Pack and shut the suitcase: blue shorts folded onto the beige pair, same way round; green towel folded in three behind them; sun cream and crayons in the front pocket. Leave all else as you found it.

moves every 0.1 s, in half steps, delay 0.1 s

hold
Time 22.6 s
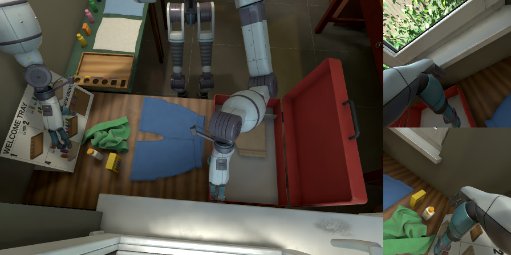C569 R371718333500600499502499400119t521486652i530630654m506630655e359575429 L518717285500600500498500600119t521513652i530370654m506370654e577725388

R500502500 L500502500
hold
Re495498497 L500502500e501494505
Re491498495 Le501488510
R500502500e490498494 Le502484513
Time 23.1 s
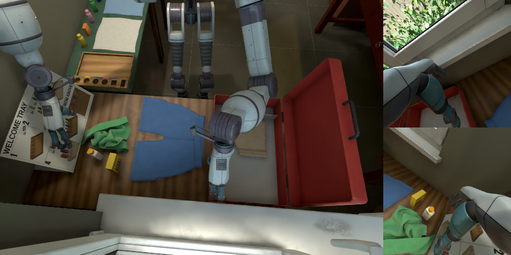C569 R371718333500600499502499400119t521486652i530630654m506630655e359574428 L518717285500600500498500600119t521513652i530370654m506370654e577724389

Re489500491 L502506501e502486515
Re488498493 L500504500e502482515
Re488496493 Le501478517
Re486498492 L499504502e502476520
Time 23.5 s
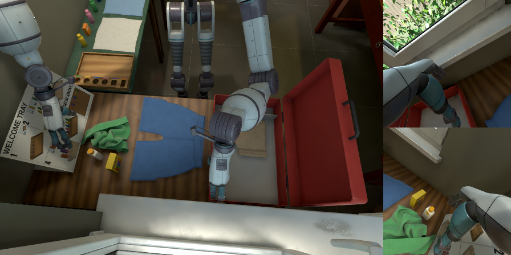C569 R371719333500600499502499400119t521486652i530630654m506630655e356574427 L518717285500600500498500600119t521513652i530370654m506370654e577720392

Re486498492 Le504474521
Re486498492 Le501472522
Re487498494 Le501470522
Re487500494 Le501468522
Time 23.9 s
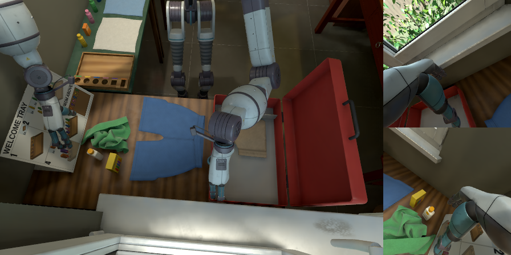C569 R371719333500600500502500400119t521486652i530630654m506630655e354573425 L518717285500600500498500600119t521513652i530370654m506370654e577714396

Re489500495 Le501468522
Re490498497 Le499468521
Re492500498 Le497470520
R497502501e494500499 Le496472518
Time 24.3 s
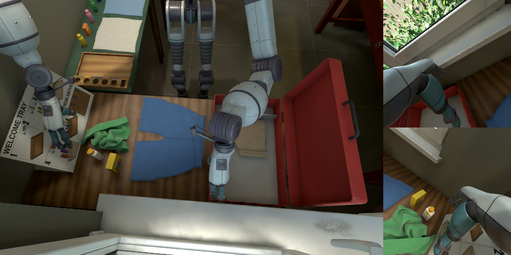C569 R371719333500600500502500400119t521486652i530630654m506630655e352572424 L519717285500600500498500600119t521513652i530370654m506370654e577707400

Re495500501 L497500501e498474515
R496502500e496500502 L497498501e499476513
R496502500 Le498480511
R495500501 L496498500
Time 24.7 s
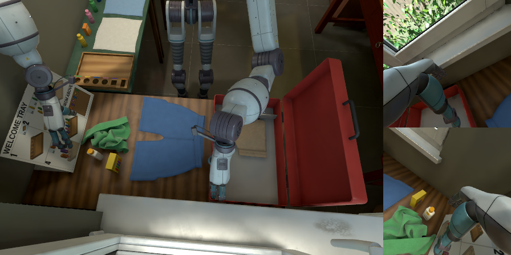C569 R372719333500600500502500400119t521486652i530630654m506630655e352572424 L519717285500600500498500600119t521513652i530370654m506370654e577701403

L494496499
R496500500e499498502 Le499494502
L494494499
hold
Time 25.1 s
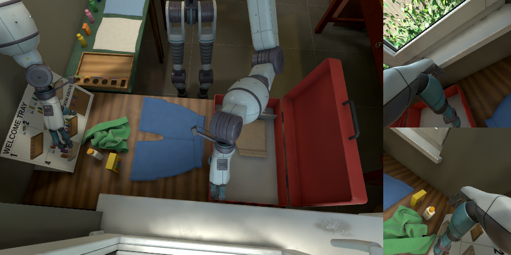C569 R372718333500600500502500400119t521486652i530630654m506630655e352572424 L519717285500600500498500600119t521513652i530370654m506370654e576700404

hold
hold
hold
hold
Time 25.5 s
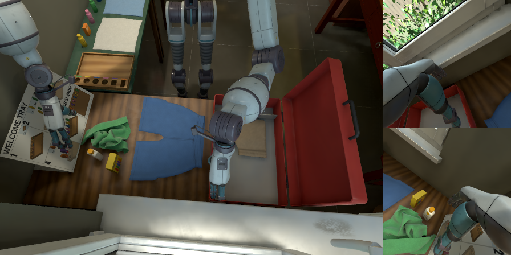C569 R372718333500600500501500400119t521486652i530630654m506630655e352572424 L519717285500600500498500600119t521513652i530370654m506370654e576700404

L492496498 B500501500
L489496498 B499503500
L488498497 B499504500
L488500497 B499505500
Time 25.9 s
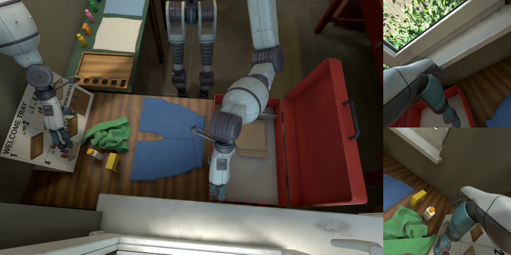C569 R372719334500600500501500400119t521486652i530630654m506630655e353572424 L518717285500600500498500600119t521513652i530370654m506370654e577700404

L486496496 B498506500
L486498496 B498508500
L486498496 B498509500
L483498494 B497509500
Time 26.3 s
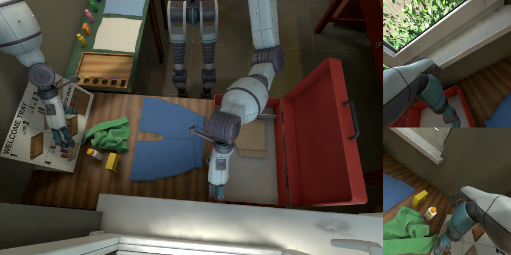C569 R375719335500600499501499400119t521486652i530630654m506630655e356572425 L518717285500600500498500600119t521513652i530370654m506370654e577700403

L479500492 B497510501
L475500494 B497511501
L475498494 B497512500
L476498493 B496513499
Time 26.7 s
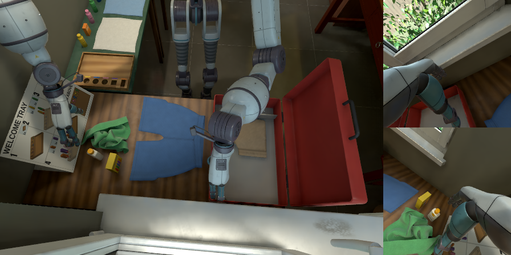C569 R380719336500600500501500400119t521486652i530630654m506630655e360572426 L518717285500600500498500600119t521513652i530370654m506370654e578699403

L475498492 B496513500
L472500492 B496514500
L469500493 B496515500
L470500491 B496515500
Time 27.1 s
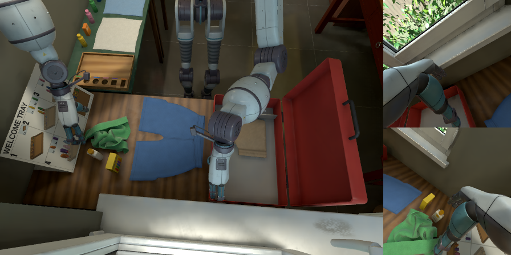C569 R386719338500600499501499400119t521486652i530630654m506630655e366572428 L518717285500600500498500600119t521513652i530370654m506370654e579698403

L471498490 B496515500
L467498492 B496516500
L466500491 B496517500
L469500490 B495517500
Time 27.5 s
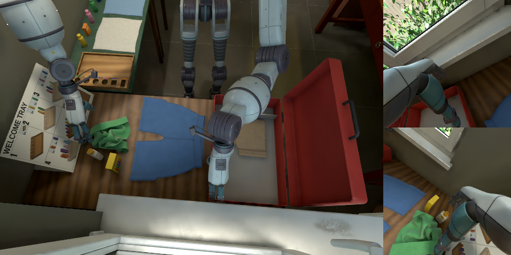C569 R393719340500600499501499400119t521486652i530630654m506630655e373572430 L518717285500600500498500600119t521513652i530370654m506370654e581696402

L467498492 B495516500
L467500492 B495516500
L466500491 B496516500
L466500491 B496516500
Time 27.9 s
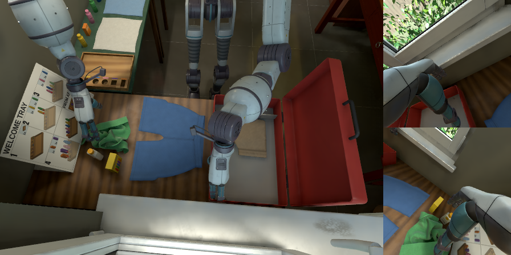C569 R400718342500600499501499400119t521486652i530630654m506630655e380572432 L518717285500600500498500600119t521513652i530370654m506370654e582694402

L469500490 B496516500
L469500490 B495516500
L470498491 B495515500
L472498492e482486491 B496515500
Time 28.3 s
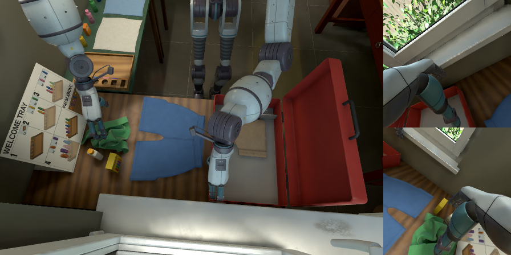C569 R407719344500600500501500400119t521486652i530630654m506630655e387572434 L518717285500600500498500600119t521513652i530370654m506370654e583692403

L471498494e482486491 B496514500
L473500491e481488493 B496513500
L474504493 B497513501
L474500493 B497512500
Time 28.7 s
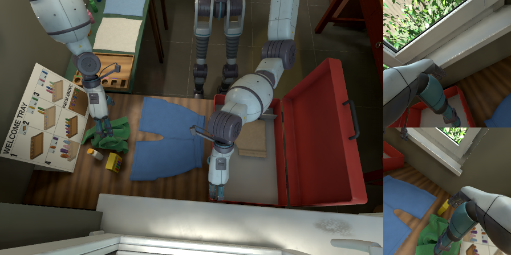C569 R413719346500600500502500400119t521486652i530630654m506630655e393572436 L518717285500600500498500600119t521513652i530370654m506370654e584689403

L478498494 B497511500
L480498495 B497510500
L482500496 B497510500
L483500494 B498509500
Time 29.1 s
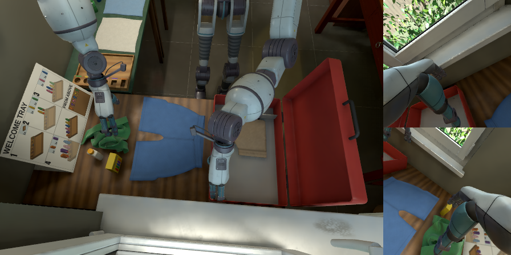C569 R417718347500600499501499400119t521486652i530630654m506630655e398572437 L518717285500600500498500600119t521513652i530370654m506370654e585687403

L486500496 B498507500
L489500495 B498506500
L490502497 B499505500
L491498499 B499504500
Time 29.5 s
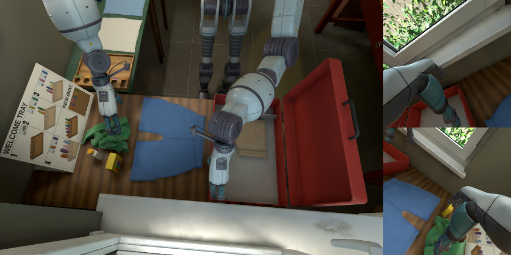C569 R420719348500600499502499400119t521486652i530630654m506630655e400572438 L519717285500600500498500600119t521513652i530370654m506370654e585686403

L494498499
L496500500 B500501500
hold
L498500499
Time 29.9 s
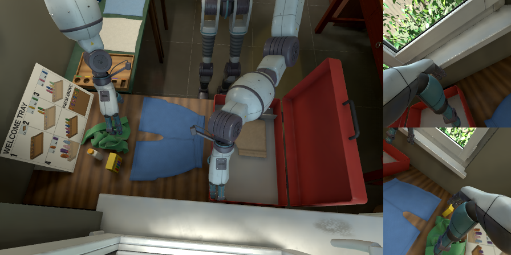C569 R421718348500600499502499400119t521486652i530630654m506630655e401572438 L518717285500600500498500600119t521513652i530370654m506370654e585685403

hold
hold
hold
hold
R498500499
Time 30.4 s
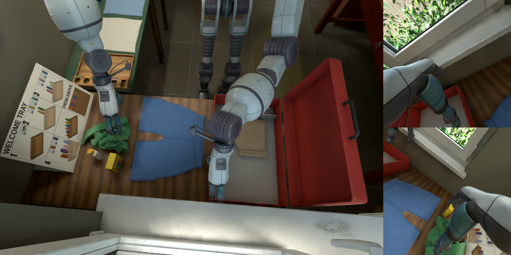C569 R421718348500600499502499400119t521486652i530630654m506630655e401572438 L518717285500600500498500600119t521513652i530370654m506370654e585685403

R494498499
R490494497497502501500
R489490495495502501500
R484486495495502501500
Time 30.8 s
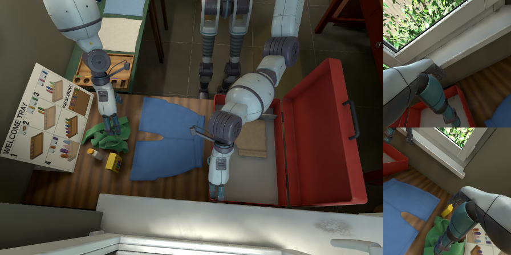C569 R419717347500600497501497400119t521486652i530630654m506630655e400572440 L518717285500600500498500600119t521513652i530370654m506370654e585685403

R477484495495504501500
R474482493493504500500e476508532
R472482492492504502500e470514538
R469480493491506504500
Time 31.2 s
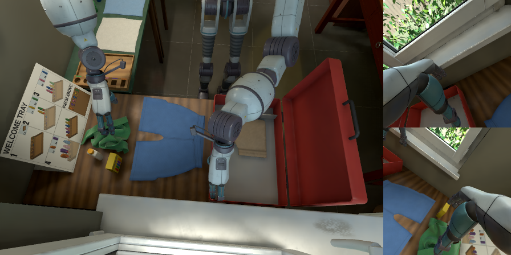C569 R413713345499600493498493400119t521486652i530630654m506630655e395574446 L518717285500600500498500600119t521513652i530370654m506370654e585685403

R465476493489506503500
R464476494490506501500e468522544
R459476494489508503500e467522550
R456476495489510503500e467528550
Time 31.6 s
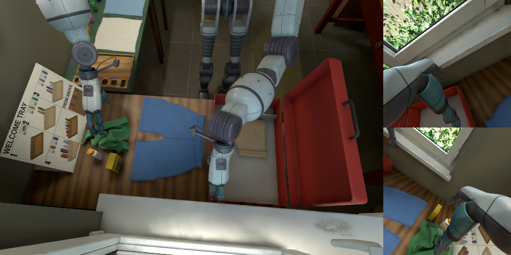C569 R405708343496599485493485401119t521486652i530630654m506630655e389577455 L518717285500600499498501600119t521513652i530370654m506370654e585685403

R457478497489510503500e467534550
R457476497489510503500e467536555
R457476497489508503500e468538556
R458482500489510503500e468546556
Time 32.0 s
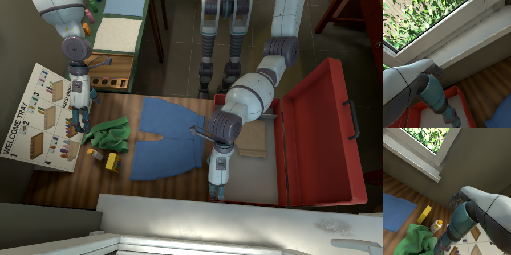C569 R395702342493597477486477404119t521486652i530630654m506630655e382584467 L518716285500600499498501600119t521513652i530370654m506370654e585685403

R458490503489510503500e469554554
R461486499489510503500e471560555
R464490501490510501500e474564554
R469500505493510500500e477570549
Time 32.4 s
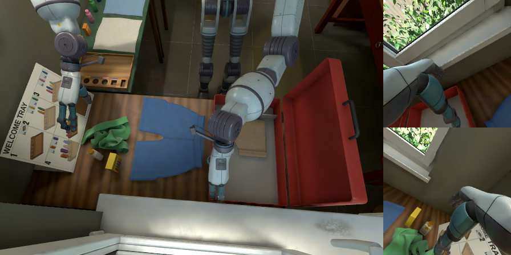C569 R386700343490595471479470407119t521486652i530630654m506630655e376596478 L518717285500600500498500600119t521513652i530370654m506370654e585685403

R474498500494510499500e481574547
R479500499494510499500e483580543
R487508499495510497500e486586538
R490510497495508497500e492590533
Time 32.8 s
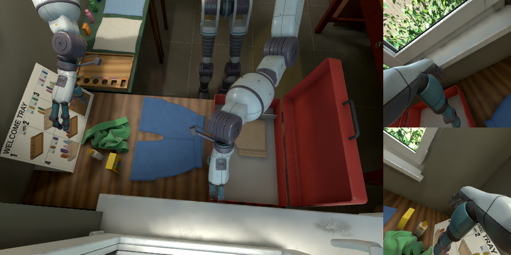C569 R382700343490594468472466410119t521486652i530630654m506630655e372612487 L518717285500600499498501600119t521513652i530370654m506370654e585685403

R494514494497506498500e496594526
R499514490499506497500e502596520
R504518486499506497500
R505514480498504499500e511596502
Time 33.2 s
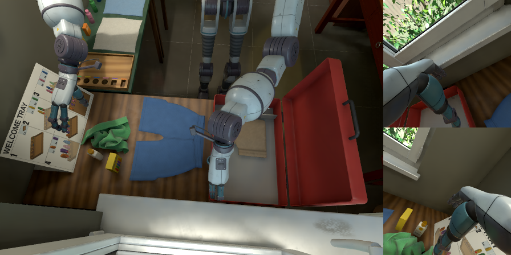C569 R381703341491594467467466412119t521486652i530630654m506630655e372632492 L518717285500600500498500600119t521513652i530370654m506370654e585685403

R504518482500504500500e515596498
R503520480502504501500e520596491
R502522478503502502500e524594484
R501522475505502503500e529590480
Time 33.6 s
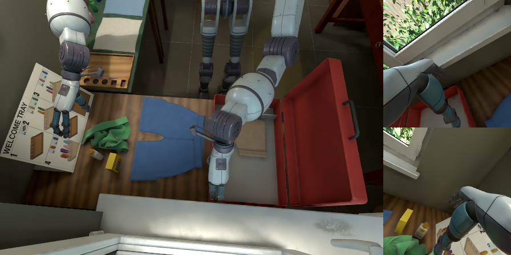C569 R382708337490595470465468412119t521486652i530630654m506630655e376653490 L518717285500600500498500600119t521513652i530370654m506370654e585686403

R502522473506502501500e533588473
R507526474508500502500e538586469
R513530475510500503500e540582466
R519524472508498502500e542574462
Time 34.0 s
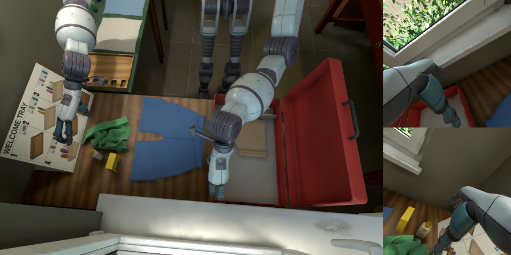C569 R383713332489596475465473410119t521486652i530630654m506630655e384671483 L518717285500600499498501600119t521513652i530370654m506370654e585685403

R524528472509496501500e545570457
R529528471510494499500e549566455
R537524471510494499500e548560452
R542520469510492499500e549554450
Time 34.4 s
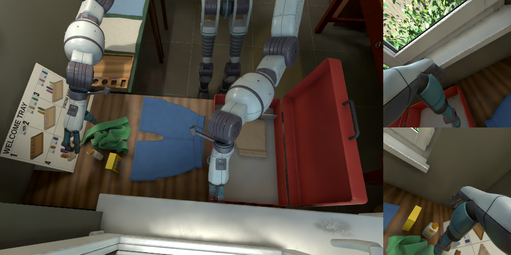C569 R389719326490598482469480407119t521486652i530630654m506630655e394685474 L518717285500600499498501600119t521513652i530370654m506370654e585685403

R548522468510490499500e552550450
R550516467510490499500e552542450
R553514471509488496500e551536451
R554514472509488496500e550534453
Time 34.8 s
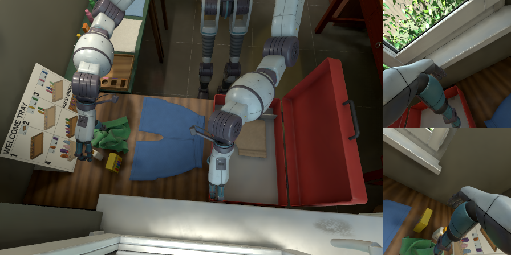C569 R400723319494599489476488404119t521486652i530630654m506630655e405694463 L518717285500600500498500600119t521513652i530370654m506370654e585685403

R555510471508488498500e547528454
R554508472508486498500e546524455
R553504474507486497500e544520459
R552502476505488499500e542518462
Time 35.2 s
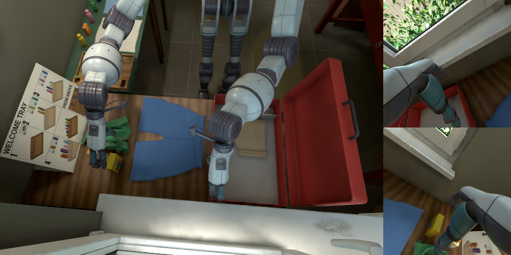C569 R412725314497600495486494401119t521486652i530630654m506630655e415700453 L518717285500600500498500600119t521513652i530370654m506370654e585685403

R550502479505488499500e541514464
R546500481504488498500e536510468
R542496481504490498500e532508470
R537500485504490498500e530508474
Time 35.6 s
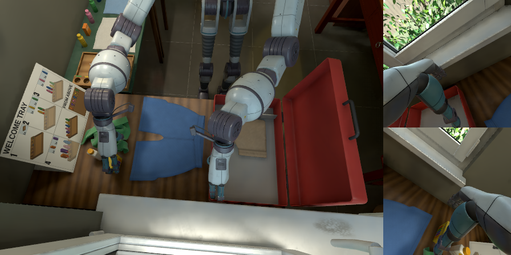C569 R423725310498600498494498400119t521486652i530630654m506630655e423702446 L518717285500600499498501600119t521513652i530370654m506370654e585685403

R533500488504492498500e525506478
R528494489501494498500e520502482
R524498491501494498500e518502485
R516500493e512502488
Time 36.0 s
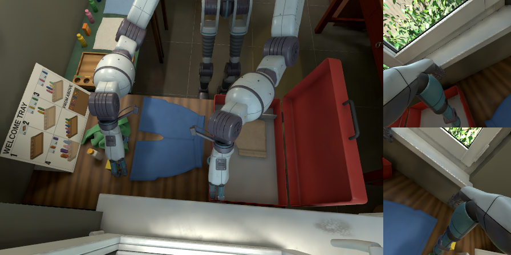C569 R429725307500600500500500400119t521486652i530630654m506630655e428703442 L518717285500600500498500600119t521513652i530370654m506370654e585685403

R509498496500496500500e507502493
R505500499
R503500499500500500500
R500500500
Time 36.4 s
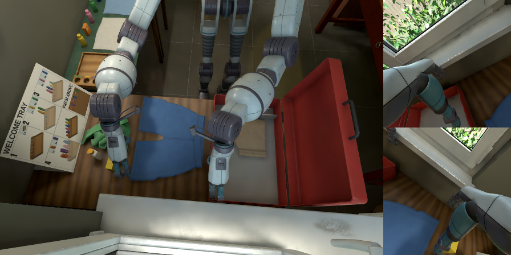C569 R430725307500600500502500400119t521486652i530630654m506630655e429703441 L518717285500600500498500600119t521513652i530370654m506370654e585685403

hold
hold
R499508497t500503501i500497501m500497500 L491508511500502500500t500497501i500503501m500503500e512502500
R500518496t500506501i500493501m500493500 L484516523500504500500t500494501i500507501m500507500e523502497
R501524494t500509501i500491501m500490500 L481522528500506500500t500491501i500509501m500510500e527502498
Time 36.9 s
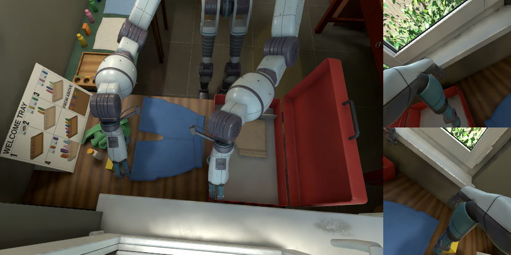C569 R430726306500600500501500400119t521488652i530628654m506628654e430704441 L517718287500600499499501600119t521512652i530372654m506372654e588686403

R500524493t500510500i500491500m500489500 L481522528500506500500t500490500i500509500m500510500e526502500
R500526493t500510500i500491500m500490500 L477526530502506501500t500490500i500509500m500510500e516510505
R500530493t500510500i500490500m500490500 L477532533502508501500t500490500i500510500m500511500e506520513
R499532490t500511500i500490500m500490500 L476534535502508501500t500490500i500510500m500511500e504526516
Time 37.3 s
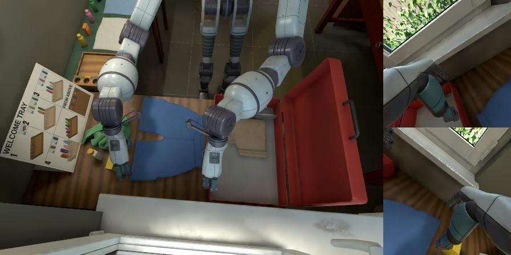C569 R431732305500600500501500400093t522501653i530614655m506615654e431705441 L512724293501600500504500600093t522499653i530386655m506385654e591688404

R499528490500500500500t500511500i500490500m500489500 L477532533502508501500t500489500i500510500m500511500e503524518
R501534491t500511500i500490500m500489500 L480542532502508501500t500489500i500510500m500510500e502526520
R501534491t500511500i500489500m500489500 L483542532502508501500t500490500i500511500m500510500e505524519
R501534491t500510500i500489500m500490500 L484542530500506500500t500490500i500511500m500511500
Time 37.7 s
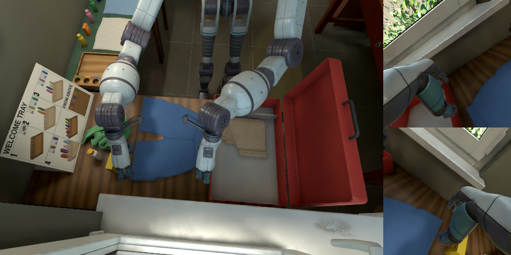C569 R430739303500600500501500400065t522515653i530601655m506601655e433705440 L508732300500600500510500599065t522485653i530399655m506399654e592693408

R501536491t500509500i500495500m500495500 L485542528500506500500t500491500i500505500m500506500
R499534490t500502500i500495500m500495500 L487544529t500493500i500505500m500505500
R499532490t500502500i500496500m500496500 L489546526t500498500i500504500m500504500
R501532491t500503500 L491546523500502500500t500502500i500502500m499500500
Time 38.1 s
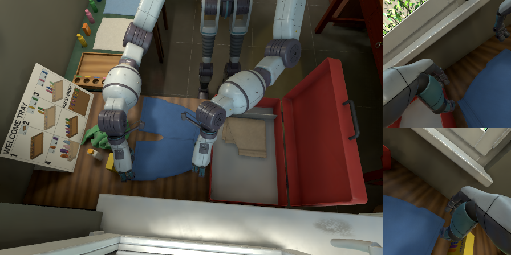C569 R430746301500600500501500400048t522523653i530592655m506592654e435706438 L505741307500600500513500599046t522475653i530408655m506409654e592699412

R500530493t500506499i500495499 L492546521t500495499i500505499m500502499
R500526493t499500500i500499500 L493542519500502500500t500499500i500501500m500501500
R500526493t500501500i500499500m500499500 L494542517t500498500i500502500
R501524494t500499500i500502500 L496538514499502502500i500498500
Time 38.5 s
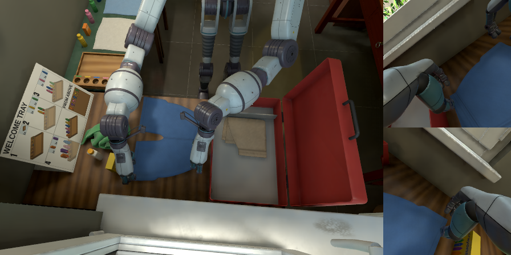C569 R430753299500600500501500400042t521527653i530588655m506590654e437706437 L503751311501600500515500599042t522473653i530412655m506411654e591703416

R500520493 L497534512i500499500
L498520508500502500500
R500502500 L499506502
hold
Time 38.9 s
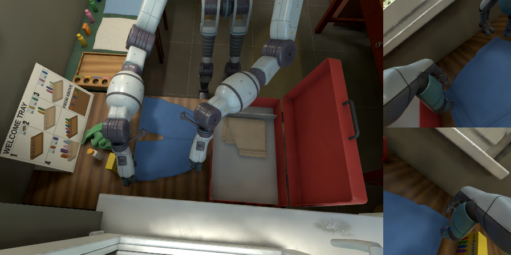C569 R431756298500600500501500400042t521526653i530589655m506589654e438706437 L502756313500600500516500599042t522473653i530411655m506411654e591705418

hold
R500502500
hold
R500502500 L500502500
R500506500 L500506500
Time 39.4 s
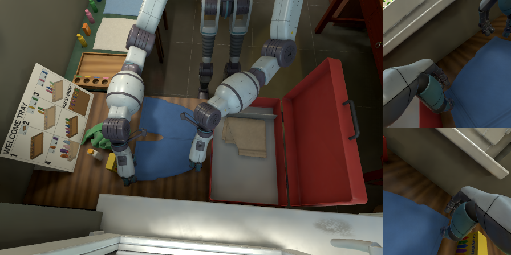C569 R430756298500600500501500400042t521526653i530589655m506589654e438706437 L502756313500600500516500599042t522473653i530411655m506411654e591705418

R500510500 L500510500e502498497
R500512500 L500510500
R502512501 L500510500
R502512501 L500512500
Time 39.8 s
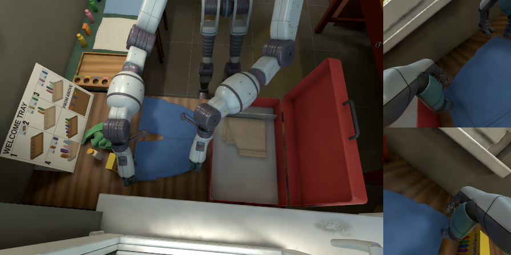C569 R430758298500600500501500400042t521526653i530589655m506589654e439707437 L502758313500600500516500599042t522473653i530411655m506411654e592705418

R501512503 L500512500502500501500
R499510502 L500510500
R500512500 L500510500
R500512500 L500510500
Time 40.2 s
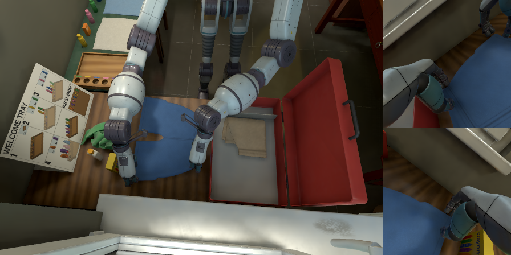C569 R430761298500600500501500400042t521526653i530589655m506589654e439707437 L502761313500600501516499599042t522473653i530411655m506411654e591705418

R502512501 L500510500
R502510501 L500510500
R502512501 L499512502
R499510502 L499510502
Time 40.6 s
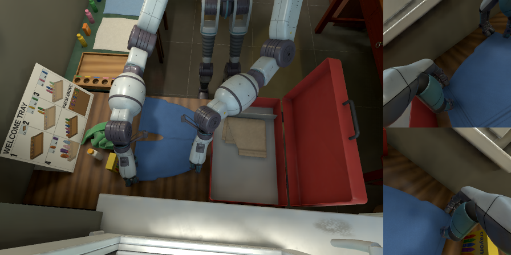C569 R431763299500600500501500400042t521526653i530589655m506589654e440707437 L502763313500600501516499599042t522473653i530411655m506411654e590705419

hold
hold
hold
hold
R500502500 L500502500
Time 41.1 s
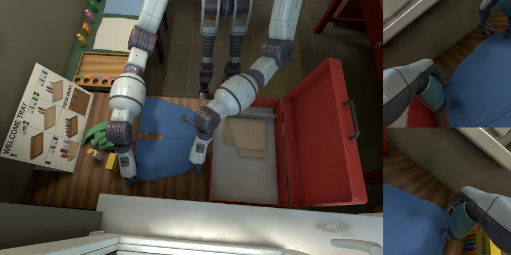C569 R431764299500600500501500400042t521526653i530589655m506589654e440708437 L502764313500600501516499599042t522473653i530411655m506411654e590706419

R500504500 L500504500
R500506500 L500506500
R500506500 L500506500
R500506500 L500508500
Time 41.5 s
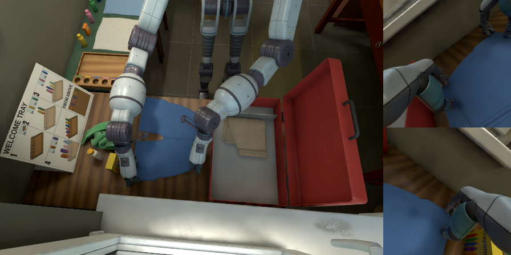C569 R431765299500600500501500400042t521526653i530589655m506589654e440708437 L502765313500600500516500599042t522473653i530411655m506411654e590706419

R501508498
R501508498
R500510500m500501500 L500508500
hold
R500508500
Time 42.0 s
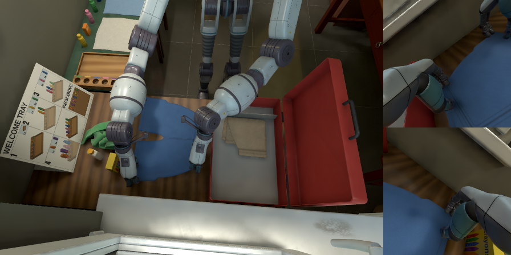C569 R431766299500600500501500400042t521527653i530589654m506589654e440707437 L502765313500600500516500599042t521473653i530411655m506411654e590706419

Rt501501501
L501508498
Li501500500
Ri501500500 Lm500499501
hold
Rt501499500 Lt499500501
hold
R501508498497498501500t500503500i500498500m500498500 L501508498500500500500t500498500i500503500m500503500
R500508500495498501500t500505500i500496500m500496500 L500508500495500501500t500495500i500505500m500505500
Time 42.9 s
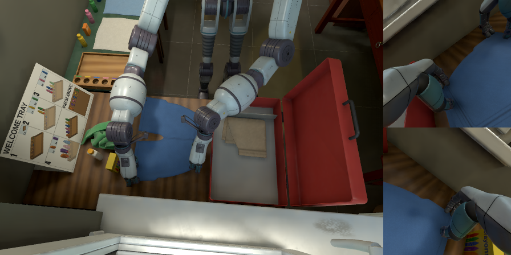C569 R431766299500600500502500400041t521527653i530589654m506589654e440708437 L502765313500600500516500599041t521473654i530411655m506411655e590706419

R500506500493500500500i499496500m500496500 L502508501492500502500t500493500i500505500m500505500
Rt500501500i500496500m500496500 Lt500498500i500505500m500505500
Ri500496500m500496500 Li500505500m500505500
Ri500496500m500496500 L500508496i500505500m500506500
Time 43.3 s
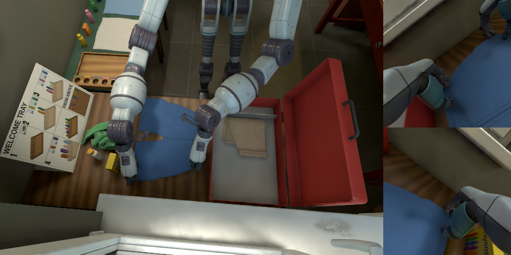C569 R431765299500600497502497400034t521529653i530584654m506584654e440709439 L502765314499600497516503599032t521471654i530418655m506418655e591707421

Ri500495500m500496500 Li500505500m500506500
Ri500495500m500496500 Li500505500m500506500
Ri500495500m500496500 Li500506500m500506500
Ri500495500m500495500 Li500506500m500506500
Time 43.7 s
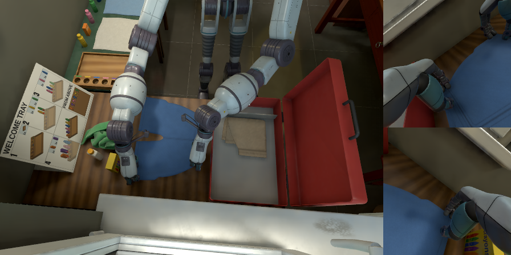C569 R431765299500600498502498400029t521528653i530578655m506578654e440709438 L502765313499600497516503599026t521471654i530425655m506425655e591707421

Ri500495500m500495500 Li500506500m500506500
Ri500495500m500495500 Li500506499m500507499
Ri500495500m500495500 Li500506499m500507499
R498506499i500494500m500495500 Li500505500m500506499
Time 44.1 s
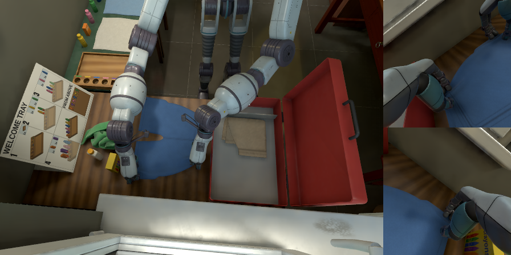C569 R431765299500600497502497400023t521528653i530572655m506572654e440709439 L502765313499600497516504599018t521471654i530432654m506432655e591707421

Ri500494500m500495500 Li500504500m500506499
R498508499i500494500m500495500 Li500505500m500505500
Ri500493500m500495500 Lt500492499m500501500
Ri500494499m500495500 L501510498t501480496i499509496m500504498
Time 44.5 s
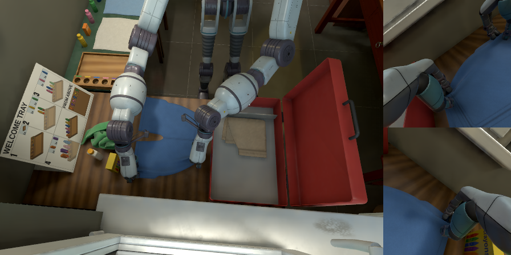C569 R431765299500600497502497400017t521528654i530565655m506566655e440709439 L502765313499600497516504599013t521470654i530437655m506438655e591707421

Rm500495500 Lt502469492i498516493m501508496
Rt501514498i499493498m500498499 Lt503469490i499517492m501510495
Rt502525495i499487495m500495497
Rt503534490i499482492m500492495 Lt504471490i501518492m501509496
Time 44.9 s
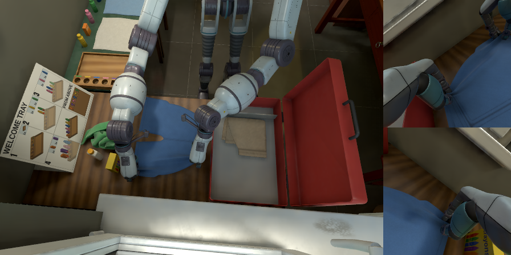C569 R431766299500600497502497400001t522537653i530556653m506561653e440709439 L502765313499600497516504599001t521462653i526440653m506440653e591707421

hold
Rt502528491m501494498 Lt503470490i501519492
R498508499t503528490 Lt502469489
Rt503529490m501495498
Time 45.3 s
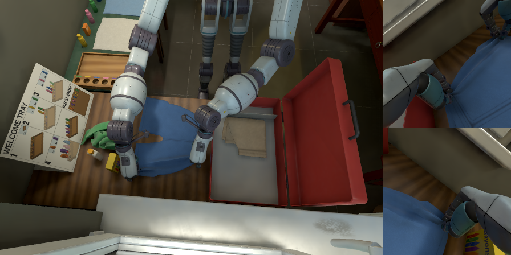C569 R431766299500600497502497400000t522539653i528557653m507556652e440709439 L502765313498600496516504599001t522462653i529442653m507441654e591707421

Lt503468489
R498504499 L500506500
R498494503497500501500 L502500501498500499500
R499482506 L501494503
R499472509496500500500 L501488505496500500500
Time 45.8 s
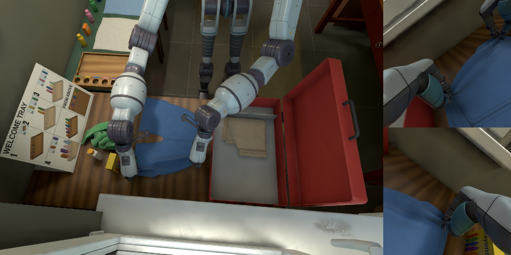C569 R431765299500600496502496400000t522540653i528557653m507556652e439710441 L502764313499600496516504599001t522462653i529442653m507441654e592708421

R500466512 L501482505
R501470517498500499500 L502484508
R501468514497500498500 L499484509497500501500
R500470516496500500500 L501486510
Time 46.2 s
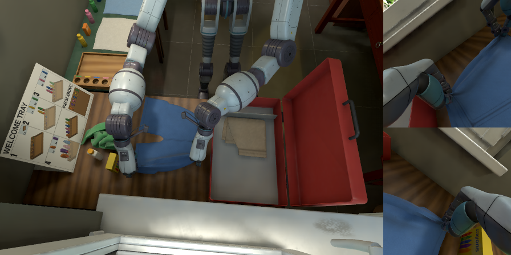C569 R431757302500600493501493400000t522540653i528557653m507556652e436711445 L502760315499600493516507598001t522462653i529442653m507441654e594708422

R499470521 L503486511498498499500
R501468522497500501500 L502484513496498500500
R502470524496502500500 L501486514496500500500
R504472528497502498500 L501488517496500500500
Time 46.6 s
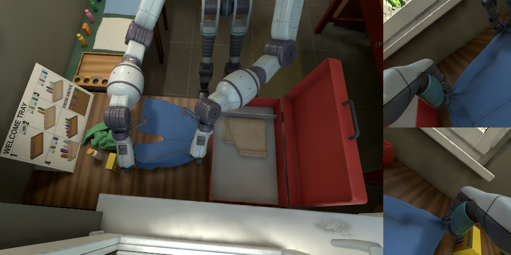C569 R431750306500600490501490400000t522540653i528557653m507556652e434712450 L502757317499600490515510598001t522462653i529442653m507441654e596710423

R503468530497502498500 L502484515496500500500
R502468532496502500500 L503486518497500501500
R501472536496502500500 L502488520497500501500
R503474537496502500500 L503488523496500500500
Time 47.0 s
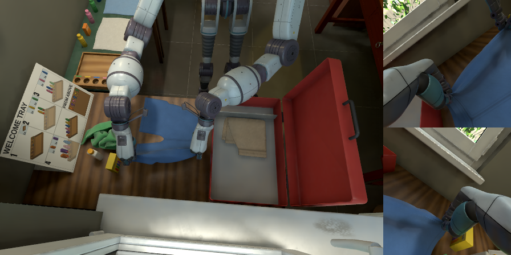C569 R432743312500599486499486401000t522540653i528557653m507556652e431714458 L503753320498599487515513598001t522462653i529442653m507441654e599712426

R502474539 L503488523495500501500e520508510
R504476540497500501500 L503488523495500501500
R502480539496502500500 L504490521
R502484539496502500500 L501492522497500501500
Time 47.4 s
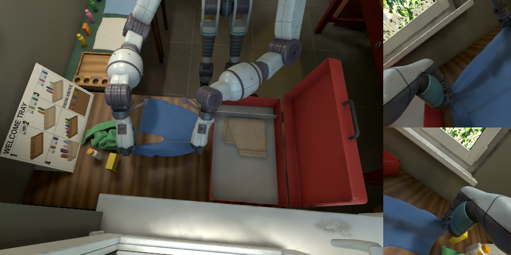C569 R432737321499599483499483401000t522540653i528557653m507556652e429716467 L503750325498599483515517597001t522462653i529441653m507441654e602714428

R503486537496502500500 L501494522496500500500
R503486537496502500500 L501496522496500500500
R503488537 L502494520496500500500
R501490536497502501500 L502494520496500500500
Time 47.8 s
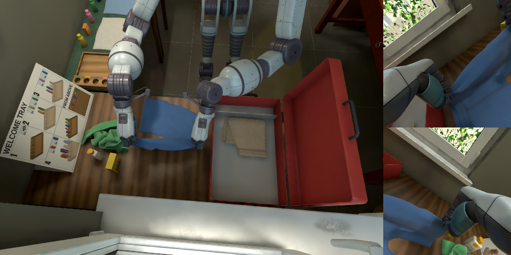C569 R433733329499598479497479402000t522540653i528557653m507556652e427718475 L503749330497598480515520597001t522462653i529441654m507441654e605716431

R501492536496502500500 L502496520497500501500
R502494534 L502500520497500501500
R502494532498502499500 L501498517496500502500
R501496529497502501500 L501498514497500501500
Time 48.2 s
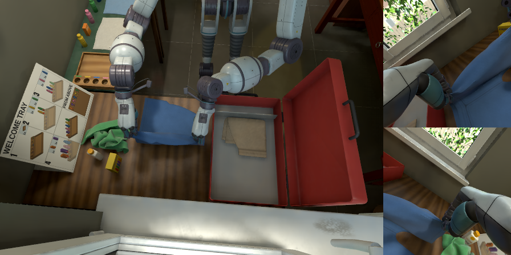C569 R433731336499597477496477403000t522540653i528557653m507556652e427720483 L504748334497597477515523596001t522462653i529441654m507440654e607718434

R503498523497502501500 L500498512498500499500
R500500512 L500500507498500499500
hold
hold
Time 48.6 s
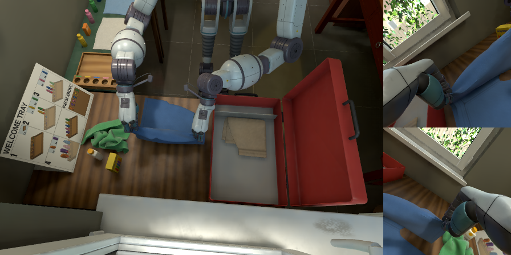C569 R433731340498597475495475403000t522540653i528557653m507556652e427720487 L504747336497597476515524596001t522462653i529441654m507440654e607719435

R500500500
L500500500
hold
R500500500
hold
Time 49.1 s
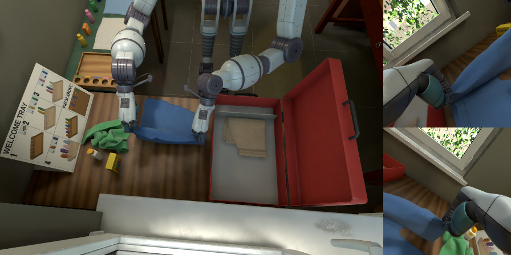C569 R433731340499597475495475403000t522540653i528557653m507556652e427720487 L504747336497597476515524596001t522462653i529441654m507440654e607719435

R502502508 L500500504499500502500
R502504520498500499500 L501500510497500501500
R502504532497500501500 L502502515497498501500
R503504537497500501500 L500500519497498501500e508504510
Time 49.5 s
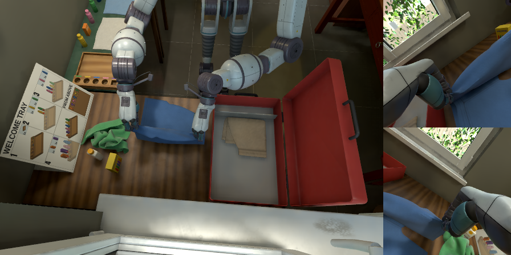C569 R434731344498597474495474404000t522540653i528557653m507556652e427721491 L504748337496597475514525596001t522462653i529441654m507440654e608720437

R503508537496500500500 L502502520496498500500
R503510537496502500500e516512547 L503504518496498500500
R504514540497502501500e517512548 L501508522496498502500
R506512541497500501500 L501502522495498501500
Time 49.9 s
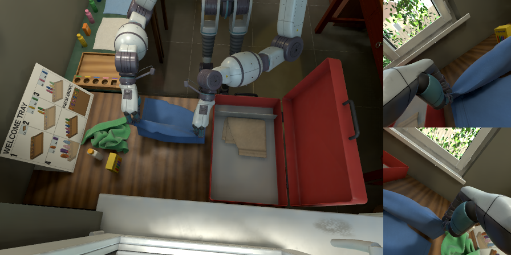C569 R434733352498596471494471404000t522540653i528557653m507556652e430723501 L504748342496596472513529595001t522462653i529441654m507440654e609721440

R503514542496500500500 L501504522496496500500
R504518543496500500500 L501508522496496500500
R503520542496502500500 L501506522495498501500
R503518542495502501500 L502506520495498501500
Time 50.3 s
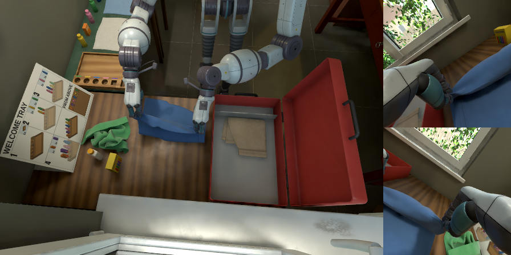C569 R435737361498595468493468405000t522540653i528557653m507556652e432724513 L504749346496595468511532594001t521462653i529441654m507440654e610724444

R506524541495502501500 L504510521496496500500
R506528541496502500500 L501512522496496500500
R504530540496502500500 L499514521495498501500t503468489
R502532539495502501500 L502516520495498501500e509508515
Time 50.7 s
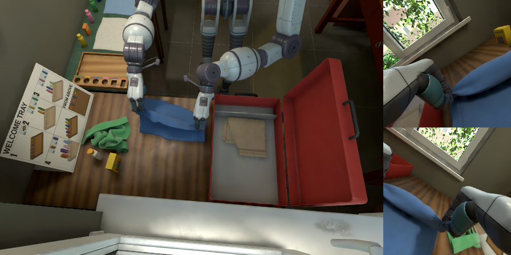C569 R436742370497594465492465407000t522540653i528557653m507556652e437724525 L505751350496593465508536593001t521462653i529441654m507440654e611726449

R503534537495502501500 L503516518496498500500
R505534534496504500500 L504516516496498500500
R503532530 L501518517496498500500
R503534530497502501500 L500518516496498500500
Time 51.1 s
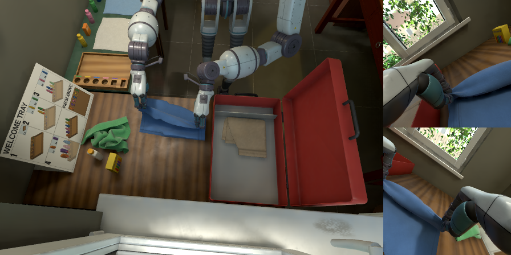C569 R437750377496592462490462408000t522540653i528557653m507556652e443725535 L505755354497592462507539592001t521462653i529441654m507440654e612728452

R501532529 L499516513496498500500
R502532527497502501500 L500516512496498500500
R503530523 L501516510497498501500
R503530523497500501500 L503516511497498501500
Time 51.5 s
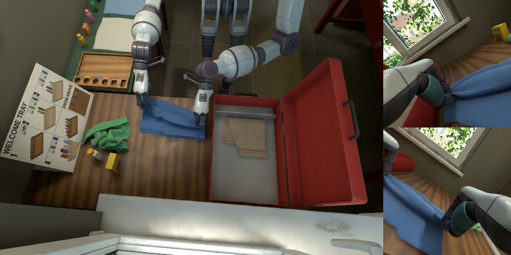C569 R437756383495592460489460409000t522540653i528557653m507556652e448724542 L505758357497591459506541591001t521462653i529441654m507440654e612729456

R502526520497500501500 L502514508
R501526517497502501500 L500512507
R501516510 L500508504498498499500
R501508505
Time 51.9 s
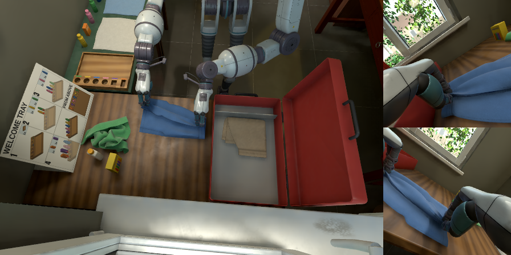C569 R437761386495591458489458410000t522540653i528557653m507556652e451724546 L505761358497591458505542590001t521462653i529441654m507440654e612730458

hold
hold
R498498499503500499500 L501500498502500501500
Rt502521493i501493497m499503500 L501500498504502500500t502476492i500509496m499501498
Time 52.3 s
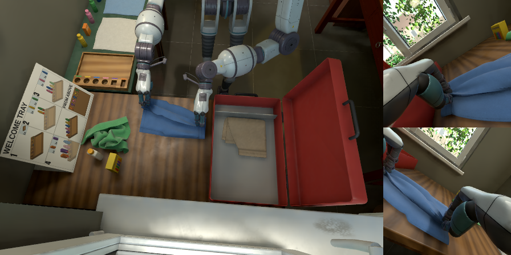C569 R437762386495591459489459410000t522540653i528557653m507556652e451724546 L505761358497591458505542591001t521462653i529441654m507440654e612730458

R498498499503500499500t500498500i502518504m499522504 Lt501500499i501484503m498483502
R500500500505500499500t500475501i501539504m499545505 L500500500504500500500t500523500i501459502m499460502
R499500497507500500500t500468501i501546501m500544502 L500498500507500500500t500533501i501455501m500458501
R499498497507500500500i500532497m500526498 L498498499507500500500t500527500i500474498m501474498
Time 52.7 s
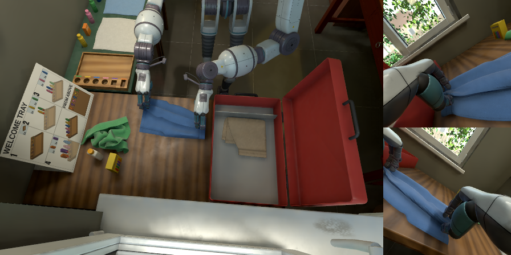C569 R437762386495592462488462408053t522520654i530591657m506597657e449724544 L505761358497592462505538592055t522480654i530404657m505404657e612730457

R500498500507500500500t500489499i500515497m500510498 L499500497505500499500t500511499i500489498m500490498
R500500500507500500500t500495499 L500500500507500500500t500505499i500497499e500496488
R499500497505500499500t500497499m500501500 L500500500507500500500
R499500497507500497500t500497500 L501500498507500500500
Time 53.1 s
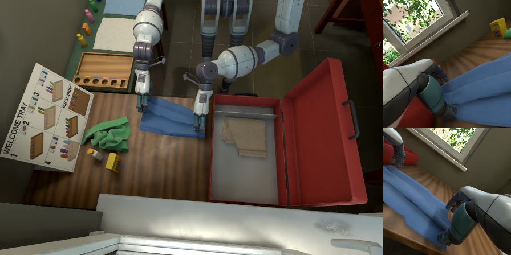C569 R437761386496594467488466407076t522510653i530606654m506606655e448724542 L505761358498594466505534594076t522491653i530394655m506394655e611729455

R500500500508500498500t499498500 L501500498507500500500
R500498500507500500500t500500501 L498498499507500500500
R499498497507500500500t500502500 L498498499507500500500
R499498497507500500500t500502500 L501498498507500500500t499500500
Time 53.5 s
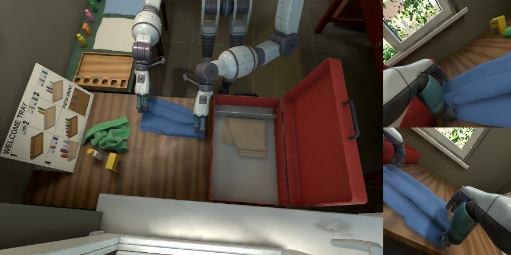C569 R437761386496596472488472405077t521509653i530606654m506606655e446724540 L505761358498596472506529596077t522492653i530394655m506394655e610729454

R498500499507500500500 L501500498507500500500t500499501
R500500500505500499500 L499500497507500500500
R501500498505500499500 L499498497505500499500t500499500
R501500498505500499500 L500498500505500499500
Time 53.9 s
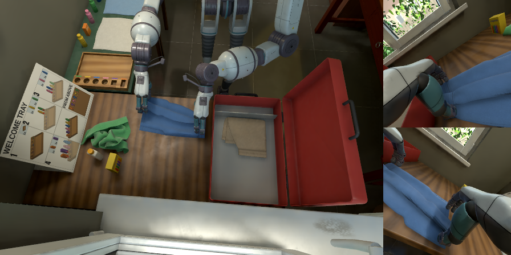C569 R437761386497597476488476404076t521510653i530606654m506606655e444724538 L505761358498597476506524597077t521491654i530394655m506394655e609728453

R500500500505500499500 L500500500504500500500
L500500500504500500500
R498498499503500499500
hold
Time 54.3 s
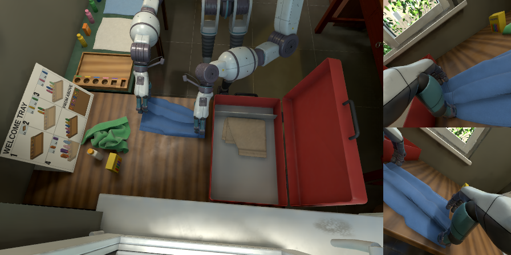C569 R437761386498598479487479403076t521510653i530606654m506606655e443724536 L506761358498598479506521598076t521491653i530394655m506394655e609728452

hold
hold
R505498496503500499500 L495496501503504499500
R511492490507500500500 L487492502505506499500
R513490487507500500500 L485490502508508498500
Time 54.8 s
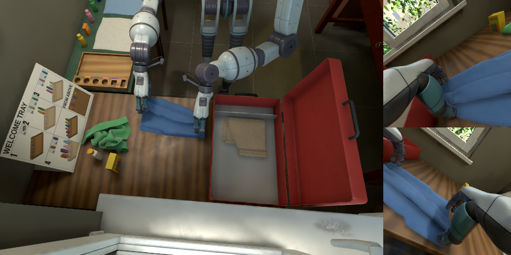C569 R438761385498598481487481403076t521510653i530606654m506606655e442725534 L505760359498598480508520598076t521491653i530394655m505394655e608728451

R513490487507500500500 L484492504508508498500
R513490487510500499500 L485492505508510498500
R514490485510500499500 L484492504508510498500
R516492486510500499500 L484492504511510497500e496486476
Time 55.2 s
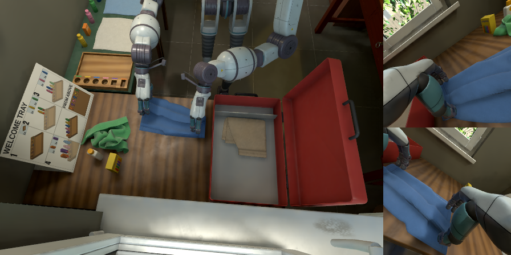C569 R441758383498599487487487402076t521510653i530606654m506606655e441726527 L501758360499599486514514598076t521491653i530394655m505394655e606726448

R514494488513500498500 L482492506511512497500
R512492488513500498500 L485492505511512497500
R511496490513500498500 L487496506511512497500
R511496490511500497500 L488496504511512497500
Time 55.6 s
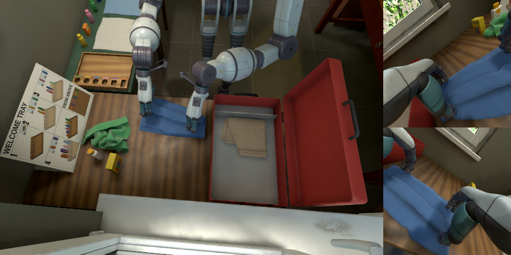C569 R444757381499600496487496401076t521510653i530606654m506606655e440727520 L498757361501600494523505597076t521491653i530394655m505394655e605724443

R511496490511502497500 L488494504511512497500
R509498494513502498500 L491496504513512498500
R509496494512500500500 L492498505513512498500
R506498494512500500500 L495500504511512497500
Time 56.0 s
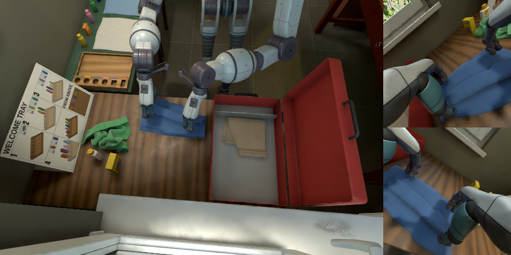C569 R446757379501600504486505401076t521510653i530606654m506606655e439727513 L496756362502600503532497595076t521491653i530394655m505394655e603721439

R505498496511500497500 L495498504511512497500
R504500498511500497500 L495498504510512499500
R504502498510500499500 L495500504508510498500
R503510499 L500506504508506498500
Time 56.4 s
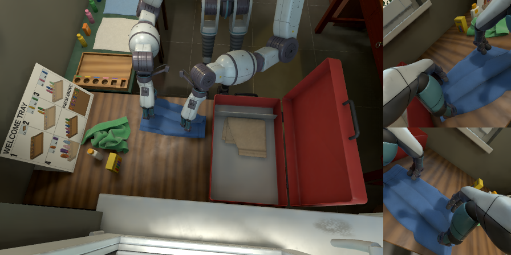C569 R447757379502599512486513402076t521510653i530606654m506606655e438727507 L495756364505599510540489591076t521491653i530394655m505394655e602720436

R501516503 L500512504505504499500
R501522503 L500520504
R501522503 L500526504
R501514503 L501520503
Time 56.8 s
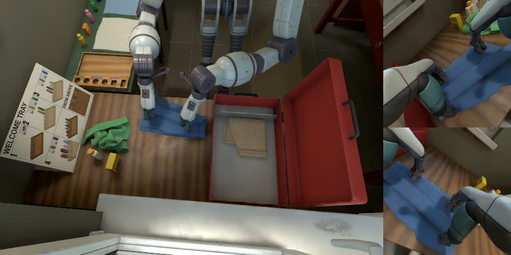C569 R447760379502599514486514402076t521510653i530606654m506606655e439728508 L495760365506599513542486590076t521491653i530394655m505394655e602720437

L502508501
R500500500
hold
hold
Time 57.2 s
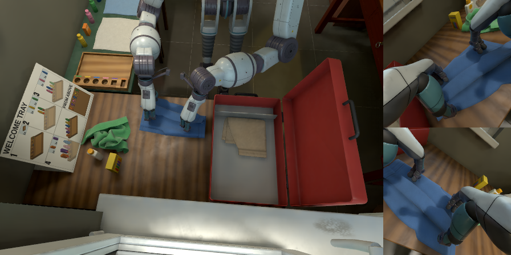C569 R447761379502599514486514402076t521510653i530606654m506606655e439728508 L495761365506599513542486590076t521491653i530394655m505394655e602720437

R503500507 L501500505
R505500515 L504500512
R507500519 L507502516
R506500520 L507502519
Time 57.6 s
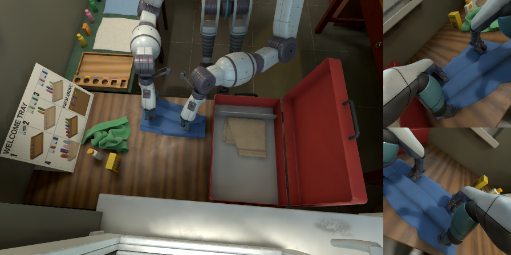C569 R448762381502599514486514402076t521510653i530606654m506606655e439728511 L495761367506599513542486590076t521491653i530394655m505394655e604721439

R508500521 L507500519
R509500524 L509500520e517504506
R509500524 L509500520
R509502524 L506500520
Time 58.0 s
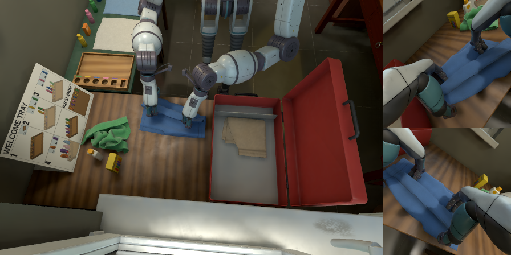C569 R450762386502599514486514402076t521510653i530606654m506606655e440727516 L497762371506599512542486590076t521491653i530394655m505394655e607722441

R510498522 L506498520
R509496524 L506496520
R507494523 L507494519
R507494519 L507492516
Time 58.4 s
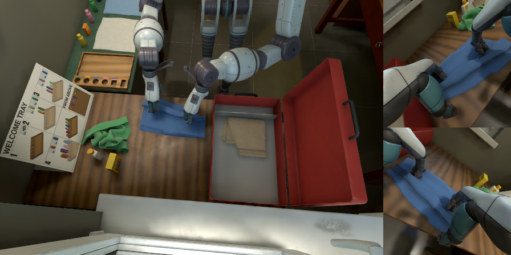C569 R452761391502599514486514402076t521510653i530606654m506606655e440727521 L498761375506599512542486590076t521491653i530394655m505394655e609723443

R507492516 L506492513
R505494515 L504494512
R504496509 L502496508
hold
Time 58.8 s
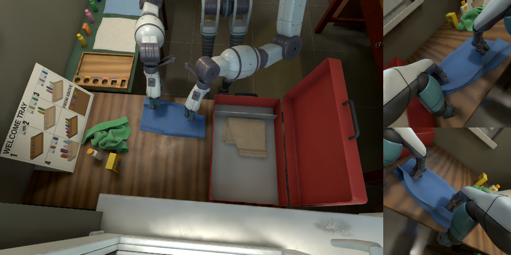C569 R453760395502599514486514402076t521510653i530606654m506606655e441727524 L500759378506599512542486590076t521491653i530394655m505394655e610724444

hold
hold
hold
hold
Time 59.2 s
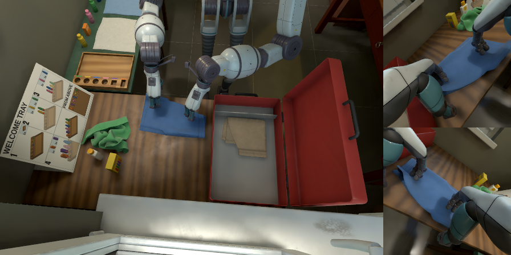C569 R453759395502599514486514402076t521510653i530606654m506606655e441727523 L500759378506599513542486590076t521491653i530394655m505394655e610724444

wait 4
R493500500 L504500500500498500500
R487500502 L508500502500496500500
R485500502500498500500 L511502505500494500500
R484502504 L512502503500494500500
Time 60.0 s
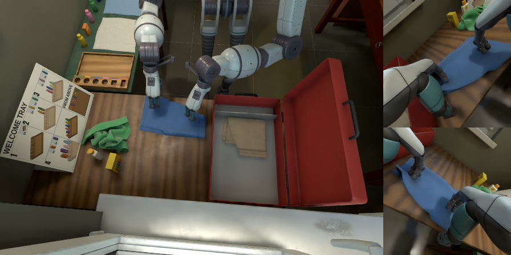C569 R451759395502599514487514402076t521510653i530606654m506606655e439726524 L501759378506599513540486591076t521491653i530394655m505394655e611724445

R481502505500498500500 L512502503500494500500
R482502506500498500500e495496509 L512500503500494500500
R483502508500498500500e497494510 L511500505500492500500
R483502508500498500500e491492511 L513500506500492500500
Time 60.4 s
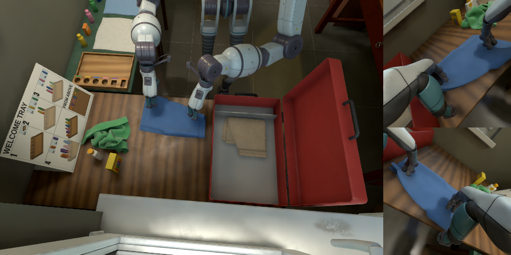C569 R448760396502599514488514402076t521510653i530606654m506606655e438725526 L503760379505599513536486592076t521491653i530394655m505394655e612725447

R481500507500496500500e488492512 L510500506500492500500
R482502510e488492512 L509504508500492500500
R484500511500498500500 L507500507500492500500
R484500514500498500500 L506500509500492500500
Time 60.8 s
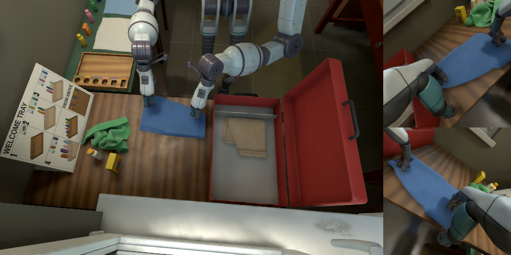C569 R444760398501599514490514401076t521510653i530606654m506606655e435723528 L506760381504599513530486594076t521491653i530394655m505394655e613726450

R485502517500496500500 L507500511500492500500
R484502518500496500500 L507500511500490500500
R485502521 L507500511501490498500
R489500522500498500500 L503500514501492498500
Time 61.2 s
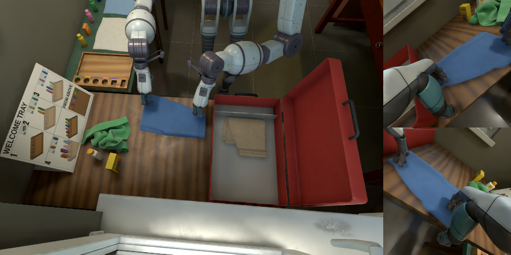C569 R440760402501599514493514401076t521510653i530606654m506606655e433720533 L507760383502599514523486596076t521491653i530394655m505394655e613728453

R494500522500498500500 L503500514500492500500
R497500524 L504500516500492500500
R499498525 L502500520500492500500e499504509
R499498525 L499498521500492500500
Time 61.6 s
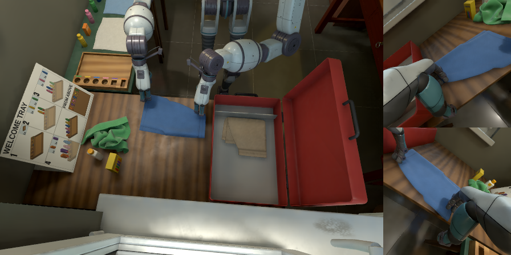C569 R439760407501599514494514401076t521510653i530606654m506606655e433718538 L508760386501599514517486597076t521491653i530394655m505394655e613729455

R498498522 L500498523500494500500
R500498519 L499496525501496498500
R501494514 L498494518498496499500
R499492509498500499500 L499492513
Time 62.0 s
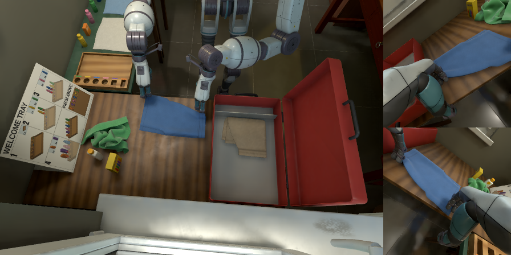C569 R439759411501599514494514401076t521510653i530606654m506606655e433716543 L508759391501599514513486598076t521491653i530394655m505394655e612730458

R499488509 L498490511
R500486507497500501500 L499488509498500499500
R501482505 L498484508
R500480504 L498482508498500499500
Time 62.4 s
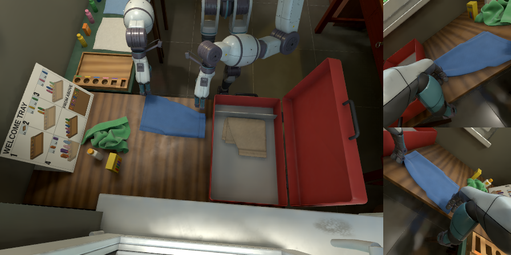C569 R439757413501599512494512401076t521510653i530606654m506606655e433715545 L508757393501599512512488598076t521491653i530394655m505394655e612731459

R498478503 L497478505
R499480502498500499500 L498478503
R501480503 L497480501497500501500
R501482503 L497482501
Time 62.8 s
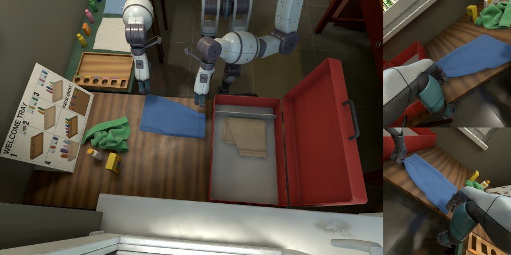C569 R439752414501599511494511401076t521510653i530606654m506606655e432714546 L507752394501599511512489599076t521491653i530394655m505394655e611731458

R500488500 L499488502
L500496500
hold
hold
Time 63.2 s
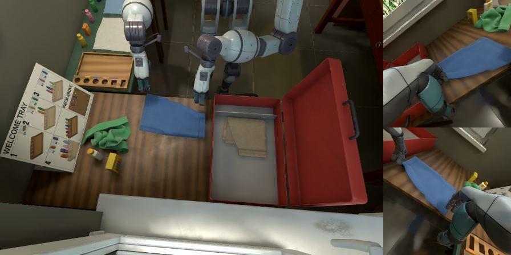C569 R439750414501599511494511401076t521510653i530606654m506606655e431714545 L507750395501599510512490599076t521491653i530394655m505394655e610730458

L497498493500508500500t500498500i500501500m500502500
L493496489499516502500t500494500i500505500m500505500e514488478
L492494483497520501500t500491500i500508500m500509500
L493494481497522501500t500490500i500510500m500510500
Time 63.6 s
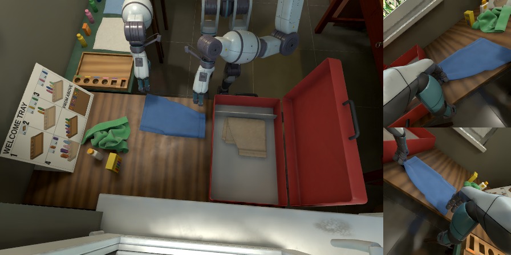C569 R439750414501599511494511401076t521510653i530606654m506606655e431714545 L506749393502600510520490598069t522487653i530397655m506397655e613728454

L492496483499522502500t500497500i500502500m500501500
L490494482498524503500t500488499i500507499m500503499
L490496482498526503500t499500500i500503500m500503500
L491498480497526501500t500499500i500503500
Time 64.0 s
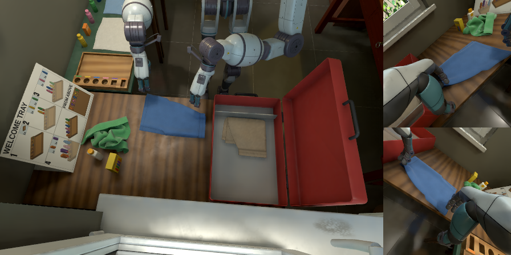C569 R439750414501599511494511401076t521510653i530606654m506606655e431714545 L504748389502600507537492593051t522476653i530406654m506404654e615726449

L493498477497528501500t500494500i500505500m500503500
L493498477498530503500t500500501i500501500m500501500
L495498478498530503500t500501500i500499500
L496500479498530503500
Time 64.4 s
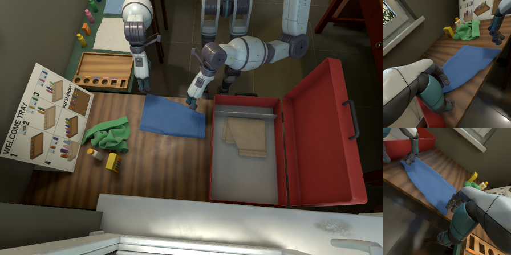C569 R439750414501599511494511401076t521510653i530606654m506606655e431714545 L502748384503600505556494582047t521475654i530409654m506407655e619722443

L497500477498530503500e526474469
L498500476498530503500
L501500475498532503500
L501504475500532504500
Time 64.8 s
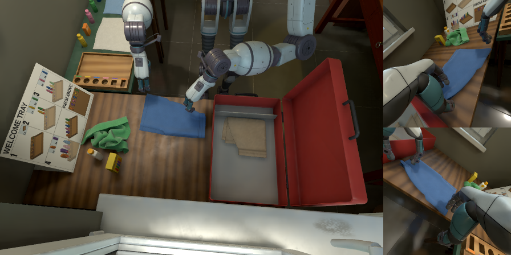C569 R439750414501599511494511401076t521510653i530606654m506606655e431714545 L501748379503600502574496568049t521477653i530407654m506407655e624716436

L501506475500532504500
L501508475500532504500
L501510475500532504500
L502510473500530504500
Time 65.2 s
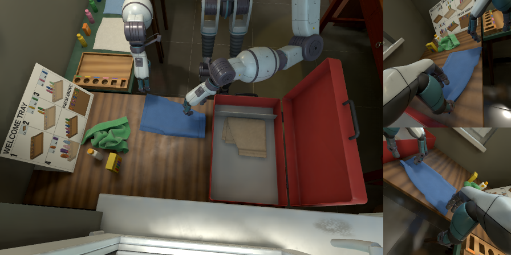C569 R439750414501599511494511401076t521510653i530606654m506606655e431714545 L501749374501600500588499548050t521477653i530407654m506407655e627710430

L503512476500530504500
L502514478500530504500
L501514479500528504500
L500514481500526504500
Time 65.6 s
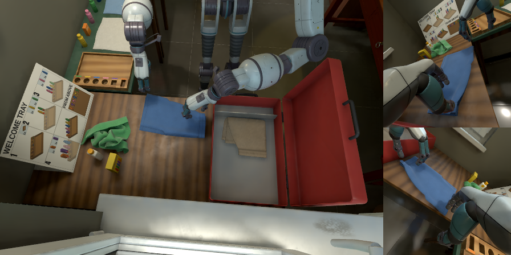C569 R439750414501599511494511401076t521510653i530606654m506606655e431714545 L502752368499600500596501527050t521477653i530407654m506407655e628706425

L499516486500526504500
L501518487501526503500
L502522489499524502500
L501526491499522502500
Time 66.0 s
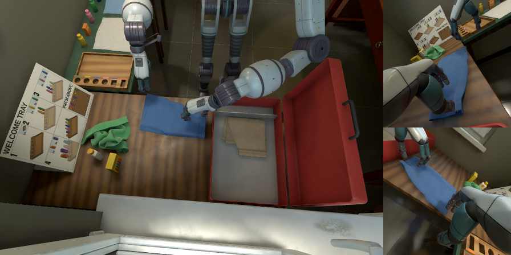C569 R439750414501599511494511401076t521510653i530606654m506606655e431714545 L502756365496600500600504507050t521477653i530407654m506407655e626703421

L501532494500520500500
L503534495500516500500
L502522497500510500500
hold
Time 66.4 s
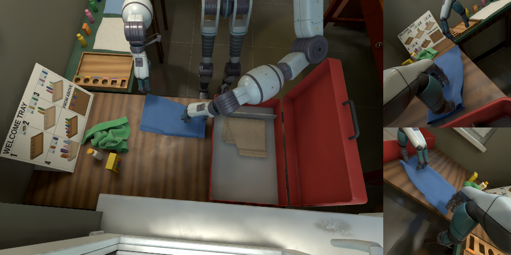C569 R439750414501599511494511401076t521510653i530606654m506606655e431714545 L502762364496600500600504493050t521477653i530407654m506407655e623703421

L500500500
hold
hold
hold
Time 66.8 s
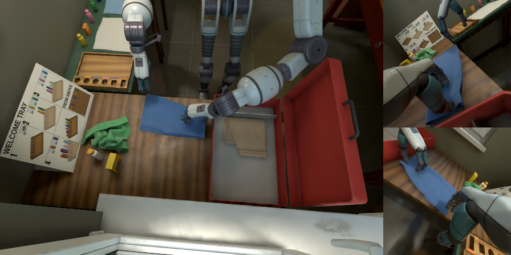C569 R439750414501599511494511401076t521510653i530606654m506606655e431714545 L502763364496600500600504493050t521477653i530407654m506407655e623703420

L501502498
L500506500
L500510500
L500510500
L498510499502498501500
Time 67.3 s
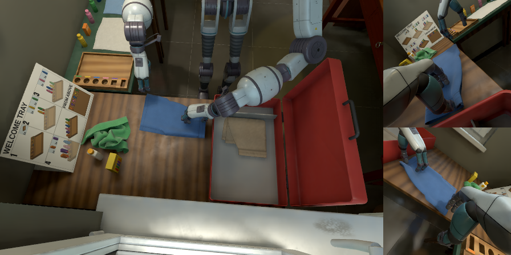C569 R439750414501599511494511401076t521510653i530606654m506606655e431714545 L502764364496600500600504493049t521477653i530407654m506407655e623704421

L498512499
R500502500 L500510500
hold
hold
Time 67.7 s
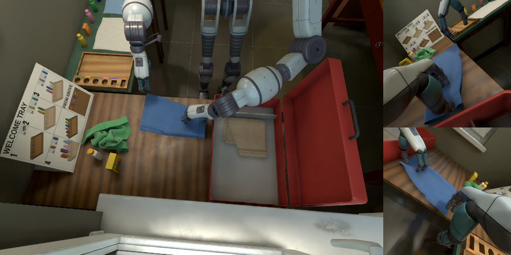C569 R439750414501599511494511401076t521510653i530606654m506606655e432714545 L502764364496600500600504494050t521478653i530407654m506407655e622704421

hold
hold
Lt501500501
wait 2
L500508500t500497500i500503500m500504500
Lt500495500i500505500m500505500
Lm500505500
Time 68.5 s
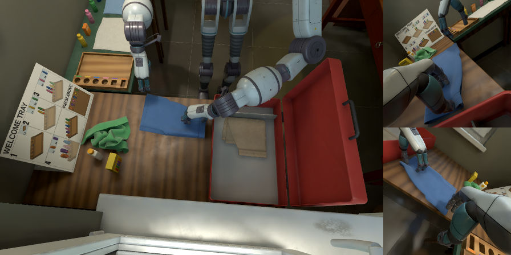C569 R439750414501599511494511401076t521510653i530606654m506606655e432714545 L502764364497600500600503494048t521477653i530409654m506409655e622703421

L500508500t500495500i500505500m500505500
L500506500t500494500i500504500m500505500
Li500505500m500505500
Lt500494500i500505500m500505500
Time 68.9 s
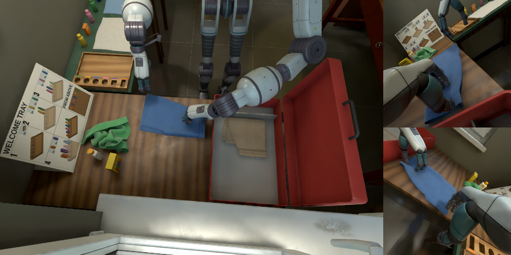C569 R439750414501599511494511401076t521510653i530606654m506606655e432714545 L502764363497600500600504494038t521474654i530415654m506415655e622703421

Lt500493500i500505500m500505500
Li500505500m500505500
L500508500t500493499i500505500m500506500
Lt500492499i500505500m500506500
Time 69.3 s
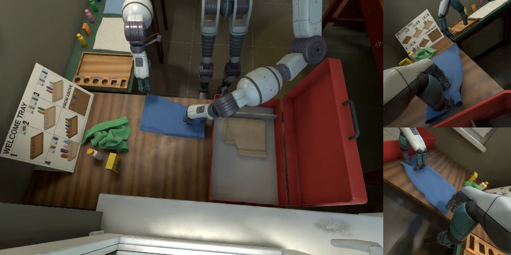C569 R439750414501599511494511401076t521510653i530606654m506606655e432714545 L502764363496600500600504494028t521469654i530420655m506422655e622704421

Li500506500m500506500
L499508502t500494500i500506500m500506500
Lt500499500i500507500m500506500
Li500507499m500506499
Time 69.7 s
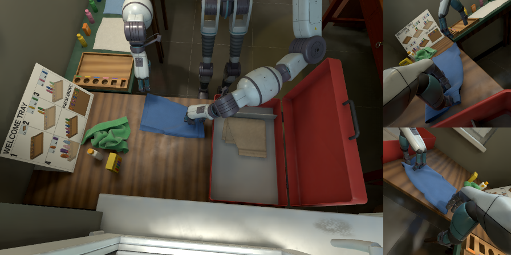C569 R439750414501599511494511401076t521510653i530606654m506606655e432714545 L502764363496600500600504494017t521465654i530426655m506429655e622704421

Li500508499m500507499
L500508500i500507499m500506499
Li500507500m500506500
Lt501499500i500507499
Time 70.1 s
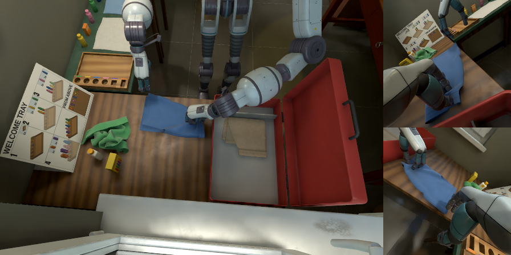C569 R439750414501599511494511401076t521510653i530606654m506606655e432714545 L502764363496600500600504494011t521466654i530433655m505436655e622704421

Lt501491499i500505498m501502499
Lt502479495i499512495m501506496
Lt503469491i499516493m501509495
Lt504471489i499517492m501510495
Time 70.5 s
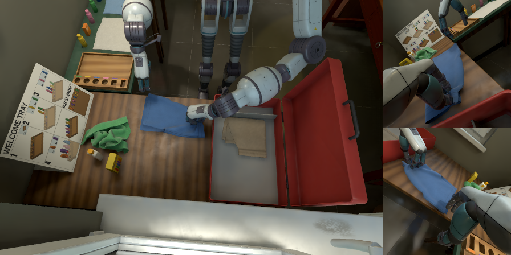C569 R439750414501599511494511401076t521510653i530606654m506606655e432714545 L502764363496600500600504494000t521459653i530439654m506439654e622704421

Lt504472489
Li498518492
Lt504472490m500509496
hold
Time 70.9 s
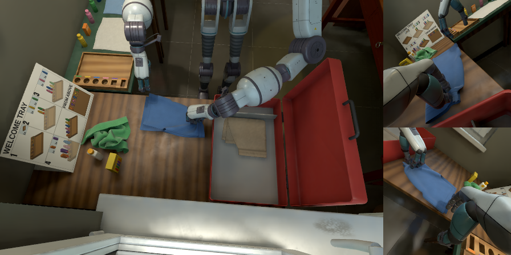C569 R439750414501599511494511401076t521510653i530606654m506606655e432714545 L502764363496600500600504494000t521458653i530440654m507440654e622704421

L500510500t504471489i498518491
Lt504470489i497519491
L502508501
hold
hold
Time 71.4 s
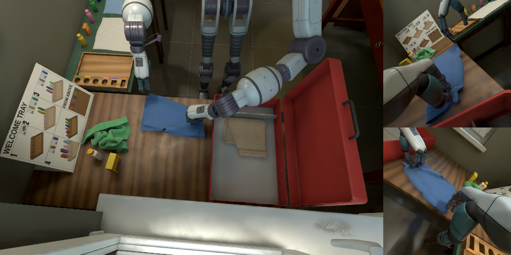C569 R439750414501599511494511401076t521510653i530606654m506606655e432714545 L502764363496600500600504494000t521458653i531440654m506441654e622704421

hold
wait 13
L500500500
L499492502
L497486501
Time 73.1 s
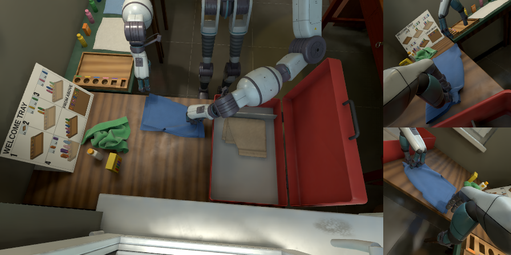C569 R439750414501599511494511401076t521510653i530606654m506606655e432714545 L502764363496600500600504493000t521457653i531440654m506441654e622704421

L497480501
L497476501i497519491
L497476501501500498500
L496478500
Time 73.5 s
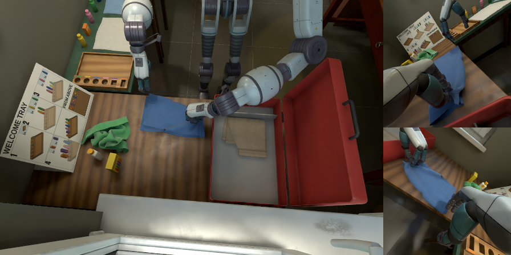C569 R439750414501599511494511401076t521510653i530606654m506606655e431714545 L501759364496600500600504494000t520457653i531440654m506442654e623702419

L496478500
L497480501
L497484501
L499492502
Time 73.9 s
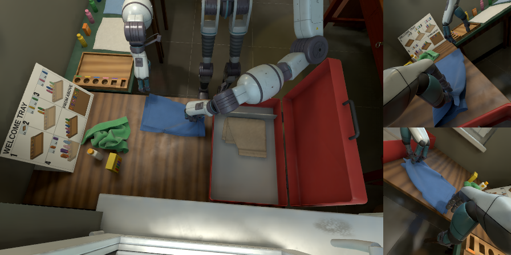C569 R439750414501599511494511401076t521510653i530606654m506606655e431714545 L500754364496600501600504494000t520457653i530440654m506442654e623701418

hold
L500500500
hold
L500502500
L502510501
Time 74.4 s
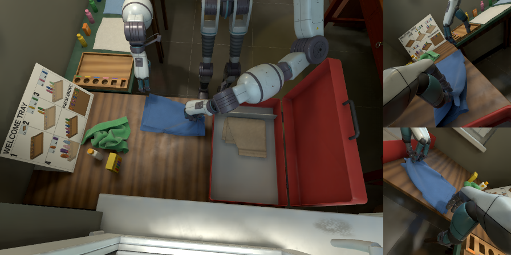C569 R439750414501599511494511401076t521510653i530606654m506606655e432714545 L500754364496600501600504494000t520457653i530440654m506442654e623701418

L502518501
L502522501
L503524499
L503526499499500502500
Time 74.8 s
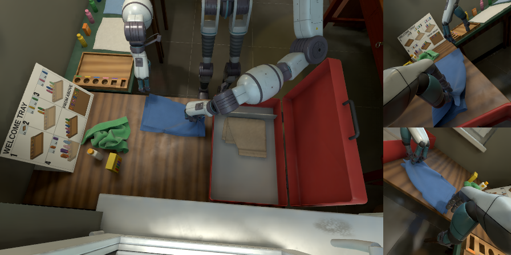C569 R439750414501599511494511401076t521510653i530606654m506606655e432714545 L501757364496600501600504493000t520457653i530440654m506442654e622702419

L502528501
L502524501
L502520501
L501512498
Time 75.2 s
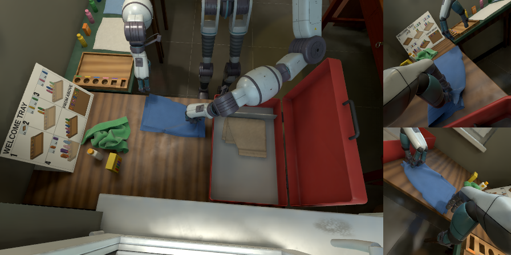C569 R439750414501599511494511401076t521510653i530606654m506606655e432714545 L501763364496600500600504493000t520457653i530440654m506442654e622704421

hold
hold
hold
Li498519491m500507495
Lt503483494i499507497m500497499
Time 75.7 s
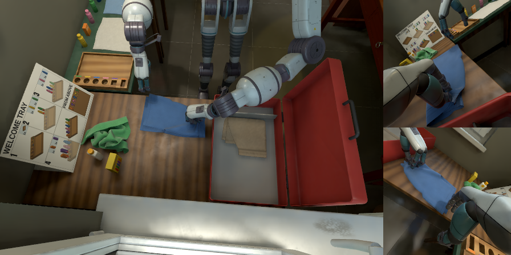C569 R439750414501599511494511401076t521510653i530606654m506606655e432714545 L501764364496600500600504493000t520457653i530440654m506442654e622704421

L499502502t502505499i500482502m500480501
Lt501521501i499471501m500466503
Lt501526501i499473500m500474501
Lt500522501i500482499m500485500
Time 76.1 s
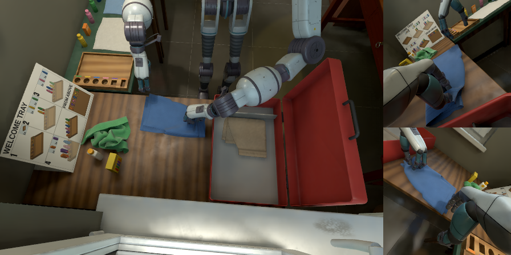C569 R439750414501599511494511401076t521510653i530606654m506606655e432714545 L501764364496600500600504493030t521468653i530418656m506415656e622704421

Lt500514500i500492499m500494499
Lt501509500
Lt501504500
hold
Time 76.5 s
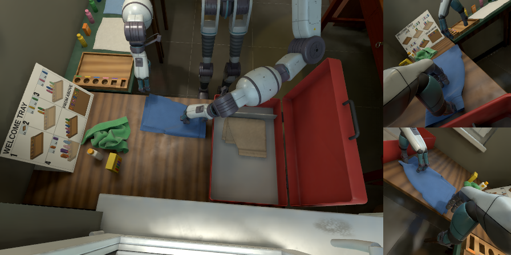C569 R439750414501599511494511401076t521510653i530606654m506606655e432714545 L501764364496600500600504493059t522485653i530406654m506406655e622704421

Lt500498500i500501500m500501500
L498500499t500490500i500504500m500503500
L498502499t500483499i500508499m500505499
L497502501t501479497i500511498m500506498
L497502501t501487498i500508499m500505499
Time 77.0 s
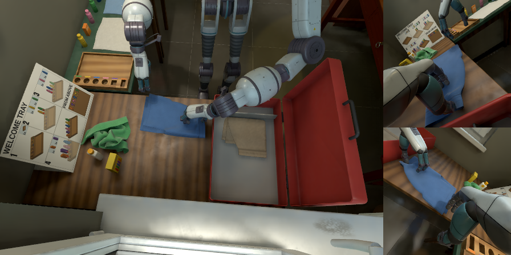C569 R439750414501599511494511401076t521510653i530606654m506606655e432714545 L501764364496600500600504493042t522473653i530412654m506410654e621704421

L497502501t500496500i500503500m500504500
L497502501t499514503i500489502m500494502
L497502501t498518502m500492501
L497502501t499517502
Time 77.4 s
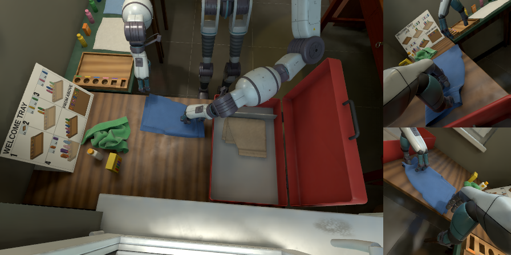C569 R439750414501599511494511401076t521510653i530606654m506606655e432714545 L500764364496600500600504493041t522472653i530411654m506410654e621704421

L497504501t499512500i500497500
R500500500 Lt500507500
L500504500
L500502500t501502500
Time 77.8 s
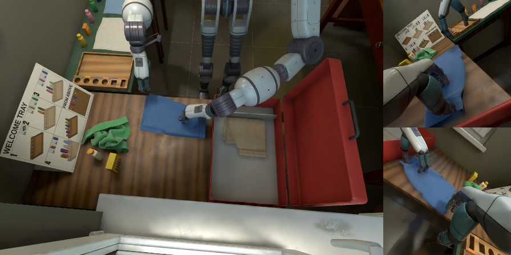C569 R439750414501599511494511401076t521510653i530606654m506606655e432714545 L499764364496600500600504493058t520484653i530406655m506406654e620704421

L498502499t501500500
Lt501499500
Lt501498500
L499504502t501497500
Lt501496500
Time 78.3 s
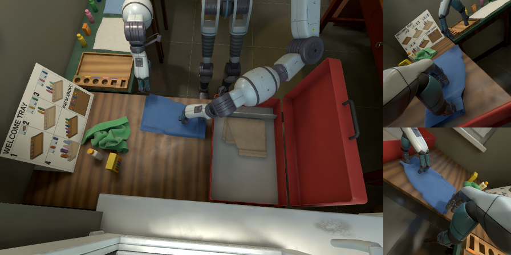C569 R439750414501599511494511401076t521510653i530606654m506606655e432714545 L499764364496600500600504493057t521483653i530406655m506406654e620704421

Lt501495500
Lt501495500
Lt501495500
L500502500t501495500
L503498499
L505496499501502503500
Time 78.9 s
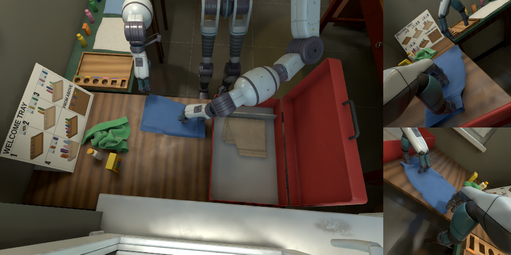C569 R439750414501599511494511401076t521510653i530606654m506606655e432714545 L499764364496600500600504493052t522478653i530406655m506406654e620704421

L508492498
L510490499500500504500
L510488499t500501500
L510490499501500503500t499502500
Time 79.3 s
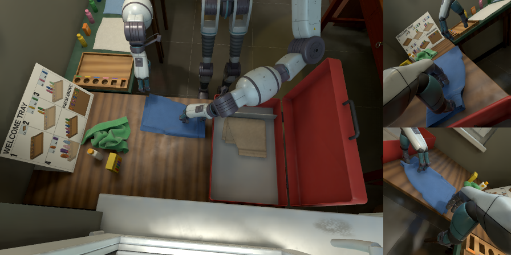C569 R439750414501599511494511401076t521510653i530606654m506606655e431714545 L501762364494600500600506493050t522476653i530406655m506406654e623704421

hold
hold
hold
hold
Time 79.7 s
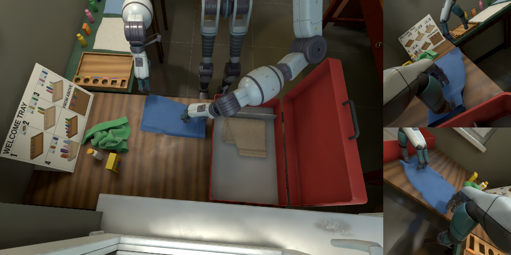C569 R439750414501599511494511401076t521510653i530606654m506606655e431714545 L502761364493600500599507493052t521478653i530406655m506406654e623704421

L502500501
L504500500
L507500500
L510502499
L511502497
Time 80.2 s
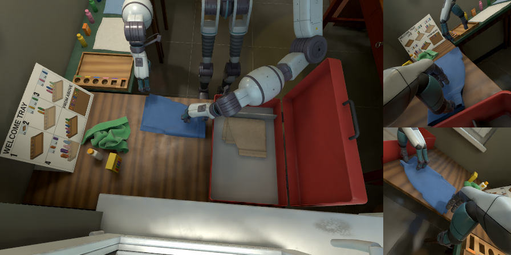C569 R439750414501599511494511401076t521510653i530606654m506606655e431714545 L503761364493600500599507493052t521478653i530406655m506406654e624704422

L510502499501500498500
L508502498
L505504499
L505506499
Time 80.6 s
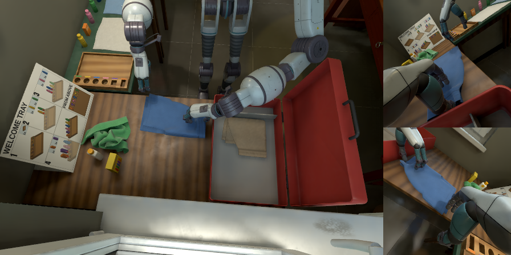C569 R439750414501599511494511401076t521510653i530606654m506606655e431714545 L505762363494600501600507493052t521478653i530406655m506406654e625704422

L504508500
L503508499
L503510499500498500500
L503510499
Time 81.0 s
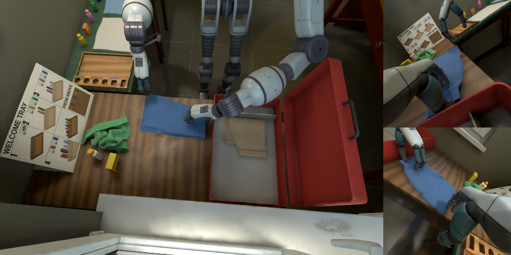C569 R439750414501599511494511401076t521510653i530606654m506606655e431714545 L505763363494600501600506493051t521478653i530406655m506406654e625704422

L502508501
hold
Lt500502500
hold
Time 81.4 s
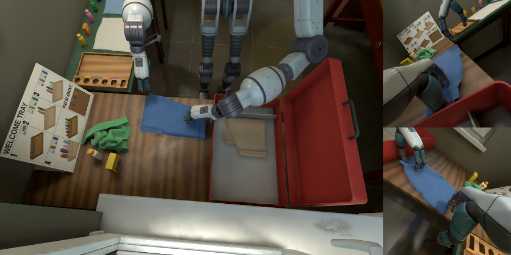C569 R439750414501599511494511401076t521510653i530606654m506606655e432714545 L505764363494600501600506494052t521478653i530406655m506406654e625704422

hold
L502504501
L502506501
L502508501t501502500
L503508499
hold
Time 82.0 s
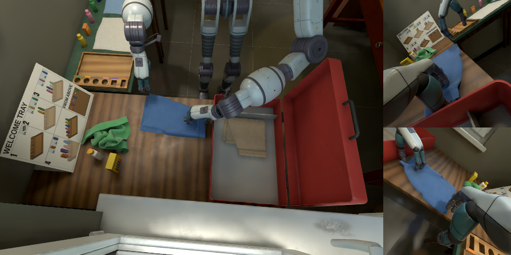C569 R439750414501599511494511401076t521510653i530606654m506606655e432714545 L505765363494600501600506494052t522478653i530406655m506406654e625705423

L502506501
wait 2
Lt500498500i500503500m500502500
L497506501t500495500i500506500m500505500
L495508501
L492508502i500506500m500505500
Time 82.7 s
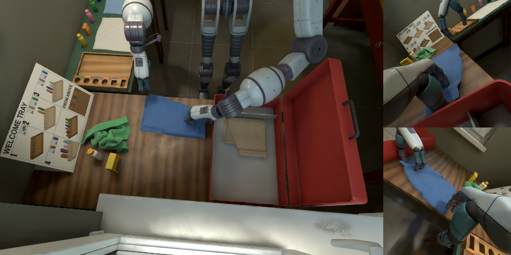C569 R439750414501599511494511401076t521510653i530606654m506606655e432714545 L505765363495600501600505494048t522478653i530410655m506409654e624705422

L489506503t500495500i500506500m500505500
L489506503t500494500i500506500m500505500
L490506501t500494500i500506500m500505501
L490508501t500494500i500506500m500504501
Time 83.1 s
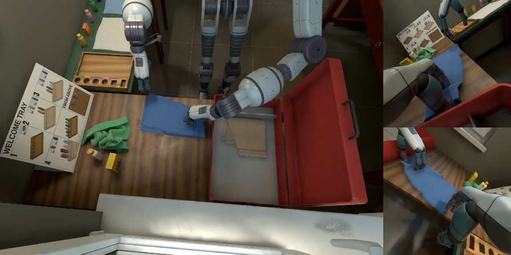C569 R439750414501599511494511401076t521510653i530606654m506606655e432714545 L503765363494600501600506494040t522476654i530416655m506415654e623705422

L491506504t500493500i500506500m500505500
L491506504t500492500i500506500m500506500
L490508501t500492500i500507500m500506500
L490508501t500492499i500507500m500505500
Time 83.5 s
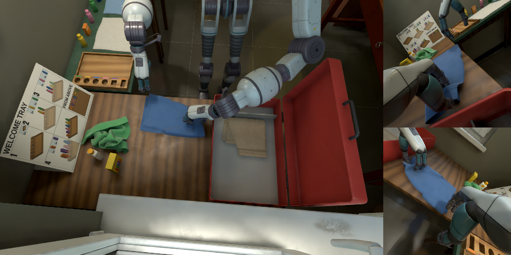C569 R439750414501599511494511401076t521510653i530606654m506606655e432714545 L501765363494600501600506494027t522471654i530424655m506422655e621705422

L492508502t500491499i500507500m500506500
L492506502t500491499i500507499m500505500
L492506502i500507499m500505500
L492508502t500498499i500507499m500505499
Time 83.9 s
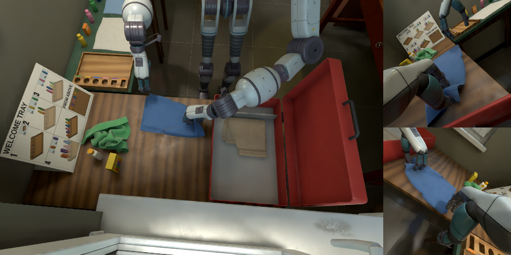C569 R439750414501599511494511401076t521510653i530606654m506606655e431714545 L500765363494600501600506494013t522464654i530432655m506429655e620705422

L491508504i500506499m500505500
L489508503i500505499m500505500
L490508501m500505500
L492508502m500505500
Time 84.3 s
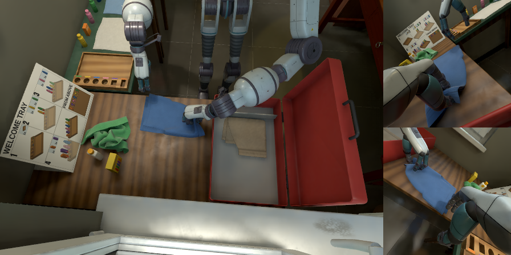C569 R439750414501599511494511401076t521510653i530606654m506606655e432714545 L498765364494600501600506494010t521467654i530438654m506436654e618705421

L493506503t501486497i500505498m500501499
Lt502475494i499512495m501504497
L496508502t504466489i499518491m501507495
Li499518492
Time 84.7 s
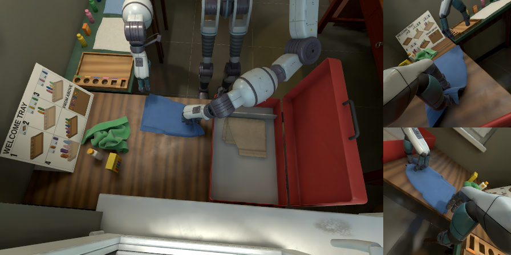C569 R439750414501599511494511401076t521510653i530606654m506606655e431714545 L497765364494600501600506494004t521463653i529439654m506438653e618705421

hold
L499506502t503469489i499519491m500508496
Li499520491m500509496
hold
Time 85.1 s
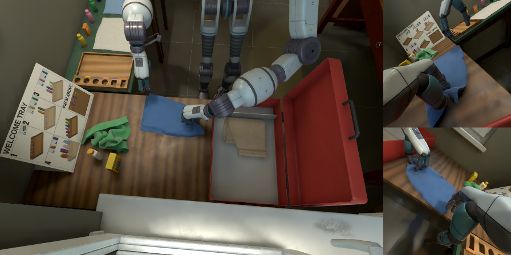C569 R439750414501599511494511401076t521510653i530606654m506606655e431714545 L496765364494600501600506494003t521462653i530439654m505438653e618705421

Lt503468489
L499504502m502509496
L499494502t504467489
L497480501i500520491
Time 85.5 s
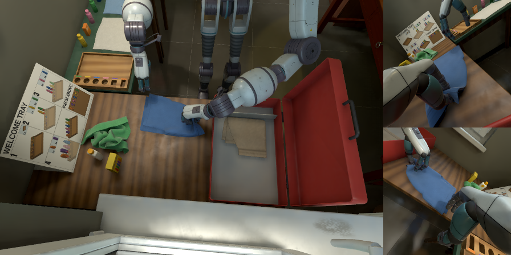C569 R439750414501599511494511401076t521510653i530606654m506606655e432714545 L496764364494600501600506494002t521462653i528439654m506439654e618705421

L495468501501502503500m501510496
L493460503t504467488m501510495
L495458504501500503500
L495456501
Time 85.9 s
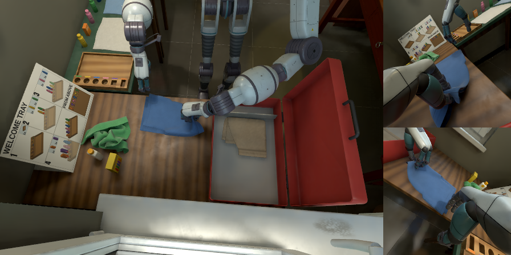C569 R439750414501599511494511401076t521510653i530606654m506606655e431714545 L495756364492600501599508493002t522462654i530439654m507440654e619704420

L492456502500498504500t503466488
L489452503500498504500
L491454504501498505500
L489452503501498505500
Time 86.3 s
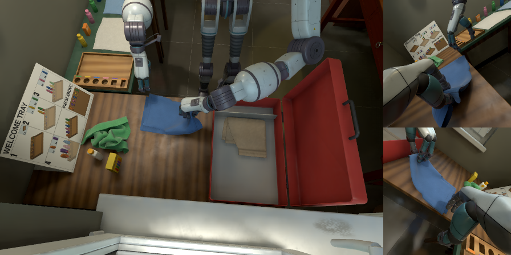C569 R439750414501599511494511401076t521510653i530606654m506606655e431714545 L493746365489599500599511494002t522462654i530439654m507439654e620702418

L487456502501498505500
L486456501500498504500
L487460502500498504500
L487462502500498504500
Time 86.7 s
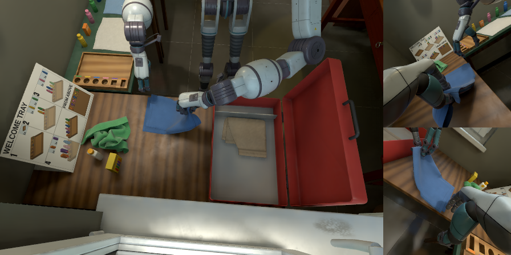C569 R439750414501599511494511401076t521510653i530606654m506606655e431714545 L490736365485599500599515496002t521461654i530439654m507439654e620701417

L490466501502498504500
L490472501501498503500
hold
L497496501
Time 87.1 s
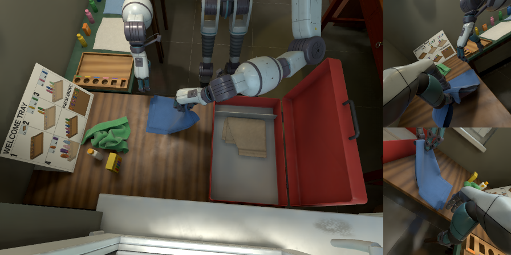C569 R439750414501599511494511401076t521510653i530606654m506606655e432714545 L488731365483599500599517497002t521461654i530439654m507439654e619700416

hold
hold
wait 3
Le492518514
Le474538531
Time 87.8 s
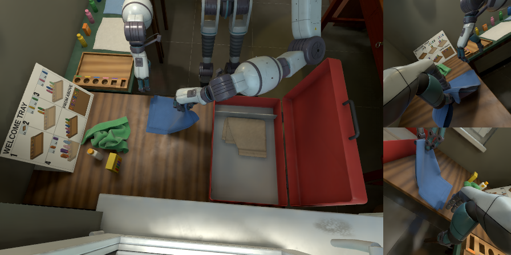C569 R439750414501599511494511401076t521510653i530606654m506606655e431714545 L488731365483599500599517497002t521461654i530439654m507439654e618701417

Le463550541
Le458546542
L500500500500500500500e455546543
Le451542543
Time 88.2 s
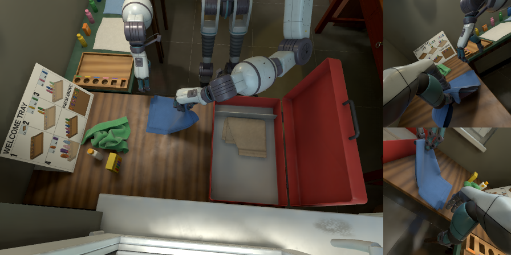C569 R439750414501599511494511401076t521510653i530606654m506606655e431714545 L488731365482598501598518497002t521461654i530439654m507439654e609711426

Le449536541
hold
hold
L500502500
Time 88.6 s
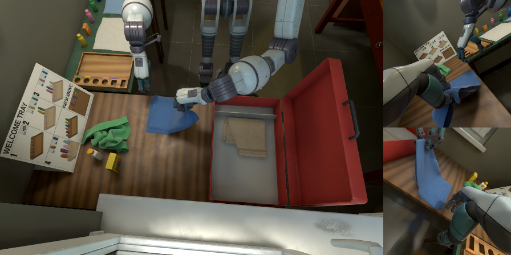C569 R439750414501599511494511401076t521510653i530606654m506606655e432714545 L488731365482598501598518497002t521461654i530439654m507439654e603716431

hold
hold
hold
hold
L500480500499496502500e512494491
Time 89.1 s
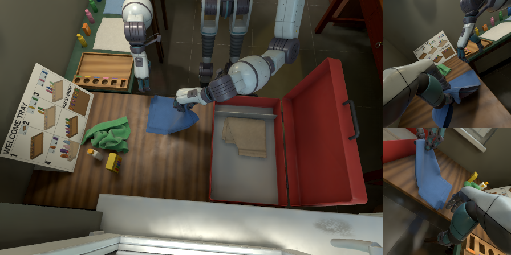C569 R439750414501599511494511401076t521510653i530606654m506606655e432714545 L488731365483598500598517497002t521461654i530439654m507439654e603716431

L500462500499492502500e523486481
R500498500499500502500 L498452499500490504500e523484481
R500500500 L497454501500488504500e525482482
L499452502500488504500e528478477
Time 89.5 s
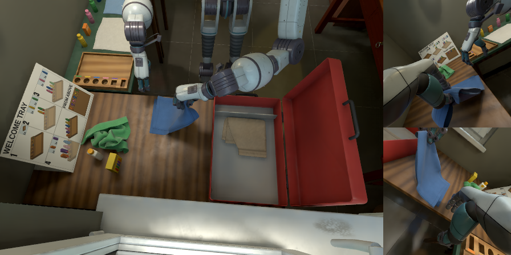C569 R439750414500599510494510401076t521510653i530606654m506606655e432714545 L487722365480598498598520505002t521461654i530439654m507439654e608713427

L499450502500490504500e520482482
L500450500500488504500e511490490
L500448500499486506500e516486486
L499448502499486506500e525476478
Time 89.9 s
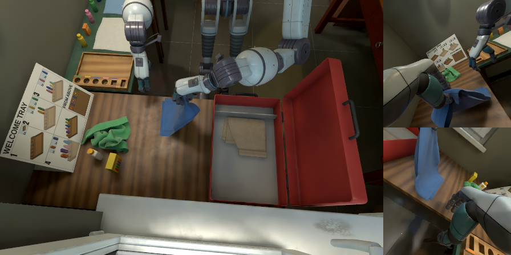C569 R439750414500599510494510401076t521510653i530606654m506606655e432714545 L487711365477597496596523514002t521461654i530439654m507439655e612709424

L499448502500488507500e518480483
L501448498500488507500e508488491
L500452500500486504500e513486487
L500450500499484506500e522476479
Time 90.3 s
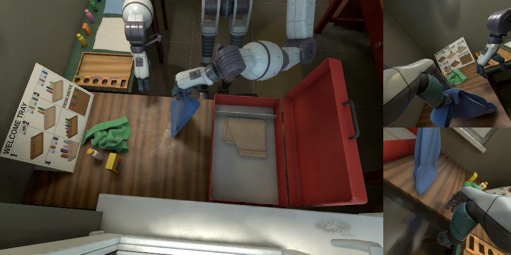C569 R439750414500599510494510401076t521510653i530606654m506606655e432714546 L487700365474596493593527523002t521461654i530439654m507439655e615705420

L502452501499484506500e518482485
L503458502499484506500
L503460499499482506500
L507460497498478503500
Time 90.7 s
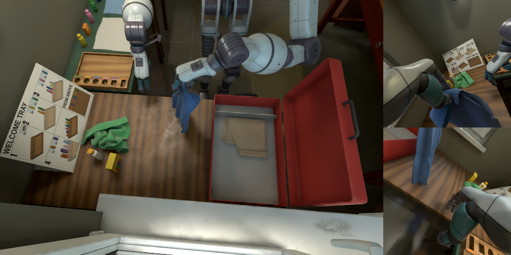C569 R439750414500599510494510401076t521510653i530606654m506606655e432714545 L487690365470595489588532534002t520461654i530439654m507439655e617703419

L511460497496478502500e509490494
L516460496495478504500e514488492
L522460495497476505500
L525464494498476503500
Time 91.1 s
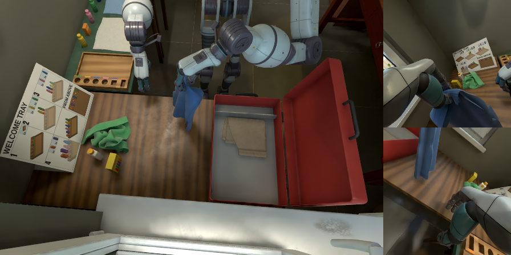C569 R439750414500599510494511401076t521510653i530606654m506606655e432714546 L491682364470594481580535549002t520461654i530439654m507439655e618702418

L527462493496478502500
L531466491496478502500
L533472488498476503500
L535474489498476503500
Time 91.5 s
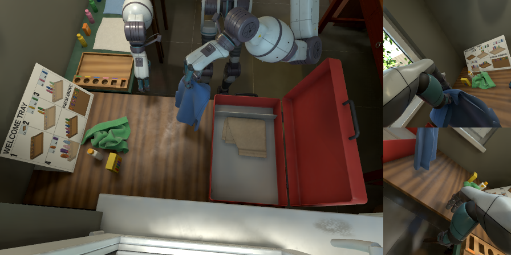C569 R439750414500599510494510401076t521510653i530606654m506606655e432714545 L497674362471592475570538561002t519461654i530439654m507439655e619703419

L538476488496476502500
L538482488496476502500
L538488488496476502500
L539492486497478501500
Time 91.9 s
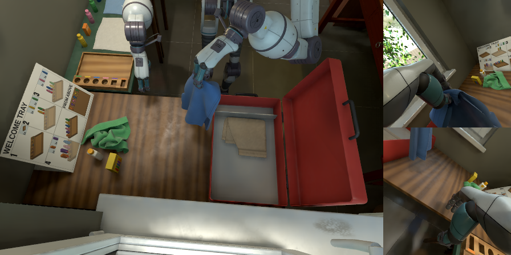C569 R439750414500599510494510401076t521510653i530606654m506606655e432714545 L506670359474591468557542571002t519461654i530439654m507438655e620705421

L542494486497480501500
L547496484500480500500
L553498483501480498500
L556498481500480500500
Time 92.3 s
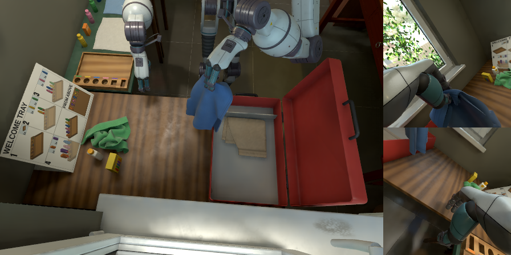C569 R439750414500599510494510401076t521510653i530606654m506606655e432714545 L516669355479591464545542579002t519461653i530439654m507438655e623706423

L558498477498480499500
L560498478499480497500
L560496478501480498500
L560498478500482500500e529496506
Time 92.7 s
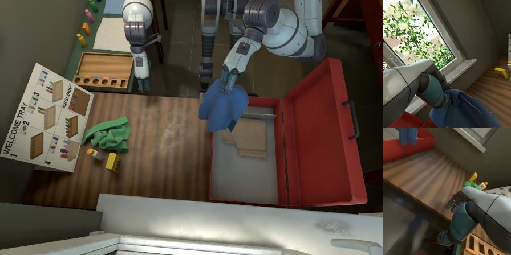C569 R439750414500599510494510401076t521510653i530606654m506606655e432714545 L529669350484591461533542584002t518461653i530440654m507438655e628706425

L560500478500482500500e531494507
L557500479499482497500
L555498479499482497500
L551500482500484500500
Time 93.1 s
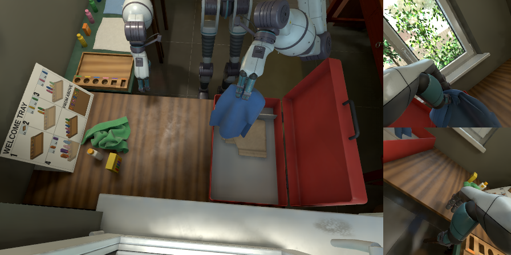C569 R439750414500599510494510401076t521510653i530606654m506606655e432714545 L542669346490591459522542588002t518461653i530440654m507438655e634705427

L547500484500486500500
L544506485500488500500
L543512484500490500500
L540516485499490497500
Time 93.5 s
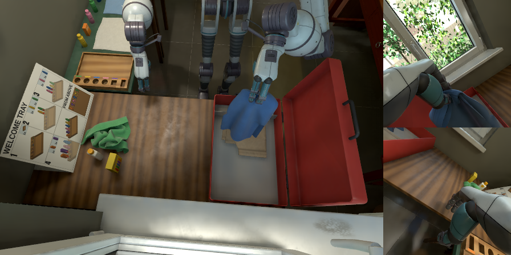C569 R439750414500599510494510401076t521510653i530606654m506606655e432714546 L552670342493591459514542590002t518461653i530440654m507438655e638706430

L536518487499492497500
L535522489500492500500
L532524489500492500500e524504519
L531522488500492500500
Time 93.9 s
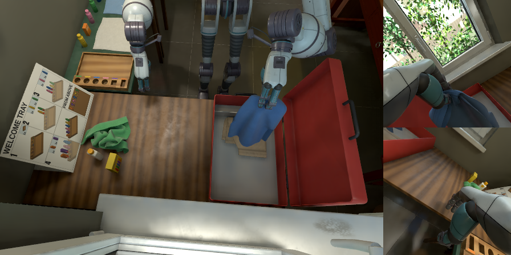C569 R439750414500599510494510401076t521510653i530606654m506606655e432714546 L560675339496591458509542590001t518461653i530440654m507438655e643707434

L528520489500494500500
L518512494
hold
hold
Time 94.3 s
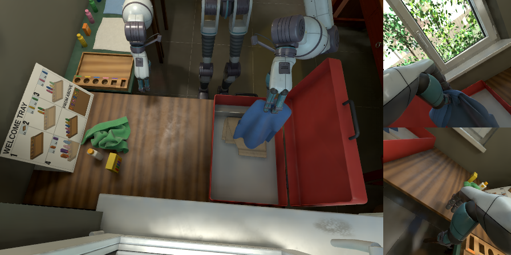C569 R439750414500599510494510401076t521510653i530606654m506606655e432714545 L564677338497591458506542591001t518461653i530440654m507438655e645708436

hold
hold
hold
hold
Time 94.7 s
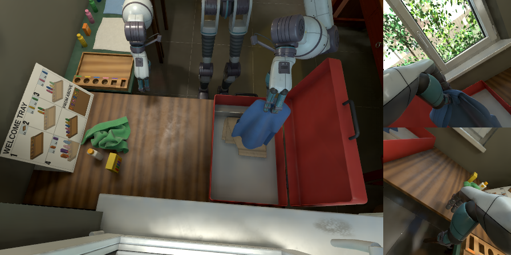C569 R439750414500599510494510401076t521510653i530606654m506606655e432714545 L564677338497591458506542590001t518461653i530440654m507438655e645708436

hold
hold
hold
hold
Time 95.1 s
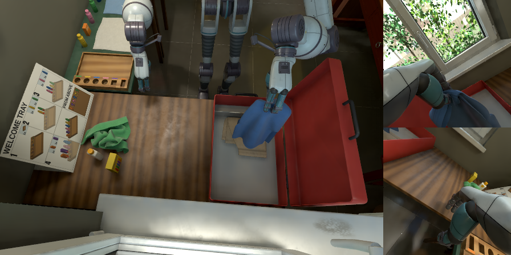C569 R439750414500599510494510401076t521510653i530606654m506606655e432714545 L564677338497591458506542590001t518461653i530440654m507438655e645708436

hold
hold
hold
hold
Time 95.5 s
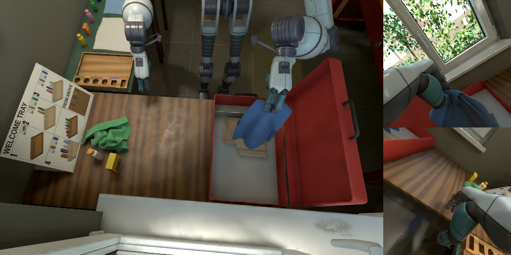C569 R439750414500599510494510401076t521510653i530606654m506606655e432714545 L564677338497591458506542590001t518461653i530440654m507438655e645708436

hold
hold
hold
hold
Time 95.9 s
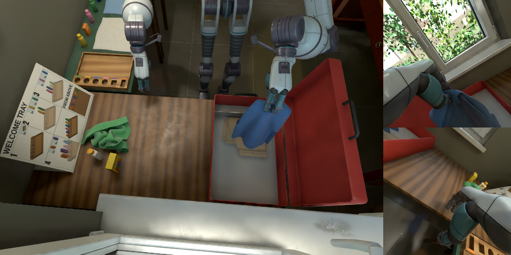C569 R439750414500599510494510401076t521510653i530606654m506606655e432714545 L564677338497591458506542590001t518461653i530440654m507438655e645708436

hold
hold
hold
hold
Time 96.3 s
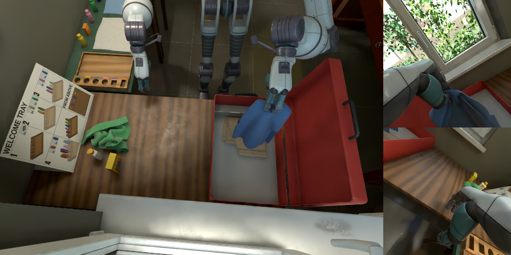C569 R439750414500599510494510401076t521510653i530606654m506606655e432714545 L564677338497591458506542590001t518461653i530440654m507438655e645708436

hold
hold
hold
hold
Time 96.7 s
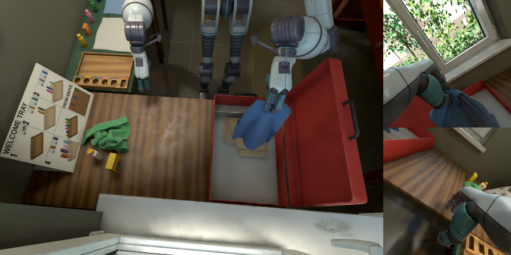C569 R439750414500599510494510401076t521510653i530606654m506606655e432714545 L564677338497591458506542590001t518461653i530440654m507438655e645708436

hold
hold
hold
hold
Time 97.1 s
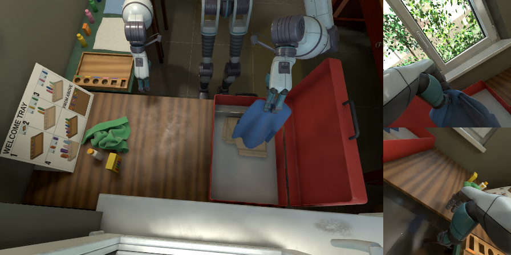C569 R439750414500599510494510401076t521510653i530606654m506606655e432714545 L564677338497591458506542590001t518461653i530440654m507438655e645708436

hold
R507486481498494499500
R517474461496490500500
R522466448494486499500
R525466443494484499500e478508440
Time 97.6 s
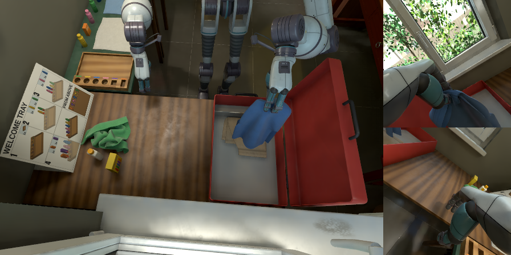C569 R441746408500600508499508400076t521510653i530606654m506606655e428715538 L564677338497591458506542590001t518461653i530440654m507438655e645708436

R526462438493484500500
R529462438493484500500
R532464435492482498500
R536468433492480498500
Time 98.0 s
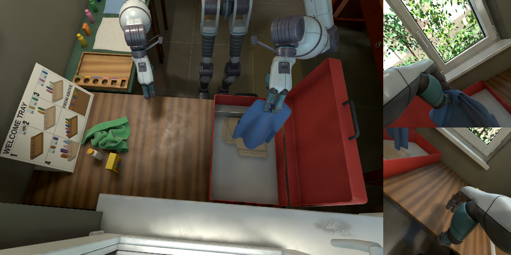C569 R447738395499600503512503401076t521510653i530606654m506606655e423716523 L564677338497591458506542590001t518461653i530440654m507438655e645707436

R539472432492476498500
R539474432491470495500
R542476432493466493500e482494421
R542476432493466493500e489496418
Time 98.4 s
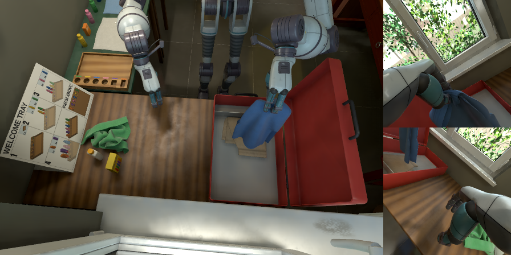C569 R456732380501600498531498405076t521510653i530606654m506606655e418715506 L564677338497591458506542590001t518461653i530440654m507438655e645707436

R544476431493466493500e492494418
R546478432493466493500e494492417
R546480432493466493500e502492417
R546482437493466493500e508494418
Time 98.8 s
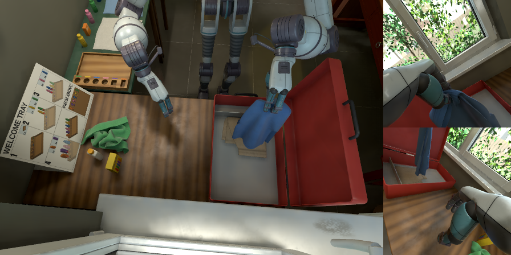C569 R466727365506600494554492416076t521510653i530606654m506606655e417713487 L564677338497591458506542590001t518461653i530440654m507438655e645708436

R546482439493468493500
R547488442494468494500
R546488444493470496500
R546490448493472496500
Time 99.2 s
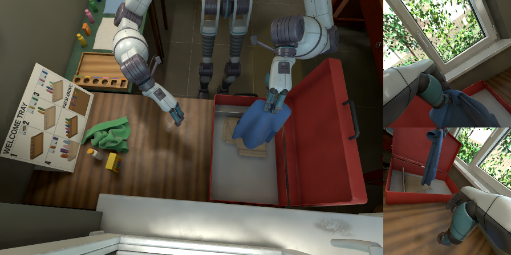C569 R476724351512599492573486433076t521510653i530606654m506606655e420711470 L564677338497591458506542590001t518461653i530440654m507438655e645708436

R544494452494474494500
R540494457494474494500
R537496462495476497500
R531498468495482497500
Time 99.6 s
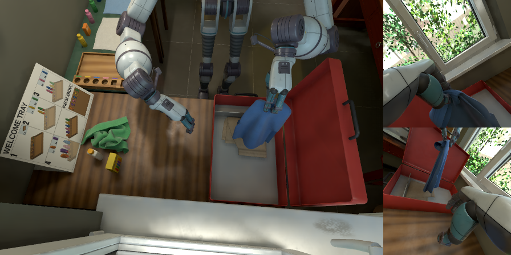C569 R486723341517598491584481450076t521510653i530606654m506606655e426710456 L564677338497591458506542590001t518461653i530440654m507438655e645708436

R519498481497490498500
R508500495
hold
hold
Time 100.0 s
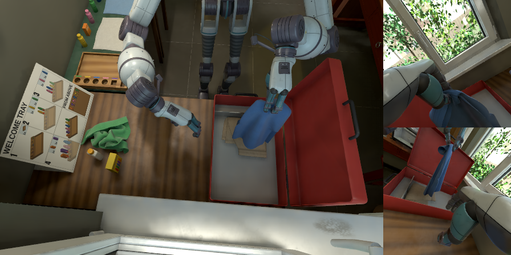C569 R490722338518598491587479456076t521510653i530606654m506606655e427710453 L564677338497591458506542590001t518461653i530440654m507438655e645708436

hold
hold
hold
R503500499 L504500500 B500499500
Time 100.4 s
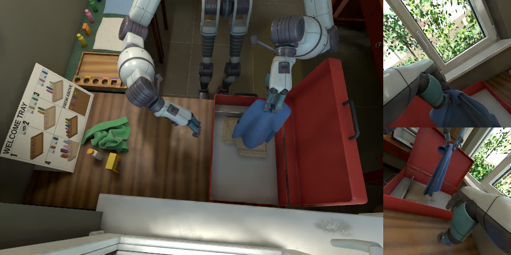C569 R490722338518598490587479455076t521510653i530606654m506606655e427710453 L564677338497591458506542590001t518461653i530440654m507438655e645708436

R506500501 L506500501 B500497500
R511500502 L508498502 B501495500
R511500502 L511498502 B501493500
R513500501 L516500500 B501492500
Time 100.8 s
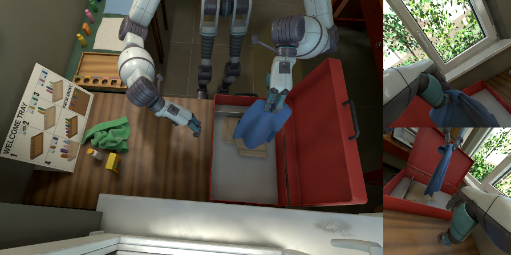C569 R490722338518598490587479455076t521510653i530606654m506606655e426710453 L564677338497591458506542590001t518461653i530440654m507438655e645707437

R520500503 L520502503 B501491500
R524500503 L523500505 B501489500
R526500504 L526500504 B501488500
R524500503e516508496 L524500503 B501487500
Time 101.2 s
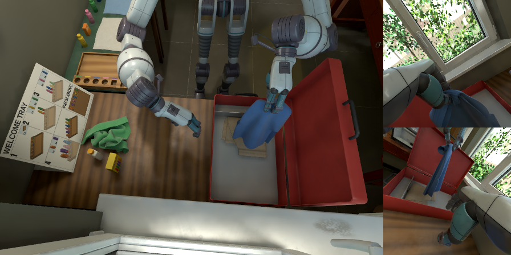C569 R490723338518598490587479455076t521510653i530606654m506606655e423711452 L564677338497591458506542590001t518461653i530440654m507438655e644707439

R527500502 L527498502 B502486500
R530500504 L528498503 B502485500
R530500504 L531500503 B502485500
R532500505 L533500504 B501484500
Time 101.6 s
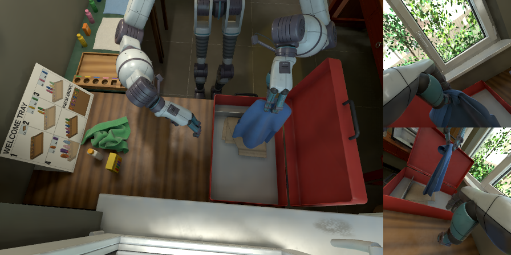C569 R490723338518598490587479455076t521510653i530606654m506606655e420713450 L564677338497591458506542590001t518461653i530440654m507438655e643706442

R533498504 L534498506 B501484500
R533500504 L532500505 B502484500
R533500504 L533498504e530490516 B502484500
R533500504 L534500502e530488516 B502484500
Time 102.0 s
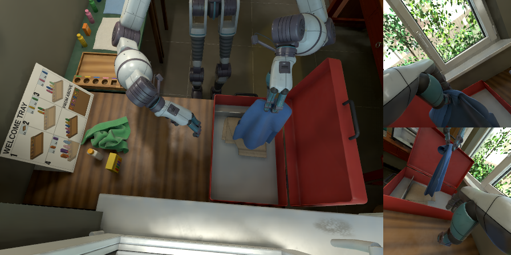C569 R490722338518598490587479455076t521510653i530606654m506606655e417714448 L564677338497591458507542590001t518461653i530440654m507438655e642705445

R532500505 L533502504e528490519 B502484500
R530498504 L530498504 B502484500
R530500504 L530498504 B501485500
R526500504 L526500504 B501486500
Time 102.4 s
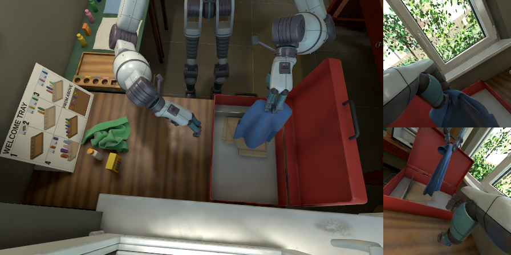C569 R490722338518598490587479455076t521510653i530606654m506606655e413715446 L564677338497591458507542590001t518461653i530440654m507438655e641703448

R526500504 L526500504 B501488500
R524500503 L524498503 B501489500
R522500502 L522500502 B501490500
R518500502 L520500503 B501491500
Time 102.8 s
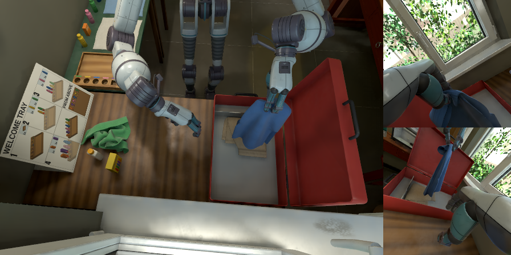C569 R490723338518598491587479455076t521510653i530606654m506606655e410716445 L564677338497591458507542590001t518461653i530440654m507438655e639702451

R515500502 L515498502 B501492500
R512500503 L511500502 B501494500
R508500502 L509500501 B501496500
R506500501 B500497500
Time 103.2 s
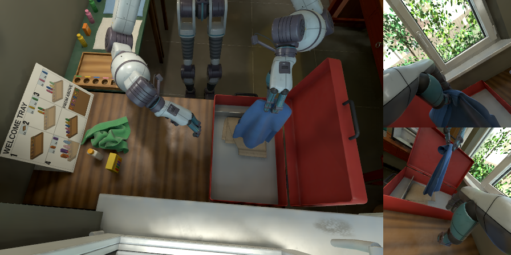C569 R490723338518598491587479455076t521510653i530606654m506606655e409716444 L564677338497591458507542590001t518461653i530440654m507438655e638701452

L504500500
hold
hold
hold
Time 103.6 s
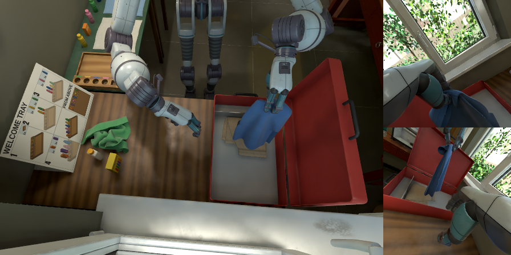C569 R490722338518598490587479455076t521510653i530606654m506606655e409716444 L564677338497591458507542590001t518461653i530440654m507438655e638701453

hold
hold
Le490510501
Le468528502
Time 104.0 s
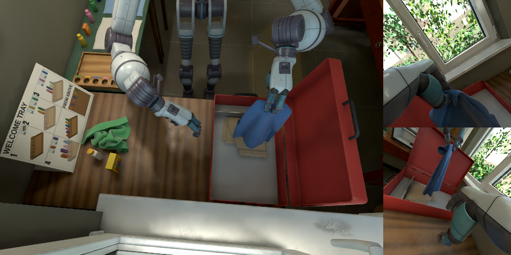C569 R490723338518598491587479455076t521510653i530606654m506606655e409716444 L564677338497591458507542590001t518461653i530440654m507438655e638702453

Le451544503
Le442546502
Le441546501
Le439542500
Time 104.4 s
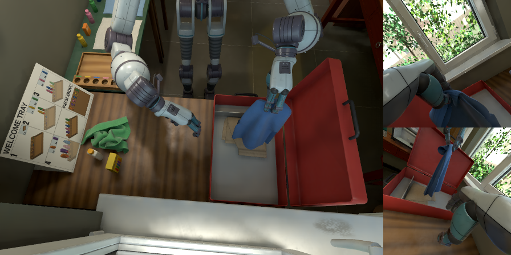C569 R490723338518598491587479455076t521510653i530606654m506606655e409716444 L564677338496591458507542590001t518461653i530440654m507438655e626711454

Le436542501
Le434538500
Le456524499
hold
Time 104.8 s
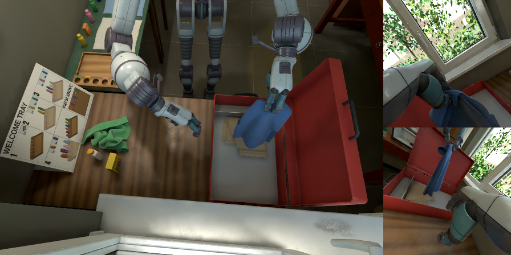C569 R490722338518598491587479455076t521510653i530606654m506606655e409716444 L564677338496591458507542590001t518461653i530440654m507438655e614719454

hold
hold
hold
hold
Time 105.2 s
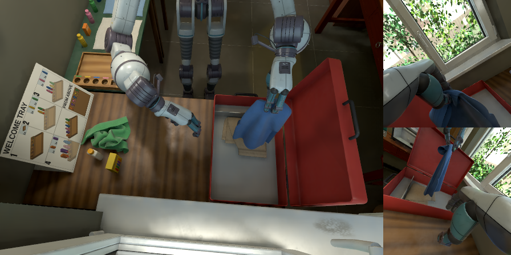C569 R490722338518598490587479455076t521510653i530606654m506606655e409716444 L564677338497591458506542590001t518461653i530440654m507438655e614719454

hold
hold
L499500490
L500500481
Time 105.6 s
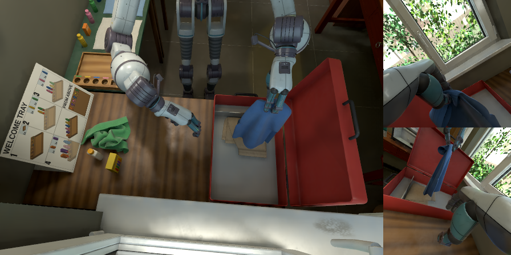C569 R490723338518598491587479455076t521510653i530606654m506606655e409716444 L564677338497591458507542590001t518461653i530440654m507438655e614719453

L498500476
L498500473500498500500
L496498472
L497500470
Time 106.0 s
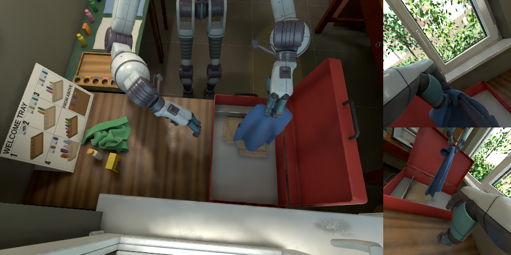C569 R490723338518598491587479455076t521510653i530606654m506606655e409716444 L564678332497591458506542591001t518461653i530440654m507438655e612717449

L498500468
L498502466498498499500
L498502466
L498500466500498500500
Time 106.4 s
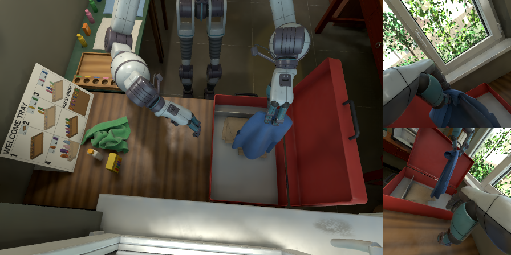C569 R490723338518598490587479455076t521510653i530606654m506606655e409716444 L563678325498591458505542591001t518461653i530440654m507438655e610716445

L496500465
L496502465
L496502465500498500500
L499502464
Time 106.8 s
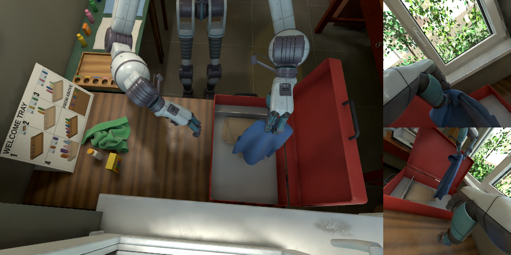C569 R490723338518598491587479455076t521510653i530606654m506606655e409716444 L563678317498591458505542591001t518461653i530440654m507438655e607714439

L497504463498498499500
L498504461
L497506458
L497508456499498502500
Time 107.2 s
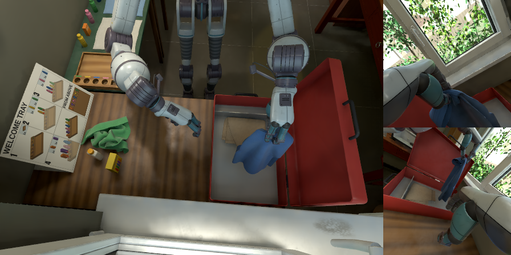C569 R490723338518598490587479455076t521510653i530606654m506606655e409716444 L562679309499591458504542591001t517461653i530440654m507438655e605712435

L497512456
L496516460
L498516466498498499500
L500516474
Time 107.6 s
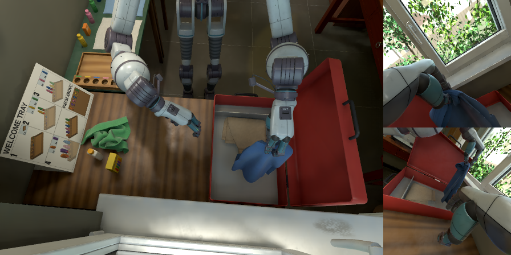C569 R490723338518598491587479455076t521510653i530606654m506606655e409716444 L562682300499591458503542591001t517461653i530440654m507438655e601711431

L499516486
L500518496
L501520505
L502520513
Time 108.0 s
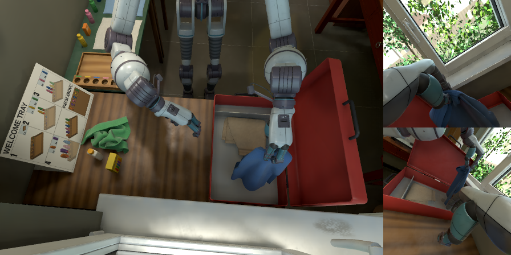C569 R490723338518598491587479455076t521510653i530606654m506606655e409716444 L562686297499591458502542591001t517461653i530440654m507438655e601712432

L502520515
L502520520
L501522522
L501518522
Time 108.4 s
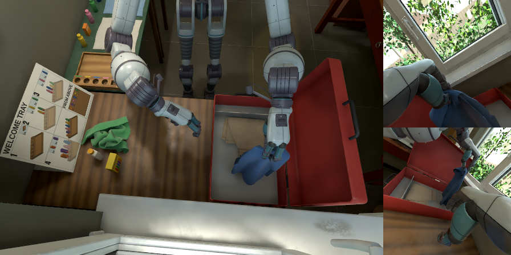C569 R490723338518598491587479455076t521510653i530606654m506606655e409716444 L562691300499591458502542591001t517461653i530440654m507438655e602715437

L501512514
hold
hold
hold
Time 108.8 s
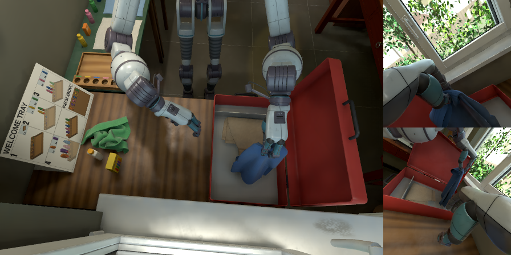C569 R490722338518598490587479455076t521510653i530606654m506606655e409716444 L562693303499590457502543590001t517461653i530440654m507438655e602716439

hold
hold
hold
hold
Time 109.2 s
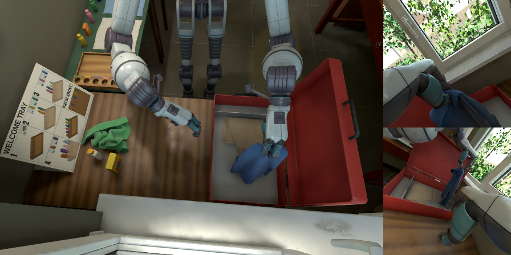C569 R490723338518598491587479455076t521510653i530606654m506606655e409716444 L562693303499591458502542591001t517461653i530440654m507438655e602716439

hold
hold
hold
hold
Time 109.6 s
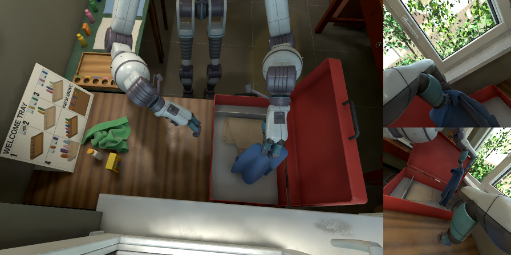C569 R490723338518598491587479455076t521510653i530606654m506606655e409716444 L562693303499591458502542591001t517461653i530440654m507438655e602716439

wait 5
L501504510
L501508517
L503512523502500501500
L502510524
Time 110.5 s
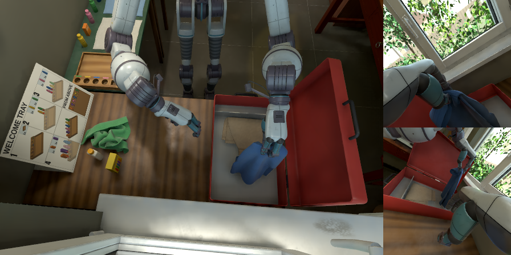C569 R490723338518598491587479455076t521510653i530606654m506606655e409717444 L562695305499591458502542591001t517461653i530440654m507438655e603718442

L500512526
L501514529503500499500
L501514529
L503516530
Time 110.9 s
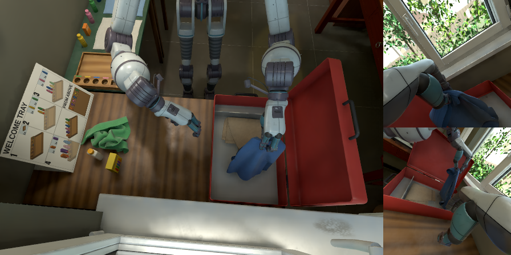C569 R490723338518598491587479455076t521510653i530606654m506606655e409716444 L562697311499591459502541591001t517461653i530440654m507438655e604720447

L504518533
L502516534503500499500
L502516534
L502516534
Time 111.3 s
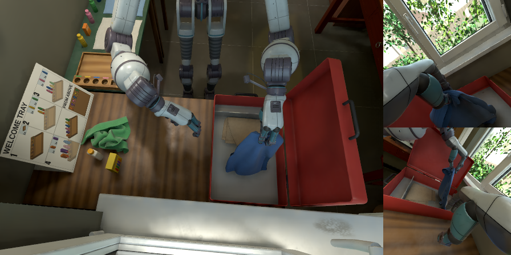C569 R490723338518598491587479455076t521510653i530606654m506606655e409716444 L563701318499591460502540591001t517461653i530440654m507438655e606723454

L502518534502500501500
L502518534
L502518534503500499500
L503518537
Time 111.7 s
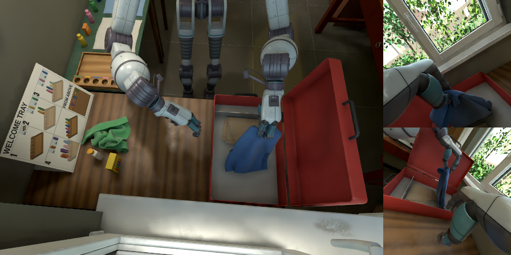C569 R490723338518598491587479455076t521510653i530606654m506606655e409716444 L563705326499592460502540592001t517461653i530440654m507438655e607725462

L504516535503498499500
L502518534
L501516533503500499500
L502516534
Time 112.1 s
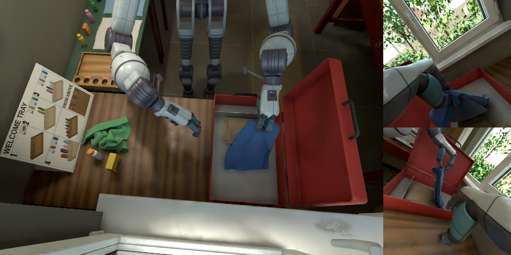C569 R490723338518598491587479455076t521510653i530606654m506606655e409716444 L564709333499592462501538592001t517461653i530440654m507438655e608727469

L504514533504500500500
L502514532
L502512532
L503512530503500499500
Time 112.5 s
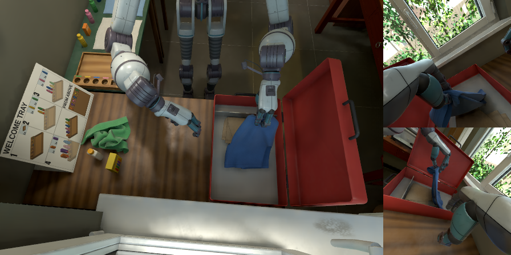C569 R490722338518598491587479455076t521510653i530606654m506606655e409716444 L565712341499593464502536593001t517461653i530440654m507438655e610728476

L502508527504500500500
L500508526504500500500
L502508524
L502508520503500499500
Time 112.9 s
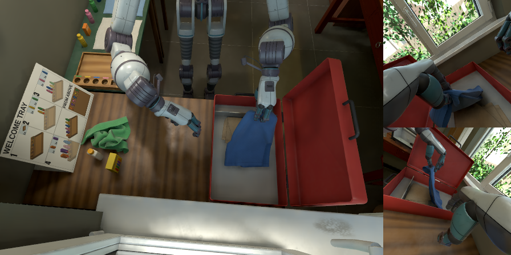C569 R490723338518598491587479455076t521510653i530606654m506606655e409716444 L565714347499594465502535594001t517461653i530440654m507438655e611728481

L502504513
hold
hold
hold
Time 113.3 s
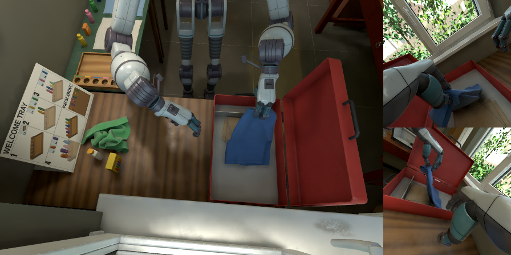C569 R490723338518598490587479455076t521510653i530606654m506606655e409716444 L565715349499594466502534594001t517461653i530440654m507438655e611728482

L499500509
L500502519e513496517
L503502525500502500500e516496524
L504502528e512498526
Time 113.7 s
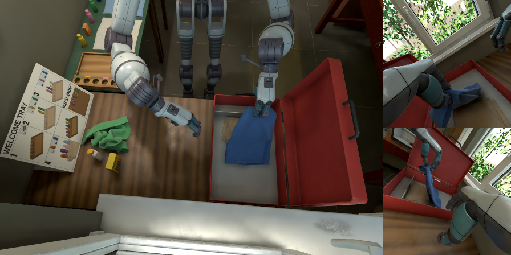C569 R490722338518598490587479455076t521510653i530606654m506606655e409716444 L565715352499594466502534594001t517461653i530440654m507438655e613728485

L503504530
L502502532500502500500
L502502532
L502502534
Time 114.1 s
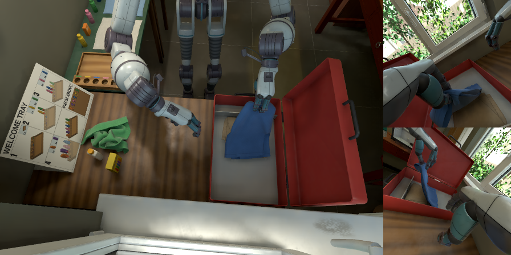C569 R490723338518598491587479455076t521510653i530606654m506606655e409716444 L566716359499594466504534594001t517461653i530440654m507438655e615727492

L504502533500502500500
L502502532
L501502529
L501502529502502501500
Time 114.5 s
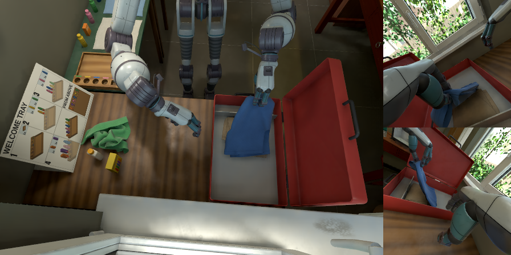C569 R490722338518598491587479455076t521510653i530606654m506606655e409716444 L566717366498594466504534594001t517461653i530440654m507438655e617727499

L503502525
L504502521
L502500513
L500500504
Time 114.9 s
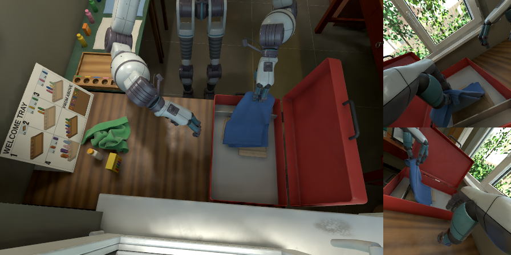C569 R490722338518598490587479455076t521510653i530606654m506606655e409716444 L567717370498594466505534594001t517461653i530440654m507438655e619726504

hold
hold
hold
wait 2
L495502509498502499500
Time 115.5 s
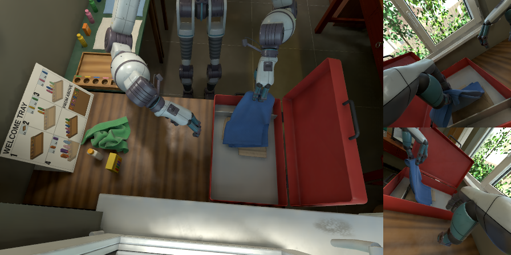C569 R490723338518598491587479455076t521510653i530606654m506606655e409716444 L567717370498594466505534594001t517461653i530440654m507438655e619726504

L490502517
L491504515501502498500
L492506509
L495514501503502499500
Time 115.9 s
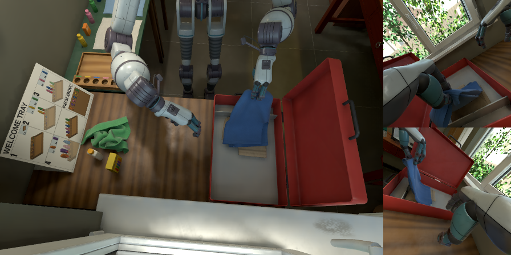C569 R490722338518598490587479455076t521510653i530606654m506606655e409716444 L565718373498594466507534594001t518461653i530440654m507438655e618726507

L497520498504502500500
L497526493507500500500
L498528492507500500500
L497526489507500500500
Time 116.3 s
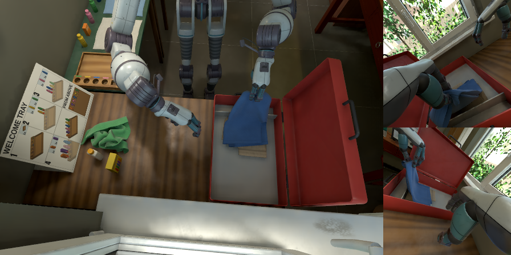C569 R490723338518598491587479455076t521510653i530606654m506606655e409716444 L564723372498595470507530595001t518461653i530440654m507438655e618726505

L498524487507500500500
L499518483507500500500
L499516478507500500500
L497514470508500498500
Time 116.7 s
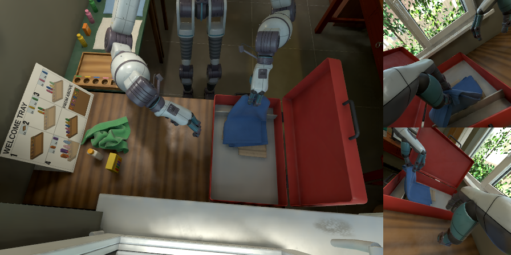C569 R490722338518598490587479455076t521510653i530606654m506606655e409716444 L564728369498597475507525596001t518461653i530441654m507438655e617727501

L496514467510500499500
L498512466509500501500
L499512467509500501500
L498512468508500498500
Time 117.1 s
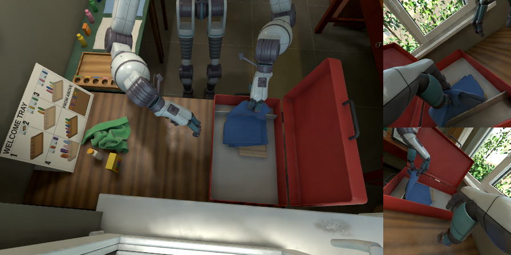C569 R490723338518598491587479455076t521510653i530606654m506606655e409716444 L563731362498598481507519598001t518461654i530441654m507438655e615727491

L496512467508500498500
L496512467507500500500
L499510467507500500500
L499510467507500500500
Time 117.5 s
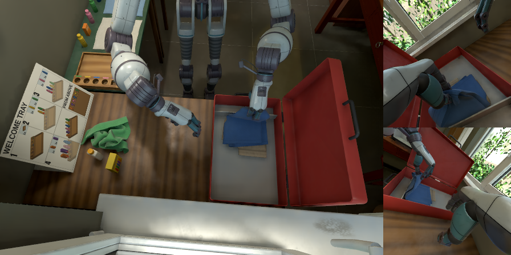C569 R490723338518598490587479455076t521510653i530606654m506606655e409716444 L563734356499599487508513599001t518461654i530441654m507438655e613727482

L498512468507500500500
L497514470507500500500
L497514470507500500500
L499516471508500498500
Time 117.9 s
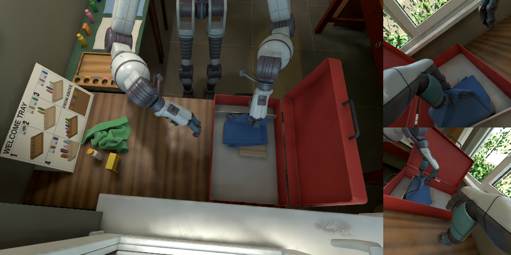C569 R490723338518598490587479455076t521510653i530606654m506606655e409716444 L562737349499600493508507599001t518461654i530441654m507438655e611727474

L501518472508500498500
L500520474507500500500
L498522476507500500500
L497522477507500500500
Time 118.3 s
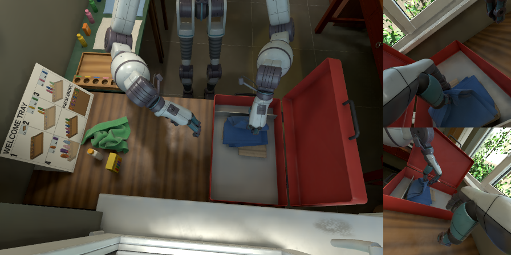C569 R490723338518598490587479455076t521510653i530606654m506606655e409716444 L562741343500600499508501600001t518461654i530441654m507438655e609726467

L497520477507500500500
L498522480505500499500
L498520480505500499500
L500520481507500500500
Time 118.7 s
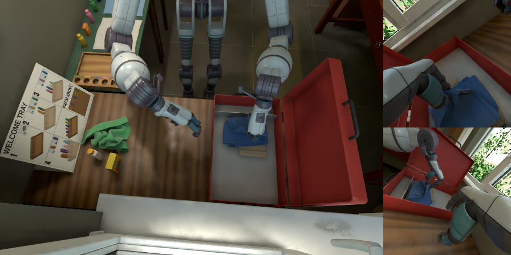C569 R490723338518598490587479455076t521510653i530606654m506606655e409716444 L562746339501600504508496600001t518461654i530441654m507438655e607725462

L499520483507500500500
L498520485505500499500
L497520486504500500500
L498520487504500500500
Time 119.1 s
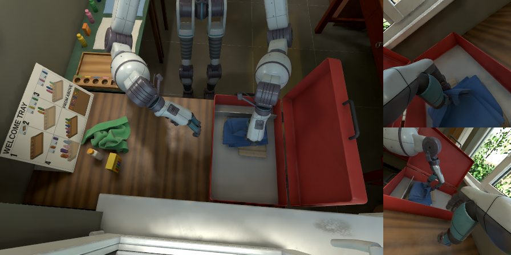C569 R490723338518598490587479455076t521510653i530606654m506606655e409716444 L562750335501600509508490599001t518461654i530441654m507438655e605725458

L500518488505500499500
L499518490
L499516490504500500500
L500510496
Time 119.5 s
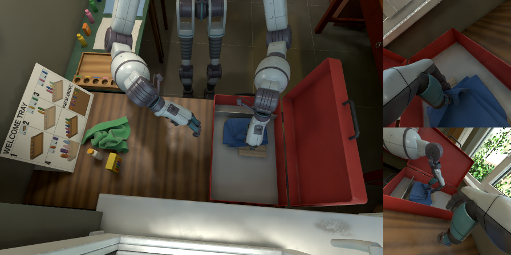C569 R490722338518598490587479455076t521510653i530606654m506606655e409716444 L561754333501599513508487599001t518461654i530441654m507438655e603724455

L501502498
L502500501498500499500
L500500500
hold
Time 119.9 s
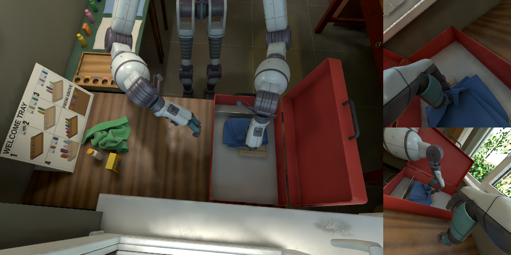C569 R490723338518598491587479455076t521510653i530606654m506606655e409716444 L562755333501599513508487599001t518461654i530441654m507438655e603724455

hold
hold
Lt506472491i499512494m499506496
Lt504497499i500482504m498483502
L502500501497500501500t504525501i500455504m499464502
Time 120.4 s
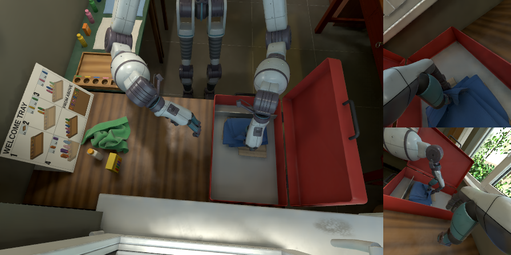C569 R490723338518598491587479455076t521510653i530606654m506606655e409716444 L561755333501599513508487599004t518459653i531436655m506433655e603724455

Lt503538500i500453500m500454500
L501502503497500501500t501535499i499469497
L501500503496500500500t500516499i499485497m500483498
Lm500495499
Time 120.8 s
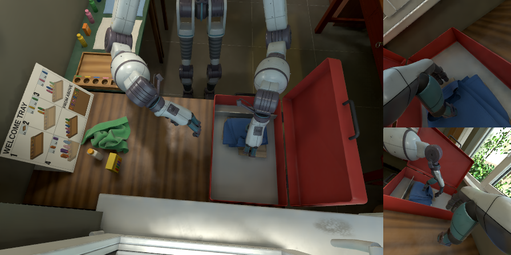C569 R490723338518598491587479455076t521510653i530606654m506606655e409716444 L562755333501599511508489599088t522497653i530389655m506388655e603725457

L502500501497500501500i500498499
L502500501496500502500
L502500504495498501500
L502498504
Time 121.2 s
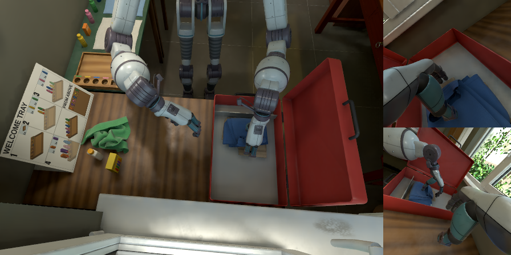C569 R490723338518598491587479455076t521510653i530606654m506606655e409716444 L562755333500600508507492599090t521498654i530387654m506387655e604725459

L502500504496500500500
L505500503
L506498506497500501500
L505494503496500500500
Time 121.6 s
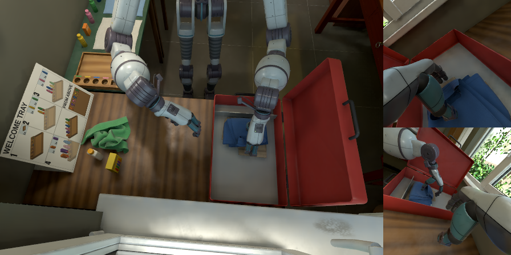C569 R490723338518598491587479455076t521510653i530606654m506606655e409716444 L563755334500600505507495600090t521498654i530387654m506387655e605726461

L506494506496500500500
L506494506497500501500
L507494507497500501500
L509494505
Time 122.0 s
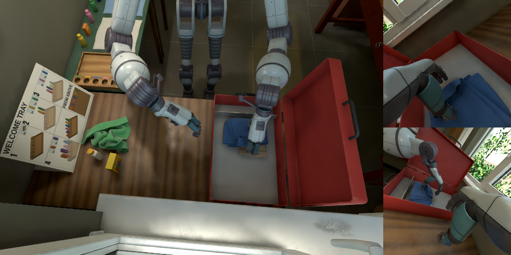C569 R490722338518598490587479455076t521510653i530606654m506606655e409716444 L564753335500600502507498600090t521498654i530387654m506387655e606726464

L509494505497500501500
L507494504
L506494506497500501500
hold
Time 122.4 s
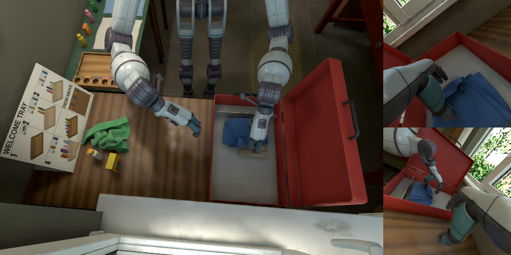C569 R490723338518598491587479455076t521510653i530606654m506606655e409716444 L566752336500600500507500600090t521498654i530387654m506387655e608726466

hold
hold
L503502499498500499500
L504502500496500500500
L506502501496500500500
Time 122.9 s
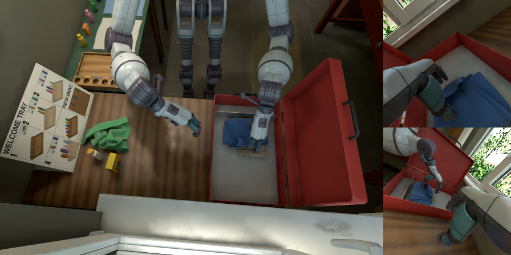C569 R490723338518598491587479455076t521510653i530606654m506606655e409716444 L566752336500600499507501600090t521498654i530387654m506387655e608726467

L506502501495500501500
L506502501493500500500
L506504501493500500500
L506504501495500501500
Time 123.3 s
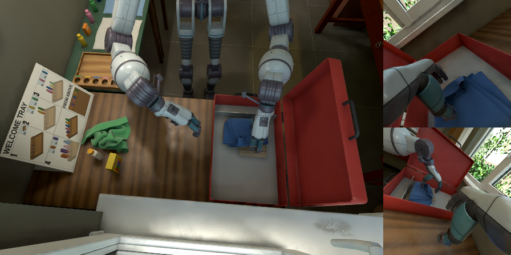C569 R490723338518598491587479455076t521510653i530606654m506606655e409716444 L568752336500600495507505600090t521498654i530387654m506387655e609727470

L506504501495500501500
L505504499493500500500
L505504499491500499500
L504506500493500500500
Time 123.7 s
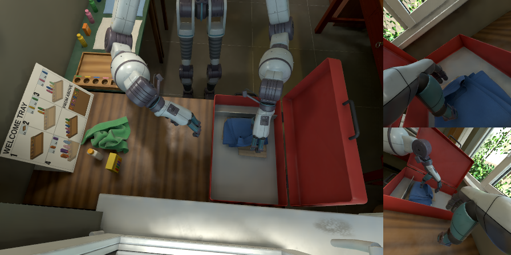C569 R490723338518598491587479455076t521510653i530606654m506606655e409716444 L569753336499599490507510599090t521498654i530387654m506387655e610727473

L502506501493500500500
L501504498493500500500
L501506498493500500500
L501506491
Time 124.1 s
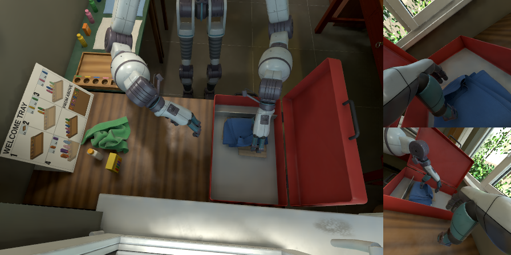C569 R490723338518598491587479455076t521510653i530606654m506606655e409716444 L569754336499599485507515599090t521498654i530387654m506387655e610728476

L499508483
L498504476
L498504476
L498502476
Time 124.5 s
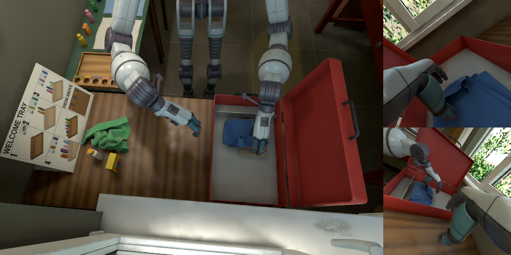C569 R490722338518598490587479455076t521510653i530606654m506606655e409716444 L569755332499599484507517598091t521498654i530387654m506387655e608728473

L498502476t500499499
L497498475
L497500475
L497502475t500498500
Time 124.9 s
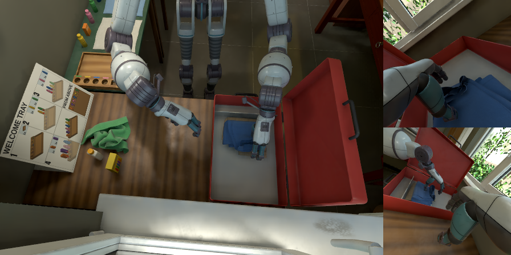C569 R490722338518598490587479455076t521510653i530606654m506606655e409716444 L569755326499599484507516598091t521498653i530387654m506387655e607727468

L500500474
L500496474
L498496476t500498501
L497494475t500498501
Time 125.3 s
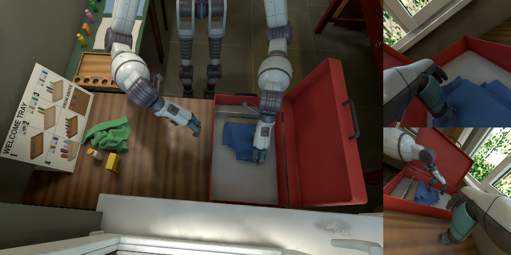C569 R490722338518598490587479455076t521510653i530606654m506606655e409716444 L568755321499599484507516598090t521498653i530387654m506387655e605726463

L497496475
L497498475
L500498474
L500502474
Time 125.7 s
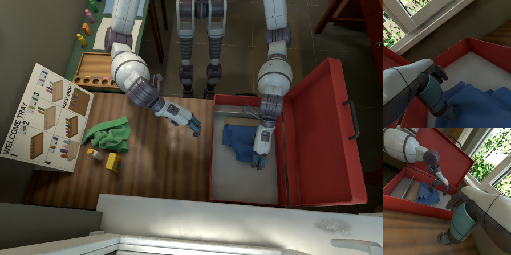C569 R490723338518598490587479455076t521510653i530606654m506606655e409716444 L568754315499599484507516598089t522497653i530387654m506387655e604725457

L497502475
L497502475
L498504476
L498504476t500501500
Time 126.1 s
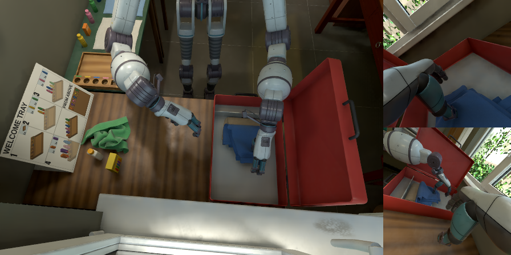C569 R490723338518598490587479455076t521510653i530606654m506606655e409716444 L567755310499599484507516598089t522496654i530387654m506387655e602724453

L498504476
L498504476
L498502476
L498502476
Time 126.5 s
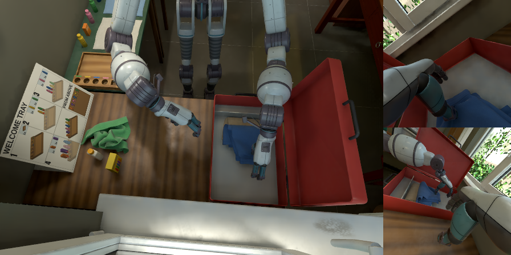C569 R490722338518598490587479455076t521510653i530606654m506606655e409716444 L567756304499599484507516598090t521498653i530387654m506387655e600722448

L498502476
L498500476
L497500475t500499499
L497500477
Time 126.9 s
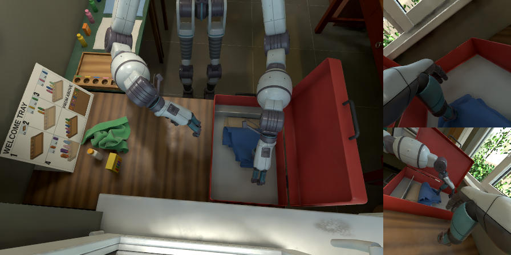C569 R490722338518598490587479455076t521510653i530606654m506606655e409716444 L567756299499599484507516598091t521498653i530387654m506387655e598720443

L497498482
L498496487
L500494493
L501488494t500498501
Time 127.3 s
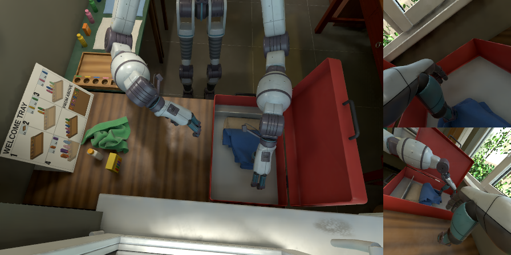C569 R490723338518598491587479455076t521510653i530606654m506606655e409716444 L566755296499599484507516598091t521498652i530387654m506387655e597719441

L501486494
L500482493
L499482495
L499480497
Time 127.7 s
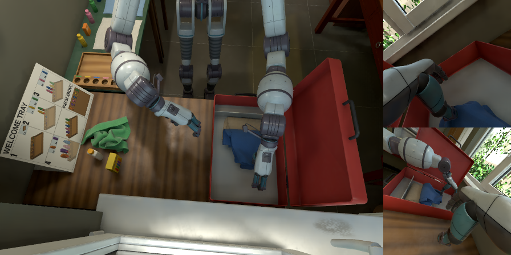C569 R490722338518598490587479455076t521510653i530606654m506606655e409716444 L566752294499599483507517598090t522497653i530387654m506387655e597718439

L501480498
L501478498t499499500
L499478497
L498478499t500501500
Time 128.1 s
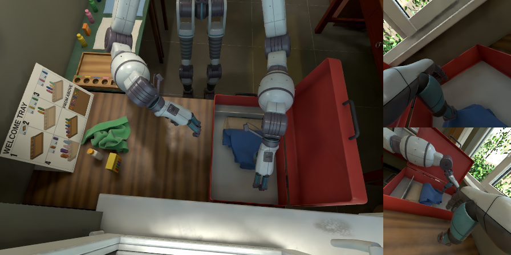C569 R490722338518598490587479455076t521510653i530606654m506606655e409716444 L567747294499599483507517598089t521496653i530387654m506387655e598717438

L500480500
L500486500
hold
hold
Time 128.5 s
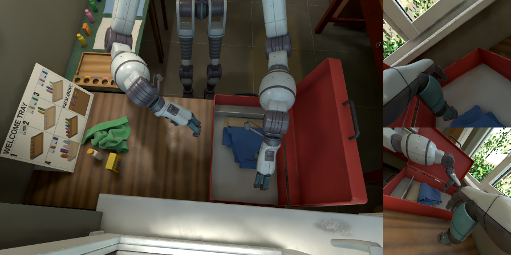C569 R490722338518598490587479455076t521510653i530606654m506606655e409716444 L566744294499599483507517598090t521497653i530387654m506387655e598717437

hold
L499500509
L498500518
L502502524e515508521
L500504526497500501500
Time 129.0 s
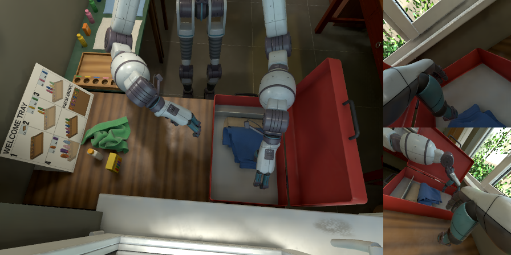C569 R490723338518598491587479455076t521510653i530606654m506606655e409717444 L566744296499599483507517598090t521497653i530387654m506387655e599718440

L501506529
L501504529
L501504529
L500506531
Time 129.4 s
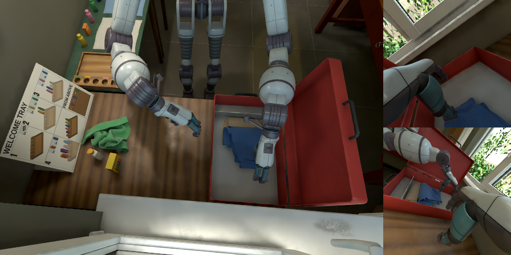C569 R490722338518598490587479455076t521510653i530606654m506606655e409717444 L566745302499598482507518598090t521497653i530387654m506387655e602721446

L502510532
L502510532
L500512531
L501516529
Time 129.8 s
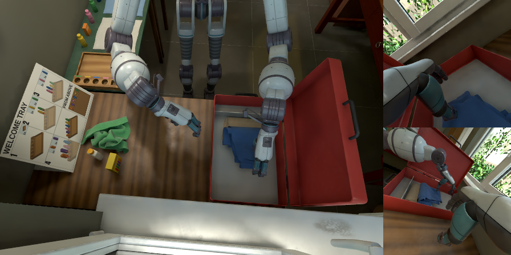C569 R490722338518598491587479455076t521510653i530606654m506606655e409717444 L566747309499598482507518598090t521497653i530387654m506387655e603723453

L502518527
L503520523
L501522517
L500522512
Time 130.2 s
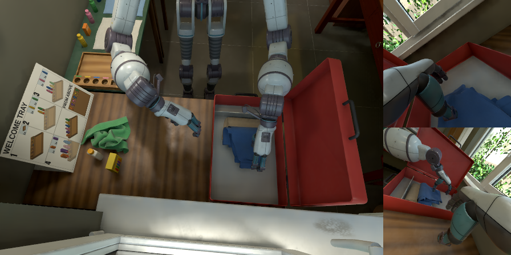C569 R490722338518598491587479455076t521510653i530606654m506606655e409717444 L567751315499598482507518598090t521497653i530387654m506387655e604725458

L500520507
L500520504
hold
hold
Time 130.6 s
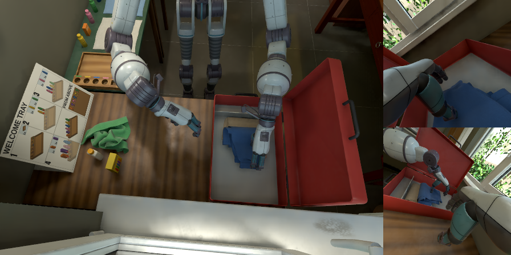C569 R490722338518598490587479455076t521510653i530606654m506606655e409717444 L567755316499598482507518598090t521497653i530387654m506387655e604726460

L500500500
hold
L500502500
hold
L501500503
L500500507
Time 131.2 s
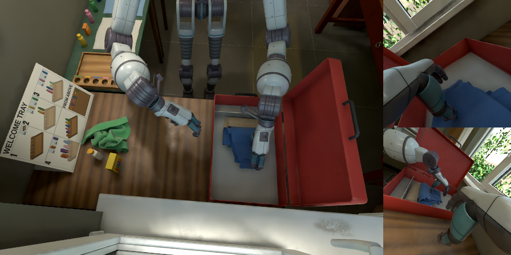C569 R490723338518598491587479455076t521510653i530606654m506606655e409717444 L567755316499598482507518598090t521497653i530387654m506387655e604726460

L503500511
L502500513
L502498515
L501500517
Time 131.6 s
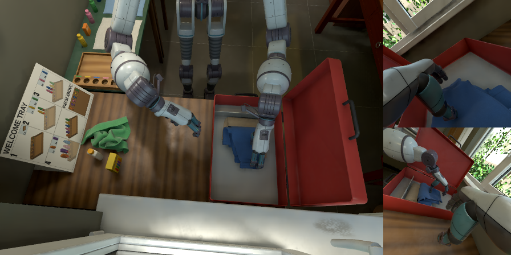C569 R490723338518598491587479455076t521510653i530606654m506606655e409717444 L567755319499598482507518598090t521497653i530387654m506387655e605726462

L500500519
L500500519
L501500517
L502500520t501501499
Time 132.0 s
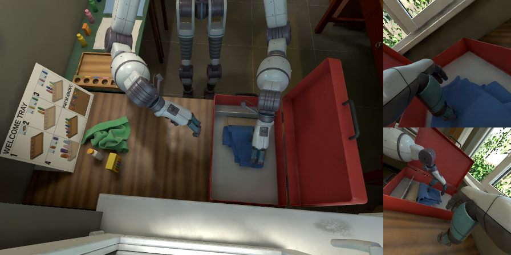C569 R490723338518598491587479455076t521510653i530606654m506606655e409717444 L567755323499598482507518598090t521497653i530387654m506387655e606727466

L502500520
L501500517
L502500515502500501500
L501500517
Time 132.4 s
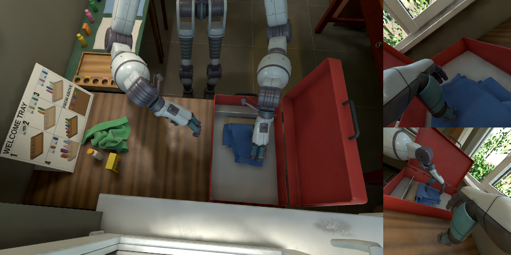C569 R490723338518598491587479455076t521510653i530606654m506606655e409717444 L568755327499598482507518598089t522497653i530387654m506387655e607728469

L502500515t499501500
L502500513t499501501
L499498509
L500500504
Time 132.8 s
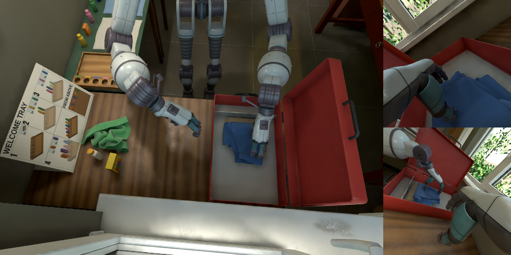C569 R490722338518598491587479455076t521510653i530606654m506606655e409717444 L568755330498598483507517598090t521497653i530387654m506387655e608728472

Lt500501500
hold
hold
L500500504
L501500510
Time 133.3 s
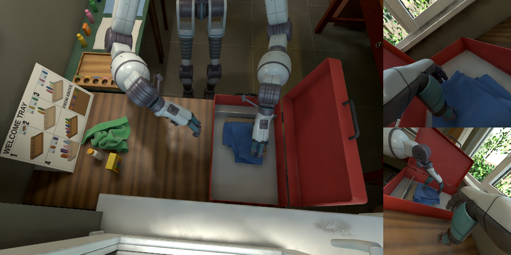C569 R490723338518598491587479455076t521510653i530606654m506606655e409717444 L568755330498598483507517598090t521497654i530387654m506387655e608728472

L502500515
L501500517
L501500517
L501500517
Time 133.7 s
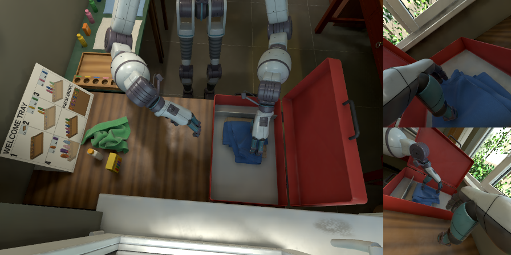C569 R490723338518598491587479455076t521510653i530606654m506606655e409717444 L568755334498598483507517598090t521497654i530387654m506387655e609728475

L501500517
L500500519
L502500520
L502500520t500502499
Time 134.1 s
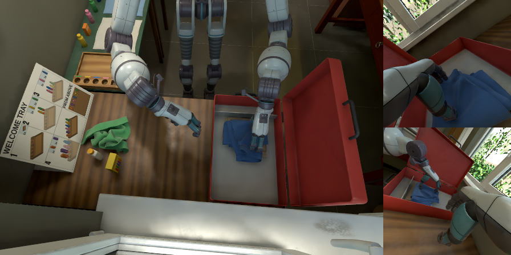C569 R490723338518598491587479455076t521510653i530606654m506606655e409717444 L568755338498598483507517598090t521497654i530387654m506387655e610729479

L501500517
L501500514
L501500514
L502500513
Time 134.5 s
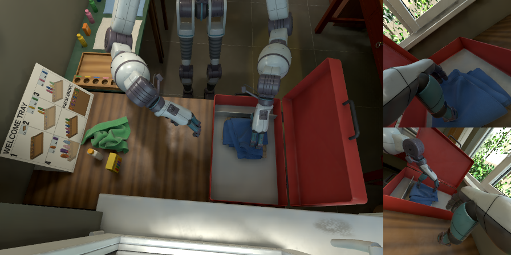C569 R490723338518598491587479455076t521510653i530606654m506606655e409717444 L568755341498598483507517598090t521498653i530387654m506387655e611729482

hold
hold
hold
L499486502t499501500
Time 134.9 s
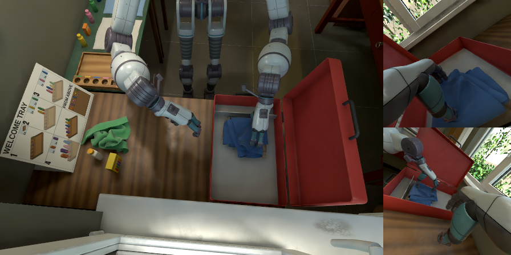C569 R490723338518598491587479455076t521510653i530606654m506606655e409717444 L569755342498598483507517598091t521498653i530387654m506387655e611729483

L499470502501500498500
L500458500t500500501
L497456501
L495452501t501499500
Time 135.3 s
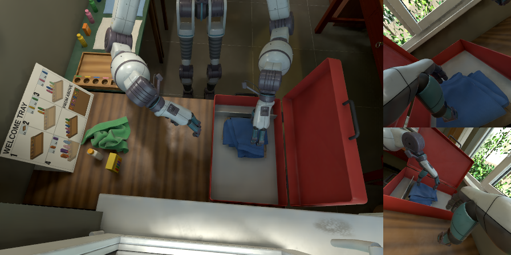C569 R490722338518598490587479455076t521510653i530606654m506606655e409717444 L568747342499599483507517598091t521498653i530387654m506387655e612728481

L495450501
L493450503t500499500
L492454505
L491460506
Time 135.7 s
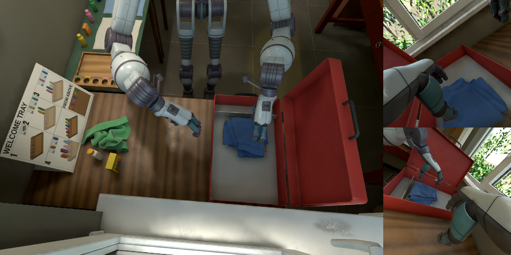C569 R490723338518598491587479455076t521510653i530606654m506606655e409717444 L567736343499599483507517598090t521497653i530387654m506387655e613727477

L492466505
L493480503500502500500
L497494501
L500502500500500500500
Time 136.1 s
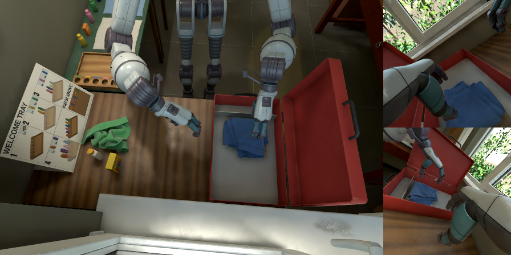C569 R490723338518598491587479455076t521510653i530606654m506606655e409717444 L566732344499599483508517598090t521497653i530387654m506387655e613726476

hold
R497498501t500502500i500498500m500498500 L497498501t500499500i500503501m500501500
R484496500500504500500t500503500m500499500 L477494503503498499500t500495500i500507501m500505500
R469492497500508500500t500509500i500494500m500497500 L455490505504496500500t500492500i500509500m500508500
R457490497498510499500t500501500i500499500m500499500 L439486507504496500500t500490500i500510500m500510500
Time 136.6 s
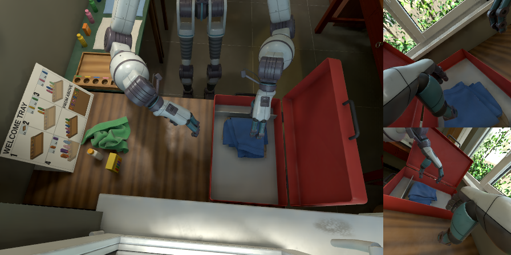C569 R487721338518598490586479453070t522514653i530603654m506605655e407716445 L561731345499599484506516599079t522493653i530394655m506392655e609728473

R453488497498510499500t500499500m500498500 L434486509504496500500t500489500i500509500m500511500
R452488499499512497500m500499500 L431486509505496499500t500490500i500510500m500511500
R450486498500512500500 L427486509505496499500t500490500i500510500m500511500
R445488497500512500500 L422488509505494499500t500491500i500505500m500506500
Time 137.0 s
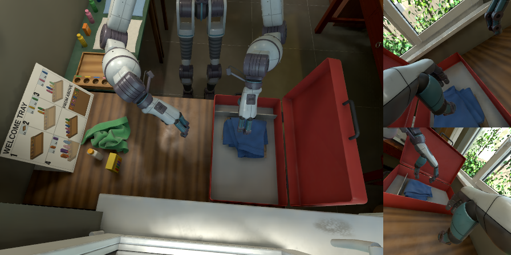C569 R476719337518598488581478446070t521513653i530603654m506603655e401715449 L546728347499599488503512599053t522480653i530407655m506406655e598730468

R444488496498514499500 L419490509507494500500t500498500i500504500m500505500e442506469
R439488496498514499500 L416494512507494500500t500497500e440504468
R439484496498514499500 L413496512507494500500t500499499i500503499m500502499e440504468
R439488496500516500500 L408500512505494499500t500493499i500505499m500503499e469492455
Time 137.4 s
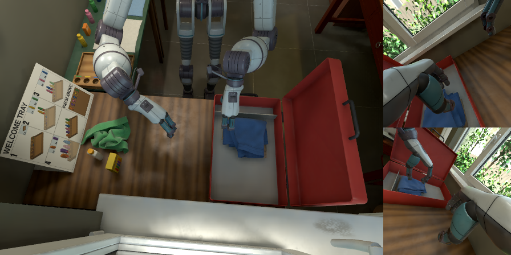C569 R463716336517597485575477438070t521513653i530603654m506603655e396714454 L528727349500600493498507600044t522475653i530411655m506411655e585732461

R436486494498516499500e481496519 L407498511504492500500t500498500i500499500m500500499e494478440
R434486493498516499500e482496522 L407500511504492500500i500498500m500499500e492474436
R433490494500516500500 L404506512506492501500e488472432
R431486493500516500500 L399506511506492501500e471474436
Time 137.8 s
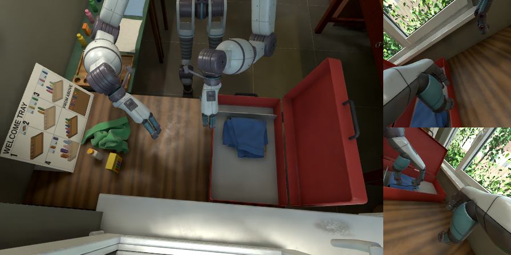C569 R449713335516597482567476430070t521513653i530603654m506603655e391713458 L507727352500600496492504600041t522473653i530411654m506411654e583726447

R431488493498516499500 L398508510504492500500e440488456
R430492495498516499500 L397510512504492500500e415500478
R430490495498516499500 L398510513505492503500e408500486
R431484493498518499500 L398510513503490502500e410496490
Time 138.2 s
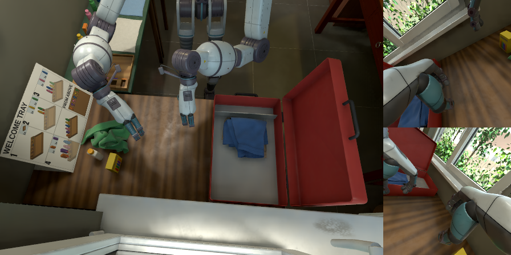C569 R434710333515597480558475422070t521513653i530603654m506603655e386711462 L485729354500600500485500599042t522473653i530411654m506411654e567725440

R433492494500518500500 L401514512504490500500
R431492493500516500500 L403514513504492500500e428484480
R431490493498516499500 L407514514504492500500e455468454
R434492493500516500500 L412518514503492502500e472456438
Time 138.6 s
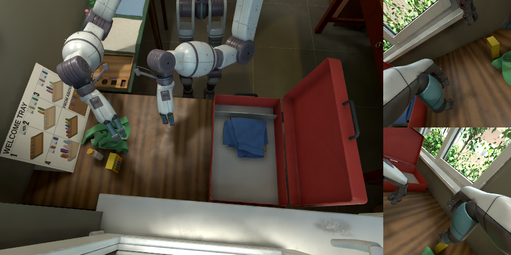C569 R419708332513597477547474416070t521513653i530603654m506603655e383709466 L464732357500600503478497598042t522473653i530411654m506411654e551721435

R437496492499516502500 L416518514503492502500e473452437
R438492490499516502500 L421520518503492502500e469454444
R439494493500516500500 L425524520502494501500e464460455
R439494493500516500500 L429532520502494501500e464464464
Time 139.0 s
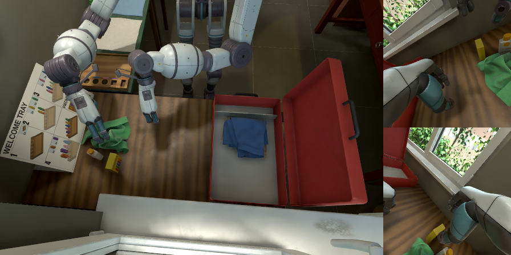C569 R405707330510597476537474411070t521513653i530603654m506603655e380708467 L447737361499600505472495596042t522473653i530411654m506411654e544711423

R441494492499516502500 L431538521501494503500e462464470
R444494492499514502500 L438542521499494502500e463464473
R449496492499514502500 L443544521500494500500e462466474
R451498491500514500500 L447546522502496501500e462466477
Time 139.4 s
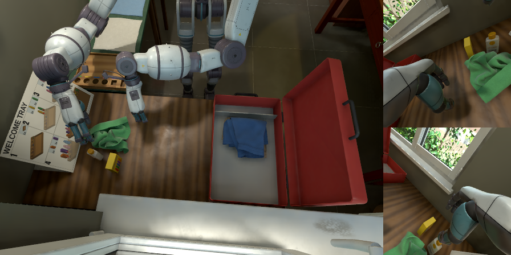C569 R393706328507597475527474407070t521513653i530603654m506603655e379706468 L433746365499600504468496595042t522473653i530411654m506411654e536703416

R453496492500512500500 L448546520501496503500e463466480
R456492495499510502500 L455540517501496503500e462462482
R464500497501510503500 L462538517502496501500e464468485
R479498496 L478520510e478480489
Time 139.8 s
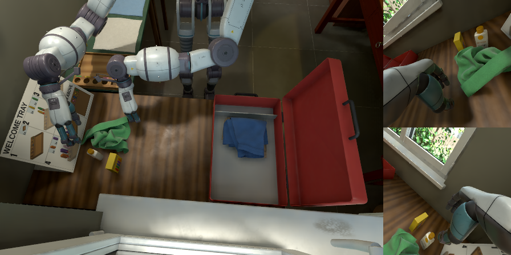C569 R383705327505597475519474405070t521513653i530603654m506603655e377705467 L422756369499600505465495593042t522473653i530411654m506411654e527696413

R492500498500502500500 Le496494495
hold
hold
hold
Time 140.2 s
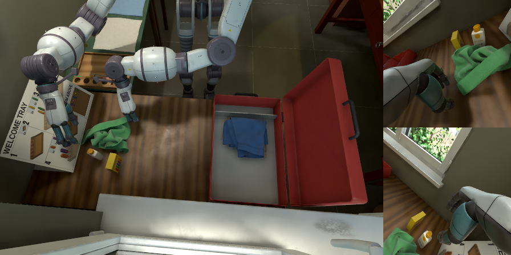C569 R382705326505597475518474405070t521513653i530603654m506603655e377705467 L422756369498600505465495593042t522473653i530411654m506411654e526695412

hold
L495500497502500501500
L495500492505500503500
L494498491508500502500e495490492
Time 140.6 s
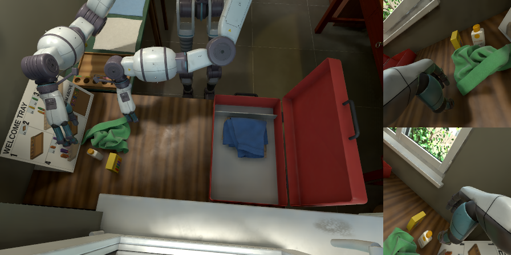C569 R382705326505597475518474405070t521513653i530603654m506603655e377705467 L421756369497600507465493593042t522473653i530411654m506411654e526695412

L494498491510500503500e496482488
L490498489510500503500e495480485
L491498488510500503500e495480485
L492500490511500505500e497482486
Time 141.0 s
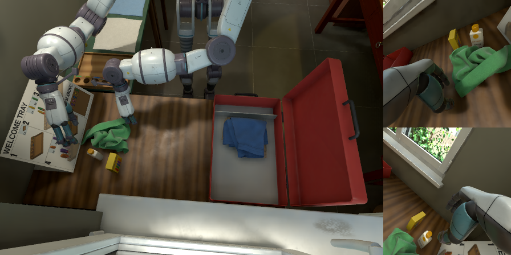C569 R382705326505597475518474405070t521513653i530603654m506603655e377705467 L419756367495599514465485592042t522473653i530411654m506411654e525691409

L492496490511500505500e498480487
L492498490511500505500e497482489
L493500493511500505500e496484491
L494502491511500505500e497490493
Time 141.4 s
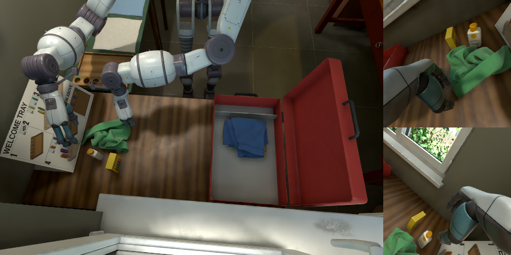C569 R382705326505597475518474405070t521513653i530603654m506603655e377705467 L417756366492597522465476591042t522473653i530411654m506411654e524687407

L494502491510500503500e497494498
L494512494510500503500e496496500
L493518496509500505500e495494497
L495524497507500504500e495492497
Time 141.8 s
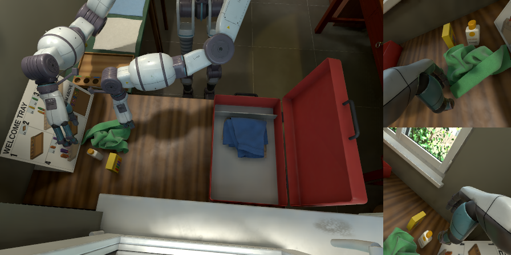C569 R382705326505597475518474405070t521513653i530603654m506603655e377705467 L416758364489595529466469589042t522473653i530411654m506411654e522685406

L496526500505500503500e494494499
L498514499
hold
hold
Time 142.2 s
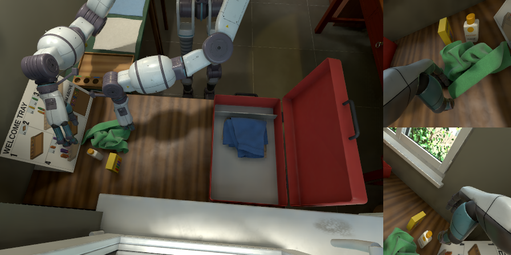C569 R382705326505597475518474405070t521513653i530603654m506603655e377705467 L415762364488594532467466588042t522473653i530411654m506411654e522685406

hold
L498502503
L496502507
L494500510
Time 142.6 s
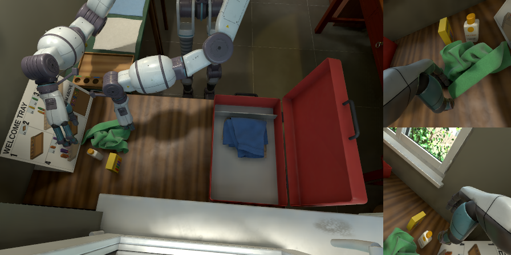C569 R382705326505597475518474405070t521513653i530603654m506603655e377705467 L415762365488594532467466588042t522473653i530411654m506411654e522685406

L492498509503498499500
L491498511
L492496509500500500500
L492494509
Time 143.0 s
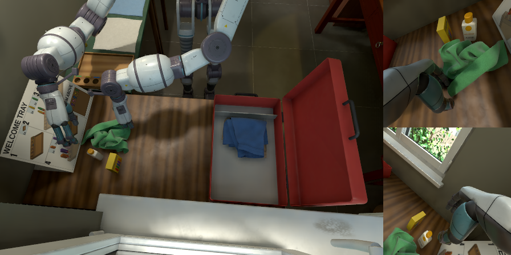C569 R382705326505597475518474405070t521513653i530603654m506603655e377705467 L413761367488594532466465588042t522473653i530411654m506411654e520685407

L490492508
L490490508
L492492509
L492492509
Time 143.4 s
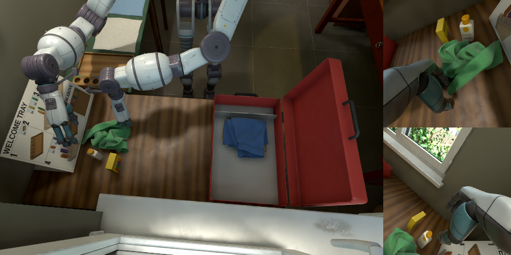C569 R382705326505597475518474405070t521513653i530603654m506603655e377705467 L411759369488594532466466588042t522473653i530411654m506411654e519685408

L492494509
L495494509
L495496509
hold
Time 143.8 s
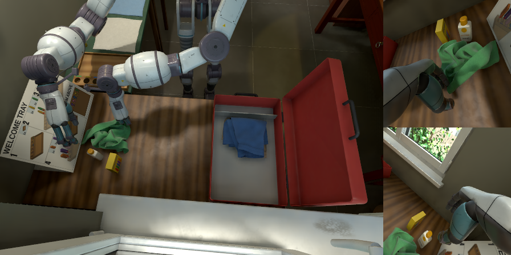C569 R382705326505597475518474405070t521513653i530603654m506603655e377705467 L410758371488594532466466588042t522473653i530411654m506411654e518685408

hold
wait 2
L500500500497500498500
L498502499492500498500
L496506500490502497500
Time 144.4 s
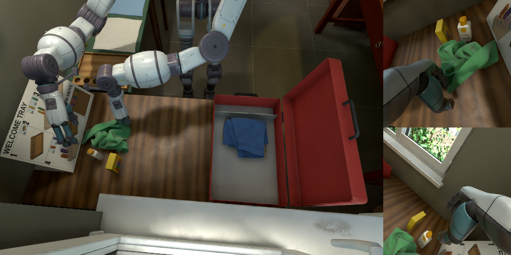C569 R382705326505597475518474405070t521513653i530603654m506603655e377705467 L410758371489595530466468588042t522473653i530411654m506411654e517684408

L496510500489502495500
L496512500486500496500
L495512501486500496500
L493512503489500495500e484496504
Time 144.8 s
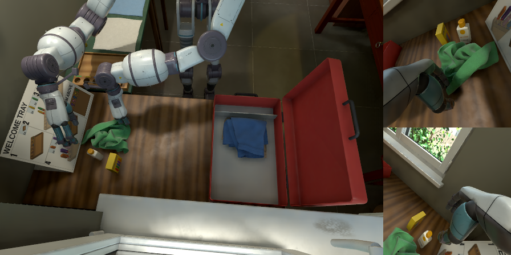C569 R382705326505597475518474405070t521513653i530603654m506603655e377705467 L409761370492597522466477591042t522473653i530411654m506411654e515685409

L493512503490500497500e485494505
L497508501e492498502
L500504500498500499500
hold
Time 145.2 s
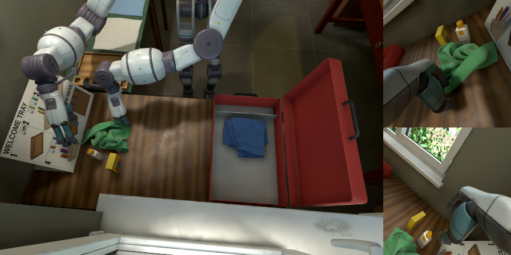C569 R382705326505597475518474405070t521513653i530603654m506603655e377705467 L408763371494598517465482592042t522473653i530411654m506411654e513684410

hold
L502500497t500498500m500501500
L502500497t500495500i500504500m500504500
L501500494
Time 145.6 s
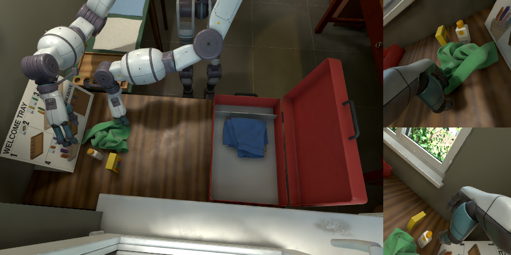C569 R382705326505597475518474405070t521513653i530603654m506603655e377705467 L408763370494598516465483592040t522472653i530411654m506411654e513684410

L501500494t500496500i500504500m500504500
L503500495t500496500i500504500m500504500
L503500495m500504500
L501500494t499496500i500504500m500504500
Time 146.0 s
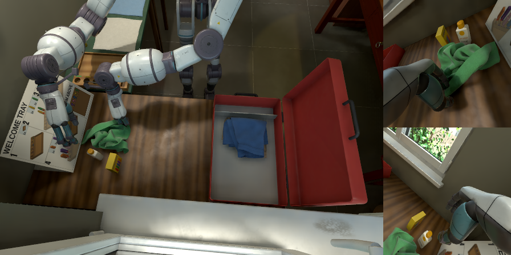C569 R382705326505597475518474405070t521513653i530603654m506603655e377705467 L409763369494598516465482592029t522466653i530417654m506417654e514684410

L500500496t499496500i500504500m500504500
L501500498t500496500i500504500m500504500
Lt500496500i500504500m500504500
Lt500496500i500504500m500504500
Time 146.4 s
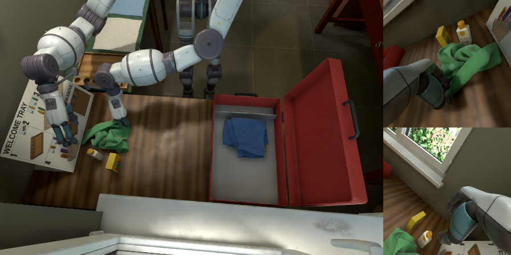C569 R382705326505597475518474405070t521513653i530603654m506603655e377705467 L409763368494598516465482592019t521461653i530421654m506422654e514684410

Lt500496500i500504500m500504500
Lt500496500i500504500m500504500
Lt500496500i500504500m500504500
Lt500496500i500504500m500504500
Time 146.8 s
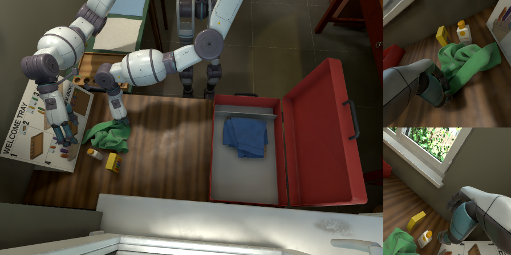C569 R382705326505597475518474405070t521513653i530603654m506603655e377705467 L409763368494598516465482592009t522457653i530426654m506427654e514684410

Lt500496500i500504500m500505500
Lt500495500i500505500m500505500
Lt500495500i500505500m500505500
Lt500494500i500506500m500505500
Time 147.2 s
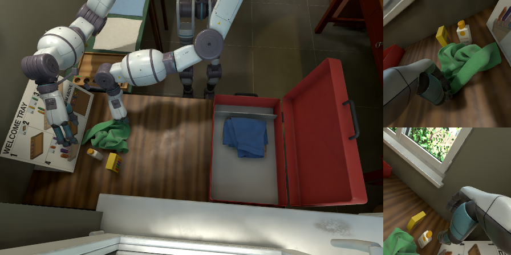C569 R382705326505597475518474405070t521513653i530603654m506603655e377705467 L409763368494598516465482592002t521454654i530430655m506432655e514684410

Lt500497499i500508499m500506500
Li500509498m500506499
Lt501483495i499511496m501505497
Lt503470490i499516493m501507495
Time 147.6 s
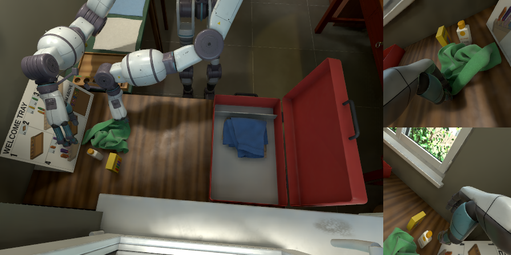C569 R382705326505597475518474405070t521513653i530603654m506603655e377705467 L409763368494598516465482592001t521457655i530434656m505437655e514684410

Lt504461485i499521490m501509494
hold
L500494500
L503484499498500499500
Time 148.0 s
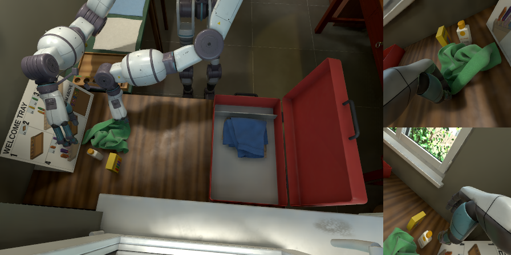C569 R382705326505597475518474405070t521513653i530603654m506603655e377705467 L409763368494598516465482592000t519452654i524432655m506436655e514684409

L504476500497500498500
L506472501496502500500
L509470501494504499500
L512468500492504498500
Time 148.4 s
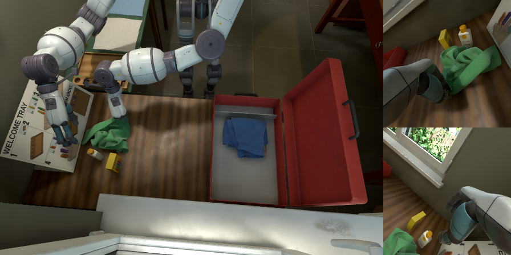C569 R382705326505597475518474405070t521513653i530603654m506603655e377705467 L410757368495599514466485593000t519452654i525432656m506436655e517682407

L513468501492506498500
L516470500495506497500e520484479
L517470499495506497500
L520472498493506496500
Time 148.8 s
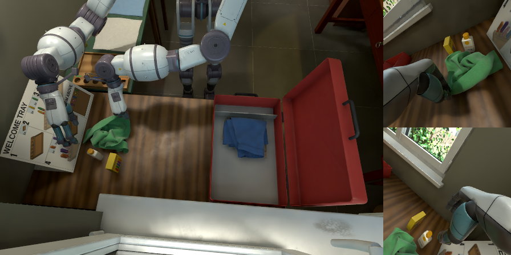C569 R382705326505597475518474405070t521513653i530603654m506603655e377705467 L413750368497600508470491595000t519452654i525431656m506436655e521679403

L522476499495506497500
L517478499494506499500
L513484498
hold
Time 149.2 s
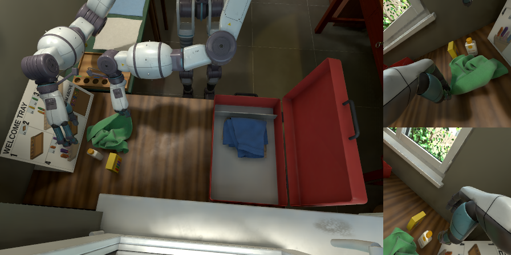C569 R382705326505597475518474405070t521513653i530603654m506603655e377705467 L417745368499600503474497597000t519452654i525431656m506436655e526678400

hold
hold
hold
L507490500498502499500
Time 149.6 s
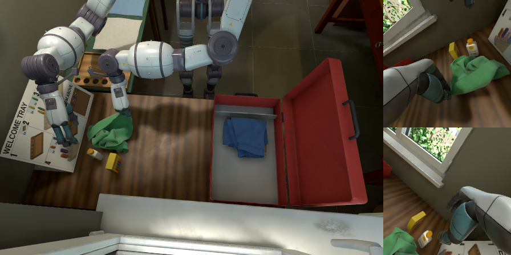C569 R382705326505597475518474405070t521513653i530603654m506603655e377705467 L418745368499600503474496597000t519452654i525431656m506436655e526678400

L517478499498504499500
L521472496497504498500
L523472497496504500500e524484484
L523470497496504500500e526482481
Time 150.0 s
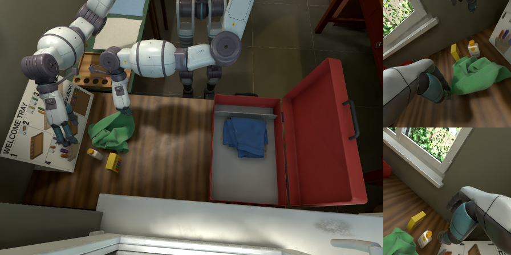C569 R382705326505597475518474405070t521513653i530603654m506603655e377705467 L421740367500600501476499597000t519452654i525431656m506436655e531676397

L523468497497504498500e527484483
L525470497497504498500e528486484
L525466497496504500500e529482483
L530466497497504498500e531482484
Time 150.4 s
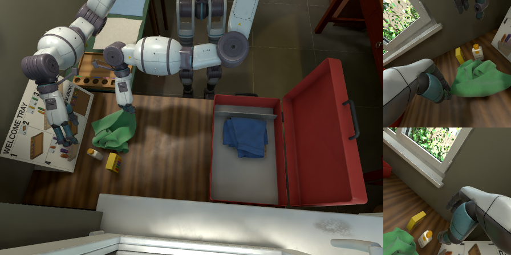C569 R382705326505597475518474405070t521513653i530603654m506603655e377705467 L426733367500600497480502598000t519452654i525431656m506436655e537672394

L530466497497506498500e533482485
L531462495497506498500e533478485
L533464496497506498500e534480486
L534462495496506500500e535480484
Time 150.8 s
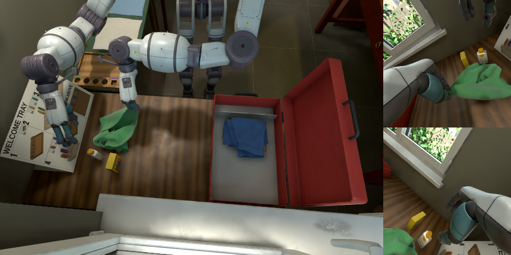C569 R382705326505597475518474405070t521513653i530603654m506603655e377705467 L433726366501600494484506599000t520452654i525431656m506436655e544668390

L535462493494504499500t505466486e535478484
L536462494495504497500e534478486
L535462496495506497500e539476486
L536462494496506500500e542476488
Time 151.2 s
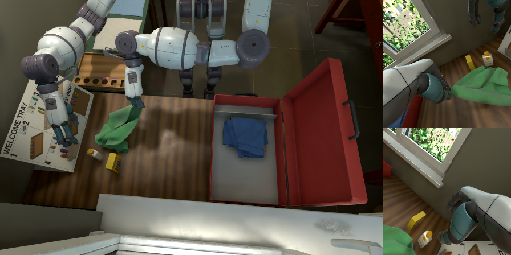C569 R382705326505597475518474405070t521513653i530603654m506603655e377705467 L441717365502599490488510599000t520452654i525431656m506436655e553663387

L538462495496506500500e544476489
L540462492496506500500e545474488
L539464493496506500500
L540464492496506500500
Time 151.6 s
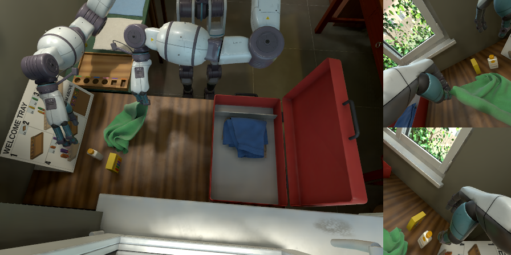C569 R382705326505597475518474405070t521513653i530603654m506603655e377705467 L449709363501599486492514599000t520451654i525431656m506436655e562658385

R500498500 L541460490496506500500
L542462493496506500500
L542464493497506498500e550470495
L543466491497506498500e550468495
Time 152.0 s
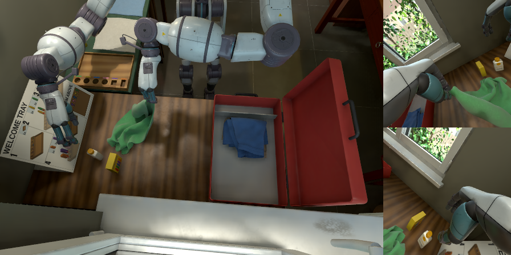C569 R382705326505597475518474405070t521513653i530603654m506603655e377705467 L458701362500598482497518598000t520451654i525431656m506436655e573653384

L543466491496506500500e552472499
L543468491496506500500e551478501
L541464490496506500500e550474502
L541468490496506500500e549476504
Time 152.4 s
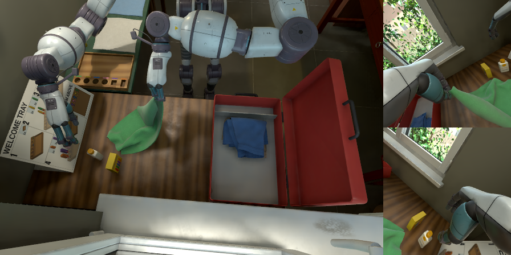C569 R382705326505597475518474405070t521513653i530603654m506603655e377705467 L467693360500598479502521598000t520451654i525431656m506436655e584647384

L540466489496506500500e549476504
L540468489496506500500e550478507
L538470488496506500500e549478509
L538472488495506501500e548478510
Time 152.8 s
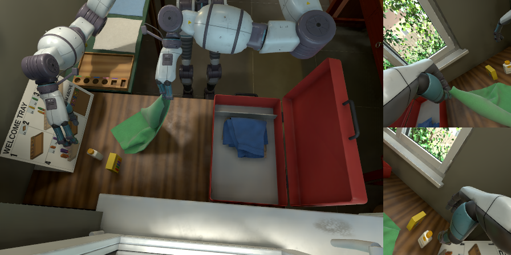C569 R382705326505597475518474405070t521513653i530603654m506603655e377705467 L476686357499597475507525597000t520451654i525431656m506436655e595642385

L537474490495506501500
L537474490496504500500
L535474489495504501500
L533476488495504501500
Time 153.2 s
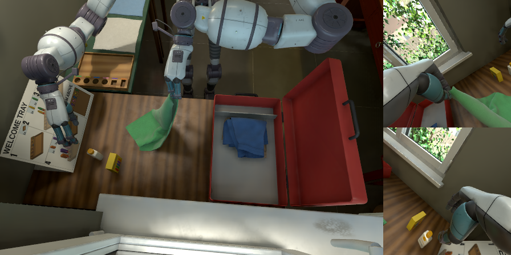C569 R382705326505597475518474405070t521513653i530603654m506603655e377705467 L484680355497596471510529595000t520451654i525431656m506436655e605638388

L531478488496506500500
L529478487496504500500e538480514
L528480489497504501500e537482513
L527482491497504501500e536486515
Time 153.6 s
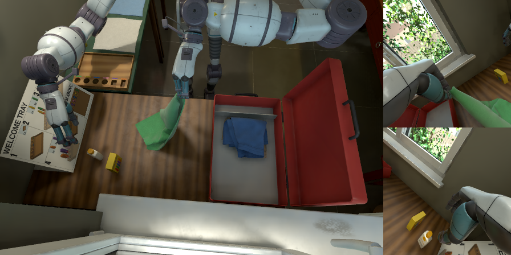C569 R382705326505597475518474405070t521513653i530603654m506603655e377705467 L491675352496595468514532594000t520451654i525431656m506436655e613635391

L524486491497504501500e532492513
L513486494e518492509
Le507498504
hold
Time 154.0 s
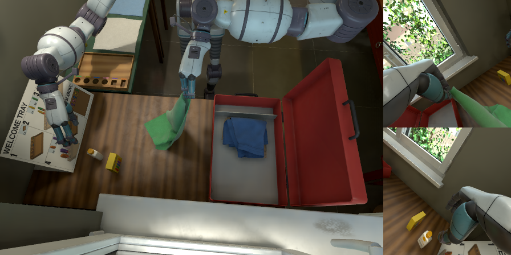C569 R382705326505597475518474405070t521513653i530603654m506603655e377705467 L495672351495594467516534593000t520451654i525431656m506436655e617633393

hold
hold
hold
hold
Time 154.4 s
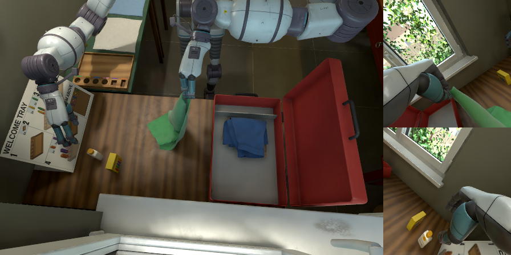C569 R382705326505597475518474405070t521513653i530603654m506603655e377705467 L494673350495594467516534593000t520451654i525431656m506436655e617634393

hold
hold
hold
hold
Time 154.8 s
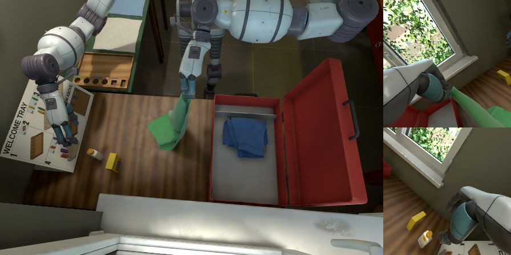C569 R382705326505597475518474405070t521513653i530603654m506603655e377705467 L494673351495594467516534593000t520451654i525431656m506436655e617634393

hold
hold
hold
hold
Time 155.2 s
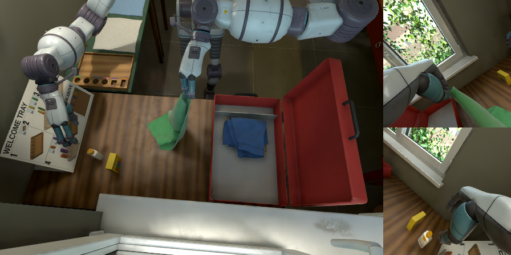C569 R382705326505597475518474405070t521513653i530603654m506603655e377705467 L494673351495594467516534593000t520451654i525431656m506436655e617634393

hold
hold
hold
hold
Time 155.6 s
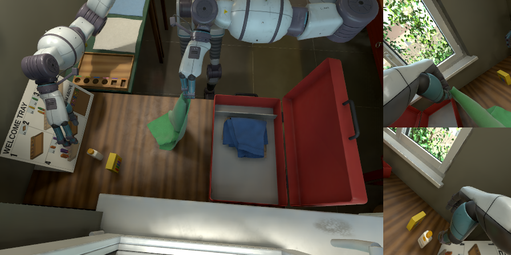C569 R382705326505597475518474405070t521513653i530603654m506603655e377705467 L494673351495594467516534593000t520451654i525431656m506436655e617634393

hold
hold
hold
hold
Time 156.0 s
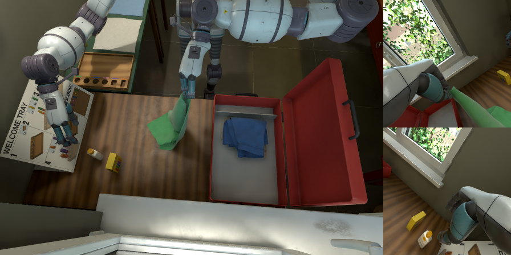C569 R382705326505597475518474405070t521513653i530603654m506603655e377705467 L494673351495594467516534593000t520451654i525431656m506436655e617634393

hold
hold
hold
hold
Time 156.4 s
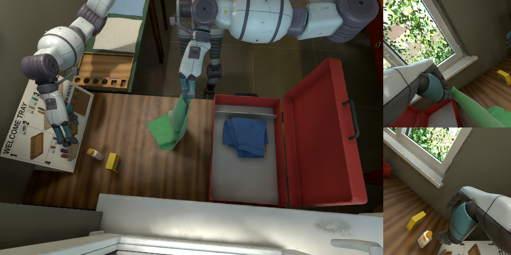C569 R382705326505597475518474405070t521513653i530603654m506603655e377705467 L494673351495594467516534593000t520451654i525431656m506436655e617634393

hold
hold
hold
hold
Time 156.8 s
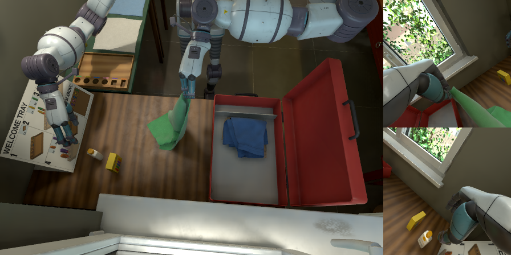C569 R382705326505597475518474405070t521513653i530603654m506603655e377705467 L494673351495594467516534593000t520451654i525431656m506436655e617634393

hold
hold
hold
hold
R502500497 L502500497 B499500500
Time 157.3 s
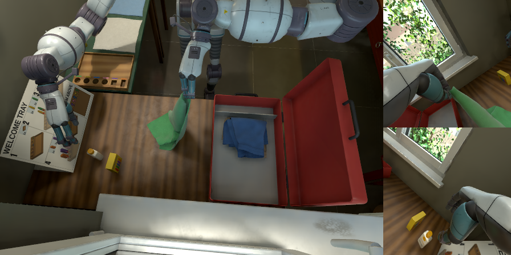C569 R382705326505597475518474405070t521513653i530603654m506603655e377705467 L494673351495594467516534593000t520451654i525431656m506436655e617634393

R504500493 L504500493 B497499500
R506500490 L506500490 B494497500
R507498485 L508498486 B492496500
R507498481 L508498484 B490495500
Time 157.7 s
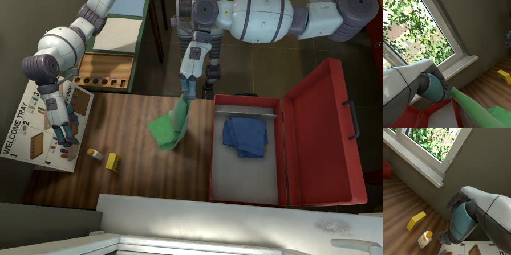C569 R382705326505597475518475405070t521513653i530603654m506603655e377705467 L495673350495594467515534593000t520451654i525431656m506436655e618634396

R511498478 L508498479 B488495500
R512500477 L513500475 B487494500
R513500475 L516500474e513494506 B487494500
R514498473 L514500473499500502500e513492506 B486494500
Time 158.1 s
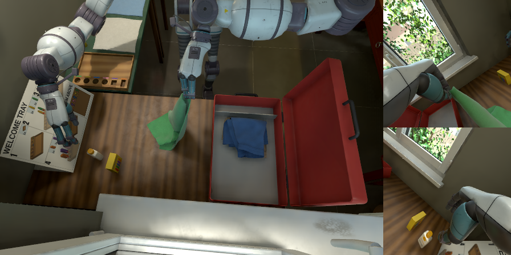C569 R382705326505597475518474405070t521513653i530603654m506603655e376704467 L495673350495594467515534593000t520451654i525431656m506436655e617633402

R514500473 L511500474 B486494500
R513500475 L511500474 B487494500
R512500477 L512498477 B488494500
R508500479 L510500480 B490495500
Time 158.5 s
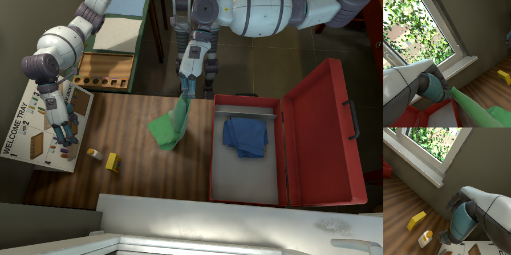C569 R382705327505597475518474405070t521513653i530603654m506603655e375704468 L494672351495594467515534593000t520451654i525431656m506436655e617633409

R508500484 L509500482 B492496500
R506500487 L507500485 B493497500
R505500491 L505500491 B495498500
R502500497 L502500497
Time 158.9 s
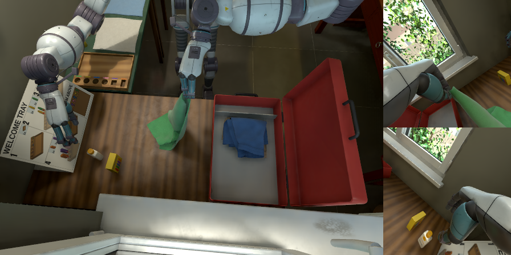C569 R382705327505597475518474405070t521513653i530603654m506603655e375703468 L494673351495594467515534593000t520451654i525431656m506436655e616633413

hold
hold
hold
hold
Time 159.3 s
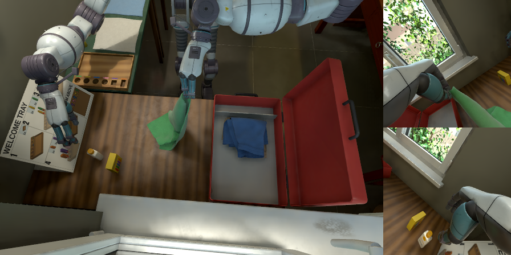C569 R382705327505597475518474405070t521513653i530603654m506603655e375703468 L495673350495594467515534593000t520451654i525431656m506436655e616633413

hold
hold
hold
hold
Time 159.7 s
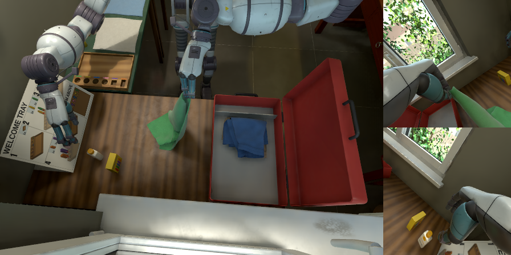C569 R382705327505597475518474405070t521513653i530603654m506603655e375703468 L494672351495594466515534593000t520451654i525431656m506436655e616633413

hold
hold
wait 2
Le499522502
Le496554507
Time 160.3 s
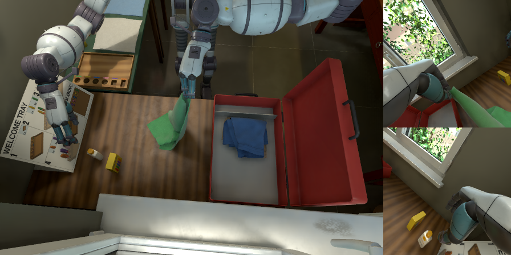C569 R382705327505597475518474405070t521513653i530603654m506603655e375703468 L494672351495594466515534593000t520451654i525431656m506436655e616634413

Le492574509
Le488576512
Le486578512
Le483576513
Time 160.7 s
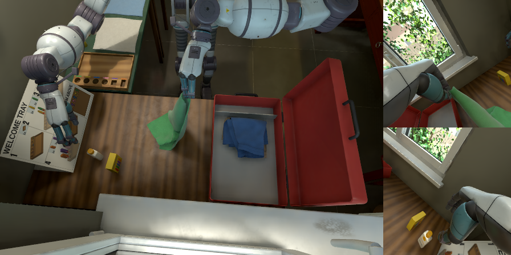C569 R382705327505597475518474405070t521513653i530603654m506603655e375703468 L494672351495594467515534593000t520451654i525431656m506436655e614651415

Le479576515
Le475576518
Le472574518
Le468574518
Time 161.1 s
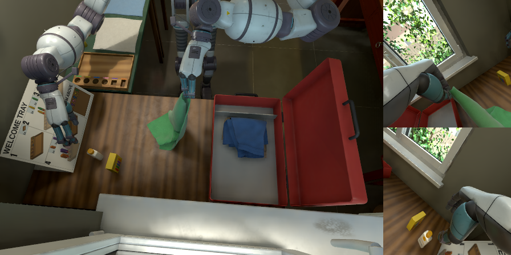C569 R382705327505597475518474405070t521513653i530603654m506603655e375703468 L494672351494594467515534593000t520451654i525431656m506436655e609667419

Le464574520
Le461572521
Le458570523
Le454568526
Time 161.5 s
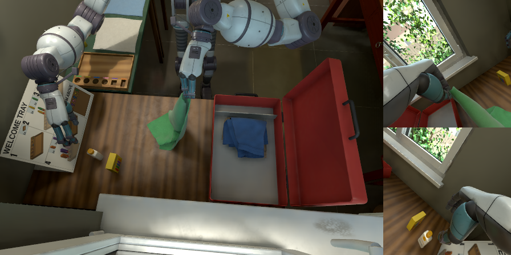C569 R382705327505597475518474405070t521513653i530603654m506603655e375703468 L494672351494594467516534593000t520451654i525431656m506436655e601682424

Le449566525
L500500500e447564526
Le443562528
Le440558529
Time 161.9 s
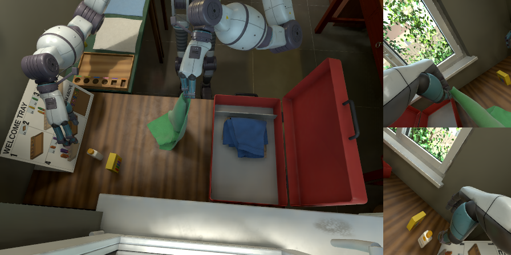C569 R382705327505597475518474405070t521513653i530603654m506603655e375703468 L494673351494594467516534593000t520451654i525431656m506436655e589696429

Le436556531
Le432554531
Le433546529
hold
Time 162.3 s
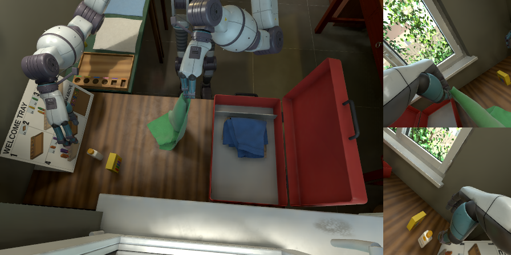C569 R382705327505597475518474405070t521513653i530603654m506603655e375703468 L494672351494594467516534593000t520451654i525431656m506436655e575708436

Le484510507
hold
hold
hold
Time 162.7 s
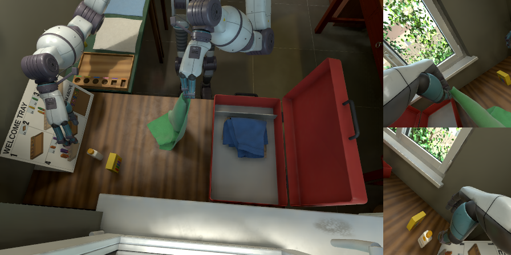C569 R382705327505597475518474405070t521513653i530603654m506603655e375703468 L494673351495594466515534593000t520451654i525431656m506436655e573709437

hold
L500500500
hold
hold
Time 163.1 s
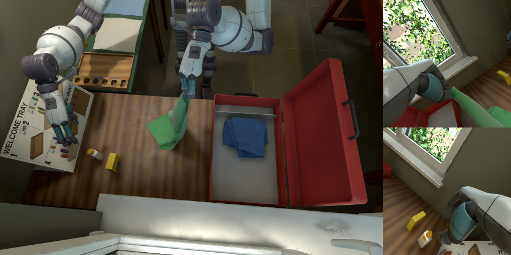C569 R382705327505597475518474405070t521513653i530603654m506603655e375703468 L494673351495594466515534593000t520451654i525431656m506436655e573709437

hold
hold
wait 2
R502500501t500501500i500499500 L502500501
R507504504500502500500t500504500i500496500m500496500 L506508509e525496501
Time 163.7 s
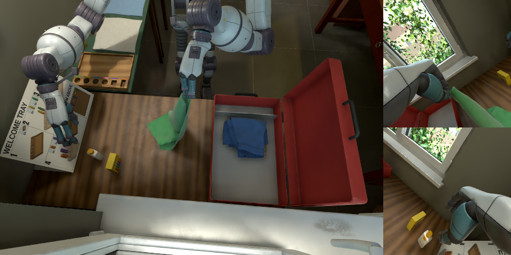C569 R382705327505597475518474405070t521513653i530603654m506603655e375703468 L494672351495594466515534593000t520451654i525431656m506436655e573709437

R513508510502506501500t500508500i500492500m500493500 L511516516502502501500e537498509
R518508513503508499500t500510500i500490500m500490500 L516520519502504501500
R518508513503508499500t500511500i500490500m500489500 L515522521502504501500
R518512513503508499500t500501500i500499500m500499500 L517526522503504499500
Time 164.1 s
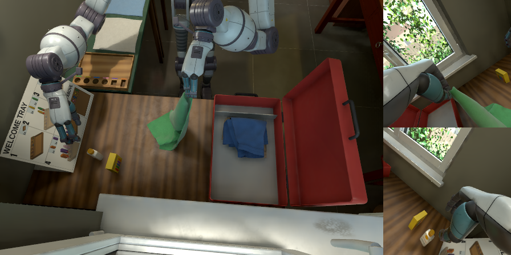C569 R385706329504597476514475404052t522522653i530594654m506594655e377706470 L497676354494594467517533593000t520451654i525431656m506436655e580710440

R518512513503508499500t500509499i500493499m500497499 L516526524503504499500
R519512514503510502500t500499500i500498500m500497500 L516528524503504499500
R521514515503510502500t500503500i500496500m500495500 L516530524503506499500
R525514517504510500500t500504500i500498500m500499500 L515532525
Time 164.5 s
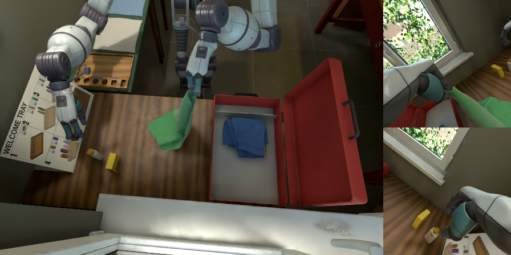C569 R389709332502597478507478403042t522527653i530589654m506589654e379709473 L500682359493595469520532593000t520451654i525431656m506436655e586714447

R525514517504510500500t501517497i500490498m500496498 L514534527502504501500
R523516516504510500500t500501500i500500501m500499500 L511536528503506499500
R524516515504510500500i500503501 L509538527503506499500
R527516514504510500500 L508540529503504499500
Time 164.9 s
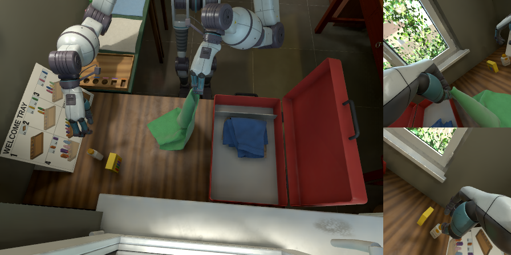C569 R394713336501598481500481402031t522534652i530585654m506587654e383712475 L503690365492595470524531592000t520451654i525431656m506436655e591717455

R527518514504512500500 L509542531503504499500
R526518516504512500500 L509542531504504500500
R527518517504512500500 L511542532505504499500
R528520515504512500500 L506544532504506498500e529508537
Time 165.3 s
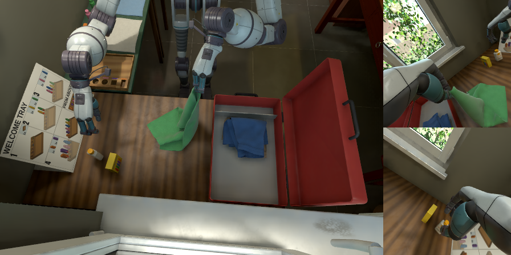C569 R399716339499599484491484402037t521530653i530587655m506587654e387716476 L505699372492596473527528592000t520451654i525431656m506436655e596720464

R528518512504512500500 L506546529503506499500e528506538
R529520510504512500500 L507548523504504500500e524508538
R528520512503512499500 L505548519504504500500e519506535
R528522512503510499500 L502548513504504498500
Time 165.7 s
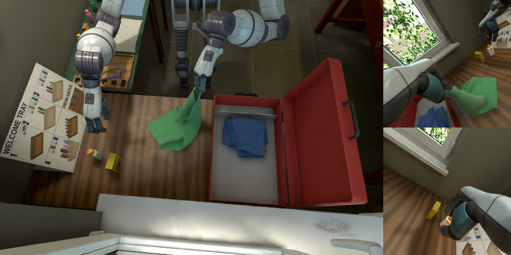C569 R405721342498599487482487403037t521530653i530587655m506587654e393720477 L506709378492597476530525592000t520451654i525431656m506436655e601722472

R528520512503510499500 L499550509504506498500
R526520511503512499500 L497550505505506499500
R527520509503512499500 L495552504505506499500
R527520509503510499500 L493550503503506499500
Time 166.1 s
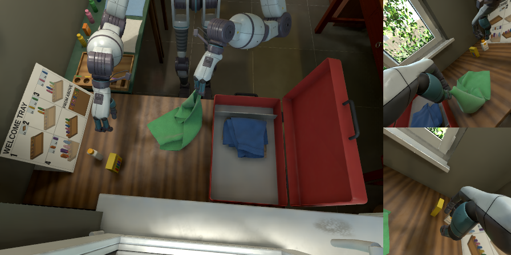C569 R411725345498599489474488404037t521530653i530587655m506587654e399723478 L506720380492598480534522591000t520451654i525431656m506436655e603723476

R527520509503510499500 L493550503503506499500
R527520509503510499500 L493552503505506499500
R525520508504510500500 L493550500505506499500
R525522508504510500500 L494548499503506499500
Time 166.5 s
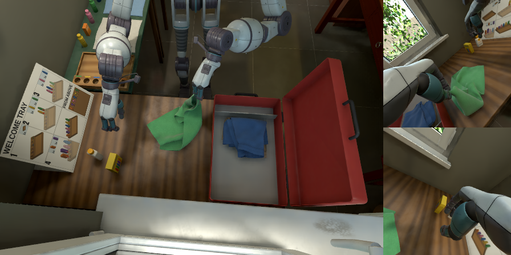C569 R417730347498600491466491406037t521530653i530587655m506587654e405726479 L504731381493598483539518590000t520451654i525431656m506436655e604724479

R524520507502510501500 L495544497503506499500
R524520507502508501500 L495542497503506499500
R522518506503508499500 L493540496503506499500
R522518506503508499500 L494542494503506499500e504498500
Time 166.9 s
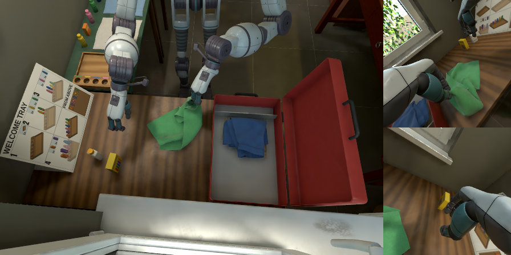C569 R422734349497600493460492409037t521530653i530587655m506587654e410728479 L503741380493599486543516589000t520451654i525431656m506436655e604724481

R522516506503508499500 L494538491e504498498
R520516505501508498500 L496534491500504500500e501500498
R517516503500508500500 L496534491500506500500e499500497
R517514503502506501500 L496532491
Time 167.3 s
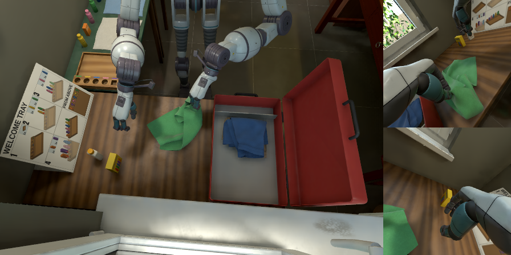C569 R426738350498600494454494411037t521530653i530587655m506587654e415730480 L502749378493599487546515587000t521451654i525431656m506436655e604724480

R515510502502506501500 L496526491500504500500
R509508501 L496516495
R504504500
L500500500
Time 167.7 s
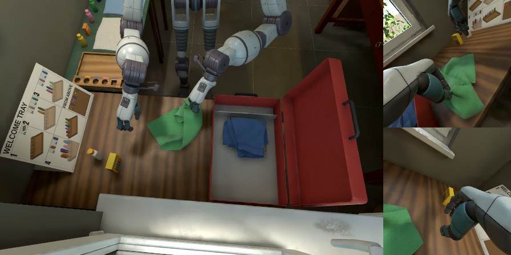C569 R429740351497600495451494413037t521530653i530587655m506587654e417731480 L501754377493599488548514586000t521451654i525431656m506436655e604724480

hold
Lt504467486
Lt503479491i504516493m500502497
L500498500t501502497i503497498m500488499
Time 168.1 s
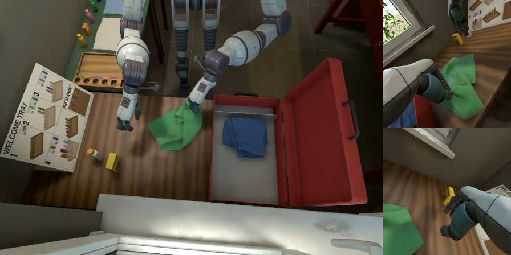C569 R429740351497600495451494413037t521530653i530587655m506587654e417731480 L501754377493599487548514586000t521451654i526430656m506435654e604724480

Lt500519499i503484499m500481500
Lt499521500i502482500m501484500
Lt500518501i502486500m500487501
Lt500506500i501495500m500494501
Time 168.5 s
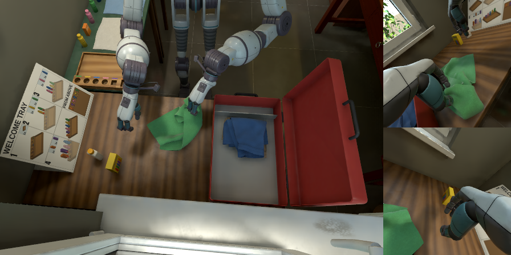C569 R429740351497600495451494413037t521530653i530587655m506587654e417731480 L501753377493599487548514586036t521471653i530413655m506416654e604724480

Li500499500
Lt500499500i500501500
hold
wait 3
L500500500501500498500
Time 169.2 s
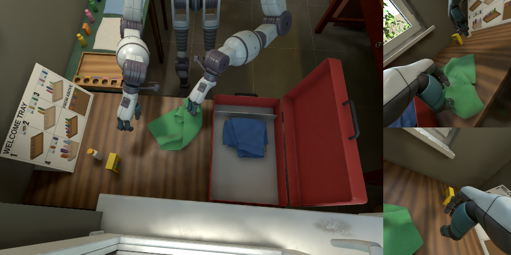C569 R429740351497600495451494413037t521530653i530587655m506587654e417731480 L501753377493599487548514586038t521471653i530413655m506413655e604724480

L500498500
hold
hold
hold
R513500506501504498500 L501486498502502501500
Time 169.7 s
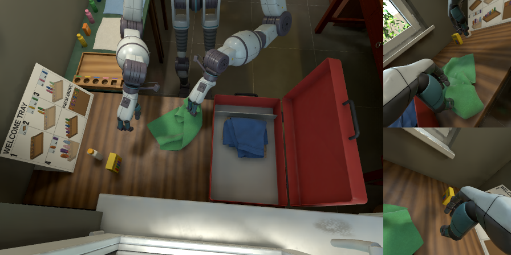C569 R429740351497600495451494413037t521530653i530587655m506587654e417731480 L501753377494599488548514586038t521471653i530413655m506413655e604724479

R529502510501510498500 L502474497502504501500
R537504513501514498500 L504466493503506499500
R538506514501514498500 L505466491503506499500
R540508515503516499500e533506499 L504462486503508499500
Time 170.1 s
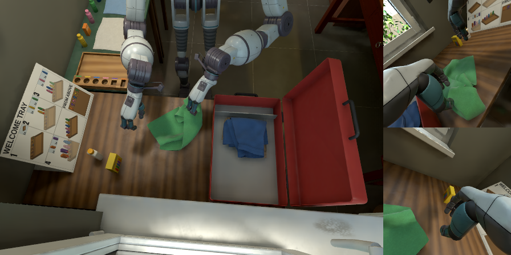C569 R435741353498600496445496417037t521530653i530587655m506587654e425733480 L502748376493599490551512585038t521471653i530413655m506413655e605721475

R538514514503516499500e515502495 L504464486503508499500
R537518513503516499500e497498493 L505464484503510499500
R532522513503518499500e489496491 L504468482503510499500
R529520510502518497500e493494489 L506466475501512498500
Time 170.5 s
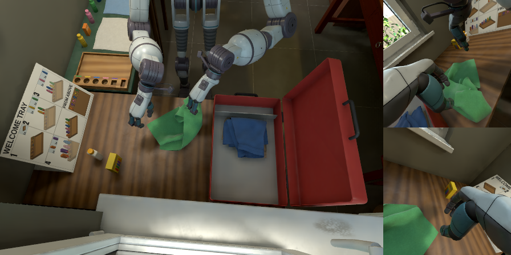C569 R443744356498600498435497424037t521529653i530587655m506587654e426733479 L503740373493599491557511582038t521471653i530413655m506413655e608717468

R524526510502518497500e509498494 L507470474501514498500
R517528506504518498500e521502496 L507472469503514499500
R512528503503518499500e510500492 L507474465503514499500
R506532501503516499500e487496490 L508476460503514499500
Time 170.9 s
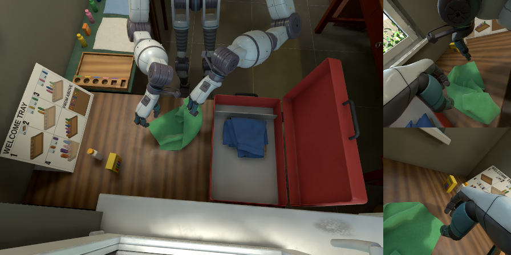C569 R448749358500600499425500434037t521529653i530587655m506587654e428732477 L504733367494600493565509576038t521471653i530413655m506413655e609711459

R500536500501512498500e490498497 L506480459503514499500
R498536499501510498500e505502503 L506480459501512498500
R500538500501508498500e512504507 L507484462500512500500
R502540501500508500500e512504507 L507488465500510500500
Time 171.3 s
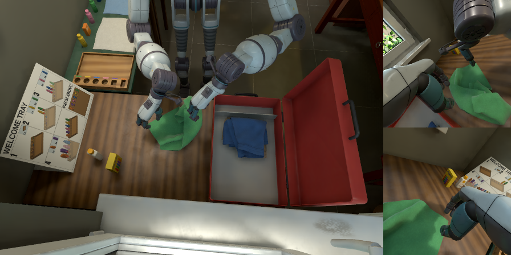C569 R448757358501600500419501441037t521529653i530587655m506587654e428733477 L506729358495600495572507569038t521471653i530413655m506413655e609706451

R502534501500506500500 L507492469500508500500
R500522500500504500500 L503496480
hold
L500498500500500500500
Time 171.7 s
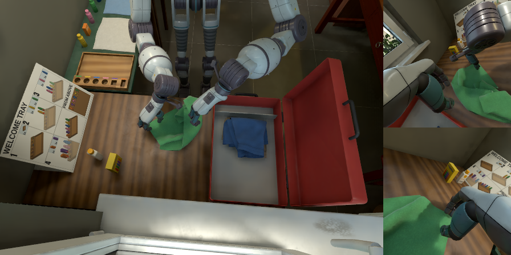C569 R448763358501600501417501445037t521529653i530587655m506587654e429733478 L507728353494600496576507565038t521471653i530413655m506413655e608704448

hold
hold
R500502500
R500504500499500502500
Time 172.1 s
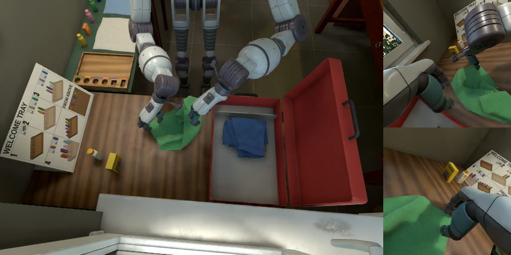C569 R448763358501600500417501445037t521529653i530587655m506587654e429733478 L507727353494600496576507565038t521471653i530413655m506413655e609703448

R502506501498500503500
R501508503498500503500
R502506501498498503500
R500504500
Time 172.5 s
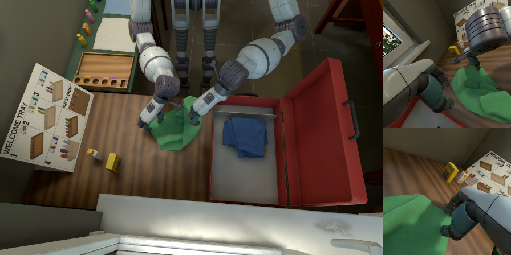C569 R448765358498600499417498444037t521529653i530587655m506587654e429733479 L507727353494600496576507565038t521471653i530413655m506413655e609704448

R500502500499500502500
hold
R500500500
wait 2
R500502500
R500506500
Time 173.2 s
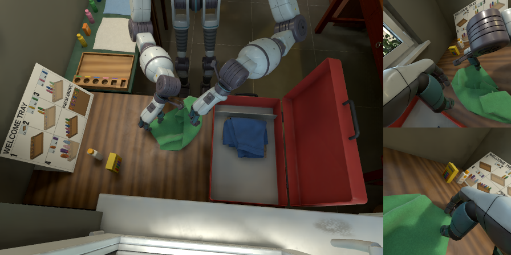C569 R448765358498600499417497444037t521529653i530587655m506587654e429733480 L507727353494600496576507565038t521471653i530413655m506413655e609703448

R500508500
R500506500
R500506500t500499500
hold
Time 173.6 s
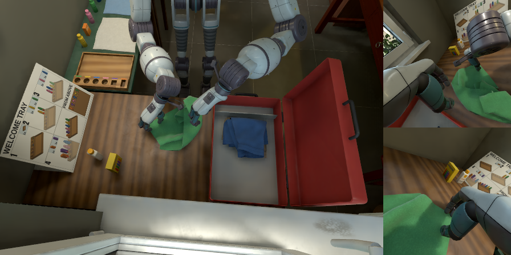C569 R448766358498600499417498444037t521529653i530587655m506587654e429733480 L507727353494600496576507565038t521471653i530413655m506413655e609703448

R500506500t500499501
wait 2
Rt500498500
hold
Ri500499500
Rt500501500i500498500m500499500
Rt500504500i500495500m500495500
Ri500495500
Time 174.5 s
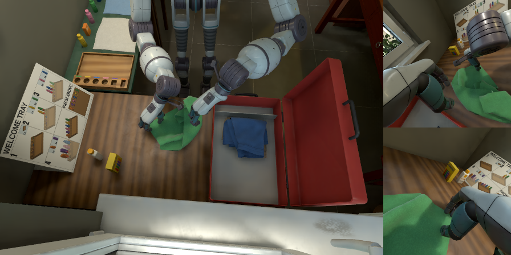C569 R448766358498600499417498444035t521530653i530585655m506586654e429733480 L507727353494600496576507565038t521471653i530413655m506413655e609704448

Rt500504500i500495500m500495500
R498506499t500504500i500495500m500495500
Rt500504500i500495500m500495500
Rt501505500i500494500m500495500
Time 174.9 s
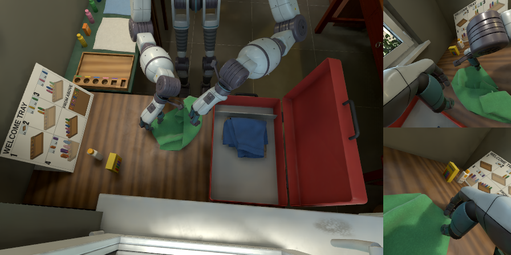C569 R448766358498600499417498444025t521533653i530579655m506579654e429733480 L507727353494600496576507565038t521471653i530413655m506413655e609704448

Rt501505500i500494500m500495500
Rt501505500i500494500m500495500
Rt500506500i500494500m500495500
Rt500506500i500494500m500495500
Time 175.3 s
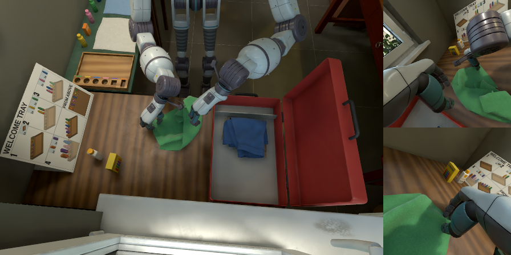C569 R448766358498600499417498444015t521537654i530572655m506573654e429733480 L507727353494600496576507565038t521471653i530413655m506413655e609703448

Rt500506500i500493500m500495500
Rt500507499i500493499m500495500
Rt500507499i500493499m500495500
Rt501507500i500494499m500495500
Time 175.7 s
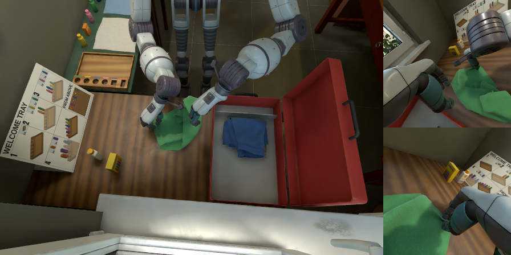C569 R448766358498600499417498444004t521542654i530565655m506566655e429733480 L507727353494600496576507565038t521471653i530413655m506413655e609703448

Rt501502500m500495500
R499506502t501509498i500493498m500497499
Rt502521494i499487495m500494497
Rt503531489i499480492m501491495
Rt504533487i498478490m501490495
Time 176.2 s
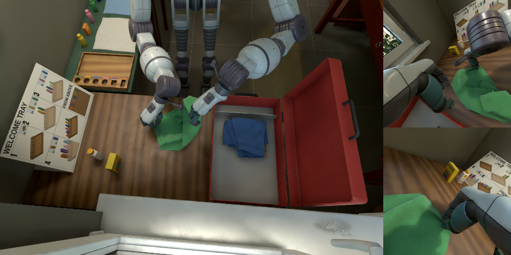C569 R448766358498600499417498444000t521544654i528563655m506562654e429733480 L507727353494600496576507565038t521471653i530413655m506413655e609704448

Rt504533487
hold
hold
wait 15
R498498503499500502500
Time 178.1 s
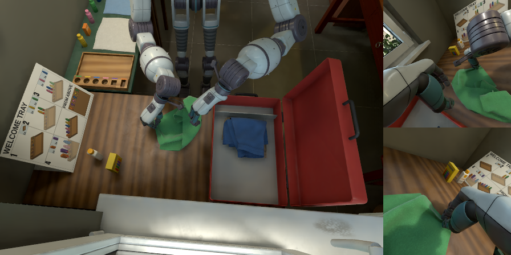C569 R448766358498600499417497444000t521545654i532562655m506562654e429733480 L507727353494600496576507565038t521471653i530413655m506413655e609703448

R498490508498502503500
R498482511498502503500
R497478512498502503500
R495482516497502505500
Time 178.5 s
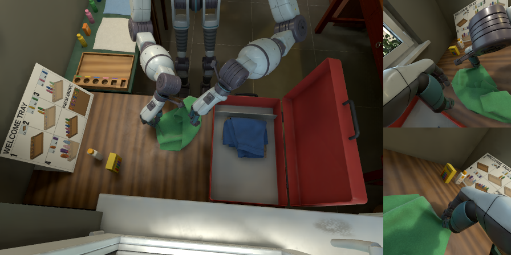C569 R448762360496600497416495445000t522545654i532562655m506562654e428734481 L507727353494600495576507565038t521471653i530413655m506413655e609703448

R495490520497502505500
R494494522498504503500
R491494523498504503500
R491496523498504503500
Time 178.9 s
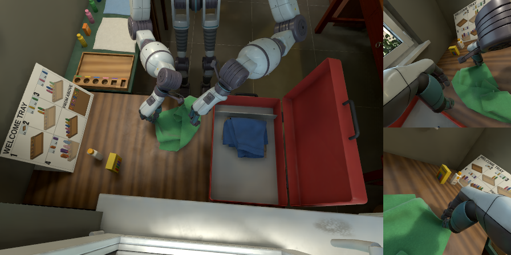C569 R446760365492600495415491448000t521546654i532562655m506562654e427735485 L507727353494600496576507565038t521471653i530413655m506413655e609703448

R492498525500504504500
R490500529501504503500
R488500528499504502500e485502521
R488500528498504503500
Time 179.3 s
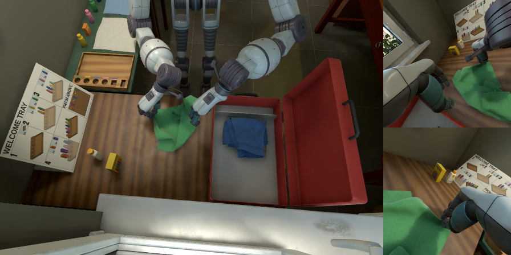C569 R444759370490599494414489450000t521546654i532562655m506562654e425735490 L507727353494600496576507565038t521471653i530413655m506413655e609704448

R488500528
R489498526499504502500m501491495
R489500522499504502500
R494502513501502503500
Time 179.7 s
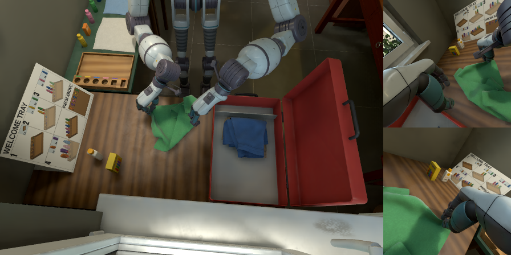C569 R441759376489599493413486452000t521546654i532562655m506562654e423736495 L507727353494600496576507565038t521471653i530413655m506413655e609704448

hold
hold
hold
hold
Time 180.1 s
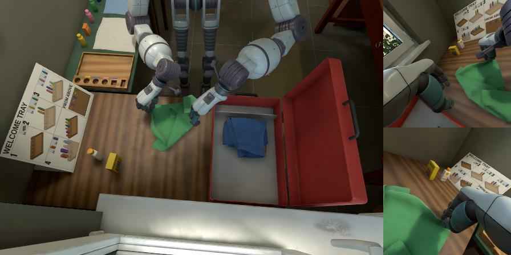C569 R441759376488599493413486453000t521546654i532562655m506562654e423736495 L507727353494600496576507565038t521471653i530413655m506413655e609704448

hold
R501500503 B501500500
R500500507 B503500500
R500502512 B505500500
R499502513 B508500500
R500502519 B510500500
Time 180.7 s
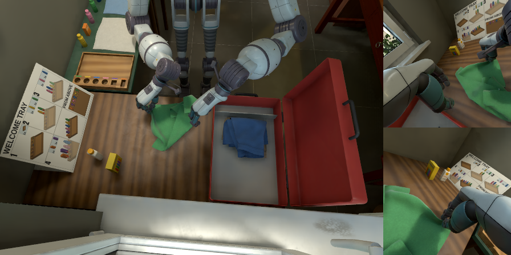C569 R441759377488599493413486453000t521546654i532562655m506562654e423736495 L507727351494600495576507565038t521471653i530413655m506413655e609704446

R500502523 B511500500
R499502525 B513500500
R499500528e488500523 B514500500
R498500529 B515500500
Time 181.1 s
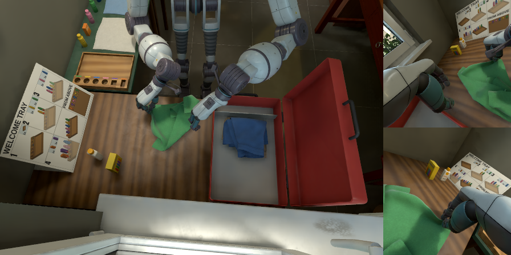C569 R441759377488599493413486453000t521546654i532562655m506562654e421736494 L507727346494600495576507565038t521471653i530413655m506413655e609704440

R498500529 B515500500
R498500529 B516500500
R499502532 B516500500
R500502531 B515500500
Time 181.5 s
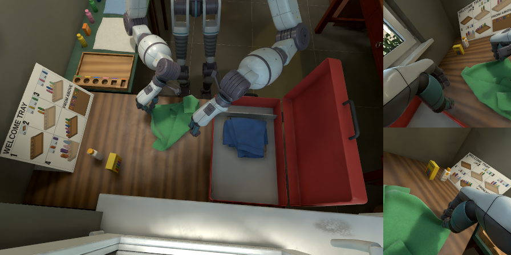C569 R441759377488599493413486452000t521546654i532562655m506562654e420736493 L507727339494600496576507565038t521471653i530413655m506413655e609704434

R499500528 B514500500
R500500526 B512500500
R500500523e490498517 B511500500
R499500521 B509500500
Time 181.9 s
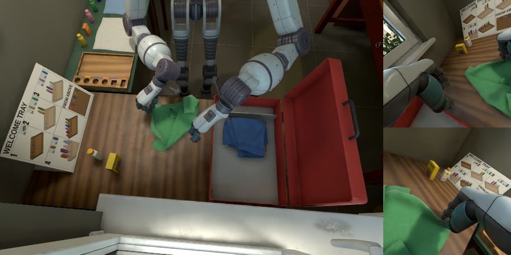C569 R441759377488599493413486452000t521546654i532562655m506562654e419736493 L507727333494600496576507565038t521471653i530413655m506413655e609704428

R499500513 B508500500
R501500510 B506500500
R500498507
hold
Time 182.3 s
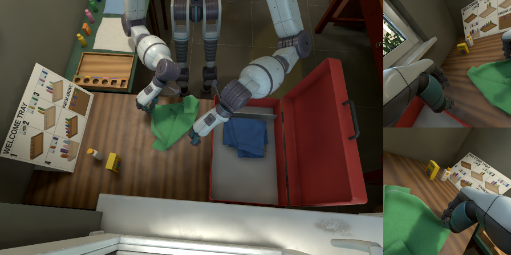C569 R441759376488599493413486453000t521546654i532562655m506562654e418736492 L507727330494600496576507565038t521471653i530413655m506413655e609704425

hold
hold
hold
hold
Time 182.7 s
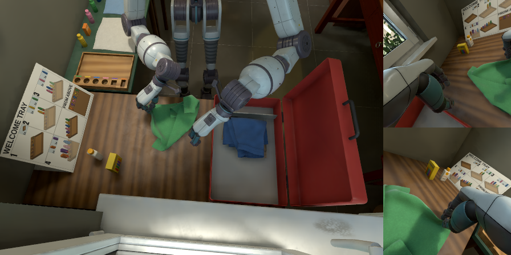C569 R441759377488599493413486453000t521546654i532562655m506562654e418736492 L507727331494600495576507565038t521471653i530413655m506413655e609704426

hold
hold
L491502499500506500500m500501500
L482506496500512500500t500496499i500503499m500502499
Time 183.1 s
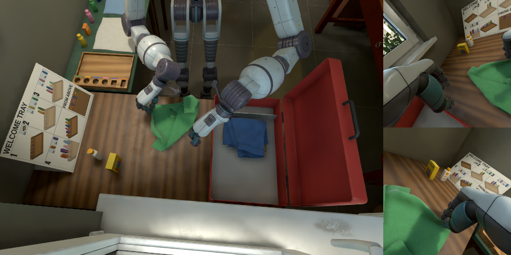C569 R441759377487599493413486453000t521546654i532562655m506562654e418736492 L507727331494600496576507565038t521471653i530413655m506413655e609703425

L475508492500514500500t500499500i500501500m500502500
L472510492500516500500t500497500i500501500m500501500
L471510494500518500500t501493499i500504499m500502499
L470510496500518500500t500500501i500501500m499500500
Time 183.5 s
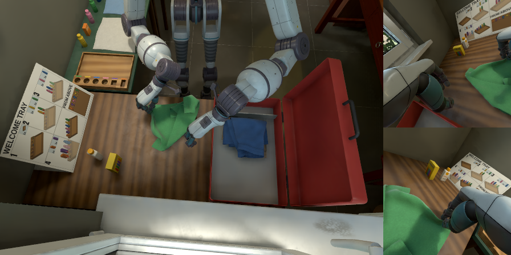C569 R441759377487599493413486453000t521546654i532562655m506562654e418736492 L501729329494600496583507556033t522468653i530414654m506415655e605702421

L468512495500518500500t500502500m500499500
L465514495501520498500m500499501
L463514496500522500500
L463516496500522500500t500501500
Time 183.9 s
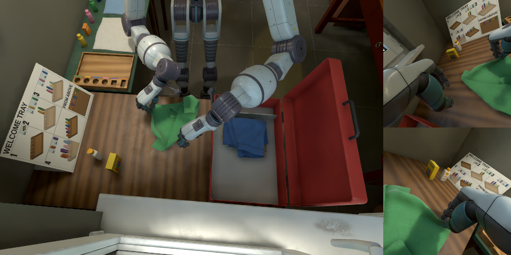C569 R441759377487599493413486453000t521546654i532562655m506562654e418736492 L494732328494600498590506543033t522469653i530415654m506414655e599701416

L462518498500522500500
L459516498500522500500
L459518498500522500500
L457520497500524500500
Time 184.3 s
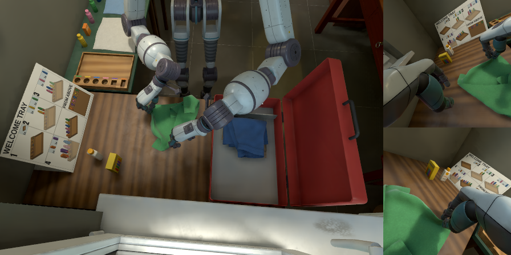C569 R441759377487599493413486453000t521546654i532562655m506562654e418736492 L486736328494600499596506527034t522469653i530415654m506414655e591700411

L456520499501524498500
L456520499501524498500
L452520501498524499500
L450518505498522499500
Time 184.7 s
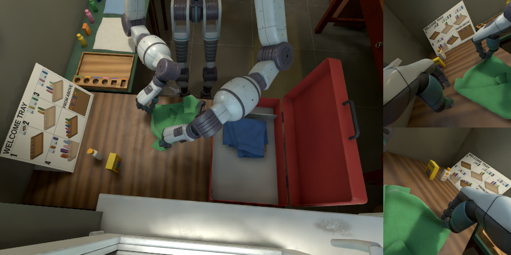C569 R441759377487599493413486453000t521546654i532562655m506562654e418736492 L476740327495600500599505509034t522469653i530415654m506414655e580699406

L446520507500522500500
L443520510500522500500
L444520511499522497500
L449520511499522497500
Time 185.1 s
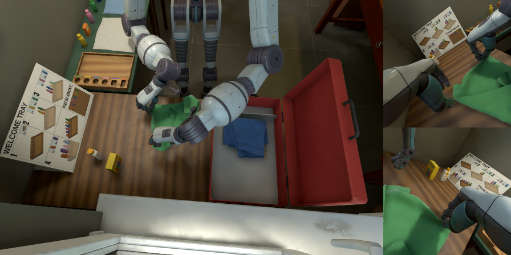C569 R441759377487599493413486453000t521546654i532562655m506562654e418736492 L464745329495600500600505492034t522469653i530415654m506414655e568697402

L457524509500522500500
L464526509500520500500
L476526504500518500500
L486526503500518500500
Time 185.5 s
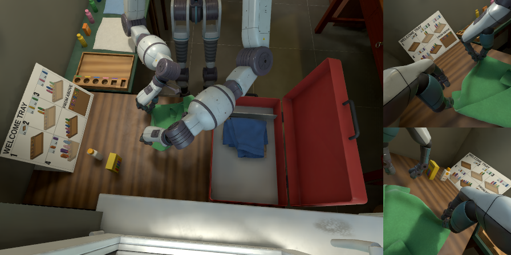C569 R441759377487599493413486453000t521546654i532562655m506562654e418736492 L455750331496600501597504476034t522469653i530415654m506414655e558696400

L495534501500516500500
L497538501498514499500
L502542501498510499500
L500538500500508500500
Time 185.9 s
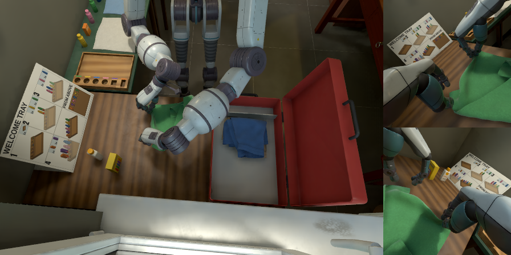C569 R441759377487599493413486453000t521546654i532562655m506562654e418736492 L454758331497600501594503465034t522469653i530415654m506414655e553695399

L499524502500506500500
hold
hold
hold
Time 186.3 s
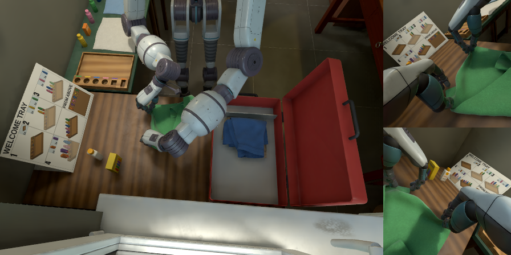C569 R441759377488599493413486453000t521546654i532562655m506562654e418736492 L454762331497600501592503462034t522469653i530415654m506414655e551695400

L503504499
L503506499
L503508499
L503510499
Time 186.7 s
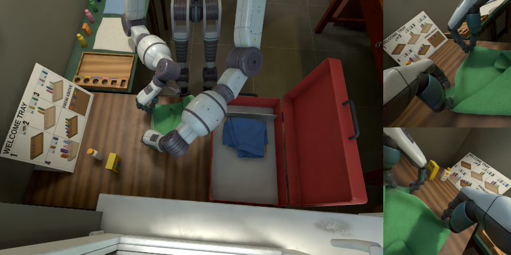C569 R441759377488599493413486453000t521546654i532562655m506562654e418736492 L455763331497600501592503462034t522469653i530415654m506414655e551696400

L502508501
L502506501
hold
hold
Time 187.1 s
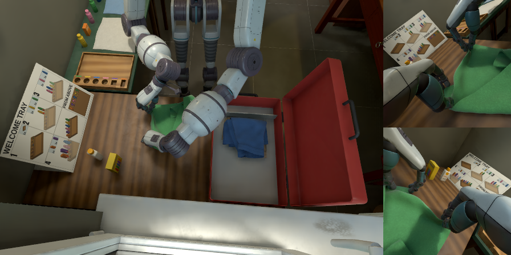C569 R441759377487599493413486453000t521546654i532562655m506562654e418736492 L455764331497600501592503462034t522469653i530415654m506414655e551696400

L500502500
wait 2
Lt500500501
hold
L500504500
hold
L500504500
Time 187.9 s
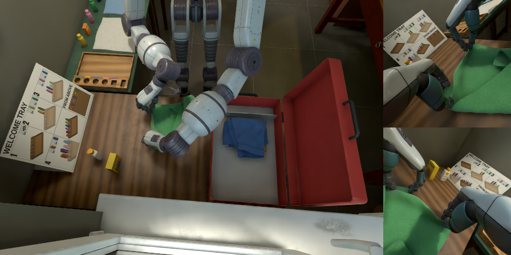C569 R441759377487599493413486453000t521546654i532562655m506562654e418736492 L455765331497600501592503462033t521469654i530415654m506414655e550696400

L500506500t500501500
hold
hold
L500506500502500501500
Lt500501500
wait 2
Lt500496500i500502500m500504500
Lt500495500i500504500m500506500
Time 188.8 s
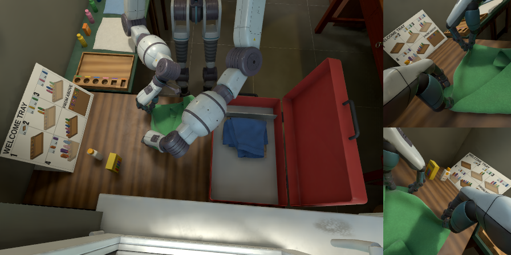C569 R441759377487599493413486453000t521546654i532562655m506562654e418736492 L455765331497600501592503462034t521469653i530415654m506415655e550696400

Lt500495500m500506500
L500506500t500495500i500504501m500506500
Lt500495500i500504501m500506500
Lt500494500i500506500m500506500
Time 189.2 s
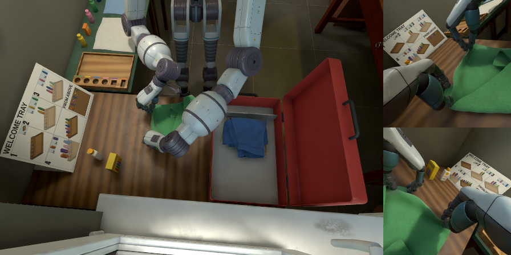C569 R441759377487599493413486453000t521546654i532562655m506562654e418736492 L455765331497600501592503462023t521465654i530420655m506423655e550696400

Lt500494499i500508499m500506499
Lt501493499i500507499m500506499
Li500506500m500506500
Lt501495500i500505500m500505500
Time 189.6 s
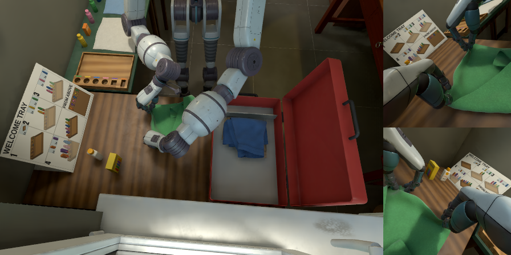C569 R441759377487599493413486453000t521546654i532562655m506562654e418736492 L455765331497600501592503462010t521460653i530428655m506430654e550696400

Lt501495500i500506500m500505500
Lt501495500i500507500m500505500
Lt501495500i500507500m500505500
Lt501494500i500506499
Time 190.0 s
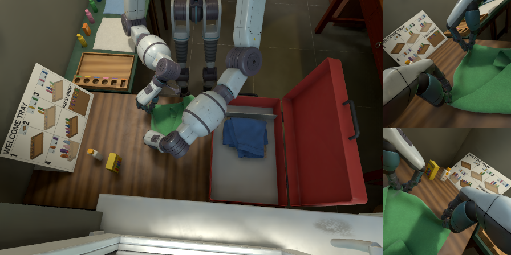C569 R441759377487599493413486453000t521546654i532562655m506562654e418736492 L455764331496600501592504462001t520456654i530434656m506436655e550696400

L502508501t502492498i499507498m500503499
Lt503480493i499514494m501508496
Lt505470488i499521491m501512494
L501506498t505467487i499522490m501512494
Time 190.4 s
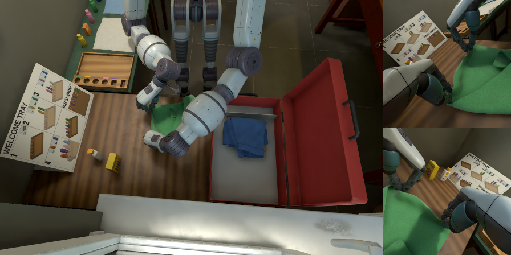C569 R441759377487599493413486453000t521546654i532562655m506562654e418736492 L455764331497600502592504462000t519455654i529438655m505438655e550696400

hold
L501506498i501519491
hold
hold
hold
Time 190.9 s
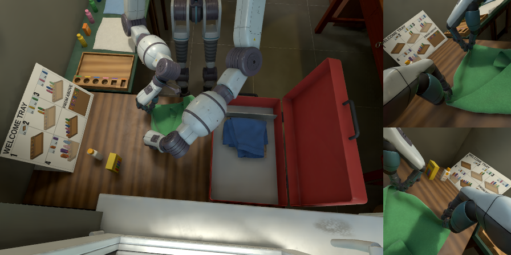C569 R441759377487599493413486453000t521546654i532562655m506562654e418736492 L455764331497600501592504462000t519453653i529443653m504438655e550696400

L502508501
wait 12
R500494500e510502503 L501496498502496501500
R500486500e520506505 L502484497502492501500
R501482498499500502500e525506506 L501476494501492503500
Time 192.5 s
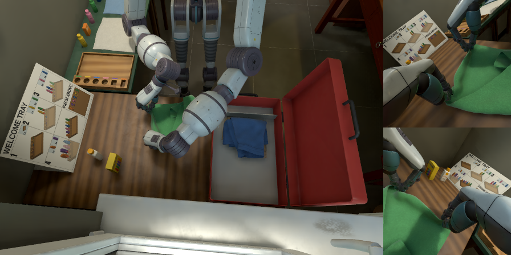C569 R441758377488599493413486453000t521546654i532562655m506562654e420736493 L455763331496600502593504465000t519453653i529443653m504438655e552696400

R500482500e525506506 L502472492501490505500
R498478499498500503500e525504506 L502468492501490505500
R497478501e523504505 L501470494501488505500
R497476501 L500466493501488505500
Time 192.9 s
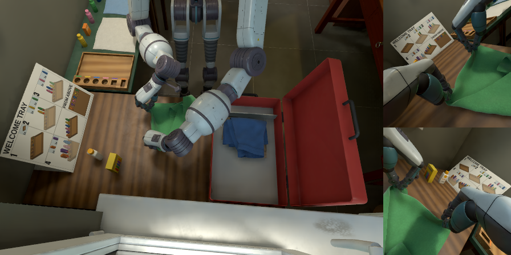C569 R440753376486599492413484452000t521546654i532562655m506562654e425738494 L455756329492600502596508472000t519452653i529443653m504438655e556697400

R497478501499500502500 L503470495501488505500
R498476499498500503500e511502497 L502470492501486505500
R500474500e519504500 L502470492502486504500
R499474502499500502500e511502497 L504470493502486504500
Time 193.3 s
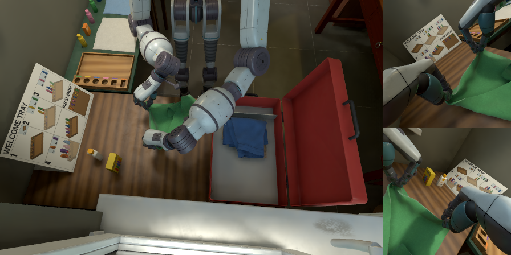C569 R440747376485598491414483452000t521546654i532562655m506562654e428738493 L456749327489599502598511482000t519452653i529443653m504438655e560697401

R496476500501498503500e500500493 L506470494500486504500
R496476500501498503500e495500492 L506472494500486504500
R497476501499498502500 L506472494501486503500
R496476502499498502500 L509476494501488503500
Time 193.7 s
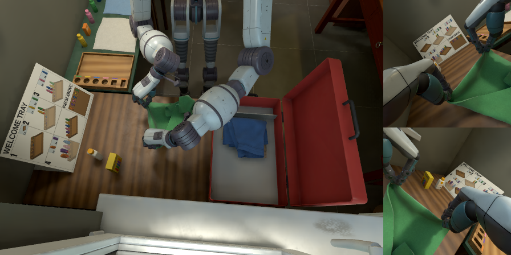C569 R439742376484598491415481451000t521546654i532562655m506562654e427738492 L457742326486599501599514492000t519452653i529443653m504438655e564698402

R496478500 L509476494501488503500
R496478500499500502500 L508478495501488503500
R497480501499498502500 L508480495500490504500
R497482501 L508486495501490503500
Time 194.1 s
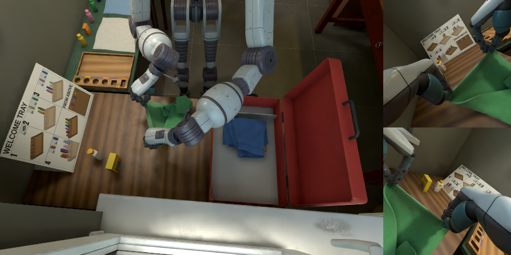C569 R438737377483598490415480450000t521546654i532562655m506562654e427738491 L459737325484599500599516501000t519452653i529443653m504438655e568699404

R497486501 L507488497501492503500
R498492499 L503492499499496502500
R500498500
hold
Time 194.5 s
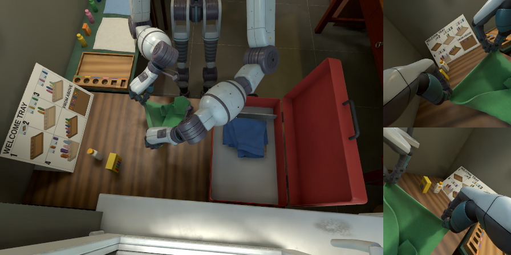C569 R438735376483598490416480450000t522546654i532562655m506562654e427738490 L459736324483598499598517504000t519452653i529443653m504438655e569700404

hold
hold
R500488496499496502500 L505490496500496500500
R500476488498494503500e484498481 L510480492501492503500
R500470484498492503500e487498476 L513472489500490504500
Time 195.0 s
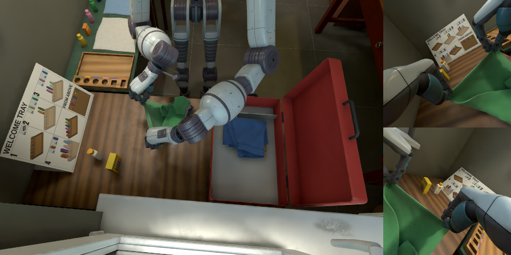C569 R438732375482598488417478449000t522546654i532562655m506562654e425737488 L460733324482598499598518507000t519452653i529443653m504438655e571700404

R502472482498492503500e509500482 L516474489500490504500
R503466480498490503500e515502483 L516468489500490504500
R503464480498490503500e518502483 L515466491499488506500
R500466481498490503500e511500478 L516468489499488506500
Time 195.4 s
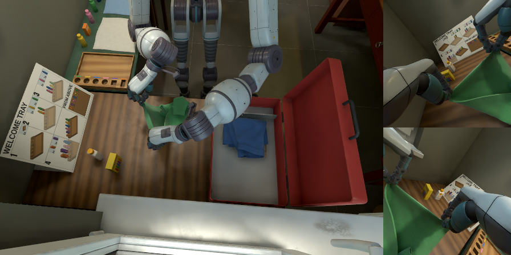C569 R439725371480597486421476443000t522546654i532562655m506562654e428738483 L464727321478598497596522515000t519452653i529443653m504438655e575700405

R499464478498490503500e498498473 L517464487498488503500
R500460477498490503500e489494468 L517462487500488504500
R501460475497490505500e488494467 L516464489499486506500
R501460475495488504500e485494467 L519462488499486506500
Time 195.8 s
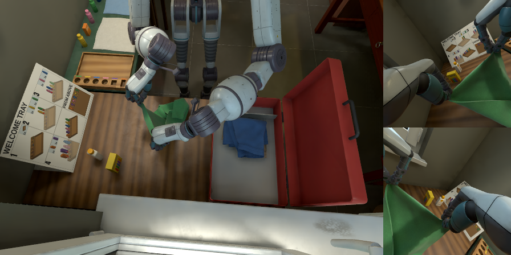C569 R439717366479596483427473438000t522546654i532562655m506562654e426737476 L467719319475597494594526524000t518452653i529443653m504438655e579699406

R501460475495486504500e484494469 L520460486499486506500
R500456474495486504500 L520456486497486505500
R498456473495488504500e507496474 L518456485496486507500
R499456471495488504500e525500478 L520458486498484508500
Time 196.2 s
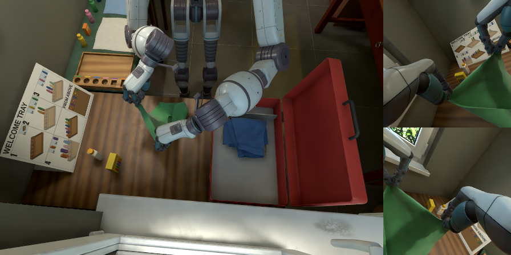C569 R438708360478595477434468432000t522546654i532562655m506561654e425736470 L471709315472595489589530533000t518452653i529443653m504438656e583699407

R502456471492486505500e516498474 L521458485498484508500
R502454471492486505500e493494470 L521456485496484507500
R497456470494486506500 L520456486497484505500
R496452467492486505500 L520452486496484507500
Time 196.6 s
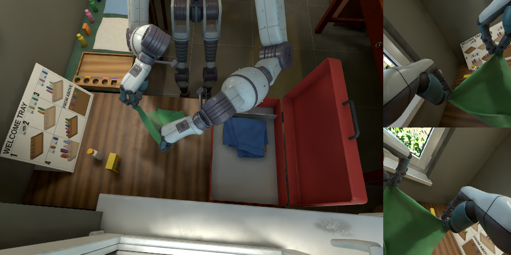C569 R439698353477593471443463427000t522546654i532562655m506561654e425734463 L476700312468593483583536543000t518452653i529443653m504438656e586699408

R500454469492486505500 L522454487496484507500
R502454471492484505500 L522456490496484507500
R502452471492484505500 L522450490496484507500
R502452471492484505500 L521452492496482507500
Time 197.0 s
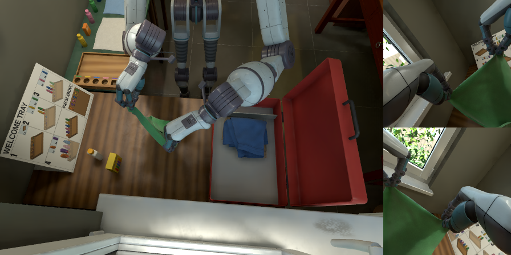C569 R439687346477590464452457423000t522546654i532562655m506561654e422731455 L480689309466591477575541552000t518451653i529443653m504438656e588699409

R502452471492484502500e475482468 L521452492494482506500
R502452471492482502500 L523454493494482506500
R503452472491482504500 L523452493494482506500
R508452472491482504500 L522454495494482506500
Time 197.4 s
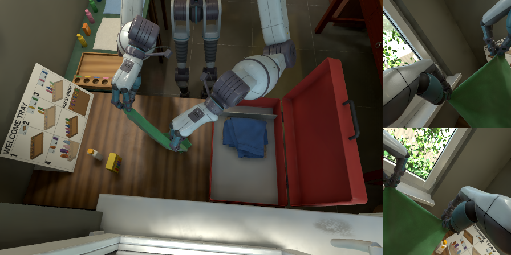C569 R439677339480588456464452420000t522546654i532562655m506561654e417727448 L485679308465588469565547559000t518451653i529443653m504438656e590700410

R508452472491484504500 L524452496491482506500
R506452471491484504500 L524452496491484506500
R505454473492484502500 L523454497494484506500
R505454473492484502500 L520452498494482506500
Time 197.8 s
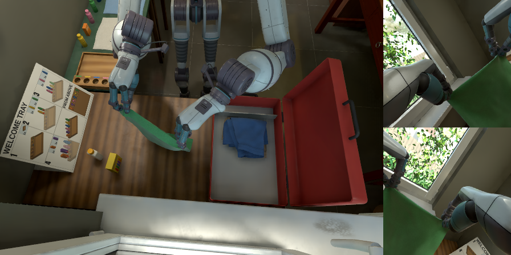C569 R441666332483584449475446420000t522546654i532562655m506561654e414723441 L490668306465585460555553564000t518451653i529443653m504438656e590701411

R505456473492484502500 L518456502494482506500
R505458473492482502500 L518456502493484503500
R505456473490484501500e477478477 L518454502492484502500
R507456474491484499500 L519454500493484503500
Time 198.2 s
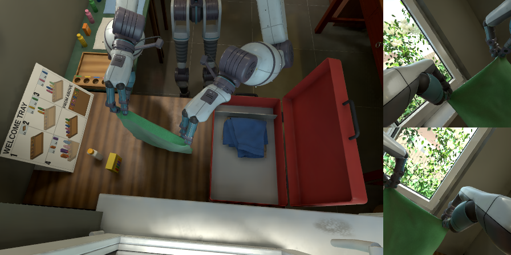C569 R443657326488581442485441421000t522546654i532562655m506561654e410719435 L494658306468581451545558568000t518451653i529443653m504438656e588701411

R507460474493484500500 L518460502493484503500
R507460476493484500500 L518458502493484503500
R507462476493486500500 L516460500493486503500
R507462476493486500500 L516460500493486503500
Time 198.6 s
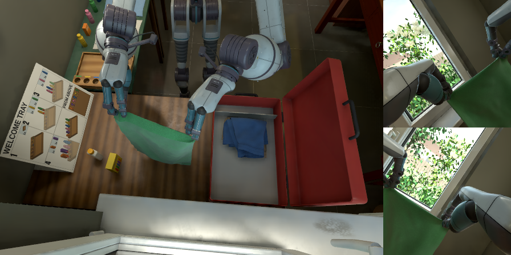C569 R445648320495578437494437422000t522546654i532562655m506561654e407714429 L499649306472578445535562570000t518451653i529443653m504438656e586701410

R509464477493486500500 L517464503493486503500
R510466480493488500500 L515466502495486501500
R510468480496488500500 L515466502497486501500
R510470480498488499500 L515466502497488501500
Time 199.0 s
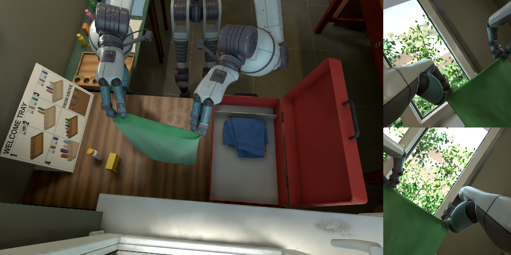C569 R447640316501575434501434425000t522546654i532562655m506561654e406710424 L502641306476576439527565571000t518451653i529443653m504438656e583701408

R510470480498488499500 L514470504497488501500
R510474483497488501500 L512474503498488499500
R508476486496490500500 L512474503498490499500
R505486491 L508484502
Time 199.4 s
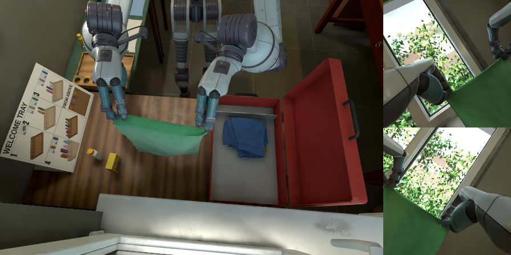C569 R449634312506574433507433426000t522546654i532562655m506561654e405705419 L505634307481575436521567572000t518451653i529443653m504438656e581699406

hold
R503498499
L500498500
hold
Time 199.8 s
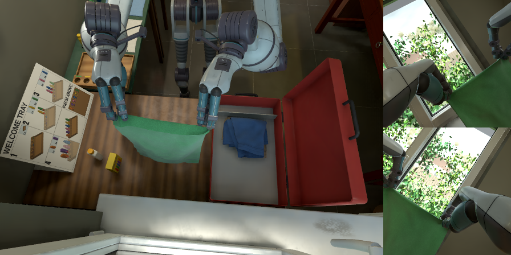C569 R450633311507574433507433426000t522546654i532562655m506561654e405705419 L506634307481575436521567572000t518451653i529443653m504438656e581699406

hold
hold
hold
hold
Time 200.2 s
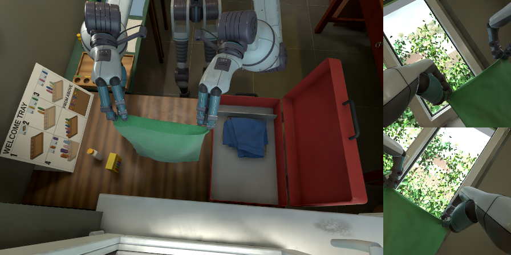C569 R450633311507574433507433427000t522546654i532562655m506561654e405705419 L506634307481575436521567572000t518451653i529443653m504438656e581699406

hold
hold
hold
hold
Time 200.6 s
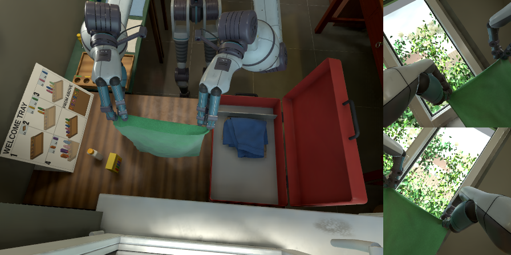C569 R450634311507574433507433427000t522547654i532562655m506561654e405705419 L506634307481575436521567572000t518451653i529443653m504438656e581699406

hold
hold
hold
hold
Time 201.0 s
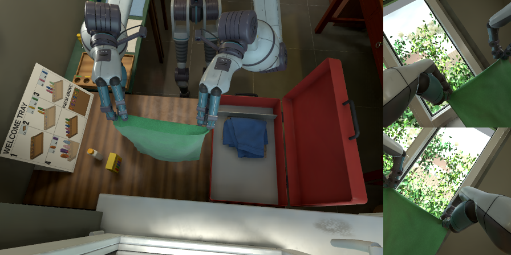C569 R450634311507574433507433427000t522547654i532562655m506561654e405705419 L506634307481575436521567572000t518451653i529443653m504438656e581699406

hold
hold
hold
hold
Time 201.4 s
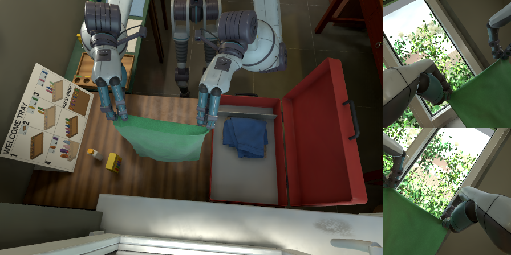C569 R450634311507574433507433427000t522547654i532562655m506561654e405705419 L506634307481575436521567572000t518451653i529443653m504438656e581699406

hold
hold
hold
hold
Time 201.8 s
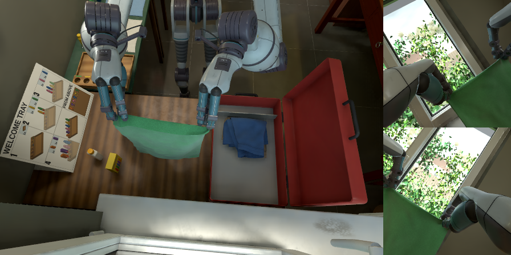C569 R450634311507574433507433427000t522547654i532562655m506561654e405705419 L506634307481575436521567572000t518451653i529443653m504438656e581699406

hold
hold
hold
hold
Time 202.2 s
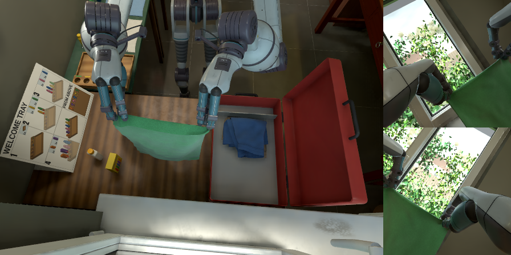C569 R450634311507574433507433427000t522547654i532562655m506561654e405705419 L506634307481575436521567572000t518451653i529443653m504438656e581699406

hold
hold
hold
hold
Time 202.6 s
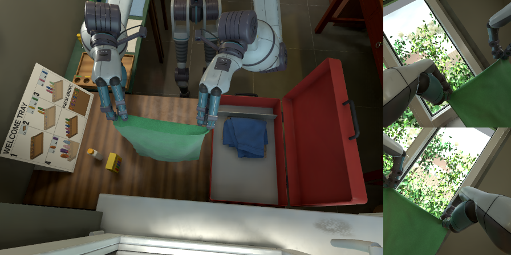C569 R450634311507574433507433427000t522547654i532562655m506561654e405705419 L506634307481575436521567572000t518451653i529443653m504438656e581699406

hold
hold
hold
hold
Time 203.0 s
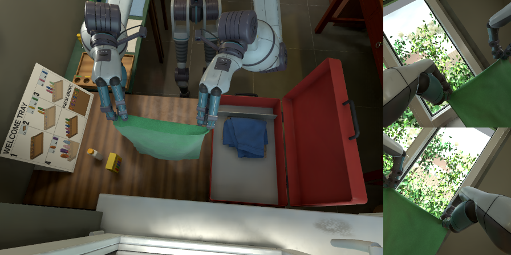C569 R450634311507574433507433427000t522547654i532562655m506561654e405705419 L506634307481575436521567572000t518451653i529443653m504438656e581699406

hold
hold
hold
hold
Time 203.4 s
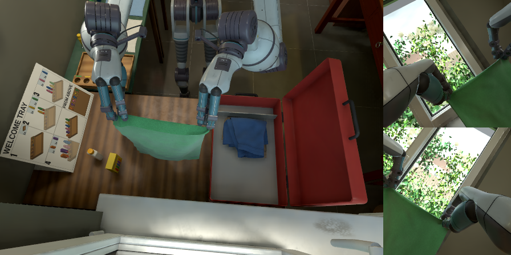C569 R450634311507574433507433427000t522547654i532562655m506561654e405705419 L506634307481575436521567572000t518451653i529443653m504438656e581699406

hold
hold
hold
hold
hold
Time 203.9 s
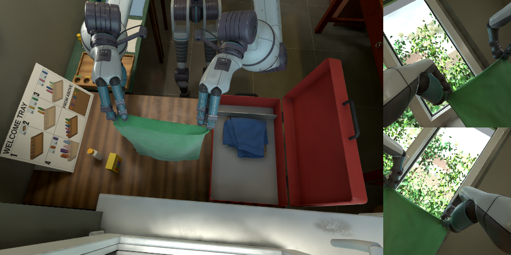C569 R450634311507574433507433427000t522547654i532562655m506561654e405705419 L506634307481575436521567572000t518451653i529443653m504438656e581699406

hold
hold
hold
hold
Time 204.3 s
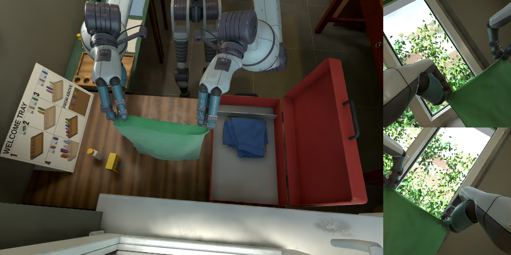C569 R450634311507574433507433427000t522547654i532562655m506561654e405705419 L506634307481575436521567572000t518451653i529443653m504438656e581699406

hold
hold
hold
hold
hold
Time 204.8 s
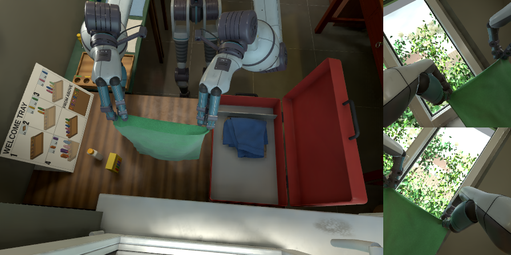C569 R450634311507574433507433427000t522547654i532562655m506561654e405705419 L506634307481575436521567572000t518451653i529443653m504438656e581699406

hold
hold
hold
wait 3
R502496501504500500500 L503496499503498499500
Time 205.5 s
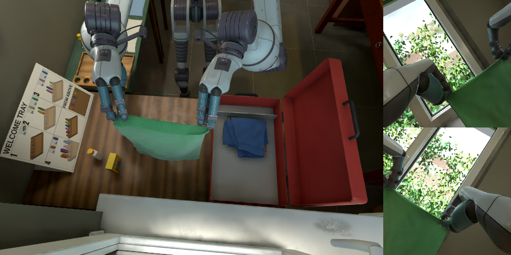C569 R450634311507574433507433427000t522547654i532562655m506561654e405705419 L506634307481575436521567572000t518451653i529443653m504438656e581699406

R504494500509500501500 L504494498507498500500
R507492497511500502500 L505490499511498497500
R508492495511500502500 L505492499511496497500
R508488498512500500500 L507490497511496497500
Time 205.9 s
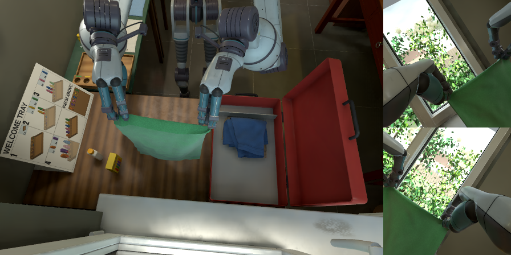C569 R451632311506578438508438422000t522547654i532562655m506561654e406701414 L507633307484579441520562576000t518451653i529443653m504438656e580695402

R508490498513500501500 L507488497514496497500
R508488498513502501500 L508486498514496497500
R509486496515502502500 L508488498514498497500
R509488496515500502500 L509490496515498495500
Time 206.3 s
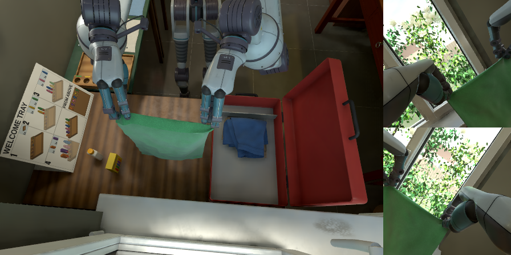C569 R453630311505584446507446416000t522547654i532562655m506561654e407695407 L509630307487585448519553582000t518451653i529443653m504438656e578689398

R509486496515500502500 L509486496515496495500e500462474
R508488498516502500500 L507486497514496497500e508460475
R510488499516502500500 L508486498514496497500e515456476
R511490497515500502500 L508490498514496497500e515458479
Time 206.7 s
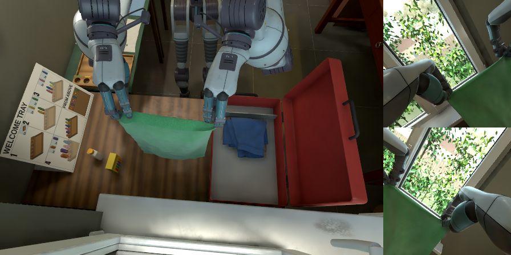C569 R455628311504590457507456410000t522547654i532562655m506561654e410688400 L511628306490590457518544588000t518451653i529443653m504438655e580681392

R509486496513500501500 L508488498514498497500e512458480
R507488497513502501500 L508490498514496497500e506464483
R507490497511502502500 L505488499511496497500
R505490499509500501500 L504490498509498496500
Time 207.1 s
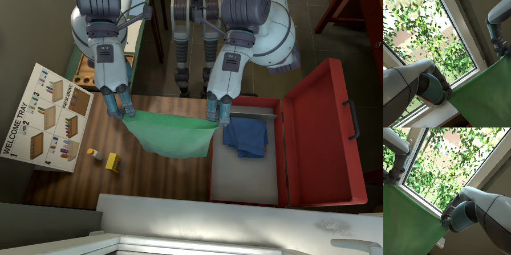C569 R457625310502594465507465407000t522547654i532562655m506561654e412681395 L512626306493594466517535592000t518451653i529443653m504438655e581673389

R505494499509500501500 L505492499508498498500
hold
R502496501503500499500 L503498499503500499500
L500500500
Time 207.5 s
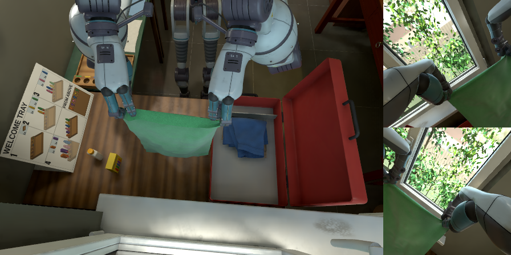C569 R458625310502595469507469405000t522547654i532562655m506561654e414679393 L513625306495595470516531594000t518451653i529443653m504438655e580671387

hold
hold
hold
hold
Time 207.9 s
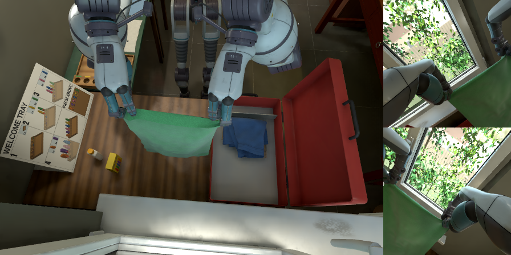C569 R457625310503595469507469405000t522547654i532562655m506561654e414679393 L513625306495595470516531594000t518451653i529443653m504438655e580671387

hold
hold
hold
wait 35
Le488508500
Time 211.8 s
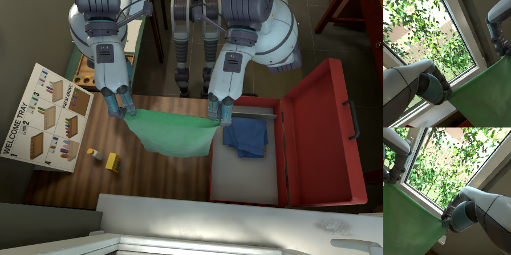C569 R457625310503595469507469405000t522547654i532562655m506561654e414679393 L513625306495595470516531594000t518451653i529443653m504438655e580671387

Le464522501
Le444530503
Le438530506
Le435528507
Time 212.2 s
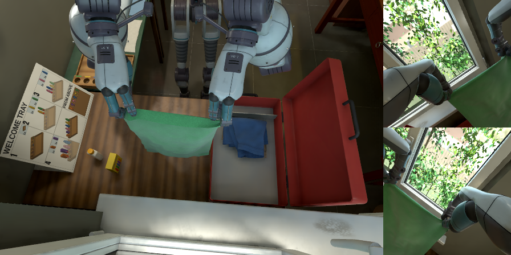C569 R457625310503595469507469405000t522547654i532562655m506561654e414679393 L513625306494595470516531594000t518451653i529443653m504438655e570676388

Le435526507
Le436522508
Le455514505
hold
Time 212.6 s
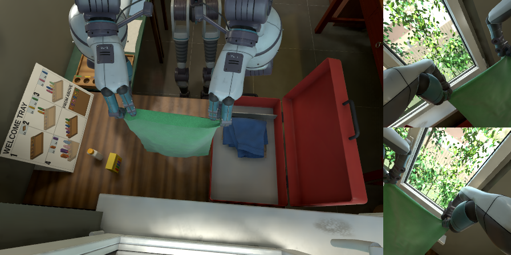C569 R457625310503595469507469405000t522547654i532562655m506561654e414679392 L513625306494595470516531594000t518451653i529443653m504438655e557680389

hold
hold
hold
hold
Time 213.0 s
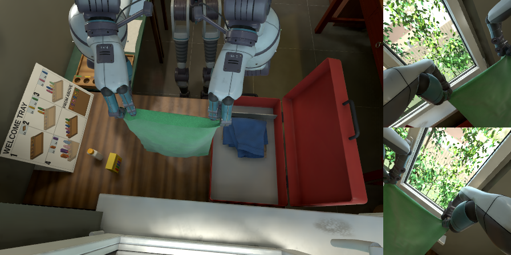C569 R458625310503595469507469405000t522547654i532562655m506561654e414679392 L513625306495595470516531594000t518451653i529443653m504438655e557680389

hold
hold
hold
Le510498499
R503500499 L503500499e522496499
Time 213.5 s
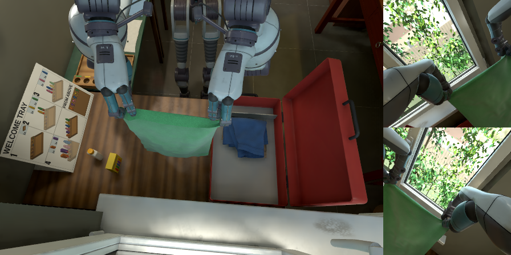C569 R457625310503595469507469405000t522547654i532562655m506561654e414679392 L513625306495595470516531594000t518451653i529443653m504438655e557680389

R505500499 L504500500e529494499
R509500501 L509500501e529494499
R513502501 L514500499498498499500e533496499
R519500500 L517500499e538494500
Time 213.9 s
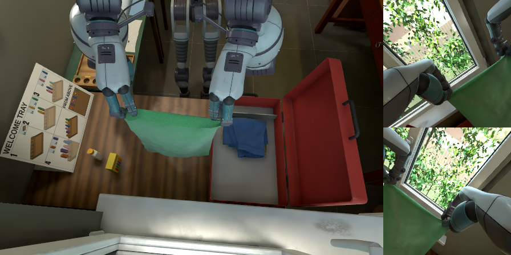C569 R459625310503595469507469405000t522547654i532562655m506561654e415679392 L514625306495595470516531594000t518451653i529443653m504438655e564679389

R524500498498500499500 L524498498498498499500e550490498
R531500500 L531498500498498499500e563484501
R538502500499498497500 L539500501498496499500e568484504
R544498501498498496500 L544496501498496499500e555490506
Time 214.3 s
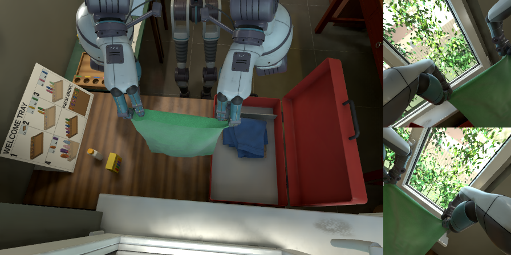C569 R464625310503595469507469405000t522547654i532562655m506561654e418679391 L520625306497595468515532594000t518451653i529443653m504438655e576676389

R549500500 L549500500499496497500
R552502499499500497500 L552500499498496496500
R555500498498500496500 L555498498498494496500
R558502500498498496500 L559500499498494496500
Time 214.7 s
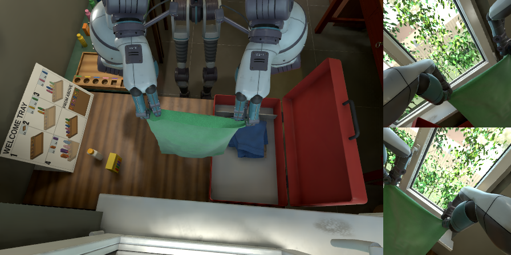C569 R475625310506594468506467406000t522547654i532562655m506561654e425680389 L531624306500594466512533593000t518451653i529443653m504438655e585676391

R561502500498498496500e521496492 L561498500498494496500
R561498500498498496500e499482490 L564496499498494496500
R561500500498498496500e503484490 L559498499498494496500
R559502499498498496500e503484490 L557500499496494495500
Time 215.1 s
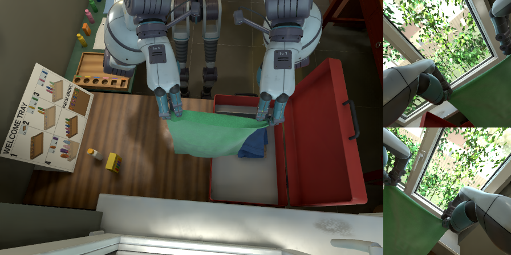C569 R489625310509594466507465406000t522547654i532562655m506561654e428677387 L545624306504594465509535593000t518451653i529443653m504438655e593676394

R557504499498498496500e499482490 L557502499496494495500
R554500500498498496500e503484490 L557498499498494496500
R549500500499498495500e502484492 L549498500499494497500
R545500499e496480491 L545498499498494496500
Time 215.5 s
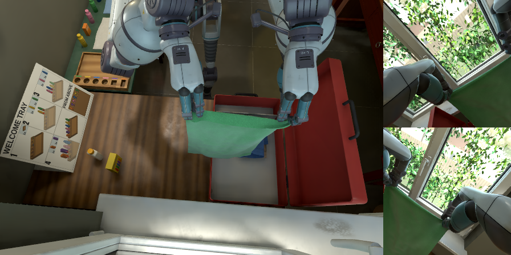C569 R501626310511593465507464407000t522547654i532562655m506561654e429673385 L557624306509593463506537593000t518451653i529443653m504438655e600677397

R538500500498500496500e500484493 L538498500498496496500
R531502500e509494496 L532500498499498497500
R526500500499498497500e508494495 L526500500499498497500
R522500499e497488493 L522500499
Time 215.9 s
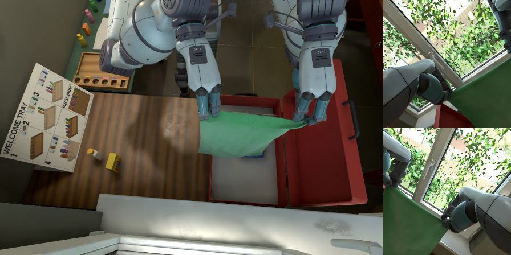C569 R509626309513592464506463407000t522547654i532562655m506561654e430670384 L565624305511592462504537593000t518451653i529443653m504438655e604677399

R514502499e489486495 L514502499498498499500
R507500500e486486496 L509500501
R503498502498500499500e489490498 L504498500
hold
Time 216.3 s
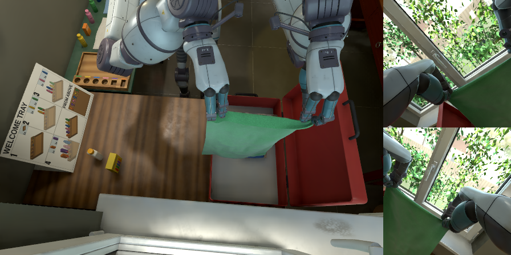C569 R512626309514592464506463407000t522547654i532562655m506561654e428668383 L568624305513591462503538592000t518451653i529443653m504438655e605677400

R500498500
hold
hold
hold
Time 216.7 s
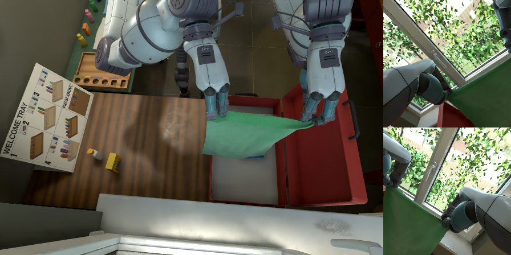C569 R512626309514592463506462408000t522547654i532562655m506561654e428668383 L568624305513591462503538592000t518451653i529443653m504438655e605677400

hold
R500500500
hold
hold
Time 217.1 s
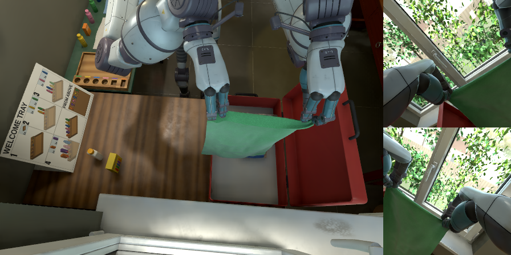C569 R512626309514592463506462408000t522547654i532562655m506561654e428668383 L568624305513591462503538592000t518451653i529443653m504438655e605677400

hold
hold
hold
hold
hold
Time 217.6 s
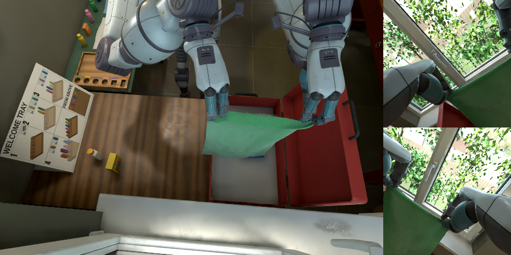C569 R512626309514592463506462408000t522547654i532562655m506561654e428668383 L568624305513591462503538592000t518451653i529443653m504438655e605677400

hold
hold
hold
hold
Le489504495
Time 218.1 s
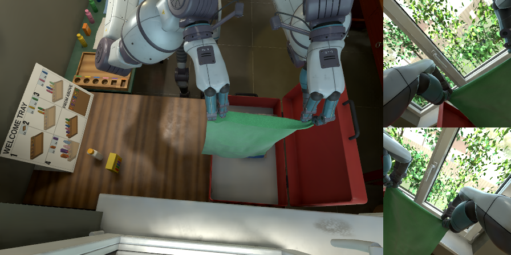C569 R512626309514592463506462408000t522547654i532562655m506561654e428668383 L568624305513591462503538592000t518451653i529443653m504438655e605677400

Le463516491
Le443524489
Le435524488
Le433522487
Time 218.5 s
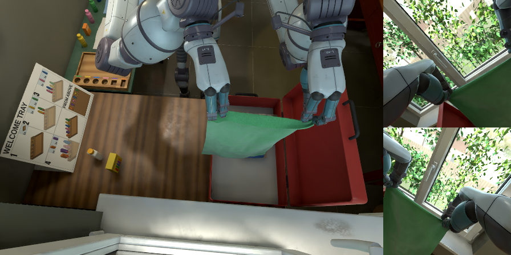C569 R512626309514592463506462408000t522547654i532562655m506561654e428668383 L568624305512592462504538592000t518451653i529443653m504438655e595682398

L500500500501498498500e433520487
Le432516489
Le431514491
Le439510493
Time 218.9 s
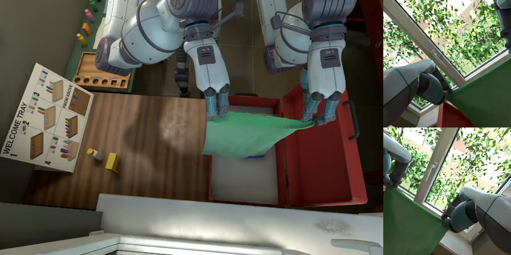C569 R512626309514592463506462408000t522547654i532562655m506561654e428667383 L568624305512592462503538592000t518451653i529443653m504438655e580685395

hold
L500500500
hold
hold
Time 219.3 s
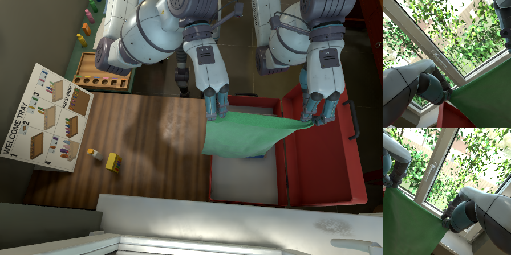C569 R512626309514592463506462408000t522547654i532562655m506561654e428668383 L568624305513592462503538592000t518451653i529443653m504438655e576686395

hold
hold
hold
R502500501 L502500501e521498501
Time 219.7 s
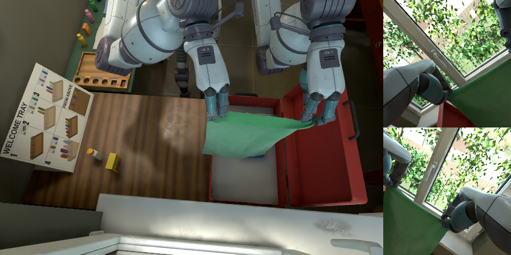C569 R512626309514592463506462408000t522547654i532562655m506561654e428668383 L568624305513592462503538592000t518451653i529443653m504438655e576686395

R507500500 L507500500e533496504
R513500498 L513500498498500499500e535496505
R516498496498500499500 L516498496e525496506
R520502494497500498500 L520500494498498499500
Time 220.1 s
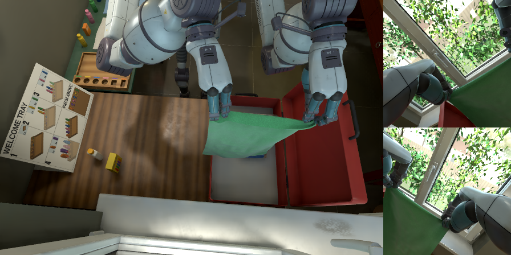C569 R515626309514592463506462408000t522547654i532562655m506561654e429667382 L570624305514591462503538592000t518451653i529443653m504438655e583685396

R523500493497500498500 L526500492497498498500
R529502492497500498500e504486493 L529502492497498498500
R533500492497500498500e492474490 L533500492497498498500
R535498493497500498500e501480491 L536498491497496498500
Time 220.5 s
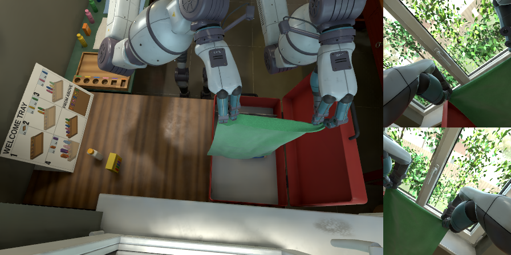C569 R521626307516591461505460409000t522547654i532562655m506561654e430665381 L576624303516590460502540591000t518451653i529443653m504438655e586686397

R533500492497498498500e510490495 L533502492497496498500
R530506493497498498500e503490495 L530506493497498498500
R526506495495500497500e494484494 L527506493495498497500
R522510495e493488496 L523512493
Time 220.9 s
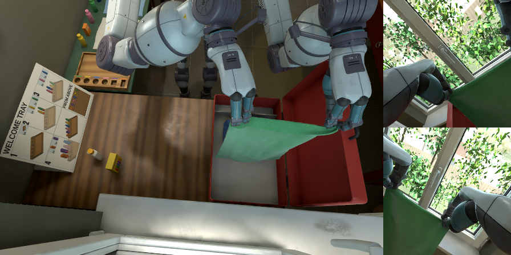C569 R528627305517589458505457410000t522547654i532562655m506561654e431662380 L583624301518589458501543590000t518451653i529443653m504438655e589687399

R516518496e497502501 L516520496498498499500
R511524497499500497500e499512506 L513524498498498499500
R505534499 L508532498
R503540499 L503540499
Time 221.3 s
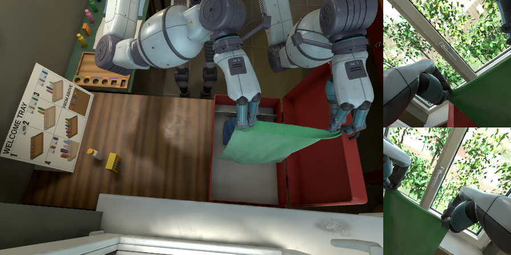C569 R530632305518589458504457410000t522547654i532562655m506561654e431663381 L586630301519588457500544590000t518451653i529443653m504438655e590691403

R500544500e502542515 L500544500
R500546500e503546518 L500546500
R500548500 L500548500
R500544500 L500546500
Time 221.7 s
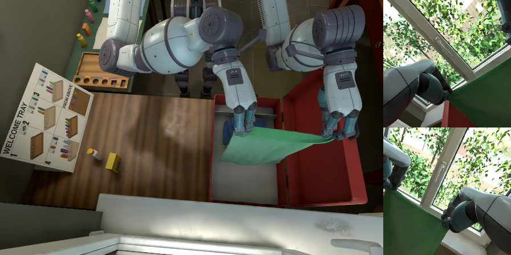C569 R531642304518589458504457410000t522547654i532562655m506561654e431672384 L586640300519588457500544590000t518451653i529443653m504438655e590697408

R500546500 L500546500
R499542502 L500542500
R499534502 L500536500
R500530500 L500530500
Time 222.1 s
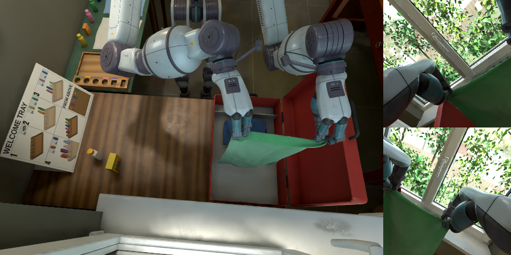C569 R531651305518589458504456410000t522547654i532562655m506561654e429677387 L586649300519588457500544590000t518451653i529443653m504438655e590703413

R500522500 L500522500
R500516500 L500514500
R500508500 L500508500
hold
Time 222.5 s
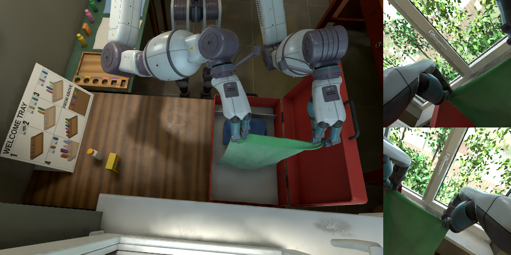C569 R531654305518589458504457410000t522547654i532562655m506561654e429679389 L586652300519588457500544590000t518451653i529443653m504438655e590705416

hold
hold
R500500500
hold
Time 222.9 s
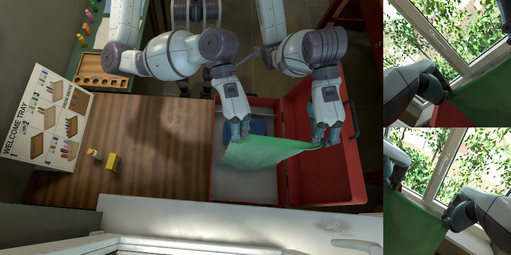C569 R531655305518589458504457410000t522547654i532562655m506561654e429679389 L586652300519588457500544590000t518451653i529443653m504438655e590705416

hold
hold
hold
hold
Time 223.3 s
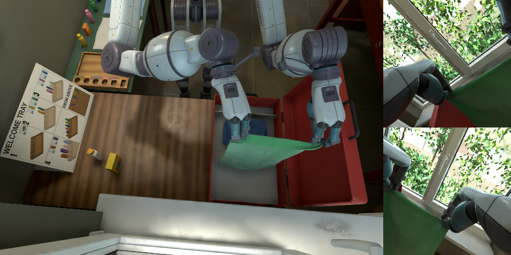C569 R531655305518589458504457410000t522547654i532562655m506561654e429679389 L586652300519588457500544590000t518451653i529443653m504438655e590705416

hold
hold
R500502500500498500500 L502504501
R501506498 L502508501
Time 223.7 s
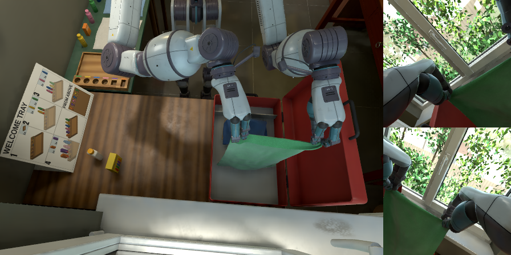C569 R531655305518589458505457410000t522547654i532562655m506561654e429680389 L586653300519588457500544590000t518451653i529443653m504438655e590705416

R501508498 L500510500
R500510500 L501510498502500501500
R499512497502500501500e495498501 L501512498
R500516496e496498500 L499516497503500499500
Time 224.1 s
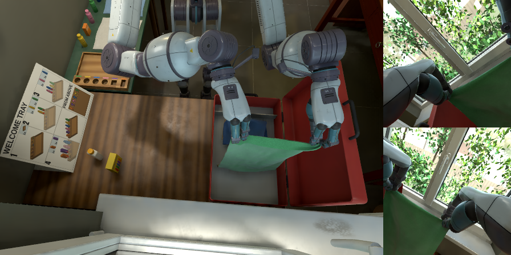C569 R531657304518589459505457410000t522547654i532562655m506561654e428680389 L586655300519589458500543590000t518451653i529443653m504438655e590706417

R500516493503500499500 L498518492503500499500
R497522489504500500500 L498522487504500500500
R499520483 L500520484
R500520481503500499500 L500520481503500499500
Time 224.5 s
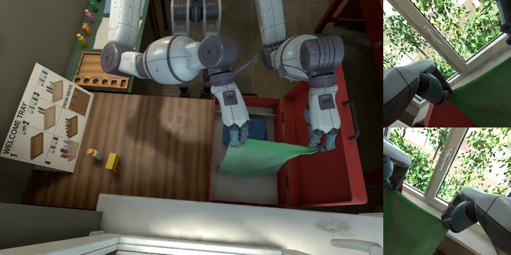C569 R531661302518590460505459409000t522547654i532562655m506561654e428681389 L586659298519590460500541591000t518451653i529443653m504438655e589707417

R500522481504500500500 L498522480503500499500
R496522479504500500500 L498520480503500499500
R497520477 L499520478504500500500
R497522477503500499500 L499522478
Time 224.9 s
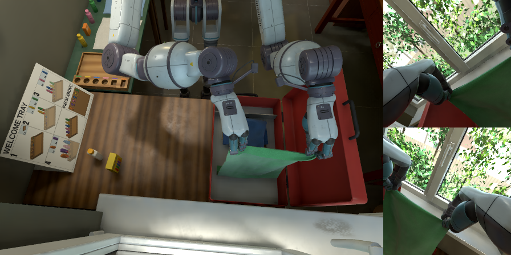C569 R530666297518591463505462408000t522547654i532562655m506561654e429681390 L586664294519591463500538593000t518451653i529443653m504438655e588706416

R499520478503500499500 L497520477503500499500
R496522479503500499500 L497522477503500499500
R496520479503500499500 L499520478503500499500
R497520477504500500500 L498522480503500499500
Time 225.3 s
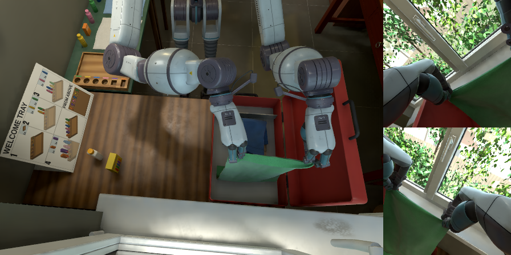C569 R530671293518592466505464407000t522547654i532562655m506561654e430682390 L585669289519592465500536593000t518451653i529443653m504438655e587705415

R499520478 L498520480503500499500
R499520478502500501500 L499520478503500499500
R499522478503500499500e499494497 L497522477503500499500
R499520478503500499500e500494496 L497522477502500501500
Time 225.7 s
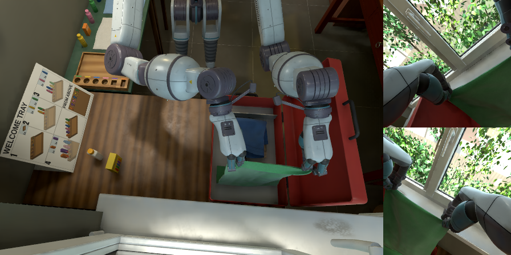C569 R530675288517593468505467406000t522547654i532562655m506561654e431681389 L585674284519593467500533594000t518451653i529443653m504438655e586704413

R497520477503500499500 L496520479502500501500
R498522480504500500500 L498522480504500500500
R497520477 L499518478
R499518478502500501500 L499520478503500499500
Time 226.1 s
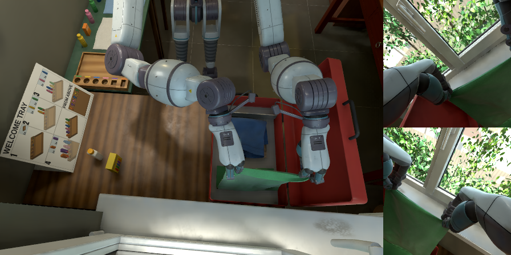C569 R529680283517594470505469405000t522547654i532562655m506561654e432681389 L585678279519593470500531595000t518451653i529443653m504438655e585703411

R499522478503500499500 L499524478503500499500
R497520477503500499500 L499520478503500499500
R497520477503500499500 L499520478503500499500
R496520479503500499500 L497520477503500499500
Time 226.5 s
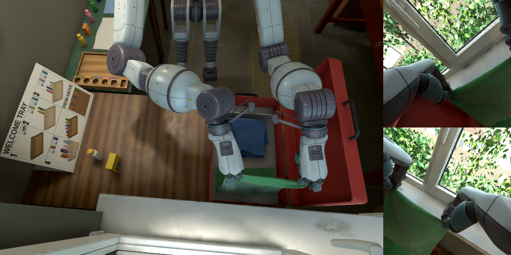C569 R529685278517595473505472404000t522547654i532562655m506561654e434680388 L585683275519594472500528596000t518451653i529443653m504438655e584701409

R496520479503500499500 L499522478503500499500
R499520478503500502500 L498522480502500501500
R500518481 L497518482502500501500
R499516483503500499500 L499516483503500499500
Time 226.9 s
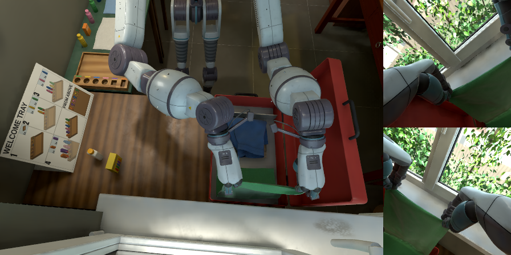C569 R529689274517595475505474404000t522547654i532562655m506561654e437680387 L584687270519595474500526597000t518451653i529443653m504438655e583700407

R497514486 L499512486503500499500
R497510489 L497512489
R498508492500500500500 L498508492
R501506494 L499506495500500500500
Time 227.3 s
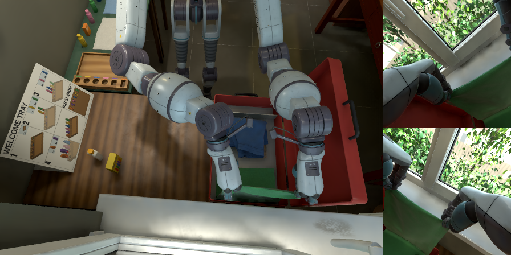C569 R528692271517596476505475403000t522547654i532562655m506561654e438679387 L584690268519595476500525597000t518451653i529443653m504438655e582699406

R502502497
hold
hold
L500500500
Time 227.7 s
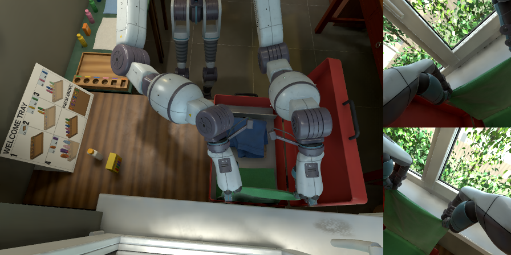C569 R529692271517596476505475403000t522547654i532562655m506561654e438679387 L584690267519595476500525597000t518451653i529443653m504438655e582698406

hold
R498500499502500501500
R497502501 L500502500
R499504502 L500504500
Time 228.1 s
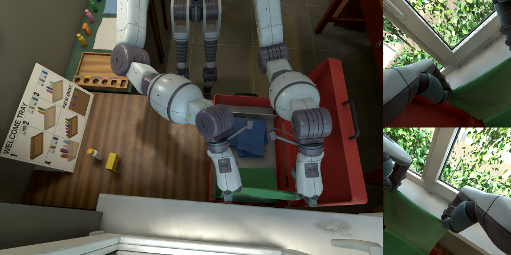C569 R528692271517596477505476403000t522547654i532562655m506561654e438679387 L584690267519595476500525597000t518451653i529443653m504438655e582698406

R499508502 L500506500502500501500
R499510502 L500508500
R499512502 L500512500
R499514502 L499516502
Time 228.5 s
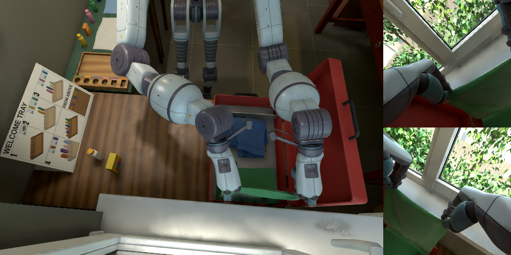C569 R528694271517596477505476403000t522547654i532562655m506561654e438680388 L584692267519595477500524597000t518451653i529443653m504438655e582699406

R501516503 L500518504
R501518505e495504504 L500518507
R501520510 L503520511
R499520513 L502518513
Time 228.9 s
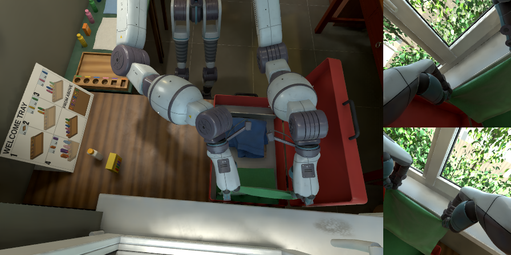C569 R528698272517596477505476403000t522547654i532562655m506561654e437682389 L584696269519595476500524597000t518451653i529443653m504438655e582701408

R501522517 L501522517
R500522519 L501522517
R502518520 L501518517
R502520520 L502520520
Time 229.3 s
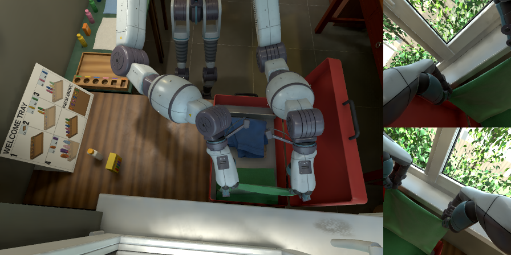C569 R528702276517596477505476403000t522547654i532562655m506561654e436685391 L584701272519595476500524597000t518451653i529443653m504438655e582705412

R502522520 L501522522
R502520520 L502520520
R502520520502500501500 L502520520
R501522522 L502520520
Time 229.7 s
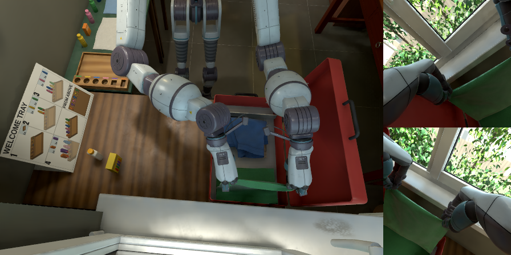C569 R529707281516596477505476403000t522547654i532562655m506561654e434689394 L584705277519595476500524597000t518451653i529443653m504438655e583709417

R502520520 L504522521
R502520520 L504520521
R501520522 L502520520
R501520522e488512512 L502522520
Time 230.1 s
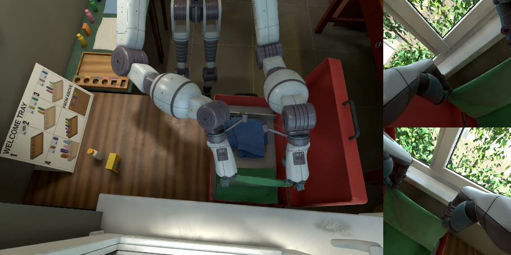C569 R529712285516596477505476403000t522547654i532562655m506561654e433693397 L585710281519595476500524597000t518451653i529443653m504438655e584713422

R500520519e489510510 L502520520
R502520520e493512512 L502520520
R504522521e493516515 L502520520
R502522520e493516515 L504522521
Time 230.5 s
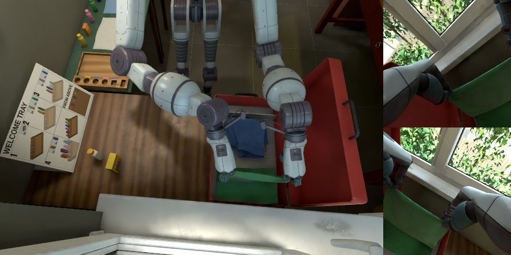C569 R529716290516596477505476403000t522547654i532562655m506561654e431696399 L585714286519595476500524597000t518451653i529443653m504438655e584716427

R502520520e492514514 L503522523
R501520522 L502520520
R501520522 L500520519
R502522520501500498500 L501520522
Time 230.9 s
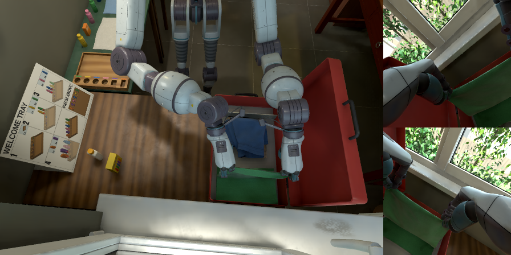C569 R530721294516596477505476403000t522547654i532562655m506561654e430699402 L585719290519595476500524597000t518451653i529443653m504438655e585719432

R502520520 L501522522
R501522522 L502522520
R502520520 L502520520
R500520519 L502520520
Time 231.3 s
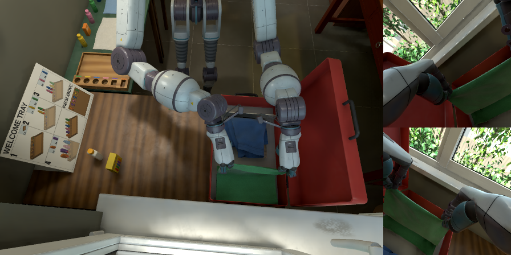C569 R530725299517596477505476403000t522547654i532562655m506561654e429702406 L586723295519595476500524597000t518451653i529443653m504438655e586722437

R502518520 L501518517
R501516517 L501516517
R502512513 L502512513
R501512510 L501512510
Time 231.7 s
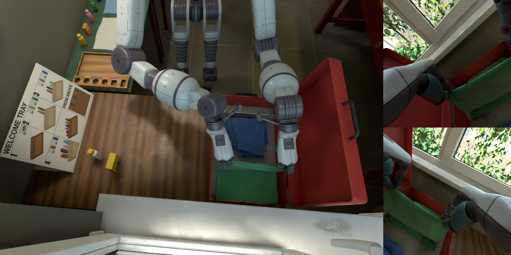C569 R530728302517596477505476403000t522547654i532562655m506561654e428705408 L586726298519595476500524597000t518451653i529443653m504438655e586724441

R500510507 L500510507
R501506505 L500506507
R501502503 L501502503
hold
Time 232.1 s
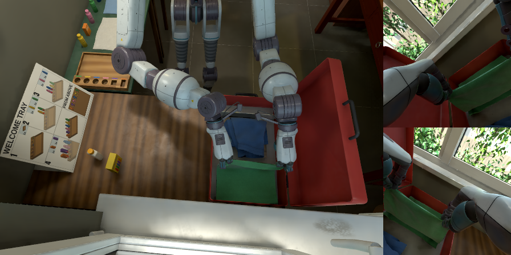C569 R530730303517596478505476403000t522547654i532562655m506561654e428705409 L586728299519595476500524597000t518451653i529443653m504438655e586725443

hold
L500500500
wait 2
R502502501 L500502500
R502506501499500502500 L502506501499500497500
R502510501497500501500 L502512501
R500512500e496502502 L500514500498500499500
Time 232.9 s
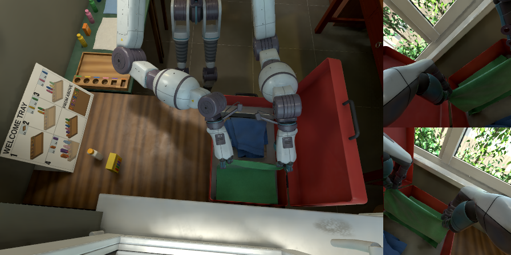C569 R531731304516596477505476403000t522547654i532562655m506561654e428706410 L586729300520595476500524597000t518451653i529443653m504438655e586725444

R498516499499502502500e499500502 L500516500497500501500
R499518497499502502500e502502504 L499518497
R501522494497500501500e504504505 L500522493497500501500
R500526488497500501500e505506503 L499526490
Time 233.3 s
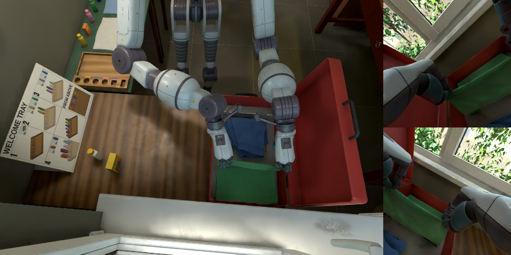C569 R531734303516596476505475403000t522547654i532562655m506561654e429706410 L586732299519595475500525597000t518451653i529443653m504438655e585726445

R499524486497500501500e506504501 L499526486497500501500
R499524483497500501500 L499522483497502501500
R498518480496500502500 L498518480497502501500
R498520480 L501520479497500501500
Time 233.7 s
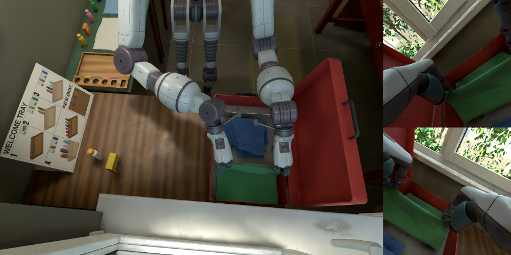C569 R531739300515595474505473404000t522547654i532562655m506561654e430707410 L586737296519595473501527596000t518451653i529443653m504438655e584726444

R499516478497502501500 L499518478
R498514476497502501500 L498516476497500501500
R498514476497500501500 L498516476
R498514476497500501500 L497516477497502501500
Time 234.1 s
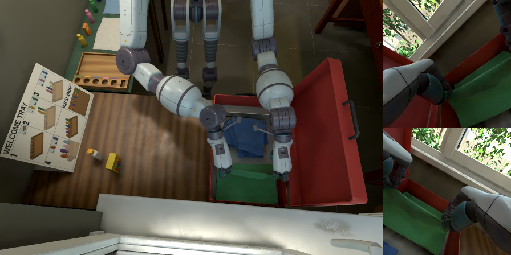C569 R530743295514595472504471404000t522547654i532562655m506561654e433706409 L586742290518594472501528596000t518451653i529443653m504438655e583725441

R497516477496502502500 L497518477495502501500
R499516478 L499518478
R499516478497500501500 L499518478497500501500
R499516478496500500500e507494493 L497516477497500501500
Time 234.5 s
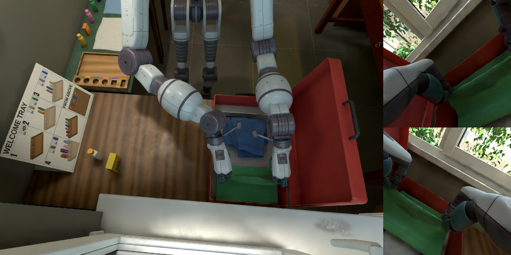C569 R530747290512595470504470405000t522547654i532562655m506561654e436706408 L585745285517594470501531595000t518451653i529443653m504438655e582724439

R498518480 L498520480497500501500
R498520480496502502500 L498522480497500501500
R499518478 L499522478497500501500
R501518479497500501500 L501520479496502500500
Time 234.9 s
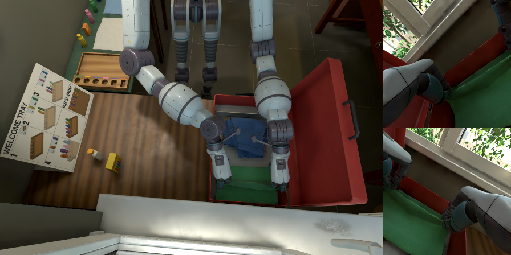C569 R530751285511594468504467406000t522547654i532562655m506561654e439705407 L585750281517593468501532595000t518451653i529443653m504438655e580722435

R498518480497500501500 L500522481e505494491
R498522485497500501500 L498524485497500501500e520492491
R498520487497502501500 L498522487e519492493
R500518488496502502500 L501520491496500502500
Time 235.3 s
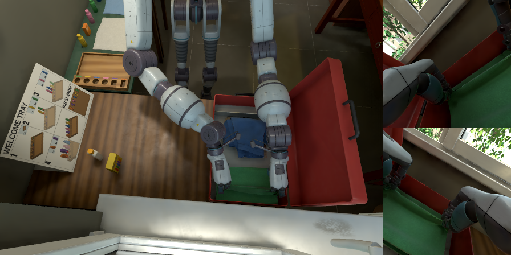C569 R529755281511594467504466406000t522547654i532562655m506561654e442705406 L585755277517593466501534594000t518451653i529443653m504438655e583721433

R501514491 L500518493
R499514497 L500516496
R498512499498500499500 L499512497
R501510498 L500510500498502499500
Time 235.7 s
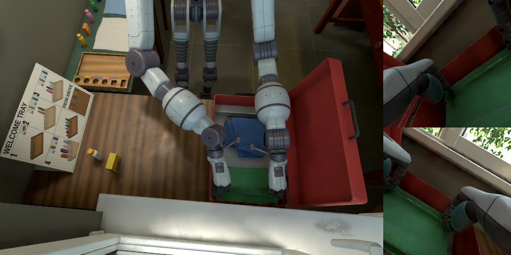C569 R529758279510593465503465406000t522547654i532562655m506561654e443705407 L585758275516592465501535594000t518451653i529443653m504438655e583721433

R501506498 L500508500
R500502500499500502500
hold
hold
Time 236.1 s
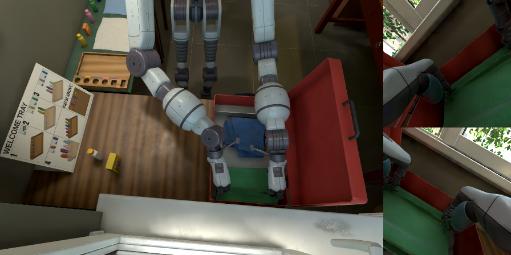C569 R529759279510593464503464407000t522547654i532562655m506561654e444706407 L585759275516592464502536593000t518451653i529443653m504438655e583721433

hold
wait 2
Rt502524490i496485494m500496497 Lt506478491i499510495m502506495
Rt500505497i498503499m500510500 Lt504497497i500492501m502492498
Rt500486500i499520500m500523501 Lt503516501i501476502m501481500
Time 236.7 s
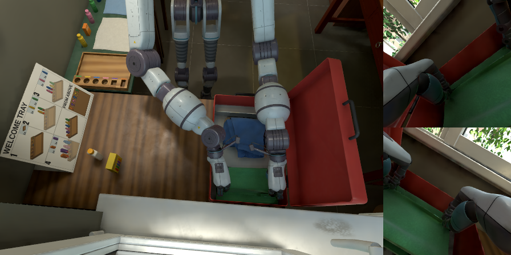C569 R529759279510593464503464407000t520547653i530564655m506564654e444706407 L585760275516592464502536593000t518450652i529439654m505436654e583721433

Rt501481500i500521500m500519500 Lt503521502i501473501m501476501
Rt501481500i499519499m500516500 Lt502520501i501477500m501485500
Rt500492500m500507500 Lt501514500i500491500m501493500
Ri500503500m500505501 Lt501511500m500498500
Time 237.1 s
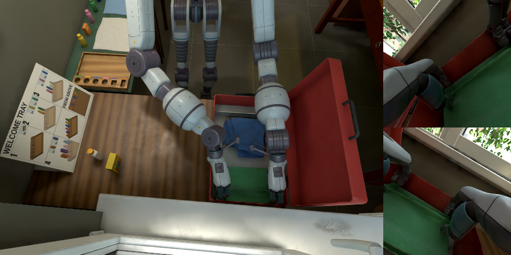C569 R529759279509593464503464407036t522529653i529587654m506585654e444706407 L585759275516592464502536593036t521469653i530412654m506414654e583721433

Rm500504501 Lt501509500i500501500
Lt501508501
Rm500504500
hold
Rm500505501
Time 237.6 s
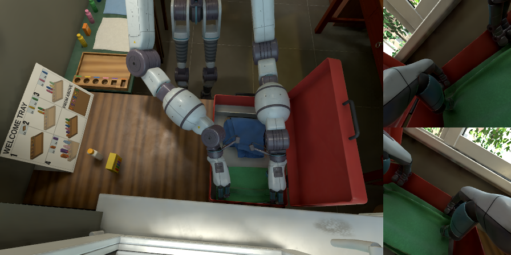C569 R529759279509593464503463407037t521529653i530587655m506587655e444706407 L585759275516592464502536593039t522473653i530413655m506413655e583720433

hold
L500502500t500505501
Lt500505502
R501498498
R501496498 L500500500t500504501
R499496497
R500494496 L502498501
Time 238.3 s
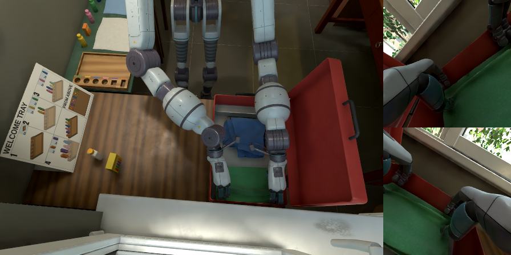C569 R529759280509593464503464407038t521529653i530587655m506587655e444706407 L585759275516592464502536593040t522473654i530413655m506413655e583720433

R500490496m499504500 L501494503
R501484498 L500488500t500503500
R499482497 L500484500
R499478497 L500478500t500499500
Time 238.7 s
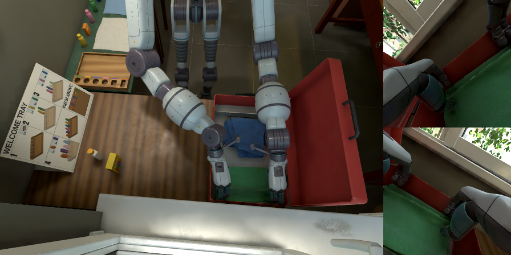C569 R529757280509593464503463407038t521529653i530587655m505588654e443706407 L585757275516592464502536593042t521475654i530413654m506413655e583720433

R500470500m500504501 L501472503t500497500
R495460504503500499500e480486490 L497462505502500501500t500496500
R487452511507500500500 L494454510506500501500
R482446515509500501500m500499500 L489446514507500500500
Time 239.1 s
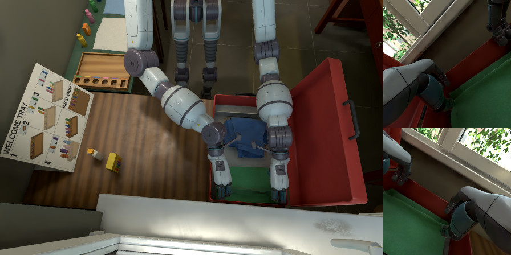C569 R529750280509593465503464407040t521528653i530587655m505591655e439703405 L585750276515592465502535594039t522472654i530413654m506413655e585720433

R480444521509500501500m500497500 L489444519507500500500
R479442522509500501500m500496500 L488442523509500501500
R480440525509500501500e463484491 L490438524510500499500
R482442526509500501500e466482491 L490440524510500499500
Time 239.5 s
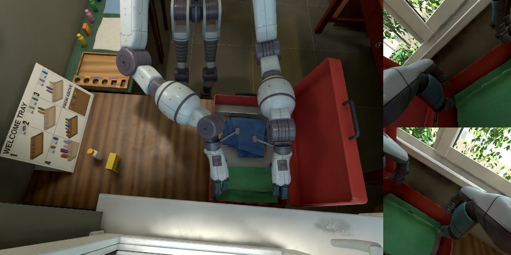C569 R524737285509595470503470405038t521528653i530587655m505588655e432701404 L582737281515594470502530595038t522471654i530413654m506413655e586719433

R483446525509500501500e469486493 L492448525509500501500
R484454523507500500500e475488494 L493454524507500500500
R486460519507500500500 L495460520507500500500
R491466515 L495466516
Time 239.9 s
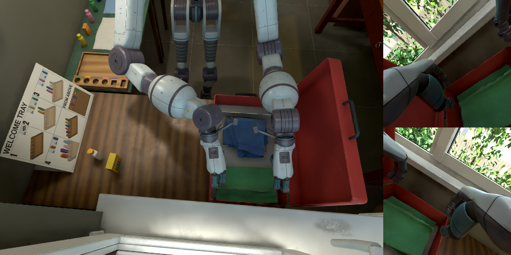C569 R520727290509596475503475403038t521528653i530587655m505587655e426699403 L580727286516596475502525597038t522471654i530413654m506413655e587718432

R493476512504500500500 L497478512504500500500
R496490507 L499490506
R499492502 L500492500
R500498500
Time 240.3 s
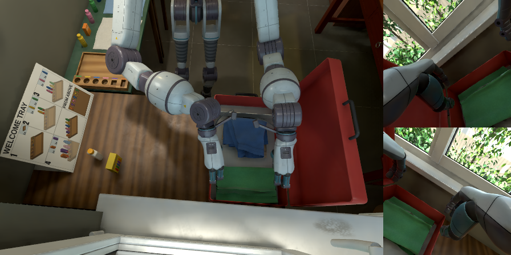C569 R519722293509597477503477403038t521528653i530587655m505587655e425698403 L579722289516596477502523597038t522471654i530413654m506413655e588718431

hold
hold
R498498499502500501500
R493498496506500501500
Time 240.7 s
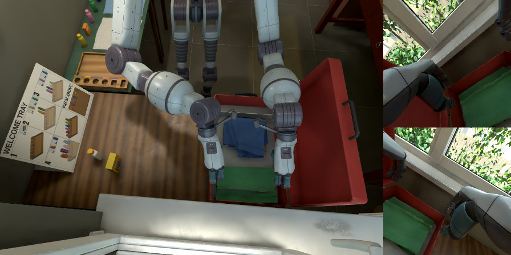C569 R519722293509597478503478403038t521528653i530587655m505587655e425697402 L580722289516596478502522597038t522471654i530413654m506413655e588718431

R488496493511500502500
R485494491515502502500
R481494489518502504500
R478492486521500504500
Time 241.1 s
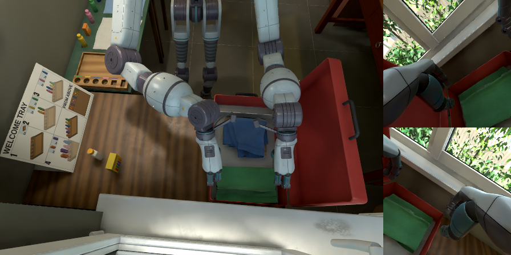C569 R516721291507599488503488401038t521528653i530587655m505587655e426694399 L579722289516596478502522597038t522471654i530413654m506413655e588718431

R473490486523500505500
R473490486525502506500
R473490486525502506500
R476490485523502505500
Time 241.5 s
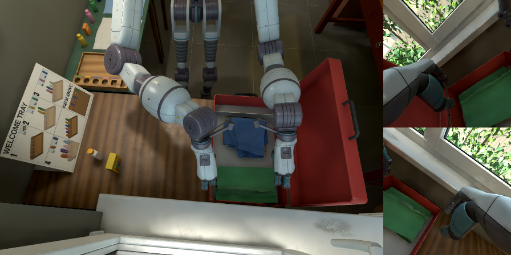C569 R510719289504600506502506400038t521528653i530587655m505587655e429687393 L579722289516596478502522597038t522471654i530413654m506413655e588718431

R476492485523500505500
R473490486523500505500
R475492487521500504500
R481494489520500503500
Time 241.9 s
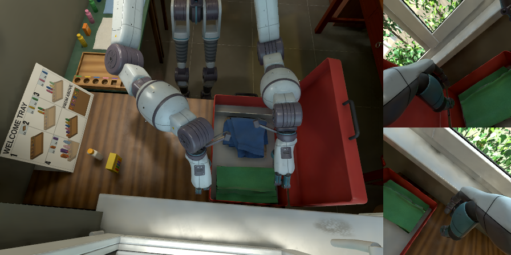C569 R505717287501597523502523403038t521528653i530587655m505587655e432680388 L580722289516596478502522597038t522471654i530413654m506413655e588718431

R486496492515500502500
R488494493510500503500
hold
R498498499502500501500
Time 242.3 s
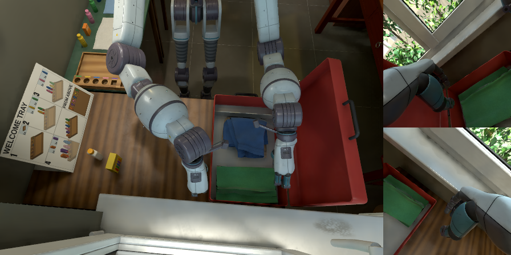C569 R502716286499595531502531405038t521528653i530587655m505587655e435676386 L580722289516596478502522597038t522471654i530413654m506413655e588718431

hold
hold
Ri500499500m500498500 L499492502
Rt500504500i500495500m500495500 L499482506498500499500
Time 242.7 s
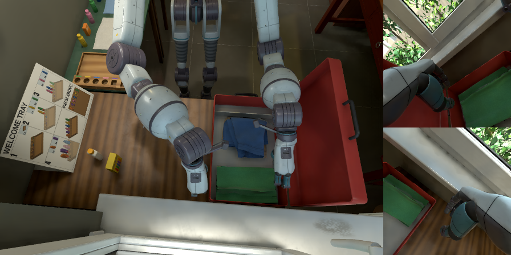C569 R502716286499595531502531405038t521528653i530587655m505587655e435676386 L579721289516596478502522597038t522471654i530413654m506413655e588718431

Rt500505500i500494500m500495500 L497472510497500501500
Ri500496500 L497464512497500501500
Ri500498499m500498499 L497454517495502501500
Rt500506499i500495499m500497499 L495448520495502501500
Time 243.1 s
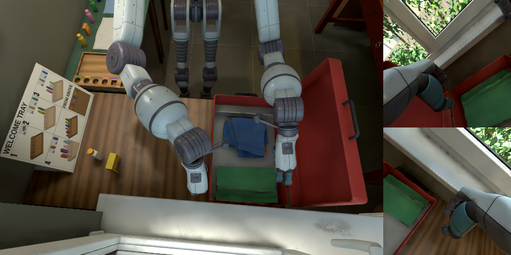C569 R502716286499595531502531405028t522533653i530581655m505582655e435676386 L579713291515595474503526597038t522471654i530413654m506413655e589718432

R506502501498502499500t500502500i500501500m501500500 L494446522495502501500
R513504501496502500500t500503500i500499500m500499500e499500502 L494444522495502501500
R522508499493500500500t500498500i500502500m500501500e502504501 L495446523495500501500
R527510498491500499500t500499500i500501500e507508504 L497446524493500503500
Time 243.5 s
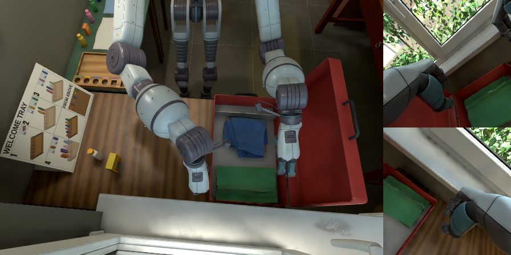C569 R505717286500596528501528404023t522536653i530580654m506580654e436676386 L577701296514594470503530595038t522471654i530413654m506413655e590718433

R537518501488502500500 L496448526493502503500
R540516499486502501500 L496444526493502503500
R543520498486502501500 L495446527492502502500
R540524499487502499500 L495448527492502502500
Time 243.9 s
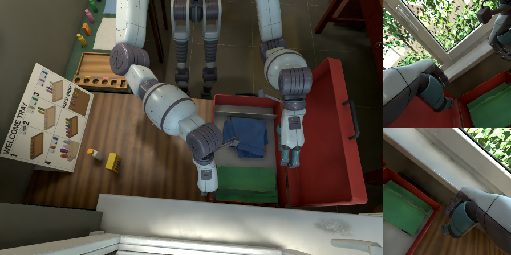C569 R513721285500598520499520402025t521535653i530581654m506581654e439680387 L576690302512592464504536593038t522471654i530413654m506413655e592718434

R539522498487502499500 L495448527492502502500
R538522495484502500500 L496446530491502504500
R538526495484502500500 L496450530491502504500
R537528497486502501500 L496450530491502504500
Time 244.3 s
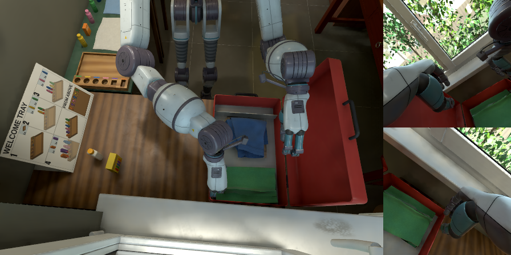C569 R521726284500600509498509400025t521535653i530581654m506581654e443683389 L575678308509590457504543590038t522471654i530413654m506413655e593718435

R538526495486502501500 L496448530491502504500
R536528494484502500500 L496448530491502504500
R537532492483500501500 L496450530491502504500
R540532492481500500500e521514508 L496450530491502504500
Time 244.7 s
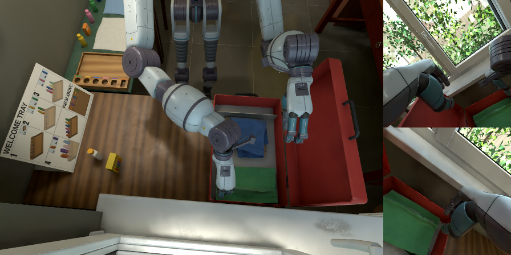C569 R529733282500600498497498400025t521535653i530581654m506581654e449687391 L574667314506587450505549587038t522471654i530413654m506413655e594718436

R538532491481502500500 L496448530491504504500
R530536490484502500500 L497448528491504504500
R523536493488500500500 L495448527491504504500
R514536492493500500500 L495448527491504504500
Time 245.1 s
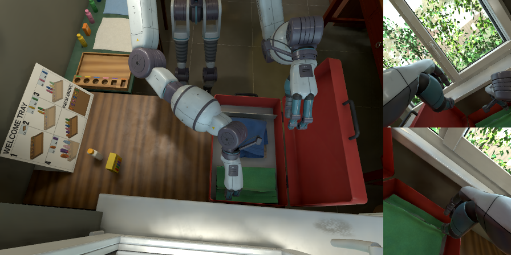C569 R536740280499599487496487401025t521535653i530581654m506581654e454689393 L573655321503583444506556583038t522471654i530413654m506413655e595717435

R506536494 L497454524491502504500
R500532496 L498462518492502505500
R499526497 L497472512493502503500
R500516500 L497480510
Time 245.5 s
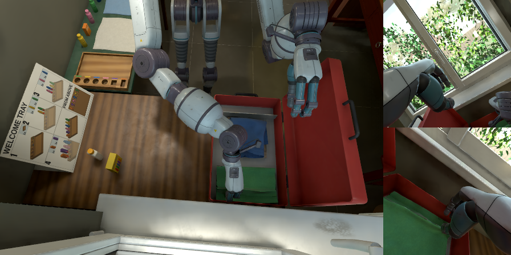C569 R537747278499599486496486401025t521535653i530581654m506581654e456691394 L572646325500579439505561579038t522471654i530413654m506413655e595716434

R500510500 L499492506497502501500
hold
L500500500500500500500
hold
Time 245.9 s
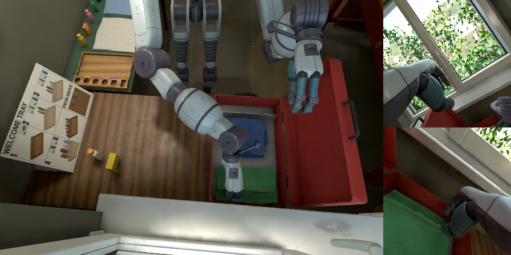C569 R537748279500599486496486401025t521535653i530581654m506581654e457691395 L572645325499579438506562578038t522471654i530413654m506413655e595716434

hold
R500504500
R500508500
R500512500
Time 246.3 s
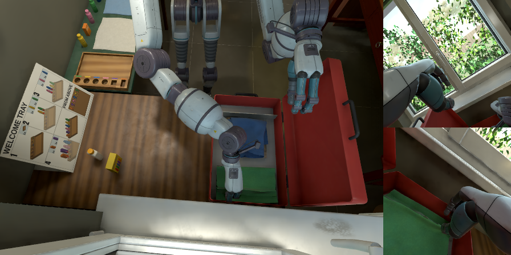C569 R537749278500599486496486401025t521535653i530581654m506581654e457691395 L571645325499579438506562578038t522471654i530413654m506413655e595716434

R499514502
R499518502
R500524500
R502526501e504500500
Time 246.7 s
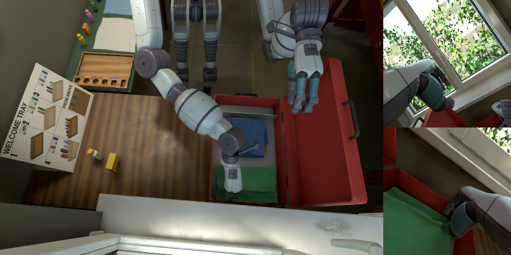C569 R537752279499599486496486401024t521535653i530581654m506579654e458692396 L571645325499579438506562578038t522471654i530413654m506413655e595716434

R500528500m500502501
R499524497m500503501
R498524496m500505501
R498522496 L500502496
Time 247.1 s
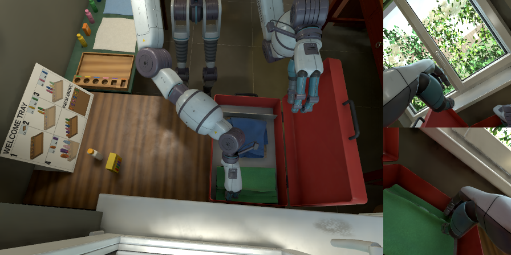C569 R537756279499599484495484401024t521535653i530581654m506578654e458693396 L571645326499579438506562578038t522471654i530413654m506413655e595716434

R496520495m500506501
R495516492
Rm500506501
hold
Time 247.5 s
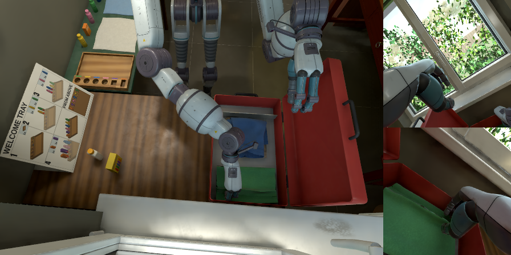C569 R537757280499598482495482402025t521535653i530581654m506580654e458694397 L571645326499579438506562578038t522471654i530413654m506413655e595716434

Rm500506501
hold
Rm500506501
hold
Rm500507501
Rm500507501
Rm500507501
Rm500507502
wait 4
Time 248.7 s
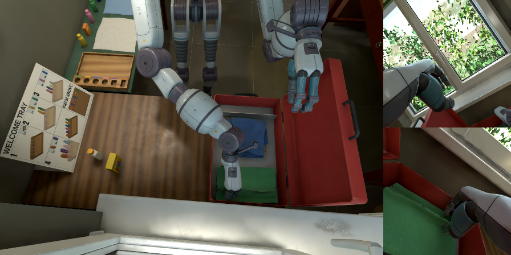C569 R537757280499598482495482402026t521535653i530581654m506582655e458694397 L571645326499578438506562578038t522471654i530413654m506413655e595716434

hold
R496510488512498500500m500505500
R495508485514498499500
R494504482515498498500
R492502483514498499500
R491498485512498500500
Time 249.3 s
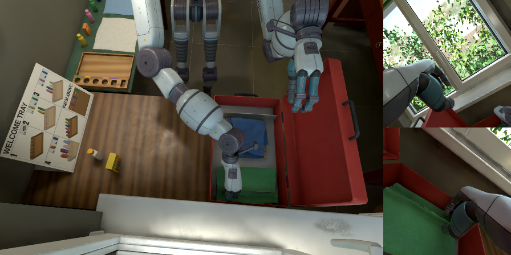C569 R538756279499599486496486401025t521535653i530581654m506580654e459692396 L572645326499578438506562578038t522471654i530413654m506413655e595716434

R492494486
R495492490503498499500m499508501
R497490493498500499500m499509502
R498492496497500498500
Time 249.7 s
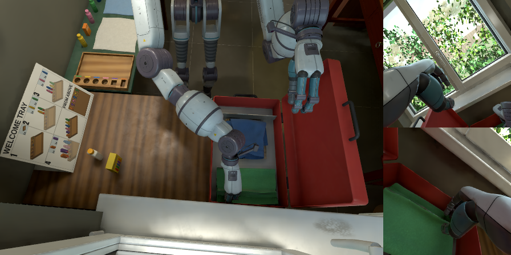C569 R537755278499599486497486401025t521535653i530581654m506581654e458692395 L572645325499578438506562578038t522471654i530413654m506413655e595716434

R498494496494500499500
R499498497493500500500
R498500499493500500500m500504501
R498500499m500503501
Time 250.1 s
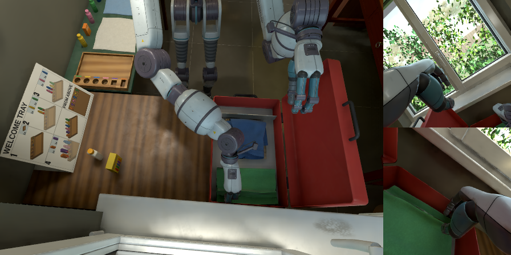C569 R537753278499598481496481402027t521535653i530581654m505585655e456693396 L571645325499579438506562578038t522471654i530413654m506413655e595716434

Rm500501500
hold
Rm500499500
Rm500499500
R501500503497500501500t500502500i500498500m500494499
R501500505491500499500t500506499i500497500m500497499
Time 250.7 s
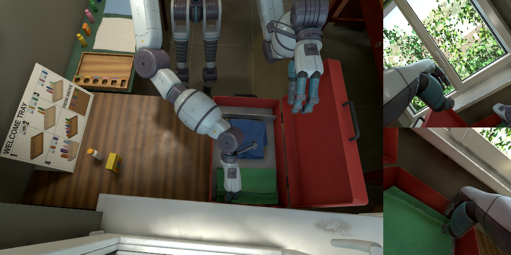C569 R536753277499598479496479402027t521535653i530581654m506584655e456694397 L572645325499579438506562578038t522471654i530413654m506413655e595716434

R499502509486500501500t501515496i500491498m500495498
R498500511481500500500t502523492i500485495m500493497
R501502510478500501500t500495501i500502500m500501500
R499504506478500501500t500495502i500502501m500500501e484516514
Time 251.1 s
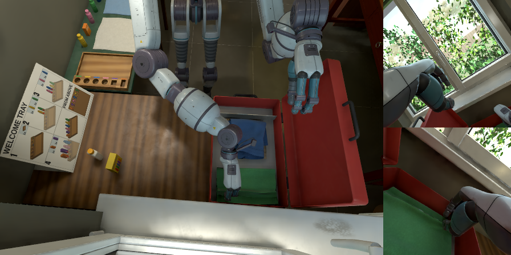C569 R536753279499595468496468405000t523553648i530569651m506576652e453698400 L571645325499579438506562578038t522471654i530413654m506413655e595716434

R500506504478500501500t499486505i500508503m500502502
R501510503480500502500
R501512503486498501500
R502508501488498500500
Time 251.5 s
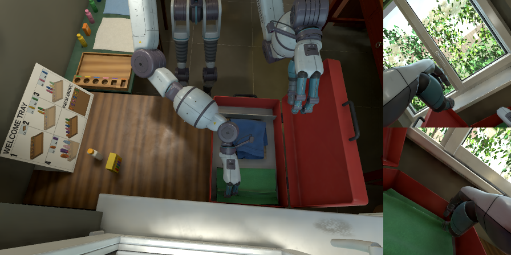C569 R536754279498589454497454411020t521538653i530578654m506579654e451701403 L571645325499579438506562579038t522471654i530413654m506413655e595716434

R500506500493500500500
hold
R500500500
hold
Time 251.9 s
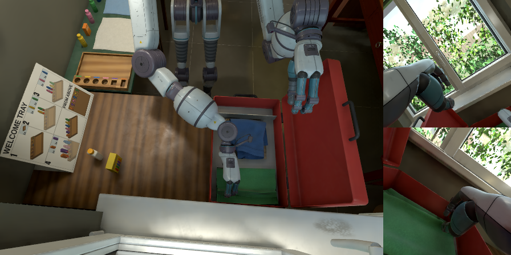C569 R536755279498587451497451413021t521537654i530578654m506579654e451702404 L572645325499579438506562578038t522471654i530413654m506413655e595716434

hold
R498504499
R498506499
R500508500
R500510500
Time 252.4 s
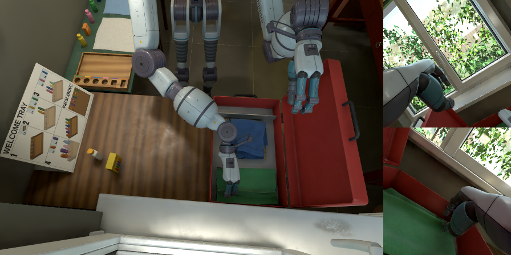C569 R536756279498587451497451413021t521537654i530578654m506579654e451702404 L572645325499579438506562578038t522471654i530413654m506413655e595716434

R500512500
R498512499498502499500
R499510497
R499510497
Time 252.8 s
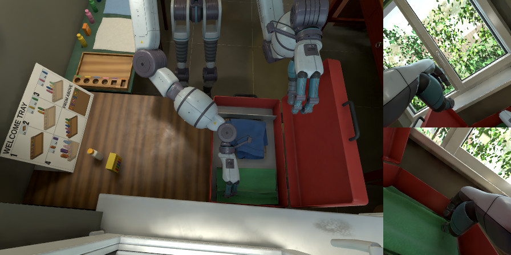C569 R536758278498587450496450413021t521537654i530578654m506579654e453703404 L572645325499579438506562578038t522471654i530413654m506413655e595716434

R500506500
R500504500
hold
hold
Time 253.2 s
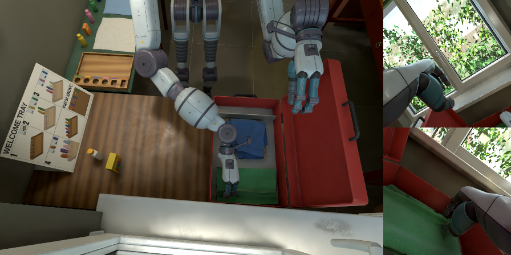C569 R536759278498587450496450413021t521537654i530578654m506579654e453703405 L572645325499579438506562578038t522471654i530413654m506413655e595716434

hold
Rt500504500i500499500m500498500
Rt500507500i500495500m500495500
Rm500495500
Rt500506500i500495500m500495500
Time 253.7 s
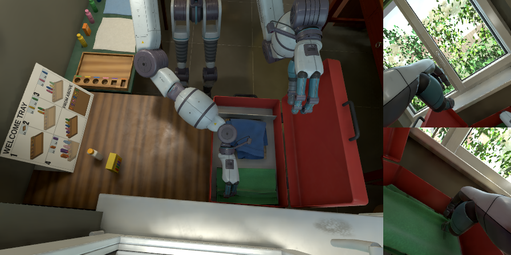C569 R536759278498587450496450413013t521542654i530575655m506575655e453703405 L572645325499579438506562578038t522471654i530413654m506413655e595716434

Rt500505500i500495500m500495500
Rt500505500i500495500m500495500
Rt500506500i500495500m500495500
Rt500506500i500494500m500495500
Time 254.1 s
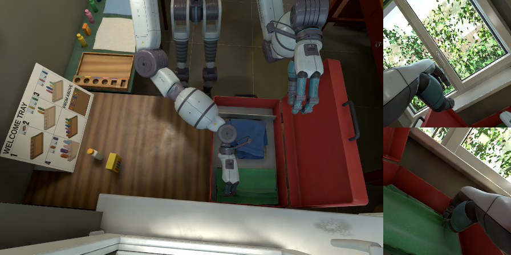C569 R536759278498587450496450413002t522547654i530570655m506569655e453703405 L572645325499579438506562578038t522471654i530413654m506413655e595716434

Rt500508499i500493500m500494500
Rt500504498i500492498m500494499
Rt500511496i500491497m500497498
Rt502524492i499485494m501494496
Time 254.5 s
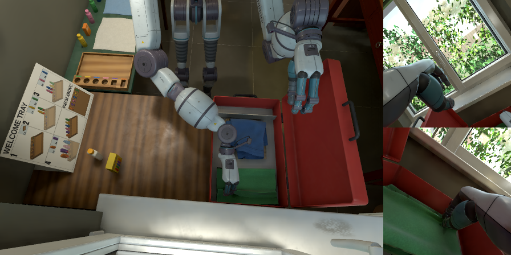C569 R536759278498587450496450413000t521546655i530567656m505565655e453703405 L572645325499579438506562578038t522471654i530413654m506413655e595716434

Rt503534487i498479491m501491495
Rt504537485i498476490m501489495
hold
hold
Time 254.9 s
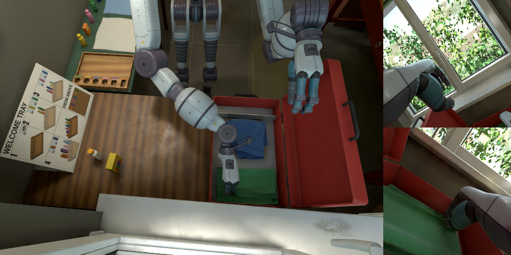C569 R536759278498587450496450413000t520547655i528567656m505565655e453703405 L572645325499579438506562578038t522471654i530413654m506413655e595716434

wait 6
R500498500
R500494500
R500490500
R500486500
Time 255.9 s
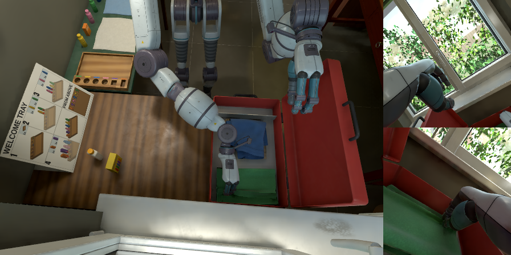C569 R536758278498587450496450413000t520547655i529567656m505565655e453703404 L572645325499579438506562578038t522471654i530413654m506413655e595716434

R500486500
R500486500
R500486500499500502500
R500486500e491494492
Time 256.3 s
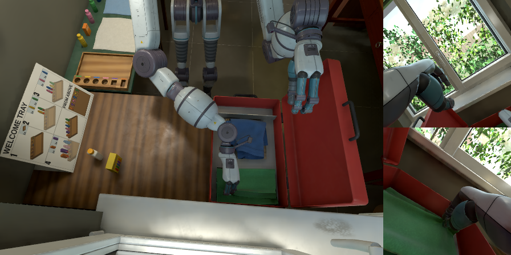C569 R536755278498587450496450413000t520547655i529567656m505565655e452703404 L572645325499579438506562578038t522471654i530413654m506413655e595716434

R500490500
R500494500
R500496500
hold
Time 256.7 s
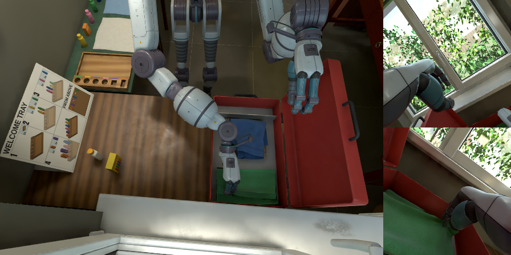C569 R536753278498586450496450414000t520547655i529567656m505565655e451702403 L571645325499579438506562578038t522471654i530413654m506413655e595716434

hold
hold
R499500497
R500500496497498501500
R500498493496498500500
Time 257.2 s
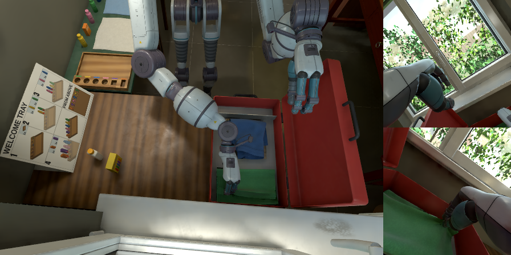C569 R536753278498586449496449414000t520547655i529567656m505565655e451702403 L572645325499579438506562578038t522471654i530413654m506413655e595716434

R500500493494500499500
R499500490491500499500
R501502491490500501500
R501502491493500500500
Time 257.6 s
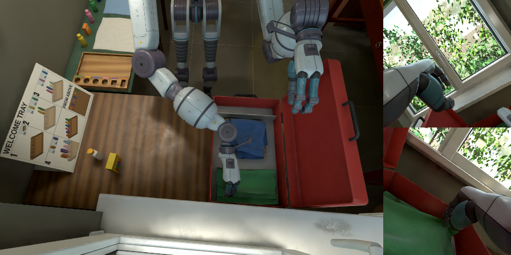C569 R535753276498583445497445417000t520547655i529567656m505565655e452702403 L572645325499579438506562578038t522471654i530413654m506413655e596716434

R500504493493500500500
R498506492493500500500
R499510495
R500510496497500501500
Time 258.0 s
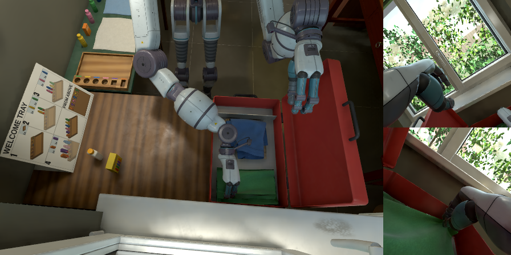C569 R536754274498581441497441419000t520547655i530567656m505565655e453702403 L572645325499579438506562578038t522471654i530413654m506413655e596716434

R501510498
R500512500
R497512501
R499512502
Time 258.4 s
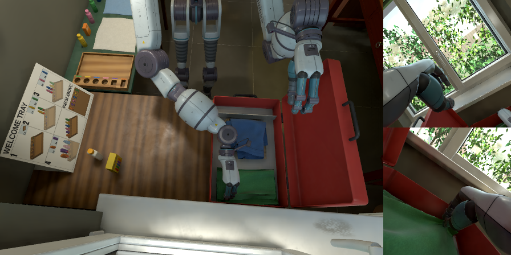C569 R535756273497580440497440420000t520548655i530567656m505565655e454703404 L572645325499579438506562578038t522471654i530413654m506413655e595716434

R501510503
R501510505
R502508508
R502508508
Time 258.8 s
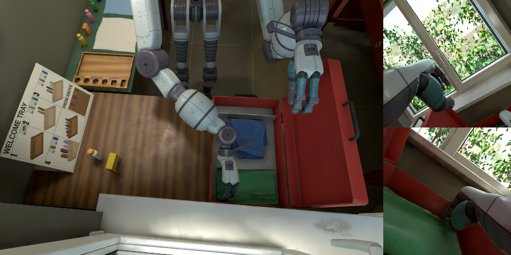C569 R535759274498580440497440420000t520548655i530567656m505565655e455704405 L572645325499579438506562578038t522471654i530413654m506413655e596716434

R501506505504500500500
R500504504507500500500
R501500503507500500500
R501502503505500499500
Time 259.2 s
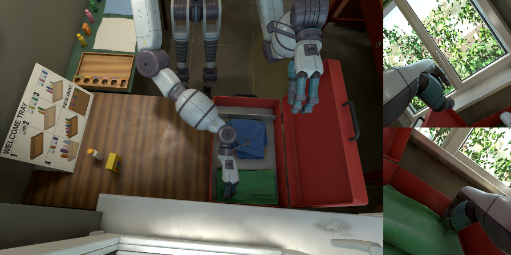C569 R536760276498582443497443418000t520547655i530567656m505565655e455704405 L572645325499579438506562578038t522471654i530413654m506413655e595716434

hold
hold
hold
Rt504527489i500484493m501495496
Rt502507496i500499497m500506498
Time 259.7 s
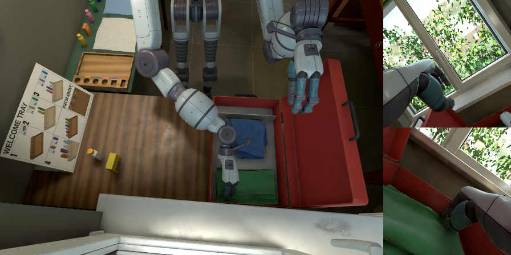C569 R536760276498583444497444417000t521548655i530567656m506565655e454704405 L572645325499579438506562578038t522471654i530413654m506413655e596716434

Rt501490498i499508498m500513499
Rt501487499i499514499m500514500
Rt501485500i500514500m500511501
Rt500493501i500507501m500504501
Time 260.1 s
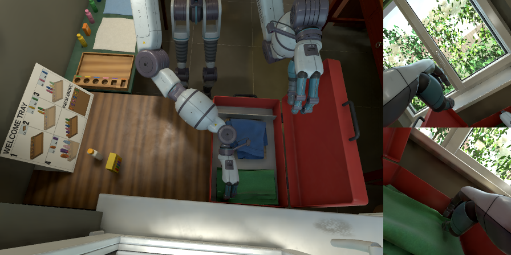C569 R536760276498583444497444417022t522537653i530580654m506580654e454704405 L572645325499579438506562578038t522471654i530413654m506413655e595716434

Rt500496501i500500501
Ri500498500m500499500
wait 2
R500500500
R500498500
R500496500
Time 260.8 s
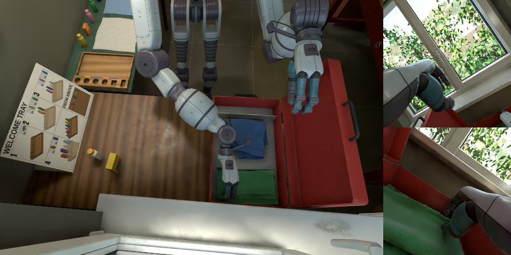C569 R536760276498583444497444417024t522536653i530580654m506581654e454704405 L572645325499579438506562578038t522471654i530413654m506413655e596716434

R499492502t499498500
R499472502503500499500e484492492
R498450503506500501500e475486487
R497440505509500501500t500501500e475484487
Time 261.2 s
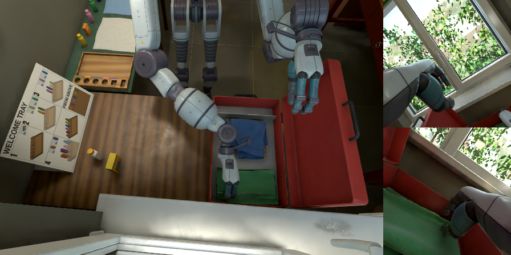C569 R535754276498584446497446416026t521534653i530580654m506581654e451702403 L572645325499579438506562578038t522471654i530413654m506413655e596716434

R498450508513500498500e478486489
R493454507514500499500
R491454506516500500500t500501500
R489456507519500500500
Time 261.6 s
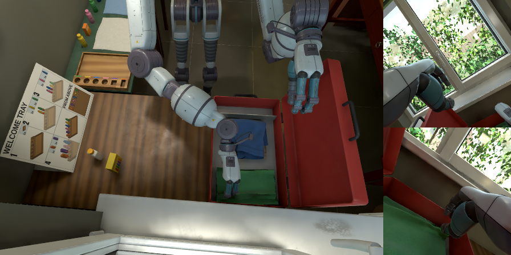C569 R534743279498589454497454411025t521535653i530580654m506581654e447699401 L572645325499579438506562578038t522471654i530413654m506413655e595716434

R486456508522500499500
R482462510522502499500
R478462510523502500500e481476481
R470464510526502500500e478474479
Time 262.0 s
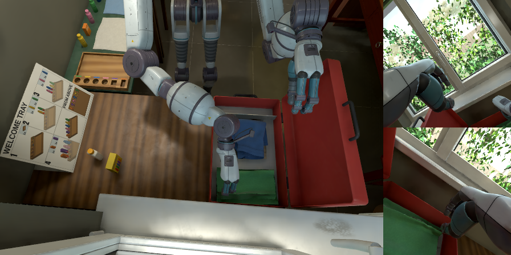C569 R531735282499595469496469405024t521536653i530580654m506581654e443695398 L572645325499579438506562578038t522471654i530413654m506413655e595716434

R466464510526502500500e478474482
R463468510526502500500e479476485
R462470509526502500500
R462472509526502500500
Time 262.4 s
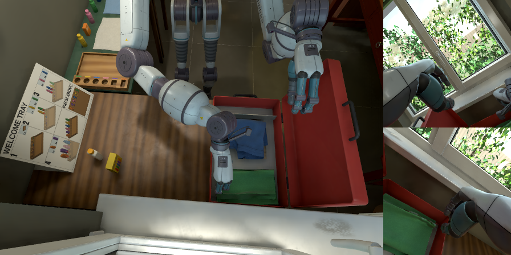C569 R523728285499599487495487401024t521536653i530580654m506581654e438690394 L571645325499579438506562578038t522471654i530413654m506413655e596716434

R463472508524502498500
R463474508522502499500
R461478507522502499500
R459478506522502499500
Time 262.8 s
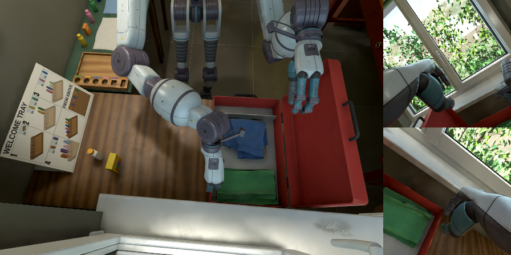C569 R515723287500600504493504400024t521536653i530580654m506581654e435687392 L572645325499579438506562578038t522471654i530413654m506413655e596717434

R457476504522502499500
R465484504517500499500
R473490502512500500500
R486496501
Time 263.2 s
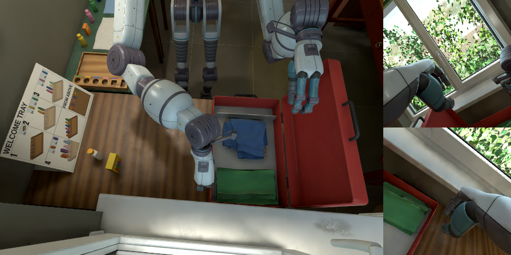C569 R507719289501599516493516402024t521536653i530580654m506581654e432683390 L571645325499579438506562578038t522471654i530413654m506413655e596716434

R496496500503502499500
hold
hold
hold
R501500498e513510506
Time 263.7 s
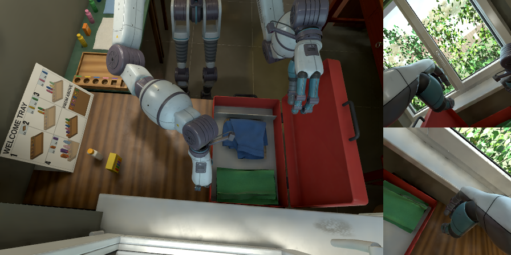C569 R507719289502598518492518402024t521536653i530580654m506581654e432683390 L572645325499579438506562578038t522471654i530413654m506413655e595716434

Re531528514
Re543540522
R502502501e548540522
Re550536521
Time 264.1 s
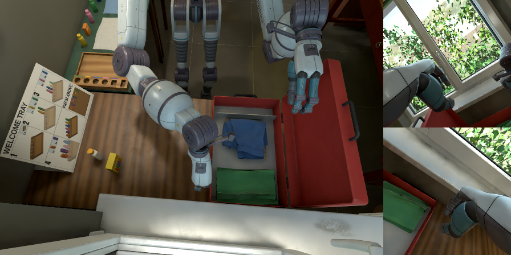C569 R507719289502598518493518402024t521536653i530580654m506581654e440690394 L572645325499579438506562579038t522471654i530413654m506413655e595716434

R500498500e554534523
Re545526518
hold
hold
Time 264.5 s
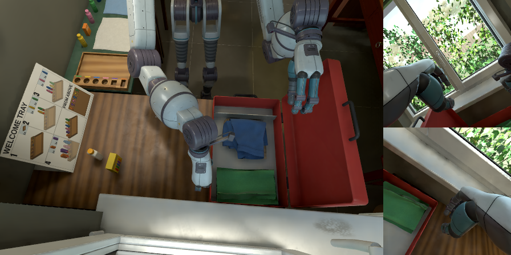C569 R507719289502598518493518402024t521536653i530580654m506581654e449695397 L572645325499579438506562578038t522471654i530413654m506413655e595716434

hold
R492502502499500502500t500497500i500503500m500503500
R481500505t500493500i500507500m500507500e474500500
R473500507t500490500i500510500m500509500e455498501
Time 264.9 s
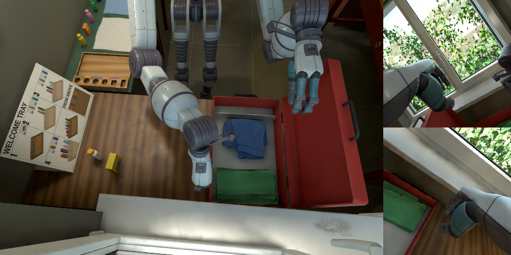C569 R506719289501598517492517402028t521534653i530582654m506582654e446696398 L572645325499579438506562578038t522471654i530413654m506413655e595716434

R463500508497502501500t500489500i500511500m500510500e453502504
R452502510497504501500t500491500i500509500m500509500e449506511
R443502512497504501500t500494500e431500509
R432500515498504499500e426500514
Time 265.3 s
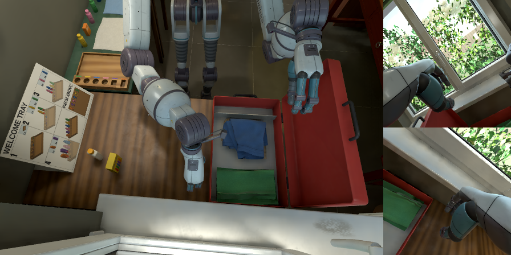C569 R497719291501599515491515402052t521522653i530595655m506595654e434696399 L572645325499579438506562578038t522471654i530413654m506413655e595716434

R424502517498504499500
R421500518497504501500
R421500518497504501500
R421502518497506501500
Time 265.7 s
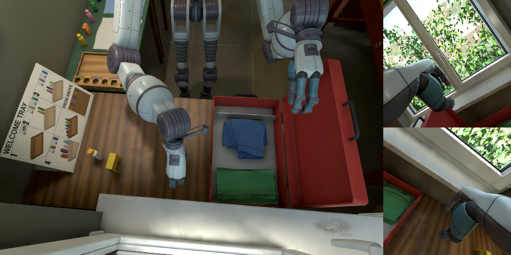C569 R481719294501599512488512402055t521520653i530596655m506596654e421699405 L571645325499579438506562578038t522471654i530413654m506413655e595716434

R421502518497506501500
R423502519497504501500
R423500519497504501500e441504532
R423502519497506501500e451508534
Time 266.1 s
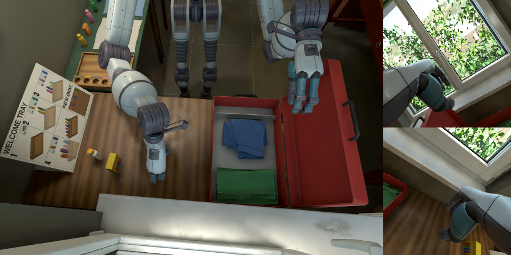C569 R464719298501600509484509402055t521520653i530596655m506596654e408701412 L572645325499579438506562578038t522471654i530413654m506413655e595716434

R421500518497506501500e461514537
R423502519496506502500
R422502520496506502500
R421504522497506501500
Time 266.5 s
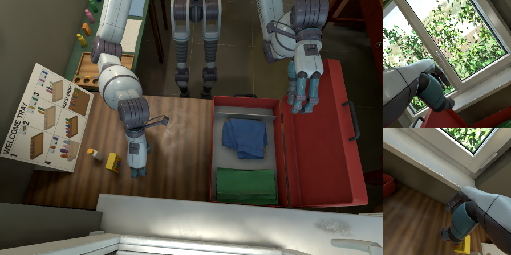C569 R447719302500600506479506402055t521520653i530596655m506596654e399703420 L572645325499579438506562578038t522471654i530413654m506413655e596716434

R421506522497506501500
R421506522496506502500
R423506523496506502500
R423506523497506501500
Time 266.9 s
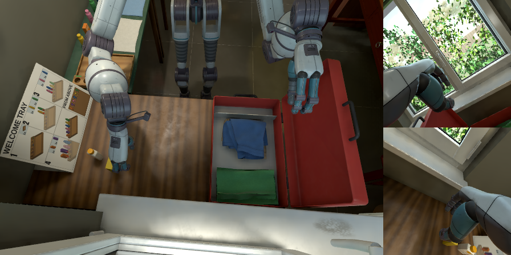C569 R429720307500600503475503403055t521520653i530596655m506596654e388704430 L571645325499579438506562578038t522471654i530413654m506413655e595716434

R424506521497506501500
R422508520497506501500
R422512520497506501500
R425510520497506501500
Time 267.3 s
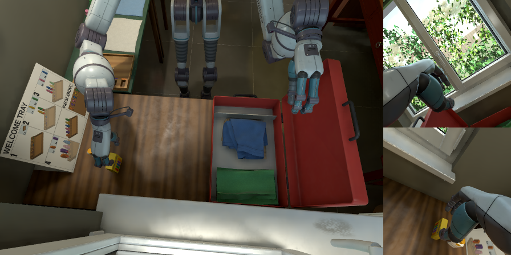C569 R412721311500600501471501404055t521520653i530596655m506596654e379703439 L572645325499579438506562578038t522471654i530413654m506413655e595716434

R426512521499506502500
R427514519500506500500e462486535
R430516516500504500500
R438522514500504500500
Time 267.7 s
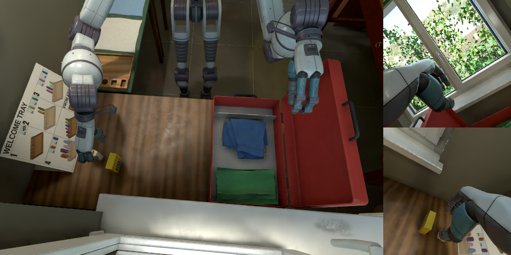C569 R396724315499600500467500406055t521520653i530596655m506596654e372700447 L572645325499579438506562578038t522471654i530413654m506413655e596716434

R446528512500504500500
R456528511
R465524507500502500500
R474520505
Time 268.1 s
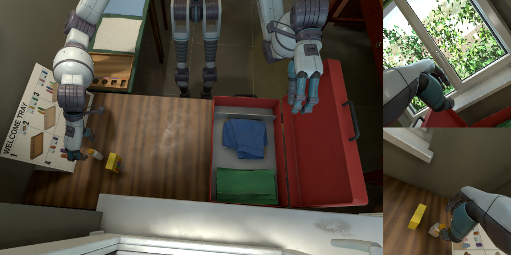C569 R385730318499600500465500406055t521520653i530596655m506596654e368700452 L571645325499579438506562578038t522471654i530413654m506413655e596716434

R482514503499502502500
R489506503
hold
hold
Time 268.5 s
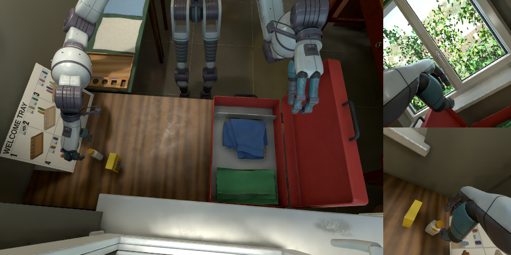C569 R382732318499600500464499407055t521520653i530596655m506596654e368700454 L571645325499579438506562578038t522471654i530413654m506413655e595716434

hold
R503506499
R505512499501500498500
R507518497
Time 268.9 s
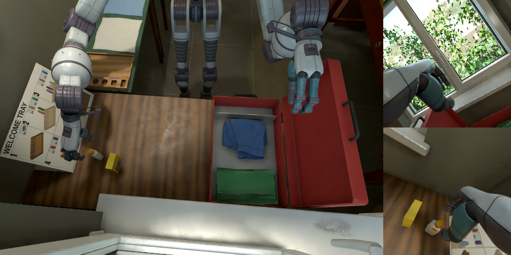C569 R382733318499600500464500407055t521520653i530596655m506596654e368701454 L572645325499579438506562578038t522471654i530413654m506413655e596716434

R505522496
R504530498
R504536500
R503538499
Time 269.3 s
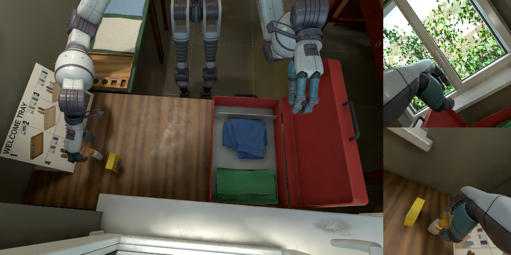C569 R383740318500600500464500407055t521520653i530596655m506596654e370703454 L572645325499579438506562578038t522471654i530413654m506413655e596716434

R501536498
R500536500
R500536500
R500534500
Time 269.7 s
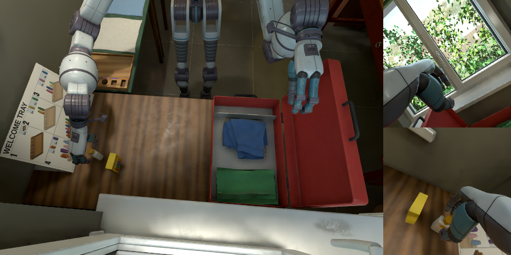C569 R383747318500600500464500407055t521520653i530596655m506596654e372705455 L572645325499579438506562578038t522471654i530413654m506413655e595716434

R502528501
R502520501
R500514500
R500508500
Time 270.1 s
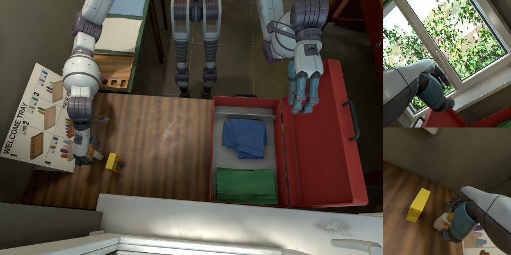C569 R384752318500600500464500407055t521520653i530596655m506596654e374706456 L572645325499579438506562578038t522471654i530413654m506413655e595716434

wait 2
Rt500504500i500498500m500498500
Rt500507500i500495500m500495500
hold
Rt500504500i500495500m500495500
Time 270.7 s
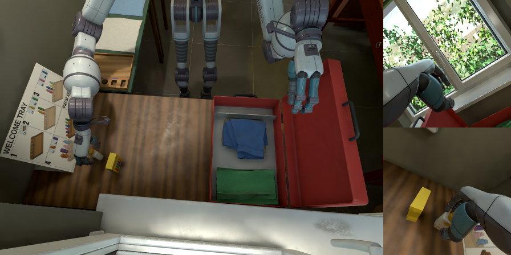C569 R384753318500600500464500407047t521525653i530592655m506593654e374706456 L572645325499579438506562578038t522471654i530413654m506413655e596716434

Rt500503500i500495500m500495500
Rt500503500i500495500m500495500
Rt500504500i500495500m500495500
Rt500504500i500495500m500495500
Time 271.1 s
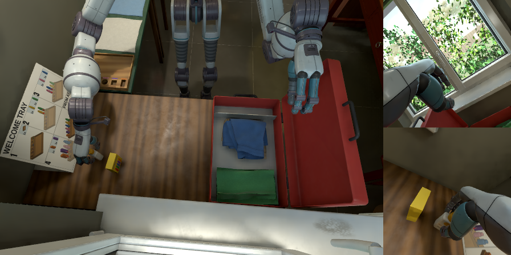C569 R384753318500600500464500407037t521529653i530586655m506587654e374706456 L572645325499579438506562578038t522471654i530413654m506413655e596716434

Rt500504500i500495500m500495500
Rt500504500i500495500m500495500
Rt500504500i500495500m500495500
Rt500504500i500495500m500495500
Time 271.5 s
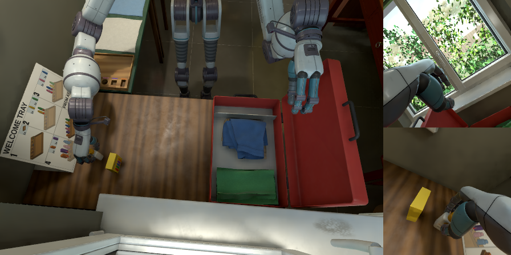C569 R384753318500600500464500407026t521533653i530580655m506580654e374706456 L572645325499579438506562578038t522471654i530413654m506413655e596716434

Rt500501500i500499500m500499500
Rt501508498i500496498m500499499
Rt501515496i500491497m500497498
Rt502519494i500488496m500494497
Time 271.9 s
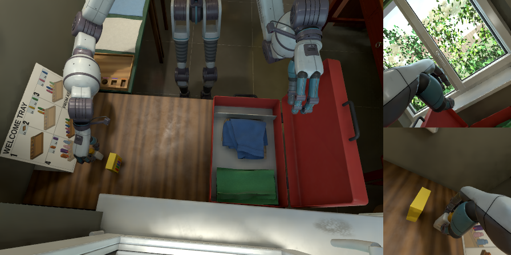C569 R384753318500600500464500407023t521535653i530579654m506579654e374706456 L572645325499579438506562578038t522471654i530413654m506413655e596716434

hold
Ri499487496m501493498
hold
hold
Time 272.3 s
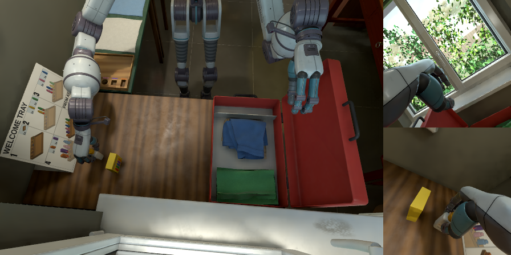C569 R384753318500600500464500407022t522536653i530579654m506578654e374706456 L571645325499579438506562578038t522471654i530413654m506413655e595716434

R500490500
R500478500501500498500
R499466502
R502458504
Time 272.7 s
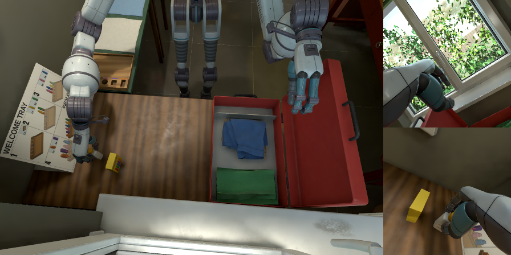C569 R384749318500600501464501407022t522535653i529578654m506578654e373705455 L571645325499579438506562578038t522471654i530413654m506413655e595716434

R506448506500498500500
R507440507500496500500
R517432515500492500500e475476503
R530426523501486498500
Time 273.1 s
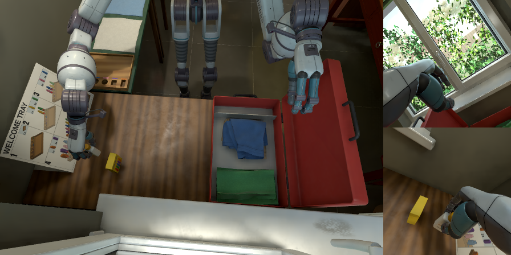C569 R386736320500600500467500406022t522535653i529578654m506578654e369702455 L572645325499579438506562578038t522471654i530413654m506413655e596716434

R547430531501478498500
R556442534501474498500
R561466535501474498500
R562484533501474498500
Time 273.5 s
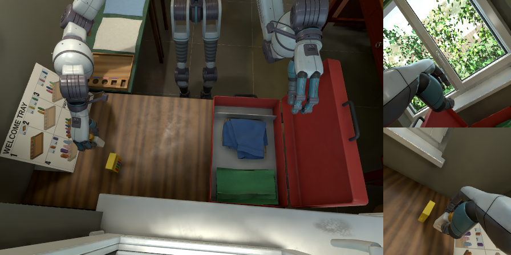C569 R397724327500600500483500401022t522535653i529578654m506578654e364698458 L572645325499579438506562578038t522471654i530413654m506413655e595716434

R567494532501474498500
R568494530501474498500
R572496532501474498500
R575496531501476498500
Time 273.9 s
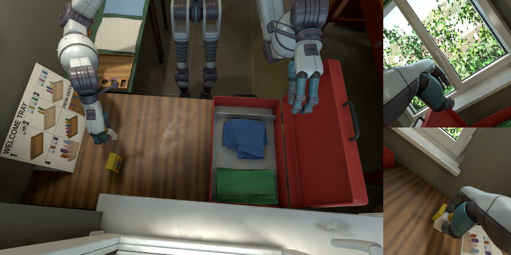C569 R412722334500600500503500400022t522535653i529578654m506578654e363698460 L571645325499579438506562578038t522471654i530413654m506413655e595716434

R579498532501476498500
R580496530501474498500
R582498531503474499500
R583498529500474500500
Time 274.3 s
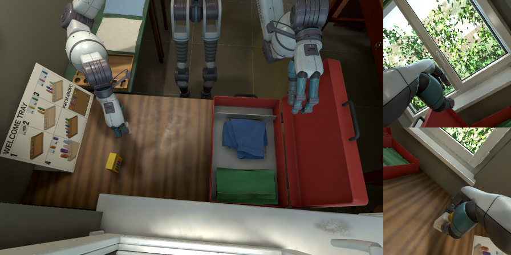C569 R429722340500600500521500402022t522535653i529578654m506578654e365699459 L571645325499579438506562578038t522471654i530413654m506413655e595716434

R585498530501474498500
R586496529501474498500
R588496528500474500500
R587500530501476498500
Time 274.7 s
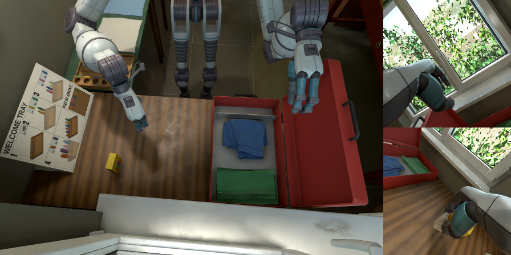C569 R448721347500600500540500408022t522535653i529578654m506578654e369702455 L571645325499579438506562578038t522471654i530413654m506413655e595716434

R587498530501476498500
R587496527501474498500
R587498527501474498500
R586498524500476500500
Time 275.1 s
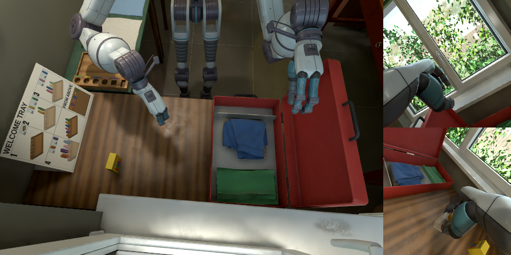C569 R466721353500600501556500417022t522535653i529578654m506578654e376705450 L571645325499579438506562578038t522471654i530413654m506413655e595716434

R585500526500476500500
R583498525501476498500
R581500524501478498500
R583498522501478498500
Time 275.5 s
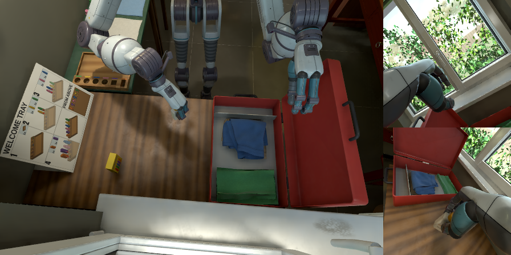C569 R485721359500600501570501429022t522535653i529578654m506578654e384709443 L572645325499579438506562578038t522471654i530413654m506413655e596716434

R581500524501476498500
R581500524500476500500
R583500522500476500500
R583500522501476498500
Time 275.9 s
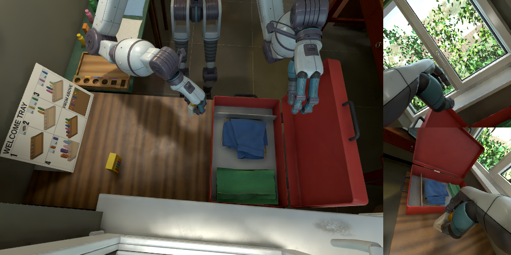C569 R503721364499600501582501442022t522535653i529578654m506578654e395711435 L571645325499579438506562578038t522471654i530413654m506413655e595716434

R583500522501476498500
R583500522500478500500
R584500521498478499500
R584502521499478497500
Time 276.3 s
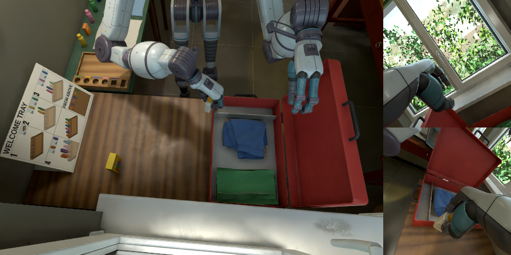C569 R521722368499600500590501457022t522535653i529578654m506578654e407713428 L571645325499579438506562578038t522471654i530413654m506413655e595716434

R584502521501478498500
R583502518500480500500
R584502516500482500500t501518496i500488497m500493497
R584502516501482498500e570504477
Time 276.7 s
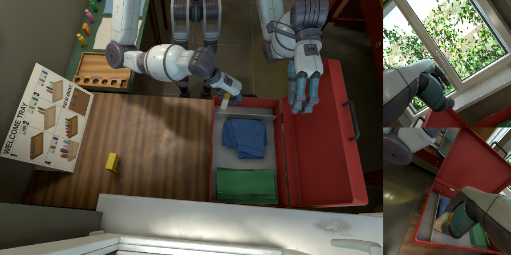C569 R539723372499600501596501472022t521535653i529578654m506578654e421713421 L571645325499579438506562578038t522471654i530413654m506413655e595716434

R583502513501484498500
R583504513500484500500
R583504513498486499500
R583506511498488499500
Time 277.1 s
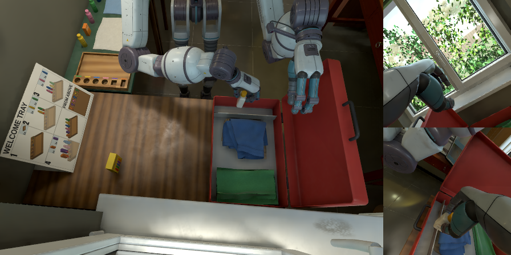C569 R557723375499600501599501484022t521535653i530578655m506578654e436713416 L572645325499579438506562578038t522471654i530413654m506413655e595716434

R575508508498490499500
R566508507499490497500
R552506506501492498500
R542506504500494500500
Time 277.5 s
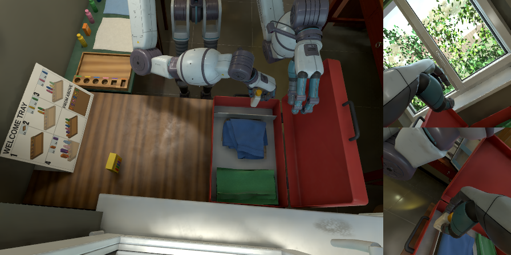C569 R572725377499600501600501491022t521535653i530578655m506578654e448711413 L572645325499579438506562578038t522471654i530413654m506413655e595716434

R533504504
R522502502
R513500501499498497500
hold
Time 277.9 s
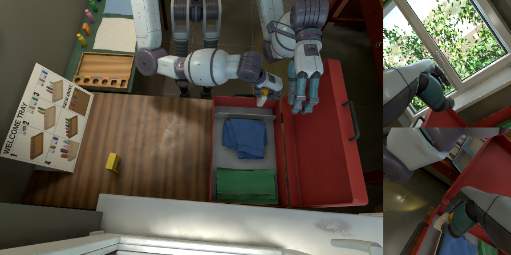C569 R577726378500600501600500493022t521535653i530578655m506578654e453711413 L572645325499579438506562578038t522471654i530413654m506413655e595716434

L500500500
hold
hold
R500508500
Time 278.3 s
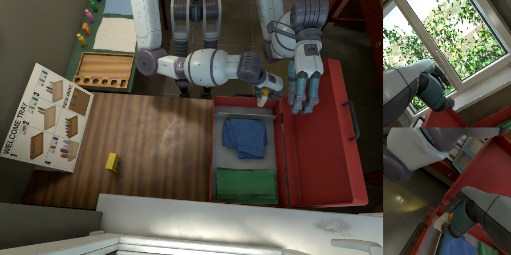C569 R577726377500600501600500493022t521535653i530578655m506578654e453711413 L572645325499579438506562578038t522471654i530413654m506413655e596716434

R500516500
R497528501
R497536501
R500540500
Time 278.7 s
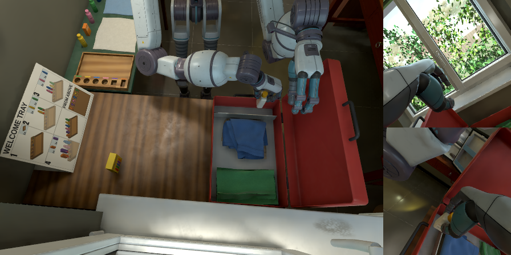C569 R577732378500600501600500493022t521535653i530578655m506578654e451713415 L572645325499579438506562578038t522471654i530413654m506413655e596716434

R500536500
R500528500497500501500
R500520500
R500510500
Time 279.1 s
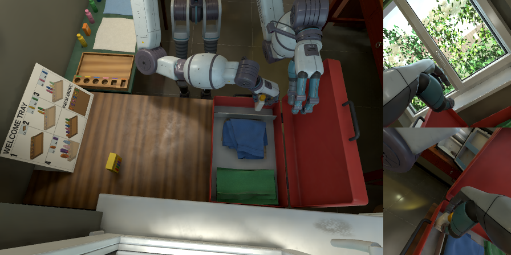C569 R577738377500600500600500493022t521535653i530578655m506578654e451714417 L572645325499579438506562578038t522471654i530413654m506413655e596716434

hold
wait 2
R500502500
R502506501
R502510501
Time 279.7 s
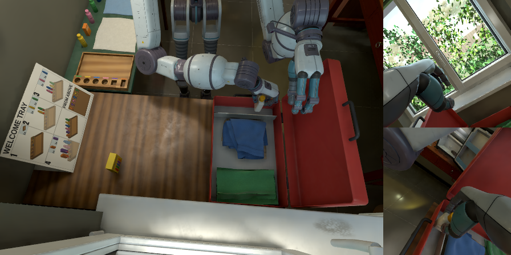C569 R577740377500600500600500493022t521535653i530578655m506578654e451715417 L572645325499579438506562578038t522471654i530413654m506413655e596716434

R502510501
R500510500501500498500
R500512500
R500512500
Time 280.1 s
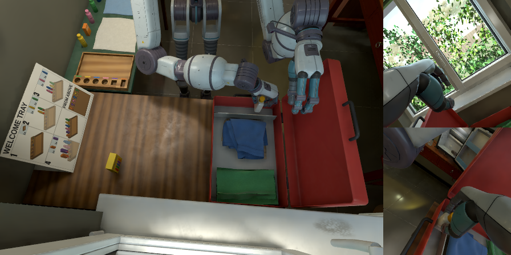C569 R577742378500600500600500493022t521535653i530578655m506578654e450715418 L572645325499579438506562578038t522471654i530413654m506413655e596716434

R500510500
R500510500
R500512500
R500512500
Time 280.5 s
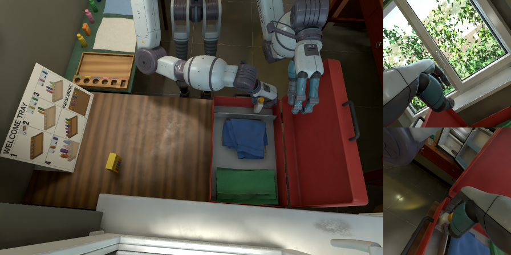C569 R577745378500600500600500493022t521535653i530578655m506578654e450716419 L572645325499579438506562578038t522471654i530413654m506413655e596716434

R500510500
R500510500
R500510500
R500510500
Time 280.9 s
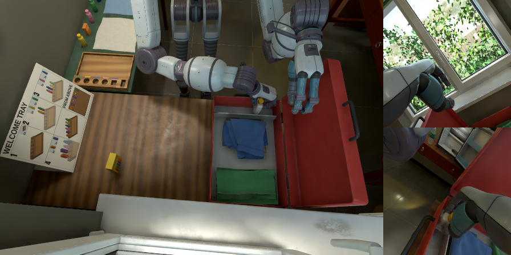C569 R577747377500600500600500493022t521535653i530578655m506578654e450716419 L572645325499579438506562578038t522471654i530413654m506413655e596716434

R500512500
R500512500
R500510500
R500508500
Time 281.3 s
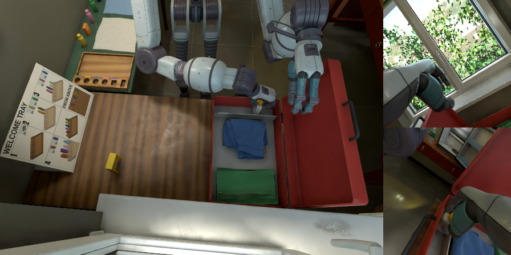C569 R577750377500600500600500493022t521535653i530578655m506578654e450717420 L572645325499579438506562578038t522471654i530413654m506413655e596716434

R500510500
R498508499
R498506499
R500506500
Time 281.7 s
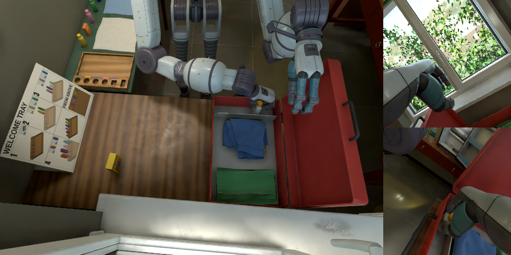C569 R577751377500600500600500493022t521535653i530578655m506578654e450717421 L572645325499579438506562578038t522471654i530413654m506413655e596716434

R500506500
R500500500
hold
R500500500
hold
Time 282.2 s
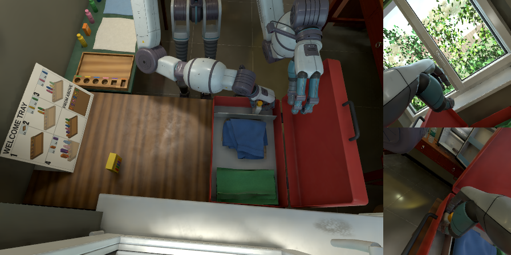C569 R577752377500600500600500493022t521535653i530578655m506578654e450717421 L572645325499579438506562578038t522471654i530413654m506413655e596716434

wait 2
Rt501515496i500490497m500495498
Rt500506499i500496499m500498499
Rt500499500i500501500m500501500
hold
Ri500501500
Rt500499500m500501500
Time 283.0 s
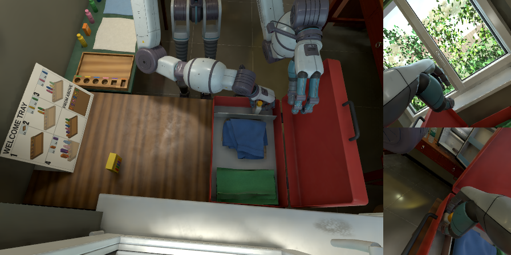C569 R577752377500600500600500493027t521533653i530580655m506580655e450717421 L572645325499579438506562578038t522471654i530413654m506413655e596716434

Rt500498500i500502500m500503500
Rt500494500i500507500m500507500
Rt500492500i500510500m500509500
Rt501495500
hold
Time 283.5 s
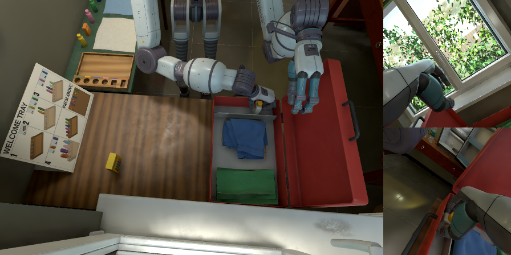C569 R577752377500600500600500493043t521526653i530590655m506589655e450717421 L572645325499579438506562578038t522471654i530413654m506413655e596716434

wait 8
R500498500
R500494500
R500484500
R499476502
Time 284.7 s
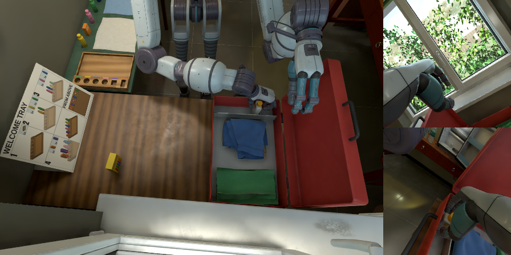C569 R577751377500600500600500493044t522526653i530591655m506590655e450717420 L572645325499579438506562578038t522471654i530413654m506413655e596716434

R500464500
R500454500
R500444500
R499444502
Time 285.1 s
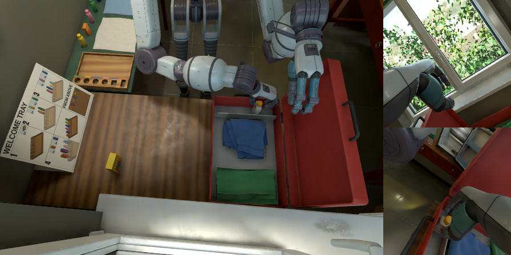C569 R577742378501600500600499493044t522526653i530591655m506590655e450715418 L572645325499579438506562578038t522471654i530413654m506413655e596716434

R500462500
R500486500
hold
hold
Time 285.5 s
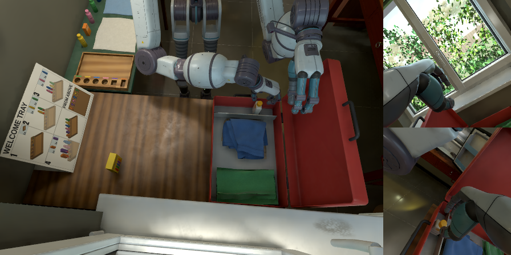C569 R577735378500600500600500493044t522526653i530591655m506590655e451714416 L572645325499579438506562578038t522471654i530413654m506413655e596716434

R490492497500502500500m500501500
R479486496500504500500t500496500i500503500m500504500
R465478493500508500500t500493500i500507500m500507500
R454476491502510501500t500490500i500510500m500510500
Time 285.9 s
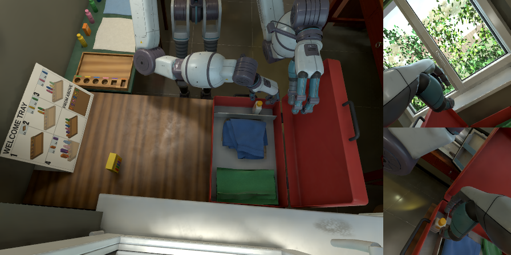C569 R573733377500600500599500490051t522522653i530594655m506594655e447714416 L572645325499579438506562578038t522471654i530413654m506413655e596716434

R442476488501512503500t500489500i500510500m500511500
R432480484499514502500t500489500i500510500m500511500
R425486480500516500500t500489500i500510500m500510500
R424494479500516500500t500489500i500511500m500510500
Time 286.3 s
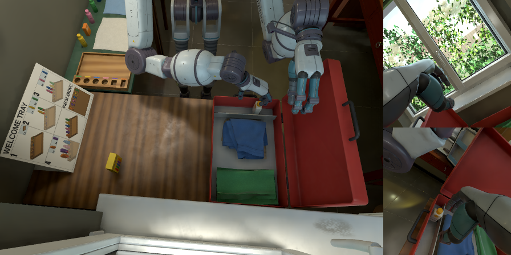C569 R559728373500600500598500479079t521509654i530608655m505608655e436714417 L572645325499579438506562578038t522471654i530413654m506413655e596716434

R423496476502518501500t500491500i500508500m500508500
R424496475502520501500
R424496475500520500500
R423498476500520500500
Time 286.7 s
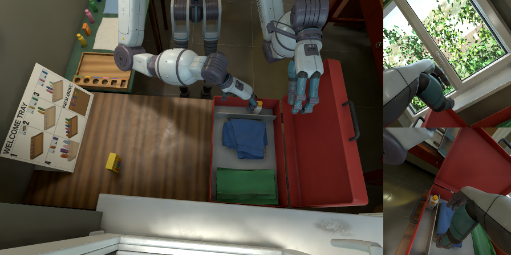C569 R542727368500600500594500465096t521500654i530615655m505616655e423714422 L572645325499579438506562578038t522471654i530413654m506413655e596716434

R422496474499522502500
R421498473501522503500
R422498471502522501500
R422498471500522500500
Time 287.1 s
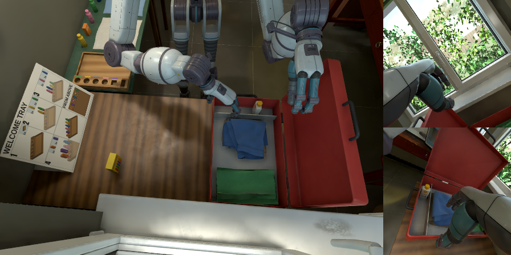C569 R525727362500600501587500451096t521499654i530615655m505616655e411714427 L572645325499579438506562578038t522471654i530413654m506413655e596716434

R422498471499522502500
R422500471499522502500
R423500469500522500500
R423500469500524500500
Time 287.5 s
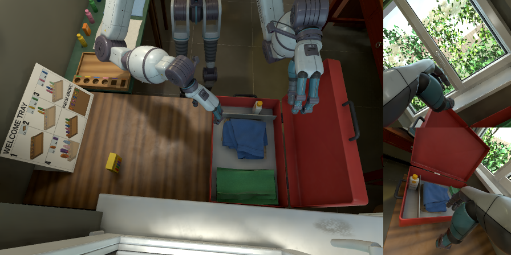C569 R508726356500600500577500437096t521499654i530615655m505616655e400712432 L572645325499579438506562578038t522471654i530413654m506413655e596716434

R424500470500524500500
R424500470499522502500
R424500468499522502500
R425500466500522500500
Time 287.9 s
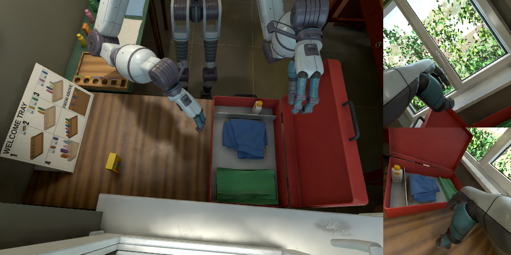C569 R491726349500600500565500424096t521499654i530615655m505616655e392711437 L572645325499579438506562578038t522471654i530413654m506413655e596716434

R425502466500522500500
R426502467499522502500
R425502466501522503500
R426502464502522501500
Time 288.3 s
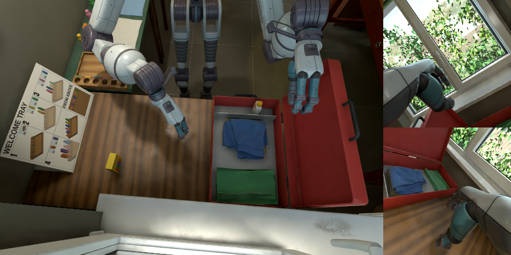C569 R475726341500600501552500414096t521499654i530615655m505616655e386708441 L572645325499579438506562578038t522471654i530413654m506413655e596716434

R424502463499524502500
R424502463499524502500
R427502462499522502500
R427502462499522502500
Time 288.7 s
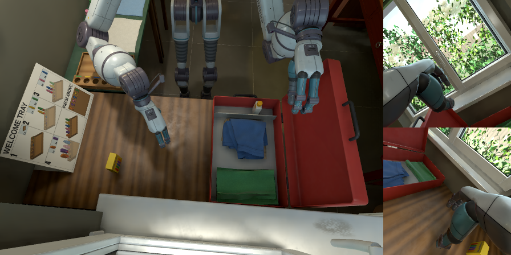C569 R458727333500600501536501407096t521499654i530615655m505616655e381706443 L572645325499579438506562578038t522471654i530413654m506413655e596716434

R427504462500524500500
R427502462500524500500
R427504462499522502500
R427504462499522502500
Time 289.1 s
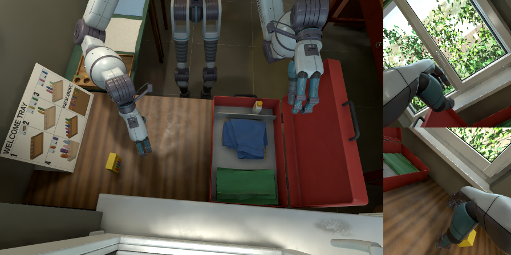C569 R442727325500600501519501402096t521499654i530615655m505616655e379705443 L572645325499579438506562578038t522471654i530413654m506413655e596716434

R427504462499522502500
R430502462499522502500
R431504463499522502500
R430506465497522501500
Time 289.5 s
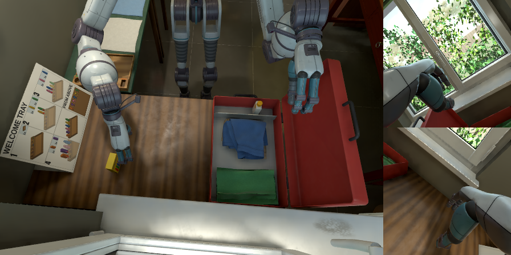C569 R427728317500600501503501400096t521499654i530615655m505616655e378703442 L572645325499579438506562578038t522471654i530413654m506413655e596716434

R430514465497522501500
R434522467499520502500
R443524470499518502500
R454526476499514502500
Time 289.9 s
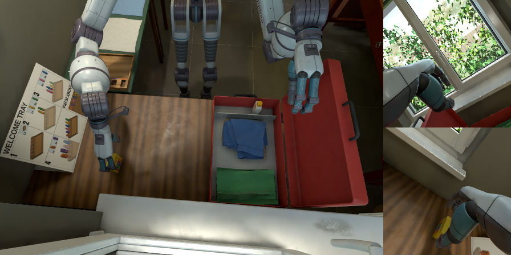C569 R413732310501600501488501401096t521499654i530615655m505616655e378703441 L572645325499579438506562578038t522471654i530413654m506413655e596716434

R464522483499510502500
R475514487499506502500
R487508494499504502500
hold
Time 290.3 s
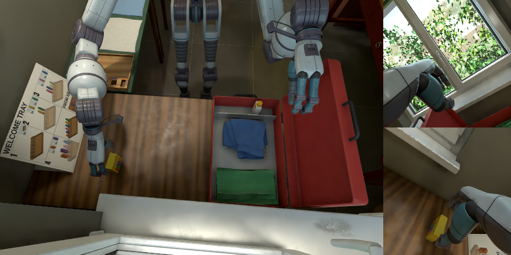C569 R407736307500600500482500402096t521499654i530615655m505616655e379703440 L572645325499579438506562578038t522471654i530413654m506413655e596716434

hold
R503498499500500500500
R500500500
R500506500
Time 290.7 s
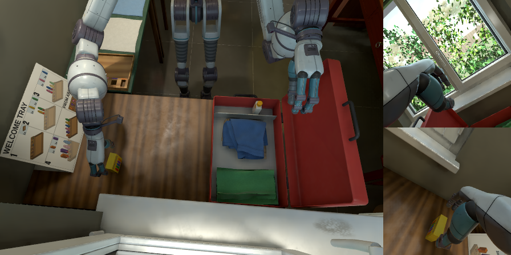C569 R407736307500600500482500402096t521499654i530615655m505616655e379703440 L572645325499579438506562578038t522471654i530413654m506413655e596716434

R500512500
R502516501
R500522500
R502530501
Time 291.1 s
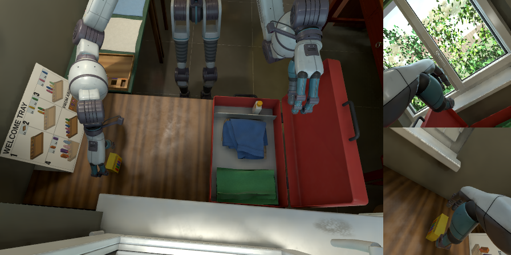C569 R407739307500600500482500402096t521499654i530615655m505616655e379704441 L572645325499579438506562578038t522471654i530413654m506413655e596716434

R502534501
R503534499
R501534498
R500530500
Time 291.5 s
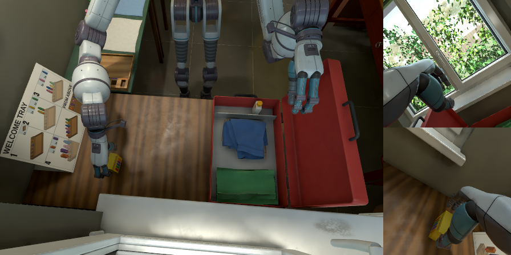C569 R407747307500600501482501402096t521499654i530615655m505616655e381706442 L572645325499579438506562578038t522471654i530413654m506413655e596716434

R499524502
R499518502
R502516501
hold
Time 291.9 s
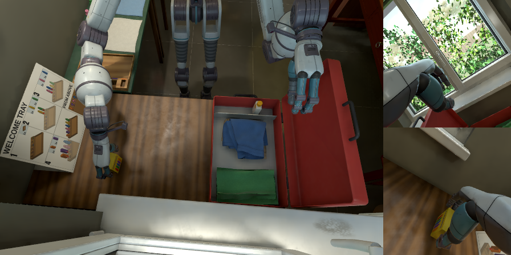C569 R407751307500600500482500402096t521499654i530615655m505616655e382707443 L572645325499579438506562578038t522471654i530413654m506413655e596716434

hold
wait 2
Rm500498500
Rt500504500i500497500m500495500
hold
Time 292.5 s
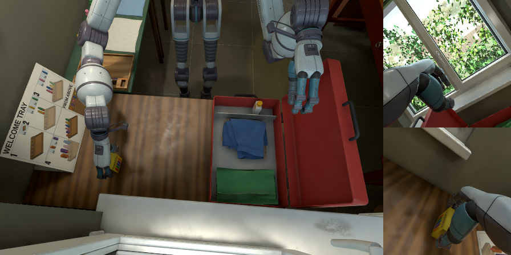C569 R407751307500600500482500402093t521500654i530615655m505614655e382707443 L572645325499579438506562578038t522471654i530413654m506413655e596716434

Rm500495500
Rt500503500i500497500m500495500
Rt500503500m500495500
Rt500503500i500497500m500495500
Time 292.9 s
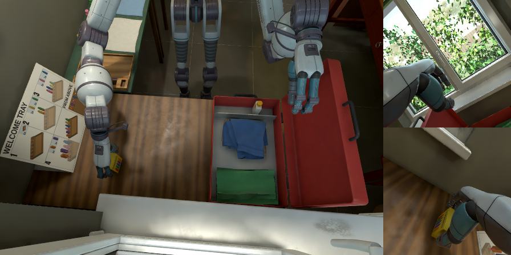C569 R407751307500600500482500402084t522505654i530611655m506607655e382707443 L572645325499579438506562578038t522471654i530413654m506413655e596716434

Rt500503500i500497500m500495500
Rt500503500i500497500m500495500
Rt500503500i500497500m500495500
Rt500504500i500497500m500495500
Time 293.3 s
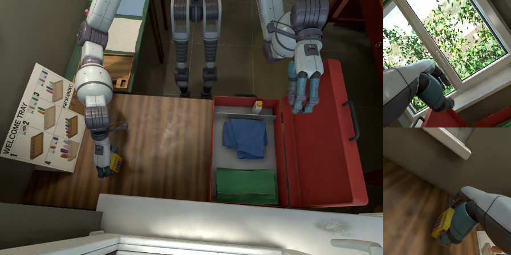C569 R407751307500600500482500402075t522508654i530607655m506601655e382707443 L572645325499579438506562578038t522471654i530413654m506413655e596716434

Ri500497500m500499500
Rt500499500i500496500m500501500
hold
Ri500496500
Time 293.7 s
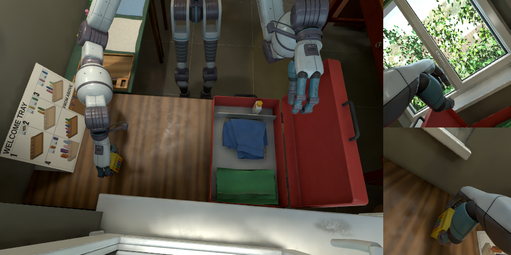C569 R407751307500600500482500402073t522509654i530603655m506601655e382707443 L572645325499579438506562578038t522471654i530413654m506413655e596716434

Ri500496500
Ri500496500
Ri500495500
Rt500506500i500497500m500498500
Rt500513500i500494499m500495499
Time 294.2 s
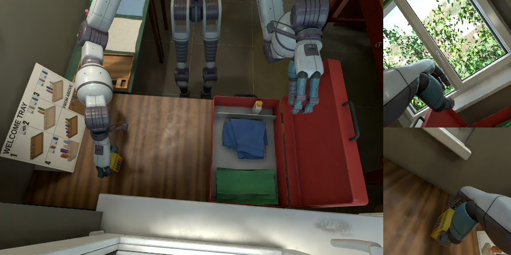C569 R407751307500600500482500402070t521508654i530598655m506600655e382707443 L572645325499579438506562578038t522471654i530413654m506413655e596716434

Rt501518499i500491499m500494499
hold
Rt501517499i500488499m500493499
hold
Ri500488498
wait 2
R500490500500498500500
R502480501
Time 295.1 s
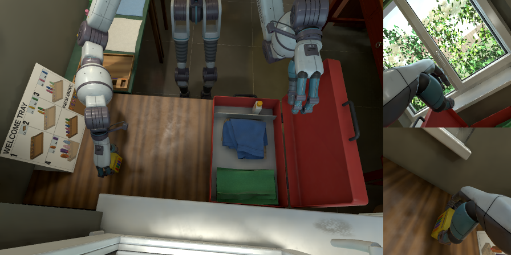C569 R407751307500600500482500402066t522511654i530598655m506598655e382707443 L572645325499579438506562578038t522471654i530413654m506413655e596716434

R503468502498498499500
R506462506
R511456509500496500500
R517454510500494500500
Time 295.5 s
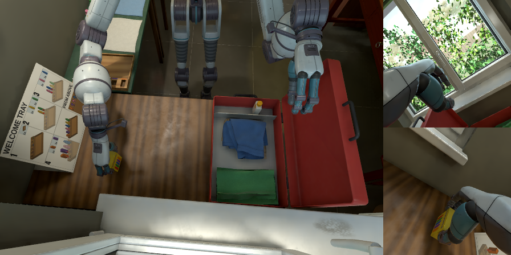C569 R408744308500600500484500401066t522511654i530598654m506598655e380705443 L572645325499579438506562578038t522471654i530413654m506413655e596716434

R527456514500492500500
R535460519502488501500
R546464524502484501500
R553466528501482498500
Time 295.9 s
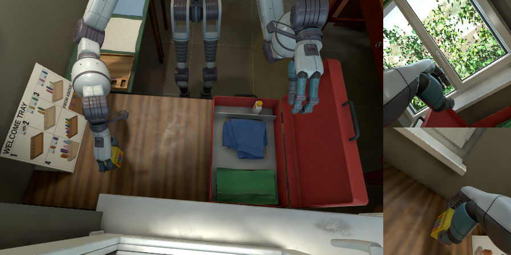C569 R415735311499600499491499400066t522511654i530598654m506598655e378704443 L572645325499579438506562578038t522471654i530413654m506413655e596716434

R562470533501480498500
R568472534501478498500
R574476536501476498500
R576480537501474498500
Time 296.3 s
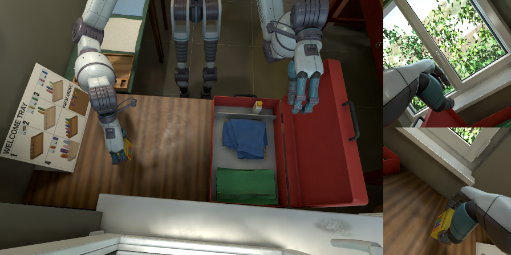C569 R429728318500600499507499400066t522511654i530598654m506598655e378704444 L572645325499579438506562578038t522471654i530413654m506413655e596716434

R575484539502474501500
R571488537502476501500
R568490534501476498500
R568492534501476498500
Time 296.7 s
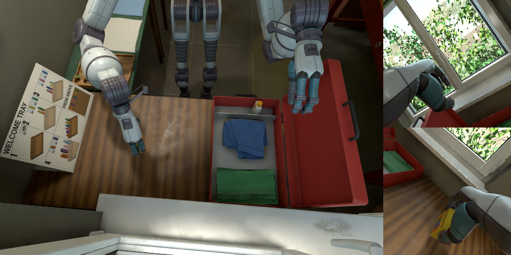C569 R445725326499600499526500403066t522511654i530598654m506598655e379705443 L572645325499579438506562578038t522471654i530413654m506413655e596716434

R566492533501478498500
R566494533501478498500
R566496533501476498500
R565496535501476498500
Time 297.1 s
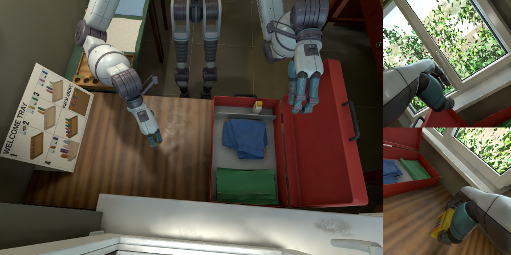C569 R459724334500600499542499409066t522511654i530598654m506598655e381706442 L572645325499579438506562578038t522471654i530413654m506413655e596716434

R565494535501478498500
R565494535500478500500
R567496536500476500500
R569496537501476498500
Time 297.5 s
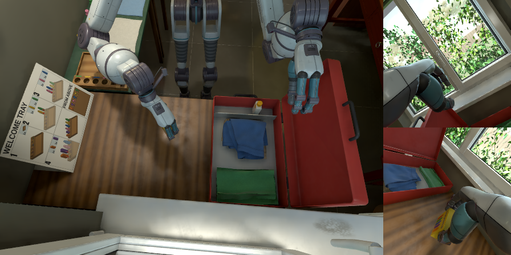C569 R474723342500600499557499418066t522511654i530598654m506598655e385707440 L572645325499579438506562578038t522471654i530413654m506413655e596716434

R568496534503476499500
R568496534503476499500
R566496533501476498500
R565498535500476500500
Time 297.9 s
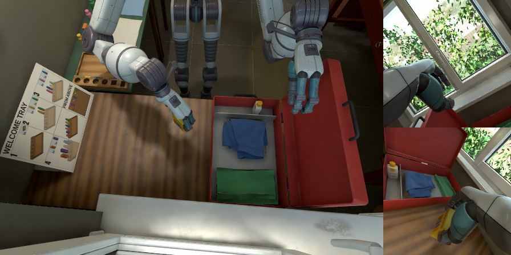C569 R489722349500600500571500430066t522511654i530598654m506598655e390709436 L572645325499579438506562578038t522471654i530413654m506413655e596716434

R566498538500476500500
R567496536501476498500
R567498536501476498500
R567498536501476498500
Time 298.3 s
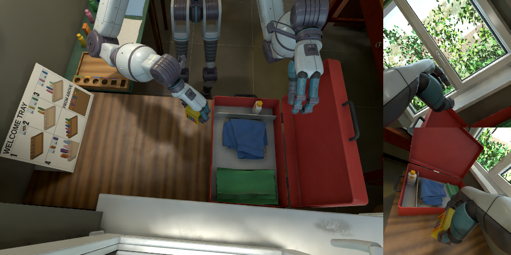C569 R503722357500600500583500444066t522511654i530598654m506598655e397710431 L572645325499579438506562578038t522471654i530413654m506413655e596716434

R567500536500478500500
R567498536500476500500
R568498539501476498500
R567500541501474498500
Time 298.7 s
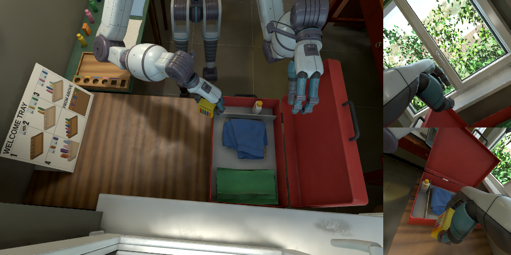C569 R518722365500600500591500459066t522511654i530598654m506598655e405711427 L572645325499579438506562578038t522471654i530413654m506413655e596716434

R566502542500474500500
R566500542500474500500
R566502538501476498500
R565502532501478498500
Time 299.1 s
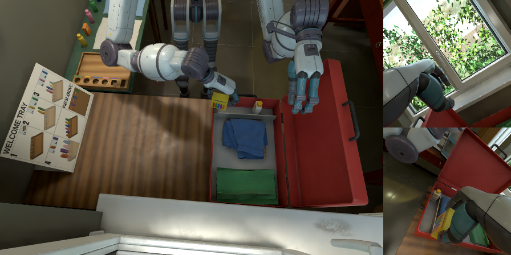C569 R532722374500600500597500478066t522511654i530598654m506598655e415712422 L572645325499579438506562578038t522471654i530413654m506413655e596716434

R561502523500482500500
R553504513500486500500
R541510509501490498500
R535512505501494498500
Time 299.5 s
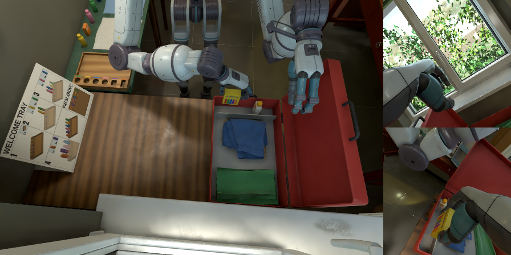C569 R545723379500600500600500490066t522511654i530598654m506598655e424712419 L572645325499579438506562578038t522471654i530413654m506413655e596716434

R527512502500496500500
R518510502500496500500
R507506500
hold
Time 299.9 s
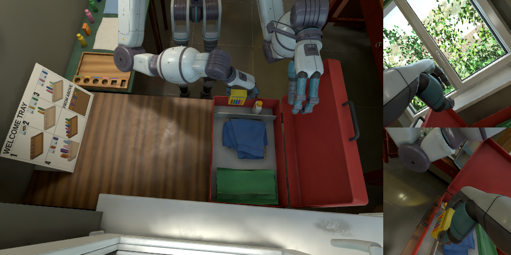C569 R550726379500600500600500494066t522511654i530598654m506598655e427713418 L572645325499579438506562578038t522471654i530413654m506413655e596716434

hold
R500506500
R499512497
R499520497
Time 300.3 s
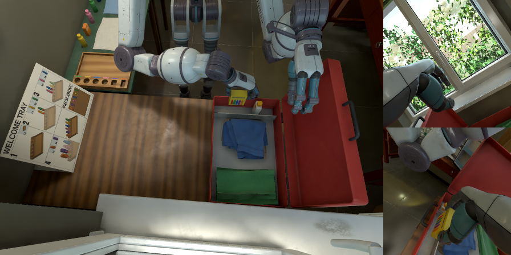C569 R550728379500600500600500494066t522511654i530598654m506598655e427713419 L572645325499579438506562578038t522471654i530413654m506413655e596716434

R498524496498502499500
R497534498
R498538499
R500540500
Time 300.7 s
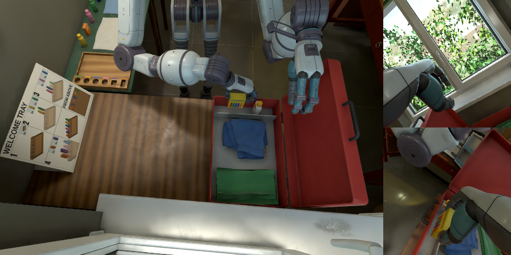C569 R549735379501600500600499493066t522511654i530598654m506598655e426715421 L572645325499579438506562578038t522471654i530413654m506413655e596716434

R500540500
R500536500
R500528500
R500520500
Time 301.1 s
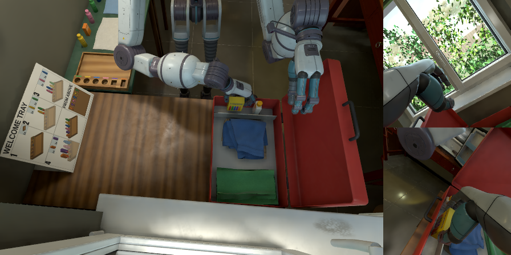C569 R549742378501600500600499493066t522511654i530598654m506598655e425717424 L572645325499579438506562578038t522471654i530413654m506413655e596716434

R500516500
hold
hold
hold
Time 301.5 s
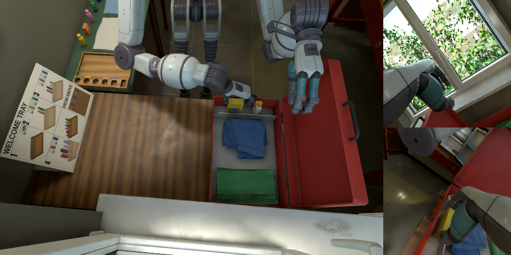C569 R549744378501600500600499493066t522511654i530598654m506598655e425717425 L572645325499579438506562578038t522471654i530413654m506413655e596716434

R500502500
R500506500499500502500
R500510500
R500510500
R500512500502500501500
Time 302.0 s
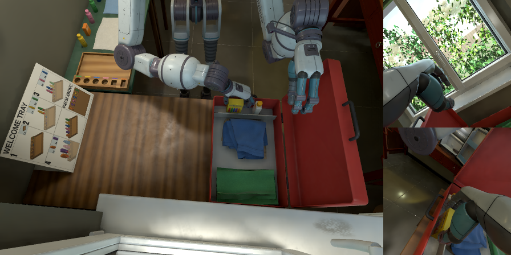C569 R549746378500600499600500493066t522511654i530598654m506598655e425718425 L572645325499579438506562578038t522471654i530413654m506413655e596716434

R500512500
R502510501
R500508500
R500506500
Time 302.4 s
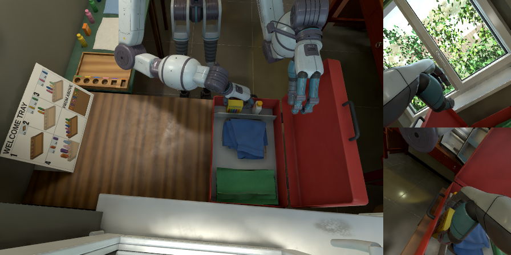C569 R549749379499600500600501493066t522511654i530598654m506598655e425718426 L572645325499579438506562578038t522471654i530413654m506413655e596716434

R500506500
R500508500
R500506500
R500506500
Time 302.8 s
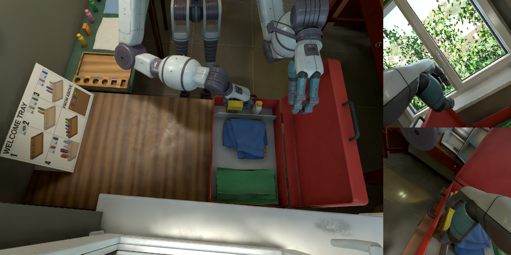C569 R549750378499600500600501493066t522511654i530598654m506598655e425718426 L572645325499579438506562578038t522471654i530413654m506413655e596716434

R500500500
hold
hold
hold
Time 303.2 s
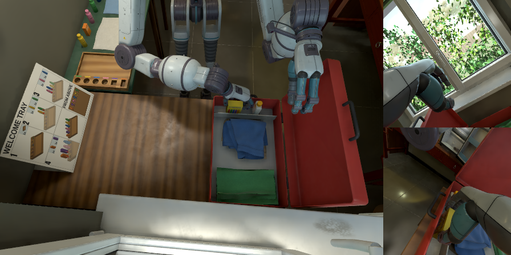C569 R549750378499600500600501493066t522511654i530597654m506598654e425718426 L572645325499579438506562578038t522471654i530413654m506413655e596716434

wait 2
Rt501511499i499493499m501496499
Rt500502500i500499500m500499500
Rt500499500i500501500m500501500
hold
Ri500501500m500501500
Rt500499500i500501500m500501500
Rt500496500i500504500m500504500
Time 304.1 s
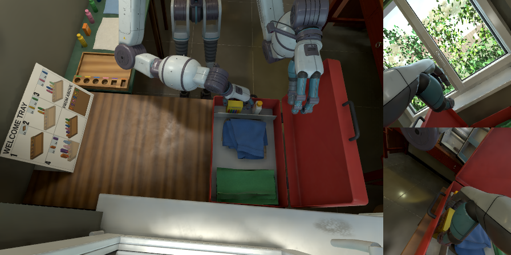C569 R549750378499600500600501493071t522509653i530600654m506600655e425718426 L572645325499579438506562578038t522471654i530413654m506413655e596716434

Rt500493500i500511500m500510500
Ri500511500m500511500
Rt500498500m500507500
Rt500501500i500502500
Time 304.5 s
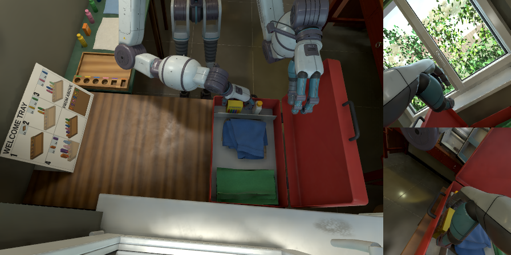C569 R549750378499600500600501493088t522502653i530611655m506611655e425718426 L572645325499579438506562578038t522471654i530413654m506413655e596716434

Rt500502500
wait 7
R500496500
R500490500
R500482500
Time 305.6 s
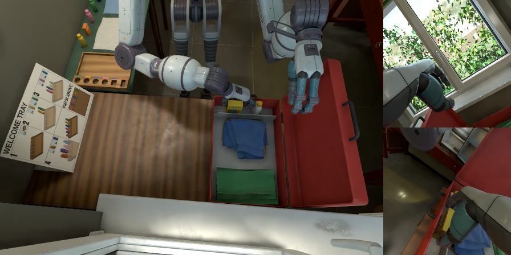C569 R549749378499600500600501493087t522504653i530612655m506611655e425718426 L572645325499579438506562578038t522471654i530413654m506413655e596716434

R500472500
R500462500
R498452499
R498444499
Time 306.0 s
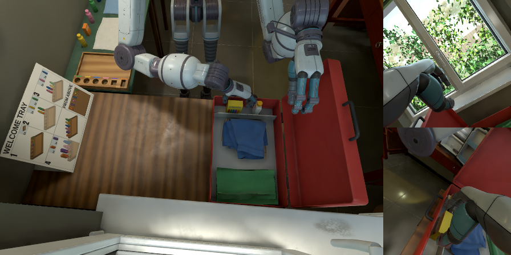C569 R549741378500600500600500493087t522504653i530612655m506611655e425716423 L572645325499579438506562578038t522471654i530413654m506413655e596716434

R488442500
R469442497500504500500
R446450493500508500500
R432466492502510501500
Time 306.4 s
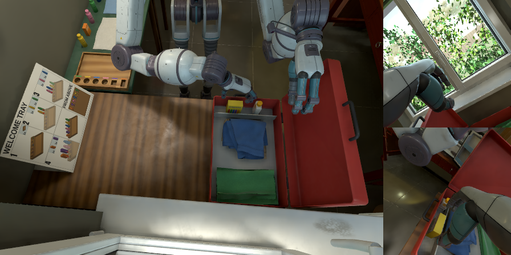C569 R543729378500600499599500490087t522504653i530612655m506611655e421713421 L572645325499579438506562578038t522471654i530413654m506413655e596716434

R425480489502512501500
R424486486500512500500
R423490484500510500500
R423492481502510501500
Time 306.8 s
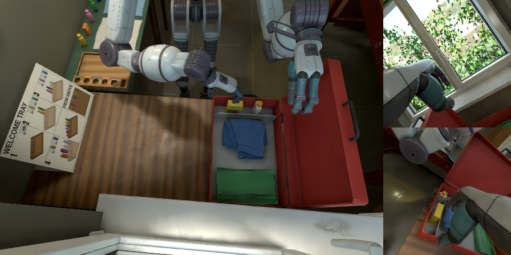C569 R526725375500600499598500482087t522504653i530612655m506611655e407711425 L572645325499579438506562578038t522471654i530413654m506413655e596716434

R421494480502512501500
R418494481500512500500
R416496479500510500500
R416496477500510500500
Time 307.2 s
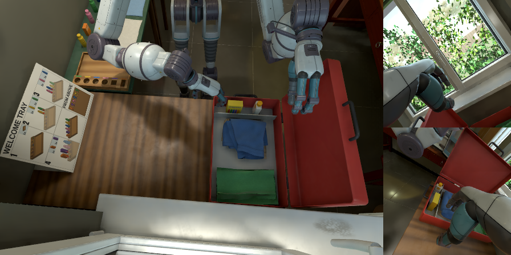C569 R509724370500600500596500473087t522504653i530612655m506611655e393707430 L572645325499579438506562578038t522471654i530413654m506413655e596716434

R417498475500512500500e445484532
R416498477500512500500
R417496478502512501500
R419496476502512501500
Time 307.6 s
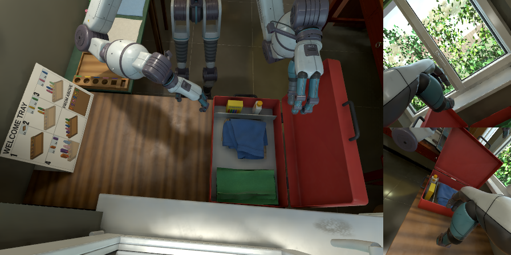C569 R490723365501600500594499465087t522504653i530612655m506611655e380703438 L572645325499579438506562578038t522471654i530413654m506413655e596716434

R419498476500512500500
R419498476500512500500
R420496477499512502500
R420496477499512502500
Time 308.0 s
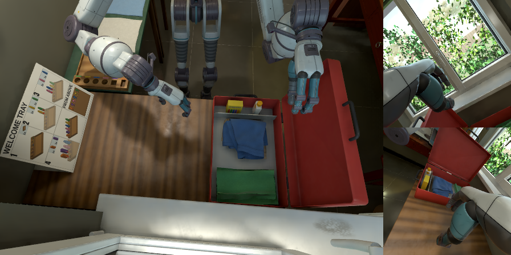C569 R473722360500600500590499457087t522504653i530612655m506611655e370697444 L572645325499579438506562578038t522471654i530413654m506413655e596716434

R420498474500512500500
R421498475502512501500
R421496475502514501500
R420496474500514500500
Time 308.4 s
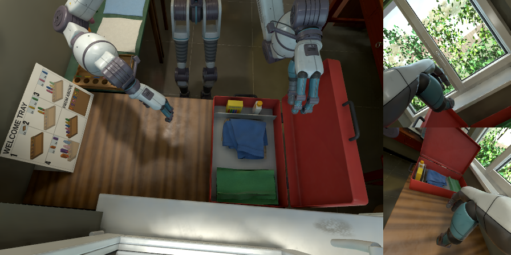C569 R456721355500600500586500448087t522504653i530612655m506611655e361691450 L572645325499579438506562578038t522471654i530413654m506413655e596716434

R420498477499512502500
R421498475499512502500e475480525
R421498473500514500500
R420500474500514500500
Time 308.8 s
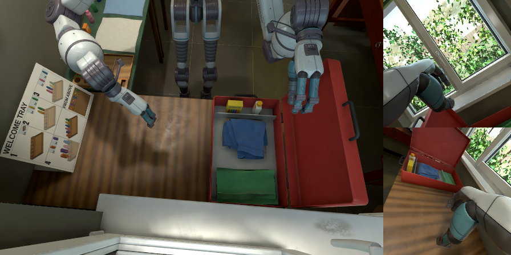C569 R438721349501600500580500440087t522504653i530612655m506611655e355686455 L572645325499579438506562578038t522471654i530413654m506413655e596716434

R424498475499512502500
R432498477499512502500
R443500482500510500500
R451500484500508500500
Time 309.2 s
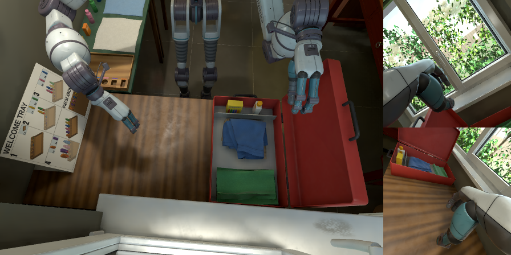C569 R423720344501600500575499433087t522504653i530611655m506611655e351681459 L572645325499579438506562578038t522471654i530413654m506413655e596716434

R462498486500508500500
R472500488
R481500493499502502500
R490500497499502502500
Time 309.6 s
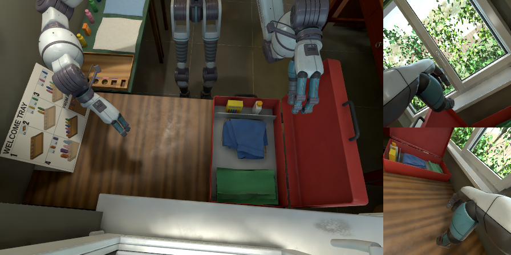C569 R417720342501600500572499431087t522504653i530611655m506611655e350680460 L572645325499579438506562578038t522471654i530413654m506413655e596716434

hold
hold
hold
Le529490506
Le566478515
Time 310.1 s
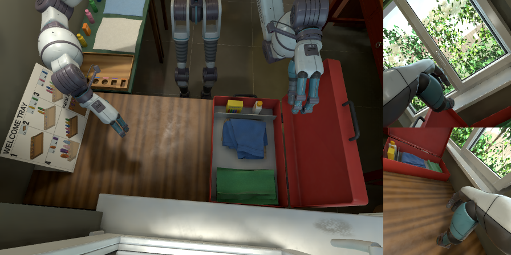C569 R416720342500600499572499430087t522504653i530611655m506611655e350679460 L571645325499579438506562578038t522471654i530413654m506413655e598716434

Le583468518
Le585464519
Le583458518
Le580456518
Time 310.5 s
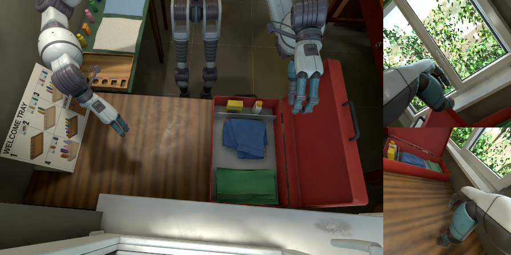C569 R416720342500600499572499430087t522504653i530612655m506611655e350679460 L572645325500579438506562579038t522471654i530413654m506413655e616708438

Le578452517
Le574448517
Le571444515
Le568442516
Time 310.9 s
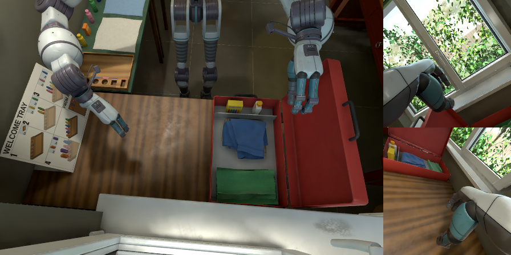C569 R416720342500600499572499430087t522504653i530611655m506611655e350679460 L572645325500579438506562579038t522471654i530413654m506413655e632697441

L500500500e563440515
Le560438513
Le555436513
Le553436513
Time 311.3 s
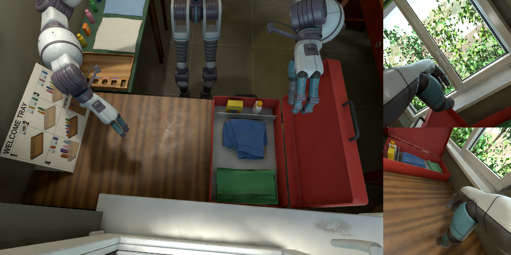C569 R416720342500600499572499430087t522504653i530611655m506611655e350680460 L572645325500579438506562579038t522471654i530413654m506413655e645684444

R500498500 Le549434511
Le543436510
Le539438510
Le534438509
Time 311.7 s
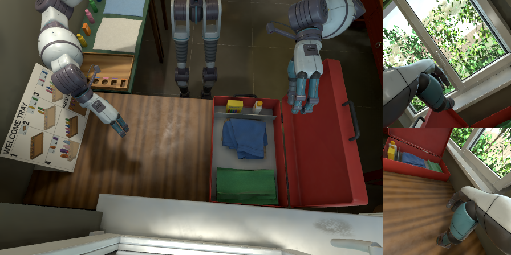C569 R416720342500600499572499430087t522504653i530611655m506611655e350679460 L572645325500579438506562578038t522471654i530413654m506413655e654670446

Le531438510
Le528440508
Le520456505
hold
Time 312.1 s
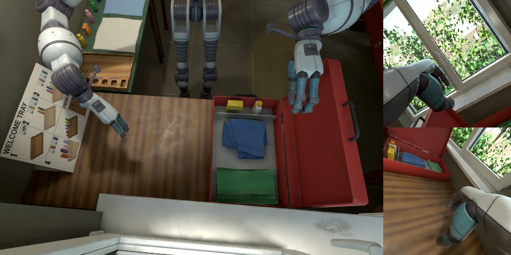C569 R416720342500600499572499430087t522504653i530611655m506611655e350679460 L572645325500579438506562578038t522471654i530413654m506413655e659658447

hold
hold
hold
L504498500499504497500t500501500i500499500m500499500
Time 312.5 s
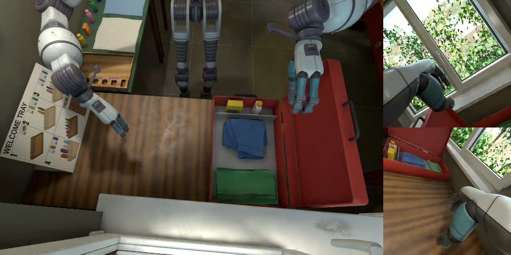C569 R416720342500600499572499430087t522504653i530611655m506611655e350679460 L572645325499579438506562579038t522471654i530413654m506413655e660658448

L512496500500508496500
L519492500501512494500
L524492498501516491500
L532490498503520488500
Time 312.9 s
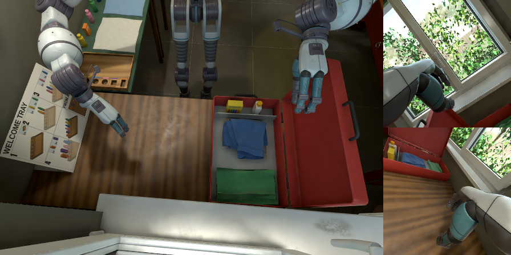C569 R416720342500600499572499430087t522504653i530611655m506611655e350679460 L575644325498579439516561578040t522472654i530412655m506412655e663652452

L536490499504524486500
L539488498502526485500
L540490496502528485500
L539490498504528486500
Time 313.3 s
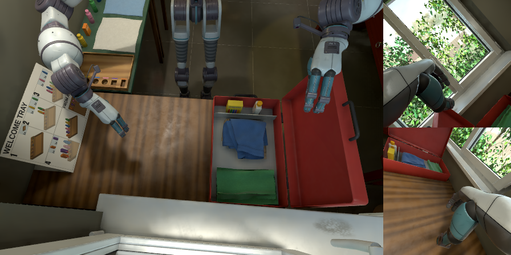C569 R416720342500600499572499430087t522504653i530611655m506611655e350679460 L583642325497581441537556574040t522472654i530412655m506412655e668642460

L539490498504526486500
L540492496504526486500
L540494496502526485500
L539496498502526485500
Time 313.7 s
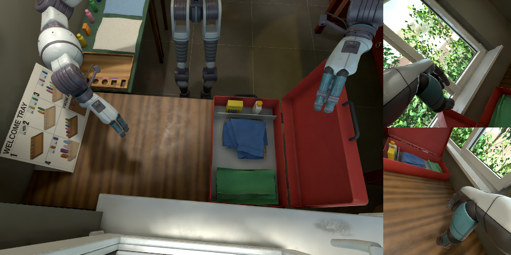C569 R416720342500600499572499430087t522504653i530612655m506611655e350679460 L591640324495582444557549566040t522472654i530412655m506412655e671635464

L540496499504526486500
L542498497504526486500
L540500496502526485500
L538500495502526485500
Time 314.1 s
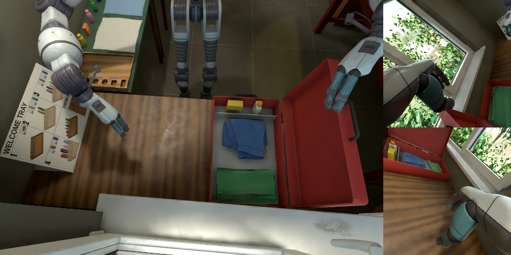C569 R416720342500600499572499430087t522504653i530611655m506611655e350679460 L600640324494584446573541554040t522472654i530412655m506412655e671633464

L538500495504524486500
L540500496505524484500e495498481
L540500496503526483500e493500477
L539500498503526483500
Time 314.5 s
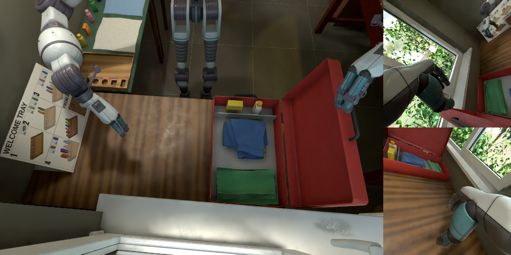C569 R416720342500600499572499430087t522504653i530612655m506611655e350679460 L609639324493586449587531540040t522472654i530412655m506412655e670634460

L539502498505524484500
L537504497505524484500
L535502496503526483500
L535504496503526483500
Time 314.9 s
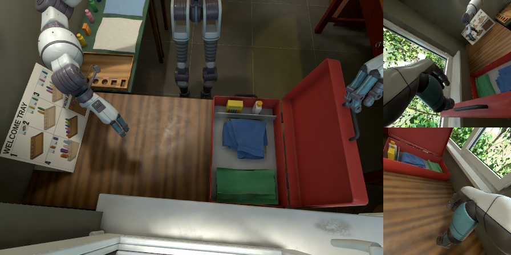C569 R416720342500600499572499430087t522504653i530612655m506611655e350679460 L617640323493587452596519522040t522472654i530412655m506412655e667635454

L534508498503524483500
L532514498503524483500
L530520497506524483500
L527522498505520484500
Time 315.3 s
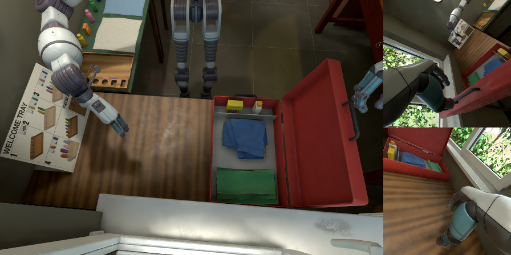C569 R416720342500600499572499430087t522504653i530612655m506611655e350679460 L624642323495589454600508503040t522472654i530412655m506412655e665636446

L521522496503516488500
L515518498502512489500
L510512499502510492500
L506506501
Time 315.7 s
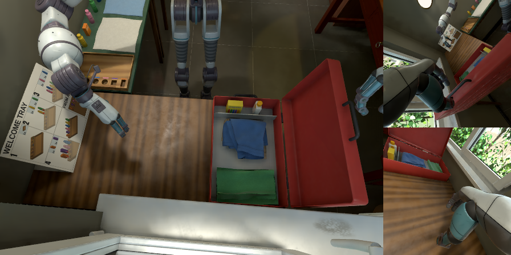C569 R416720342500600499572499430087t522504653i530611655m506611655e350679460 L627646323496590456600501493040t522472654i530412655m506412655e663637443

L502504501
hold
hold
L497504498
L492508498
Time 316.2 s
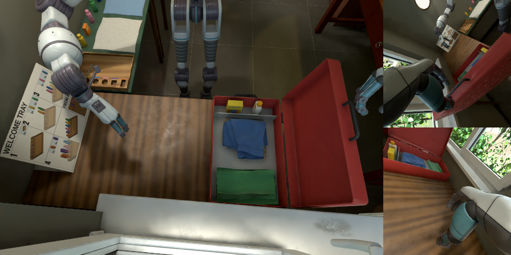C569 R416720342500600499572499430087t522504653i530611655m506611655e350679460 L628647323497590456600500493040t522472654i530412655m506412655e663637443

L486512496
L484512495
L483514494
L483514494
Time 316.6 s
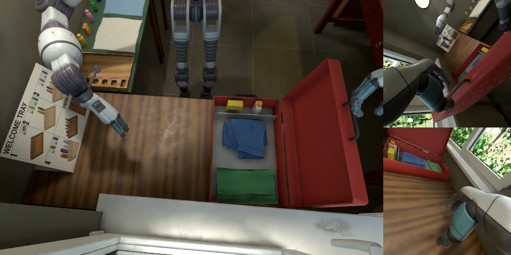C569 R416720342500600499572499430087t522504653i530612655m506611655e350679460 L625649322497590456600500493040t522472654i530412655m506412655e662638442

L486512496
L489508498
L494504499
hold
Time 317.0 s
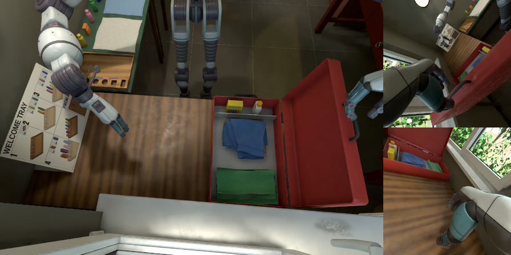C569 R416720342500600499572499430087t522504653i530612655m506611655e350679460 L622652321497590456600500493040t522472654i530412655m506412655e662639441

hold
hold
L500506500
L500510500
L500512500
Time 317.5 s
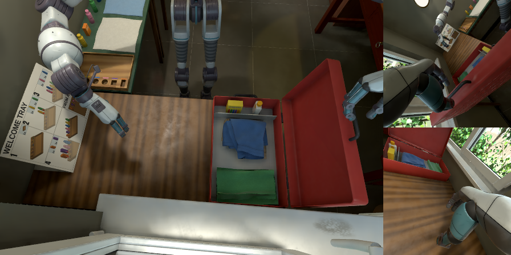C569 R416720342500600499572499430087t522504653i530612655m506611655e350679460 L622653321497590456600500493040t522472654i530412655m506412655e662639442

L500510500
L498510499
L499510497e502496504
L499512497499498497500
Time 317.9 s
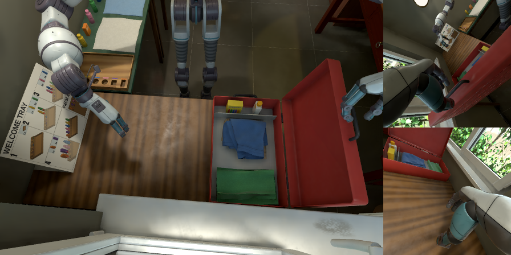C569 R416720342500600499572499430087t522504653i530611655m506611655e350679460 L622655321497590456600500493040t522472654i530412655m506412655e662640442

L500510500
L500512500500500500500
L501512498
L501512498
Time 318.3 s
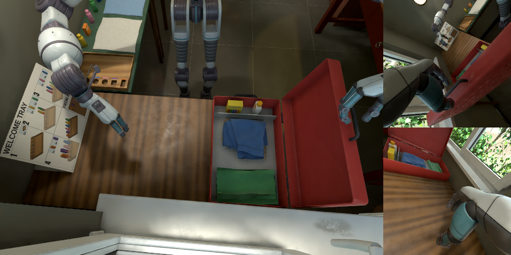C569 R416720342500600499572499430087t522504653i530611655m506611655e350679460 L622658321498590456600499493040t522472654i530412655m506412655e662640443

L500508500
hold
hold
Lt500497500i500501500m500502500
Lt500493500i500505500m500506500
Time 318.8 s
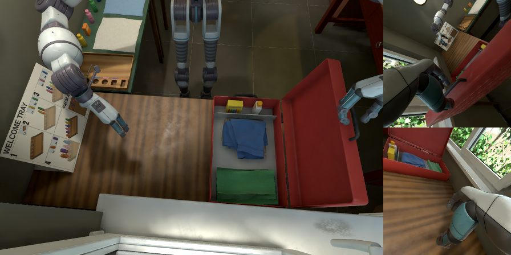C569 R416720342500600499572499430087t522504653i530611655m506611655e350679460 L622659321498590456600499493039t522472654i530412655m506412655e662640443

Lt500491500i500508500m500509500
Lt500490500i500510500m500510500
Lt500495500i500505500m500506500
Lt500495500i500505500m500505500
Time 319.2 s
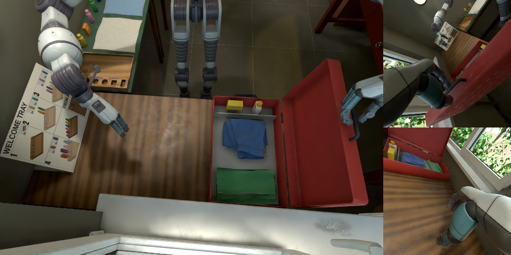C569 R416720342500600499572499430087t522504653i530611655m506611655e350679460 L622659321498590456600499493018t522461654i530422655m506423655e662640443

Lt500498499i500502500m500502499
Lt500494498i500504499m500503499
Lt499499500i500502500m500501500
Lt500498500i500501500m500501500
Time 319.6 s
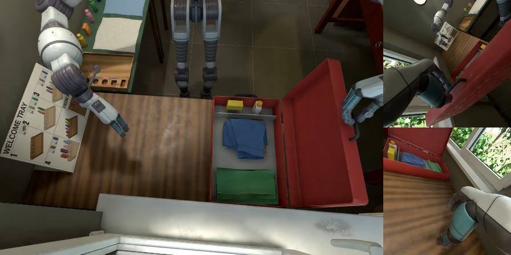C569 R416720342500600499572499430087t522504653i530611655m506611655e350679460 L622659321498590456600499493011t521457653i530425654m506426654e662640443

Lt500495499i500503499m500501499
Lt500501500i500501500m500499500
hold
Lt500503501i500499501
Lt500501500
hold
L494502499
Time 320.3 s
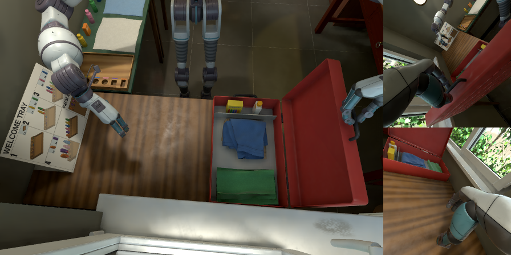C569 R416720342500600499572499430087t522504653i530611655m506611655e350679460 L622659321498590456600499493012t521458653i530426655m506425654e662640443

L488504500
L480502502499500497500
L475496503500500496500
L468492502500502493500t500498500
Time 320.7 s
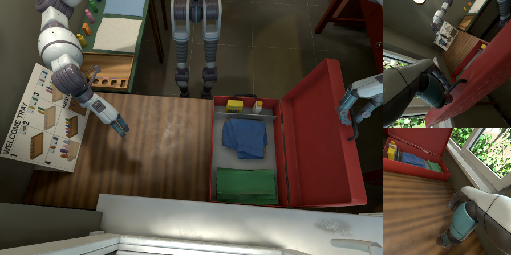C569 R416720342500600499572499430087t522504653i530612655m506611655e350679460 L618659321499590456600498493014t521460653i530426655m506425654e662640443

L464492501500500493500
L454492502498500492500t500497500
L450494505499500490500
L449496504499500490500
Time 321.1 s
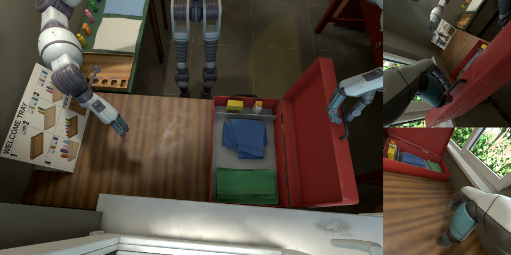C569 R416720342500600499572499430087t522504653i530611655m506611655e350679460 L609657321505589456599491493013t521459654i530426655m506425654e661640440

L449496504499500490500
L449498504499500490500
L449498504499502490500t501498499e491494480
L449500504499502490500
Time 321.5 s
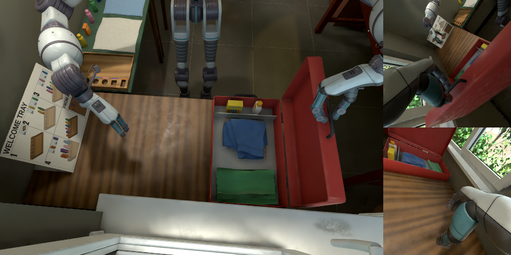C569 R416720342500600499572500430087t522504653i530612655m506611655e350679460 L598657322512588455598483493012t521458654i530426655m506425654e659640436

L449502504499500490500
L447504505499500490500
L447506505499500490500
L450506505501500491500
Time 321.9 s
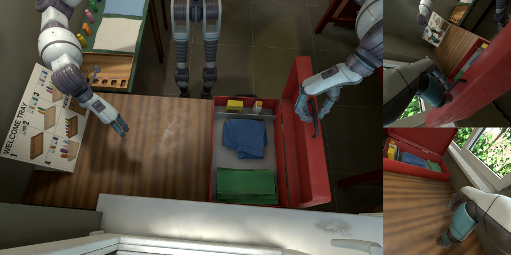C569 R416720342500600499572499430087t522504653i530611655m506611655e350679460 L588658323519587454597475493011t522457653i530426655m506425654e656640431

L450508505501500491500
L450510505499500490500t499500500
L450510505499500490500
L451512503499500490500t500501500
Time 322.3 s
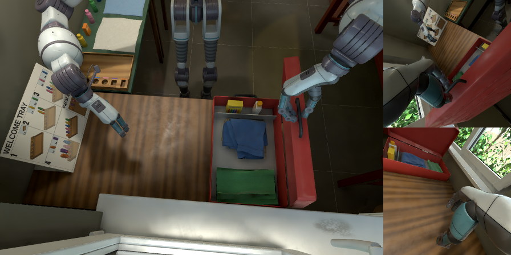C569 R416720342500600499572500430087t522504653i530611655m506611655e350679460 L577659324526585454595468494011t521457653i530426655m506425654e651641425

L451514503499500490500e480498471
L456514503499500490500
L461512502500500493500
L467512504500502493500
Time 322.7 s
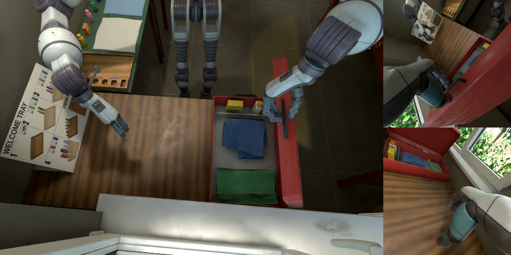C569 R416720342500600499572499430087t522504653i530611655m506611655e350679460 L568662324532583454592461494012t522458653i530426655m506425654e647641419

L475512503
L480508502499500497500
L487506502499500497500
hold
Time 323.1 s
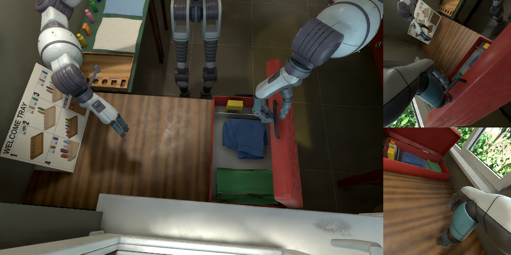C569 R416720342500600499572499430087t522504653i530611655m506611655e350679460 L563664325534582453591458493012t522458653i530426655m506425655e645642416

Lm500501500
L500500500
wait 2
L496502500501498498500
L491504499
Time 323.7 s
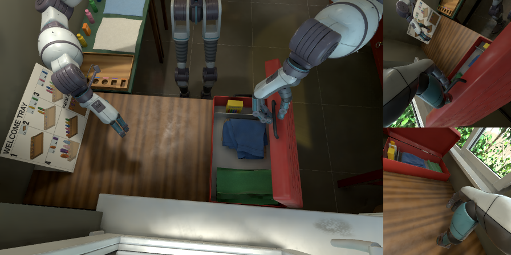C569 R416720342500600499572499430087t522504653i530612655m506611655e350679460 L563664325535581454590458494012t522458653i530426655m506425655e644642415

L483508501500500496500
L477512503499500495500
L470516503500500493500
L466518502500500493500
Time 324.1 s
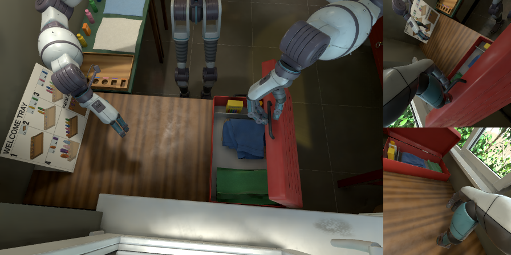C569 R416720342500600499572499430087t522504653i530612655m506611655e350679460 L558667325538580454589454494012t522458653i530426655m506426655e641643412

L460522504499500490500
L457526504499500490500
L453530504499500490500
L456532503498500487500
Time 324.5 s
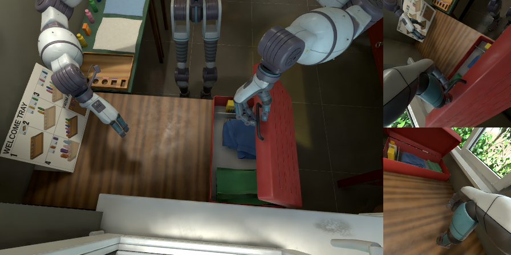C569 R416720342500600499572500430087t522504653i530612655m506611655e350679460 L549673326544577453585448494012t522458653i530426655m506425655e635645406

L456532503498500487500
L457534504499500490500
L460536504499500490500m500501499
L460536504500500488500
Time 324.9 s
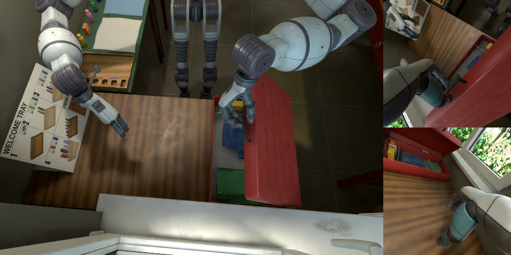C569 R416720342500600499572500430087t522504653i530611655m506611655e350679460 L540680326551572453580441495012t522458653i530426655m506425655e627648400

L460538504500500488500
L460540504499500490500e464508478
L463540503499502490500
L465538504497502489500
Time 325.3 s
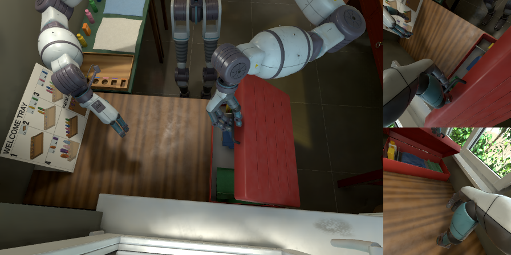C569 R416720342500600499572499430087t522504653i530612655m506611655e350679460 L532688327556568453575434495012t522458653i530426655m506425654e618650395

L467542504497500489500m500502500
L467544504499500490500
L467544504500500488500
L470546503500500488500m501502499
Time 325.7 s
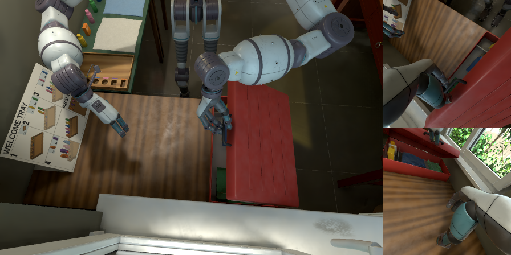C569 R416720342500600499572500430087t522504653i530611655m506611655e350679460 L525697327562562452569428495012t522458653i530426655m506425655e610654391

L472546504499500490500m501503499
L472546504499500490500
L475548503497500489500
L476548504497502489500
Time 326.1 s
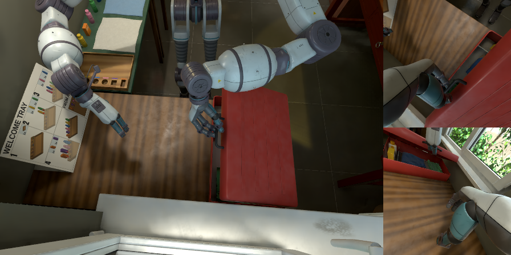C569 R416720342500600499572500430087t522504653i530612655m506611655e350679460 L519707328567556452562422496012t522458653i530426655m506425655e601658389

L479548504499502490500
L479550504499500490500m499503499
L480552502499500490500m499503498
L482550503499500490500
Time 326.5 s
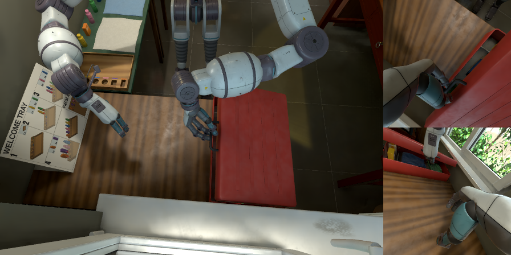C569 R416720342500600499572500430087t522504653i530611655m506611655e350679460 L515718328572550452556417496012t522458653i530426655m505426655e593663387

L486544501499500490500
L487540502499502490500e473508495
L492534502500502493500
L495528501499500495500
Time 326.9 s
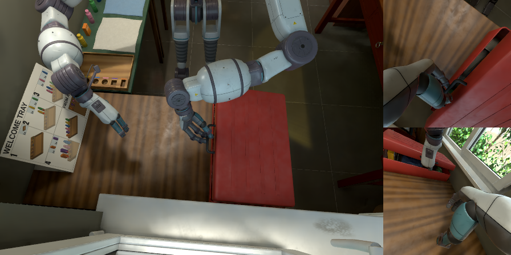C569 R416720342500600499572499430087t522504653i530611655m506611655e350679460 L513727328575545451550413496011t522458653i530426655m505426654e587665386

L496522502m501501500
L496516502499500497500
L498508499
L500502500
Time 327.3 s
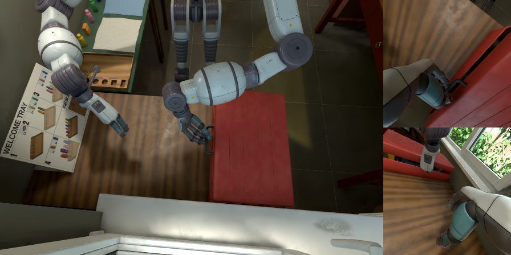C569 R416720342500600499572499430087t522504653i530611655m506611655e350679460 L512731328576543451547412497012t522458653i530425655m506426654e584667386

hold
Li500501499
hold
L500504500
L499508502
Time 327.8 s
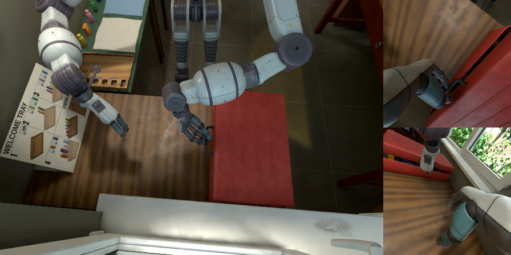C569 R416720342500600499572499430087t522504653i530611655m506611655e350679460 L512731328576543451548412497012t522458653i530425655m506425654e585667386

L499510502501500498500
L499510502499502497500m499502500
L499512502499500497500
L499512502499500497500
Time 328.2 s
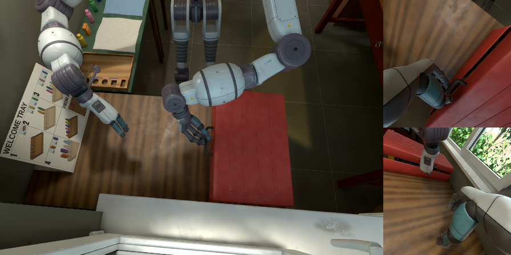C569 R416720342500600499572499430087t522504653i530612655m506611655e350679460 L511733328576542450546411497012t522458653i530425654m506426655e583668387

L499510502i500502500m500502499
L499512502499500497500
L498512499m501502499
L498510499501500498500
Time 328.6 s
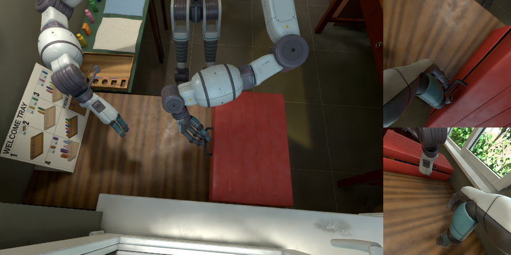C569 R416720342500600499572499430087t522504653i530611655m506611655e350679460 L511736328577540451545411497012t522458653i530425655m505425655e582669387

L500508500499500497500
L499510502499500497500
L499510502i500503499
L500508500501500498500
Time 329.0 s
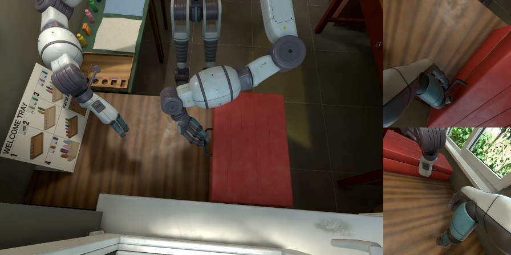C569 R416720342500600499572499430087t522504653i530611655m506611655e350679460 L511738328578539451543410497012t522458653i530425655m506425655e580670387

L500508500499500497500
L499508502m500502499
L499508502i499500500
L500508500501500498500i500498500m500499500
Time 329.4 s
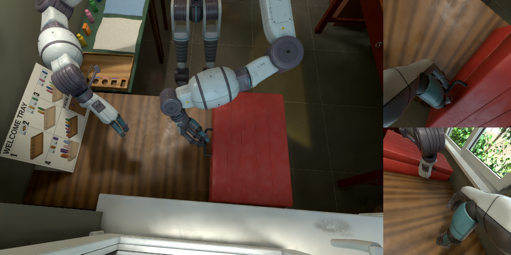C569 R416720342500600499572499430087t522504653i530611655m506611655e350679460 L511740328578538451542409497010t522458653i530428654m506428654e579671387

L500508500m500498501
L498508499
L498508499498500499500
L499508502t500497500
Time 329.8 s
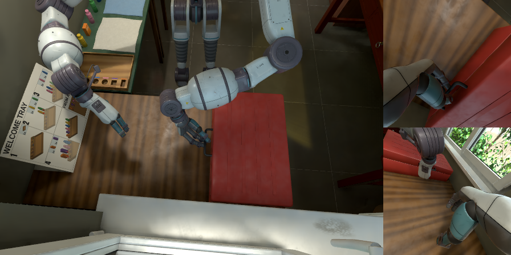C569 R416720342500600499572499430087t522504653i530611655m506611655e350679460 L511741328579537451541409497015t522461653i530426654m506426654e578672387

L499508502501500498500
L498508499t500494499
L498510499t500493499
L498510499498500499500t500491498
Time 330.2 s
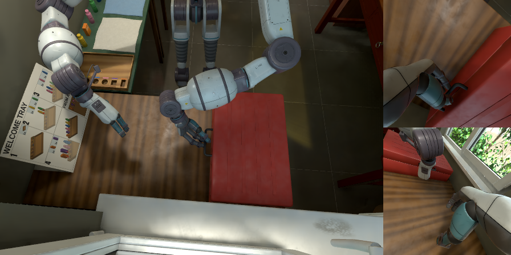C569 R416720342500600499572499430087t522504653i530611655m506611655e350679460 L511742329579536451540408497017t521464654i530426654m506426654e577672387

L500500500500500500500t500489498
Lt501487497
Lt501487497
Lt501488497
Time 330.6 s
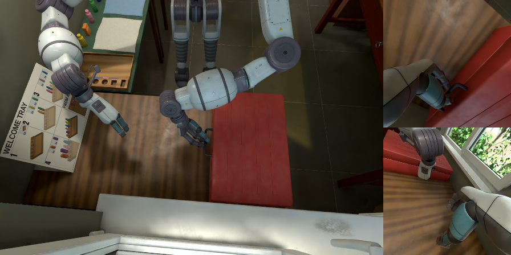C569 R416720342500600499572499430087t522504653i530612655m506611655e350679460 L511742328579536451540408497016t521462654i530426654m506426654e578672387

L496502500t501488497
Lt501487497
Lt501489496i500498500m500498500
L495500501t501492496i500495500m500494500
L493498500t500497497i500492501m500491500
L492494502498502499500t500498497
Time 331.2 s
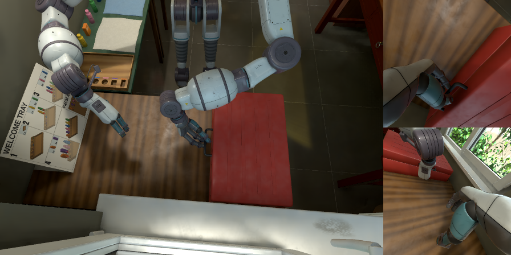C569 R416720342500600499572499430087t522504653i530612655m506611655e350679460 L511742328579536451540408497019t522461653i530422654m506422654e578672387

L490492501t500499498i500496500
L490490501t500499499
L492492502t499500500
R500502500 L492494502t500501500
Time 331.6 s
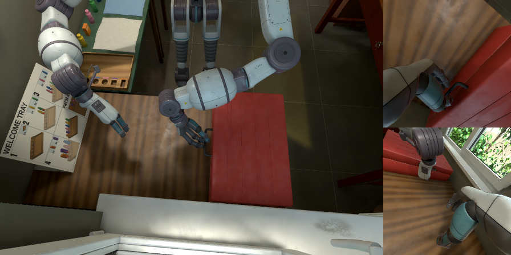C569 R416720342500600499572499430087t522504653i530611655m506611655e350679460 L510741328579535450540408497025t522462651i530417654m506417655e577672387

L493494500t500503501
L488490500t500504502
L483488501
L477486503t500502501
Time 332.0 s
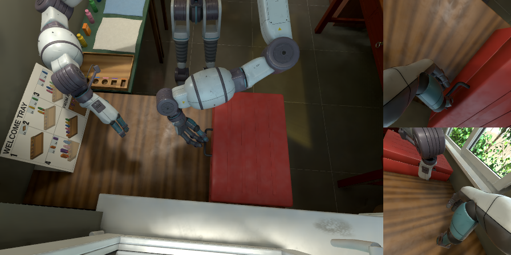C569 R416720342500600499572499430087t522504653i530611655m506611655e350679460 L507739329579535450539408498029t521466653i530417654m506417655e575671386

L473484502
L471480506
L471478508
L481486507
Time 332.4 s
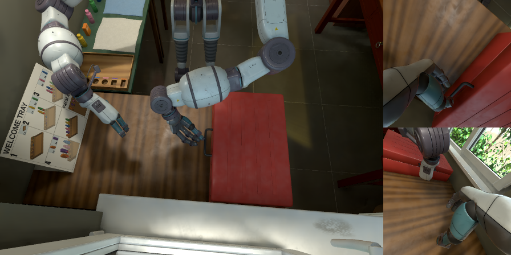C569 R416720342500600499572499430087t522504653i530611655m506611655e350679460 L502735329579535450539408498030t521467653i530417654m506417655e570670385

hold
hold
hold
hold
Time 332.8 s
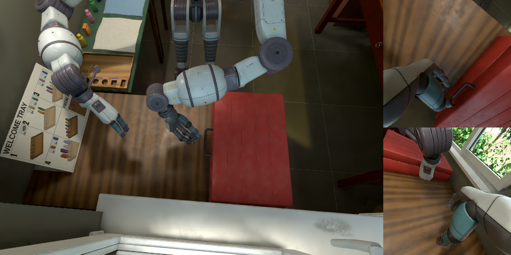C569 R416720342500600499572499430087t522504653i530611655m506611655e350679460 L500734330579535450539408498030t521467653i530417654m506417655e570670385

hold
L496492502502498501500t500504500i500497500m500497500
L493484503501498505500t500507500i500493500m500493500
L491474504502498508500t500510500i500490500m500491500
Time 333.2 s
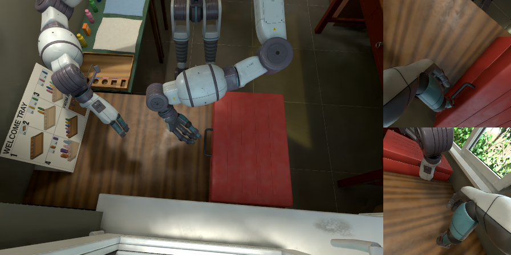C569 R416720342500600499572499430087t522504653i530611655m506611655e350679460 L499732331579537451541409497037t521471653i530414654m506413655e570670384

L491466506501496510500t500510500i500489500m500490500
L490456508501494514500t500511500i500490500m500489500
L491450511501494517500t500510500i500491500m500490500
L497448512501494517500i500494500
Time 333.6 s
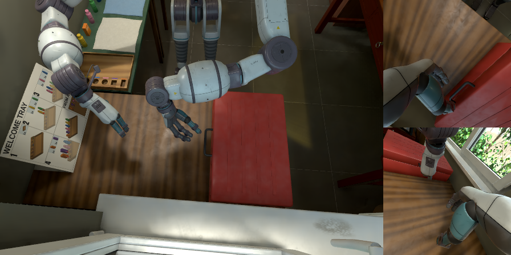C569 R416720342500600499572499430087t522504653i530611655m506611655e350679460 L497723333576545454550414498064t521484653i530400654m506399655e573668384

L502448513501494514500e527484498
L503448514501492514500e527484498
L505448515500492516500
L508450517500492516500
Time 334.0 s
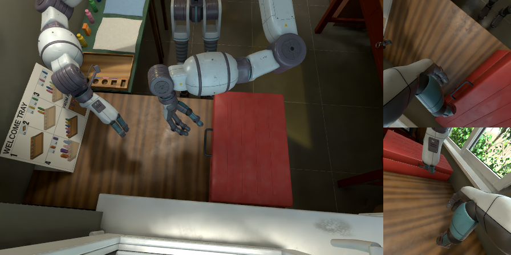C569 R416720342500600499572499430087t522504653i530611655m506611655e350679460 L497712336572555457561421501069t521487653i530397654m506397655e580665384

L511450516501490514500
L512456514502490513500
L512464514500492512500
L511474509499494509500e522486502
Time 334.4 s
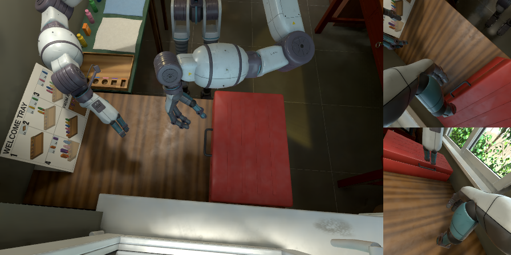C569 R416720342500600499572499430087t522504653i530611655m506611655e350679460 L500703340568562462569428505069t521487653i530397654m506397655e586664386

L507482507500496504500e516476496
L505490503
L502498501500498500500
hold
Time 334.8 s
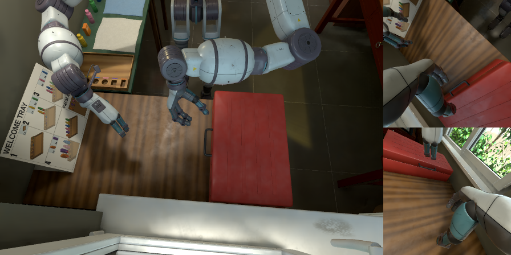C569 R416720342500600499572499430087t522504653i530612655m506611655e350679460 L501701341568564463570429506069t521487653i530397654m506397655e588661385

hold
hold
hold
hold
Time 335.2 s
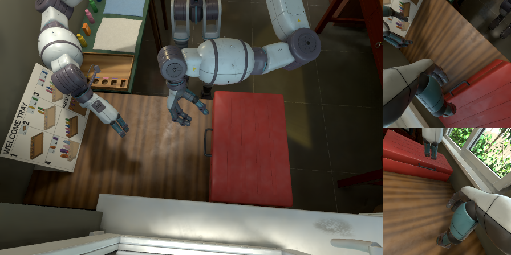C569 R416720342500600499572499430087t522504653i530612655m506611655e350679460 L501700341568564463570429507069t521487653i530397654m506397655e588661385

hold
hold
hold
hold
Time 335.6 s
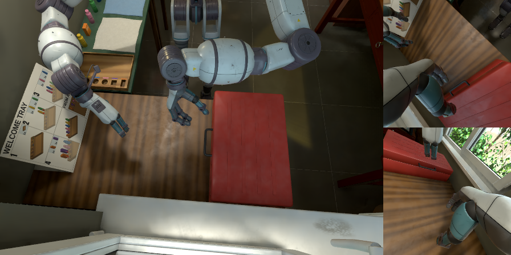C569 R416720342500600499572499430087t522504653i530612655m506611655e350679460 L501700341568564463570429507069t521487653i530397654m506397655e588661385

done
